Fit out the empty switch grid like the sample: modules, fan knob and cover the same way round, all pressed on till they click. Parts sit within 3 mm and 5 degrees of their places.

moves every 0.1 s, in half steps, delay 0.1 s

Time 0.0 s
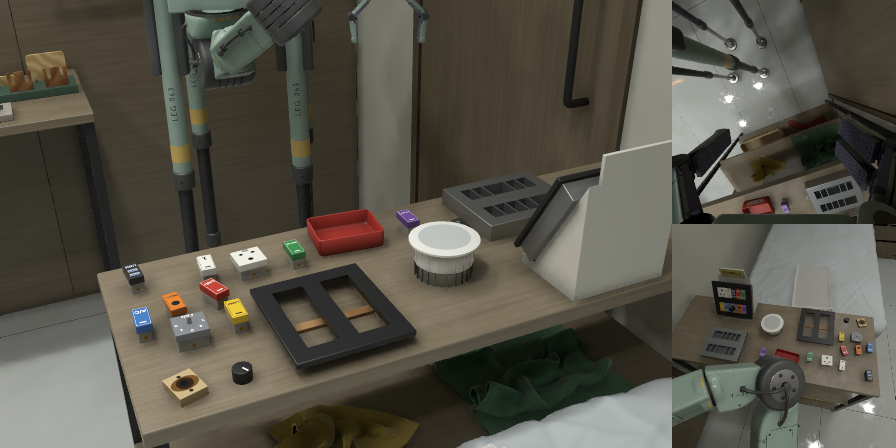C527 R524597637500600500600500500120e478563564

hold
B505501500
B516504500
B532508500
B545512500
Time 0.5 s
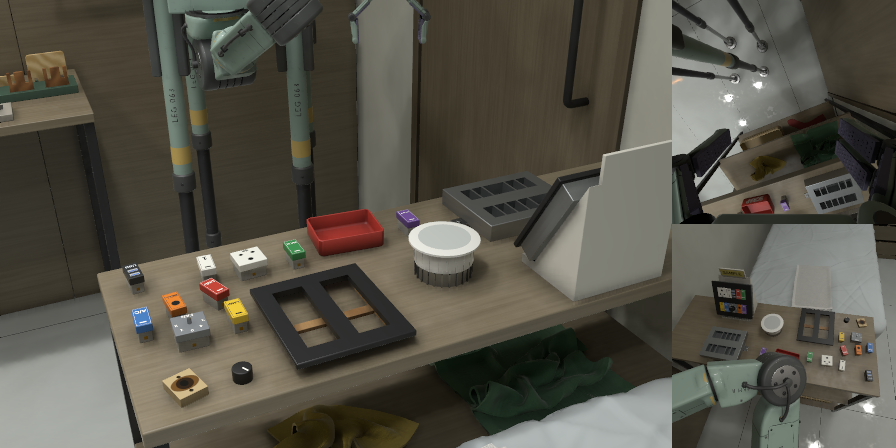C527 R525597633500600500600500500120e478563562

B552514499
B553514499
B548512500
B538509500
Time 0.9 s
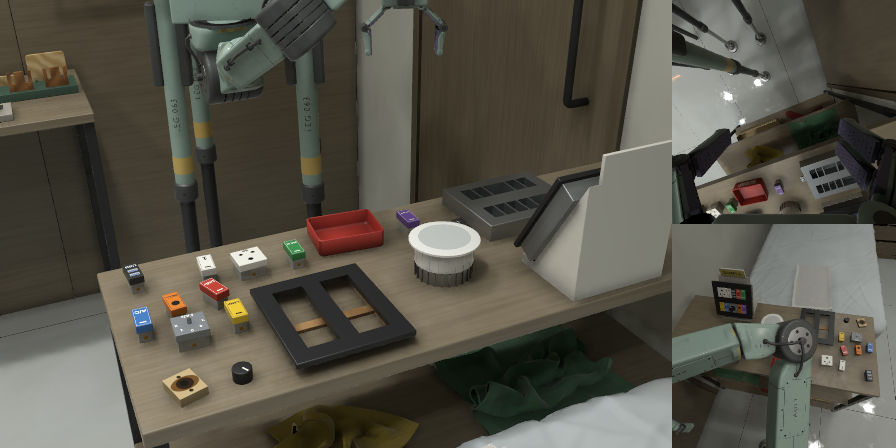C527 R530597611500600500600500500120e483563541

B523506500
hold
hold
hold
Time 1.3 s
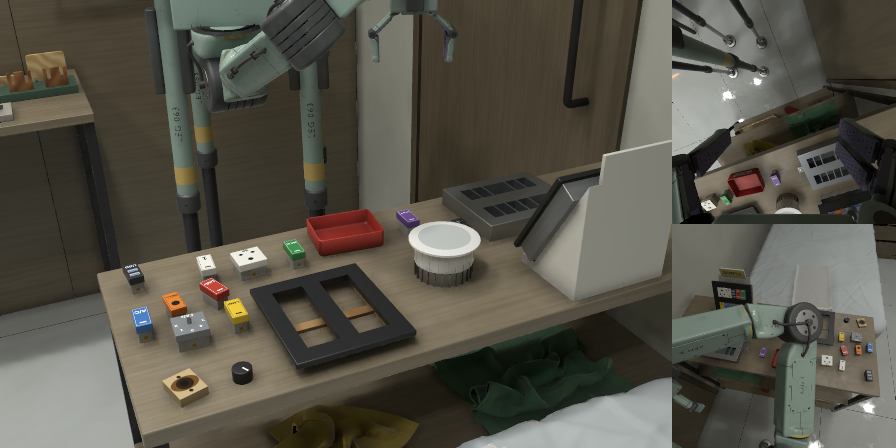C527 R533597602500600501600500500120e486563530

hold
hold
hold
R497510474500514500460
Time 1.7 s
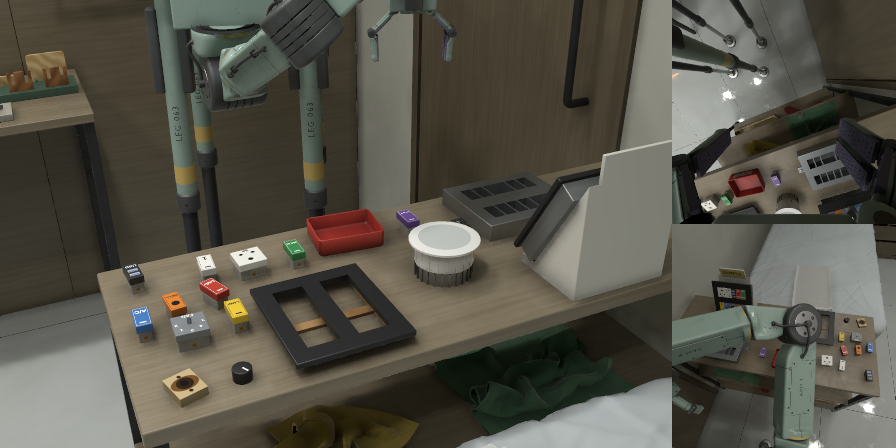C527 R532597603500600500600500500120e486563530

R496522444500526500460
R494528425500534500460
R493530421500538500460
R492530419500540500460
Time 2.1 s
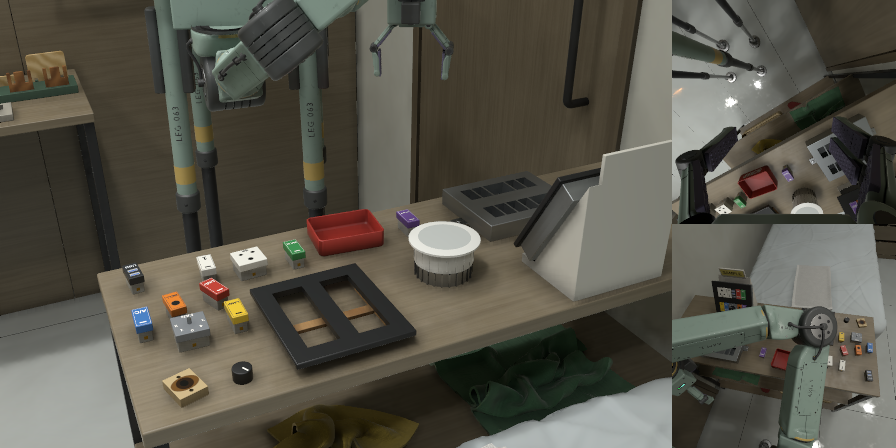C527 R531602589500600500597500477101e475567523

R492530419500538500460
R493528421498538501462
R493528421498540501500
R493528421499538498500
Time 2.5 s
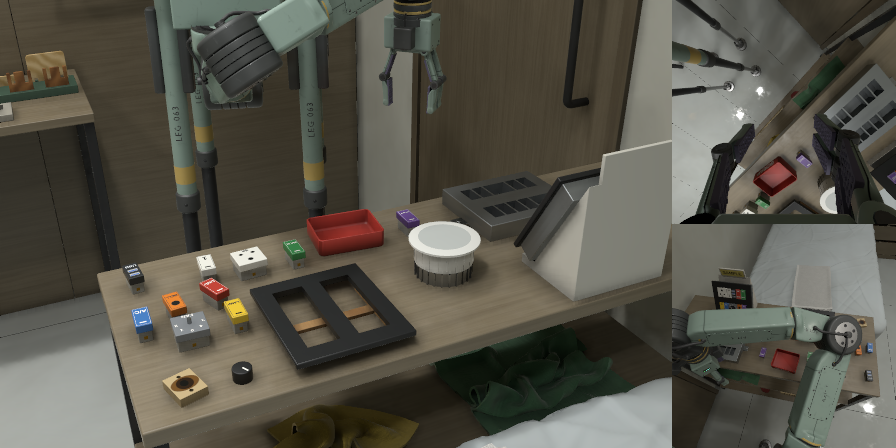C527 R530608574500600501588501453069e464570519

R493530421499538498500
R493530421500538500500
R493530421498540501500
R493530424498538501500
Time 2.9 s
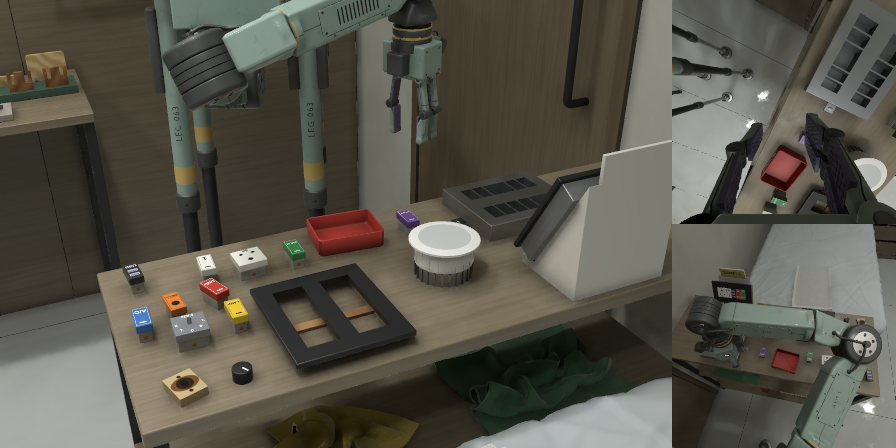C527 R528614557500600501571501430054e452574516

R493530427499538498500e462522494
R493530431499538498500e466520496
R494532438500538500500
R497536448498530501500
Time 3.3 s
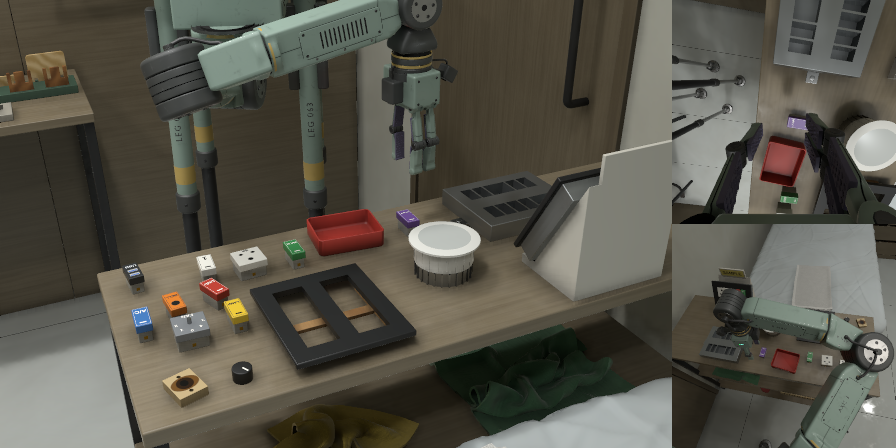C527 R527621542500600501549501413054e443578515

R497542454497520500500
R497548467499510498500
R498546478
R500530490
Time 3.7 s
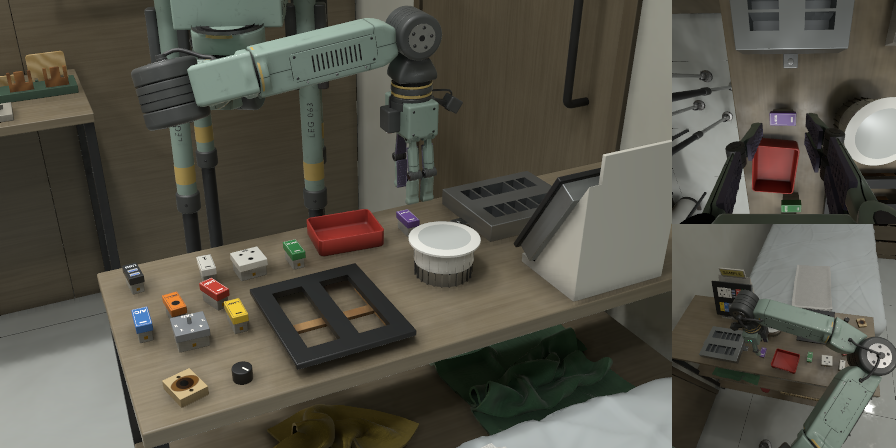C527 R526631533500600500537500407054e439583514

hold
R500500500
hold
R500502500
R498510504
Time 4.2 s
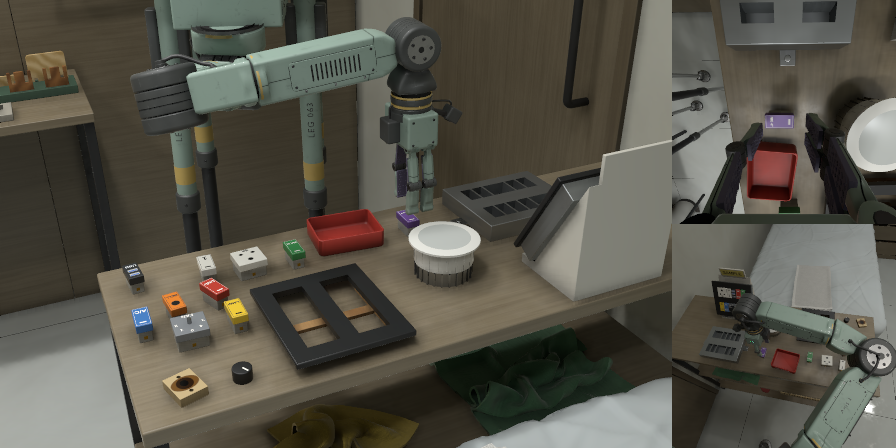C527 R526632532500600500537500407054e438583514

R498518507
R499522508
R498522507
R498522504
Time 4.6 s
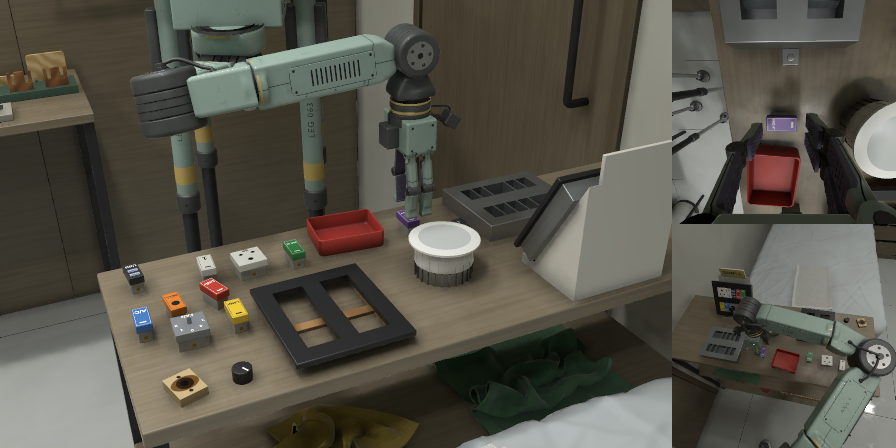C527 R526636534500600500537500407054e438585514

R498520501
R501516502
R500512500
hold
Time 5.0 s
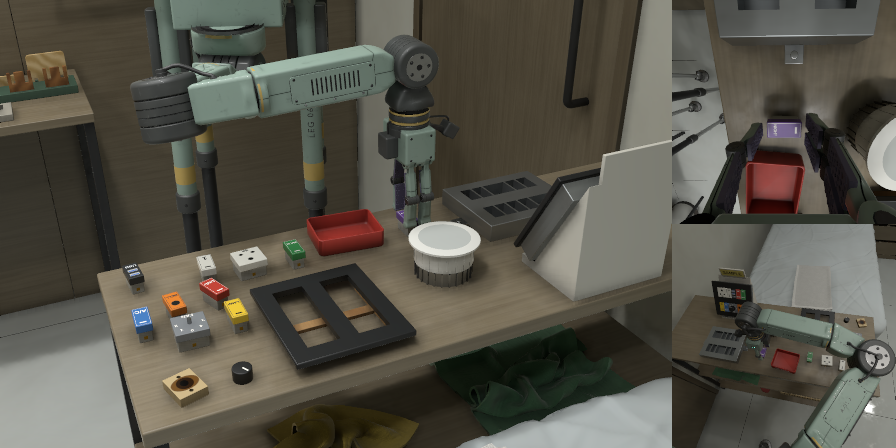C527 R526640534500600500537500407054e438587514

hold
hold
R500500500500500500460
R500500500500500500460
R500502500500500500460
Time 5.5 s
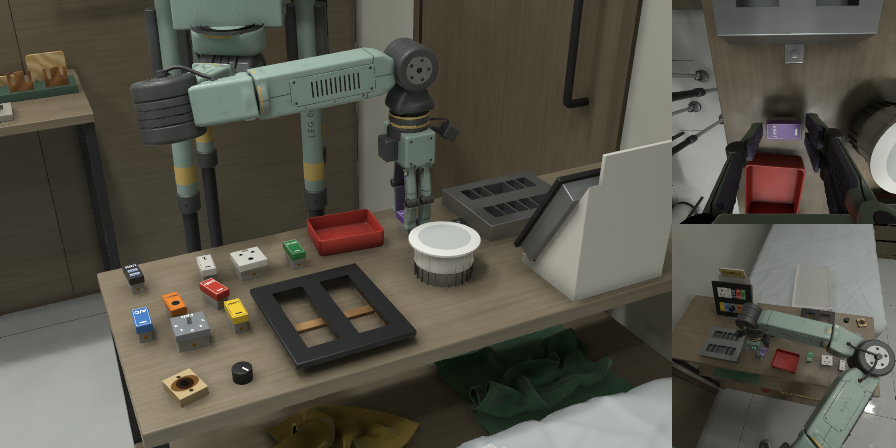C527 R526641534500600500537500407052e438587514

R500502500500500500460
R500500500500500500490
R500500500500500500490
R500500500500500500490
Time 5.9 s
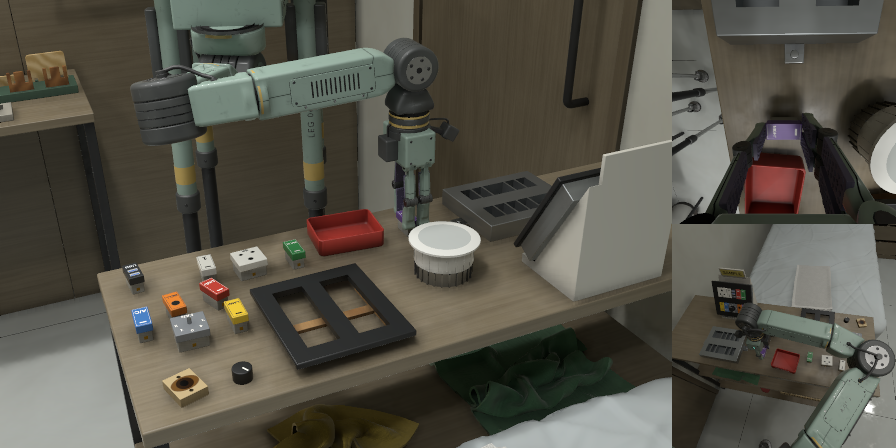C527 R526641534501600500537500407043e438587514

hold
hold
hold
R500488500
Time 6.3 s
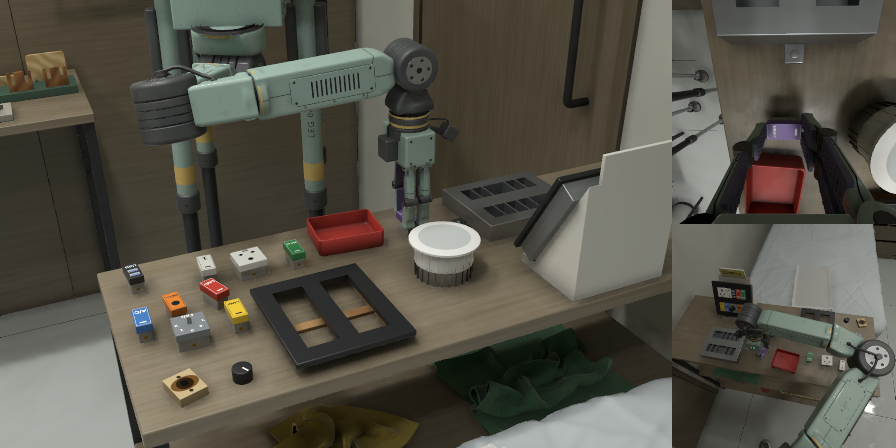C527 R526641534501600500537500407043e438587514

R503464500
R509440505
R521422514
R541422526
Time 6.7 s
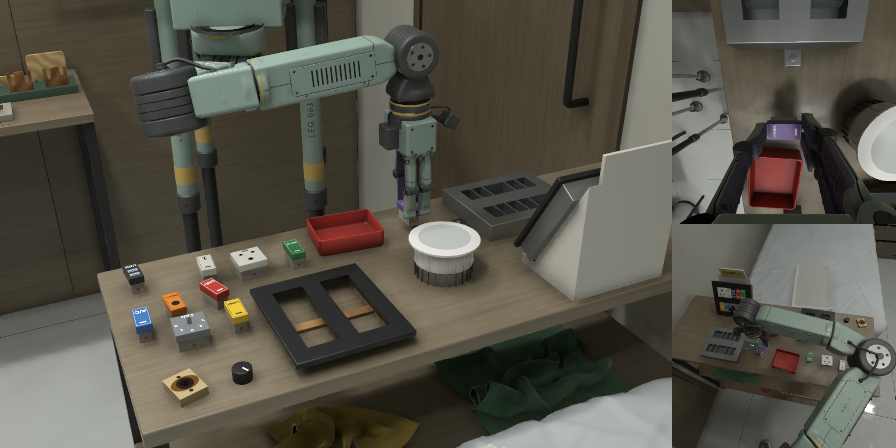C527 R527632535501600500537500407043e440581515

R562440540
R578468550501498502500
R586490554500496500500
R580508552
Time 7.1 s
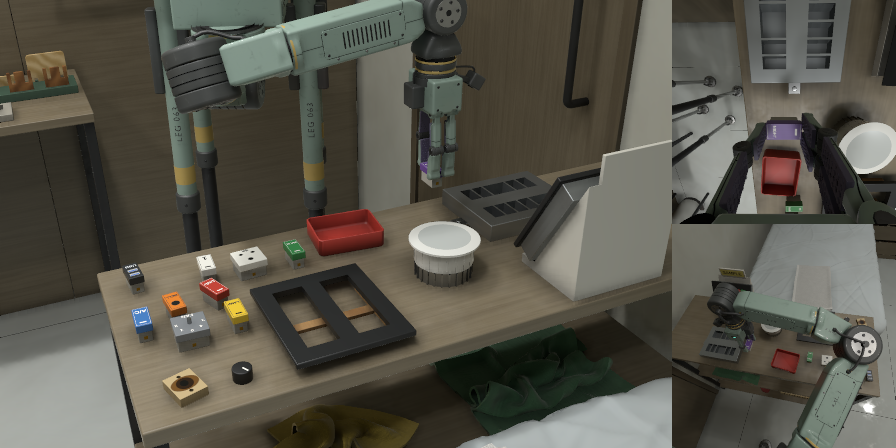C527 R538621542500600500538500407043e453575516

R568522543
R551532531
R531540519
R512534508
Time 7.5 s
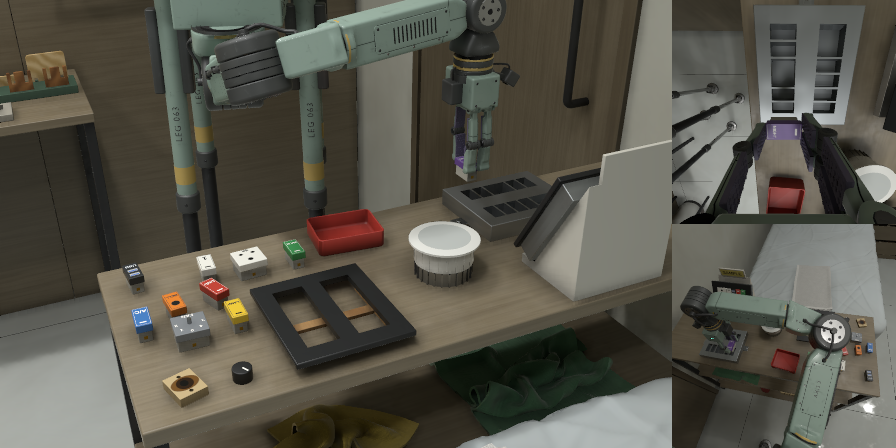C527 R553625551499600500539500408043e470575519

R502518503500498500500
hold
R500500500500500500500
hold
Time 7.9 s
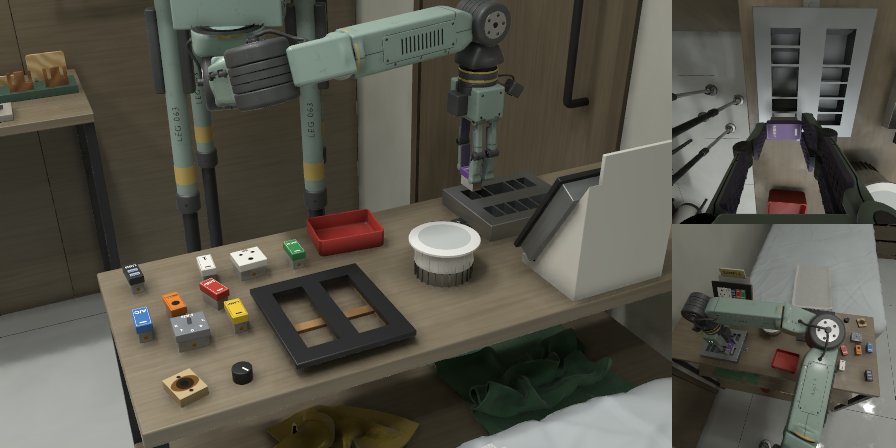C527 R555629553500600500539500408043e472577519

R499506498e500508497
R499516498e501516494
R500526500
R502528499
R500522500
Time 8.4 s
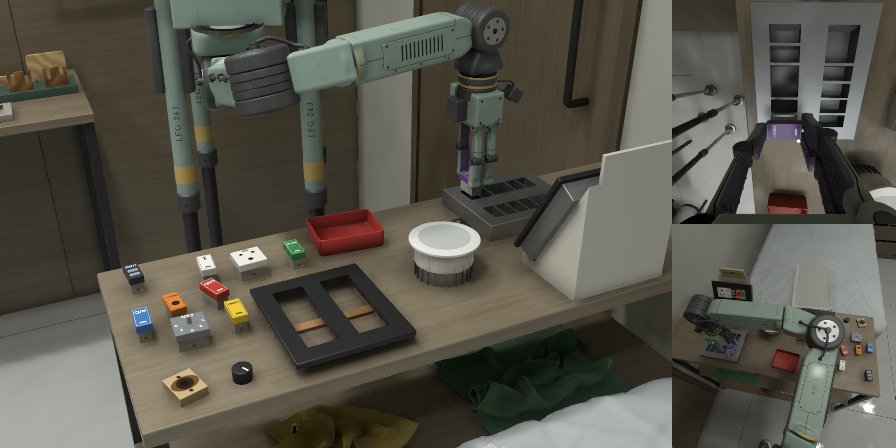C527 R555632552500600500539500408043e472579518

hold
hold
R500522500
R500536500
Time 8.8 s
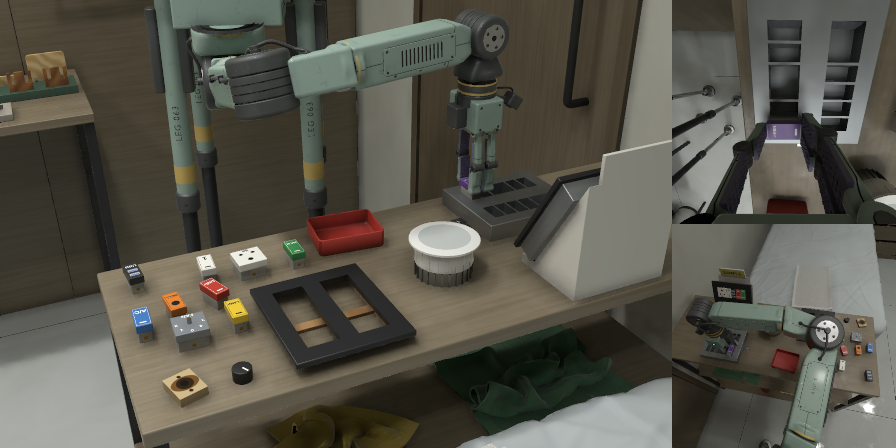C527 R555635552500600500539500408043e472580517

R500538500
R500536500
R500536497
R500530497
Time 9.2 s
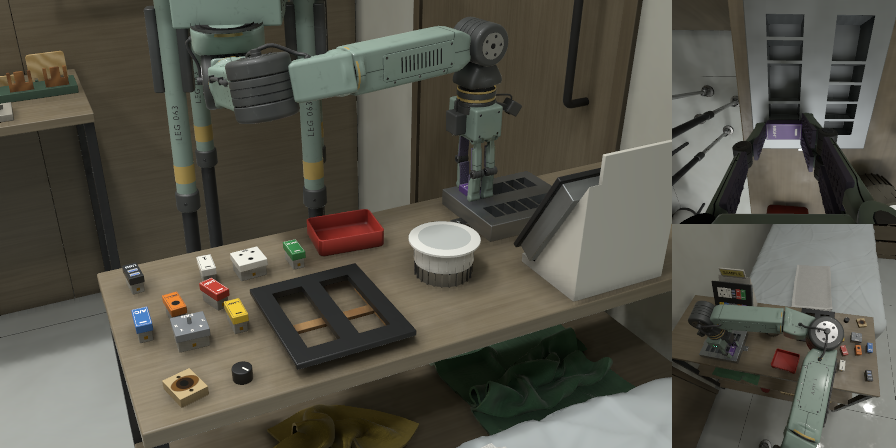C527 R555638553500600499539499408043e472582517

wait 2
R500514497
R502500499
R500496500
hold
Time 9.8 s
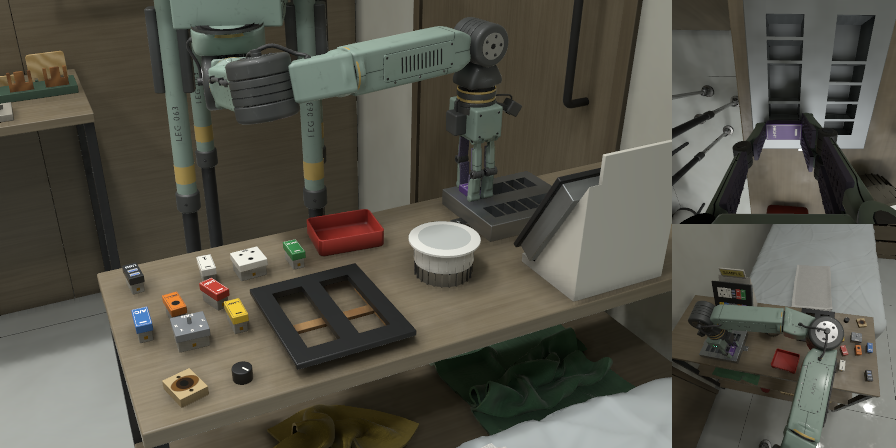C527 R555638552500600499539499408043e472581517

hold
R502496499501500502511
hold
hold
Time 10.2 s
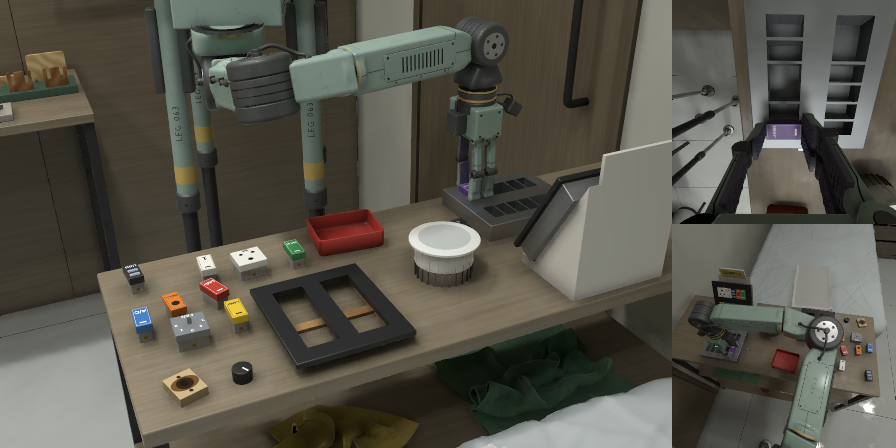C527 R555637552500600500539500408047e472581517

hold
R495488497
R488466492
R469452481
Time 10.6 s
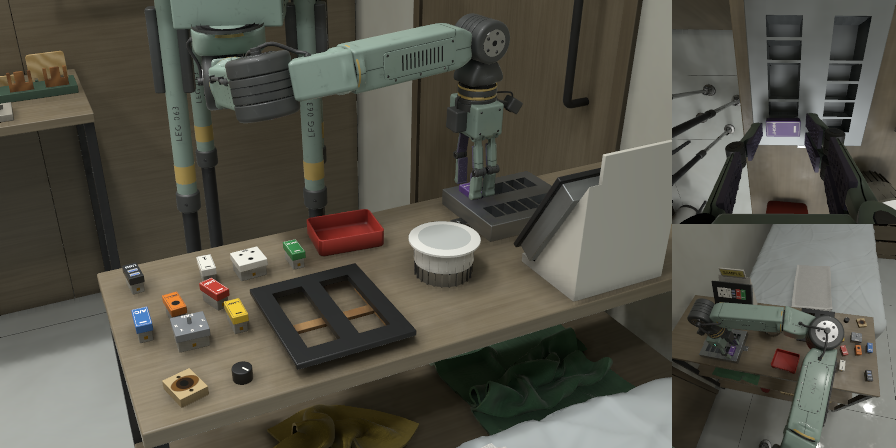C527 R554635552500600500539500408054e472581517

R443452464
R422468447500498500500
R410482439
R410494439500498500500
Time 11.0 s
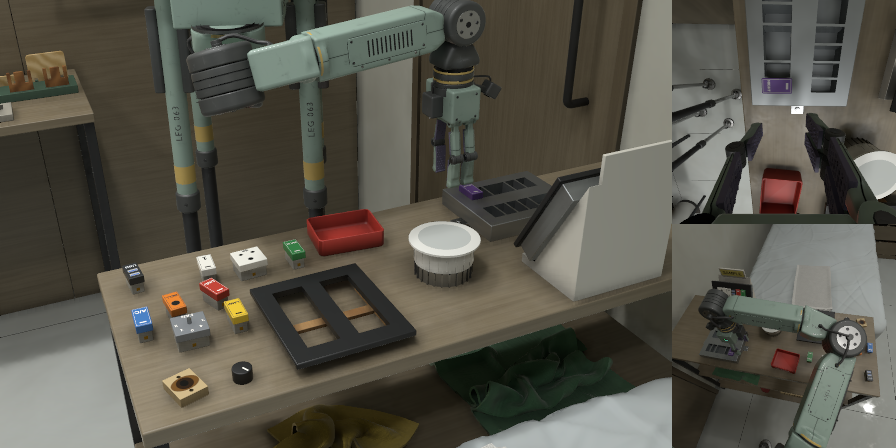C527 R539626542500600500540500408054e453578515

R410498439
R407500438501498502500
R409500440
R410502439500498503500e403506519
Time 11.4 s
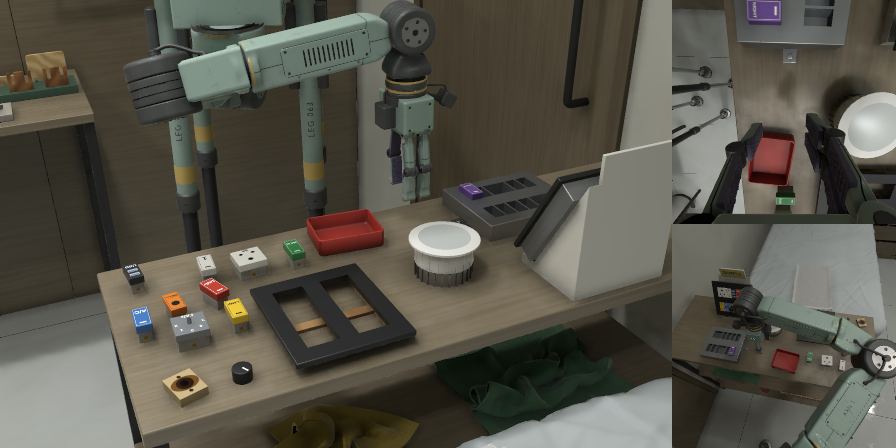C527 R522626530501600500541500409054e436580515

R409502437e404488531
R407500438498498501500
R409498440500498500500
R411500440e425500537
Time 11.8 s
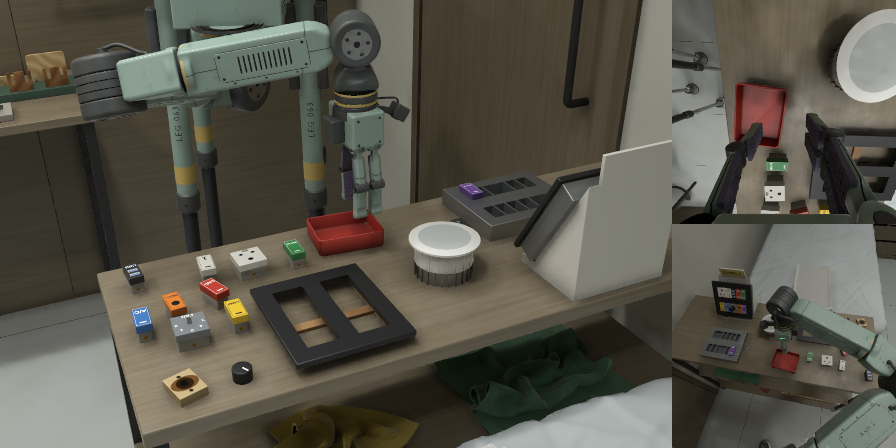C527 R502626517501600500542500409054e416580521

R409502437500498503500e427482546
R409500437e433492544
R410500439500498500500e440510537
R409500437500498500500
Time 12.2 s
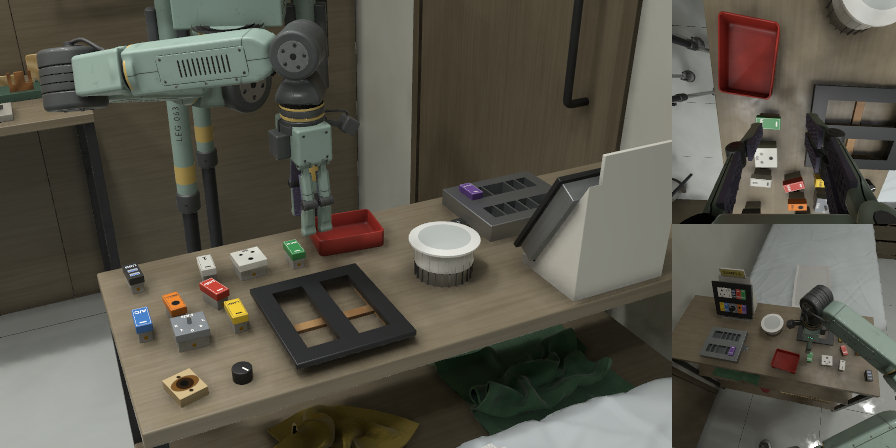C527 R483626504500600500544500410054e400580529

R409500440e454496539
R407500438498498501500e460480542
R411500440498496501500
R409502437
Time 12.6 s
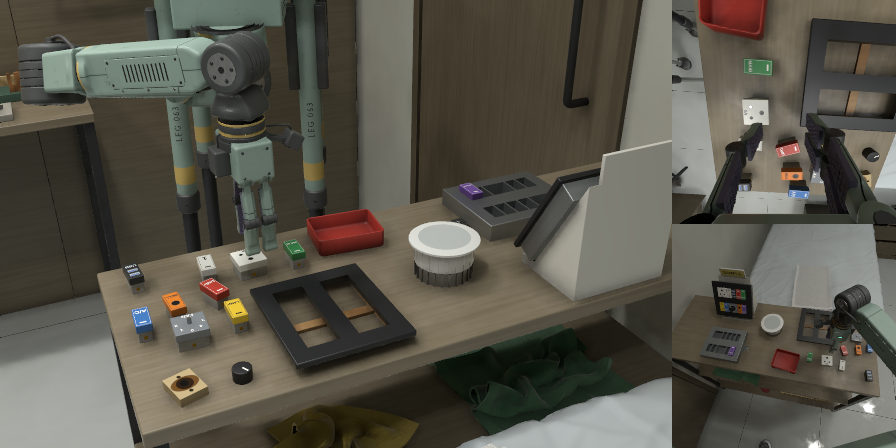C527 R461626489500600500545500411054e387580539

R410508439
R417514444498498501500
R430526454
R450538466
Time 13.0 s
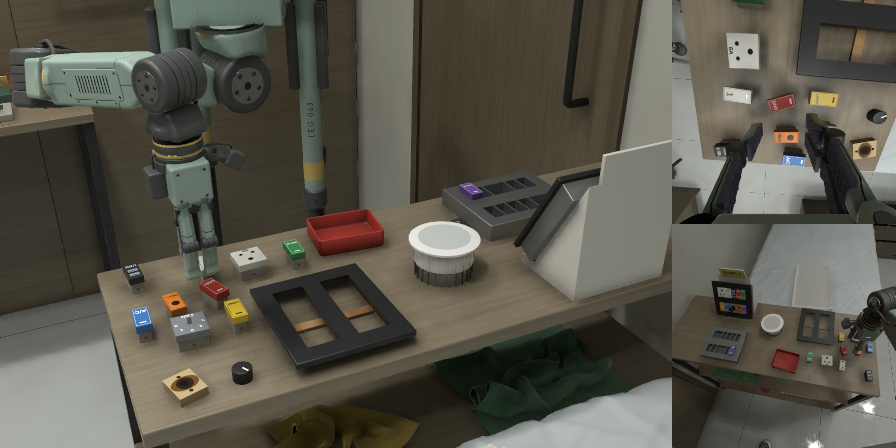C527 R444629478501600500547500412054e383584543

R471544480
R488536492
R498518497
R502504499500500500500
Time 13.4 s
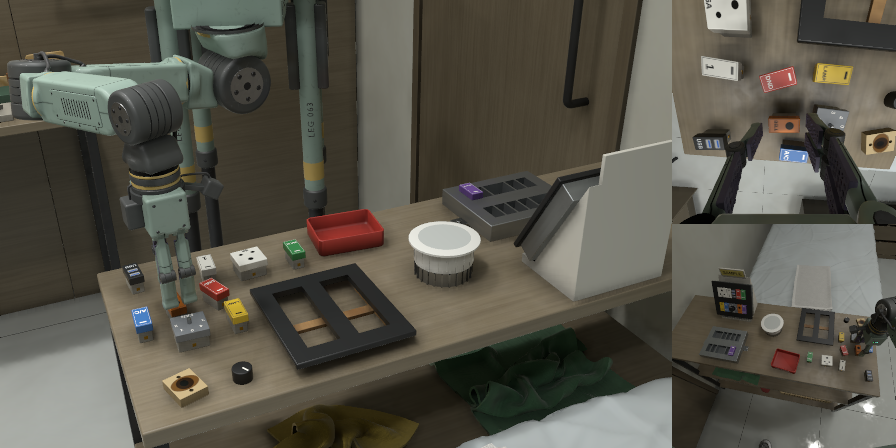C527 R440636475500600500547500412054e382588543

hold
hold
R498504501500500500496
R498510501
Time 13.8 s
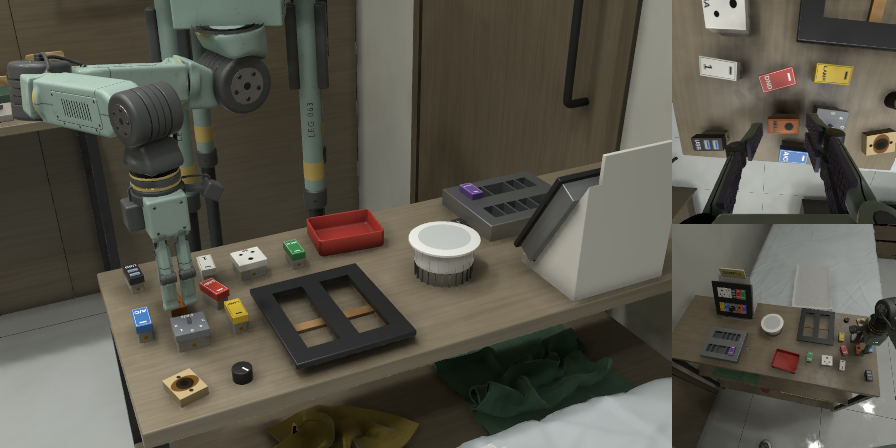C527 R440636475500600500547500412054e382588543

R500516500
R500518500
R500516500
R500512500
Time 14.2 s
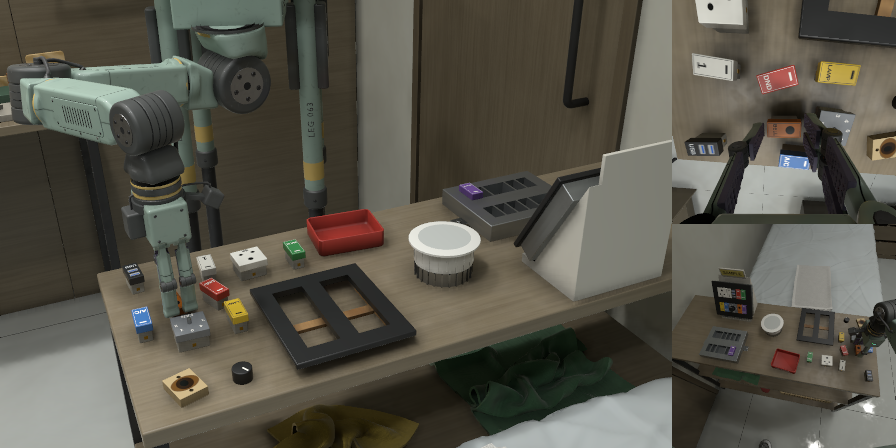C527 R440640475500600500547500412050e381589543

hold
hold
R500500500500500500460
R500500500500500500460
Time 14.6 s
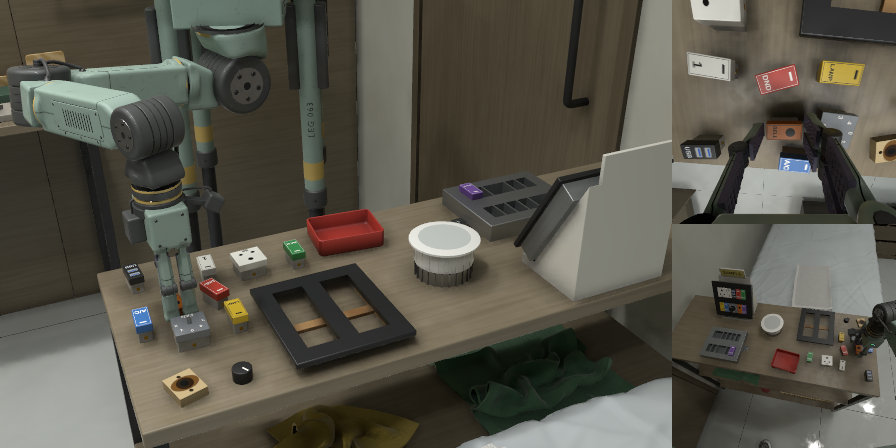C527 R440641475500600500547500412050e381590543

R500500500500500500460
R500500500500500500460
R500500500500500500490
R500500500500500500490
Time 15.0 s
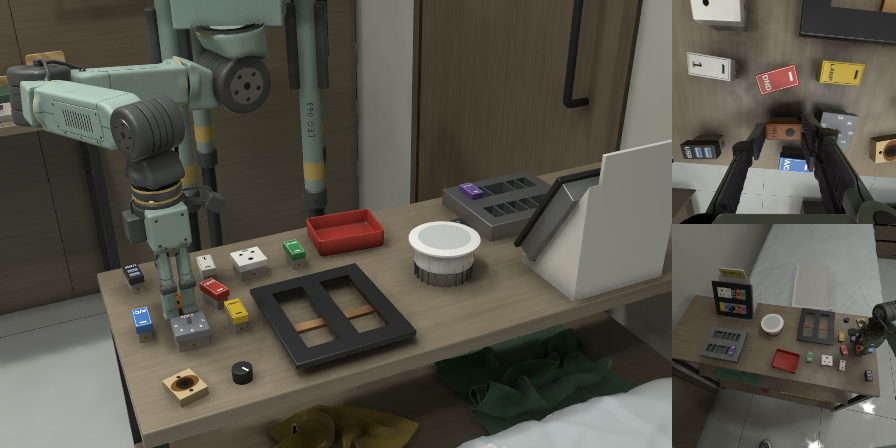C527 R440641475500600500547500412043e381590543

R500500500500500500490
hold
hold
hold
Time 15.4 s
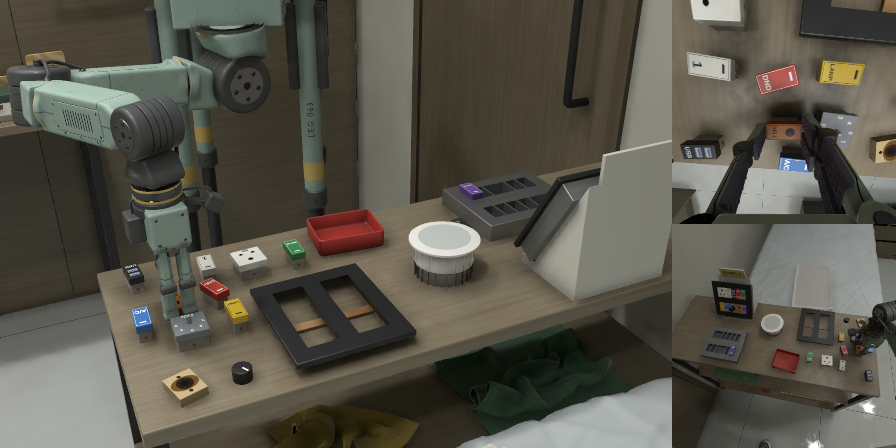C527 R440641475500600500547500412043e381590543

R500496500
R501474502
R507448505
R522426515
R542420528
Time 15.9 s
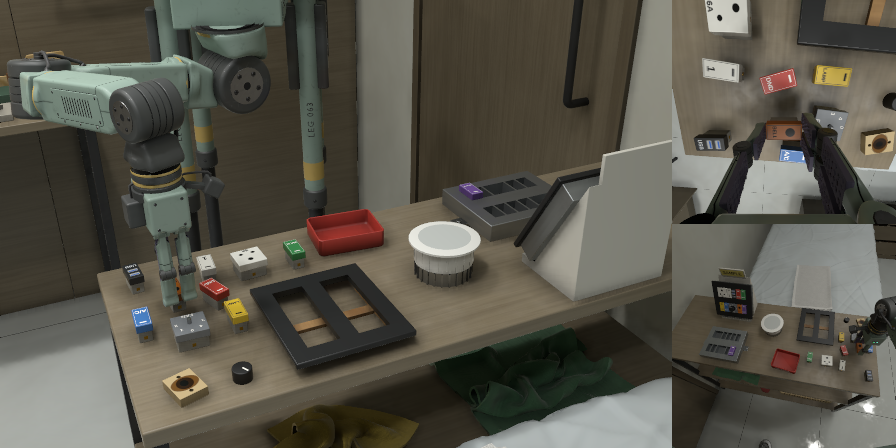C527 R440634476500600500547500411043e382587543

R564434541
R580456552501502502500
R586480557
R591492560502502499500
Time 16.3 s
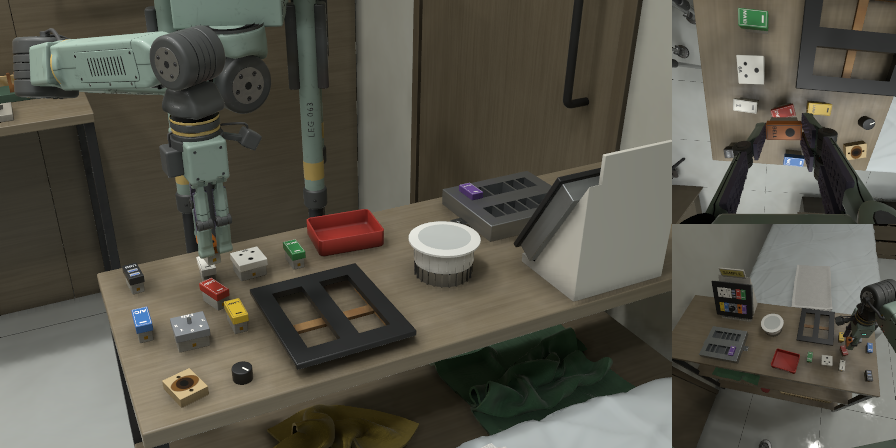C527 R455621485499600500546500411043e386579542

R591498560500504497500
R591500560
R590502561
R593502562502502499500
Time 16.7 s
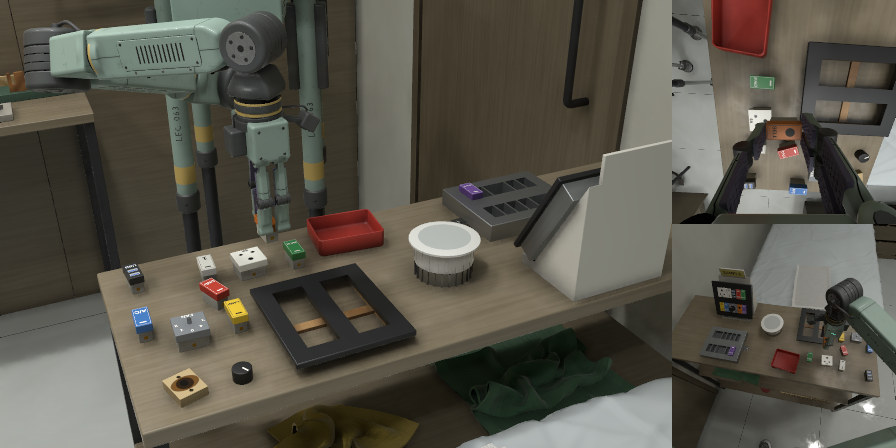C527 R476621499500600499544500410043e395574535

R591500560
R590500558
R590500558502502499500
R590500561
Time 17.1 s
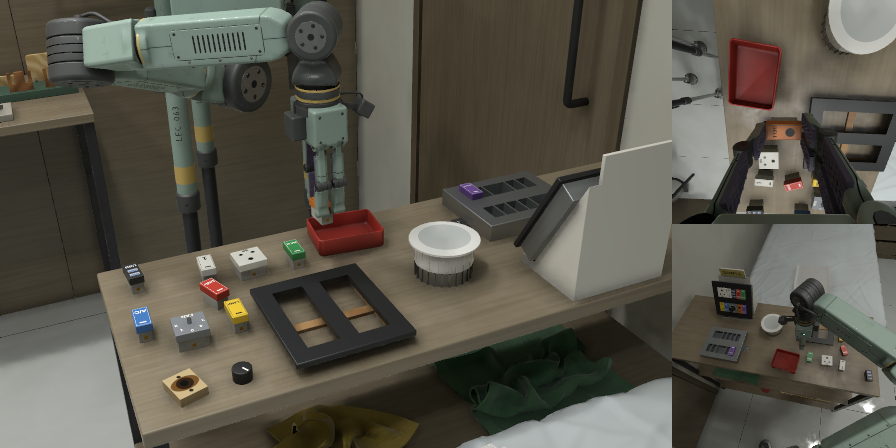C527 R494621511500600500543500410043e404571530

R590500561500502500500e577508459
R593500562e584514458
R592500557500502497500
R590500558
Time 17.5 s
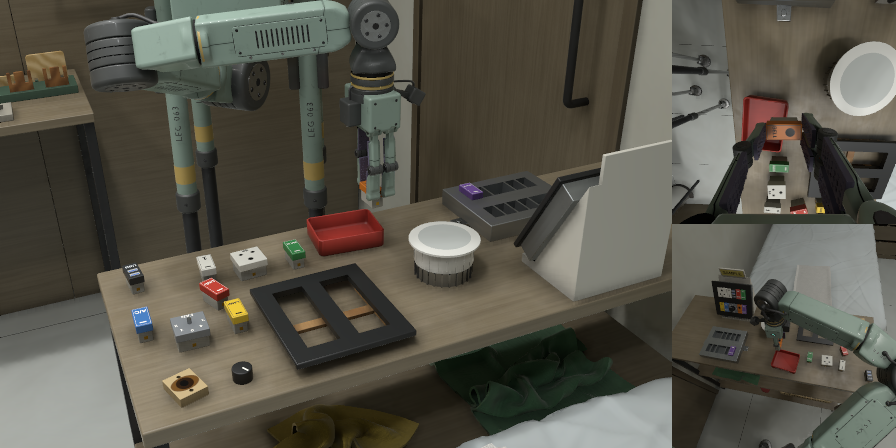C527 R515621525500600500542500409043e426569521

R590498561500502500500e598510475
R591500560500502500500e605518478
R591502560
R590500558499502498500
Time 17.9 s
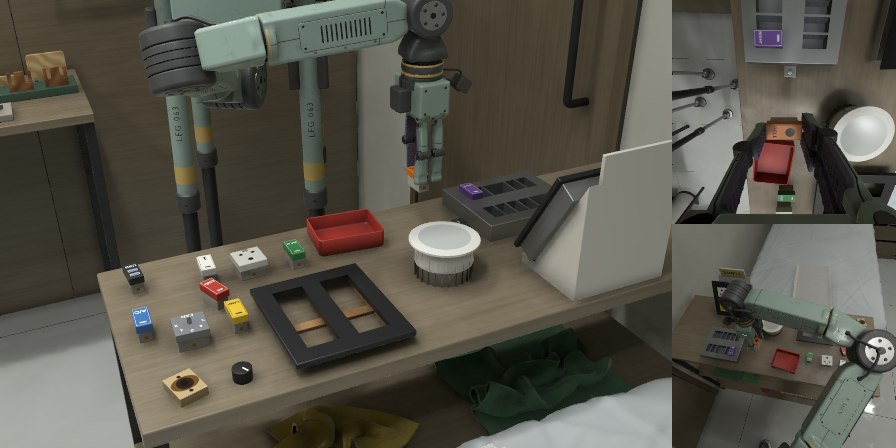C527 R532621536499600500541500409043e442570518

R591502560
R590506558500502497500
R578514553e590526507
R566524544e579542503
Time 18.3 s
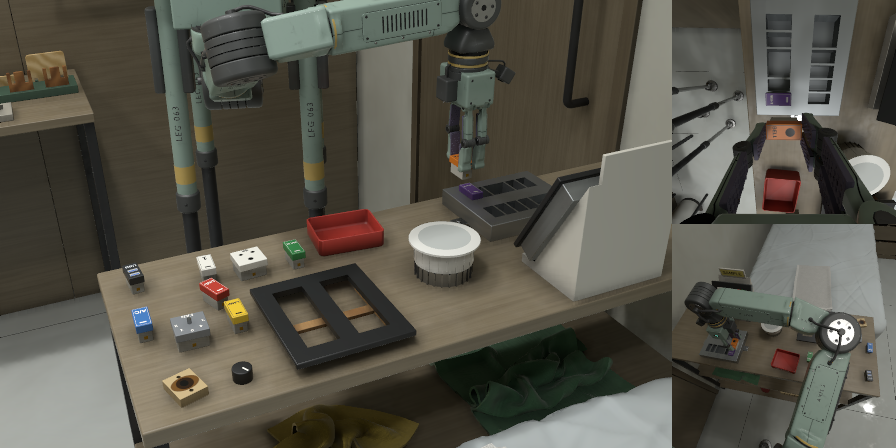C527 R553622550500600500539500408043e469570520

R545538531502502499500e554538500
R527542517e528522500
R509526505e510510500
hold
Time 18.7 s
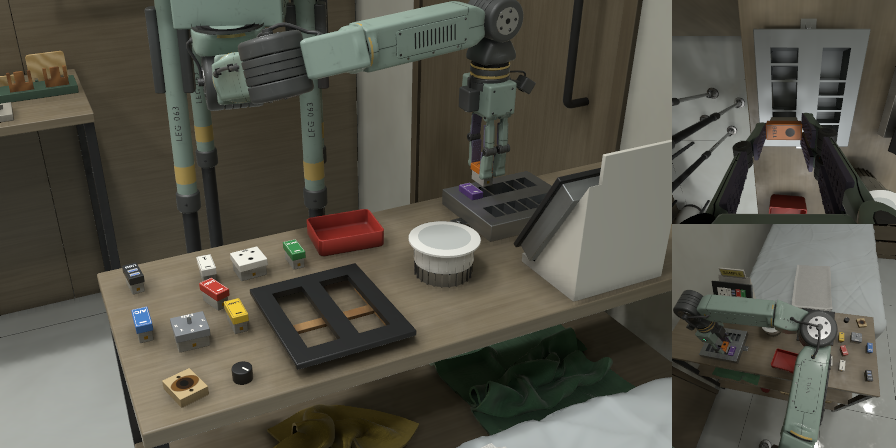C527 R560629555500600500539500408043e476575521

R499500498
hold
R500502500
R500510500
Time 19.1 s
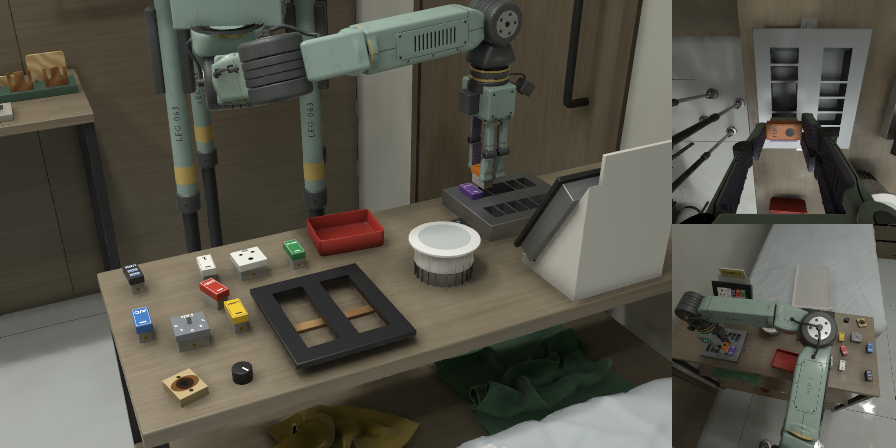C527 R560630555500600500539500408043e476576520

R500520500
R500528500
R500526500
R500514500
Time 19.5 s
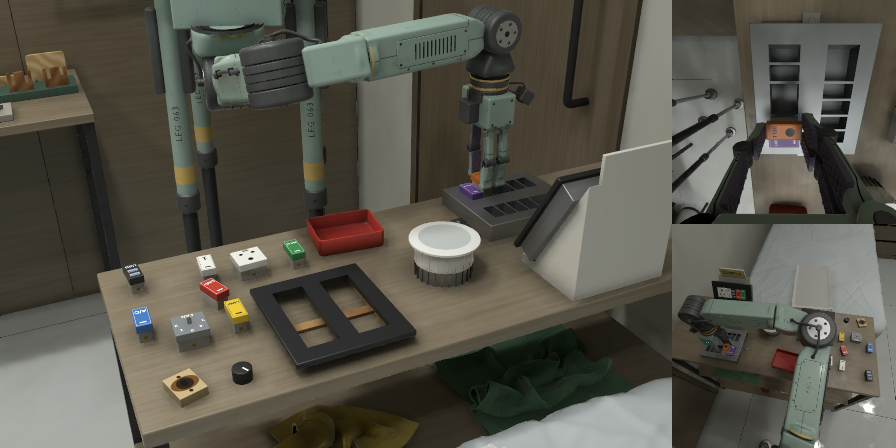C527 R560634555500600500538500408043e476577520

hold
hold
R500522500
R500536500
R500538500
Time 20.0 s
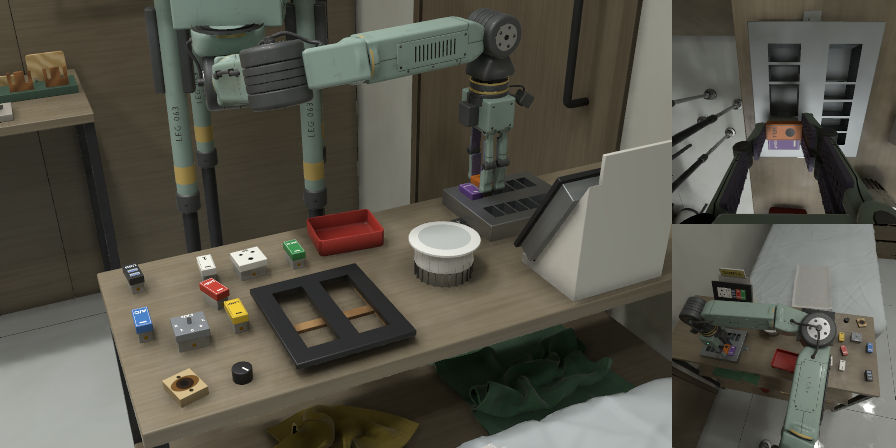C527 R560635555500600500538500408043e477578520

R498536501
R498538501
R500536500501500502500
hold
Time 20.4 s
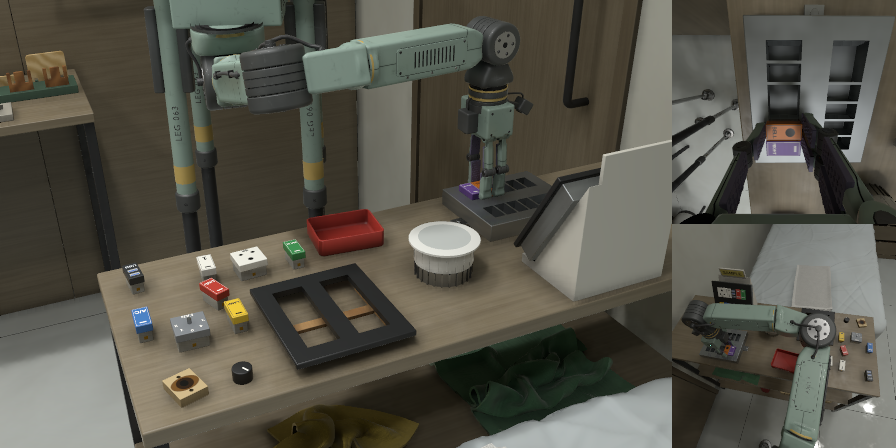C527 R560638555501600500539499408043e477579519

hold
R500514500
R498500501
R498496501
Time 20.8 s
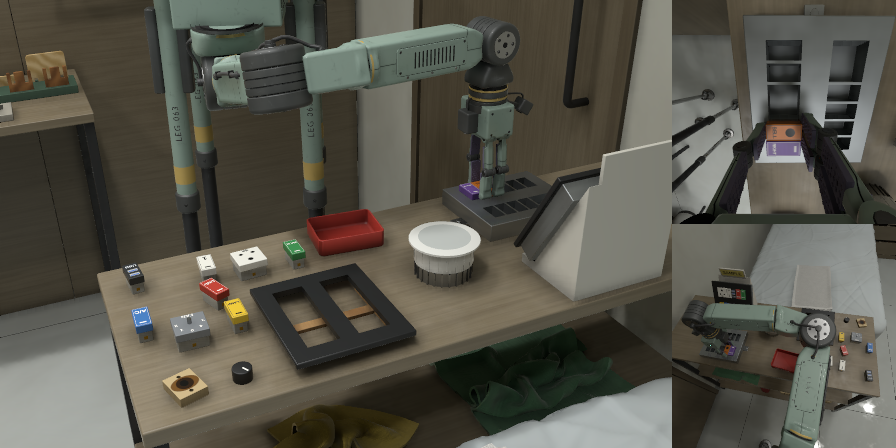C527 R560638555501600499539499408043e477579519

hold
hold
R500496500501500502511
hold
hold
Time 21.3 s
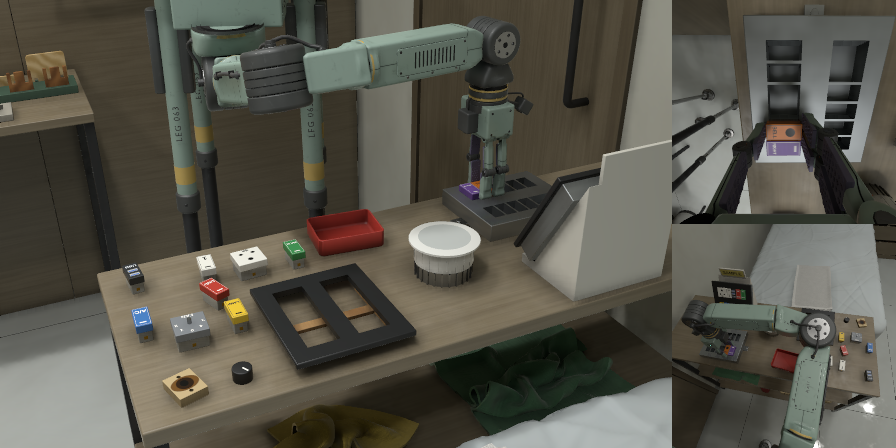C527 R560638555501600500539499408046e476579519

hold
hold
hold
R496488498
R488466494
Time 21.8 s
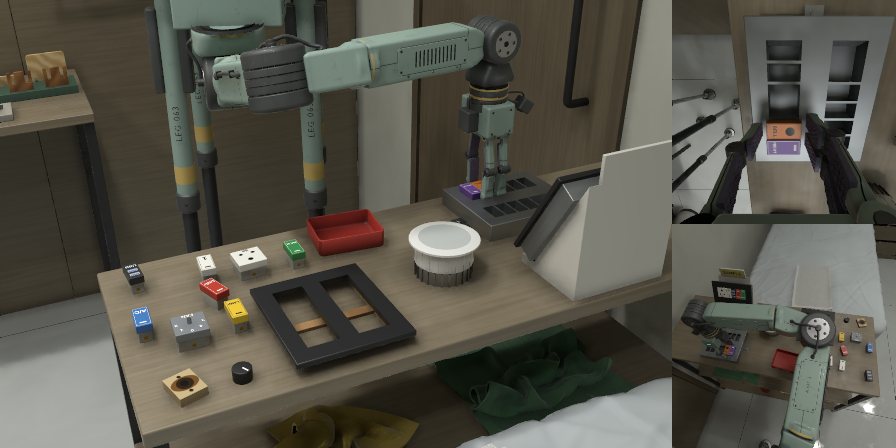C527 R560637555500600500538500408054e477579519

R468452482
R441454468
R417466454
R409482450
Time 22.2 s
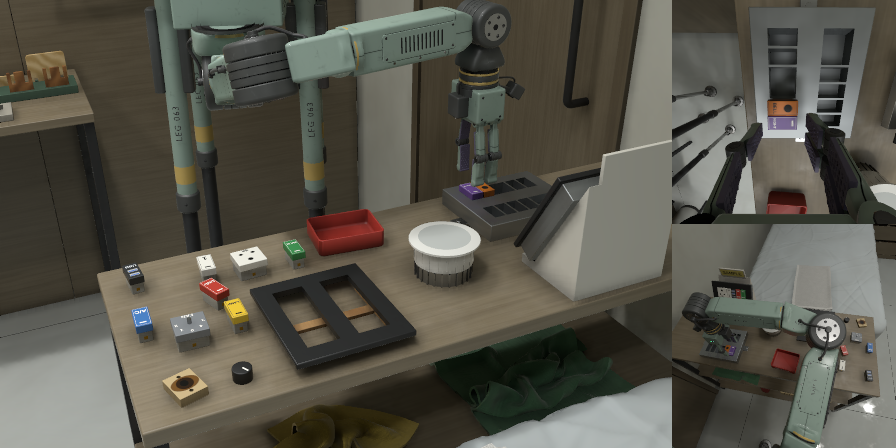C527 R553629551500600500538500408054e469575518

R402492448
R401498446
R402500445
R404500447e398522504
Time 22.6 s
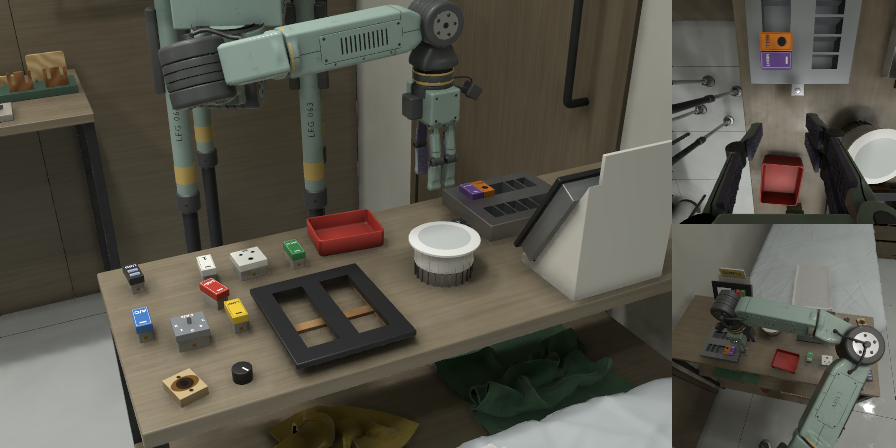C527 R533626540501600500538500408054e446575516

R405502448
R404502447
R405500448
R402500445e402502537
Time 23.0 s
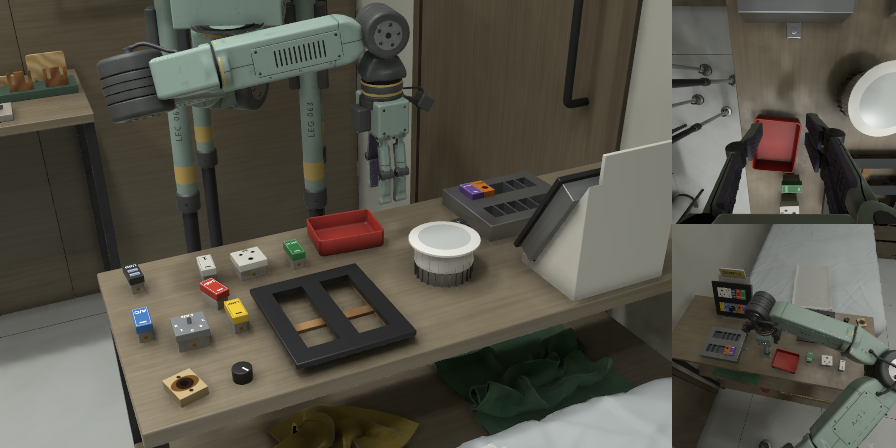C527 R513626529501600500539500408054e424580518

R406502447e407488546
R404506447e413496549
R410516452e426518542
R426528459
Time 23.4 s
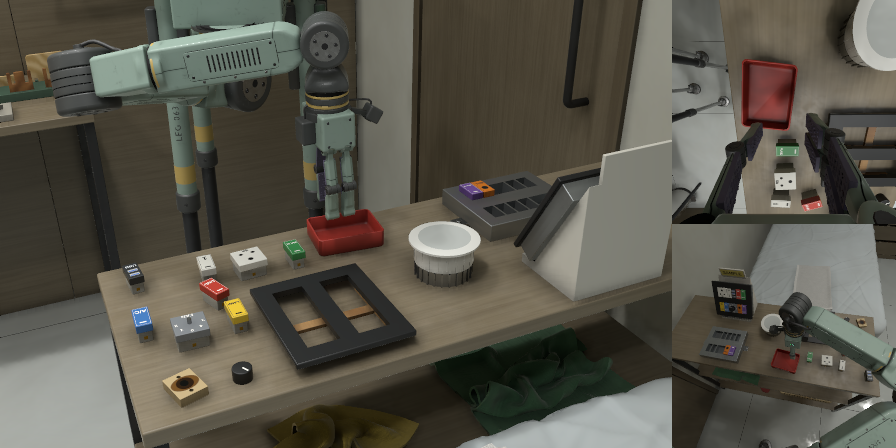C527 R492627517501600500538500408054e403581527

R446538471
R469544484
R487536493
R495520497
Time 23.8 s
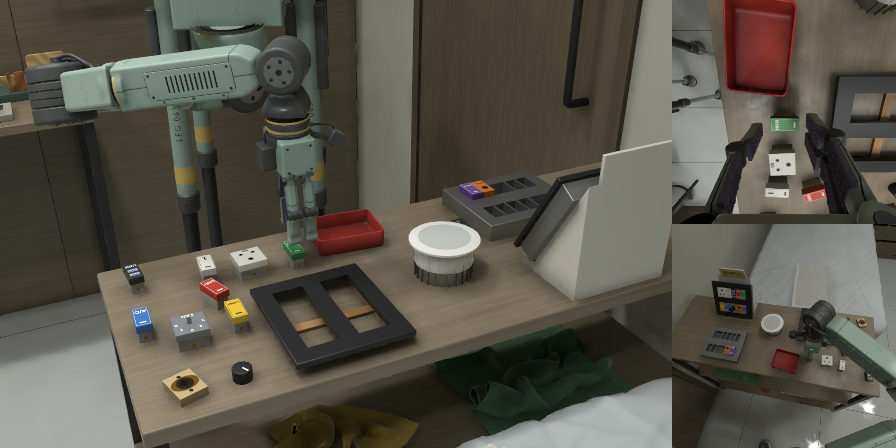C527 R480634511501600500539500408054e393587533

hold
hold
R502512499
R503524500
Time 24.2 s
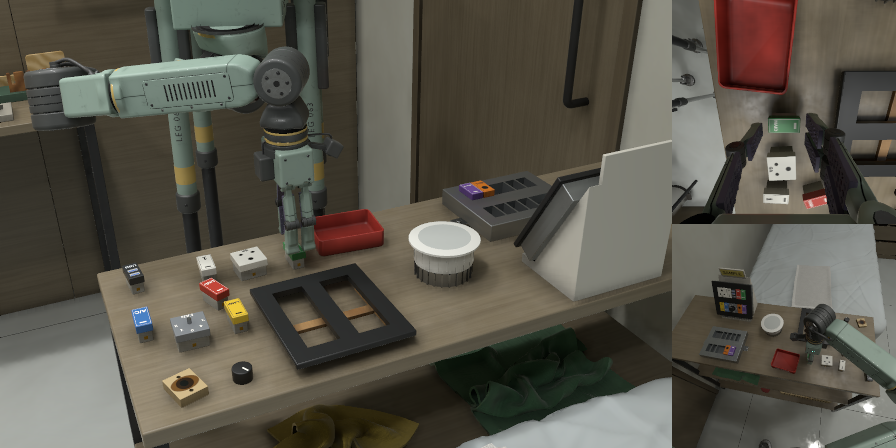C527 R479637510500600500539500408054e392588533

R501524502
R500512500
R500506500
hold
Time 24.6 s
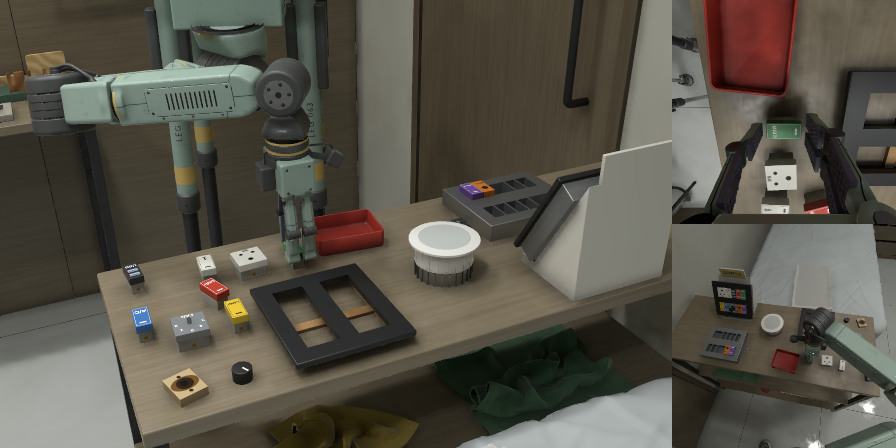C527 R480641510500600500539500408054e392590532

hold
R500500500500500500460
R500500500500500500460
R500500500500500500460
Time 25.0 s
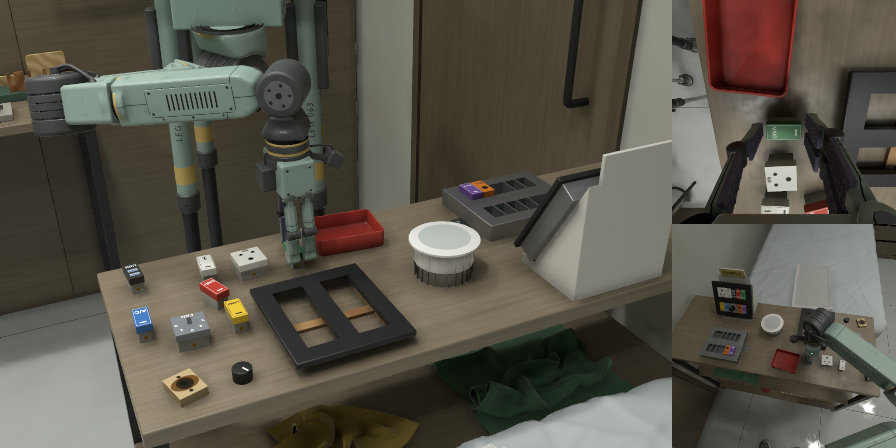C527 R480641511500600500539500408050e392590532

R500500500500500500460
R500500500500500500490
R500500500500500500490
R500500500500500500490
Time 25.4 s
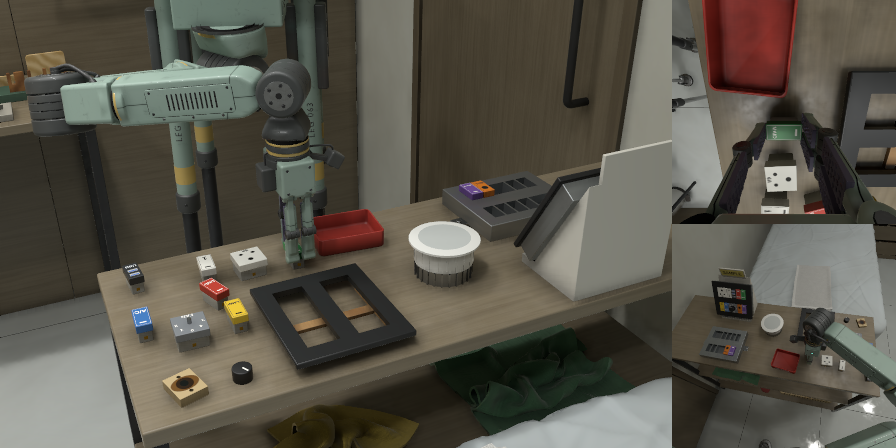C527 R480641510500600500539500408043e392590532

hold
hold
hold
R500496500
R501474502
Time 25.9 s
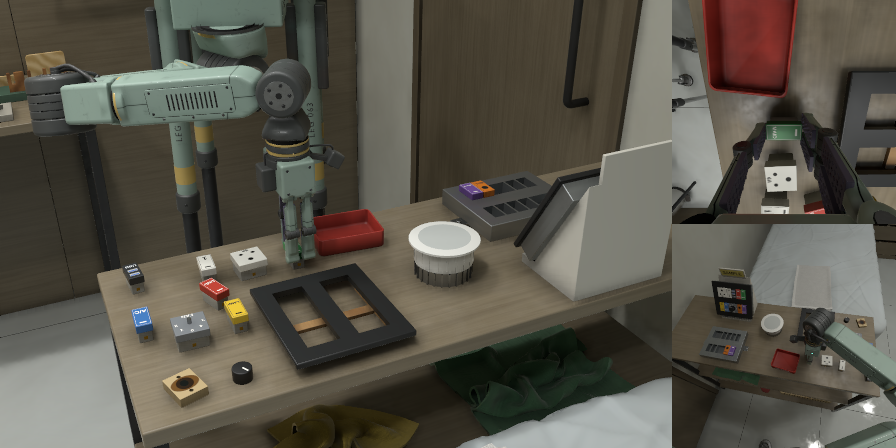C527 R480641510500600500539500408043e392590532

R507448502
R526428507
R547422514
R572436522
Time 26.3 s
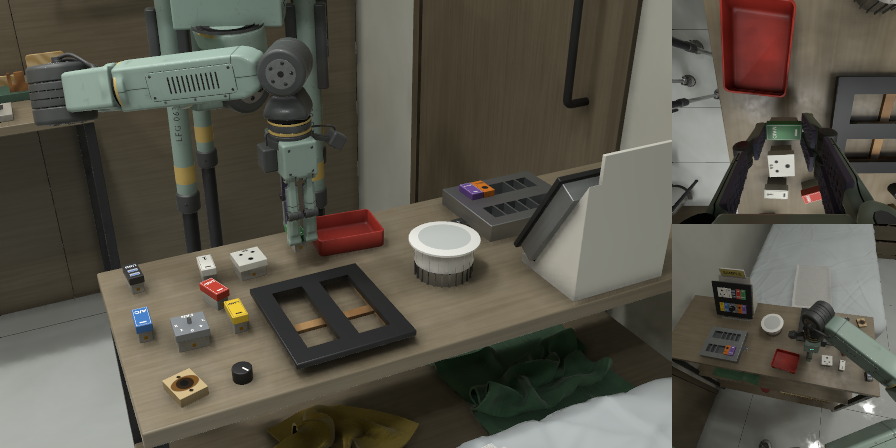C527 R483629512500600500538500408043e398582530

R589456528
R601478530
R605492532
R605498532
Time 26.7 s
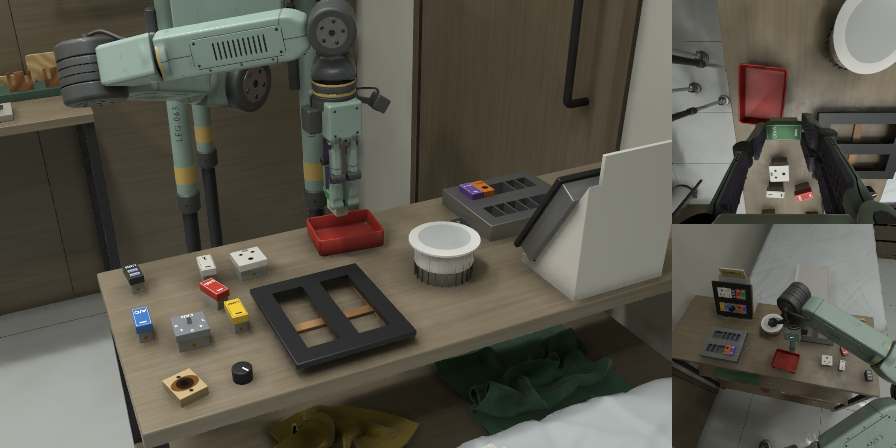C527 R502621517500600500539500408043e416574523

R603500533
R602500531
R605502532
R605500532
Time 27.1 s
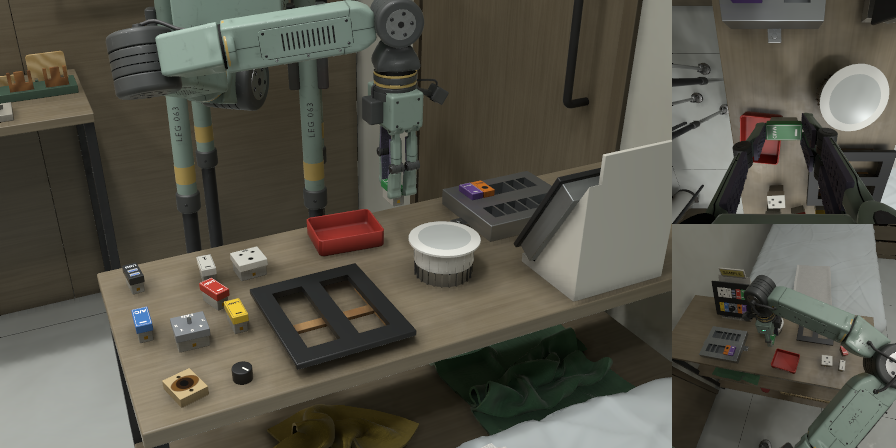C527 R524621524500600500538500408043e438571518

R606500533
R605502532
R601508530
R591516527
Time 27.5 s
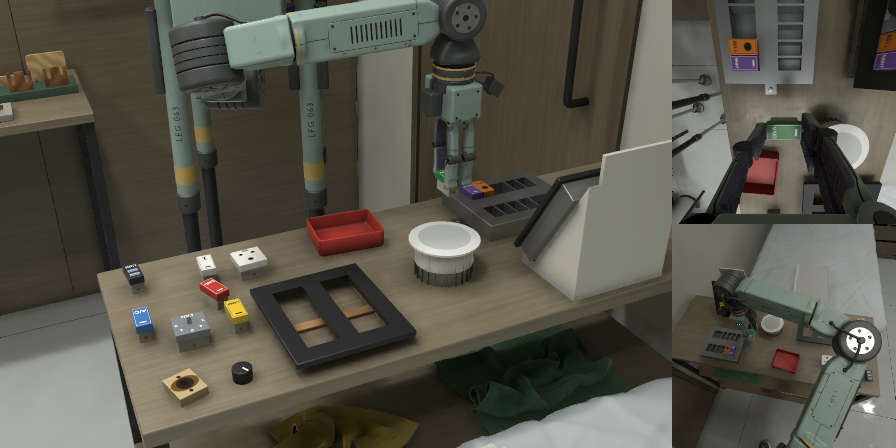C527 R544621530499600500538500408043e455570518

R574526523
R550536514
R529542508
R511528501
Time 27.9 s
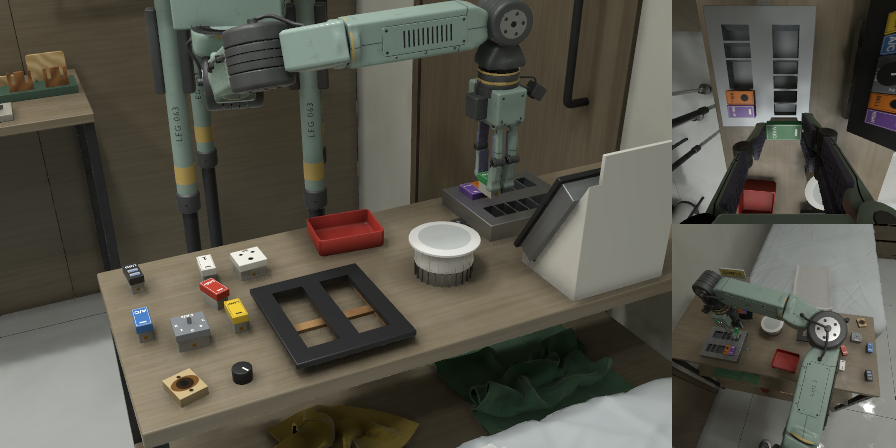C527 R560626536500600500539500408043e471572520

hold
hold
hold
R500512500
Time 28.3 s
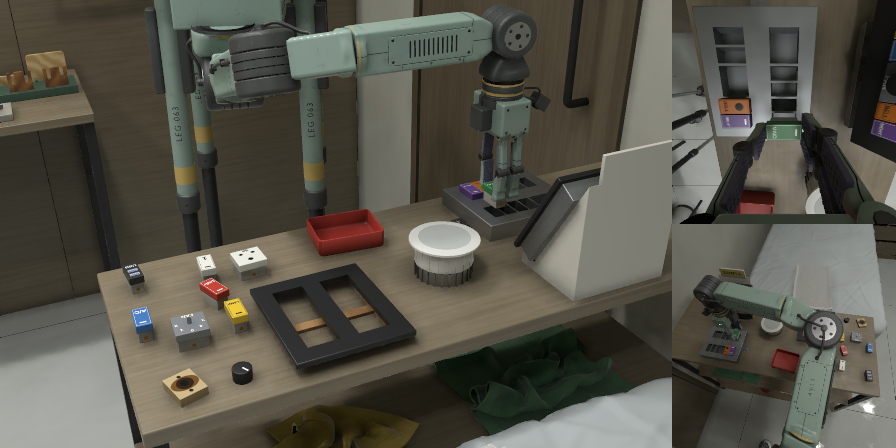C527 R562630536500600500538500408043e473574520

R500524500
R500530500
R501524502
R501514502
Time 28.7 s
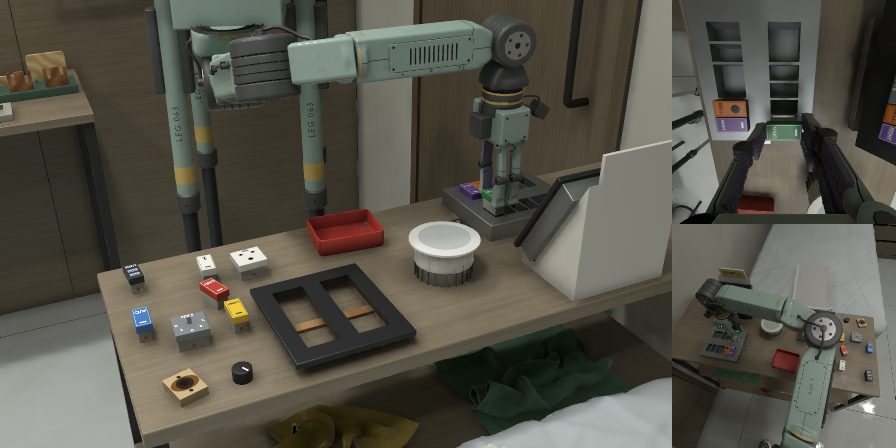C527 R562634536500600500539500408043e473575519

hold
hold
R500522500
R500536500
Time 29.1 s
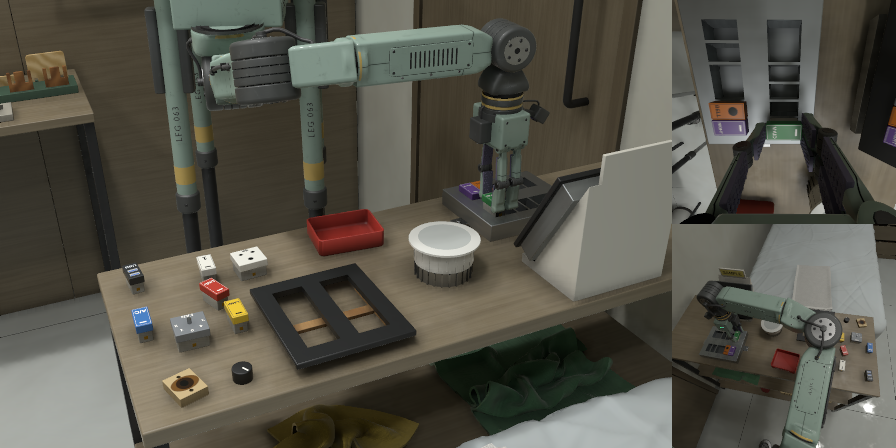C527 R562635536500600500538500408043e473576519

R500538500
R500536500
R499538498
hold
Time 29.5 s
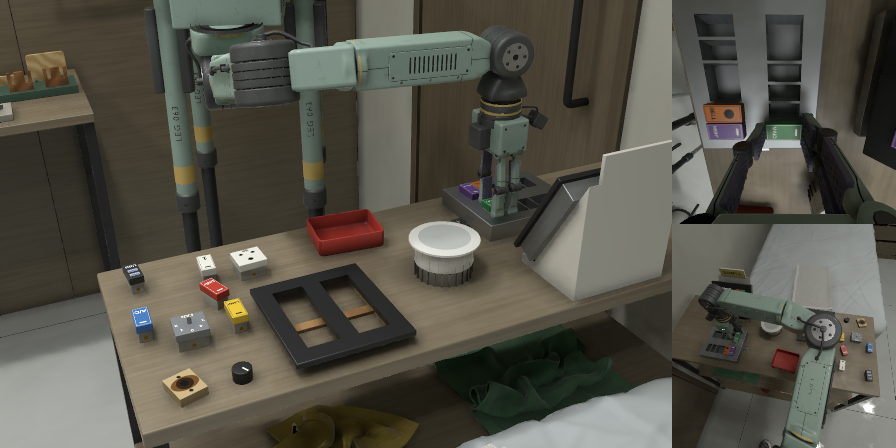C527 R562638536501600499539499408043e473577519

hold
R500514500
R500500500
R500496500
hold
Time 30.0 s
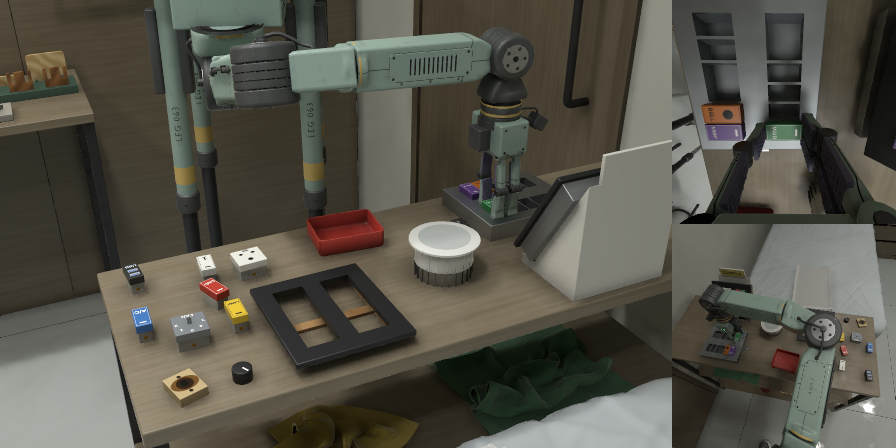C527 R562638536501600499539499408043e473577519

hold
R500496500501500502511
hold
hold
hold
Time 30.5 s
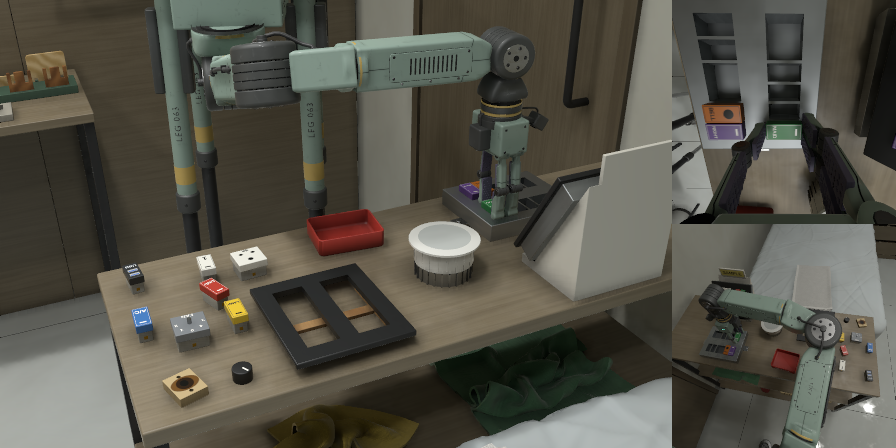C527 R562638536500600500539499408048e473577519

hold
hold
R495488497
R487464493
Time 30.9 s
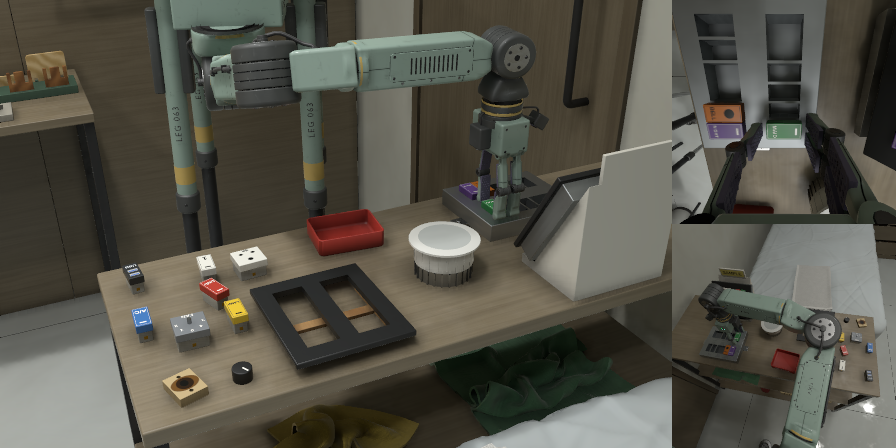C527 R562637536500600500539500408054e473577519

R463450483500498500500
R432452470500494500500
R409464457500490500500
R399480450501490502500e398502487
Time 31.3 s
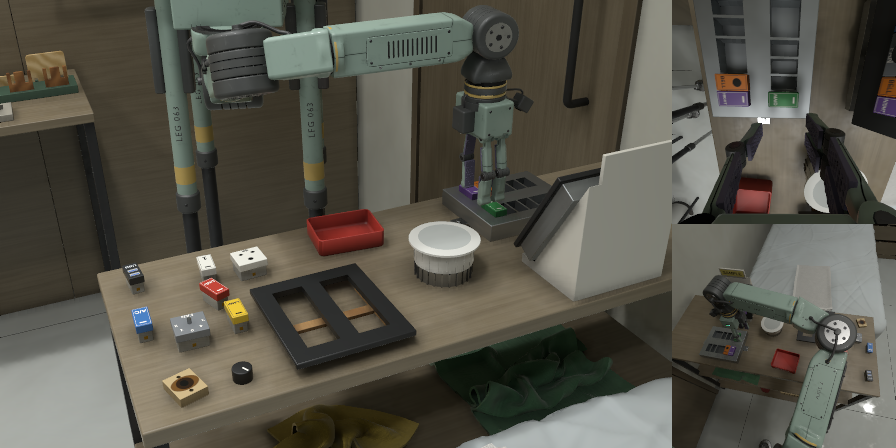C527 R551628531501600500541499409054e465573518

R399494450501490502500e397512490
R396502450501490502500
R393502450501490502500
R394500451501490502500
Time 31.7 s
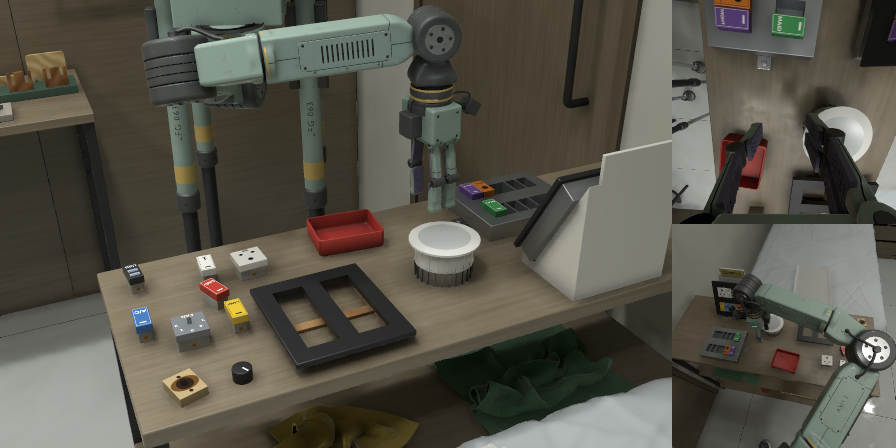C527 R527626519501600500549500413054e437575517

R396500450500490500500
R396500450498490501500
R395502448500490503500
R396500450501490502500
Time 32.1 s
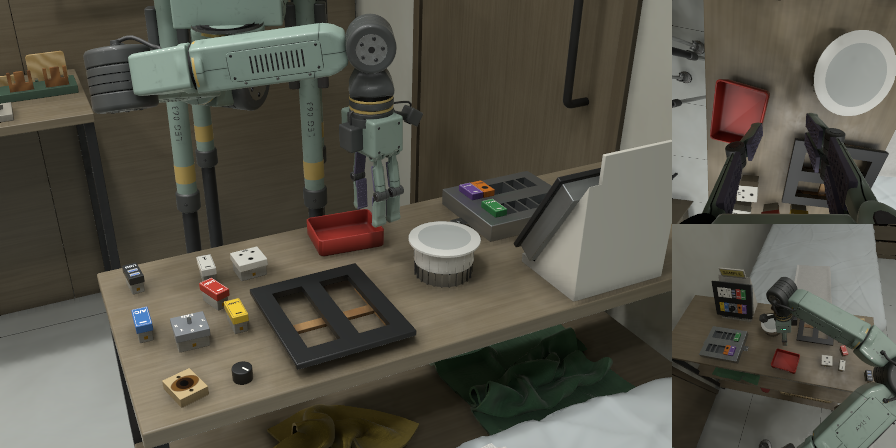C527 R505626509501600500555499417054e416578521

R396500450501492502500
R397502452500492503500
R396500450498490501500e430502543
R396500450500490500500e435488550
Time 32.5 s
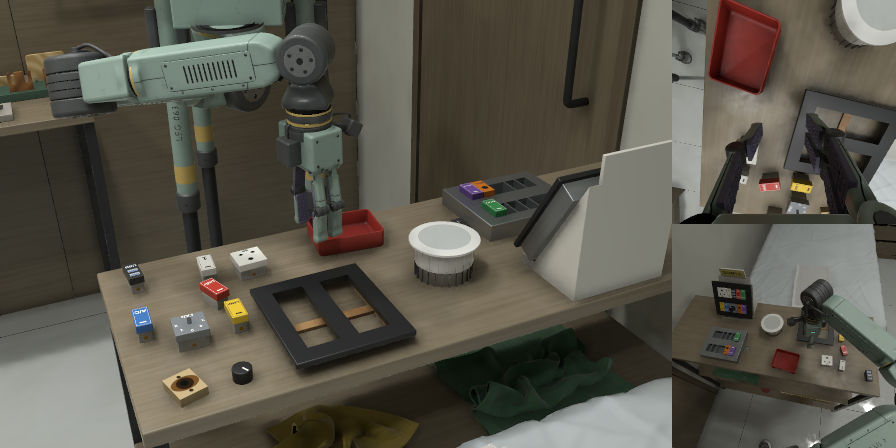C527 R486626499500600500560500420054e403582527

R396502450500490500500e442496546
R396504450500490503500
R407514454500490503500
R418526461498492501500
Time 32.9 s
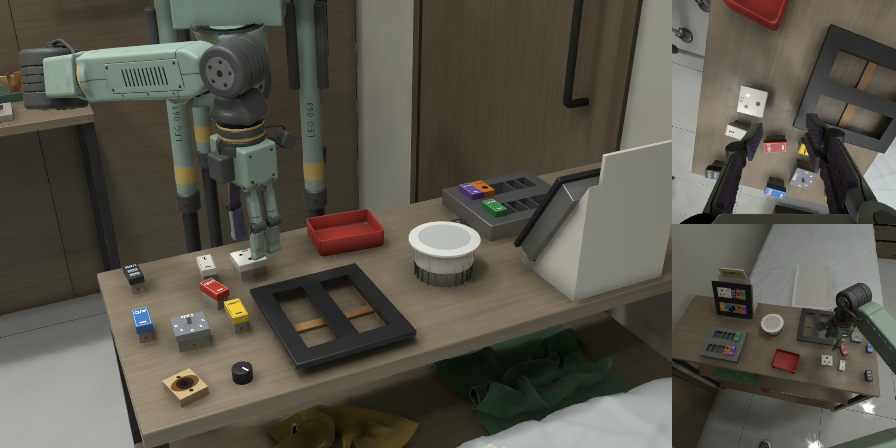C527 R464627489500600500566500425054e390582536

R438538470500494500500
R463546483
R484540492
R495520497
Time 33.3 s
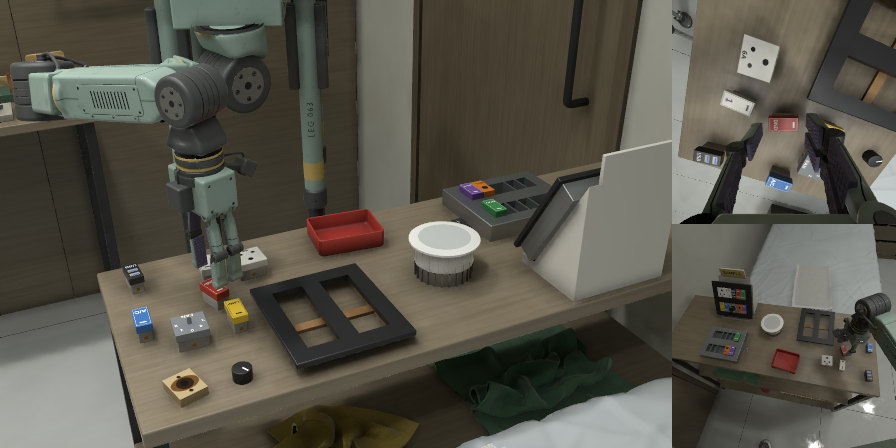C527 R452635484500600501568500427054e384587541

hold
hold
hold
R501514502
R501524502
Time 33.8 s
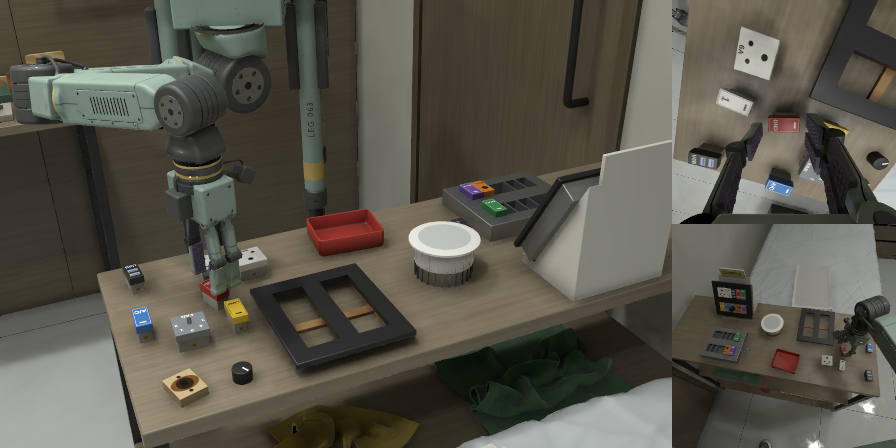C527 R452637483500600500568500427054e384589541

R501524502
R500514500
R500506500
hold
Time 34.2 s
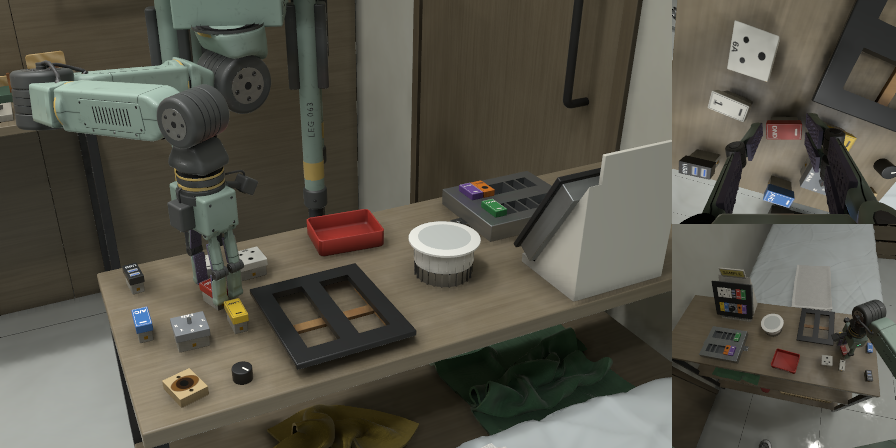C527 R452641483500600500568500427054e383591541

R502500499500500500460
R500500500500500500460
R500502500500500500460
R500502500500500500460
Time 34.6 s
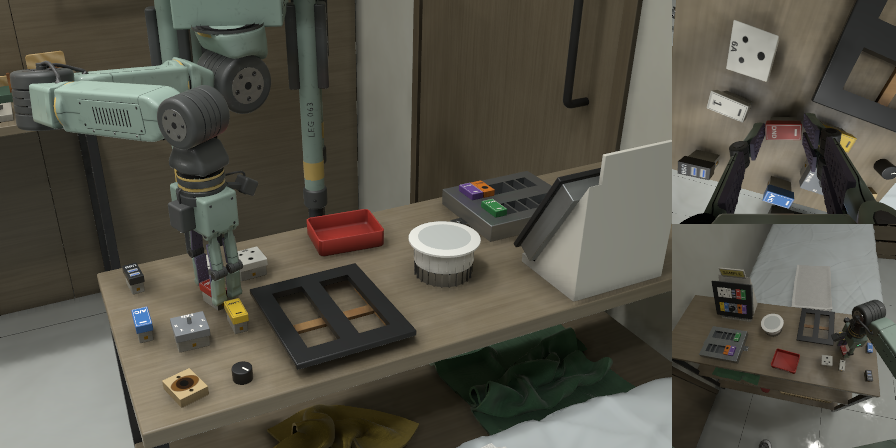C527 R452641483500600500568500427045e383591541

R500500500500500500490
R500500500500500500490
R500500500500500500490
hold
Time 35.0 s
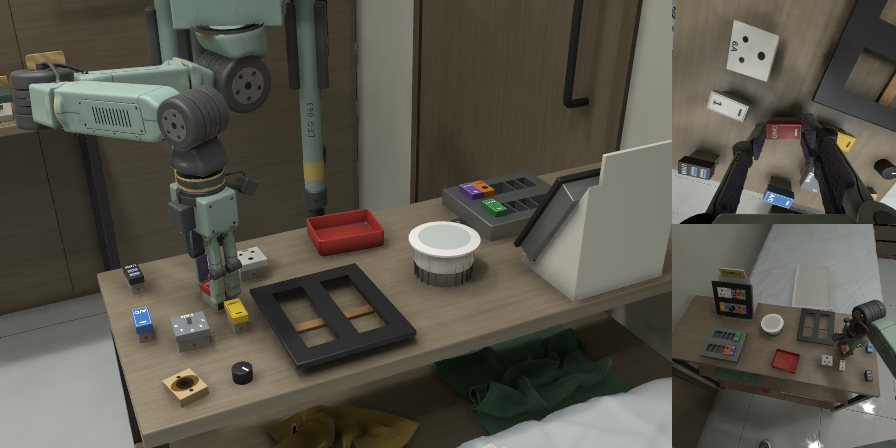C527 R452641483500600500568500427043e383591541

hold
hold
R500496500
R503474500
R508446504
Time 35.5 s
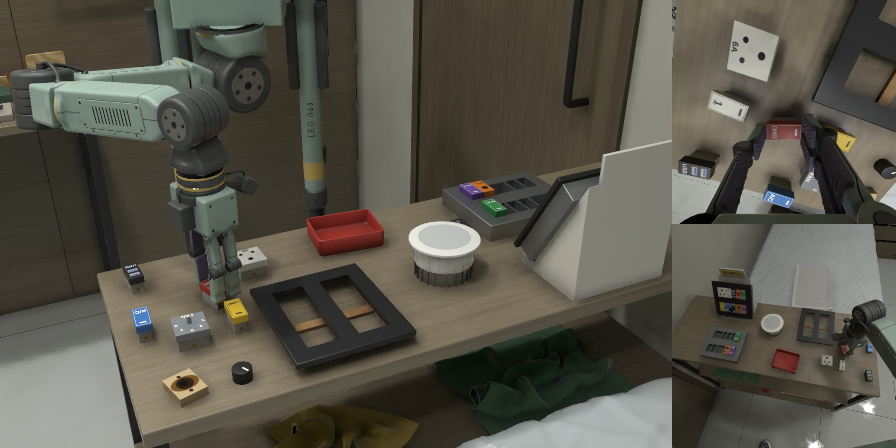C527 R452639483500600500568500427043e384590541

R527424514500502500500
R550418524500504500500
R573436534500506500500
R591458543500508500500
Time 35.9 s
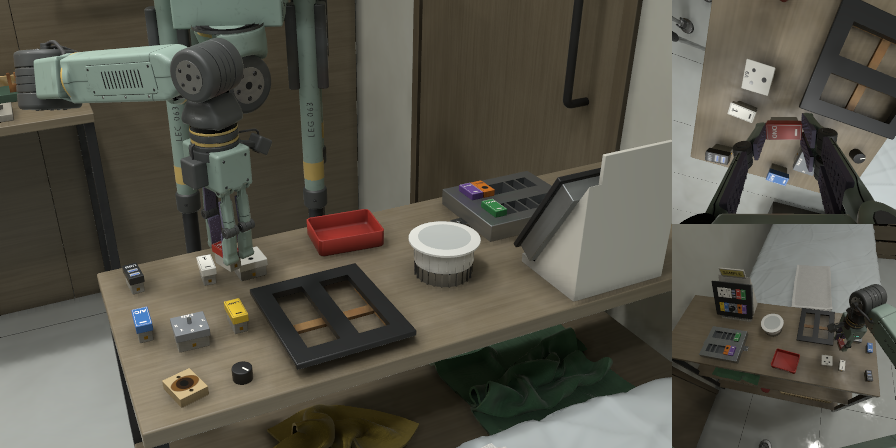C527 R460625487500600500567500426043e387583539

R599480547500510500500
R604492550500510500500
R603500548502510499500
R603502548502510499500
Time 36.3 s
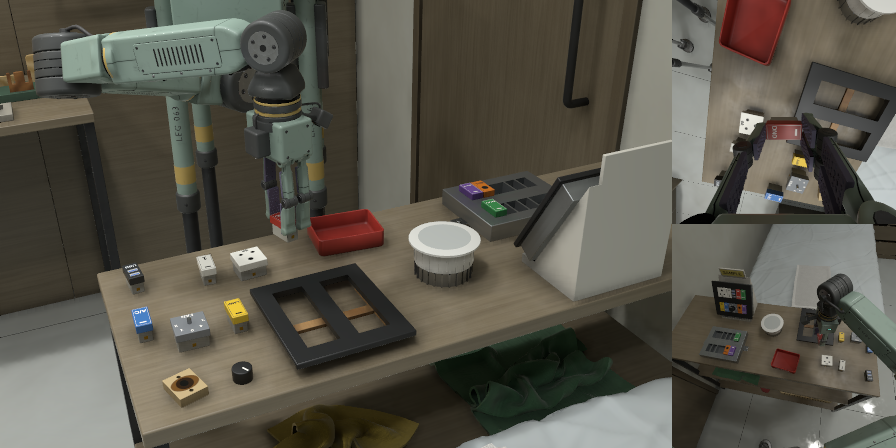C527 R481621497499600500562500421043e397576533

R603502548502508499500
R604500550499508498500
R601500547499510498500
R606500549499510498500
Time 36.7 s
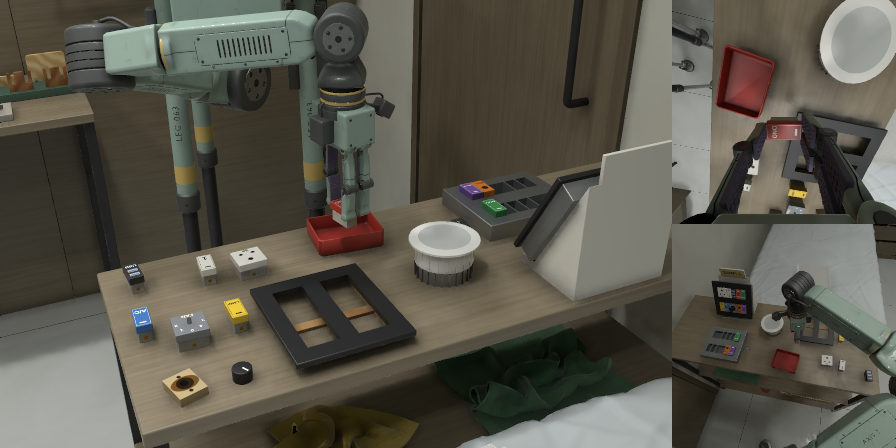C527 R505621509499600500555500417043e417570524

R603500548502508499500
R603498548502508499500e592502475
R601498547499510498500e597518474
R606500549499510498500
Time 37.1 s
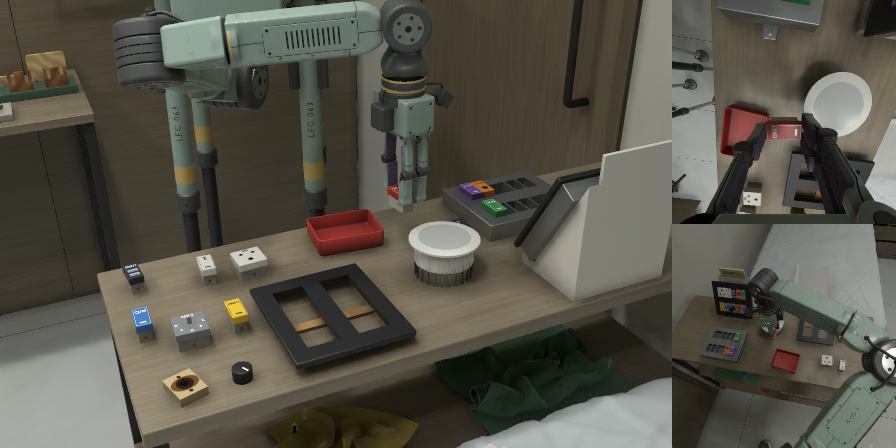C527 R524621518499600500550501414043e432569520

R604502550499508498500
R604500550499508498500
R601502547500510497500
R597506545502510499500
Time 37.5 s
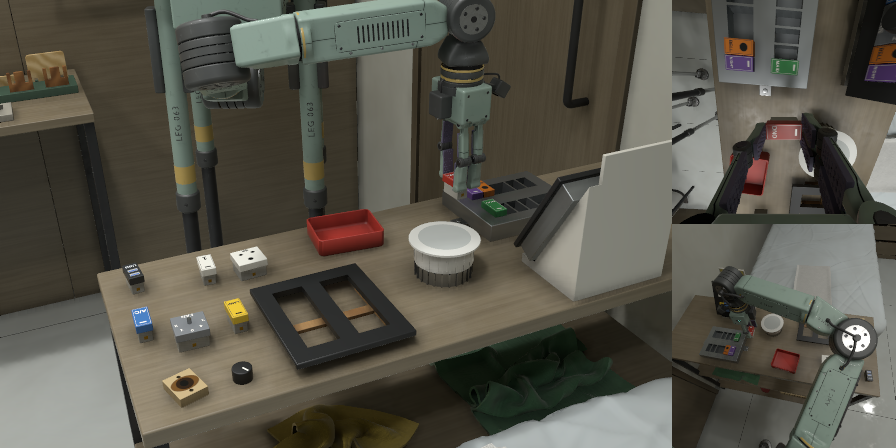C527 R546621528499600500544500410043e455569518

R591514543500508500500
R578524537499506498500
R553538524
R527542512500502497500
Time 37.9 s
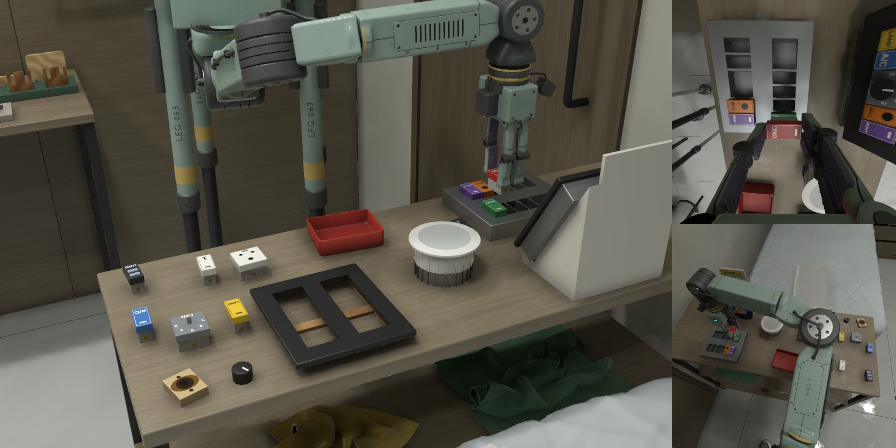C527 R565625537499600500539500408043e475570522

R511528504
R503510500
hold
hold
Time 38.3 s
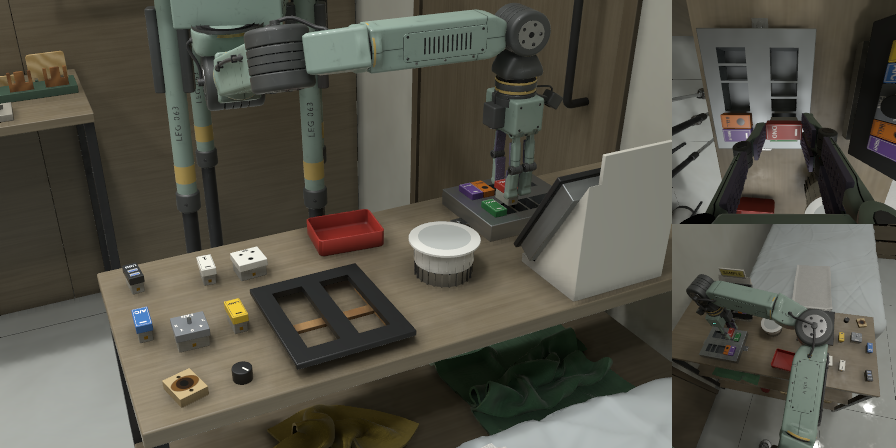C527 R567630538500600500539500408043e478573522

R500512500
R501522502
R500528500
R500524500
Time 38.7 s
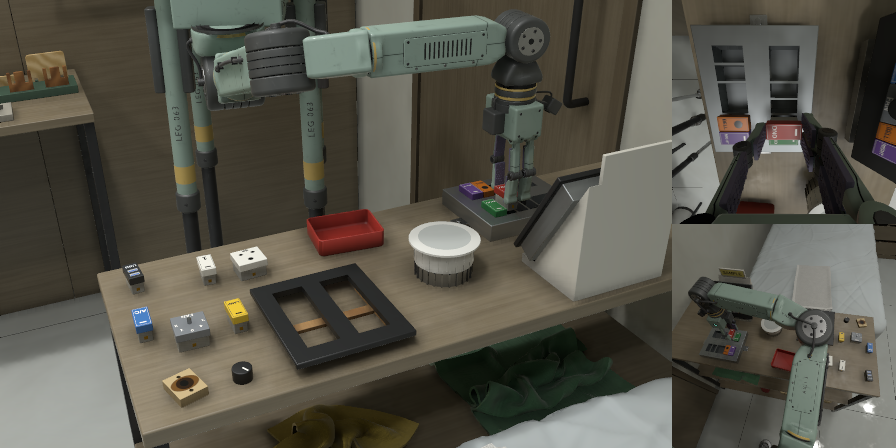C527 R567633538500600500539500408043e478574522

R500514500
R500506500
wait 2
R500520500
R500536500
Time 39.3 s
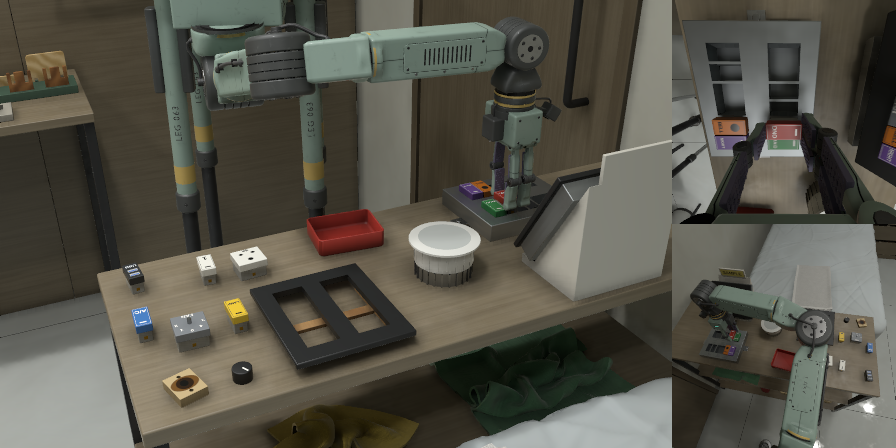C527 R567635538500600500539500408043e478575521

R500540500
R500536500
R499536498
R499530498
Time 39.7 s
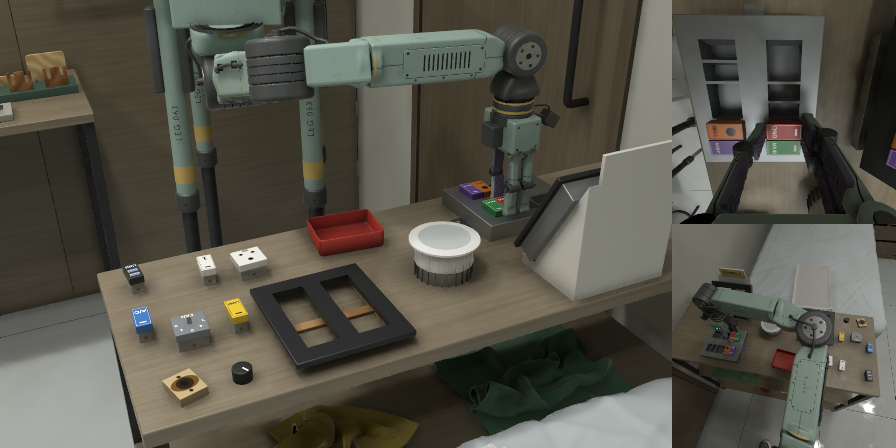C527 R567638538501600500539499408043e478576521

hold
hold
R500514500
R500500500
R500498500
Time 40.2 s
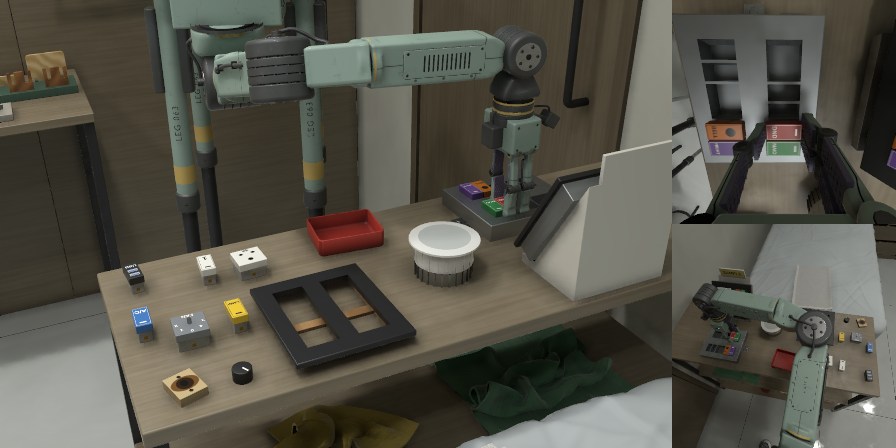C527 R567638538501600500539499408043e478576521

R500496500
hold
hold
R500496500501500502511
hold
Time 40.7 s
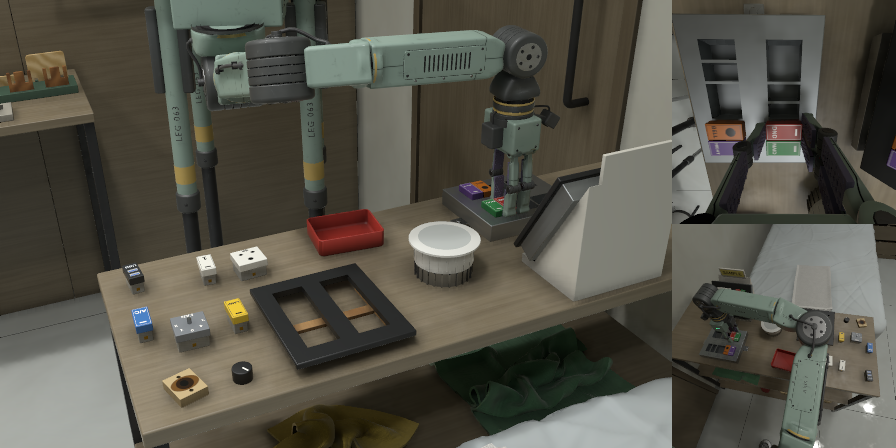C527 R567638538501600500539499408043e478576521

hold
hold
R494490499
R486466496
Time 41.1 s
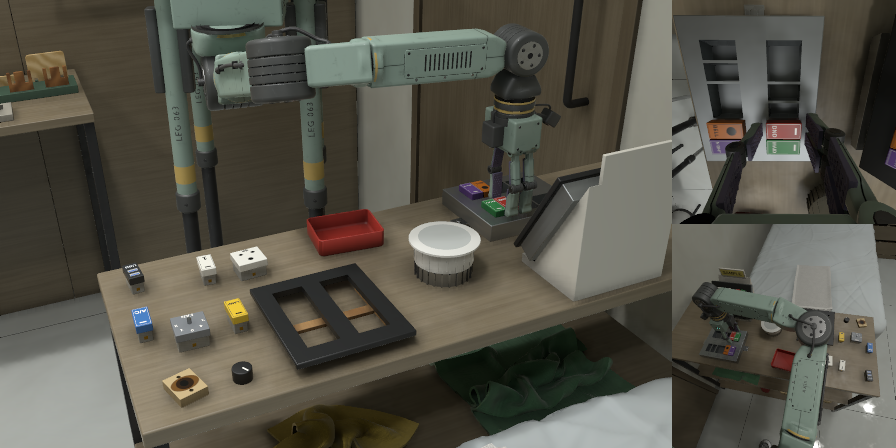C527 R567637538500600500539500408054e478576521

R464450490
R433452480500498500500
R409466473
R397482470
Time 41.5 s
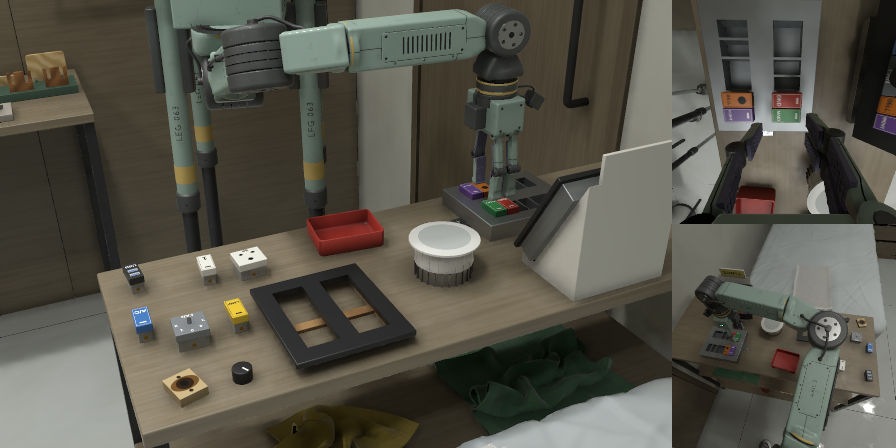C527 R557628535501600500540500408054e470572520

R394494470501498502500
R390498468
R391500469
R391502469498498501500
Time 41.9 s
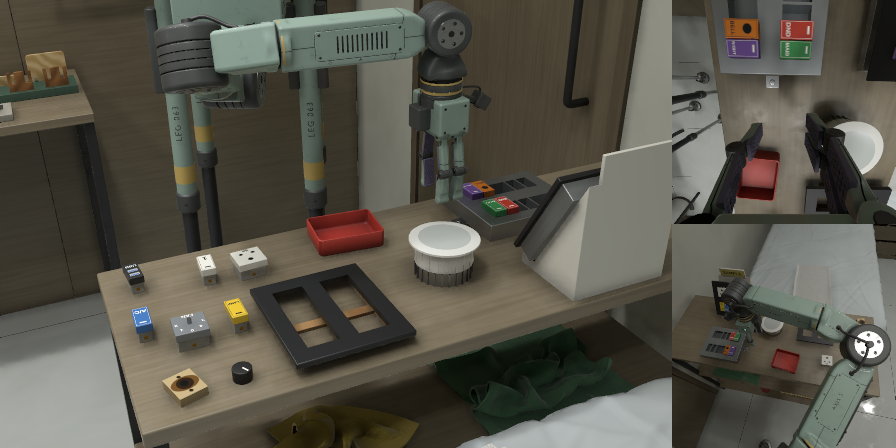C527 R534626528501600500540500409054e447570518

R394502470
R393502468501498502500
R393500468
R390500468501498502500
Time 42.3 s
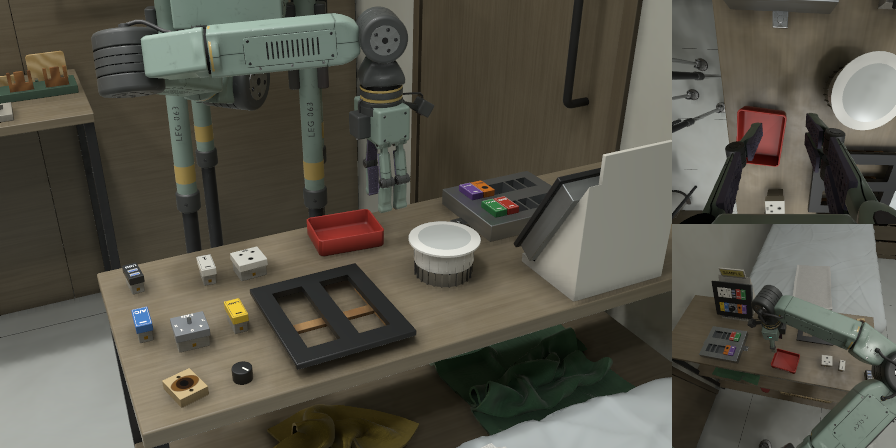C527 R511626522501600500542500409054e424572521

R394500470
R394502470
R393502468500498503500
R393500468
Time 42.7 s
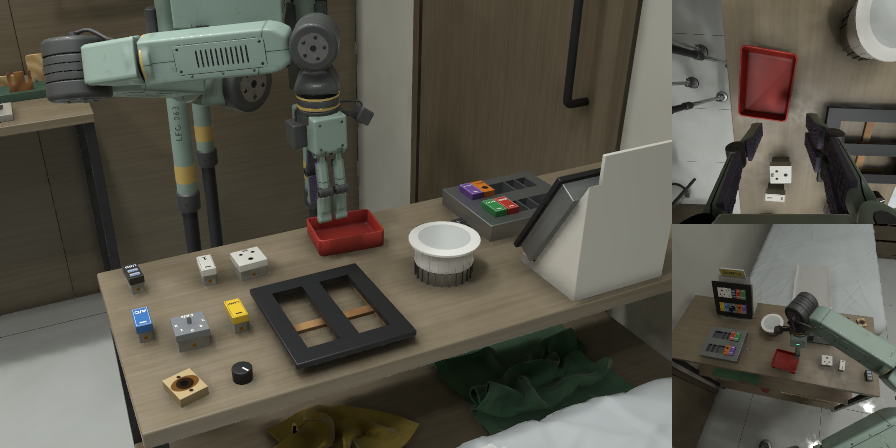C527 R489626515501600500542500409054e402576529

R391500469501498502500
R394500470e430510563
R395500468e437492571
R394500470498498501500e445496569
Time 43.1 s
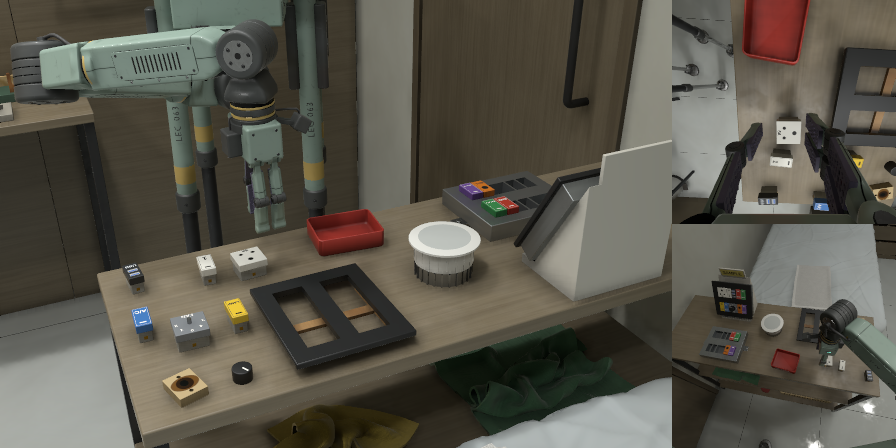C527 R466626509501600500544500410054e385581542

R391500469e450512563
R393500468e457504562
R393502468501498502500e466486563
R393506468e471492557
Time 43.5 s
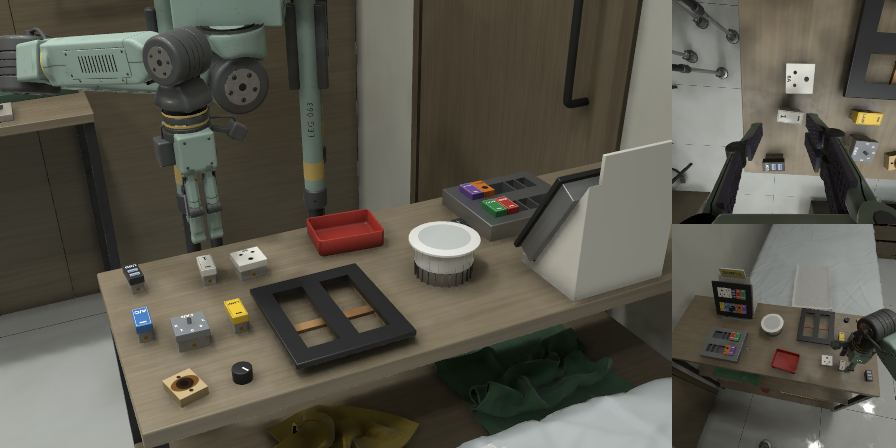C527 R443626502501600500545500411054e374582556

R403514472e474512544
R417526477e478526530
R439536482498498501500e483528521
R463546489
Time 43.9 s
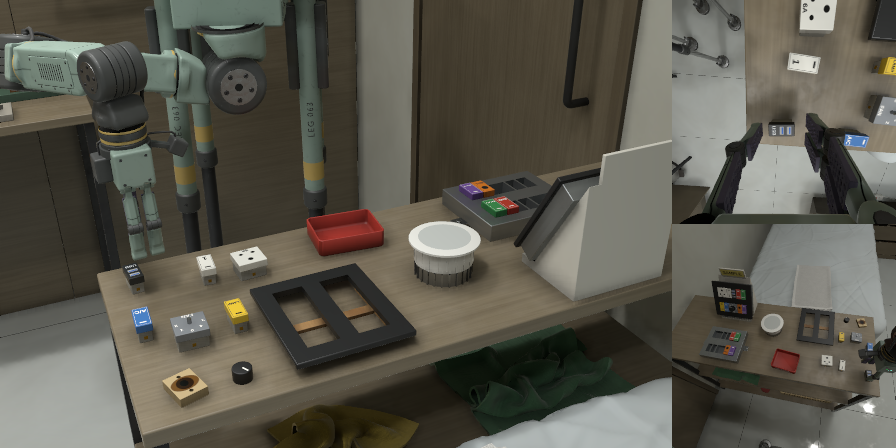C527 R423630497501600500545500411054e368583566

R483538495
R496520498
R500504500
hold
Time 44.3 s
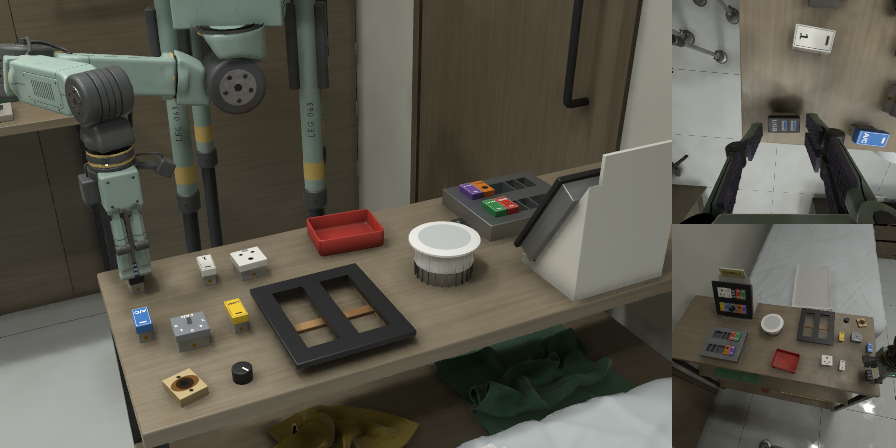C527 R420637495500600500546500411054e367587568

hold
R500512500
R501524502
R501522502
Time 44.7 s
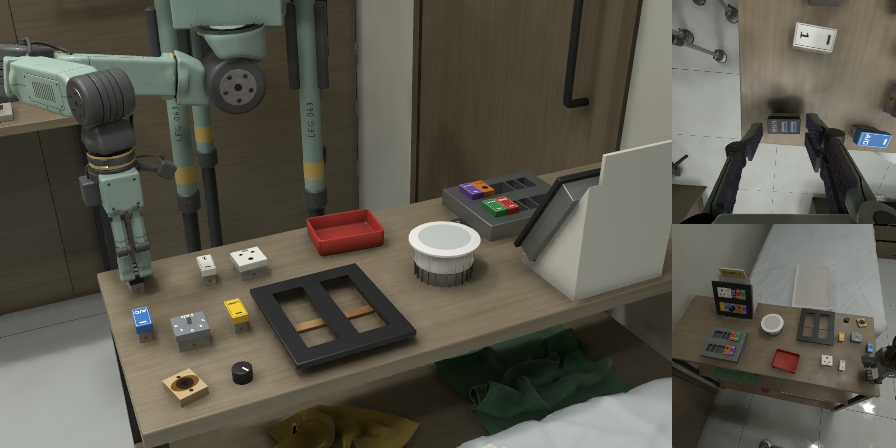C527 R420638496500600500546500411054e366588568

R500514500
hold
R500502500
R500500500500500500460
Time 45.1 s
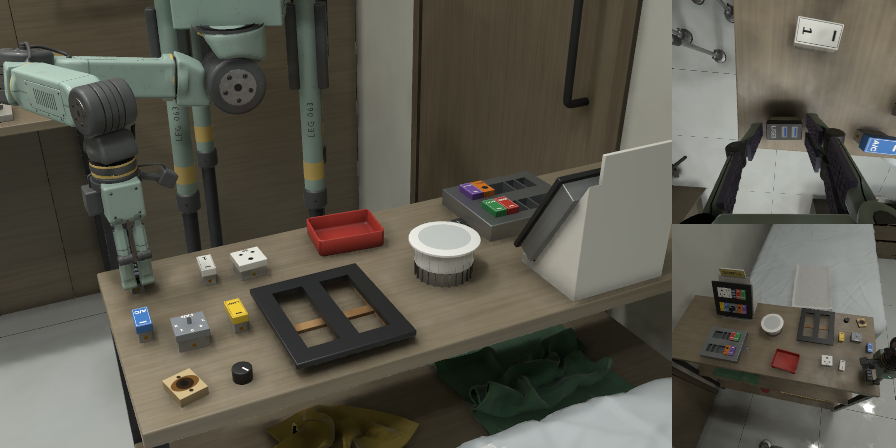C527 R420641496500600500546500411054e366589568

R500500500500500500460
R500500500500502500460
R500500500500502500460
R500500500500500500490
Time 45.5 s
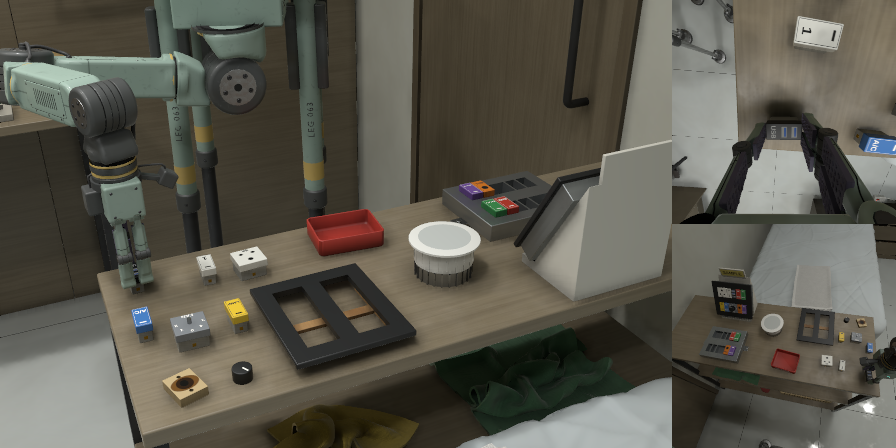C527 R420641496500600500545500411043e366589568

R500500500500500500490
R500500500500500500490
hold
hold
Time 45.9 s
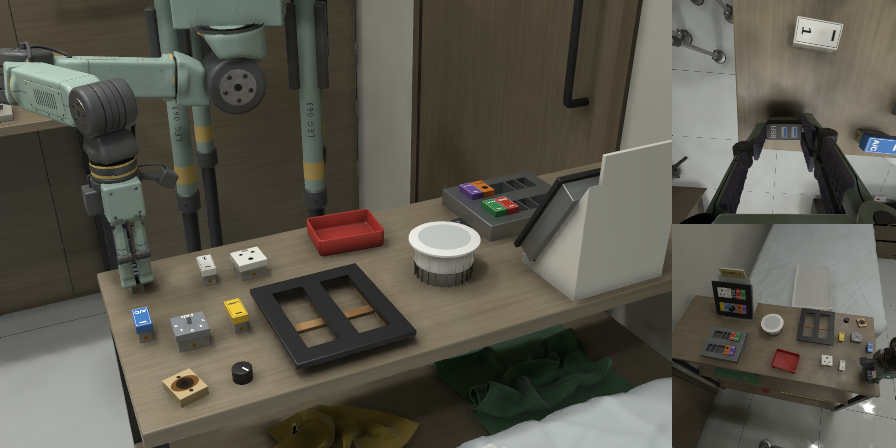C527 R420641496500600500546500411043e366589568

hold
R500496500
R503474500
R508448501
R526426507
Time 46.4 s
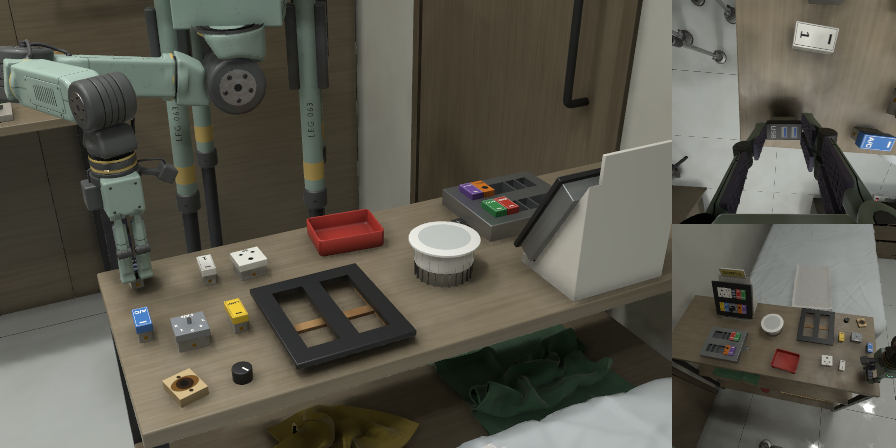C527 R420637496500600500546500411043e366588568

R550420514
R574436523
R592458526
R603478530500502500500
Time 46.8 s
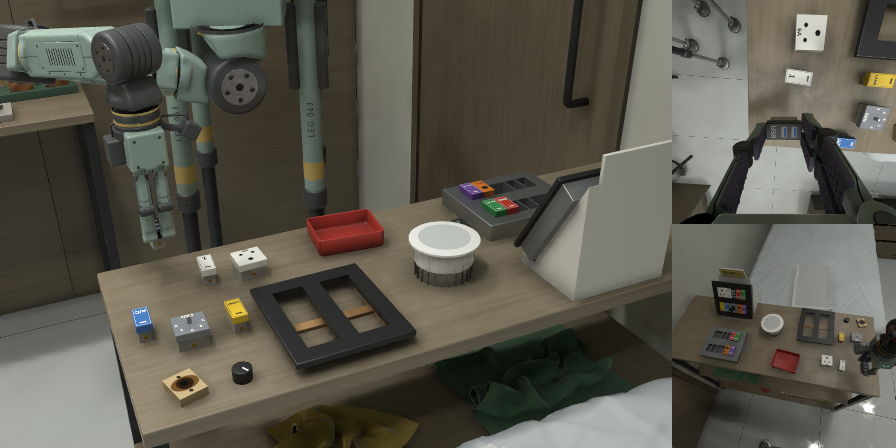C527 R435622500500600500546500411043e372578562

R605492532
R606500530502502499500
R606500530
R609500531502502499500
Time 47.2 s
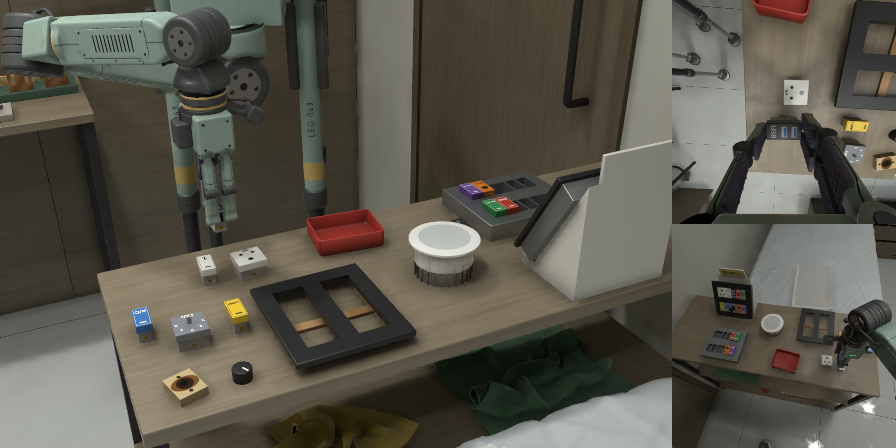C527 R455621506499600500544500410043e378573554

R609500531
R607502532499502498500e561492438
R605500532e567506434
R606500530e575498437
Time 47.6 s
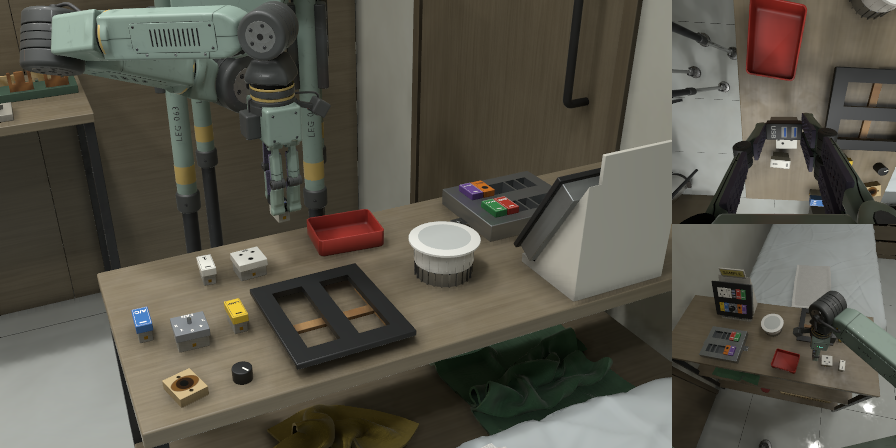C527 R478621513499600500543500410043e391569542

R605500529502502499500e584502438
R605500532e589512439
R606500530e594506448
R605500529499502498500
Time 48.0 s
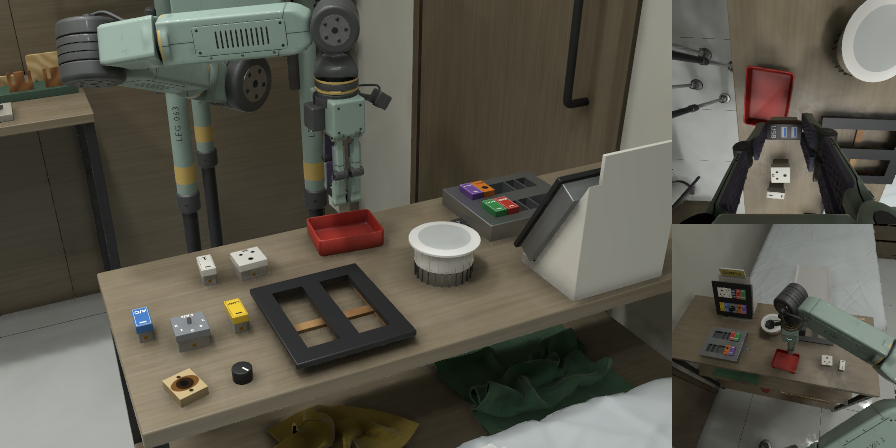C527 R500621519499600501542501409043e409570528

R606498530e602502462
R606500530e605518462
R606502530500502497500e607510474
R605500532e605496488
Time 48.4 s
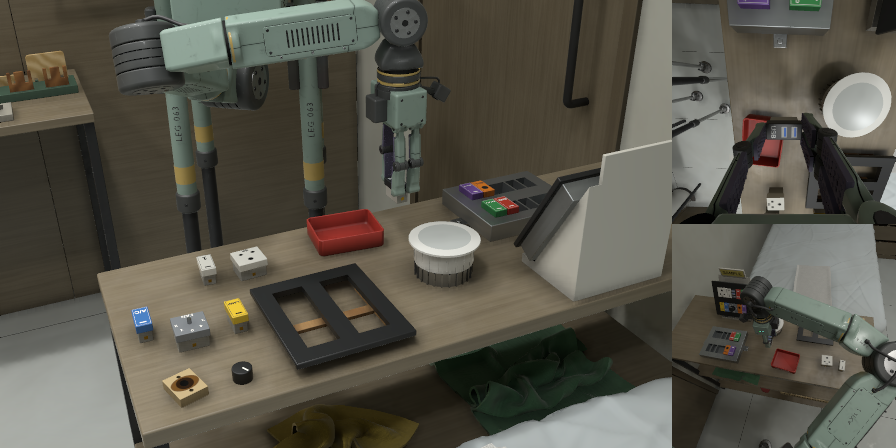C527 R526621526499600500541501409043e437571519

R606498533499502498500
R606500530
R605500529
R605502529499502498500
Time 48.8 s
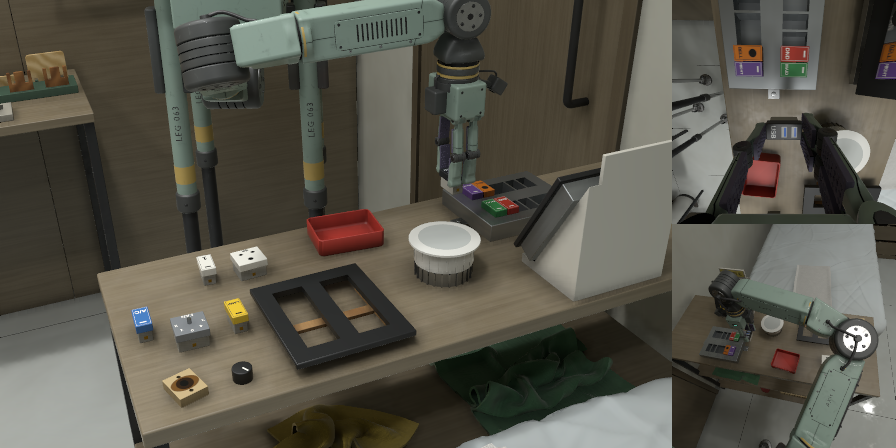C527 R546621533499600500540501408043e454569518

R605506529
R592516526
R577526520500502497500
R554536513
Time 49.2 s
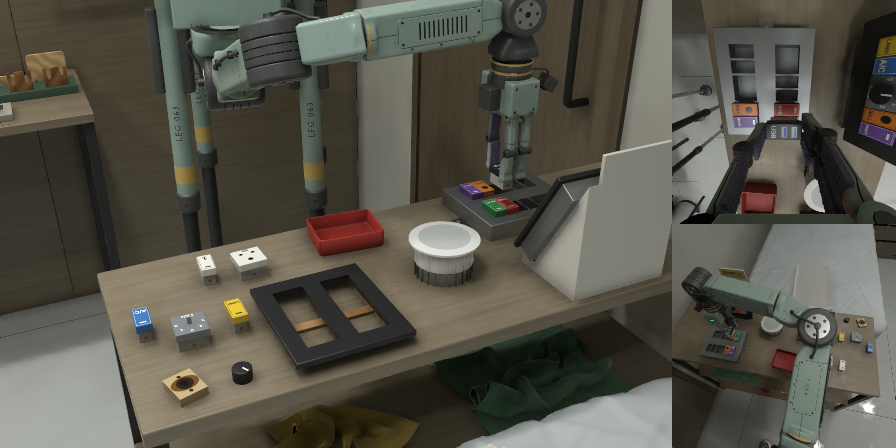C527 R566623539499600500539500408043e476570522

R531540506
R511528501
hold
hold
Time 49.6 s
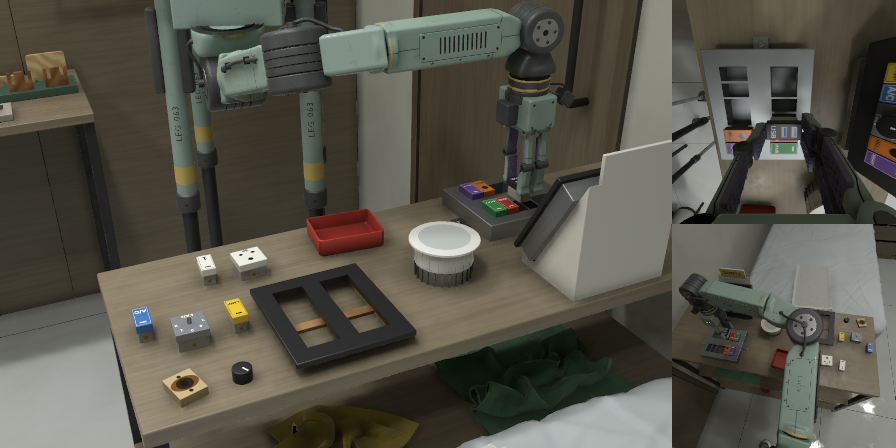C527 R572630540500600500538500408043e484574524

hold
hold
hold
R500510500
R500522500
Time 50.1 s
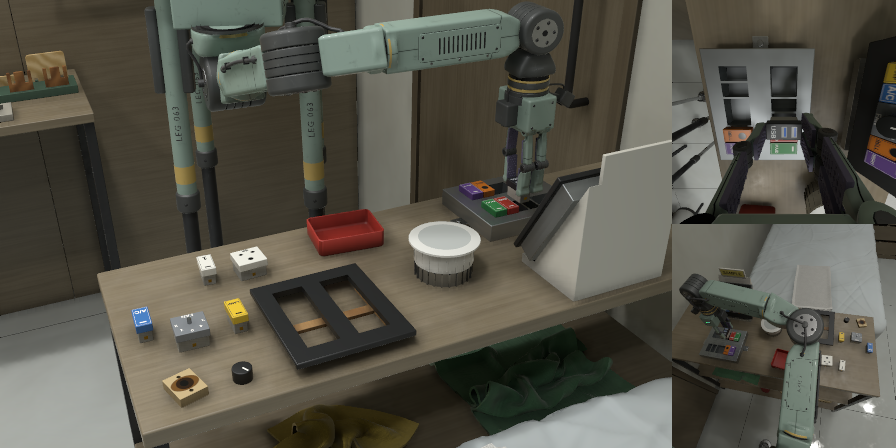C527 R572630540500600500538500408043e483574524

R500528500
R500526500
R498516501
hold
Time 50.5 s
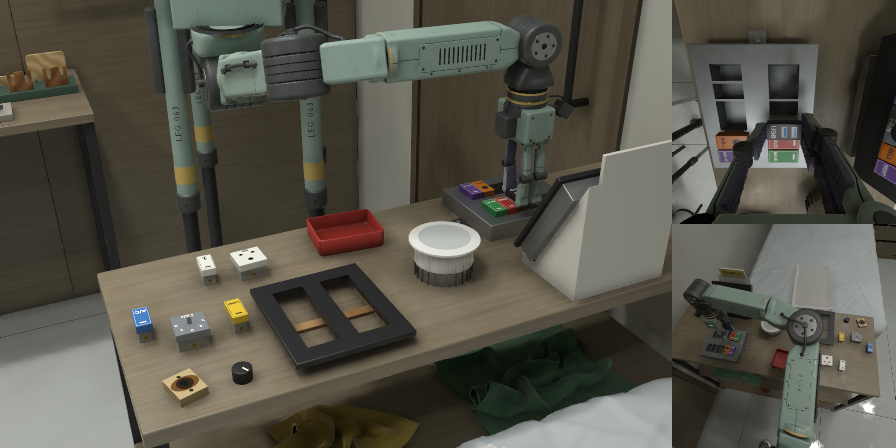C527 R572635540500600500538500408043e483576523

hold
R500520500
R500534500
R500538500
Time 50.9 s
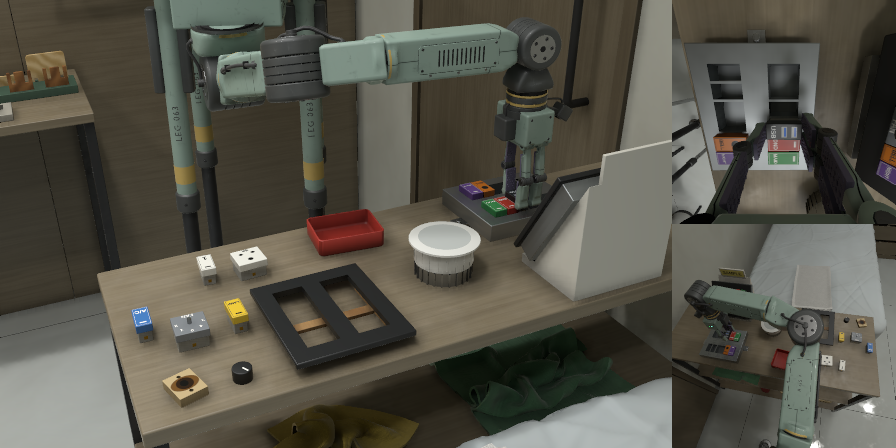C527 R572636540500600500538499408043e483577523

R500540500
R499542498
R499542498
hold
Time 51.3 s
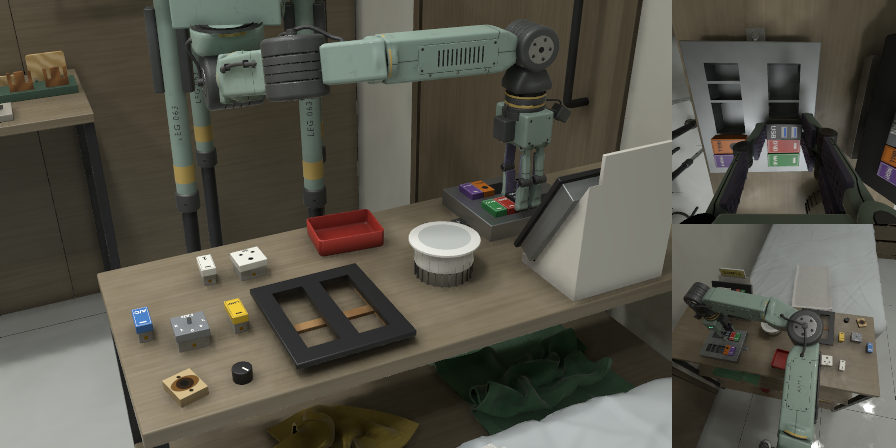C527 R572637540501600497539497408043e484577523

hold
R499520498
R499502498
R500498500
R500496500
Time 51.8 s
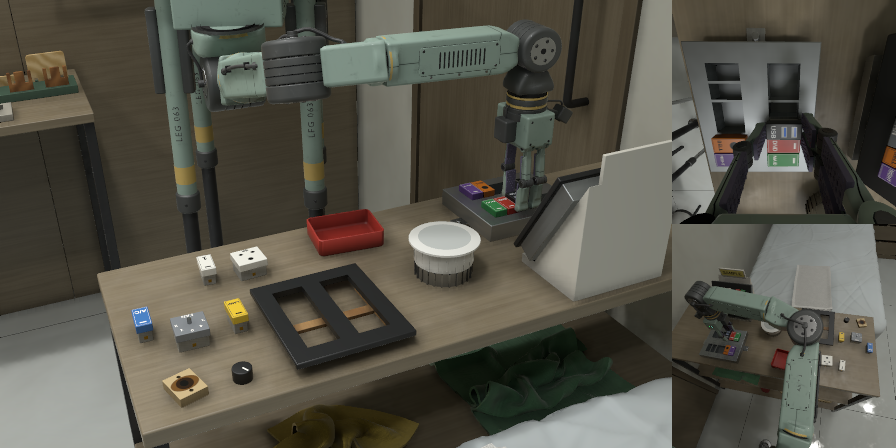C527 R572637540500600500539500408043e483577523

hold
hold
R500510500
R500522500
R500534500
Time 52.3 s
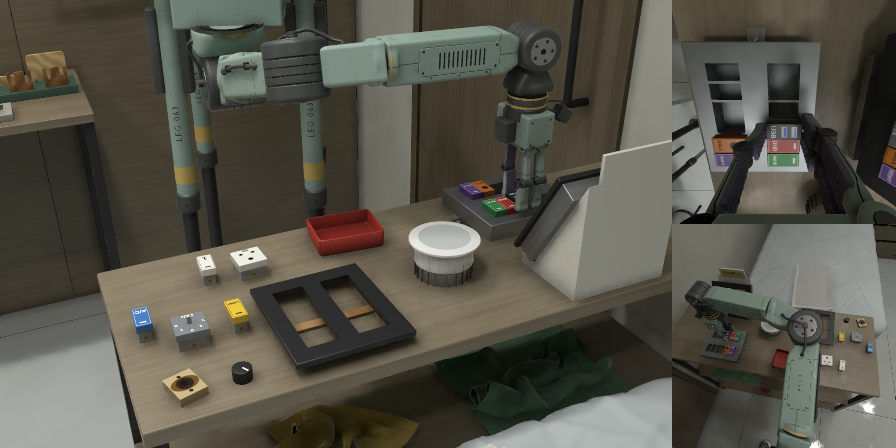C527 R572637540500600500539500408043e483577523

R500544500
R500546500
hold
hold
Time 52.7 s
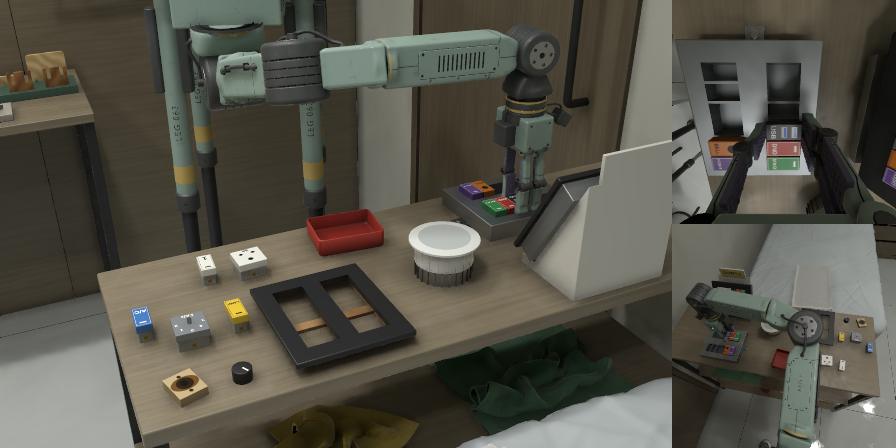C527 R572638540501600499539499408043e484578522

R500516500
R500500500
R500498500
hold
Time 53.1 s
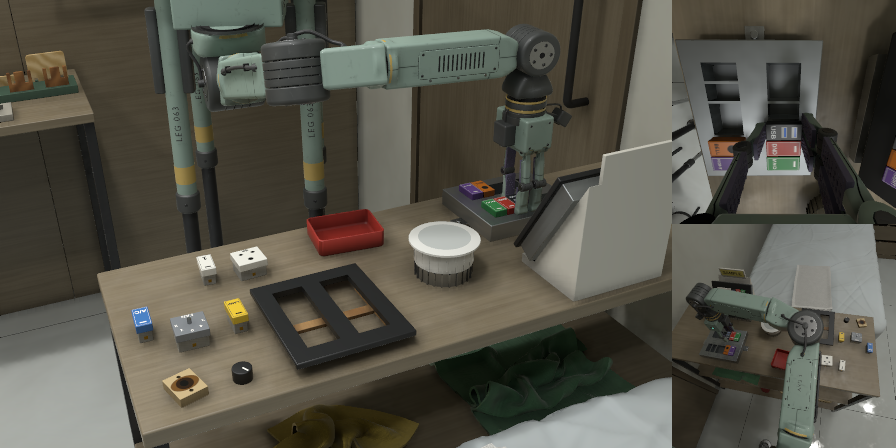C527 R572638540501600499539499408043e483578522

R500496500
hold
R500496500501500502511
hold
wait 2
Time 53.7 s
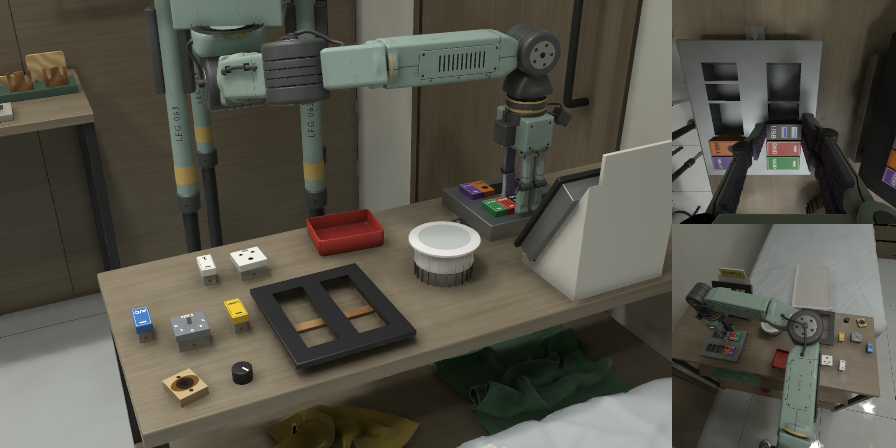C527 R572638540500600500539500408050e483577523

R497498500
R490478497
R479454493
R448448483
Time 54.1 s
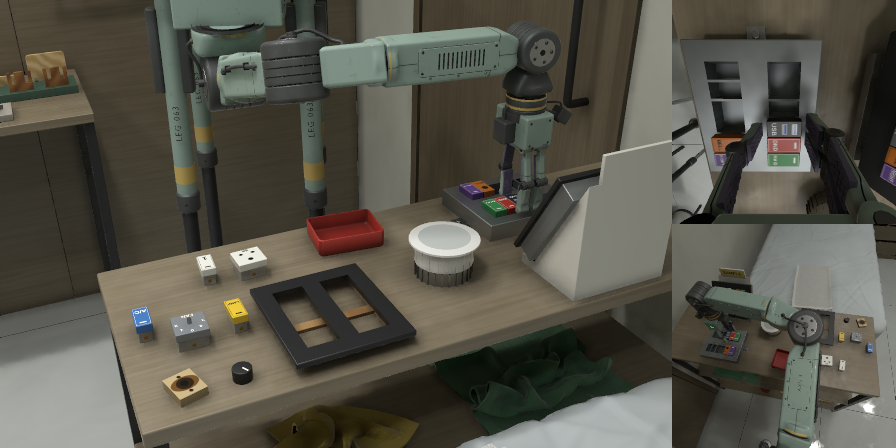C527 R571636540500600500539500408054e483576523

R418458474500502500500
R397474467
R391488467501502502500
R391498467
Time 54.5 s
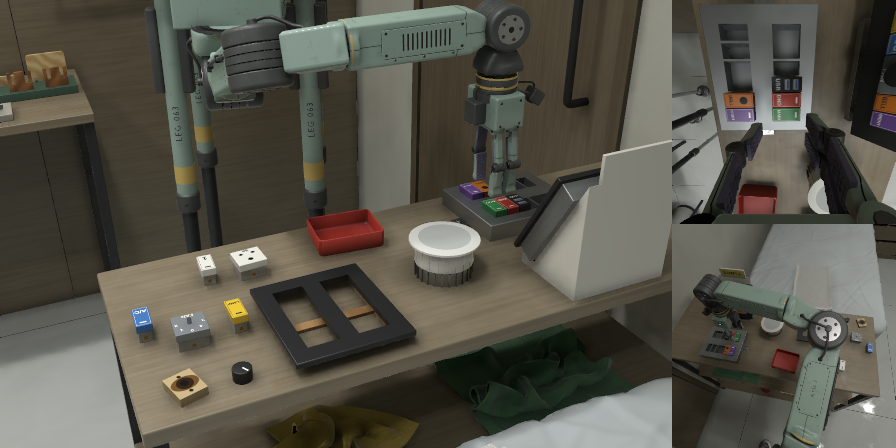C527 R556627535501600500538499407054e467571519

R390500465501502502500
R390502465
R390502465
R391502467
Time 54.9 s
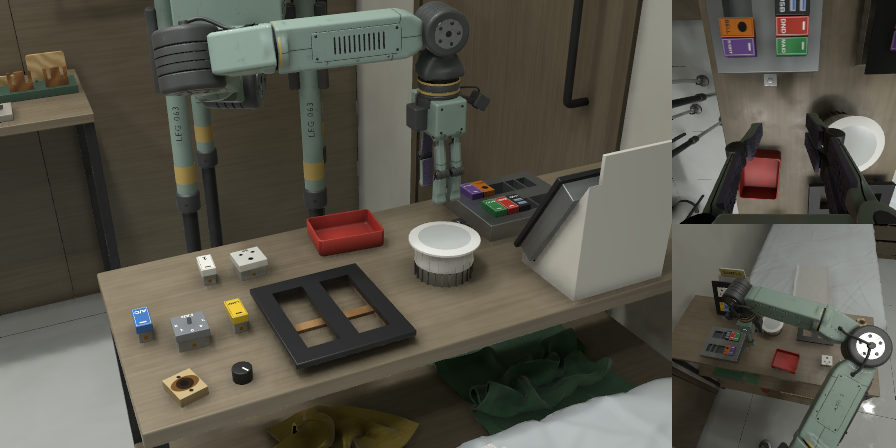C527 R533626528501600500537499407054e443571518

R391502467501502502500
R390500465
R393500465
R393500465500502503500
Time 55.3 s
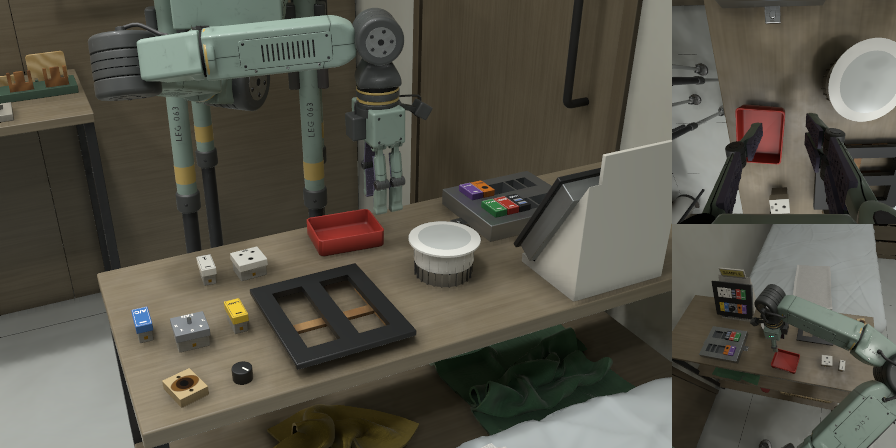C527 R510626521501600500536500407054e420573522

R390502465
R390502465
R391502467501502502500
R394500467
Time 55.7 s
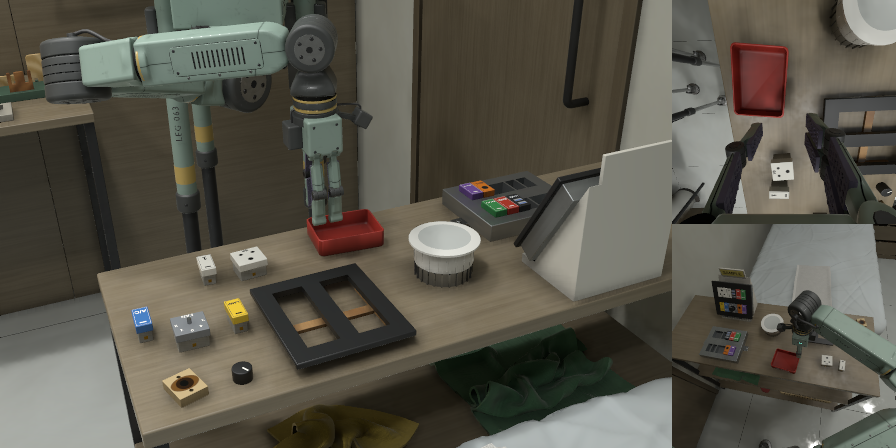C527 R487626513500600500535500406054e399578531

R391500467
R393504465498502501500e434498568
R393508465e441492570
R405518471
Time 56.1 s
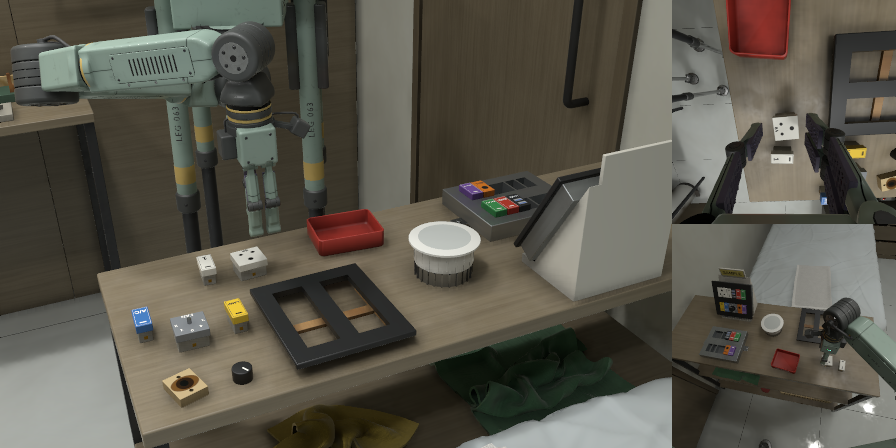C527 R462627505500600500533500406054e380580547

R424532476
R452544485501502502500
R473546491
R489530496
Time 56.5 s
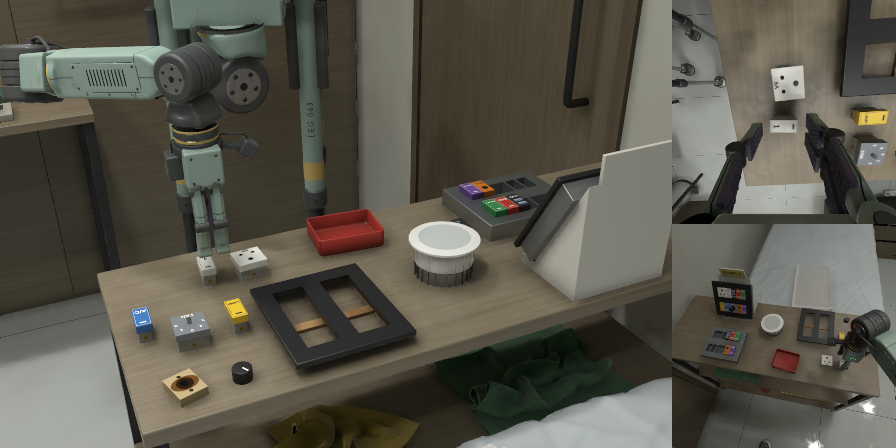C527 R448633501500600500533500406054e375585553

hold
hold
hold
R503512500
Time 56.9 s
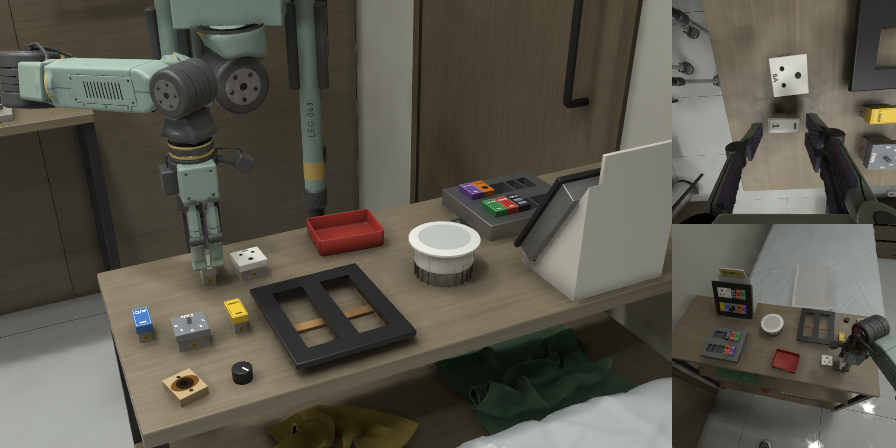C527 R447637500500600500533500405054e374587553

R503524500
R500524500
R500514500
hold
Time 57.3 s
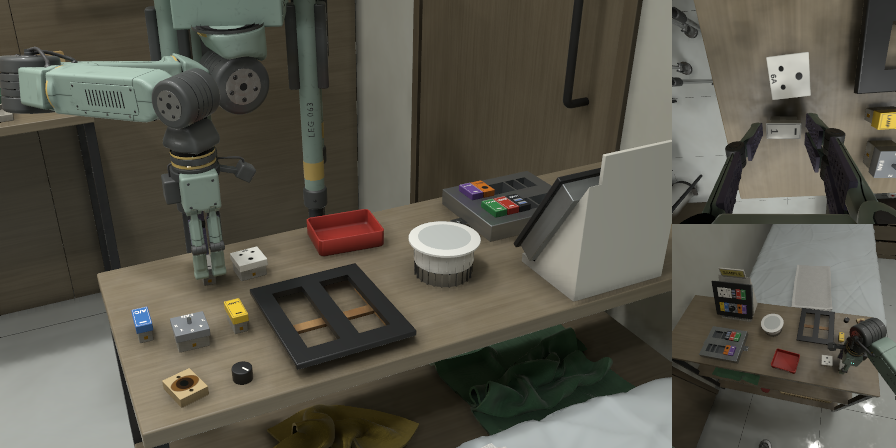C527 R447641500500600500533500405054e374588553

R500502500
R500500500500500500460
R500500500500500500460
R500502500500500500460
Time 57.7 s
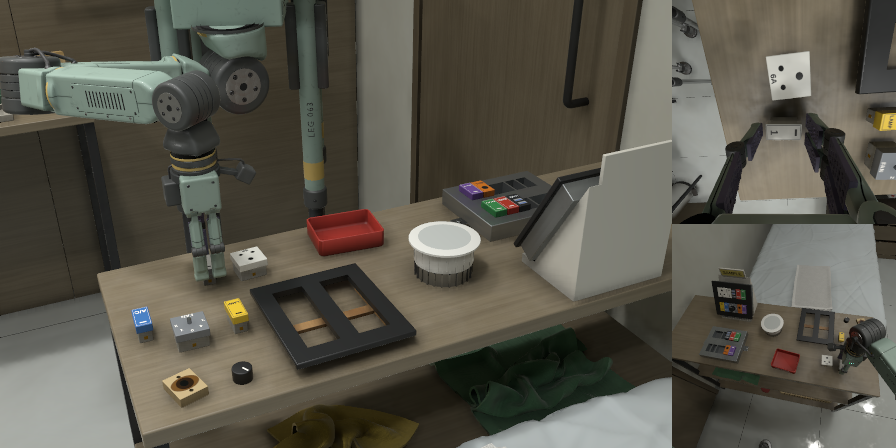C527 R447641500500600500533500405050e374589553

R500502500500500500460
R500500500500500500460
R500500500500500500490
R500500500500500500490
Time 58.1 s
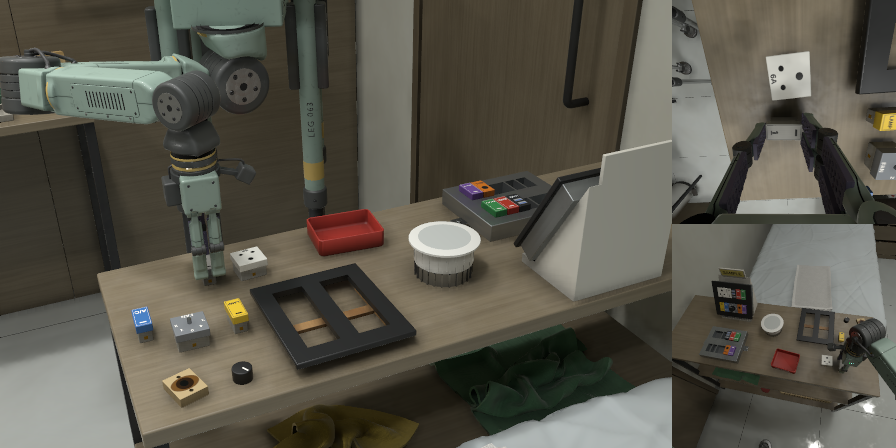C527 R447641500500600500533500405043e374589553

R500500500500500500490
hold
hold
R500496500
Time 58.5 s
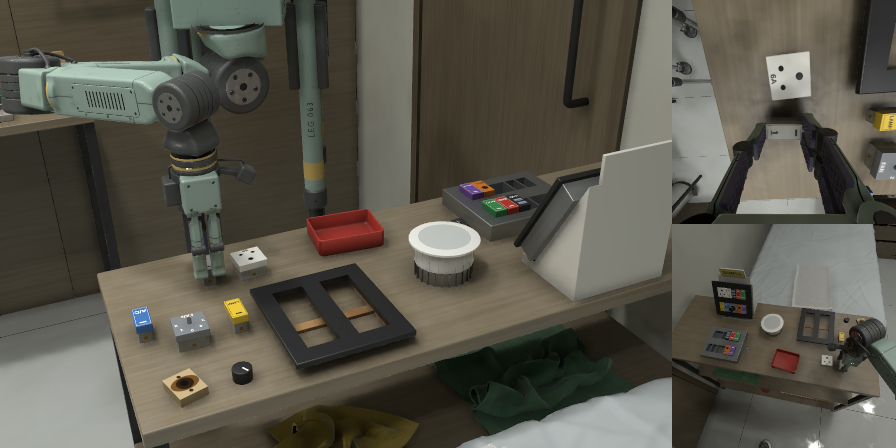C527 R447641500500600500533500405043e374589553

R501474502
R508446504
R527424509
R551420516
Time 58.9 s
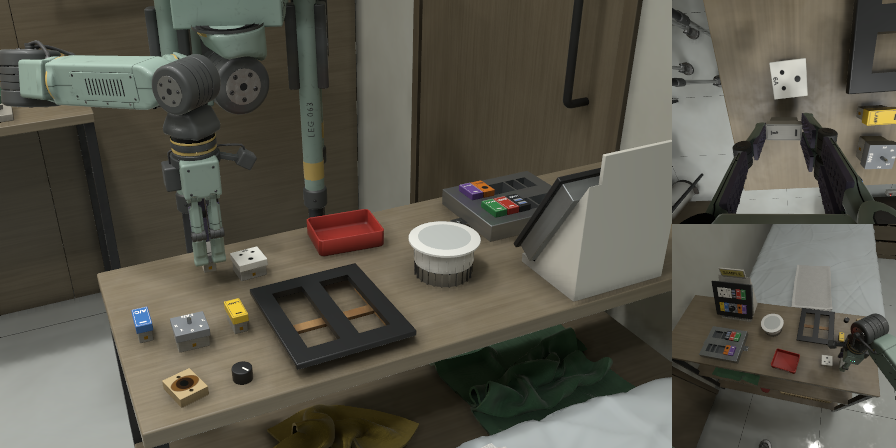C527 R449631501500600500532500405043e376583552

R577434523500498500500
R595458529
R603480533
R604492534502498499500
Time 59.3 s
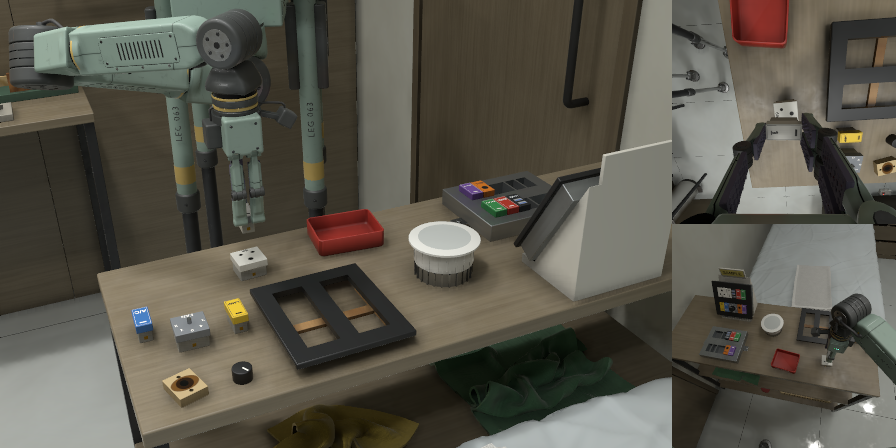C527 R468621507499600500533500406043e387574543

R607500535
R607502535499498498500
R606500533499498498500
R606500533e587498446
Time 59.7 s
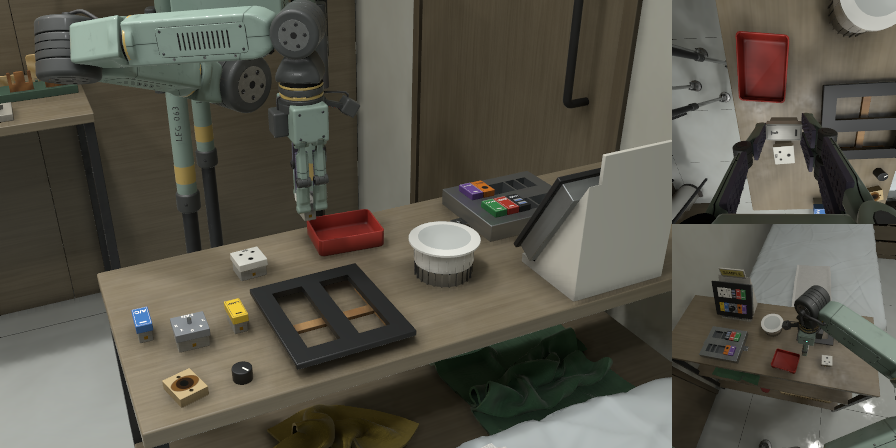C527 R488621514499600500535500406043e398570534

R606500533e593514444
R606500533e598506453
R607500535500498500500
R606500533
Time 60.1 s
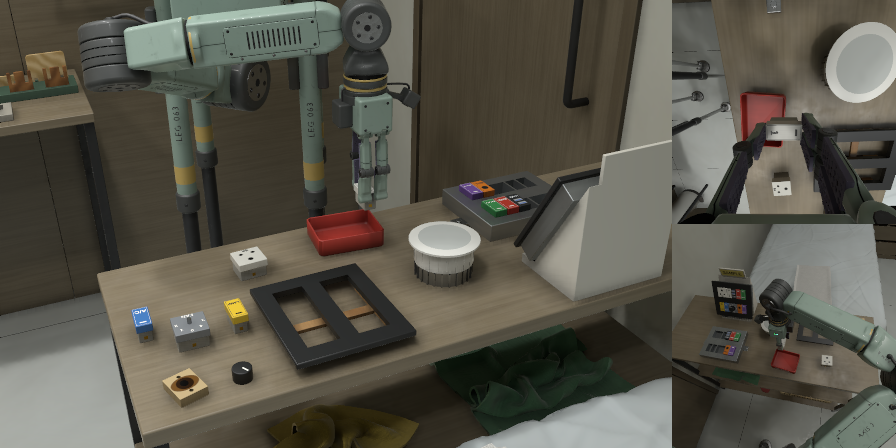C527 R511621521499600500535500406043e419570523

R607500535500498497500e605506475
R606500533500498497500e605524475
R606500533e608518485
R607500535499498498500
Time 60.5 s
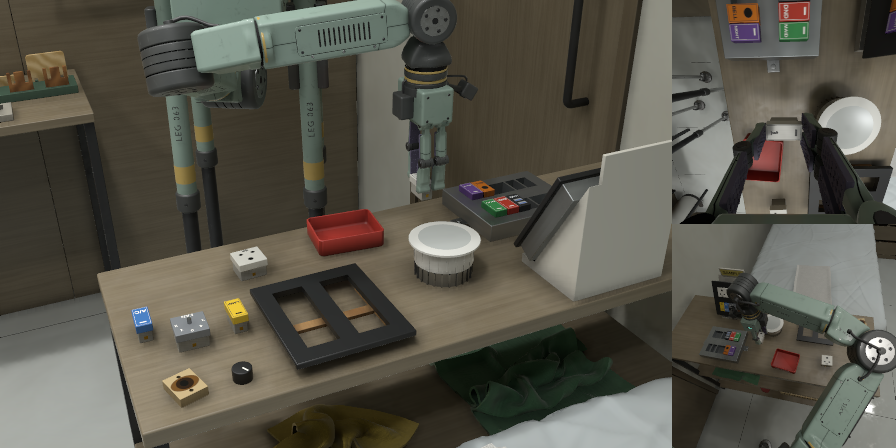C527 R536621529499600501536501407043e448571517

R607500535
R606500533499498498500
R609502533
R605506532499498498500
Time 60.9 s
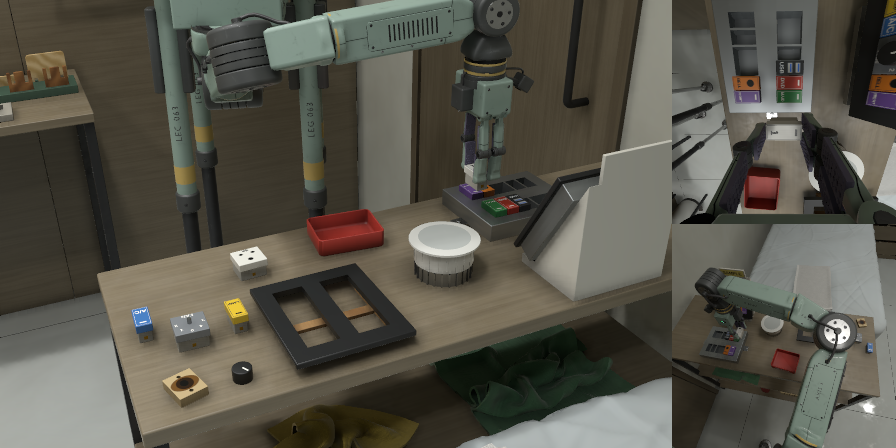C527 R556621536499600500538501407043e466571519

R593514530
R578524524
R555536515
R532542508500498497500
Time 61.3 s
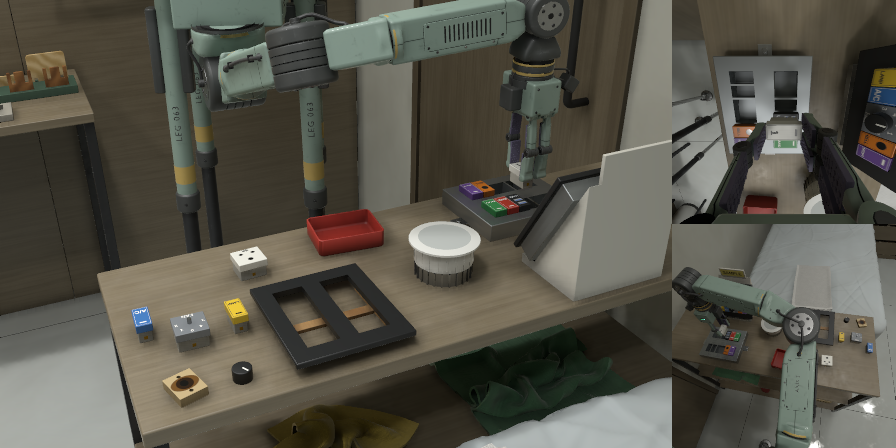C527 R575625542499600500538500408043e486573525

R512528503
hold
R499500498
hold
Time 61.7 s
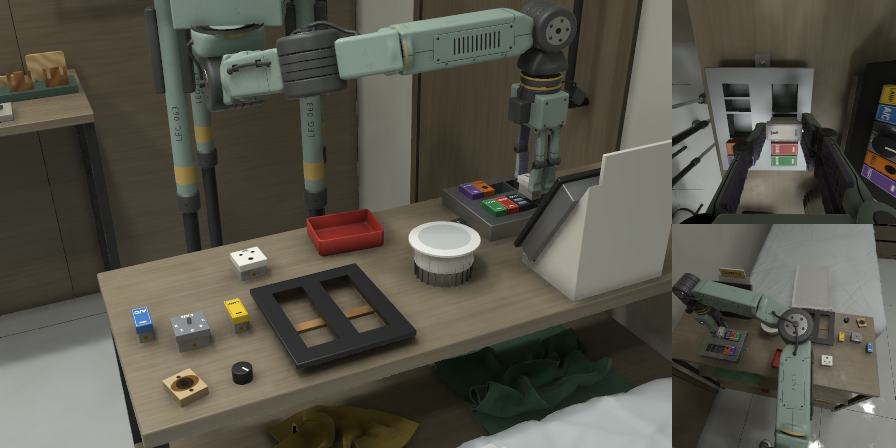C527 R578630543500600500539500408043e489576526

R499502498
R499512498
R500524497
R500528497
R500524500
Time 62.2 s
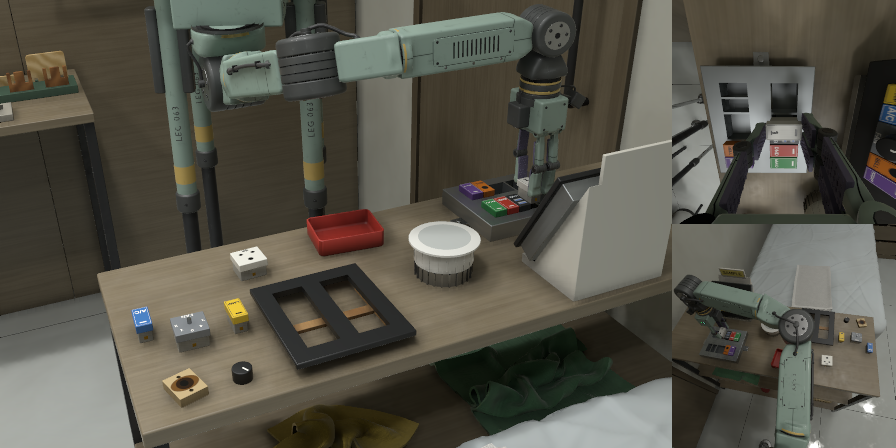C527 R578633542500600500539500408043e489578525

R500514500
R499508498
hold
hold
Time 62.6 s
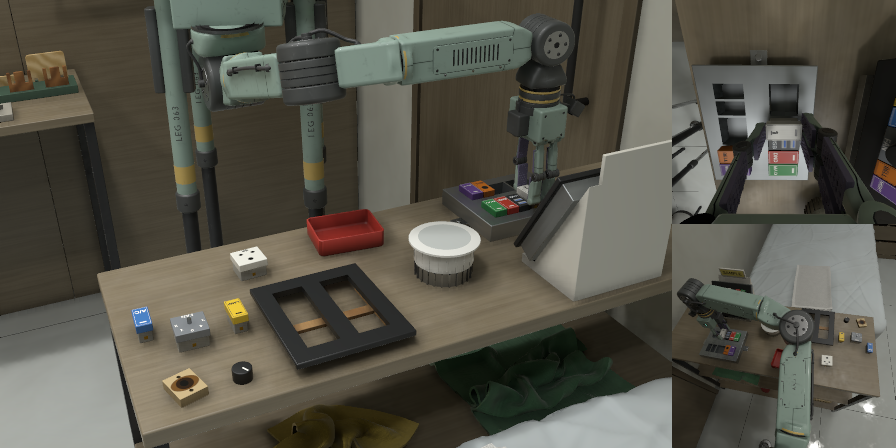C527 R578635542501600500539500408043e489578525

R499522498
R499536498
R499544498
R500548497
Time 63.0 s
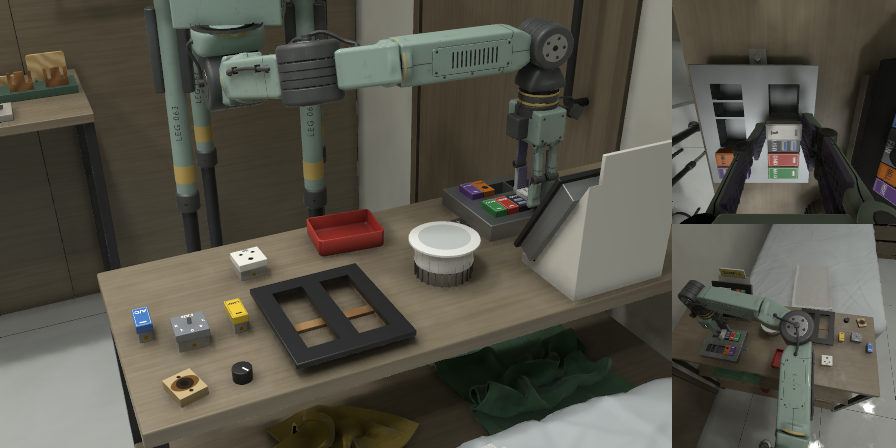C527 R578636543501600499539499408043e489579525

R500550497
hold
hold
R499524496
R499502496
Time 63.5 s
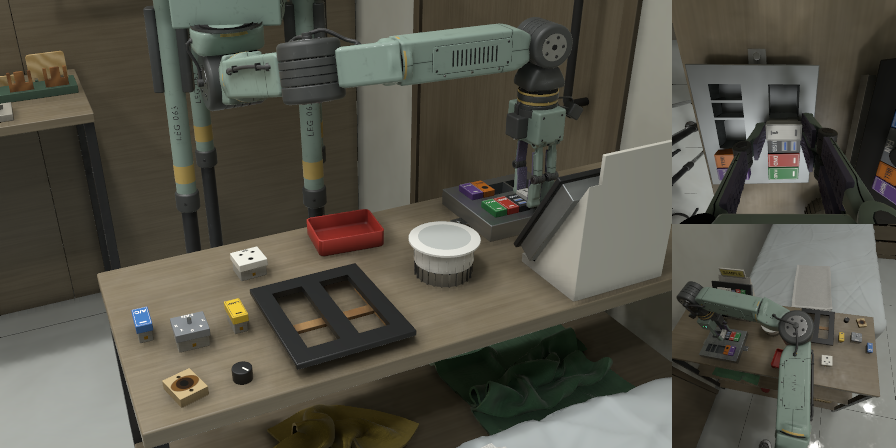C527 R578636543501600497539497408043e489579525

R500498497
R499498498
hold
hold
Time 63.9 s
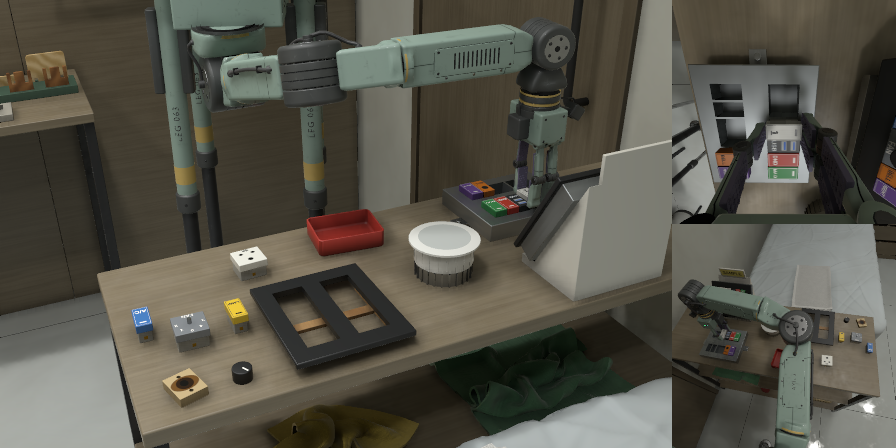C527 R578636542500600500539500408043e489579525

R499512498
R499526498
R499540498
R499552498
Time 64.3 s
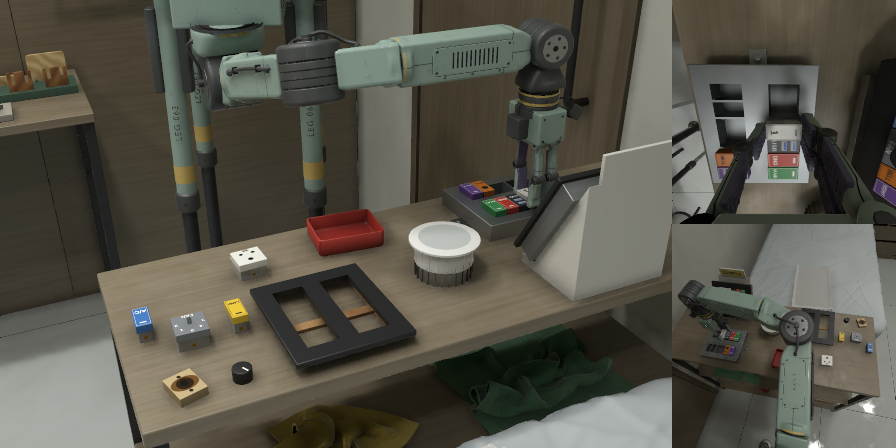C527 R578636543501600499539499408043e489579525

R500554497
R500556497504502502500
hold
hold
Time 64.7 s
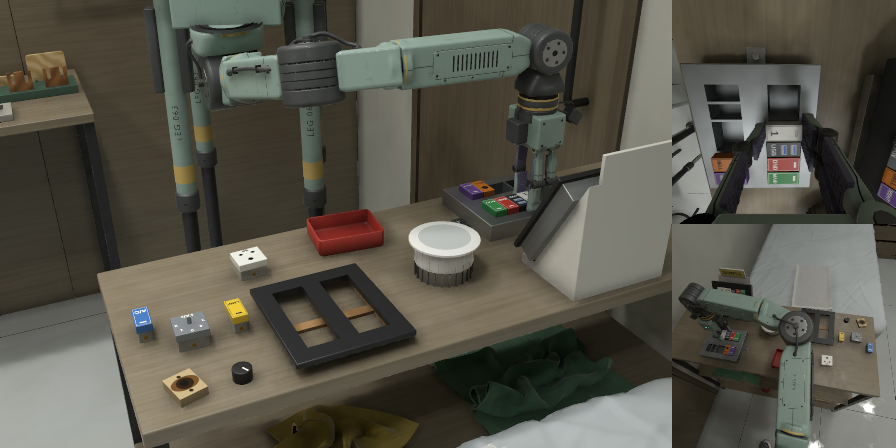C527 R578639543501600500539499408044e489580525

hold
R499518498
R499502498
R499498498
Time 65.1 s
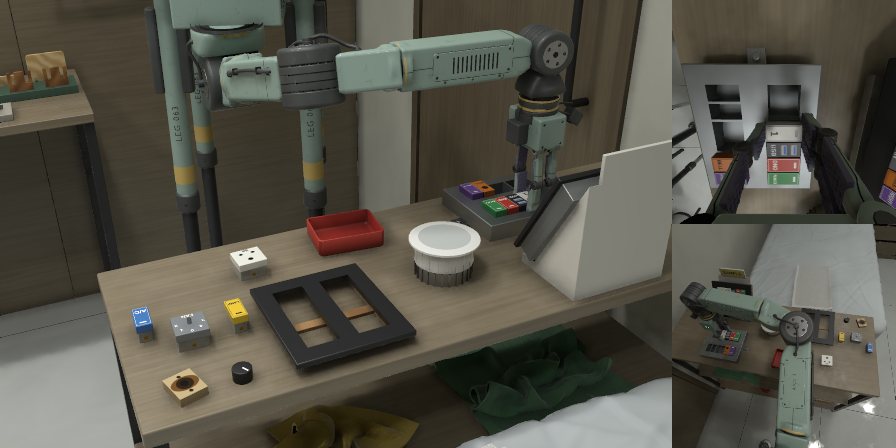C527 R578639543500600500539500408043e489580524

hold
hold
R499496498500500500511
hold
hold
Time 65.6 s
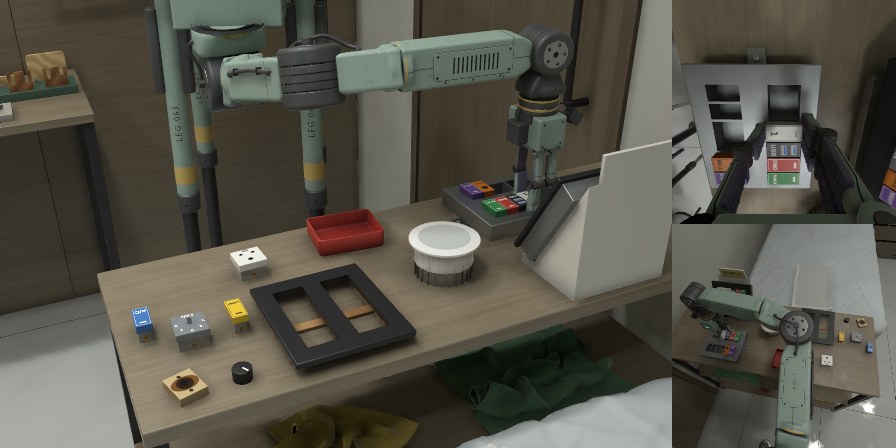C527 R578639543500600500539500408043e489580524

hold
hold
hold
R497488500
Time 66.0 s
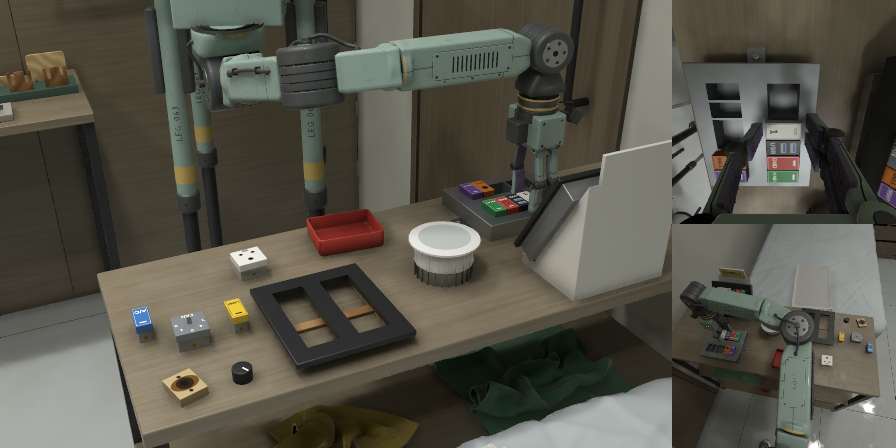C527 R577638542500600500539500408054e489580524

R489464499
R465450492
R432452485
R406462478
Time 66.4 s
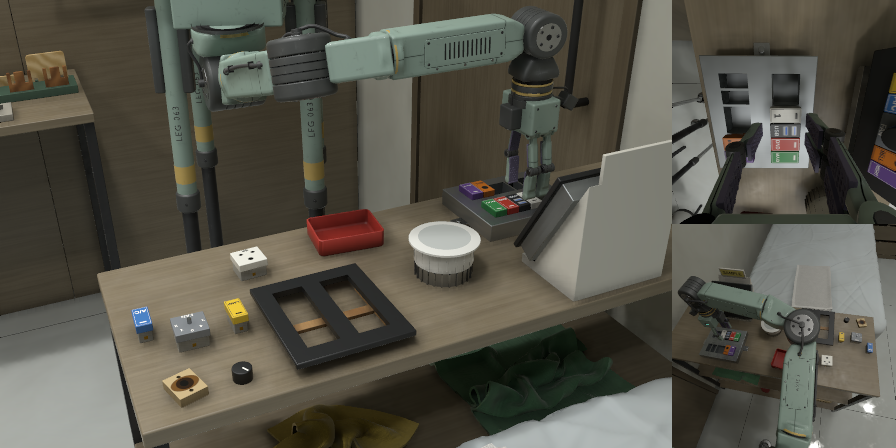C527 R572630541501600500539500408054e486576524

R393480478
R389492476
R386500476
R390502475
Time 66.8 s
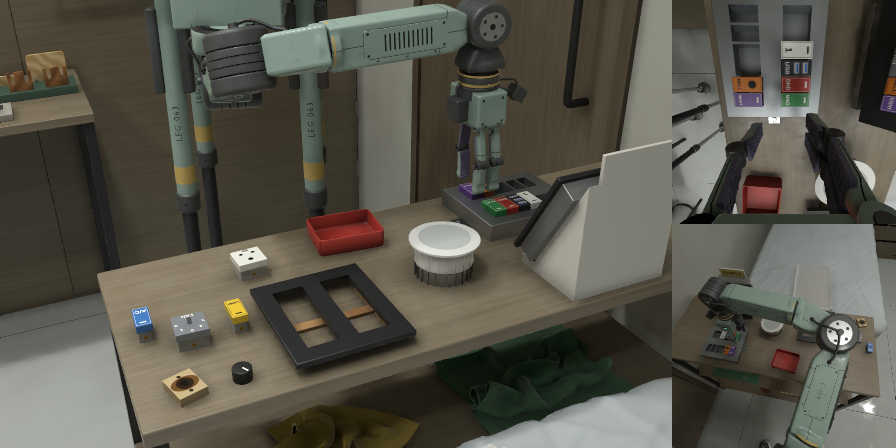C527 R550626536501600500539499408054e464572518

R388502472
R390502468
R390502462
R395500456
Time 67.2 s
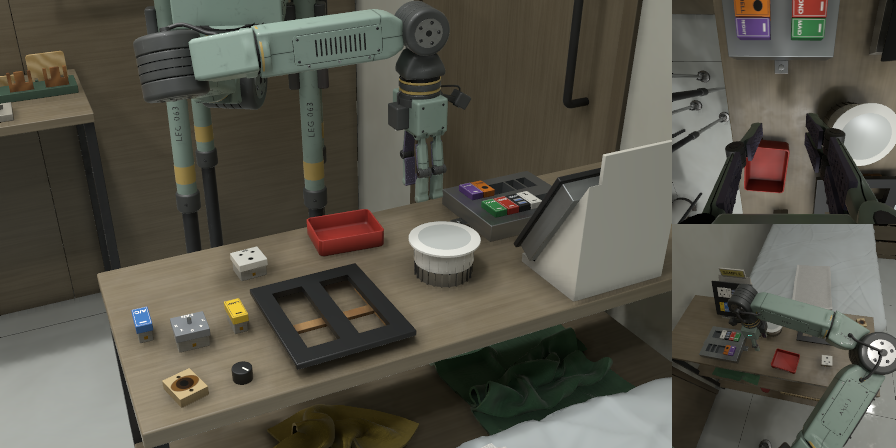C527 R524626529501600500539499408054e434573518

R398500449
R404502444e409526521
R405502435
R408502430
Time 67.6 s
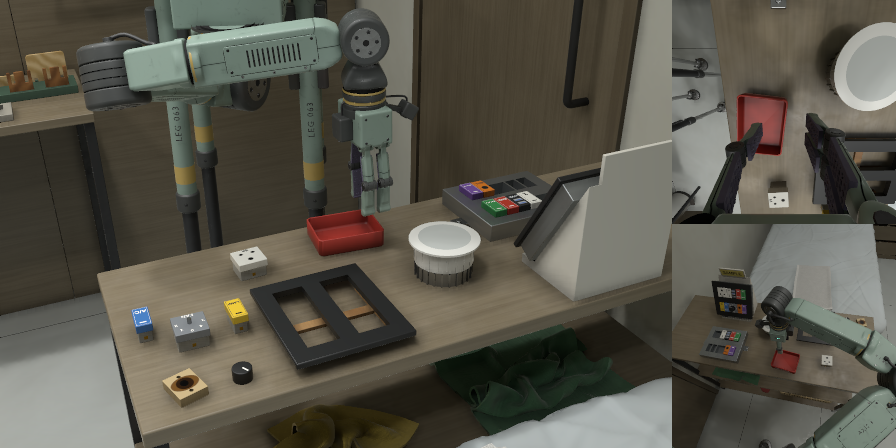C527 R506626519501600500539500408054e418577521

R414500425500500503500
R421500420
R425500416
R429502414e467484526
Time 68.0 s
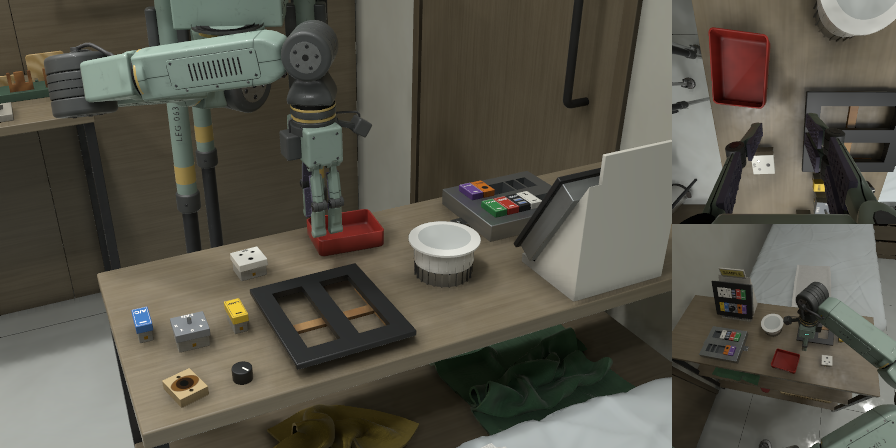C527 R488626502500600500539500408054e403581527

R429502411e475480523
R429500408e481494515
R430504410
R438514419
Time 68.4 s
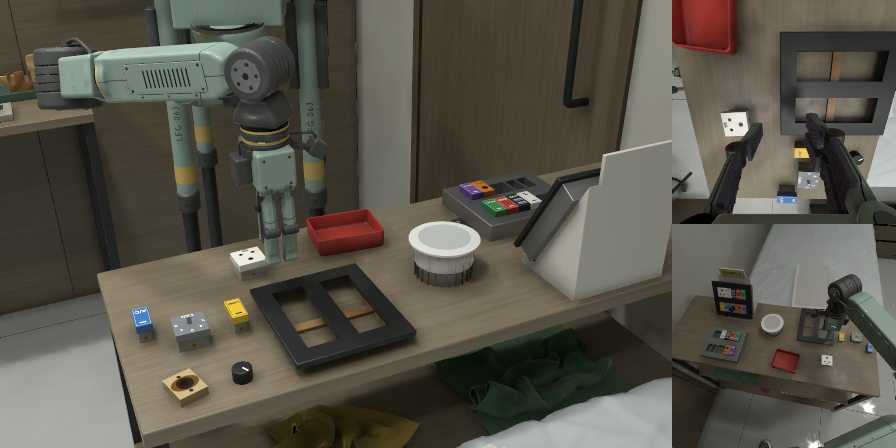C527 R473627484500600501539501408054e398580531

R447526430
R460538447
R478546469
R490540485
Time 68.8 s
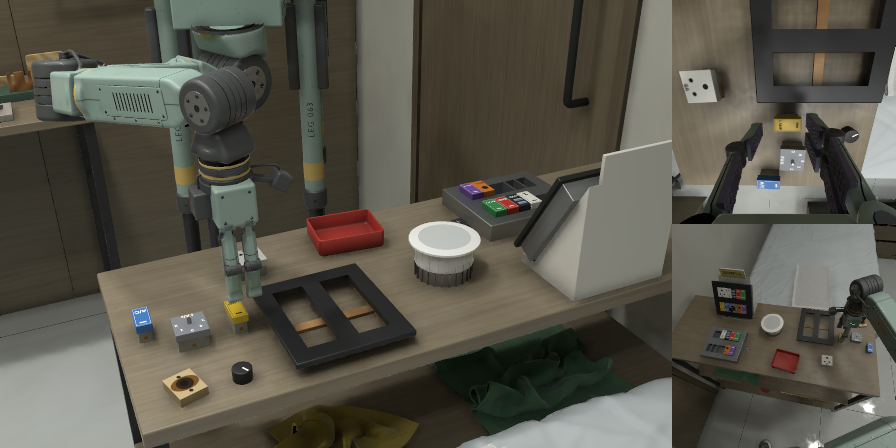C527 R462633470500600501539501408054e396584531

hold
R502504499
hold
R501500502500498500500
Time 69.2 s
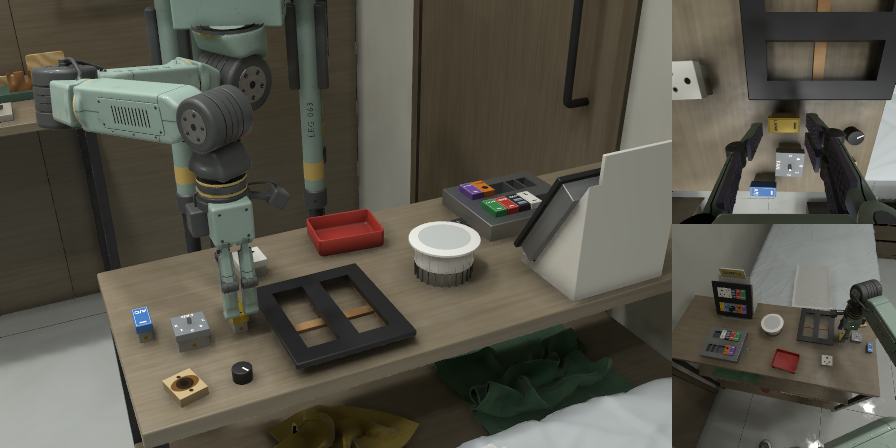C527 R461637469500600500539500408054e396587530

hold
hold
R500512500
R500524500
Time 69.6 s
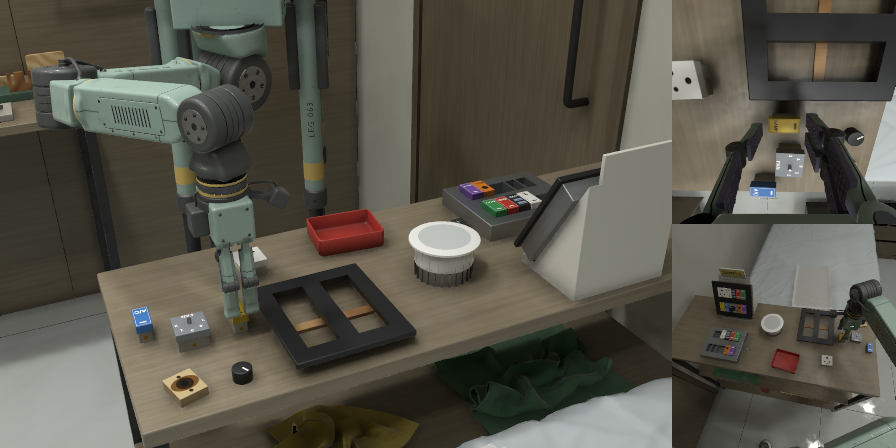C527 R462637469500600500540500408054e396587530

R500524500500502500500
R500514500
R500506500
hold
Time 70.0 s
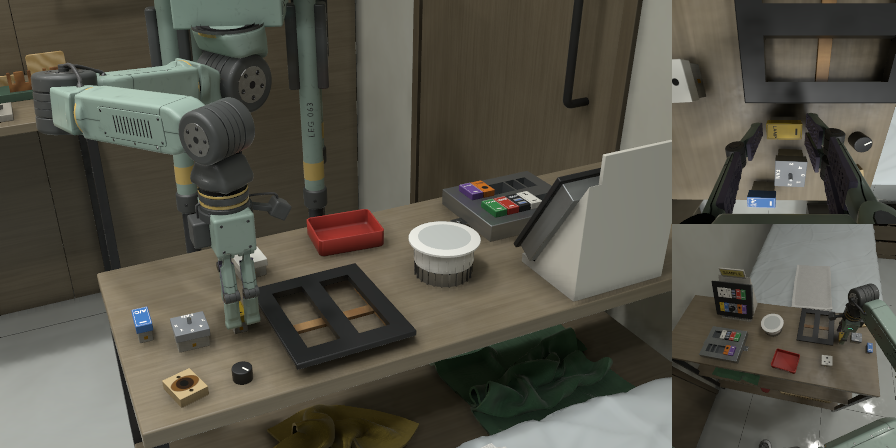C527 R462641469500600500539500408054e395589530

hold
R500500500500500500460
R500500500500500500460
R500502500500500500460
R500502500500500500460
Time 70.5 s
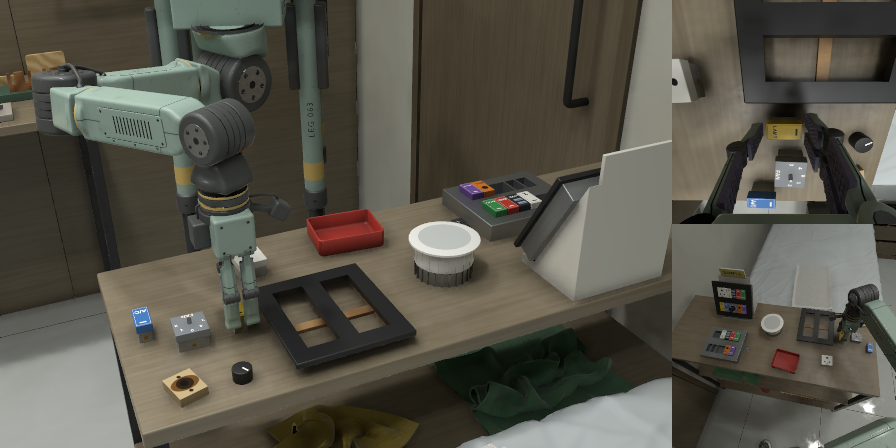C527 R462641469500600500539500408047e395589530

R500500500500500500460
R500500500500500500490
R500500500500500500490
R500500500500500500490
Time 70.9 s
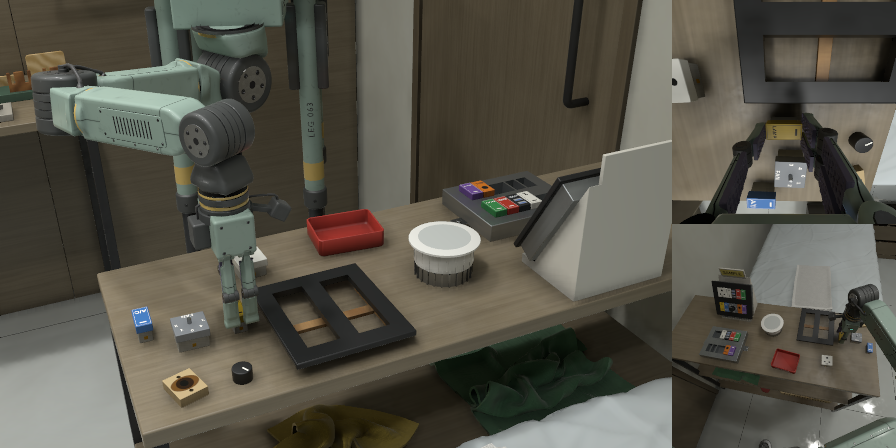C527 R462641469500600500539500408043e395589530

hold
hold
R501486502
R504458502
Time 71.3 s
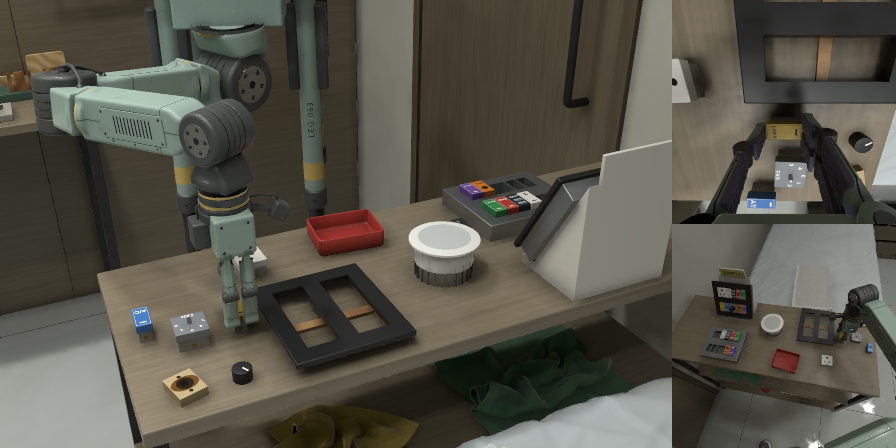C527 R462641469500600500539500408043e395588530

R516432510
R534418527
R555424543
R575446558
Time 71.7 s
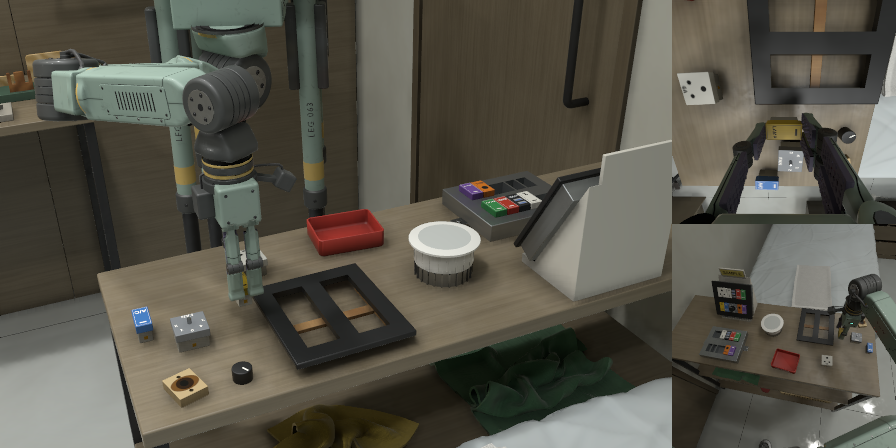C527 R465629472500600500539500408043e397583530

R584470566
R590488571
R588498568
R592502570
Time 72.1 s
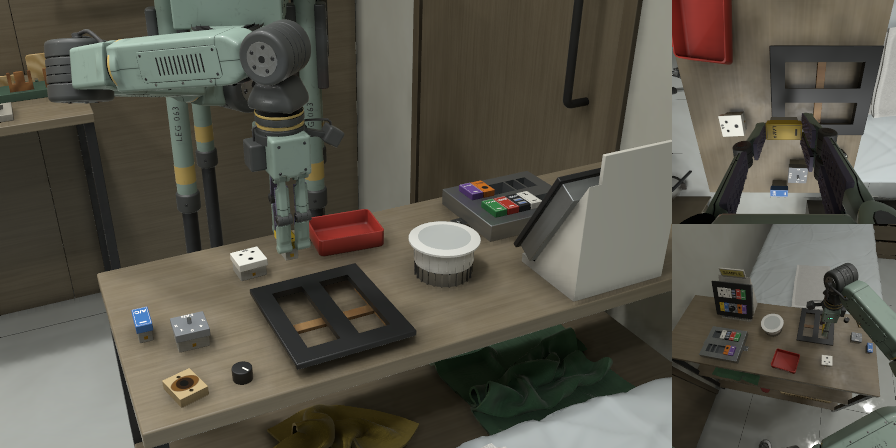C527 R482621485499600500539500408043e404576528

R590500571
R591500573
R589500570
R590500571
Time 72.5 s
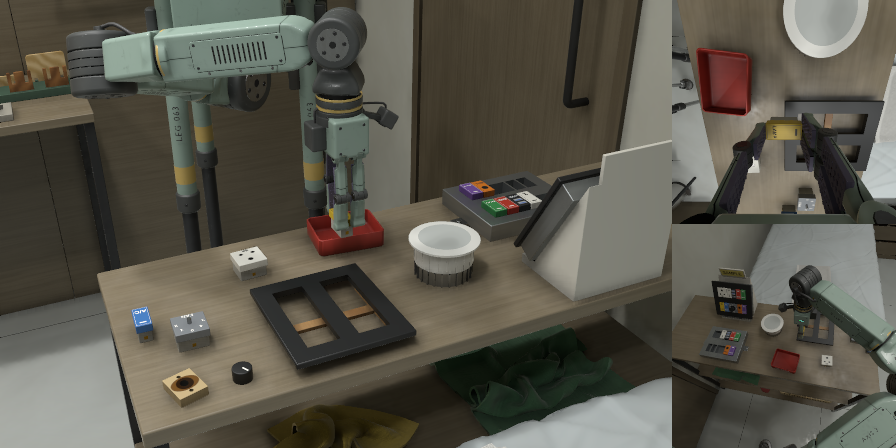C527 R503621502500600500539500408043e418572523

R589500570
R593500572
R589500570
R590500571e587492490
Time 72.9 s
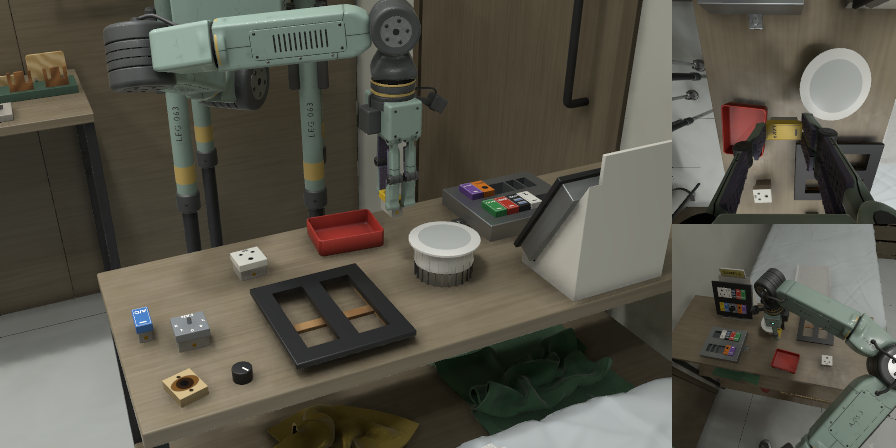C527 R520621515499600500539500408043e431570520

R589500570e593518485
R589500570e598522488
R590500571
R592498570
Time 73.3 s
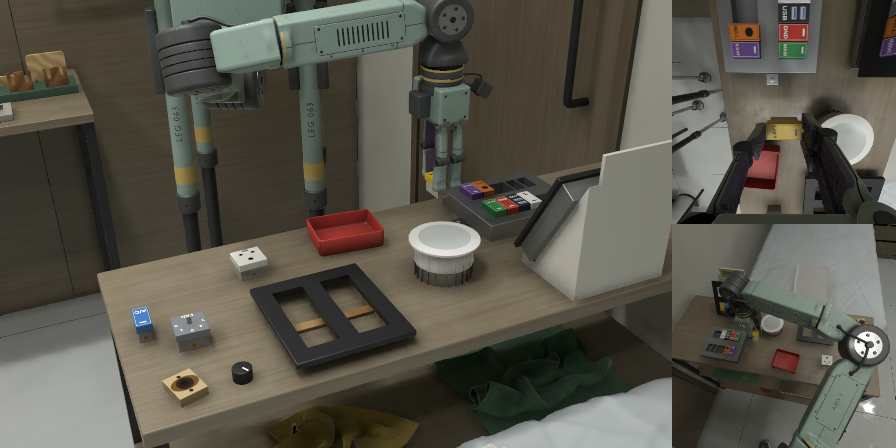C527 R539621530499600500539501408043e451571518

R592500570
R588500568
R588500568
R590502571
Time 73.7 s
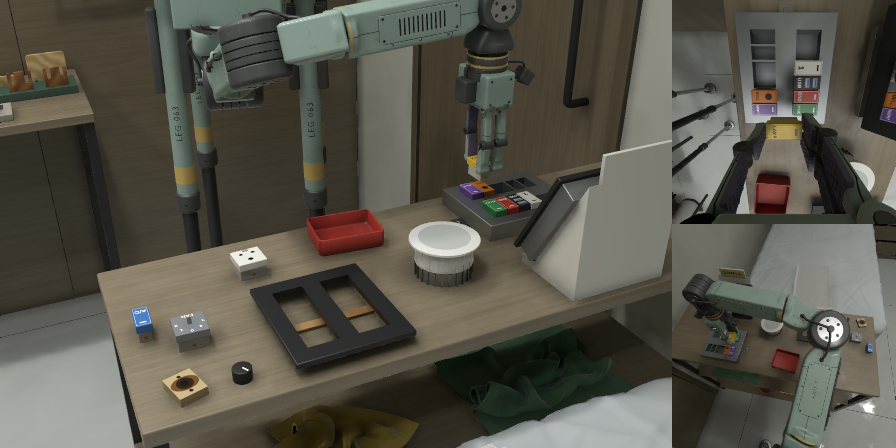C527 R558621545499600500539501408043e472569521

R584510566
R575520558
R559532545
R534542527
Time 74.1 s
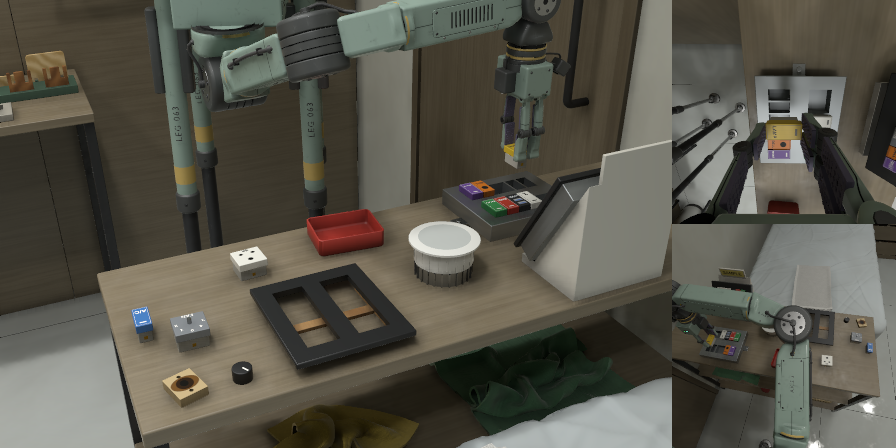C527 R576623560499600500539500408043e492570530

R517536512
R505520503
R501504502
hold
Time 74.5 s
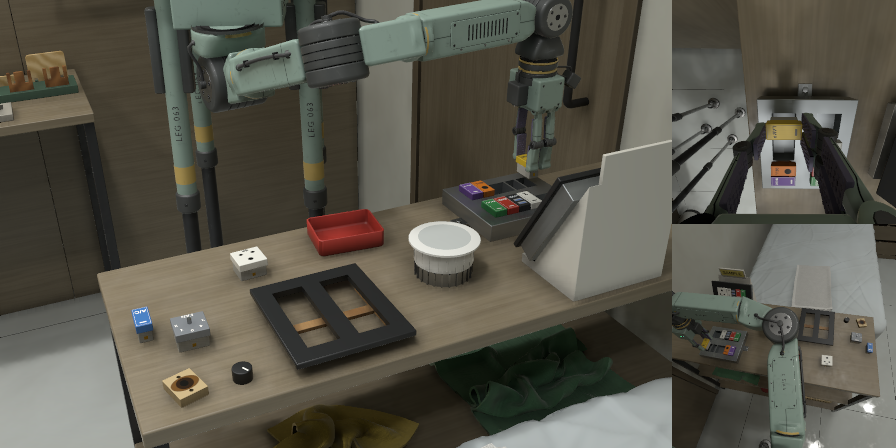C527 R581630564500600500539500408043e497574532

hold
R499512498
R499522498
R500528500
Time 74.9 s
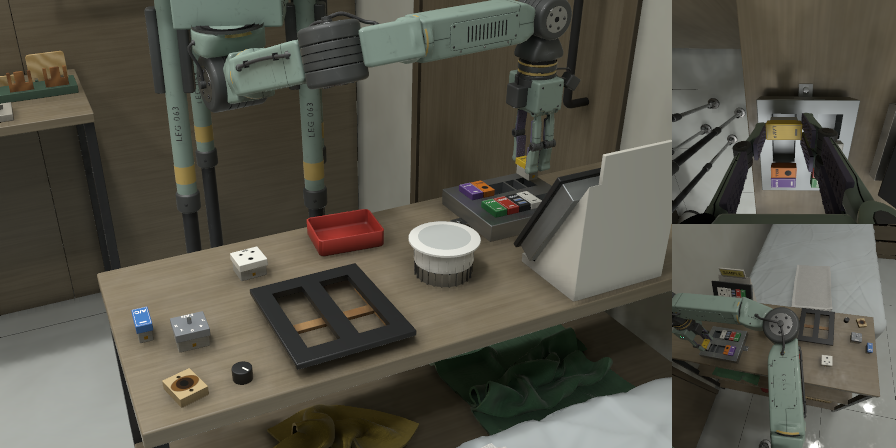C527 R581631564500600500539500408043e497574531

R500524500
R500516500
hold
hold
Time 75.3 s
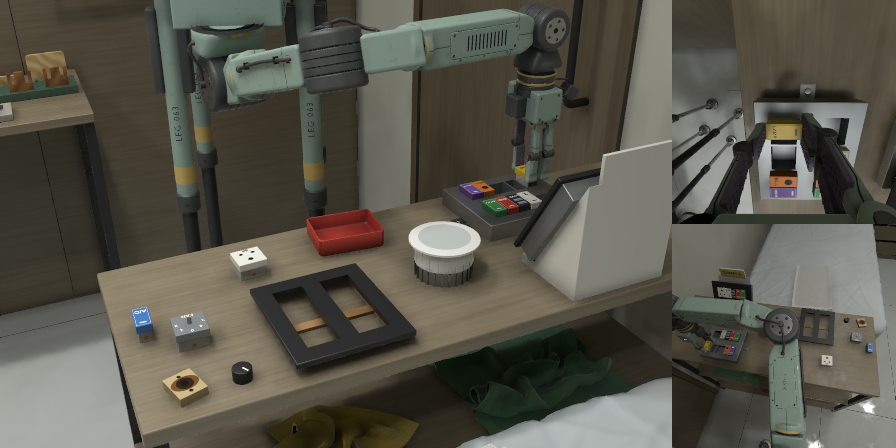C527 R581635564500600500539500408043e497576531

R500520500
R500536500
R500542500
R500542500500500500500
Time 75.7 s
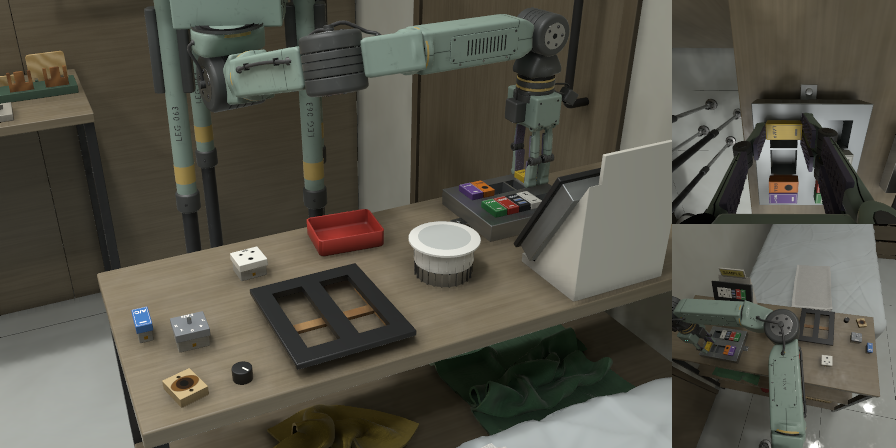C527 R581638564500600500539500408043e497577530

R500538500
hold
hold
R499518498
R499502498
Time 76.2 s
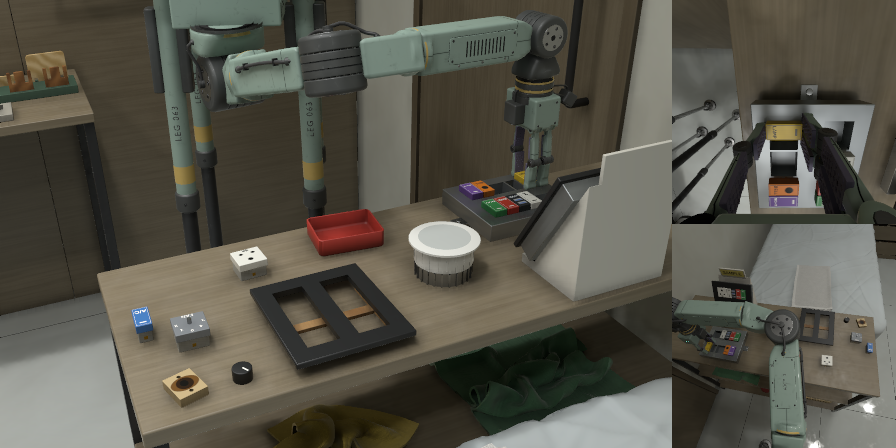C527 R581638564501600499539499408043e497577530

R500498500
R500496500
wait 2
R500496500501500502511
hold
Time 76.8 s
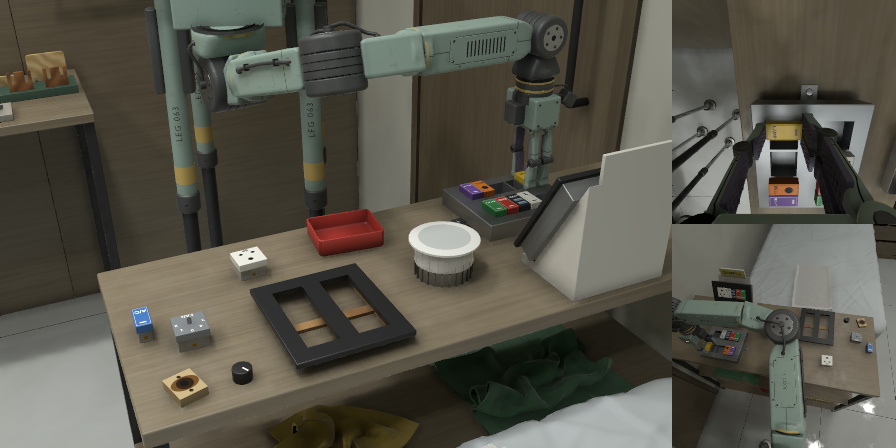C527 R581638564501600499539499408043e497577530

hold
R500500500
hold
hold
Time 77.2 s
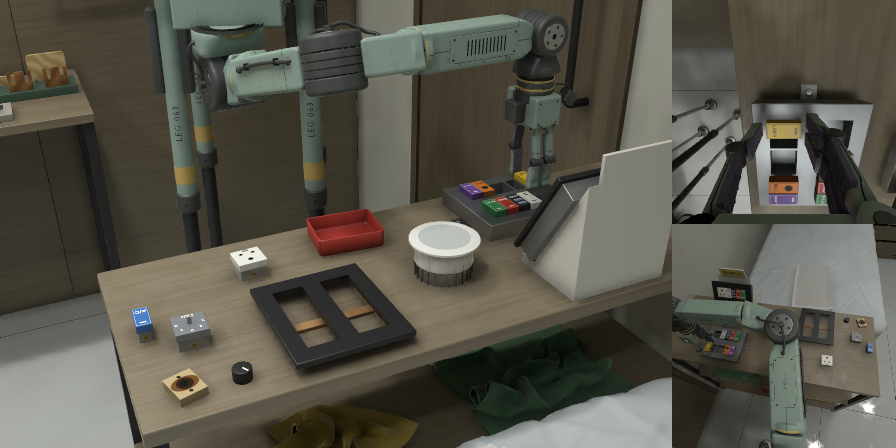C527 R581637564500600500539500408054e497577530

R496488498
R488464492
R468450479
R440452461
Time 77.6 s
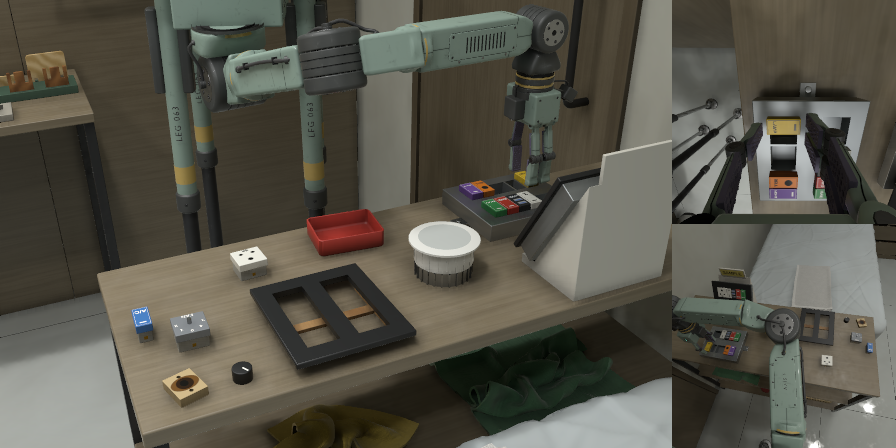C527 R579633562500600500539500408054e494574529

R418466445
R409482440
R406494440501502502500
R402498438
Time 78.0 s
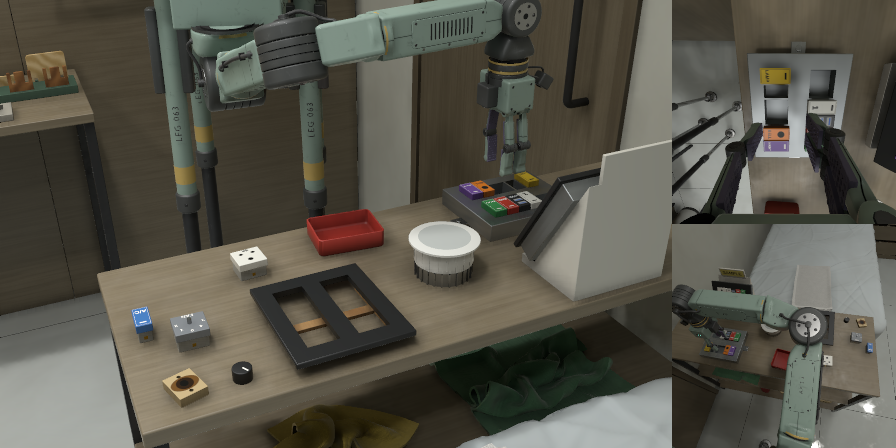C527 R565627553501600500539500408054e479571523

R404500438
R403502437
R406502440
R404502438
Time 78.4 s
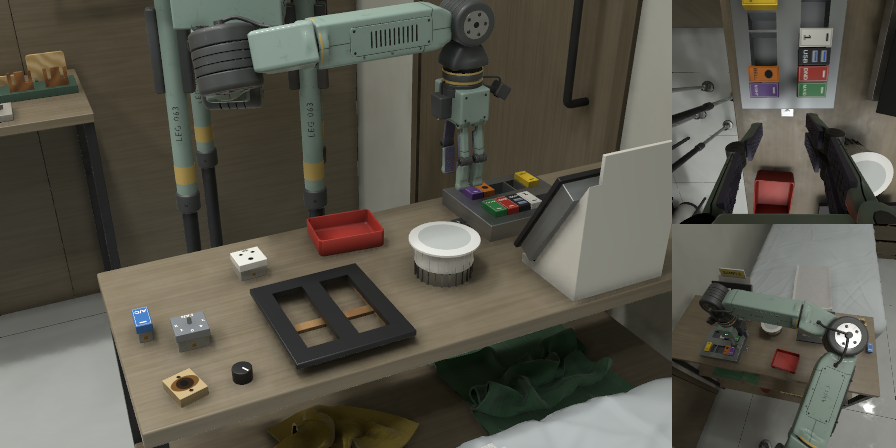C527 R544626540501600500538500408054e456571518

R404500438
R407500438498502501500
R404500438
R404500438
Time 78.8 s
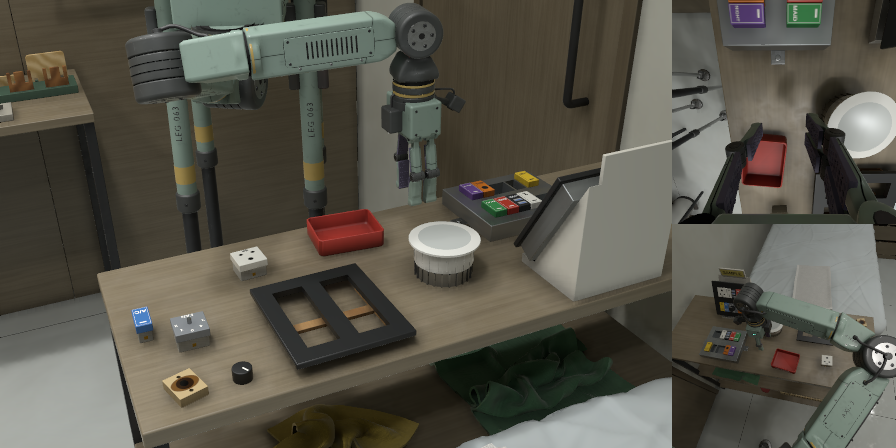C527 R522626525501600500537499407054e429574519

R406500440501500502500
R407500438
R403502437e422524527
R406502440e428524529
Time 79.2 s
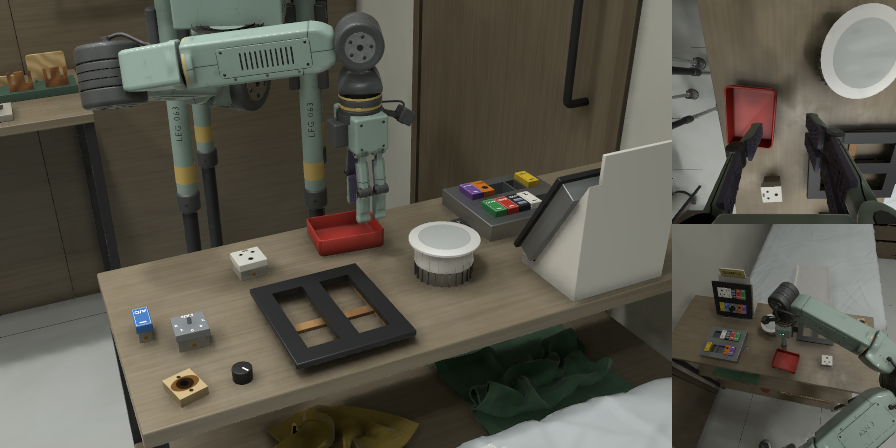C527 R504626513501600500537500407054e414577522

R407500438498502501500e435518531
R406500437
R406500440e446496538
R404500438501502502500e450482543
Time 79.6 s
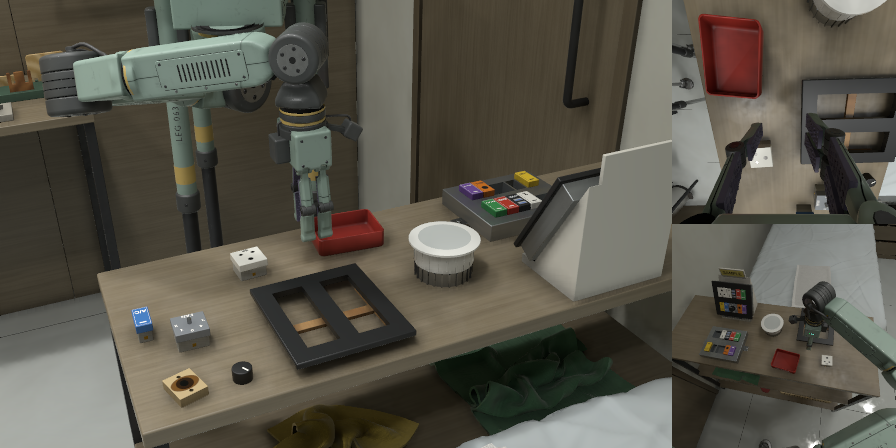C527 R484626500501600500537499407054e399582529

R404498438e457488539
R406500440
R404500438
R406500437
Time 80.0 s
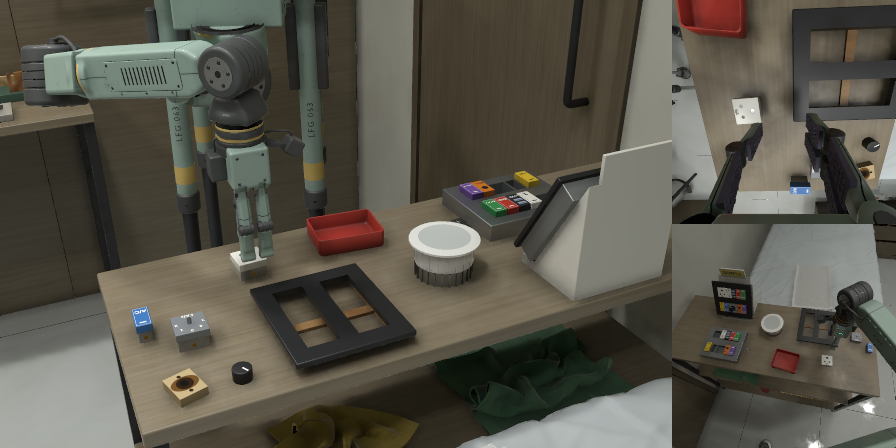C527 R463626487501600501536500407054e390581537

R407502438
R404506438
R412514445
R423526452498502501500
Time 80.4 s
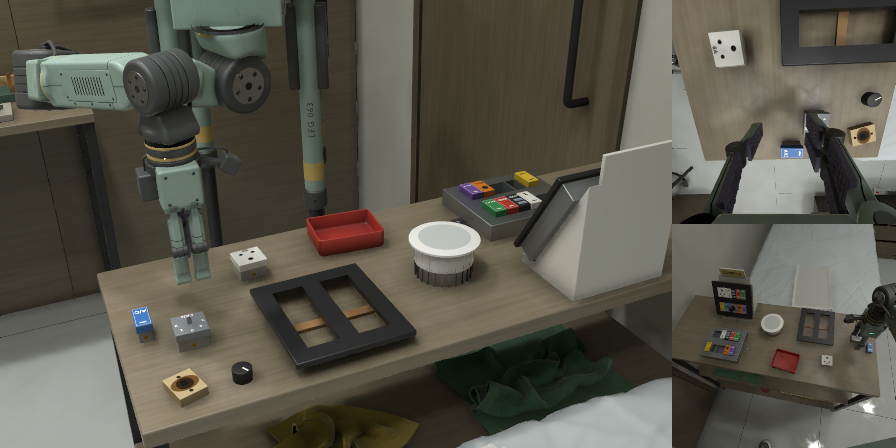C527 R443627474501600501536500407054e385583541

R444538462
R468546477
R486540488
hold
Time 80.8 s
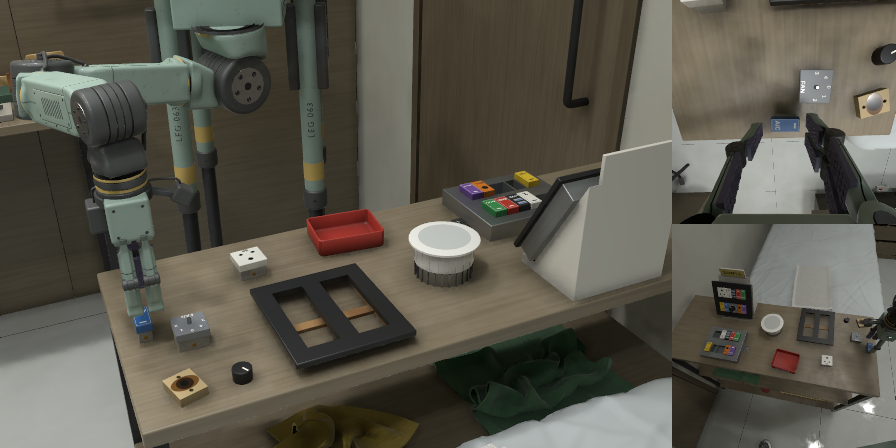C527 R430635466500600501535500406054e383589541

hold
hold
hold
R502514499
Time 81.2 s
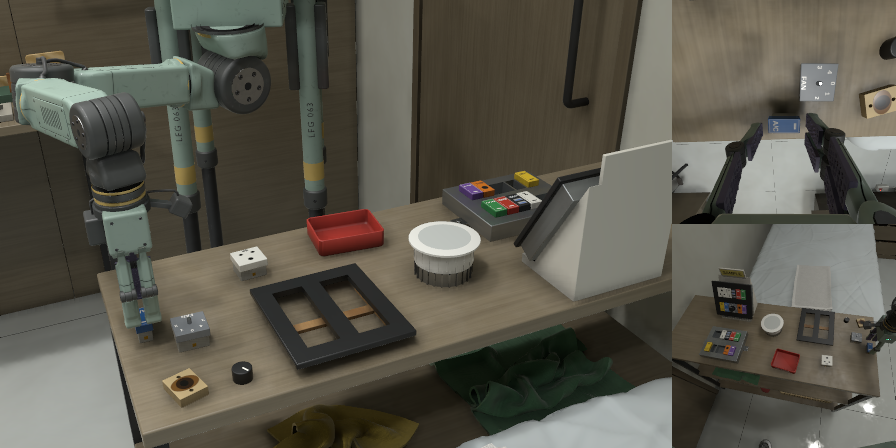C527 R430636465500600500535500406054e383589541

R500524500
R500524500
R500514500
hold
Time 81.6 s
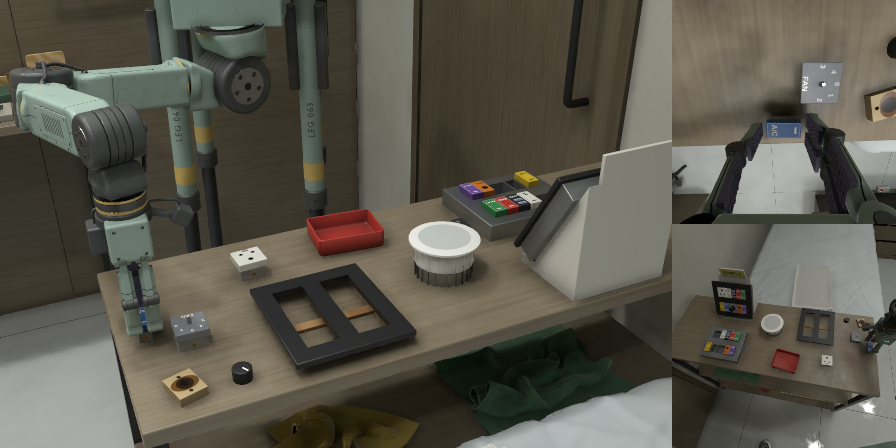C527 R430640465500600500535500406054e383591541

hold
R500500500500500500460
R500502500500500500460
R500502500500500500460
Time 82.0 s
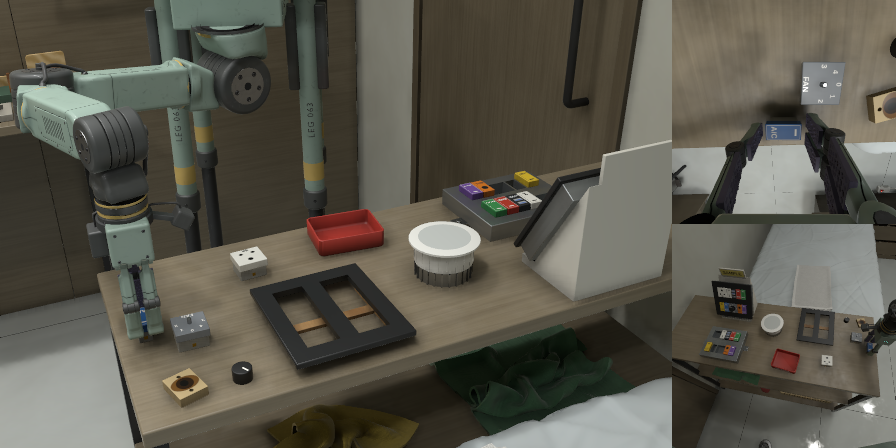C527 R430641465500600500535500406054e383591541

R500502500500500500460
R500500500500500500490
R500500500500500500490
R500500500500500500490
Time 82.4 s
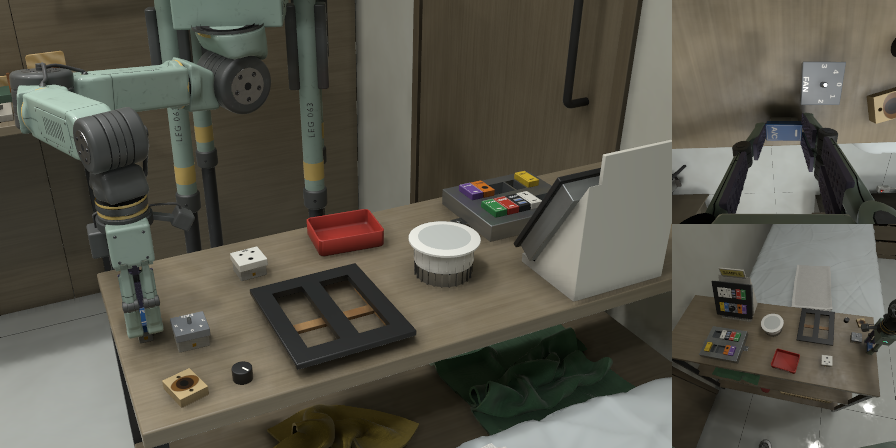C527 R430641465500600500535500406043e383591541

hold
hold
hold
R501496502
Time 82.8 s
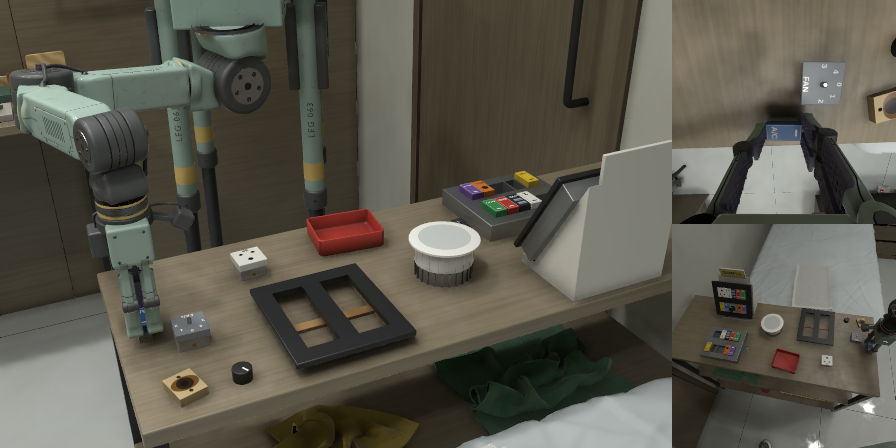C527 R430641465500600500535500406043e383591541

R502472503
R507446505
R524424517
R547420529
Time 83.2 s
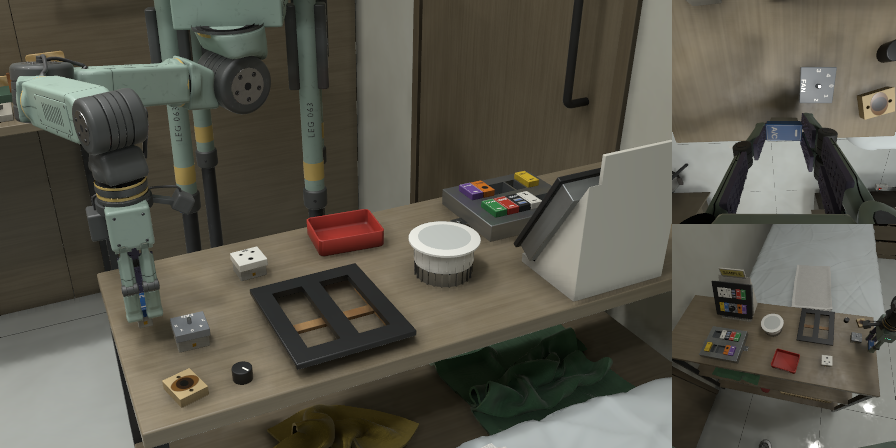C527 R432633466500600500535500406043e383588541

R568434543
R584456553
R591480560
R593494562502498499500
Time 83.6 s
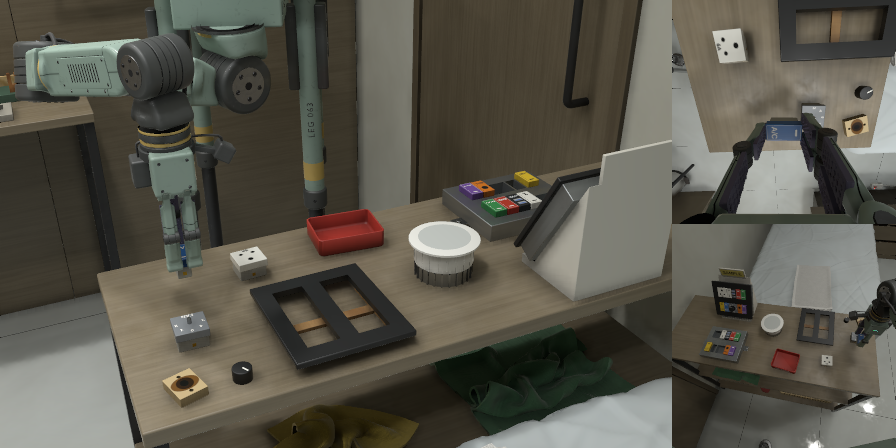C527 R449621478499600499535500406043e387579540

R597500563
R596500562
R594500560
R593500562
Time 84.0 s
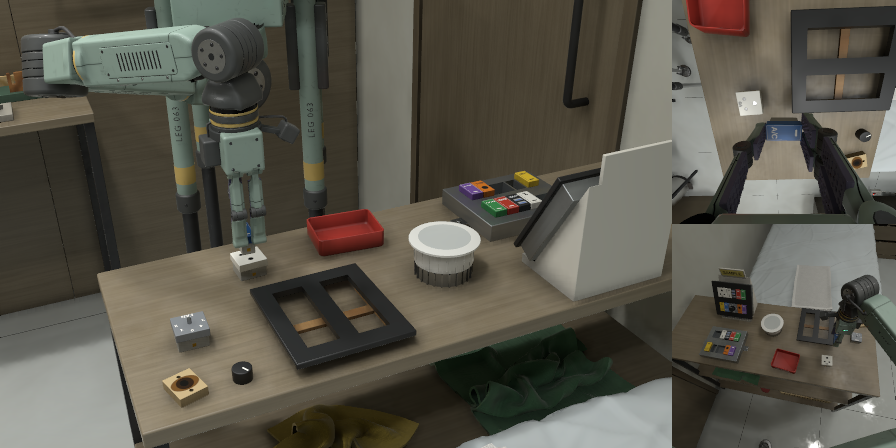C527 R466621489499600500536500407043e391577537

R597500563
R597500563
R594500560502498499500
R593500562
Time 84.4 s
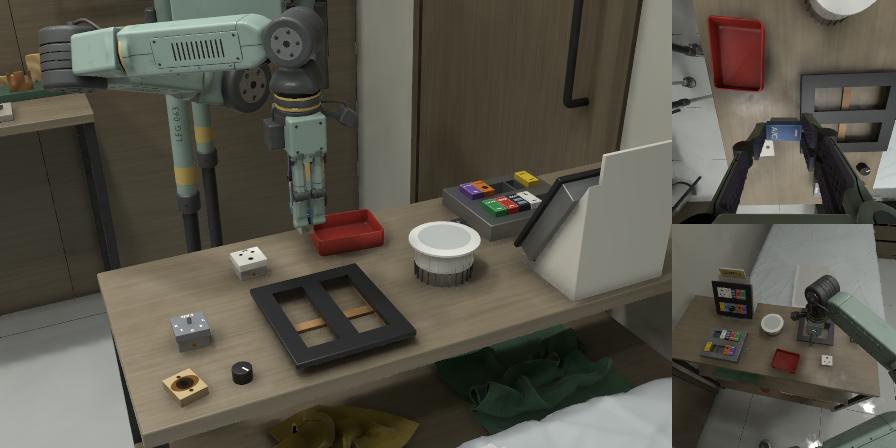C527 R487621503500600500536500407043e401573532

R596500562
R596500562
R596500562e582488471
R596500562e588512463
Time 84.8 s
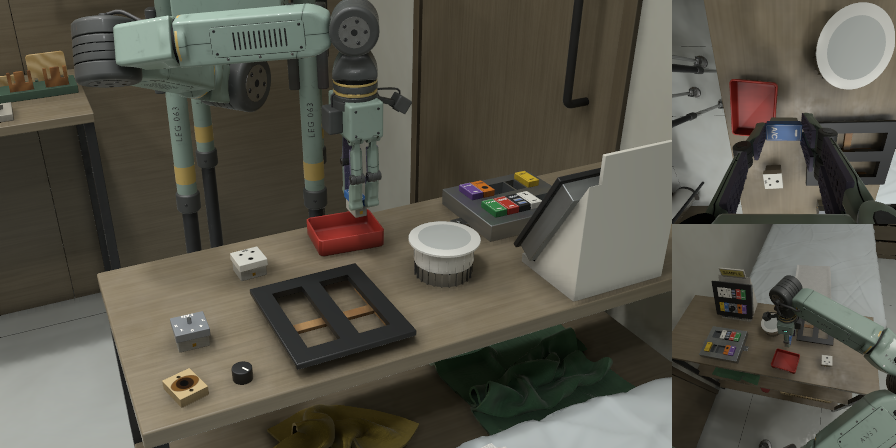C527 R509621517500600500537500407043e420568524

R594500563e593516466
R596502562499498498500
R596500562
R596498562
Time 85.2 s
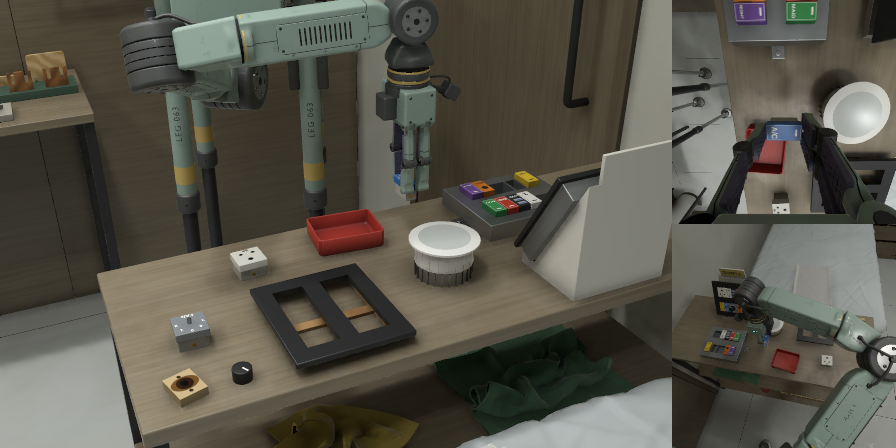C527 R529621531499600500537500407043e441569519

R596500562e608518491
R594500563e610526494
R593502562502498499500
R593500562
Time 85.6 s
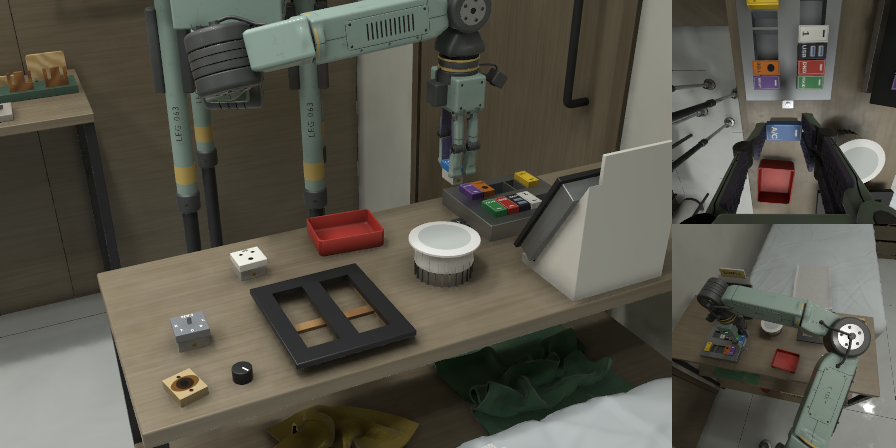C527 R547621542499600500537500407043e458571518

R596502562
R594504560
R585514555
R570524546
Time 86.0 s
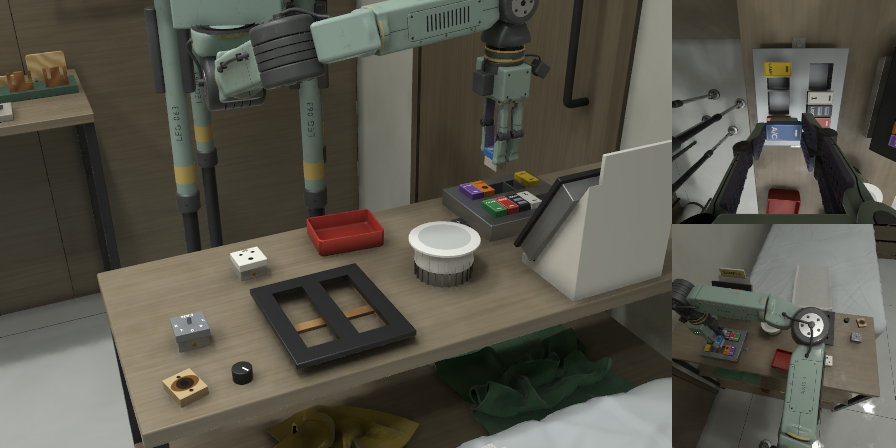C527 R567622556499600500538501408043e481571524

R548536531
R528542516
R509528505
hold
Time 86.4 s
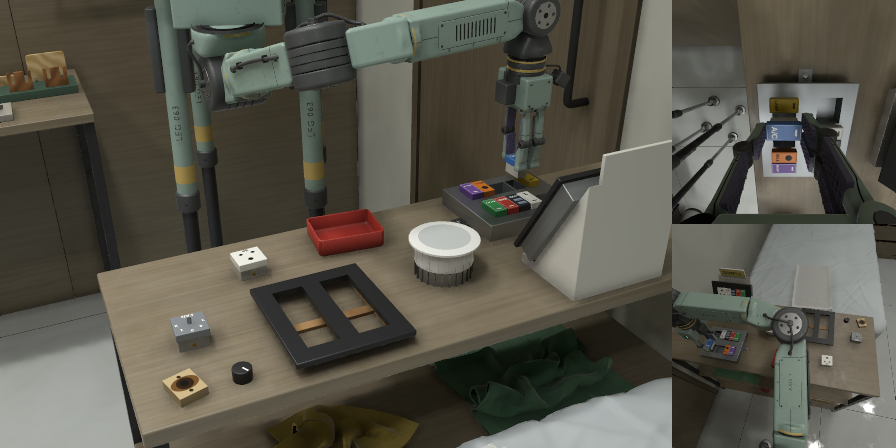C527 R576629561499600500538500408043e492574528

R500500500
hold
R500502500
R499510498
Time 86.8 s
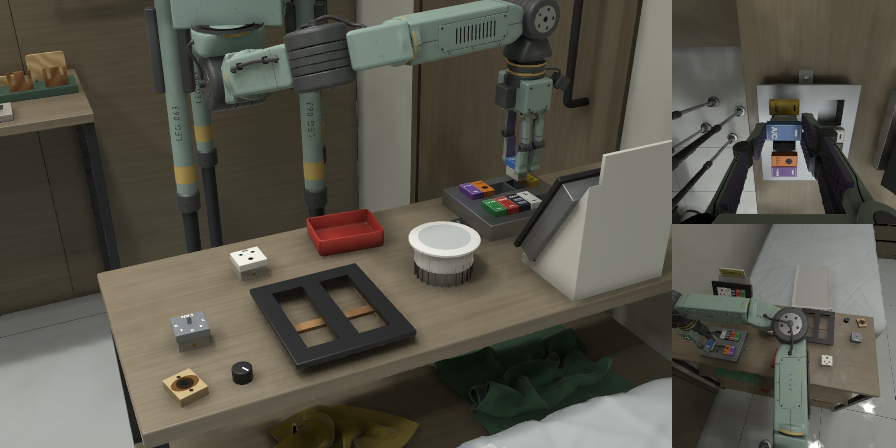C527 R576630562500600500538500408043e492574528

R499522498
R500528500
R500526500
R500516500
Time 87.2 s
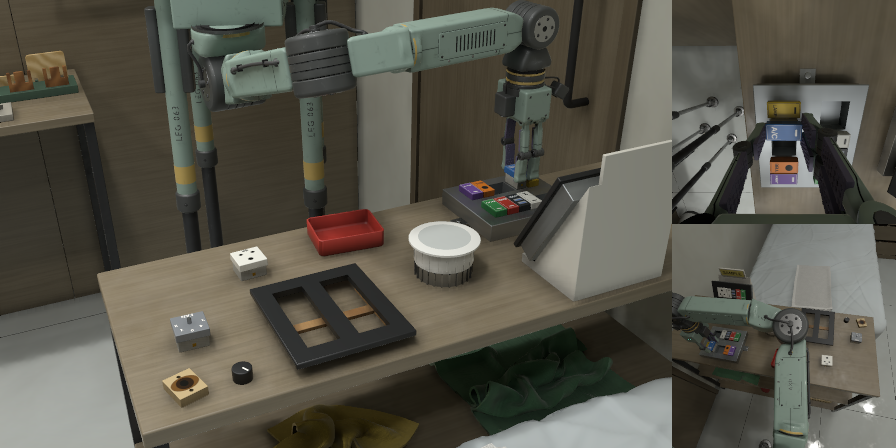C527 R576634561500600500538500408043e492576527

hold
hold
R502520499
R502536499
R500540500
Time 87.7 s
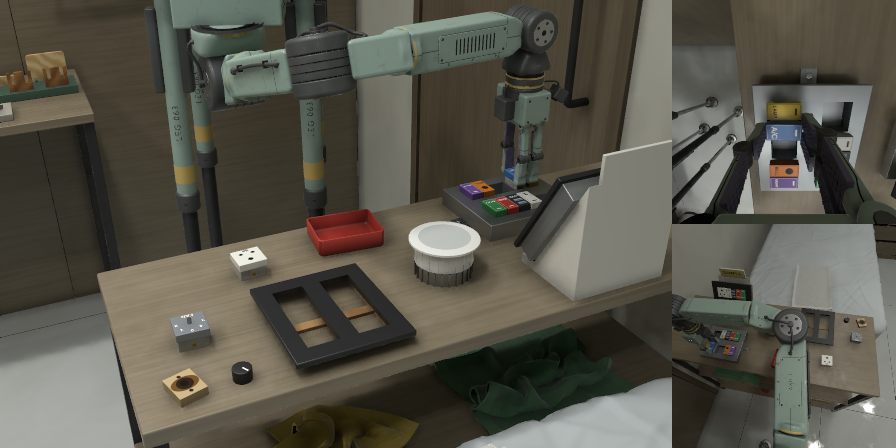C527 R576637561500600500538500408043e493578527

R500540500
R500538500
hold
hold
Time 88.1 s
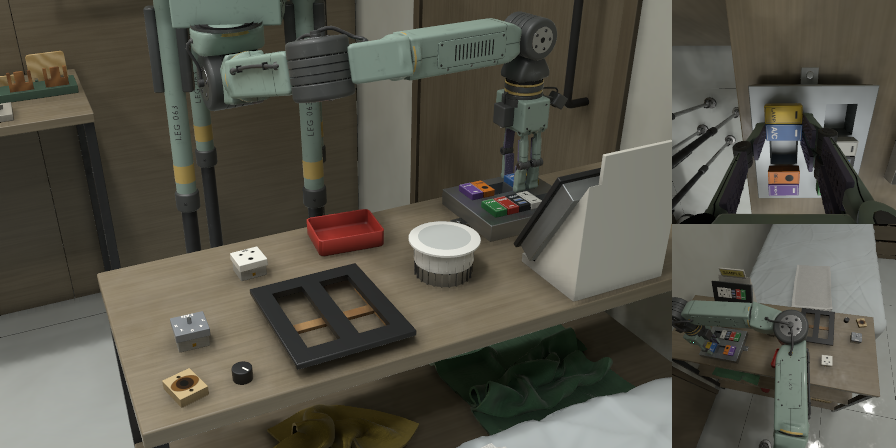C527 R576638561501600500538499408043e493578527

R500518500501498502500
R500502500
R500498500
hold
hold
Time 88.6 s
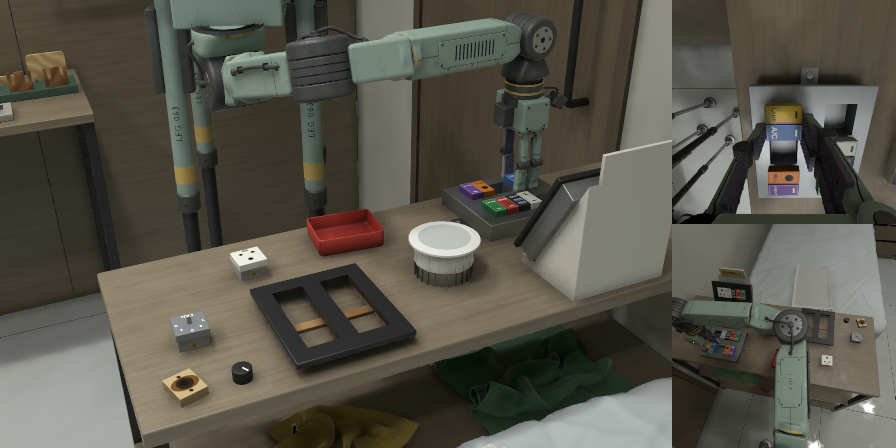C527 R576638561500600500538499408043e492578527

R501496502501500502511
hold
R500498500
hold
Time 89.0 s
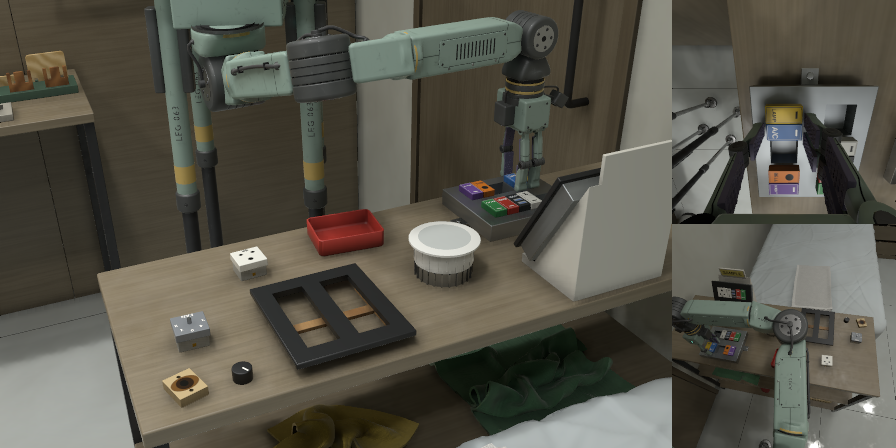C527 R576638561500600500538500408053e493578527

R495488497
R488464494
R469450484
R439452469
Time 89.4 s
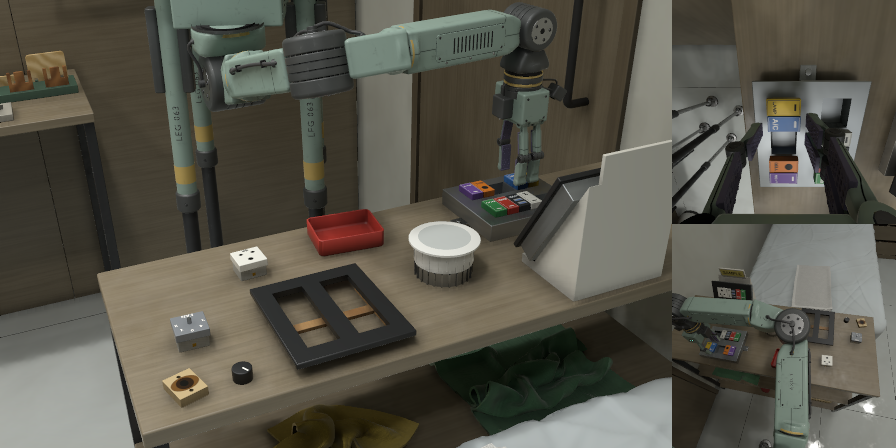C527 R574633561500600500538500408054e491576527

R415466458500498500500
R406482452
R402492451
R400498449501498502500
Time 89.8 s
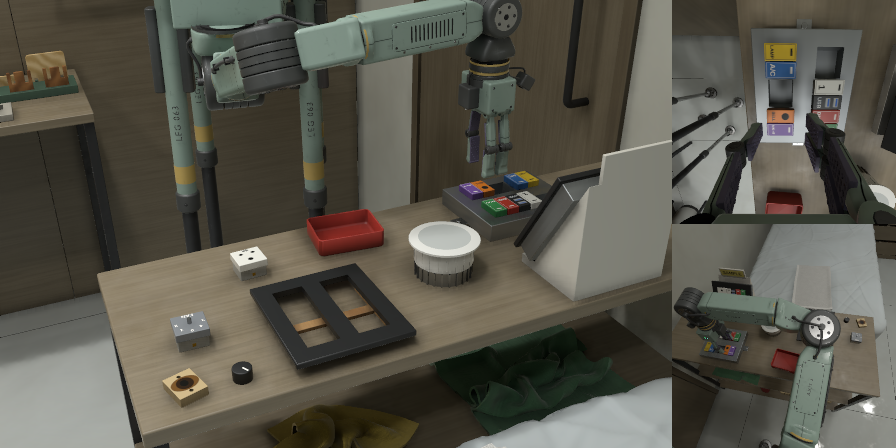C527 R557626552501600500539500408054e475572521

R402500451
R399502450
R399502450
R402502451500498503500
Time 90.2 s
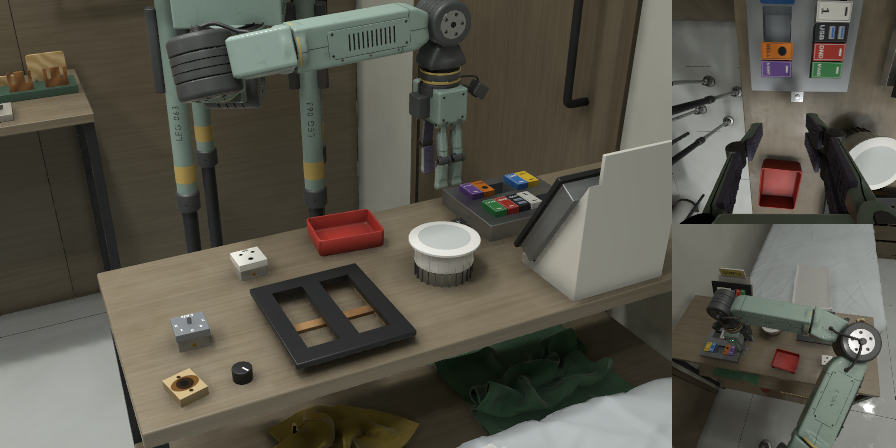C527 R533626540501600500540500408054e446573517

R400502449e394520505
R402500451501498502500e396526511
R402500451
R400500449
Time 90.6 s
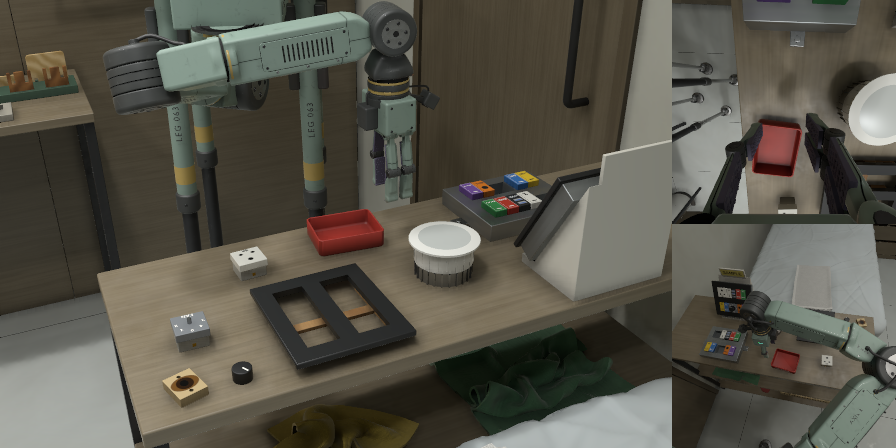C527 R512626529501600500541500409054e423578519

R402500451498498501500
R402502451
R402500451e410494551
R402500451501498502500e415488557
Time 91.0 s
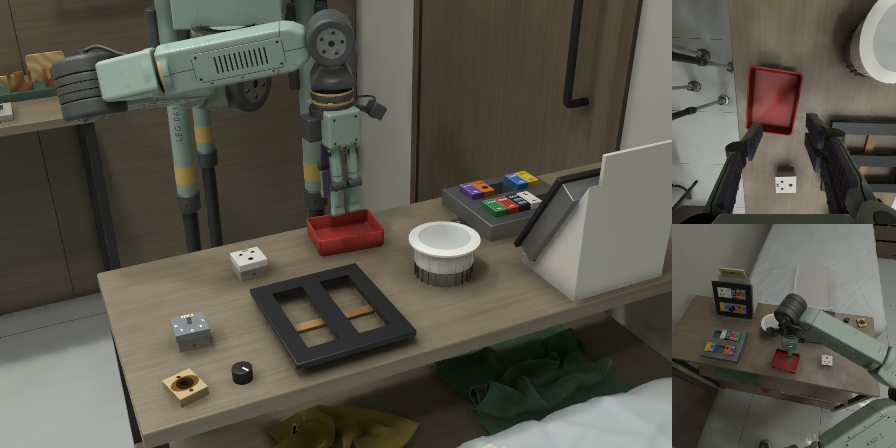C527 R494626520501600500542500409054e407582524

R402502451
R400506449e428504557
R413514455e442488556
R423526462498498501500
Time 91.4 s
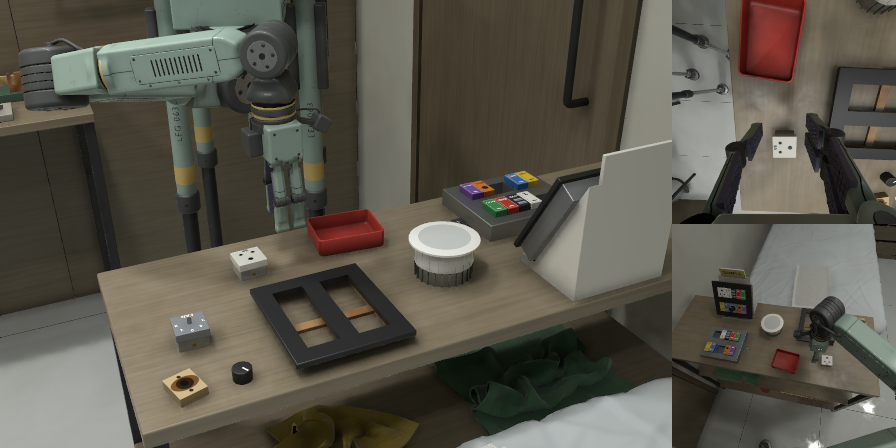C527 R473627509501600501543500410054e390582536

R445538472
R469546484
R485538491
R496518498
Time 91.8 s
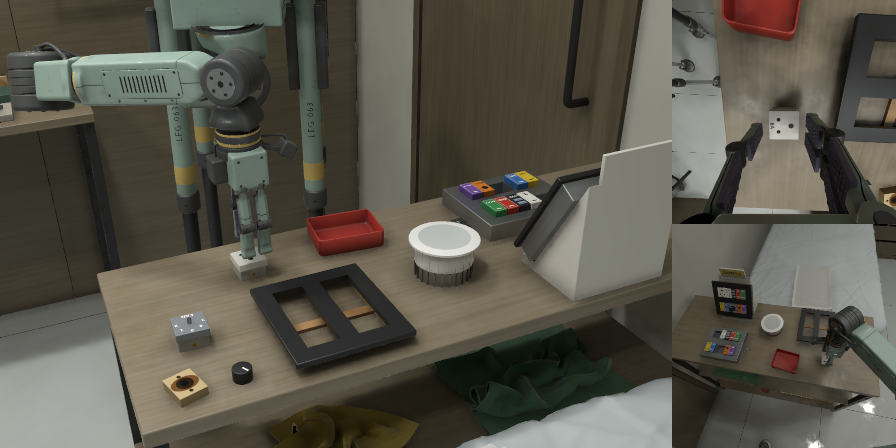C527 R463636504500600500544500410054e382585544

hold
hold
hold
R500512500
R500524500
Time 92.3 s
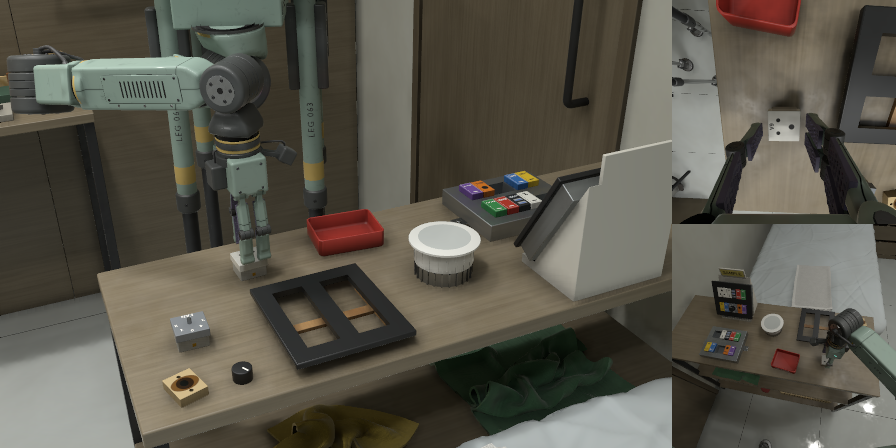C527 R463637504500600500544500410054e382586544

R500524500
R500514500
hold
hold
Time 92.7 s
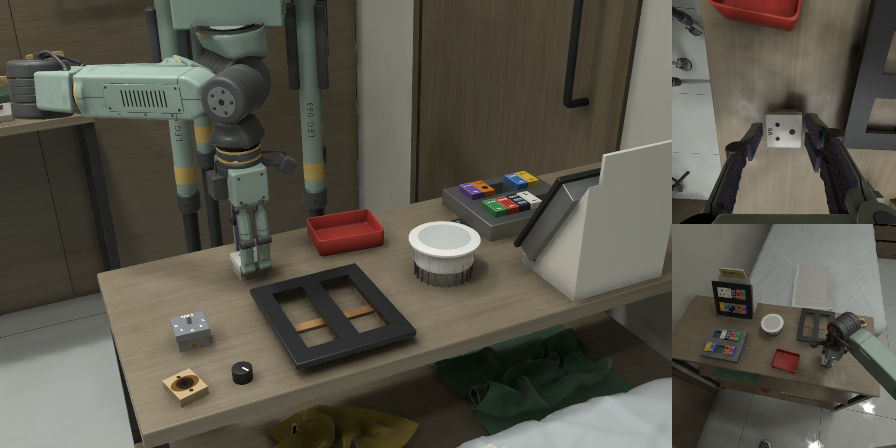C527 R463641504500600500544500410054e381588543

R500500500500500500460
R500502500500500500460
R500502500500500500460
R500500500500500500460
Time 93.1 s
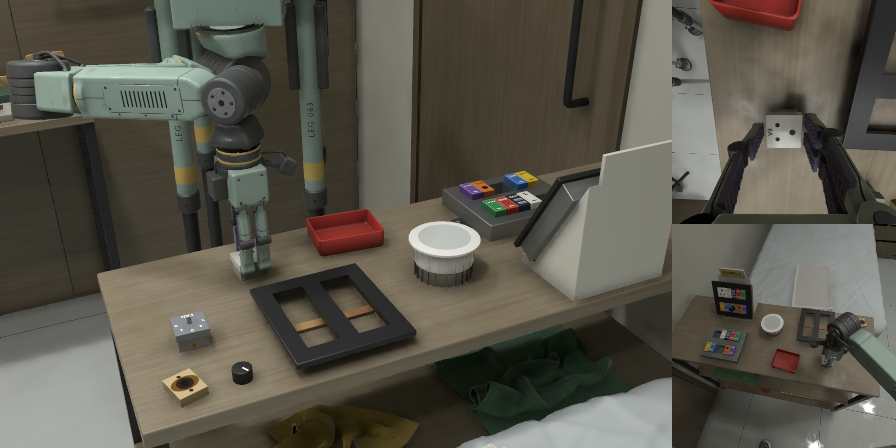C527 R463641504500600500544500410048e381588543

R500500500500500500490
R500500500500500500490
R500500500500500500490
hold
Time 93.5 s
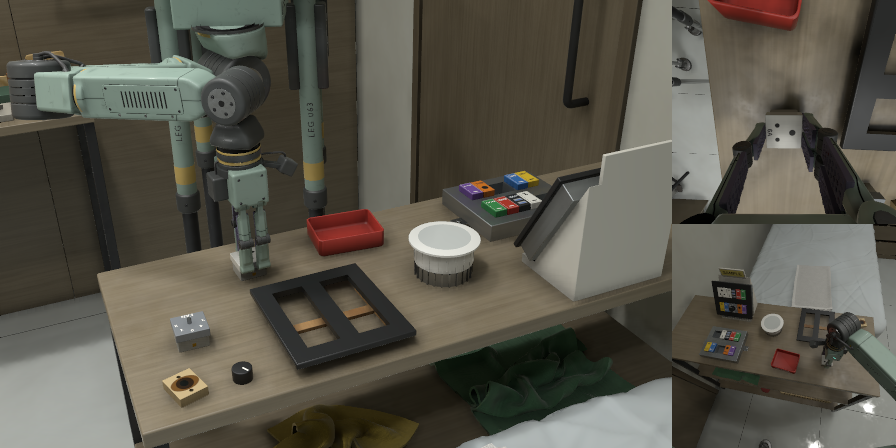C527 R463641504500600500544500410043e381588543

hold
hold
R500496500
R503474500
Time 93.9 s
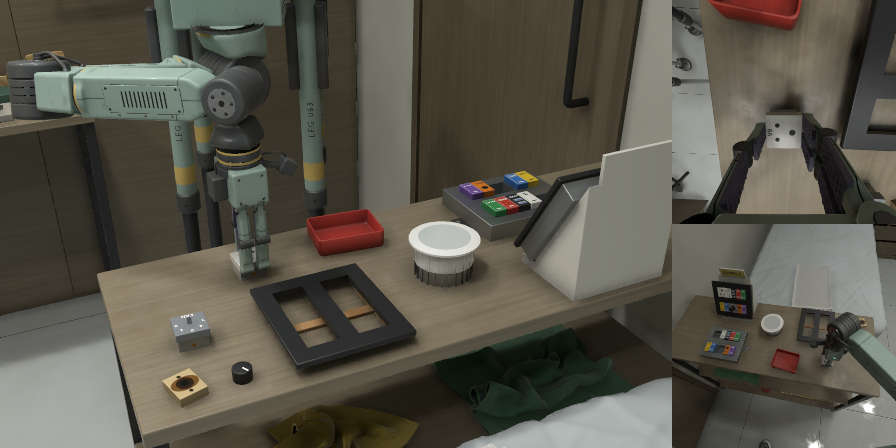C527 R463641504500600500544500410043e381588543

R507448502
R525428508
R545422515
R569436522
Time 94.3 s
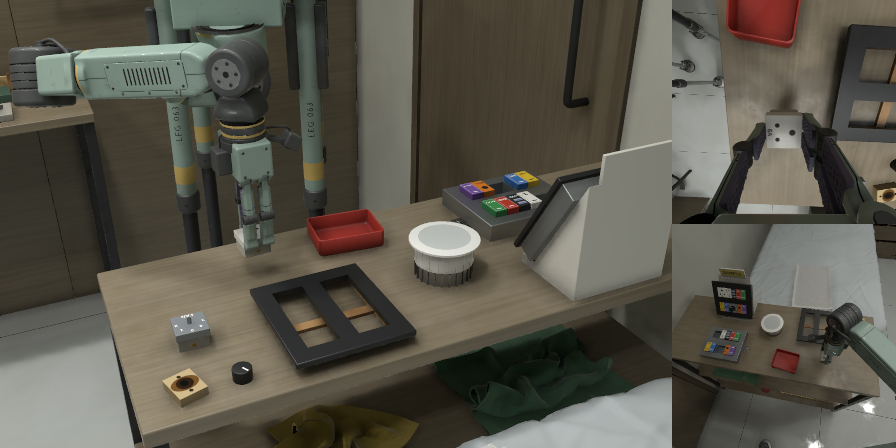C527 R468627506500600500544500410043e386580541

R587456528500502500500
R597476532
R601490534
R603498536
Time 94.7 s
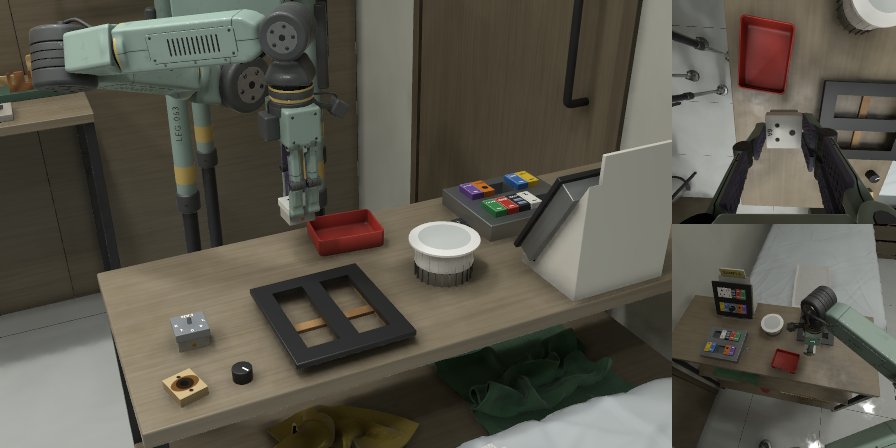C527 R485621512500600500543500410043e396574535

R601500534502502499500
R599500534
R601500534499502498500e593500459
R601500534e597516458
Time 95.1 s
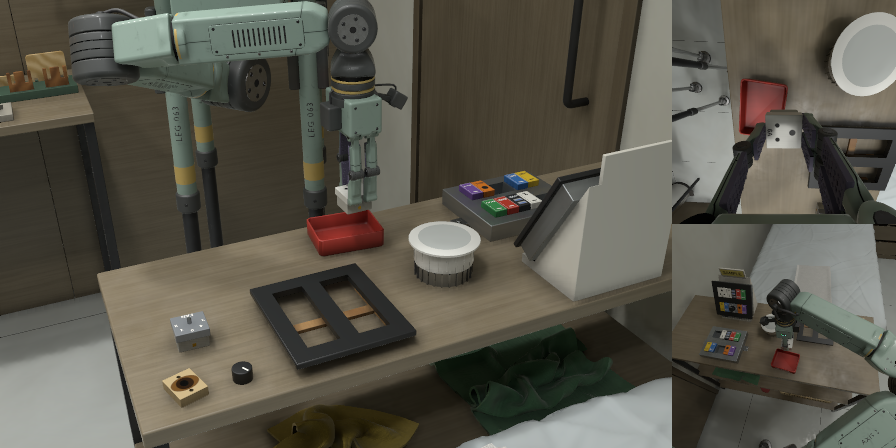C527 R509621520499600500542500409043e420569524

R601500534e599510467
R601500534
R604500534499502498500
R601500534
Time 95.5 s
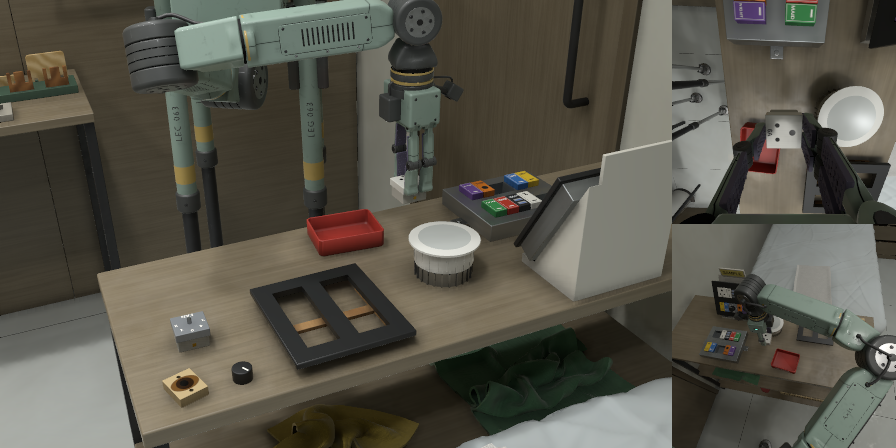C527 R531621527499600500541500409043e442569519

R600500533500502497500
R600500533
R600500533
R603500536500502500500
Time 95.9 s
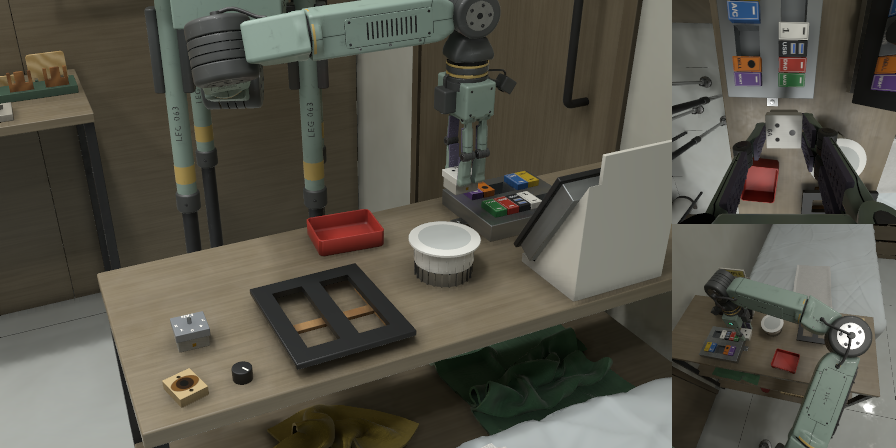C527 R550621534500600500540500408043e458568519

R601500534
R601502534
R599506531
R589516528
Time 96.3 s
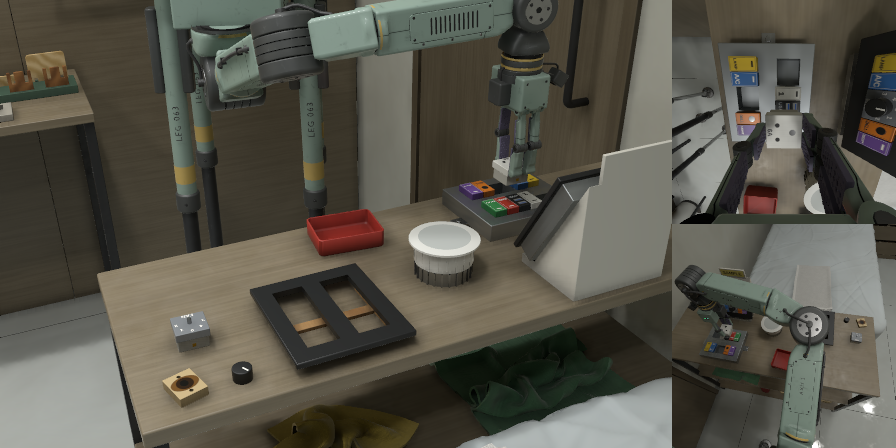C527 R571621541499600501539501408043e481569525

R576526524499502498500
R548536515
R525540506
R510526500500500497500
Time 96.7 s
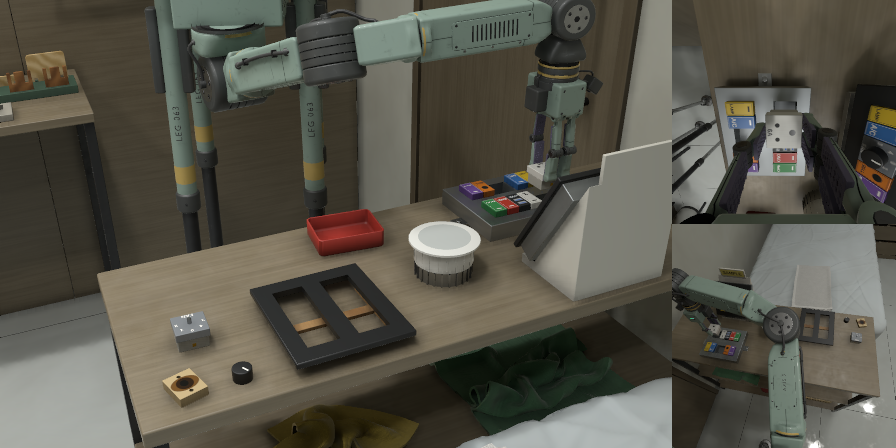C527 R585628546499600500538500408043e497574531

hold
R500500500
hold
R499502498
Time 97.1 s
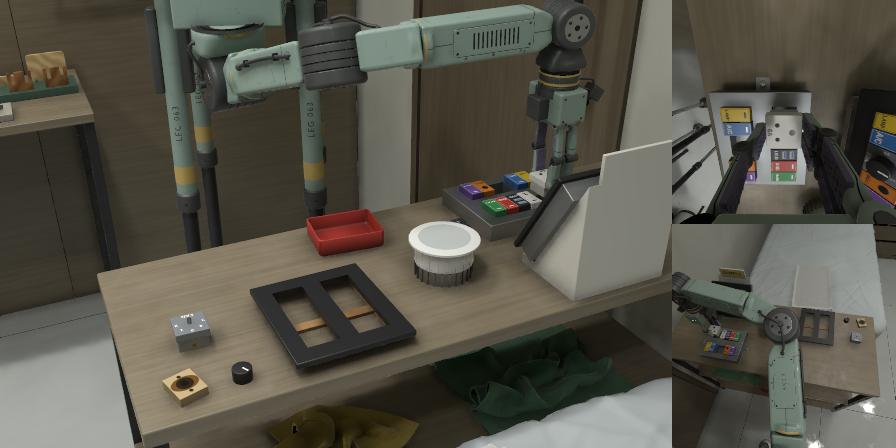C527 R586630546500600500539500408043e497575531

R499512498
R500522500
R500526500
R500524500
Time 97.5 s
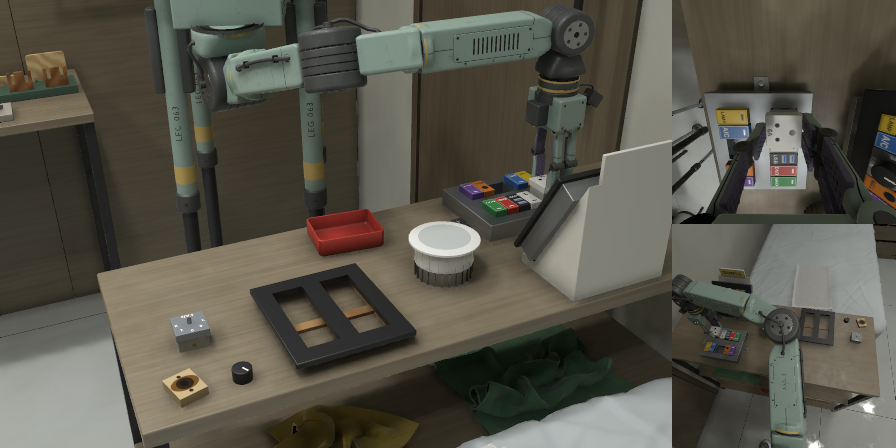C527 R586633546500600500538500408043e497576530

R500516500
hold
hold
hold
R500516500
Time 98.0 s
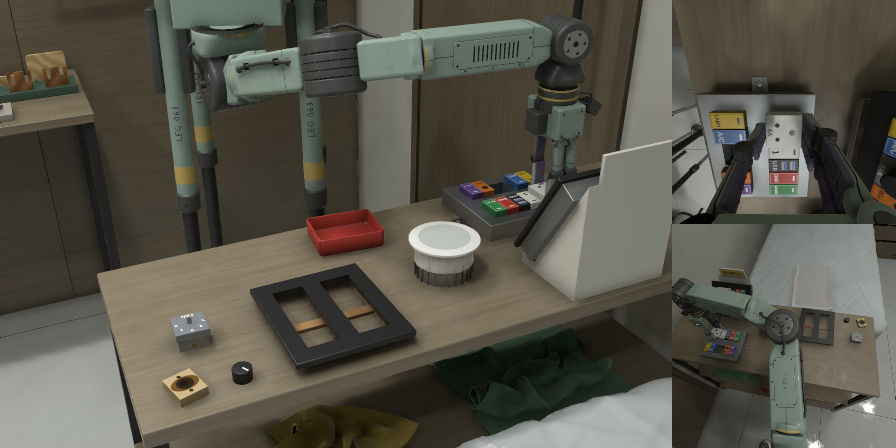C527 R586636546500600500539500408043e497577530

R500530500
R500536500
R500534500
R500538500
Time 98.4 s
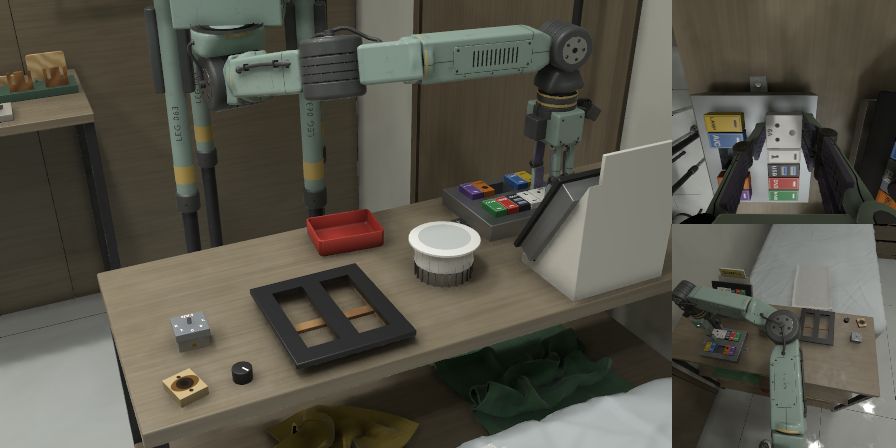C527 R586638546500600500539500408043e497579529

hold
hold
R500518500
R500502500
R500498500
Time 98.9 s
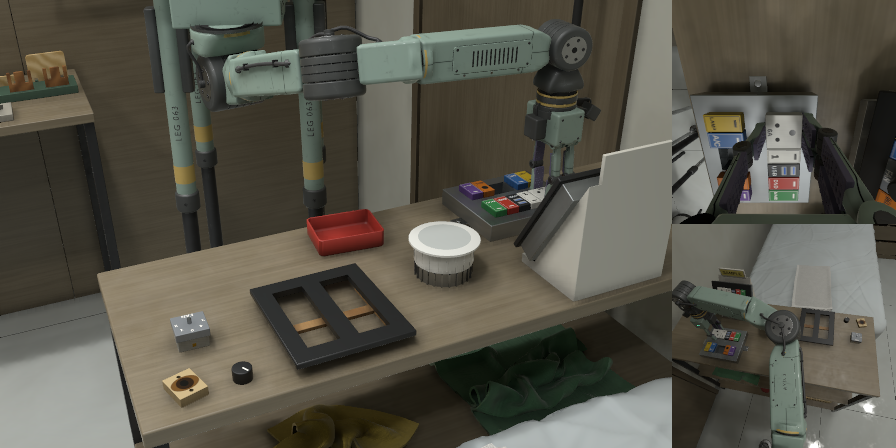C527 R586638546500600500539500408043e497579529

R500496500
hold
hold
R500496500500500500511
hold
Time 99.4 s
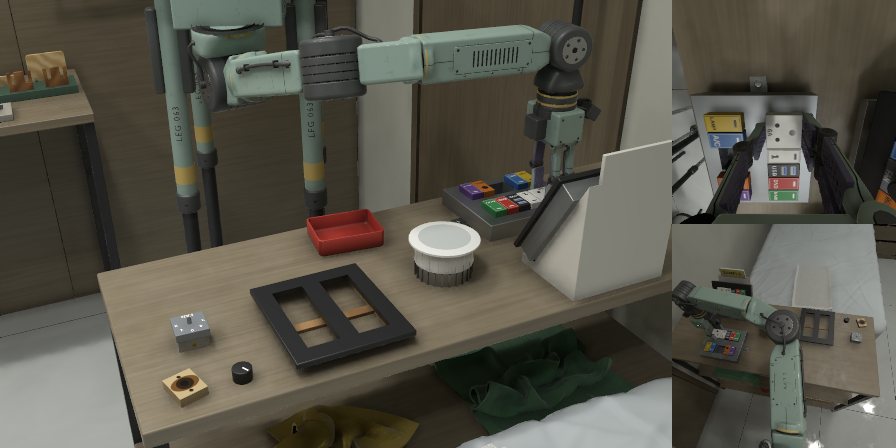C527 R586638546500600500539500408043e497578529

hold
R500502500
R496488498
R488464497
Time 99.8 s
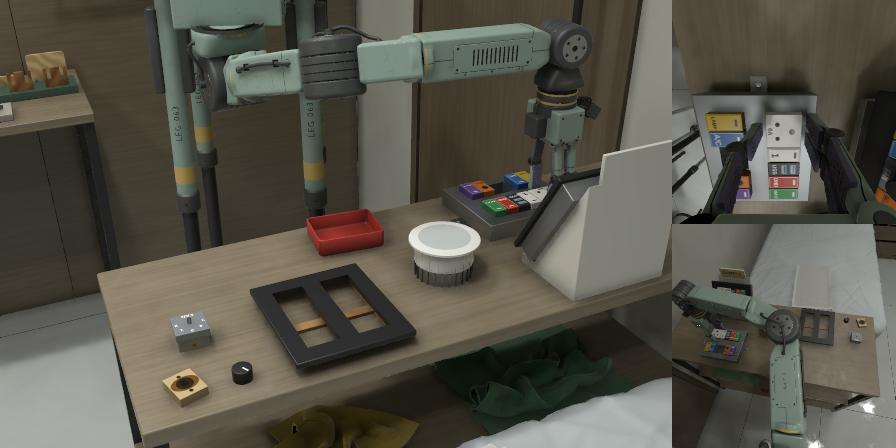C527 R586638546500600500539500408054e497578529

R464450490
R431454484
R405466474
R394480472
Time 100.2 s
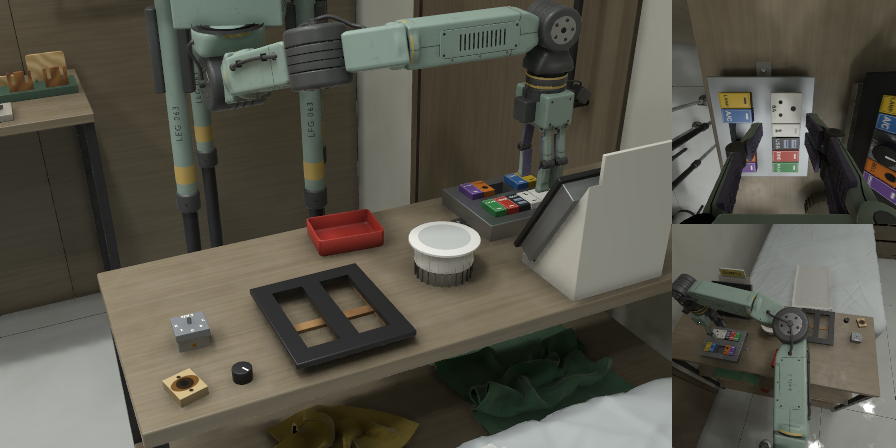C527 R575628543501600500539499408054e484572525

R389494473501502502500e395504461
R388500472e396522463
R388502469e394522470
R392500471
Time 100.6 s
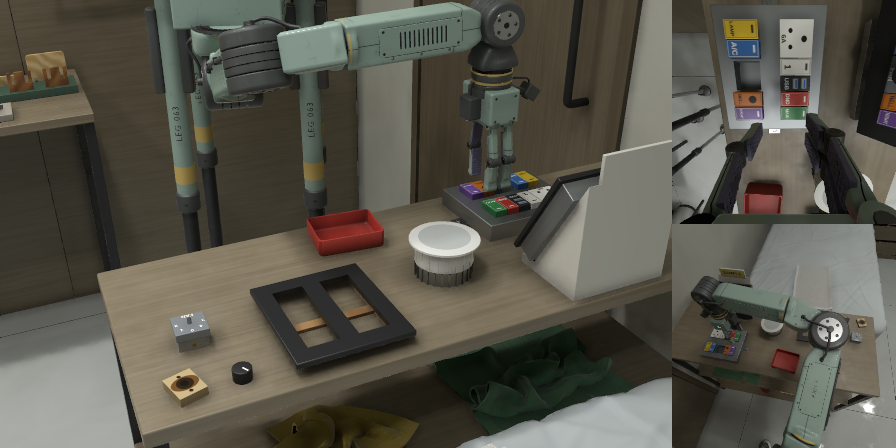C527 R552626537501600500538499407054e461574517

R391500469
R390502465
R392502461501502502500
R395502456
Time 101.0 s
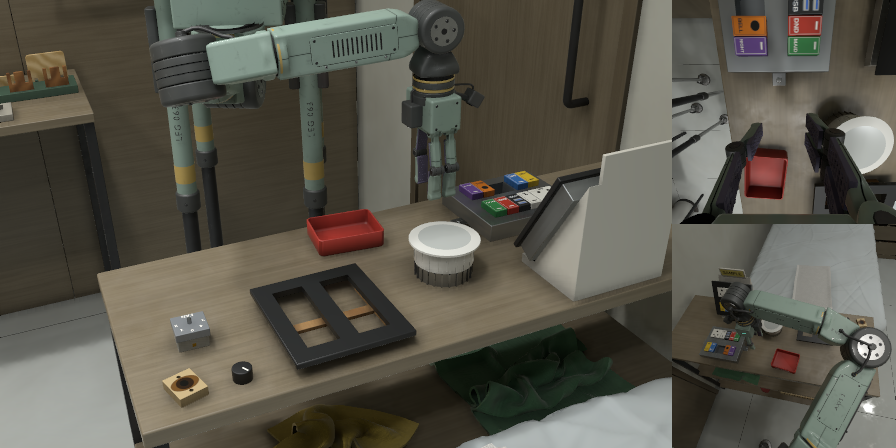C527 R532626531501600500538499407054e443574516

R399500453e398504523
R401500446e400502529
R403500442
R404500438501502502500
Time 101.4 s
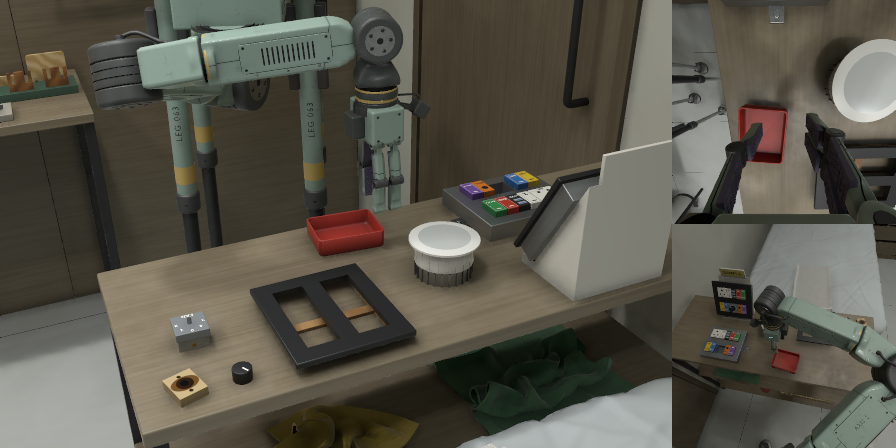C527 R510626521501600500537500407054e420576521

R406502434
R410500429
R414500425
R416500421
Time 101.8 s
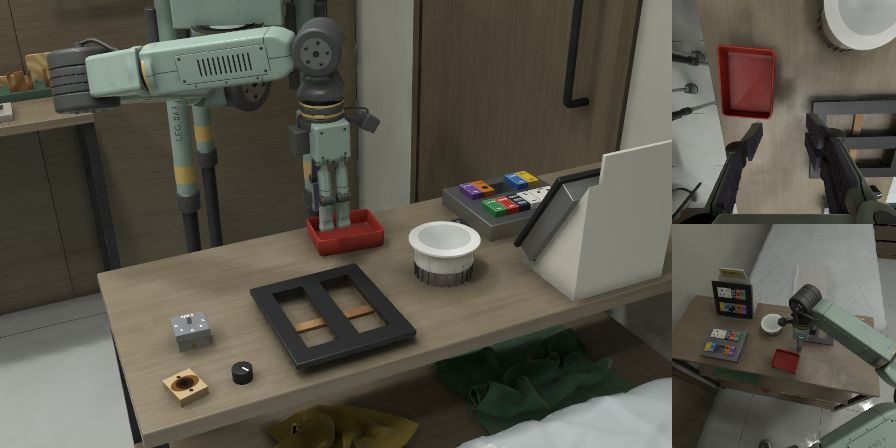C527 R488626505501600501536500407054e400581529

R419502418498502501500
R423502416e473496521
R427500415
R427498415
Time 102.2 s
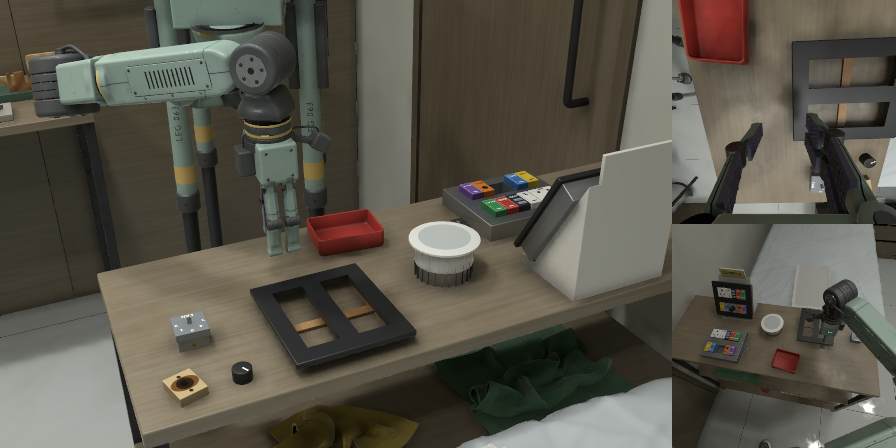C527 R471627488501600501535500406054e394582533

R428502417
R427506415498502501500
R432514421
R441524429
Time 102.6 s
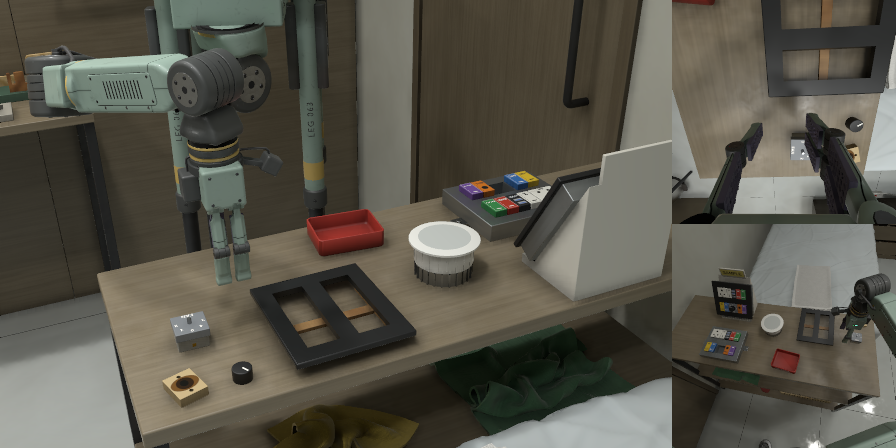C527 R458627472501600501535500406054e393584533

R460536450
R476546470
R492540486
R498522494
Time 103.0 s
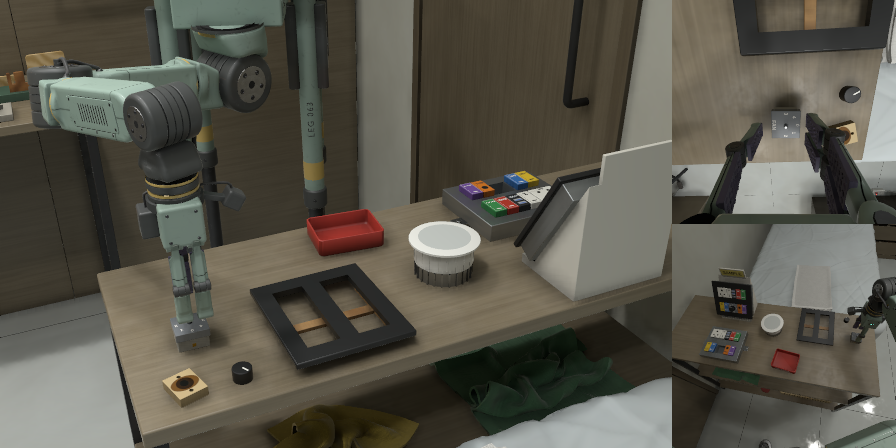C527 R448634461500600501535501406054e394588532

hold
hold
hold
hold
R498512501
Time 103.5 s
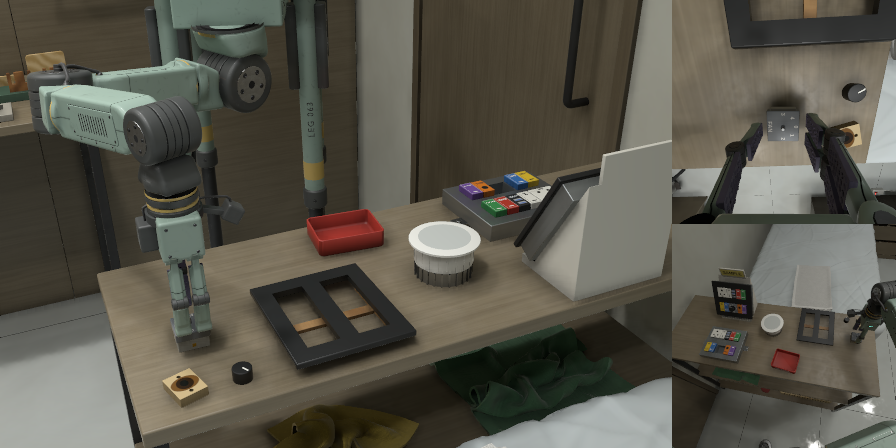C527 R447637461500600500535500406054e393589532

R498522501
R498524501
R501514502
R501506502
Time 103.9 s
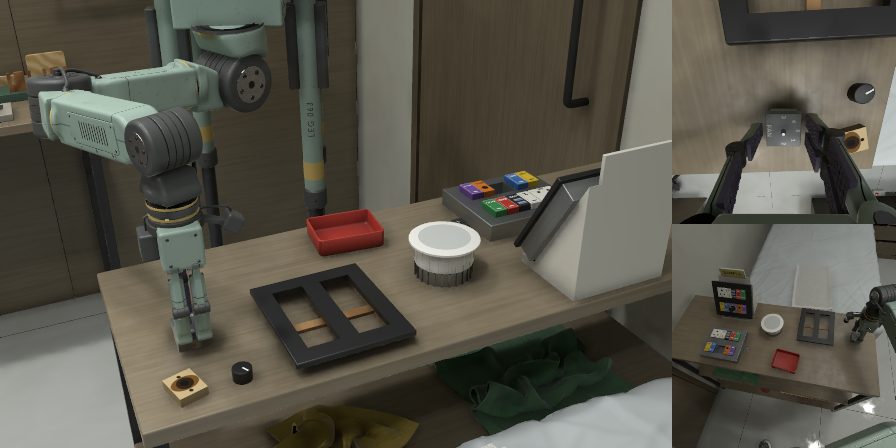C527 R447641461500600500535500406054e393591532

hold
R500500500500500500460
R500500500500500500460
R500500500500500500460
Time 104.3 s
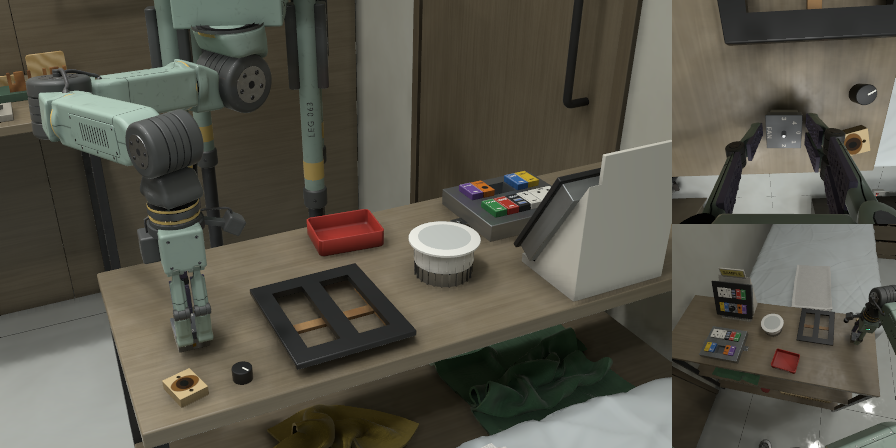C527 R447641461500600500535500406053e393591532

R500502500500500500460
R500502500500500500460
R500502500500500500490
R500502500500500500490
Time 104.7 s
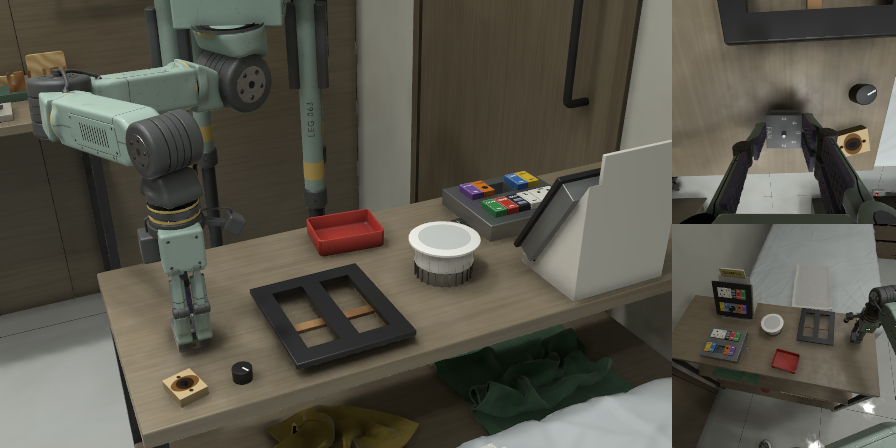C527 R447641461500600500535500406043e393591532

R500502500500500500490
hold
hold
R500496500
R501476502
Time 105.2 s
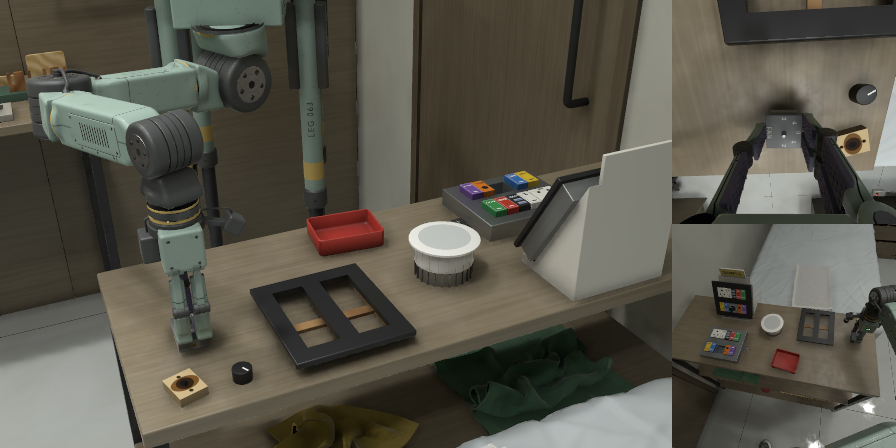C527 R447641461500600500535500406043e393591532

R507448505
R521426517
R538418531
R557434546
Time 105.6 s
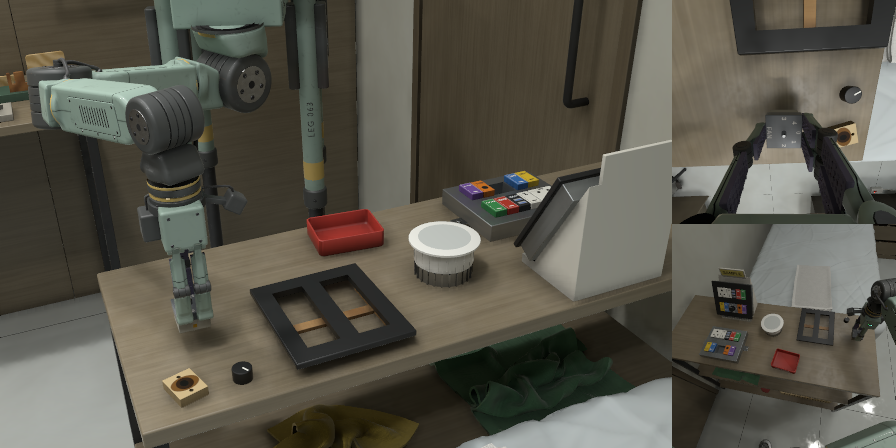C527 R450629463500600500535500406043e394584532

R573456557
R582478565
R585490568502498499500
R583498569
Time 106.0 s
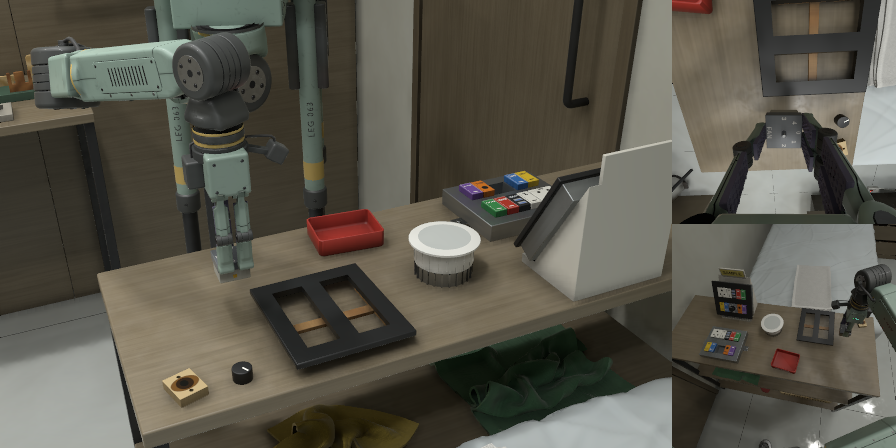C527 R464621474500600499535500406043e397580532

R586500569
R585500568
R585500568
R585500568500498500500
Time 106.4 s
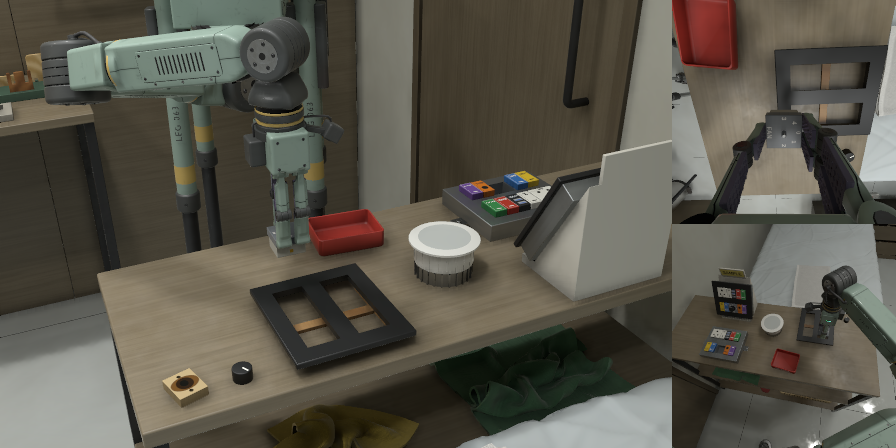C527 R482621488500600500535500407043e403577529

R585500568
R586500569
R585500568502500499500
R585500568
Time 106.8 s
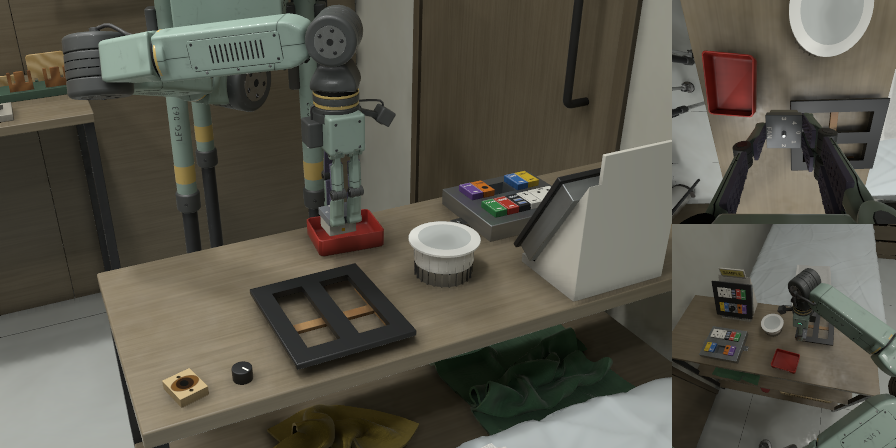C527 R502621505499600499536500407043e417573523

R584500566502498499500
R585500568
R585500568
R584500566
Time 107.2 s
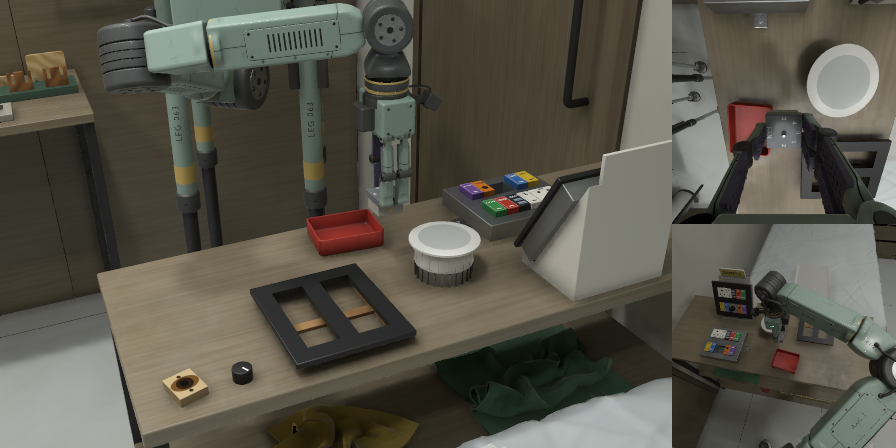C527 R520621519499600500537500407043e433569520

R585500568e588496491
R585500568e594520486
R585500568499498498500e598522491
R584500566
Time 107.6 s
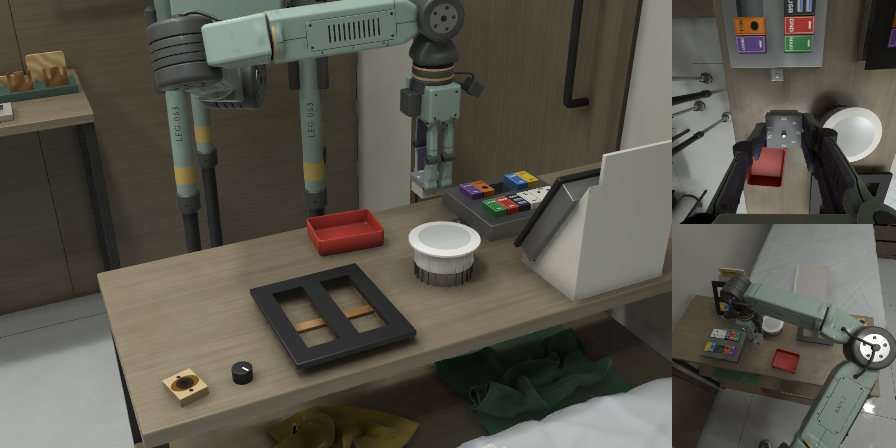C527 R536621532499600500537500407043e448570518

R582500568
R585500568
R585506568502498499500
R577516561
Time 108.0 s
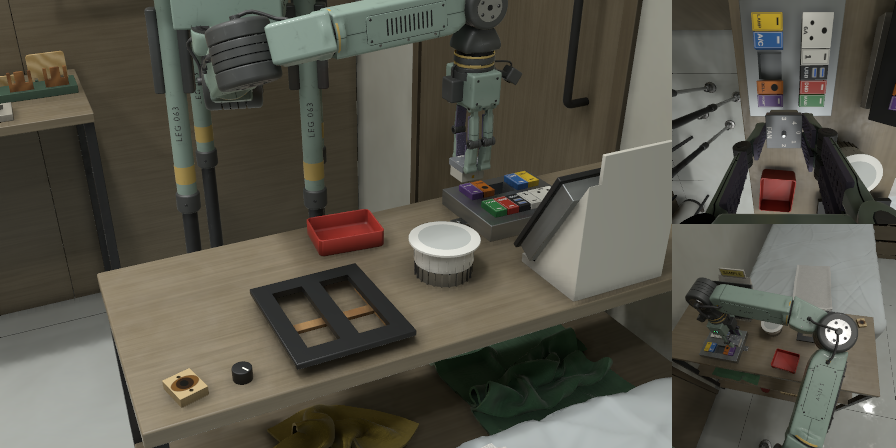C527 R556621548499600500538500407043e473570522

R562526548
R541536532
R522540518
R508526507
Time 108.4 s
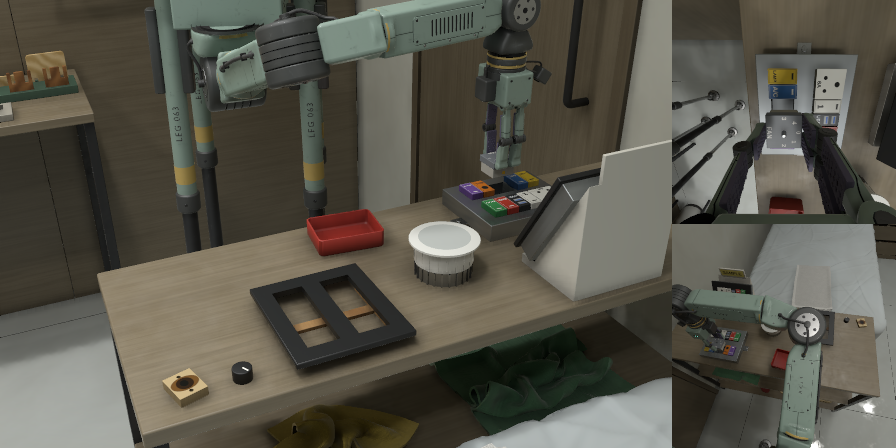C527 R568627558499600500539500408043e484572525

R501508502
hold
hold
R499512498
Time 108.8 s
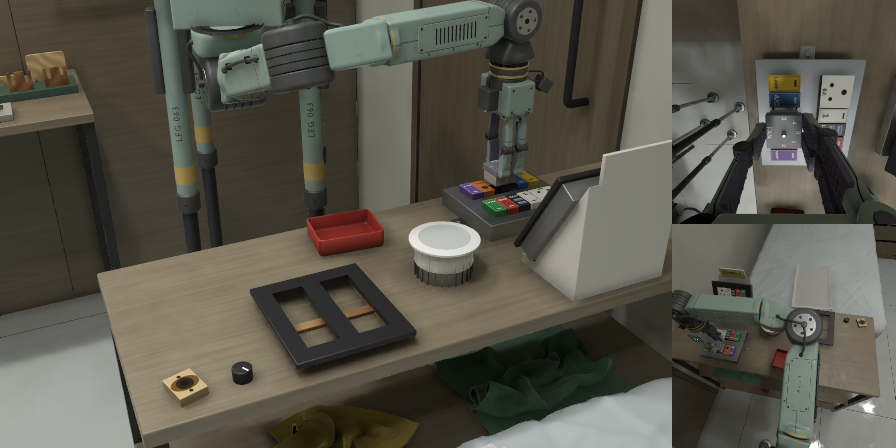C527 R568630558500600500539500408043e484573525

R499522498
R500528500
R500526500
R500514500
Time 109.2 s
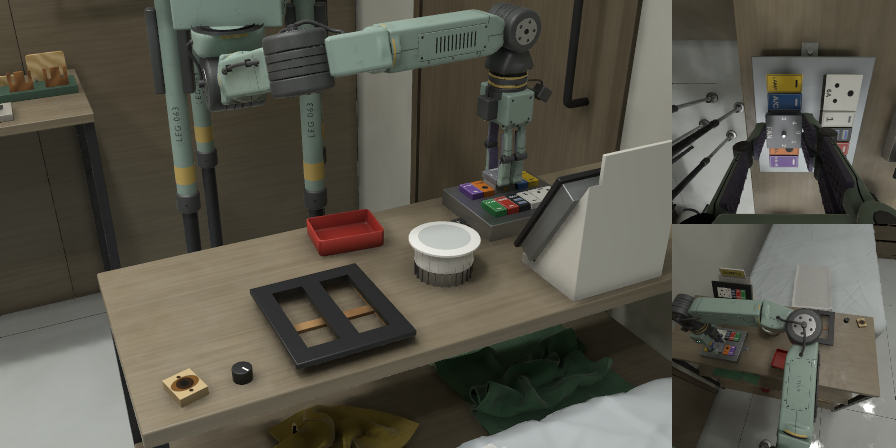C527 R568634558500600500539500408043e484575524

hold
R500500500
hold
R500502500
R500516500
R500530500
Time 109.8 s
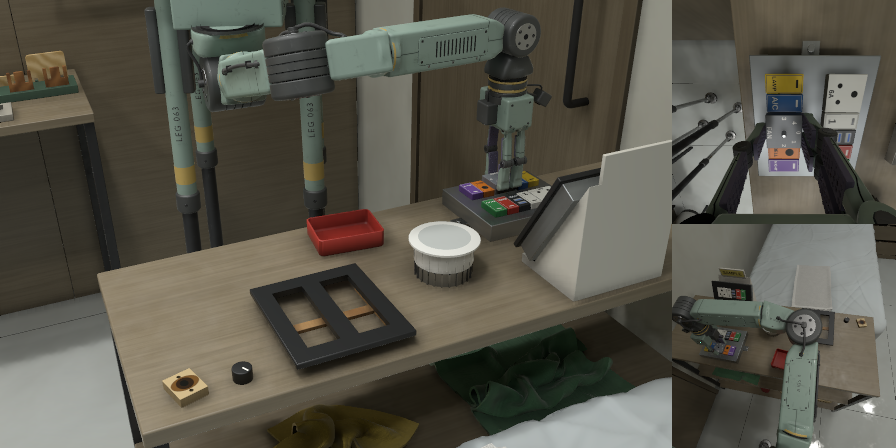C527 R568636558500600500539500408043e484576524

R500534500
R500534500
R500538500
hold
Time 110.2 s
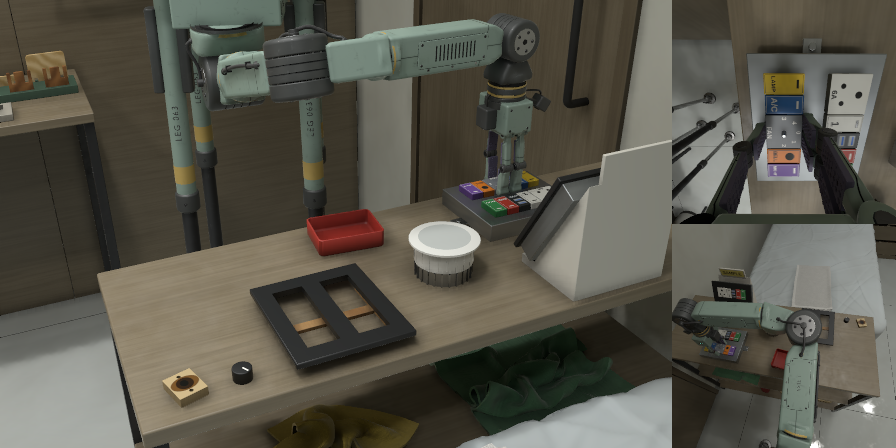C527 R568638558500600500539500408043e485577523

R500540500
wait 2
R500518500
R500500500
R500496500
hold
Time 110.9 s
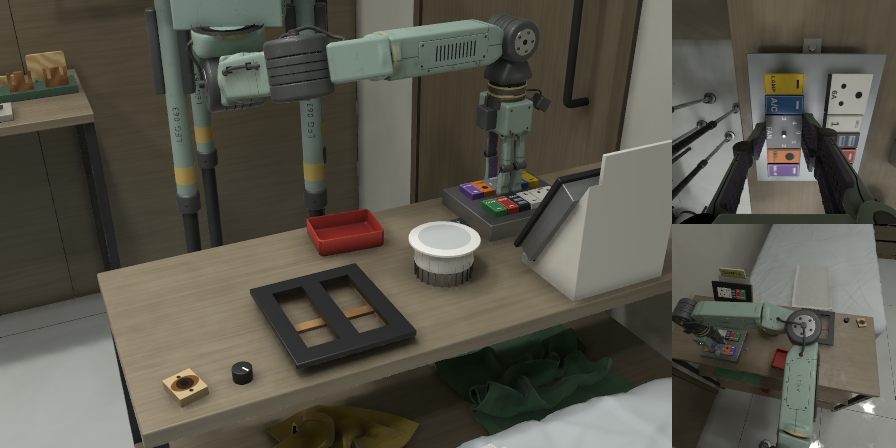C527 R568638558500600500539500408043e484576523

hold
R500496500500500500511
hold
hold
hold
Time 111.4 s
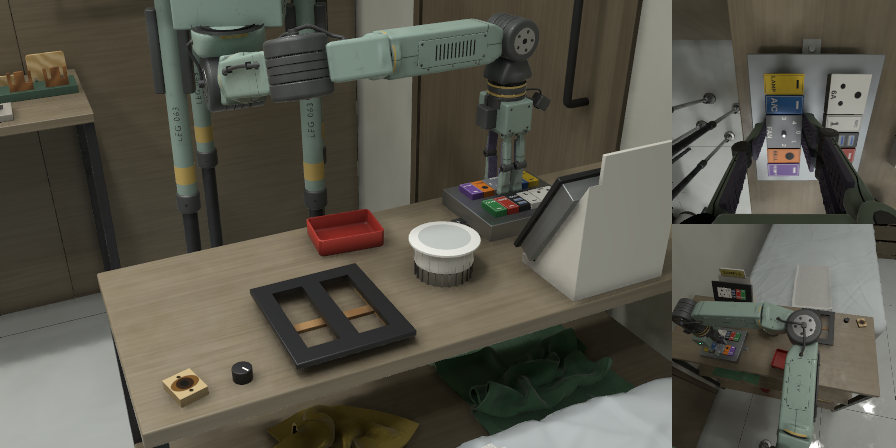C527 R568637558500600500539499408048e484576523

hold
hold
R496488498
R491466492
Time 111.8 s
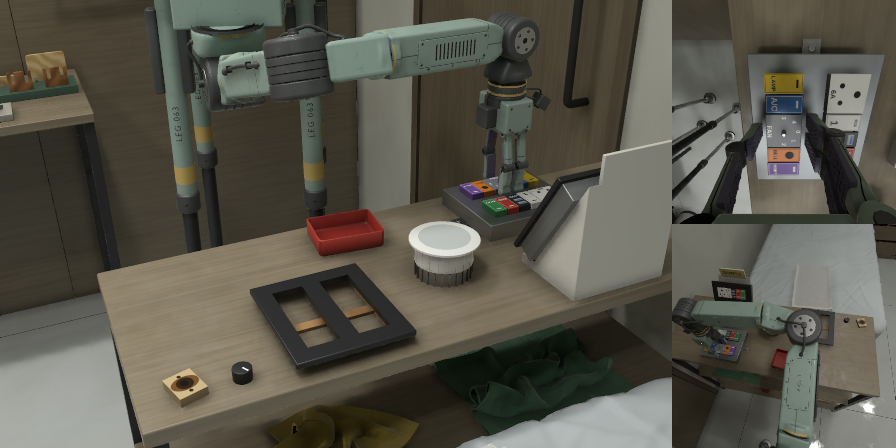C527 R568637558500600500539500408054e484576523

R473452478500498500484
R446452458500494500500
R427466443500490500500
R419482437501490502500
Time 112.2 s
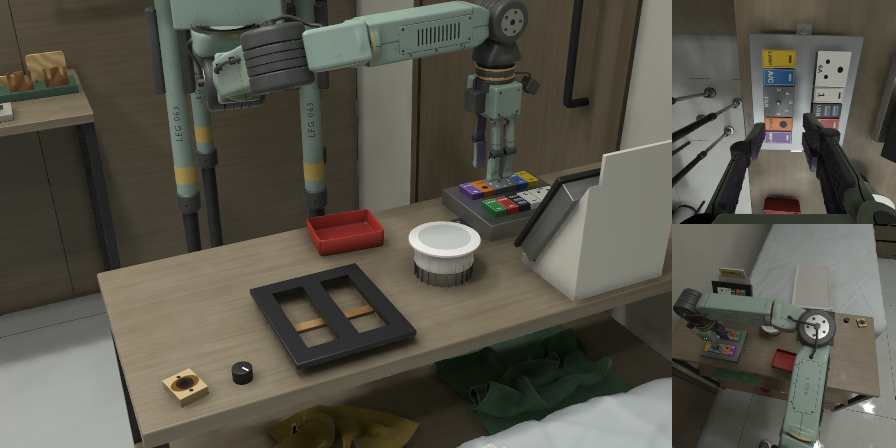C527 R558627550501600500542499409039e472572521

R415492432501490502500
R415498432501490502500
R415502432498488501500
R415502432498488501500
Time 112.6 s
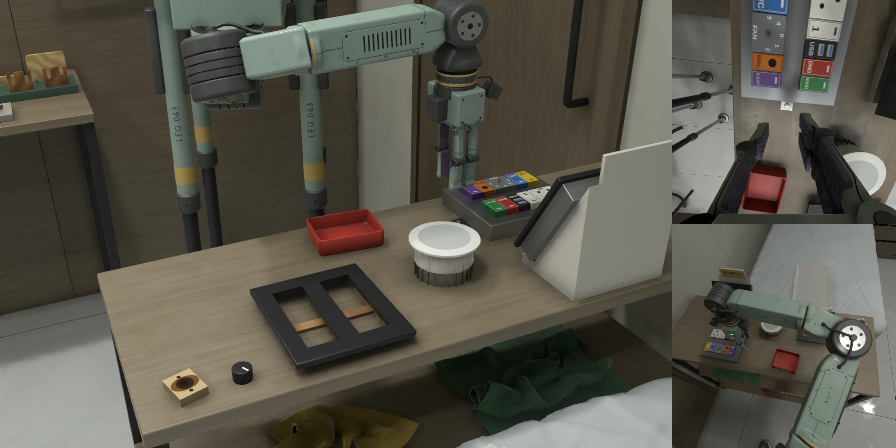C527 R542626538501600500548500412038e457573517

R414500431500490503500
R415500429501490502500
R423500429500490500500
R422502424500490500500
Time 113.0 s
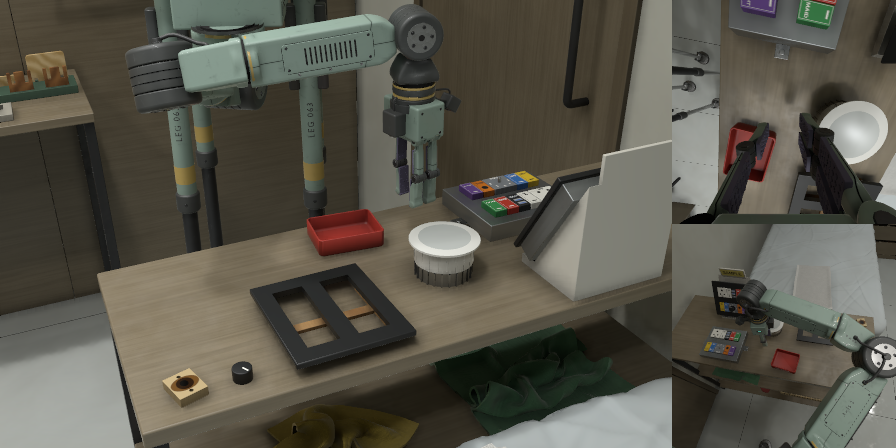C527 R524626523501600500555500417038e437576516

R425500422500490503500
R425500419500490503500
R429500418498488501500
R430502415500488500500
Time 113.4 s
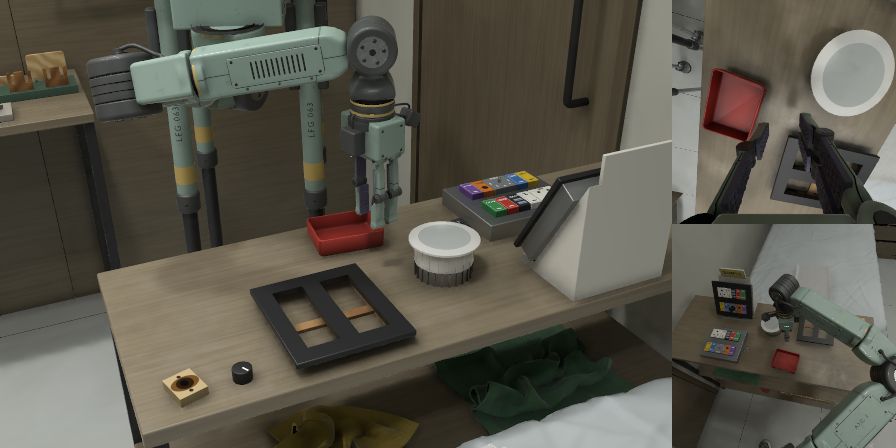C527 R506626504500600500562500422038e419581520

R435500416500490500500e461490518
R434500412498490501500e468484518
R440498412498490501500e482494509
R440500409498490501500
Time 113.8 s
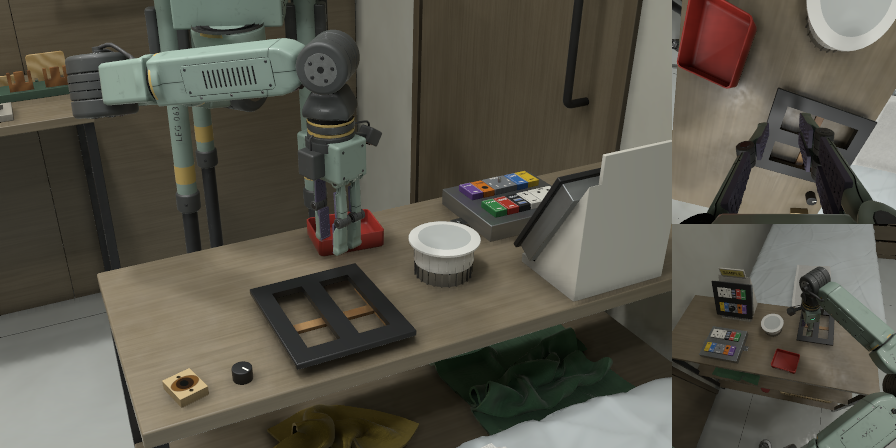C527 R493626486500600501568500427038e412581522

R442502405498490501500
R446500407498490501500
R447500404498490501500
R447500404497488500500
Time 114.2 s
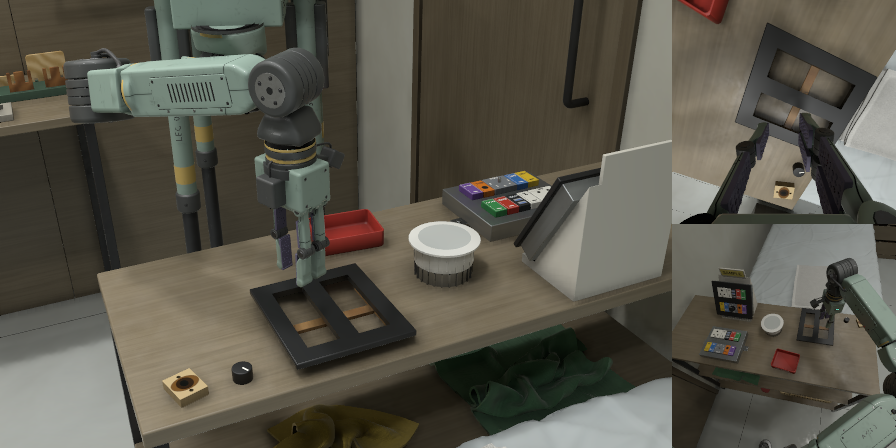C527 R482626468500600501573501431038e412582522

R448506409497488500500
R450514412498488501500
R459526423498490501500
R467540437498494501500
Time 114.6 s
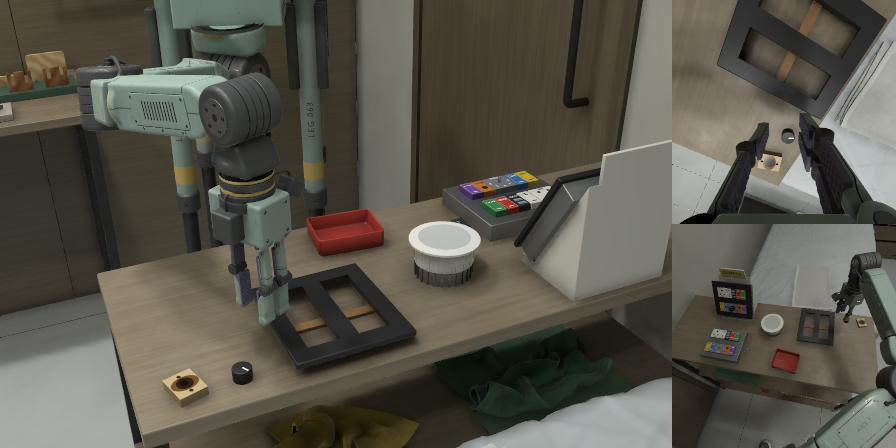C527 R470629447500600501579500438038e418585519

R479550461
R490552478497498500500
R497540490
R500520497
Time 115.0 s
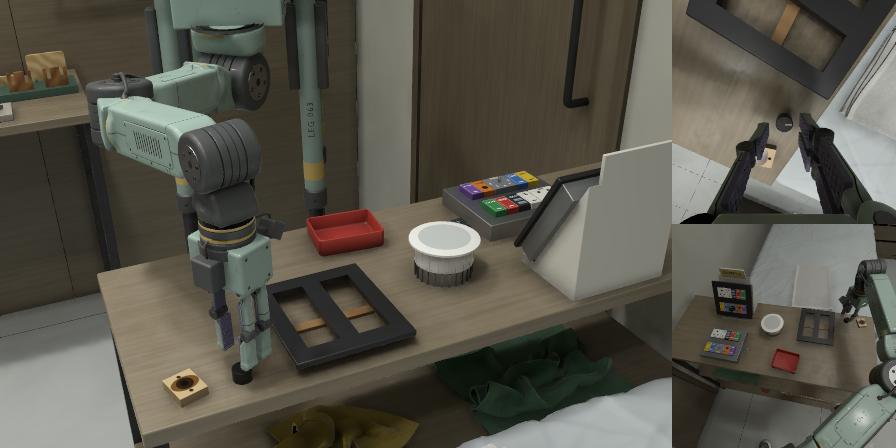C527 R466638441500600501580500440038e420589517

hold
hold
hold
R500516500
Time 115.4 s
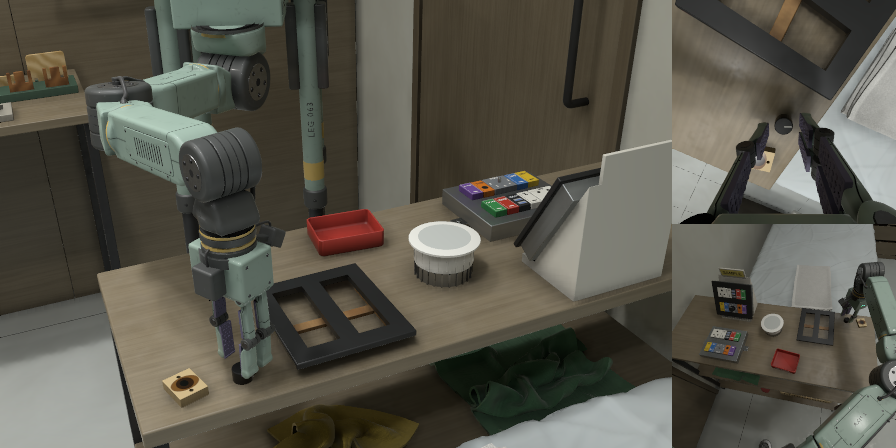C527 R467640441500600500580500440038e419590517

R500528500500502500500
R500528500
R500516500
hold
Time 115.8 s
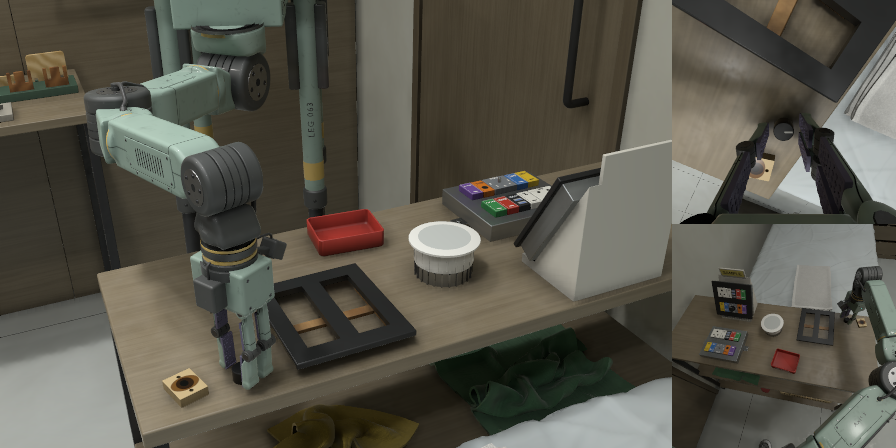C527 R467644441500600500579500439038e418593517

R500502500
R500500500500500500462
hold
R500500500
hold
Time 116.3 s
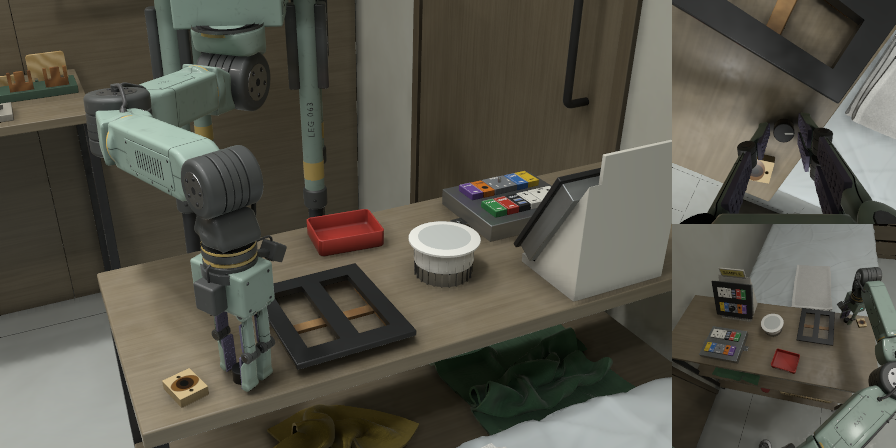C527 R467645441500600500579500439029e418593517

hold
hold
hold
hold
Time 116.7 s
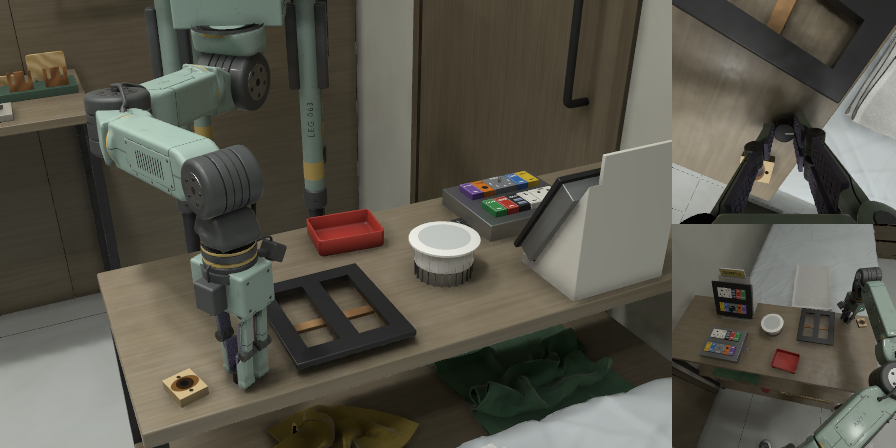C527 R467645441500600500579500439024e418593517

hold
hold
R500498500
R501476502
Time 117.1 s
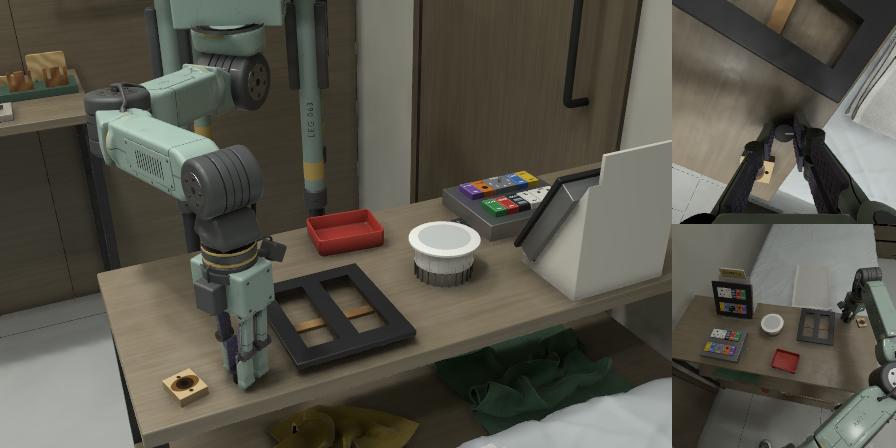C527 R467645441500600500579500439024e418593517

R505448506
R513428523
R525422544500502500500
R538434564501506502500
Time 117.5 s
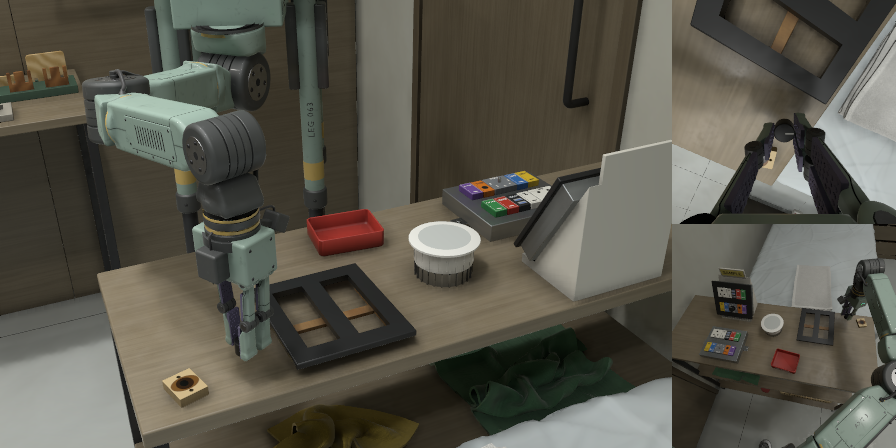C527 R469631446500600499579499439024e417586519

R545456579503510500500
R551478590502512499500
R552494594502512499500
R556500596503512500500
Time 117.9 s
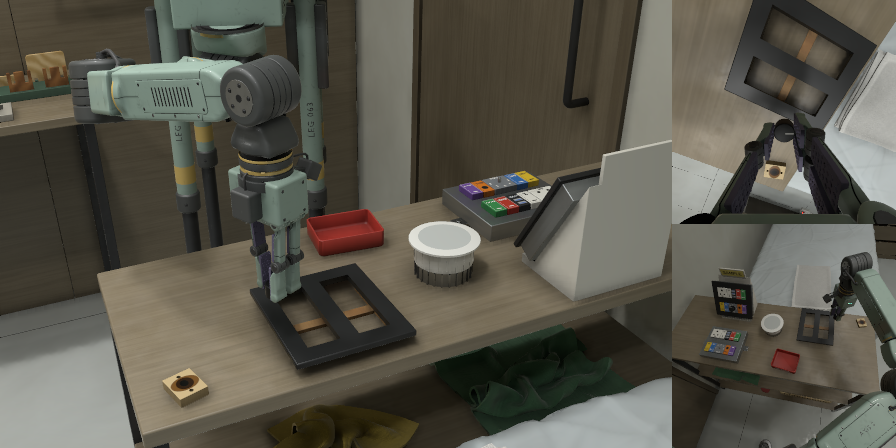C527 R480625464500600499574499433024e412582522

R555500594503512500500
R556500593502510499500
R559502593502510499500
R561502592502510499500
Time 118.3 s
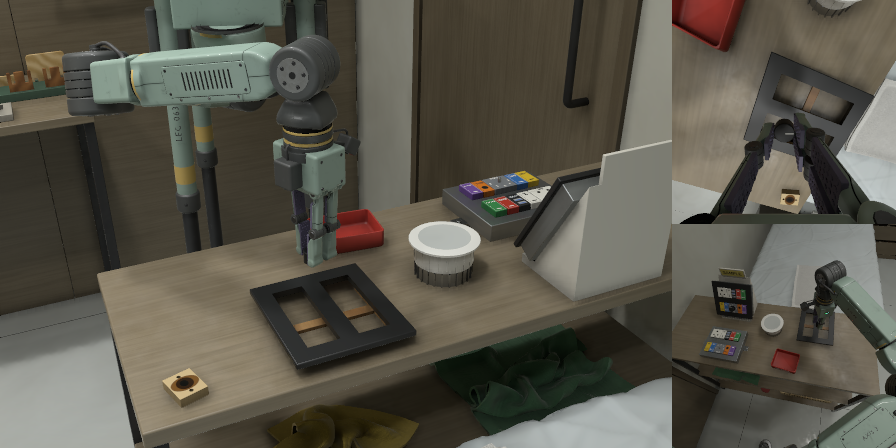C527 R490625481500600499569500428024e411580523

R564502590502510499500
R564500587502510499500
R569500586502512499500
R569500583502512499500
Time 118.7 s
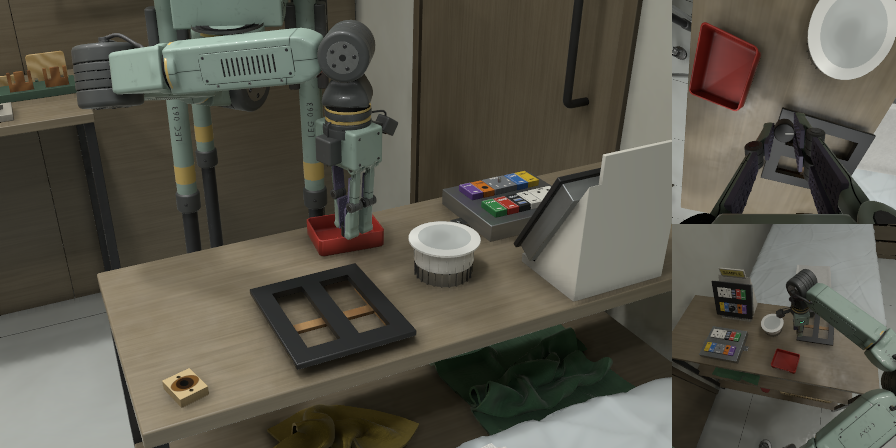C527 R503625500500600499564500423024e415577522

R572500581502510499500
R574500579502510499500
R577500577502510499500
R578500576502510499500
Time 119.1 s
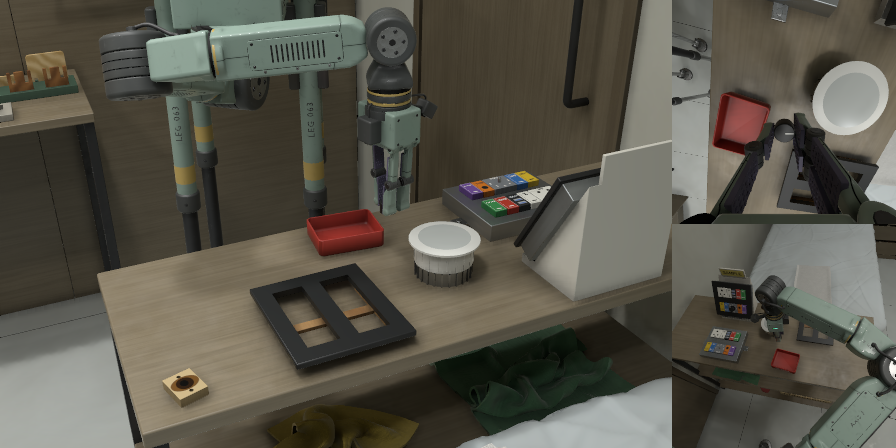C527 R518625517500600500557500418024e427573520

R581500573500510500500
R583500569500510500500e589496493
R585500568502510499500e595522488
R582500568502510499500e595522493
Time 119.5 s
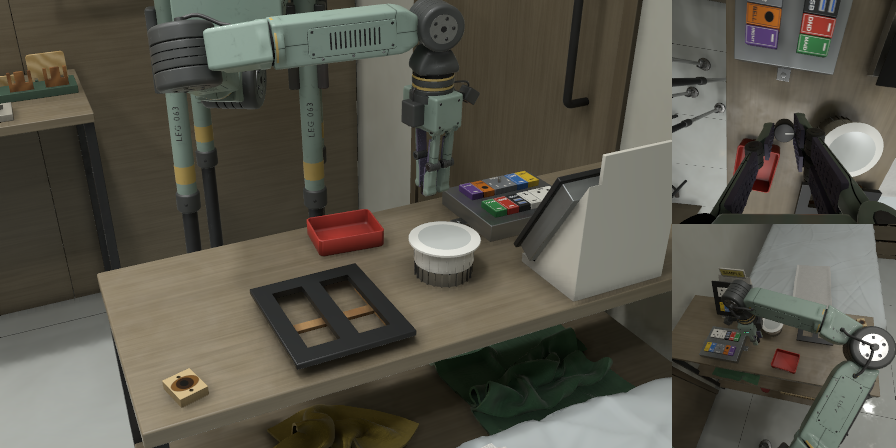C527 R538625534499600500550500413024e450571517

R585500568499510498500e597504507
R585500568499510498500
R584502566500510497500
R580506562502512499500
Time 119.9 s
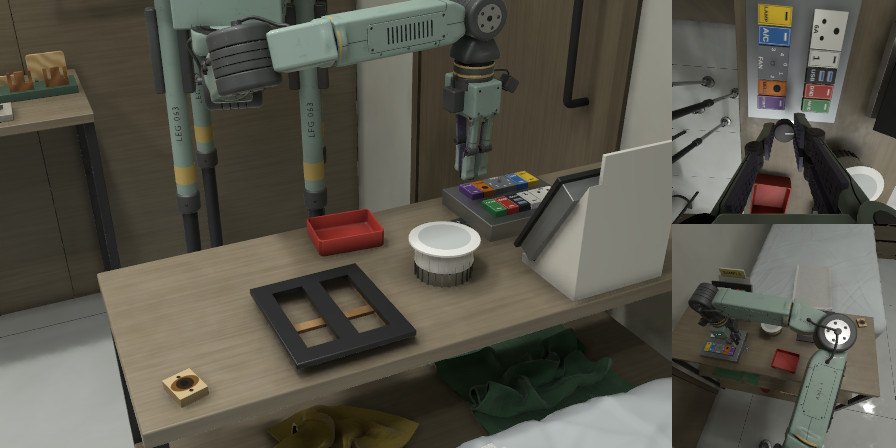C527 R554625547500600500544500410024e466572519

R571512553500510500500
R554520542499506498500
R534526527
R514518512
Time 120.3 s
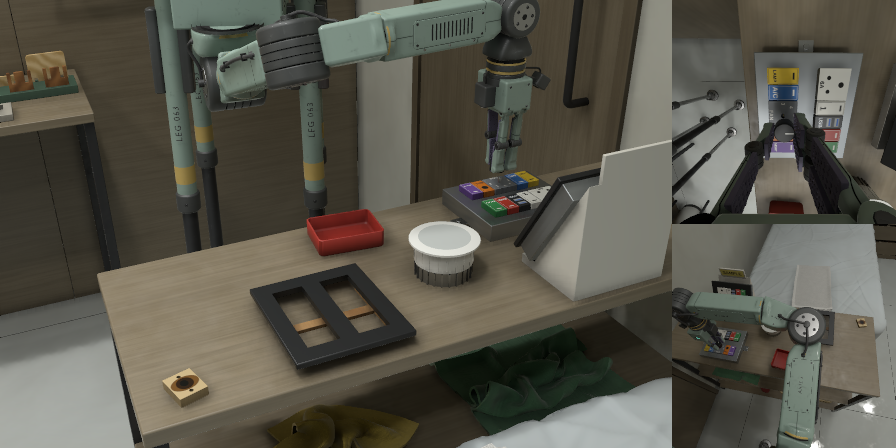C527 R568629558500600500539500408024e484572525

R505508503
hold
hold
R497500500500508500500
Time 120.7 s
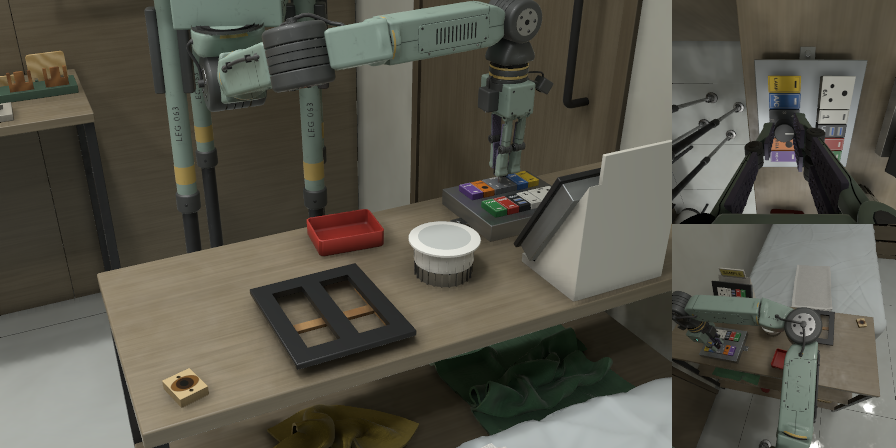C527 R568630558500600500539500408024e485573525

R496502498500514500500
R498504497500510500500
R499506498
R500512500
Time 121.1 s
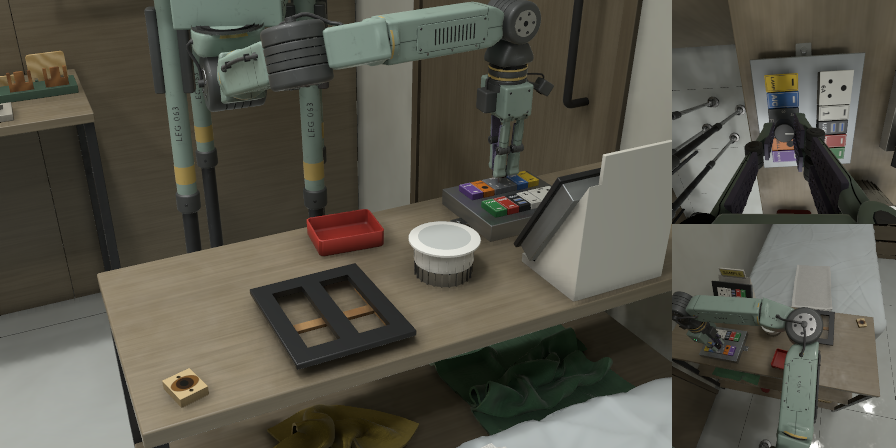C527 R568631558500600500533500405024e484572525

R500516500
hold
R500504500
hold
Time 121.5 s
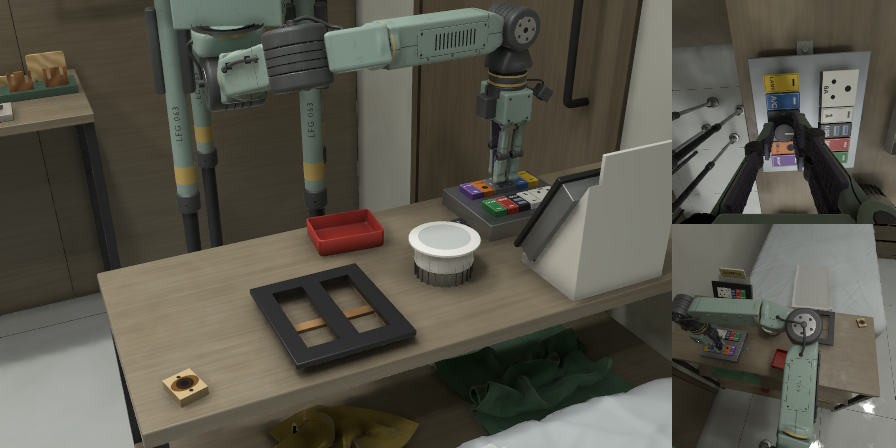C527 R568633558500600500533500406024e484573524

hold
R500510500
R500518500
R500524500
R500532500
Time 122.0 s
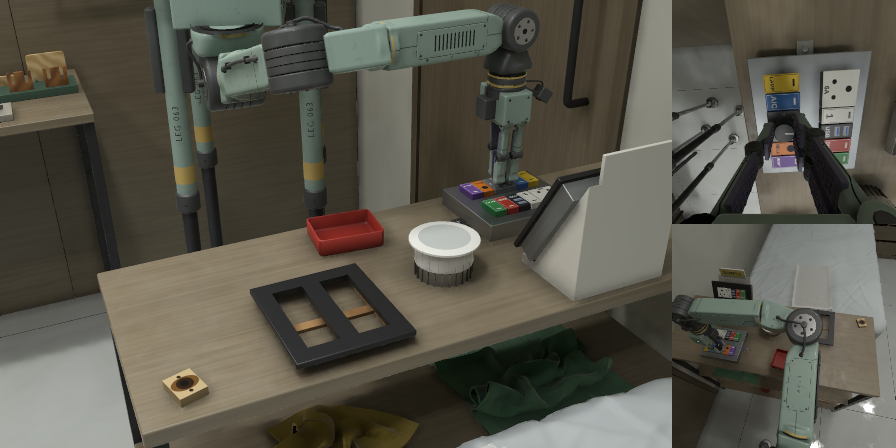C527 R568634558501600499533499405024e484574524

R499534498
hold
hold
R499516498
R499500498
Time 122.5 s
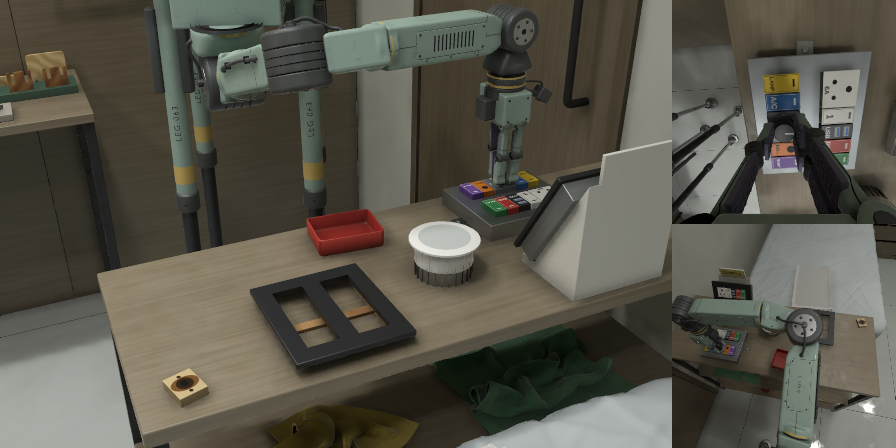C527 R568634558501600499533499406024e484574524

R499496498
hold
hold
R500496500500500500512
hold
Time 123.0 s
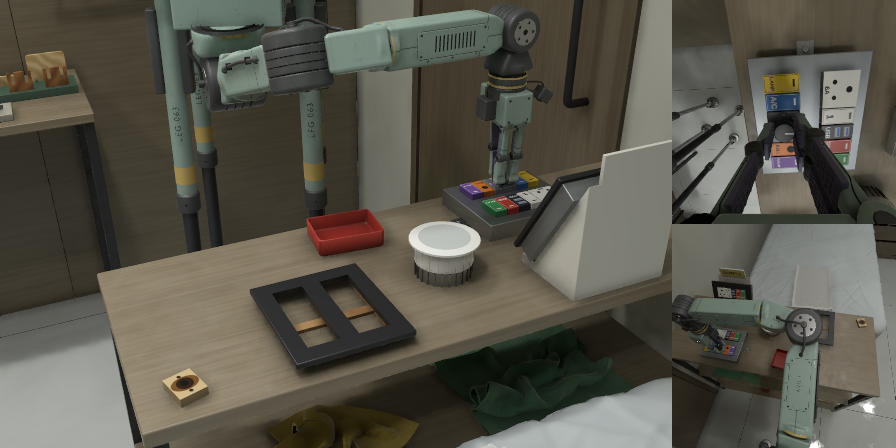C527 R568634558500600500533500406024e484574524

hold
hold
hold
hold
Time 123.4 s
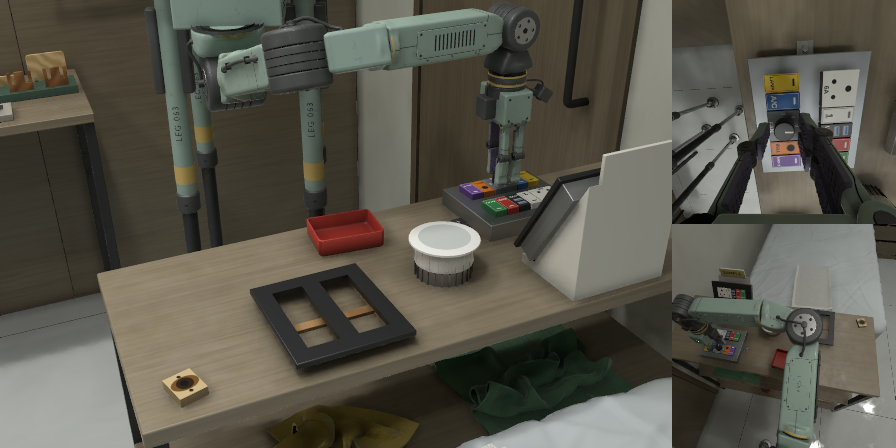C527 R568633558500600500533500406036e484573524

R495488497
R488468489
R478460476500496500503
R466466463501484502500
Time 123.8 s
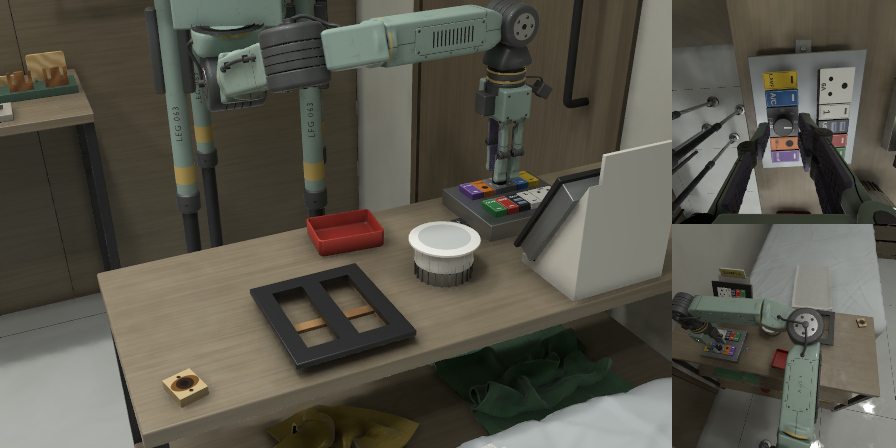C527 R567630557500600500533500406036e483572524

R459478456501474502500
R454486452500466500500
R453492451500464500500
R447496443498464501500
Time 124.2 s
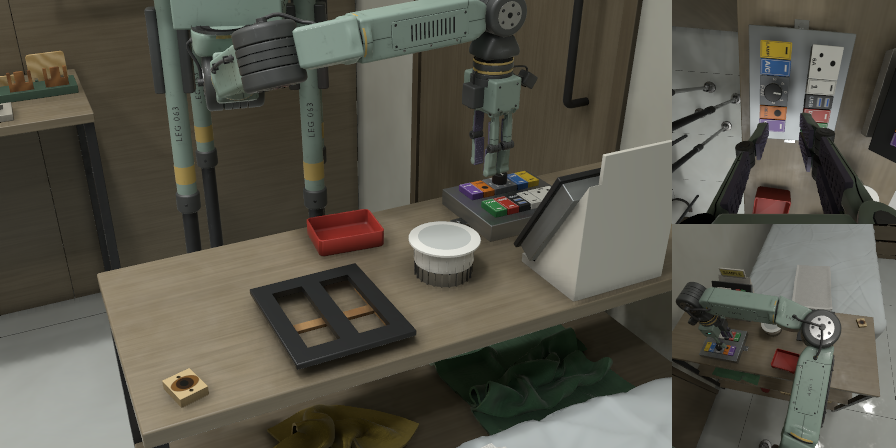C527 R558625547501600500551500414039e470572520

R443500438498462501500
R442500437500462500500
R442500437501464502500
R439500433501464502500
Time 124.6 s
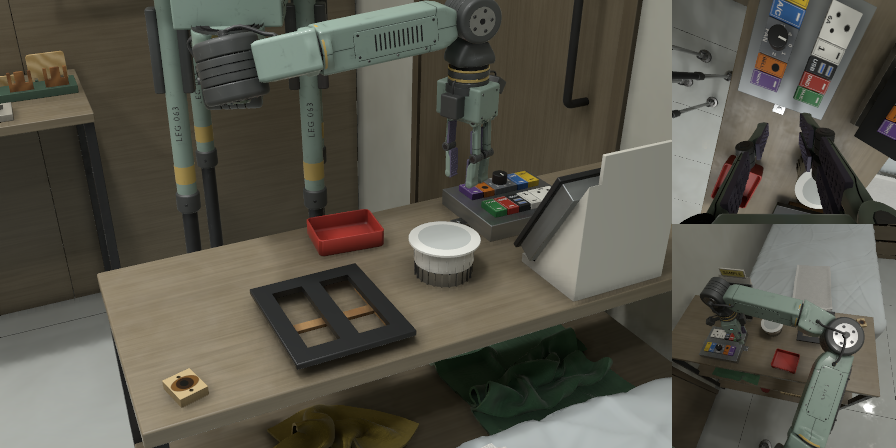C527 R547624536501600500570499429039e459575517

R439500433498462501500
R439502436498462501500
R440500438500462500500
R440500435500462500500
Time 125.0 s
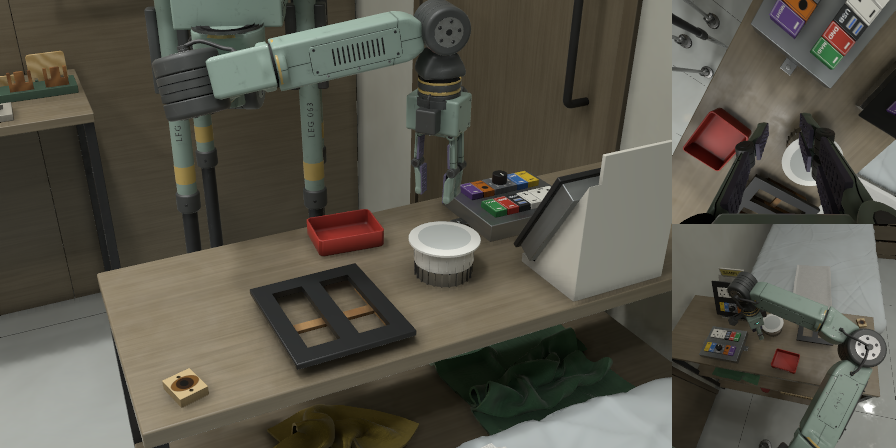C527 R534624522500600500587500451039e445579515

R440500435498464501500e443492509
R439500436500464503500e446486512
R438500435500462503500e449498510
R439502433500462500500
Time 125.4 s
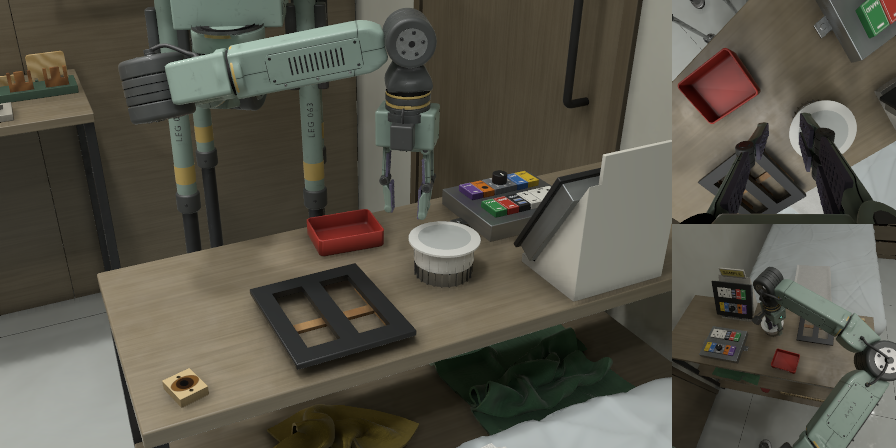C527 R521624508500600500597500476039e433580516

R442500437500462500500e453500512
R439500436500462500500e457486517
R439500436498462501500e460494514
R443504438498462501500e468510508
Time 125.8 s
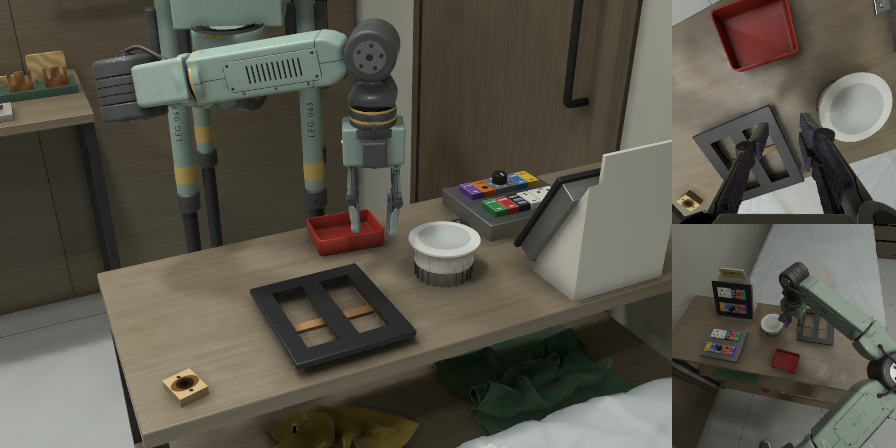C527 R508624494500600501600500504039e423580518

R448508442500462500500
R456514451500462500500
R462524459498470501500
R466536463498482501500
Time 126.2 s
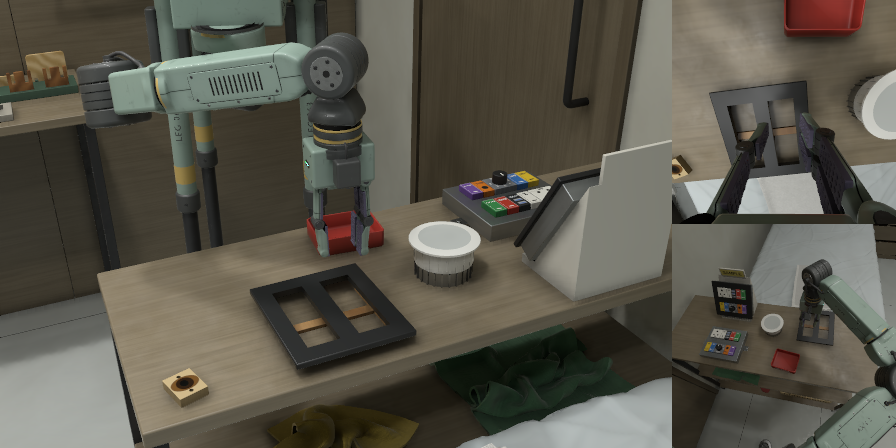C527 R497626482501600501595499531039e417583520

R473546473
R483550482
R494540492
R499520498500498500500
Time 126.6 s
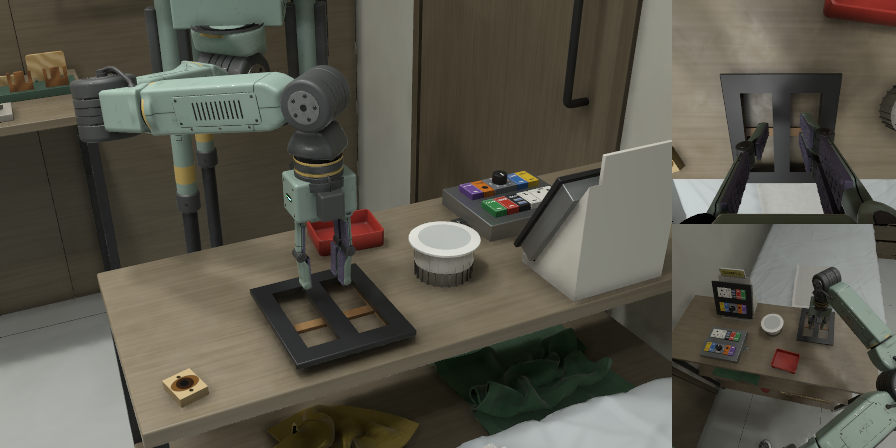C527 R491635476500600501592500539039e414589520

hold
hold
hold
hold
R499510498
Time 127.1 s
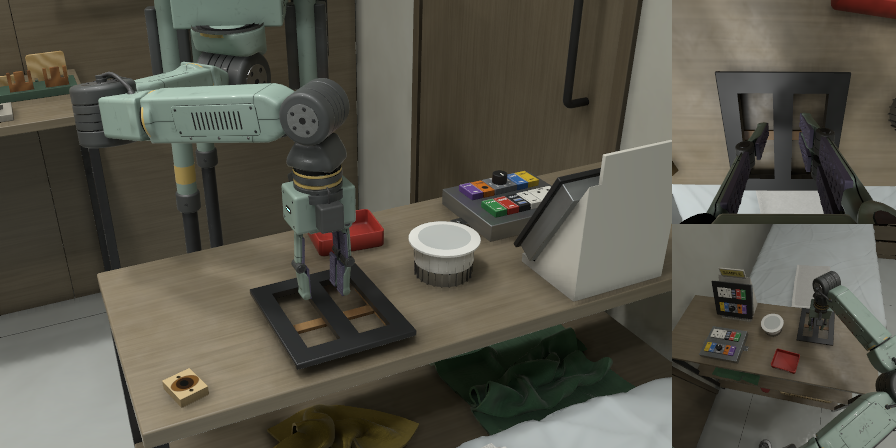C527 R491637476500600501592500539039e413590520

R499518498
R499520498
R500514500
R500506500
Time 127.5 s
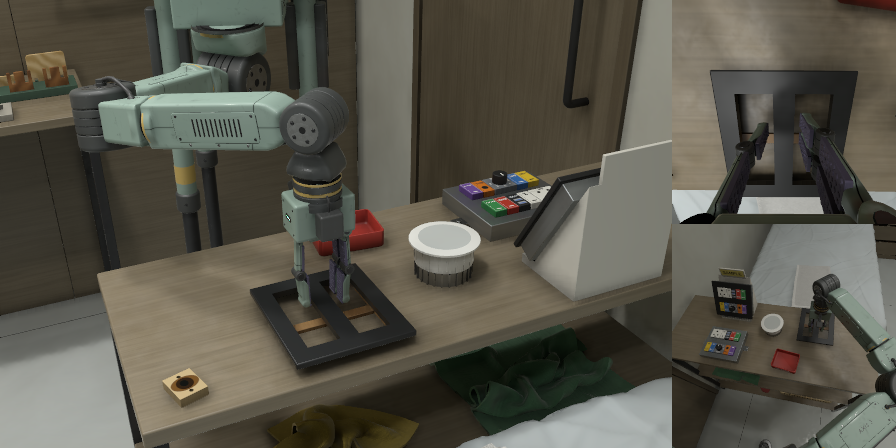C527 R491641476500600501592500539039e413591520

hold
R500500500500500500461
hold
hold
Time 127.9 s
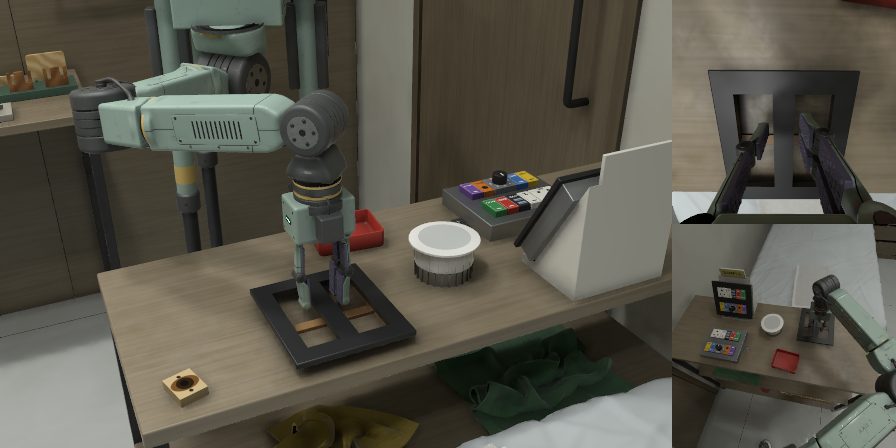C527 R491641476500600500592500539033e413592520

hold
hold
hold
hold
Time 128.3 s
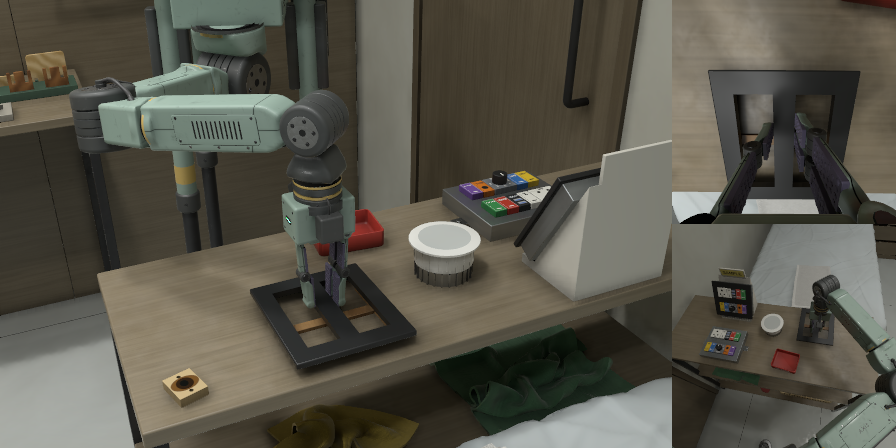C527 R491641476500600500592500539026e413592520

hold
hold
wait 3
R500496500
R500478500
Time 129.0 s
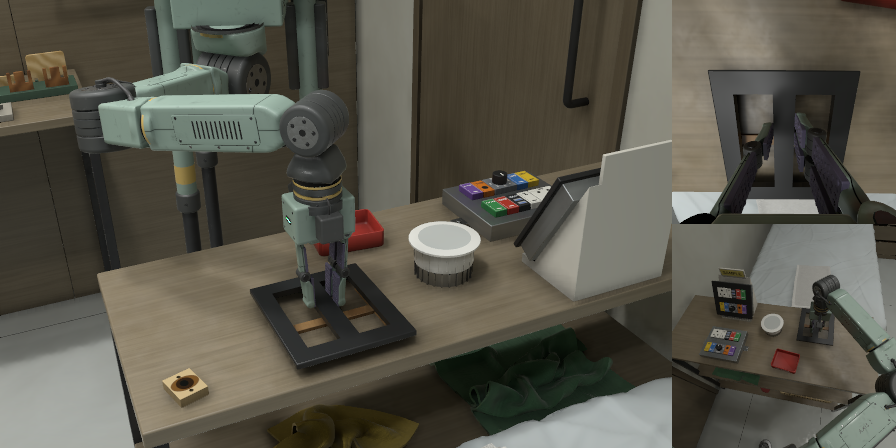C527 R491641476500600500592500539026e413592520

R501452502
R512428508497502500500
R523422520498508501500
R534436529500520500500
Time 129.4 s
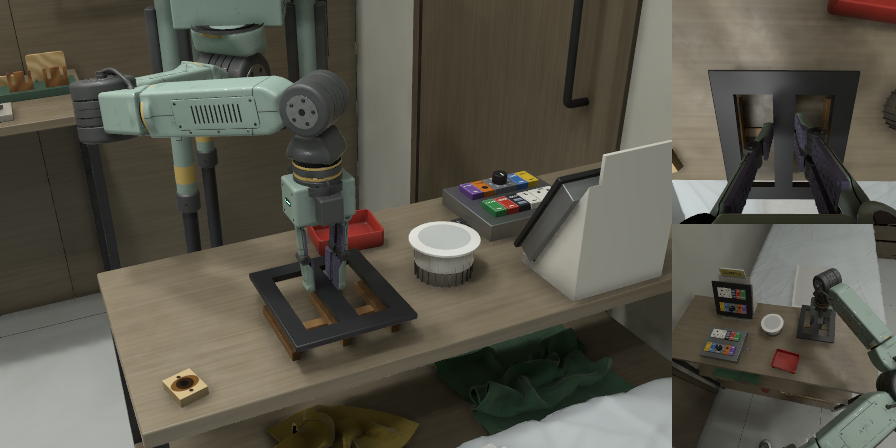C527 R493630477500600500592500538026e415585520

R542464536500530500500
R551484544500536500500
R556496550500538500500
R562500555500538500500
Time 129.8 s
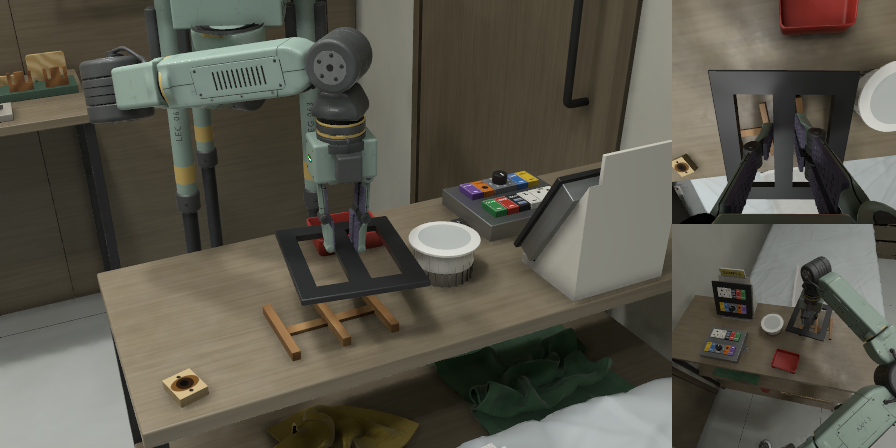C527 R502623485500600500599500516026e421580519

R560498552500536500500
R561498554500538497500
R562498555500538497500
R561500554500536500500
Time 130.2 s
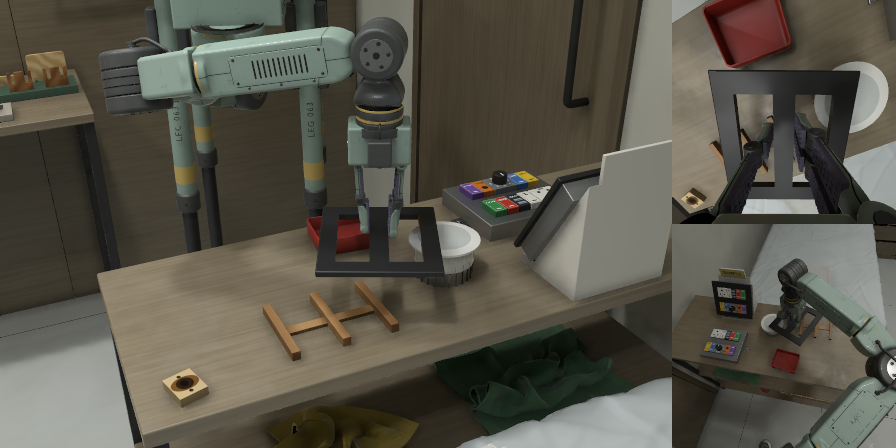C527 R515623497500600500599500489026e429577518

R561500554500538500500
R561500554500538500500
R561498554499538498500
R557498552500536497500
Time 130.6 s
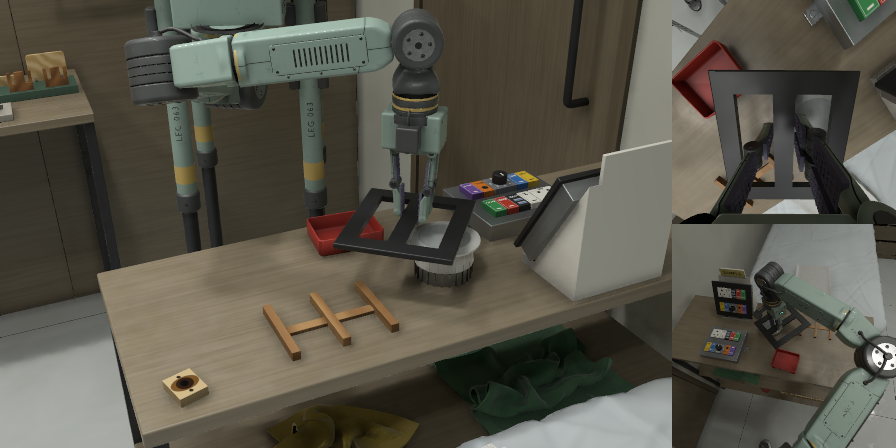C527 R526624507499600500594501465026e438574517

R556498550502538499500
R553498547500538500500
R553498547500536500500e552498502
R552498546500538500500e552514497
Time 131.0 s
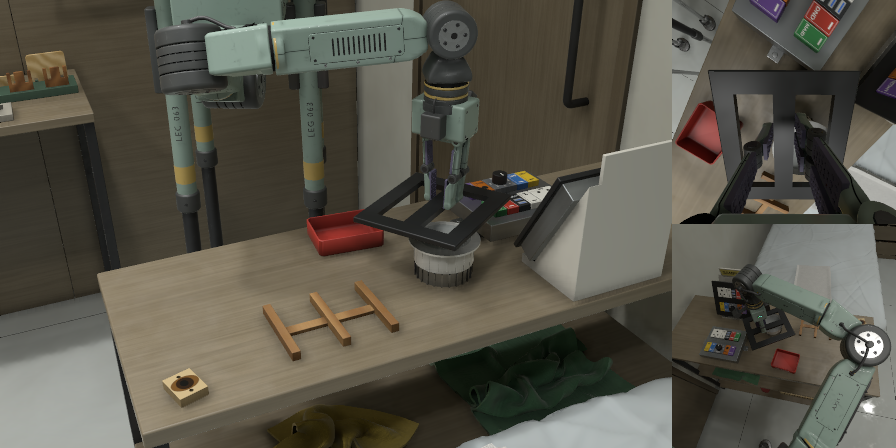C527 R538624517500600500581500441026e448570518

R549500543500538500500e551510500
R547500539499538498500
R543498538499536498500
R540498537500538500500
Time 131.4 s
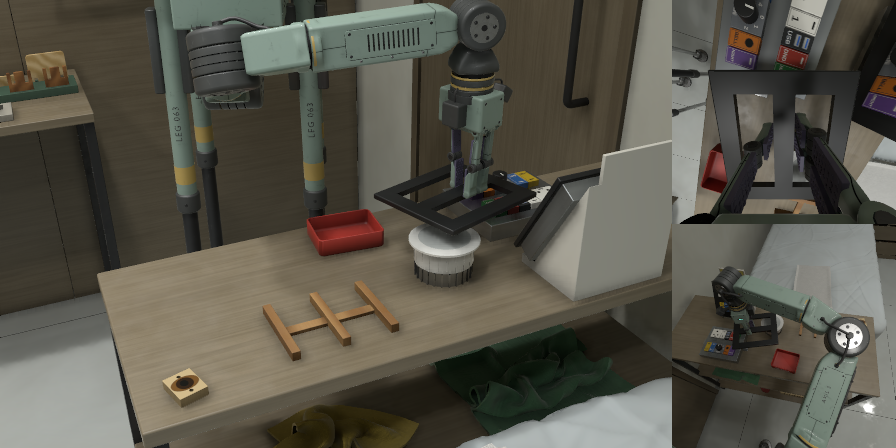C527 R549624527500600500561500421026e459571518

R541498539500534500500e546506507
R553500547500524500500e561520505
R567500559500514500500e575516514
R576498567
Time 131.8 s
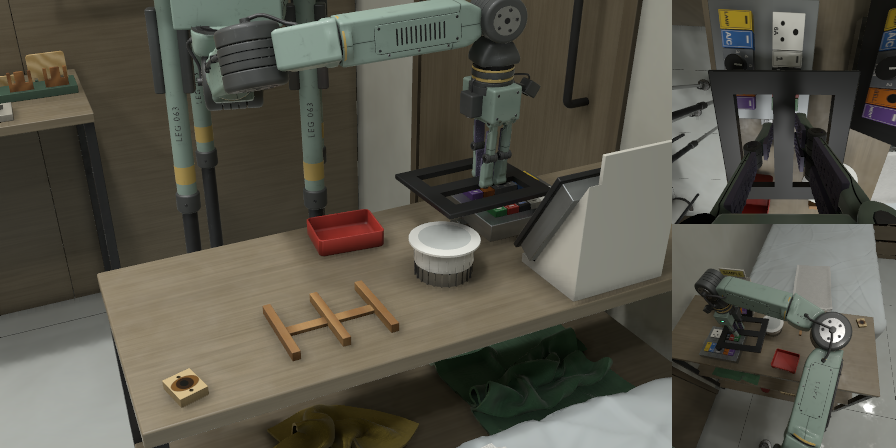C527 R560624537500600500540500408026e475572521

R576502567
R566516560
R551530544
R527540524
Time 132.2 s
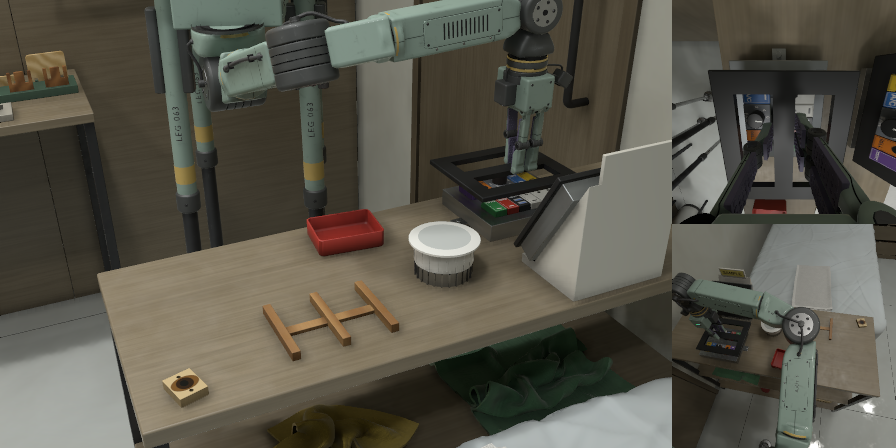C527 R574625549499600500538500408026e487573526

R509538508
R500524500
hold
hold
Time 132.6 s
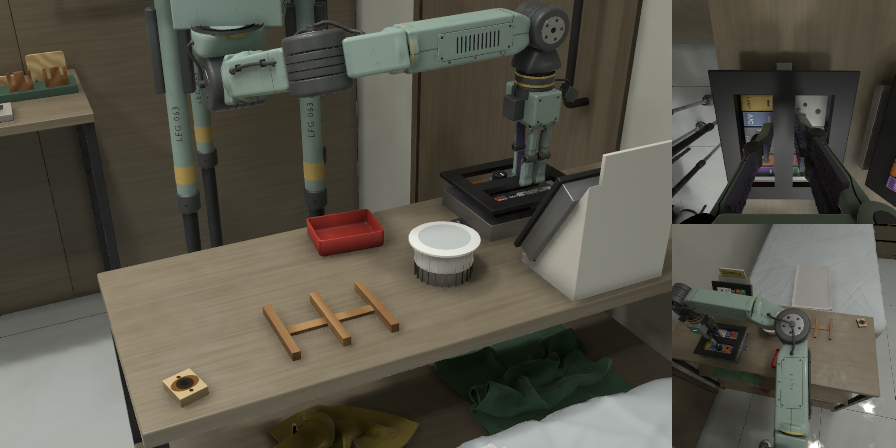C527 R578632552500600500539500408026e491576527

hold
hold
R497504500
R496510498
R496514498
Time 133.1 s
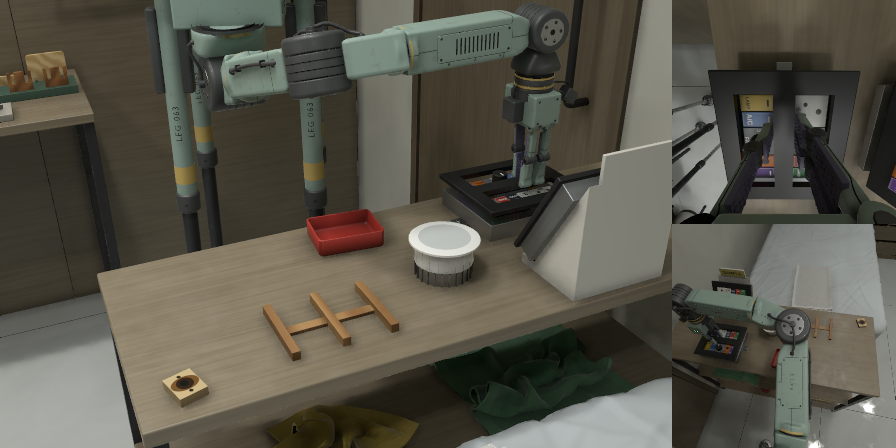C527 R577633552500600500539500408026e491577526

R499514498
R500508500
hold
hold
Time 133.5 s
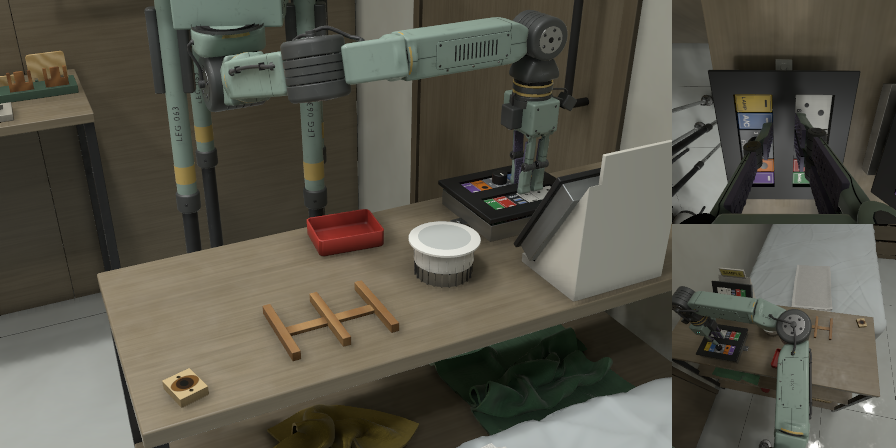C527 R577635552500600500539500408026e490578526

hold
hold
R500500500500500500510
R500498500500500500507
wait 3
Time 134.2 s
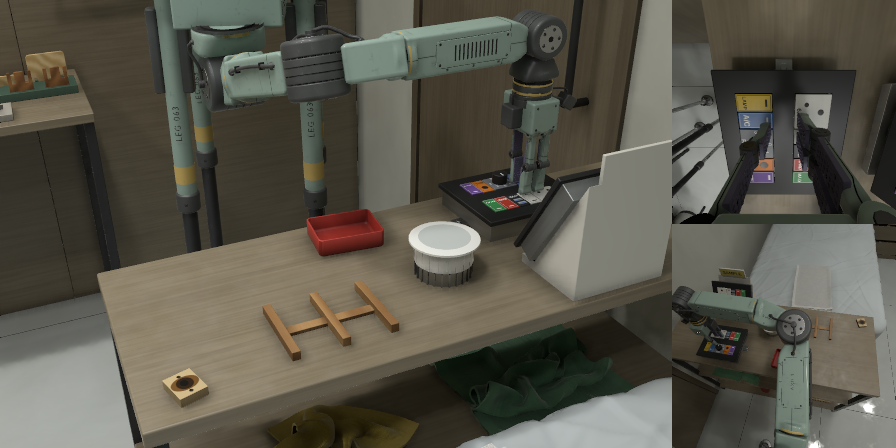C527 R577635552500600500539500408033e490577526

hold
R500496500
R500490500
R500488500500500500467
R500492500
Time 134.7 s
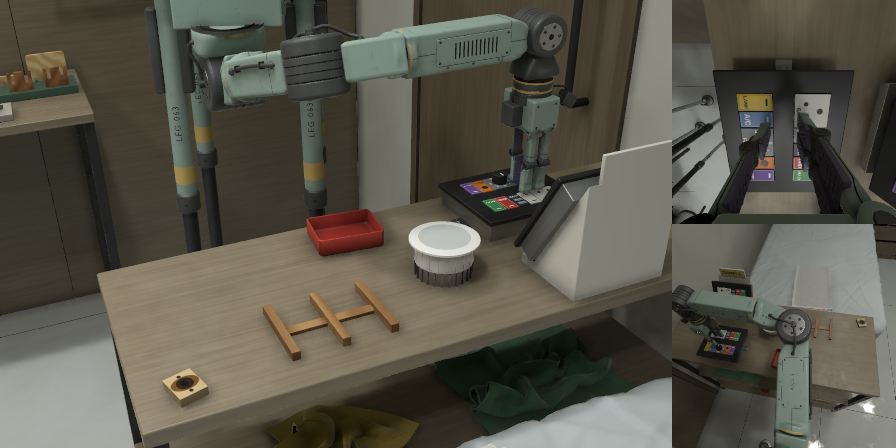C527 R577634552500600500539500408033e490577526

R494498499
R482502494
R474502490
R473502488
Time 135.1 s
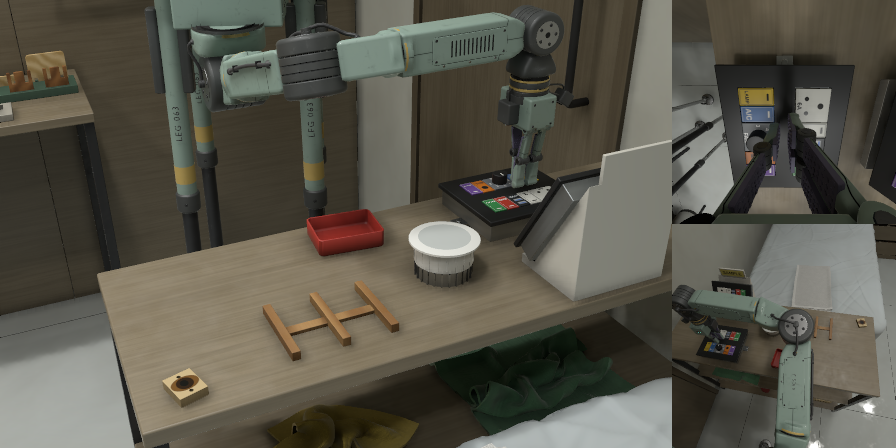C527 R575634551500600500539500408005e489576526

R481506492
R491514495
R499516498
R500514500
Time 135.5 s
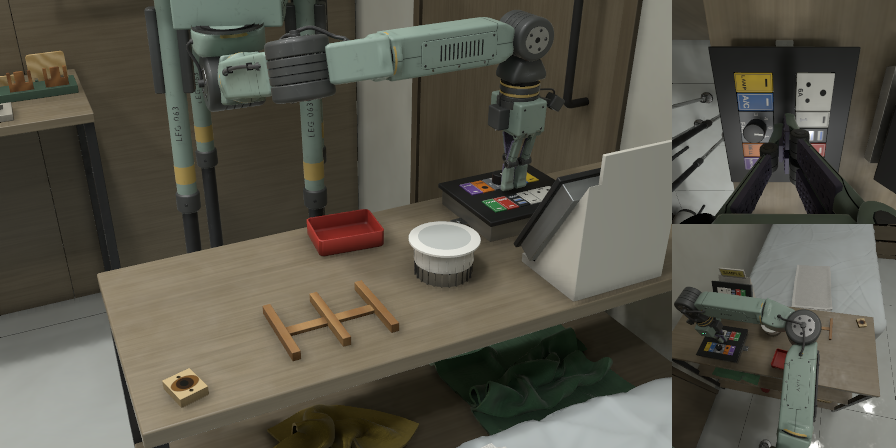C527 R571635550500600500539500408000e485577523

R500510500
hold
hold
R500518500
R500530500
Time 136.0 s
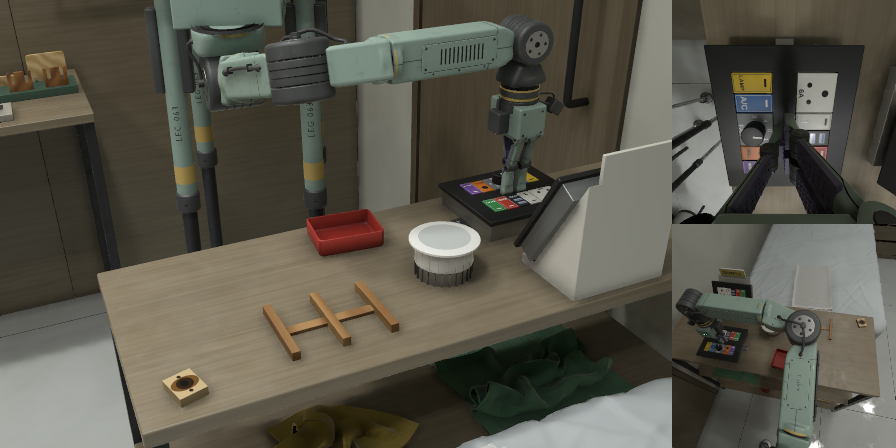C527 R571637550500600500539500408000e485578523

R499536498
R499538498
hold
hold
R500516500
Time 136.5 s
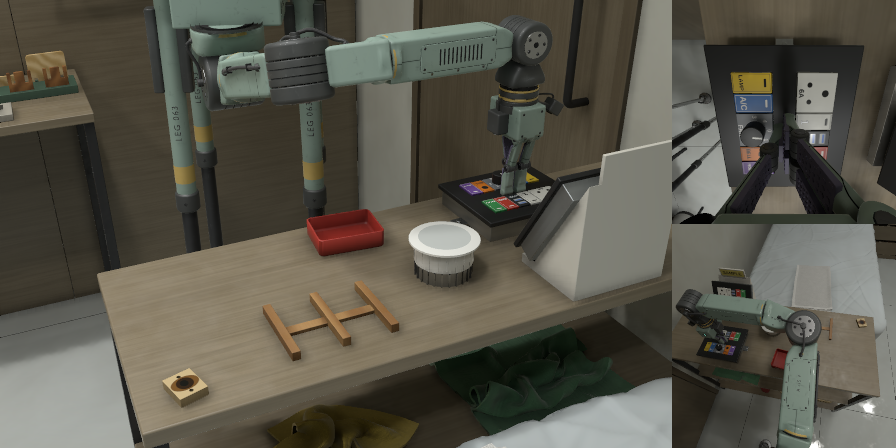C527 R571637550500600499539499408000e485578523

R500494500
R500472500
R498446501500500500540
R494426505500500500540
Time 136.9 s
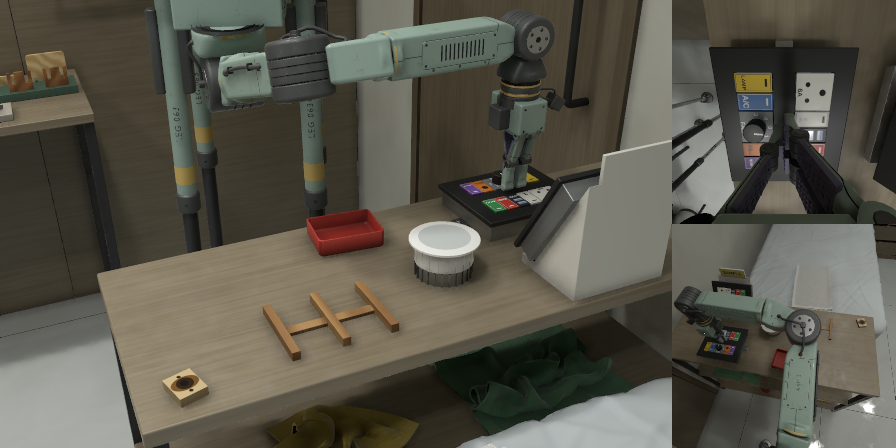C527 R571633550500600500539500408000e485577524

R486414508500500500540
R471418518500500500540
R457426527500500500540
R456446528500500500540
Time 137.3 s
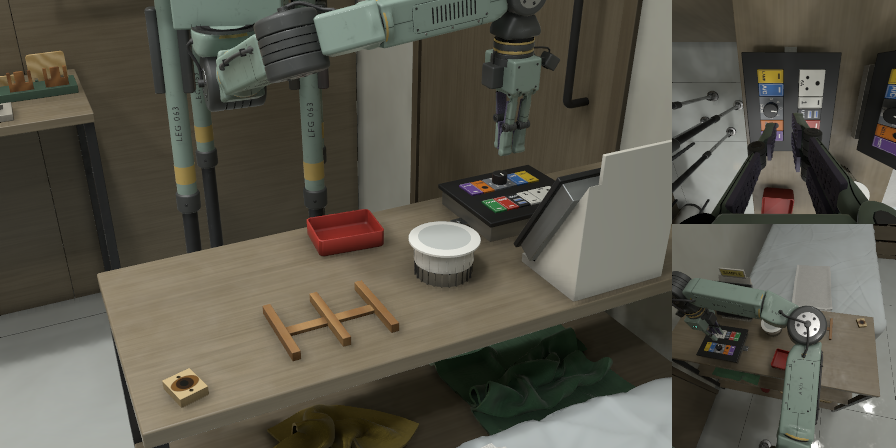C527 R566614553500600500539500408028e480566526

R465464523500500500540
R480482513501500502540
R493494503501500502534
hold
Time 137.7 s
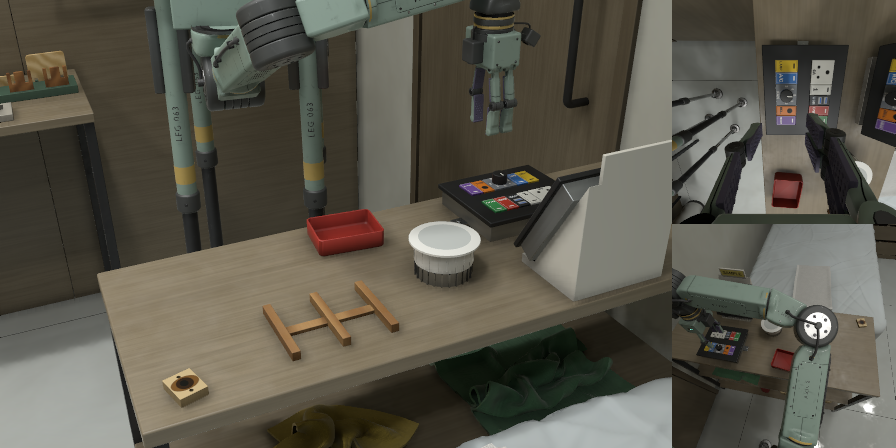C527 R561609556500600500539500408060e477564526

hold
hold
hold
hold
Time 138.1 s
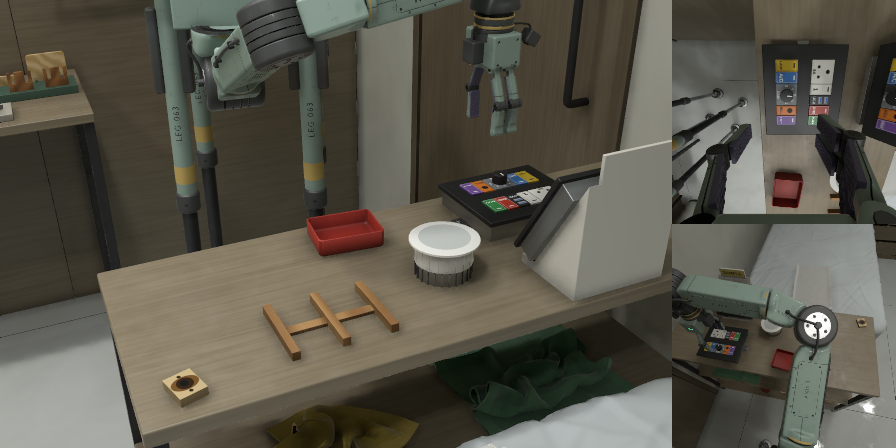C527 R561609556500600500539500408080e477564526

hold
hold
hold
hold
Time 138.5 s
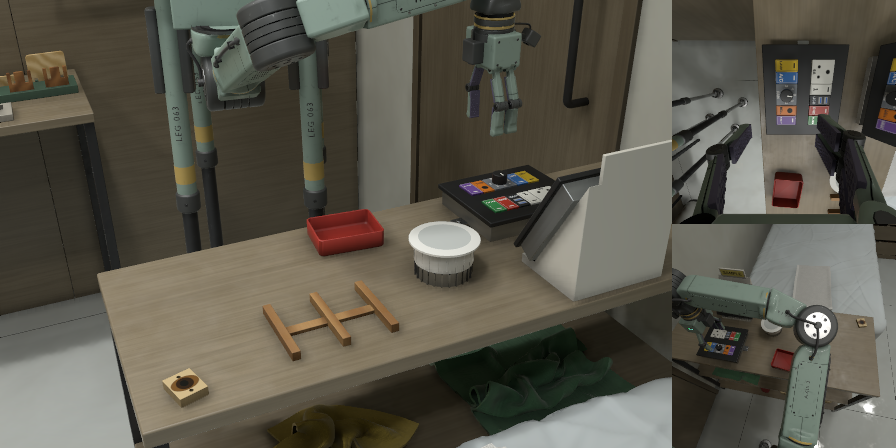C527 R561609556500600500539500408080e477564526

hold
hold
hold
hold
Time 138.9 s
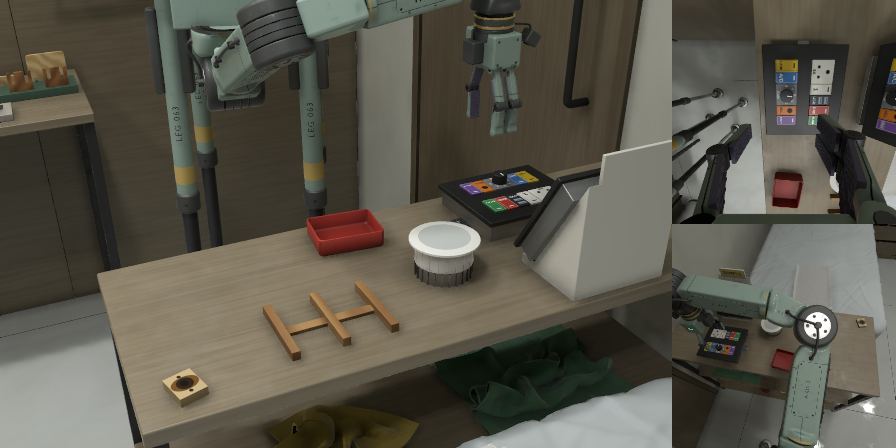C527 R561609556500600500539500408080e477564526

done
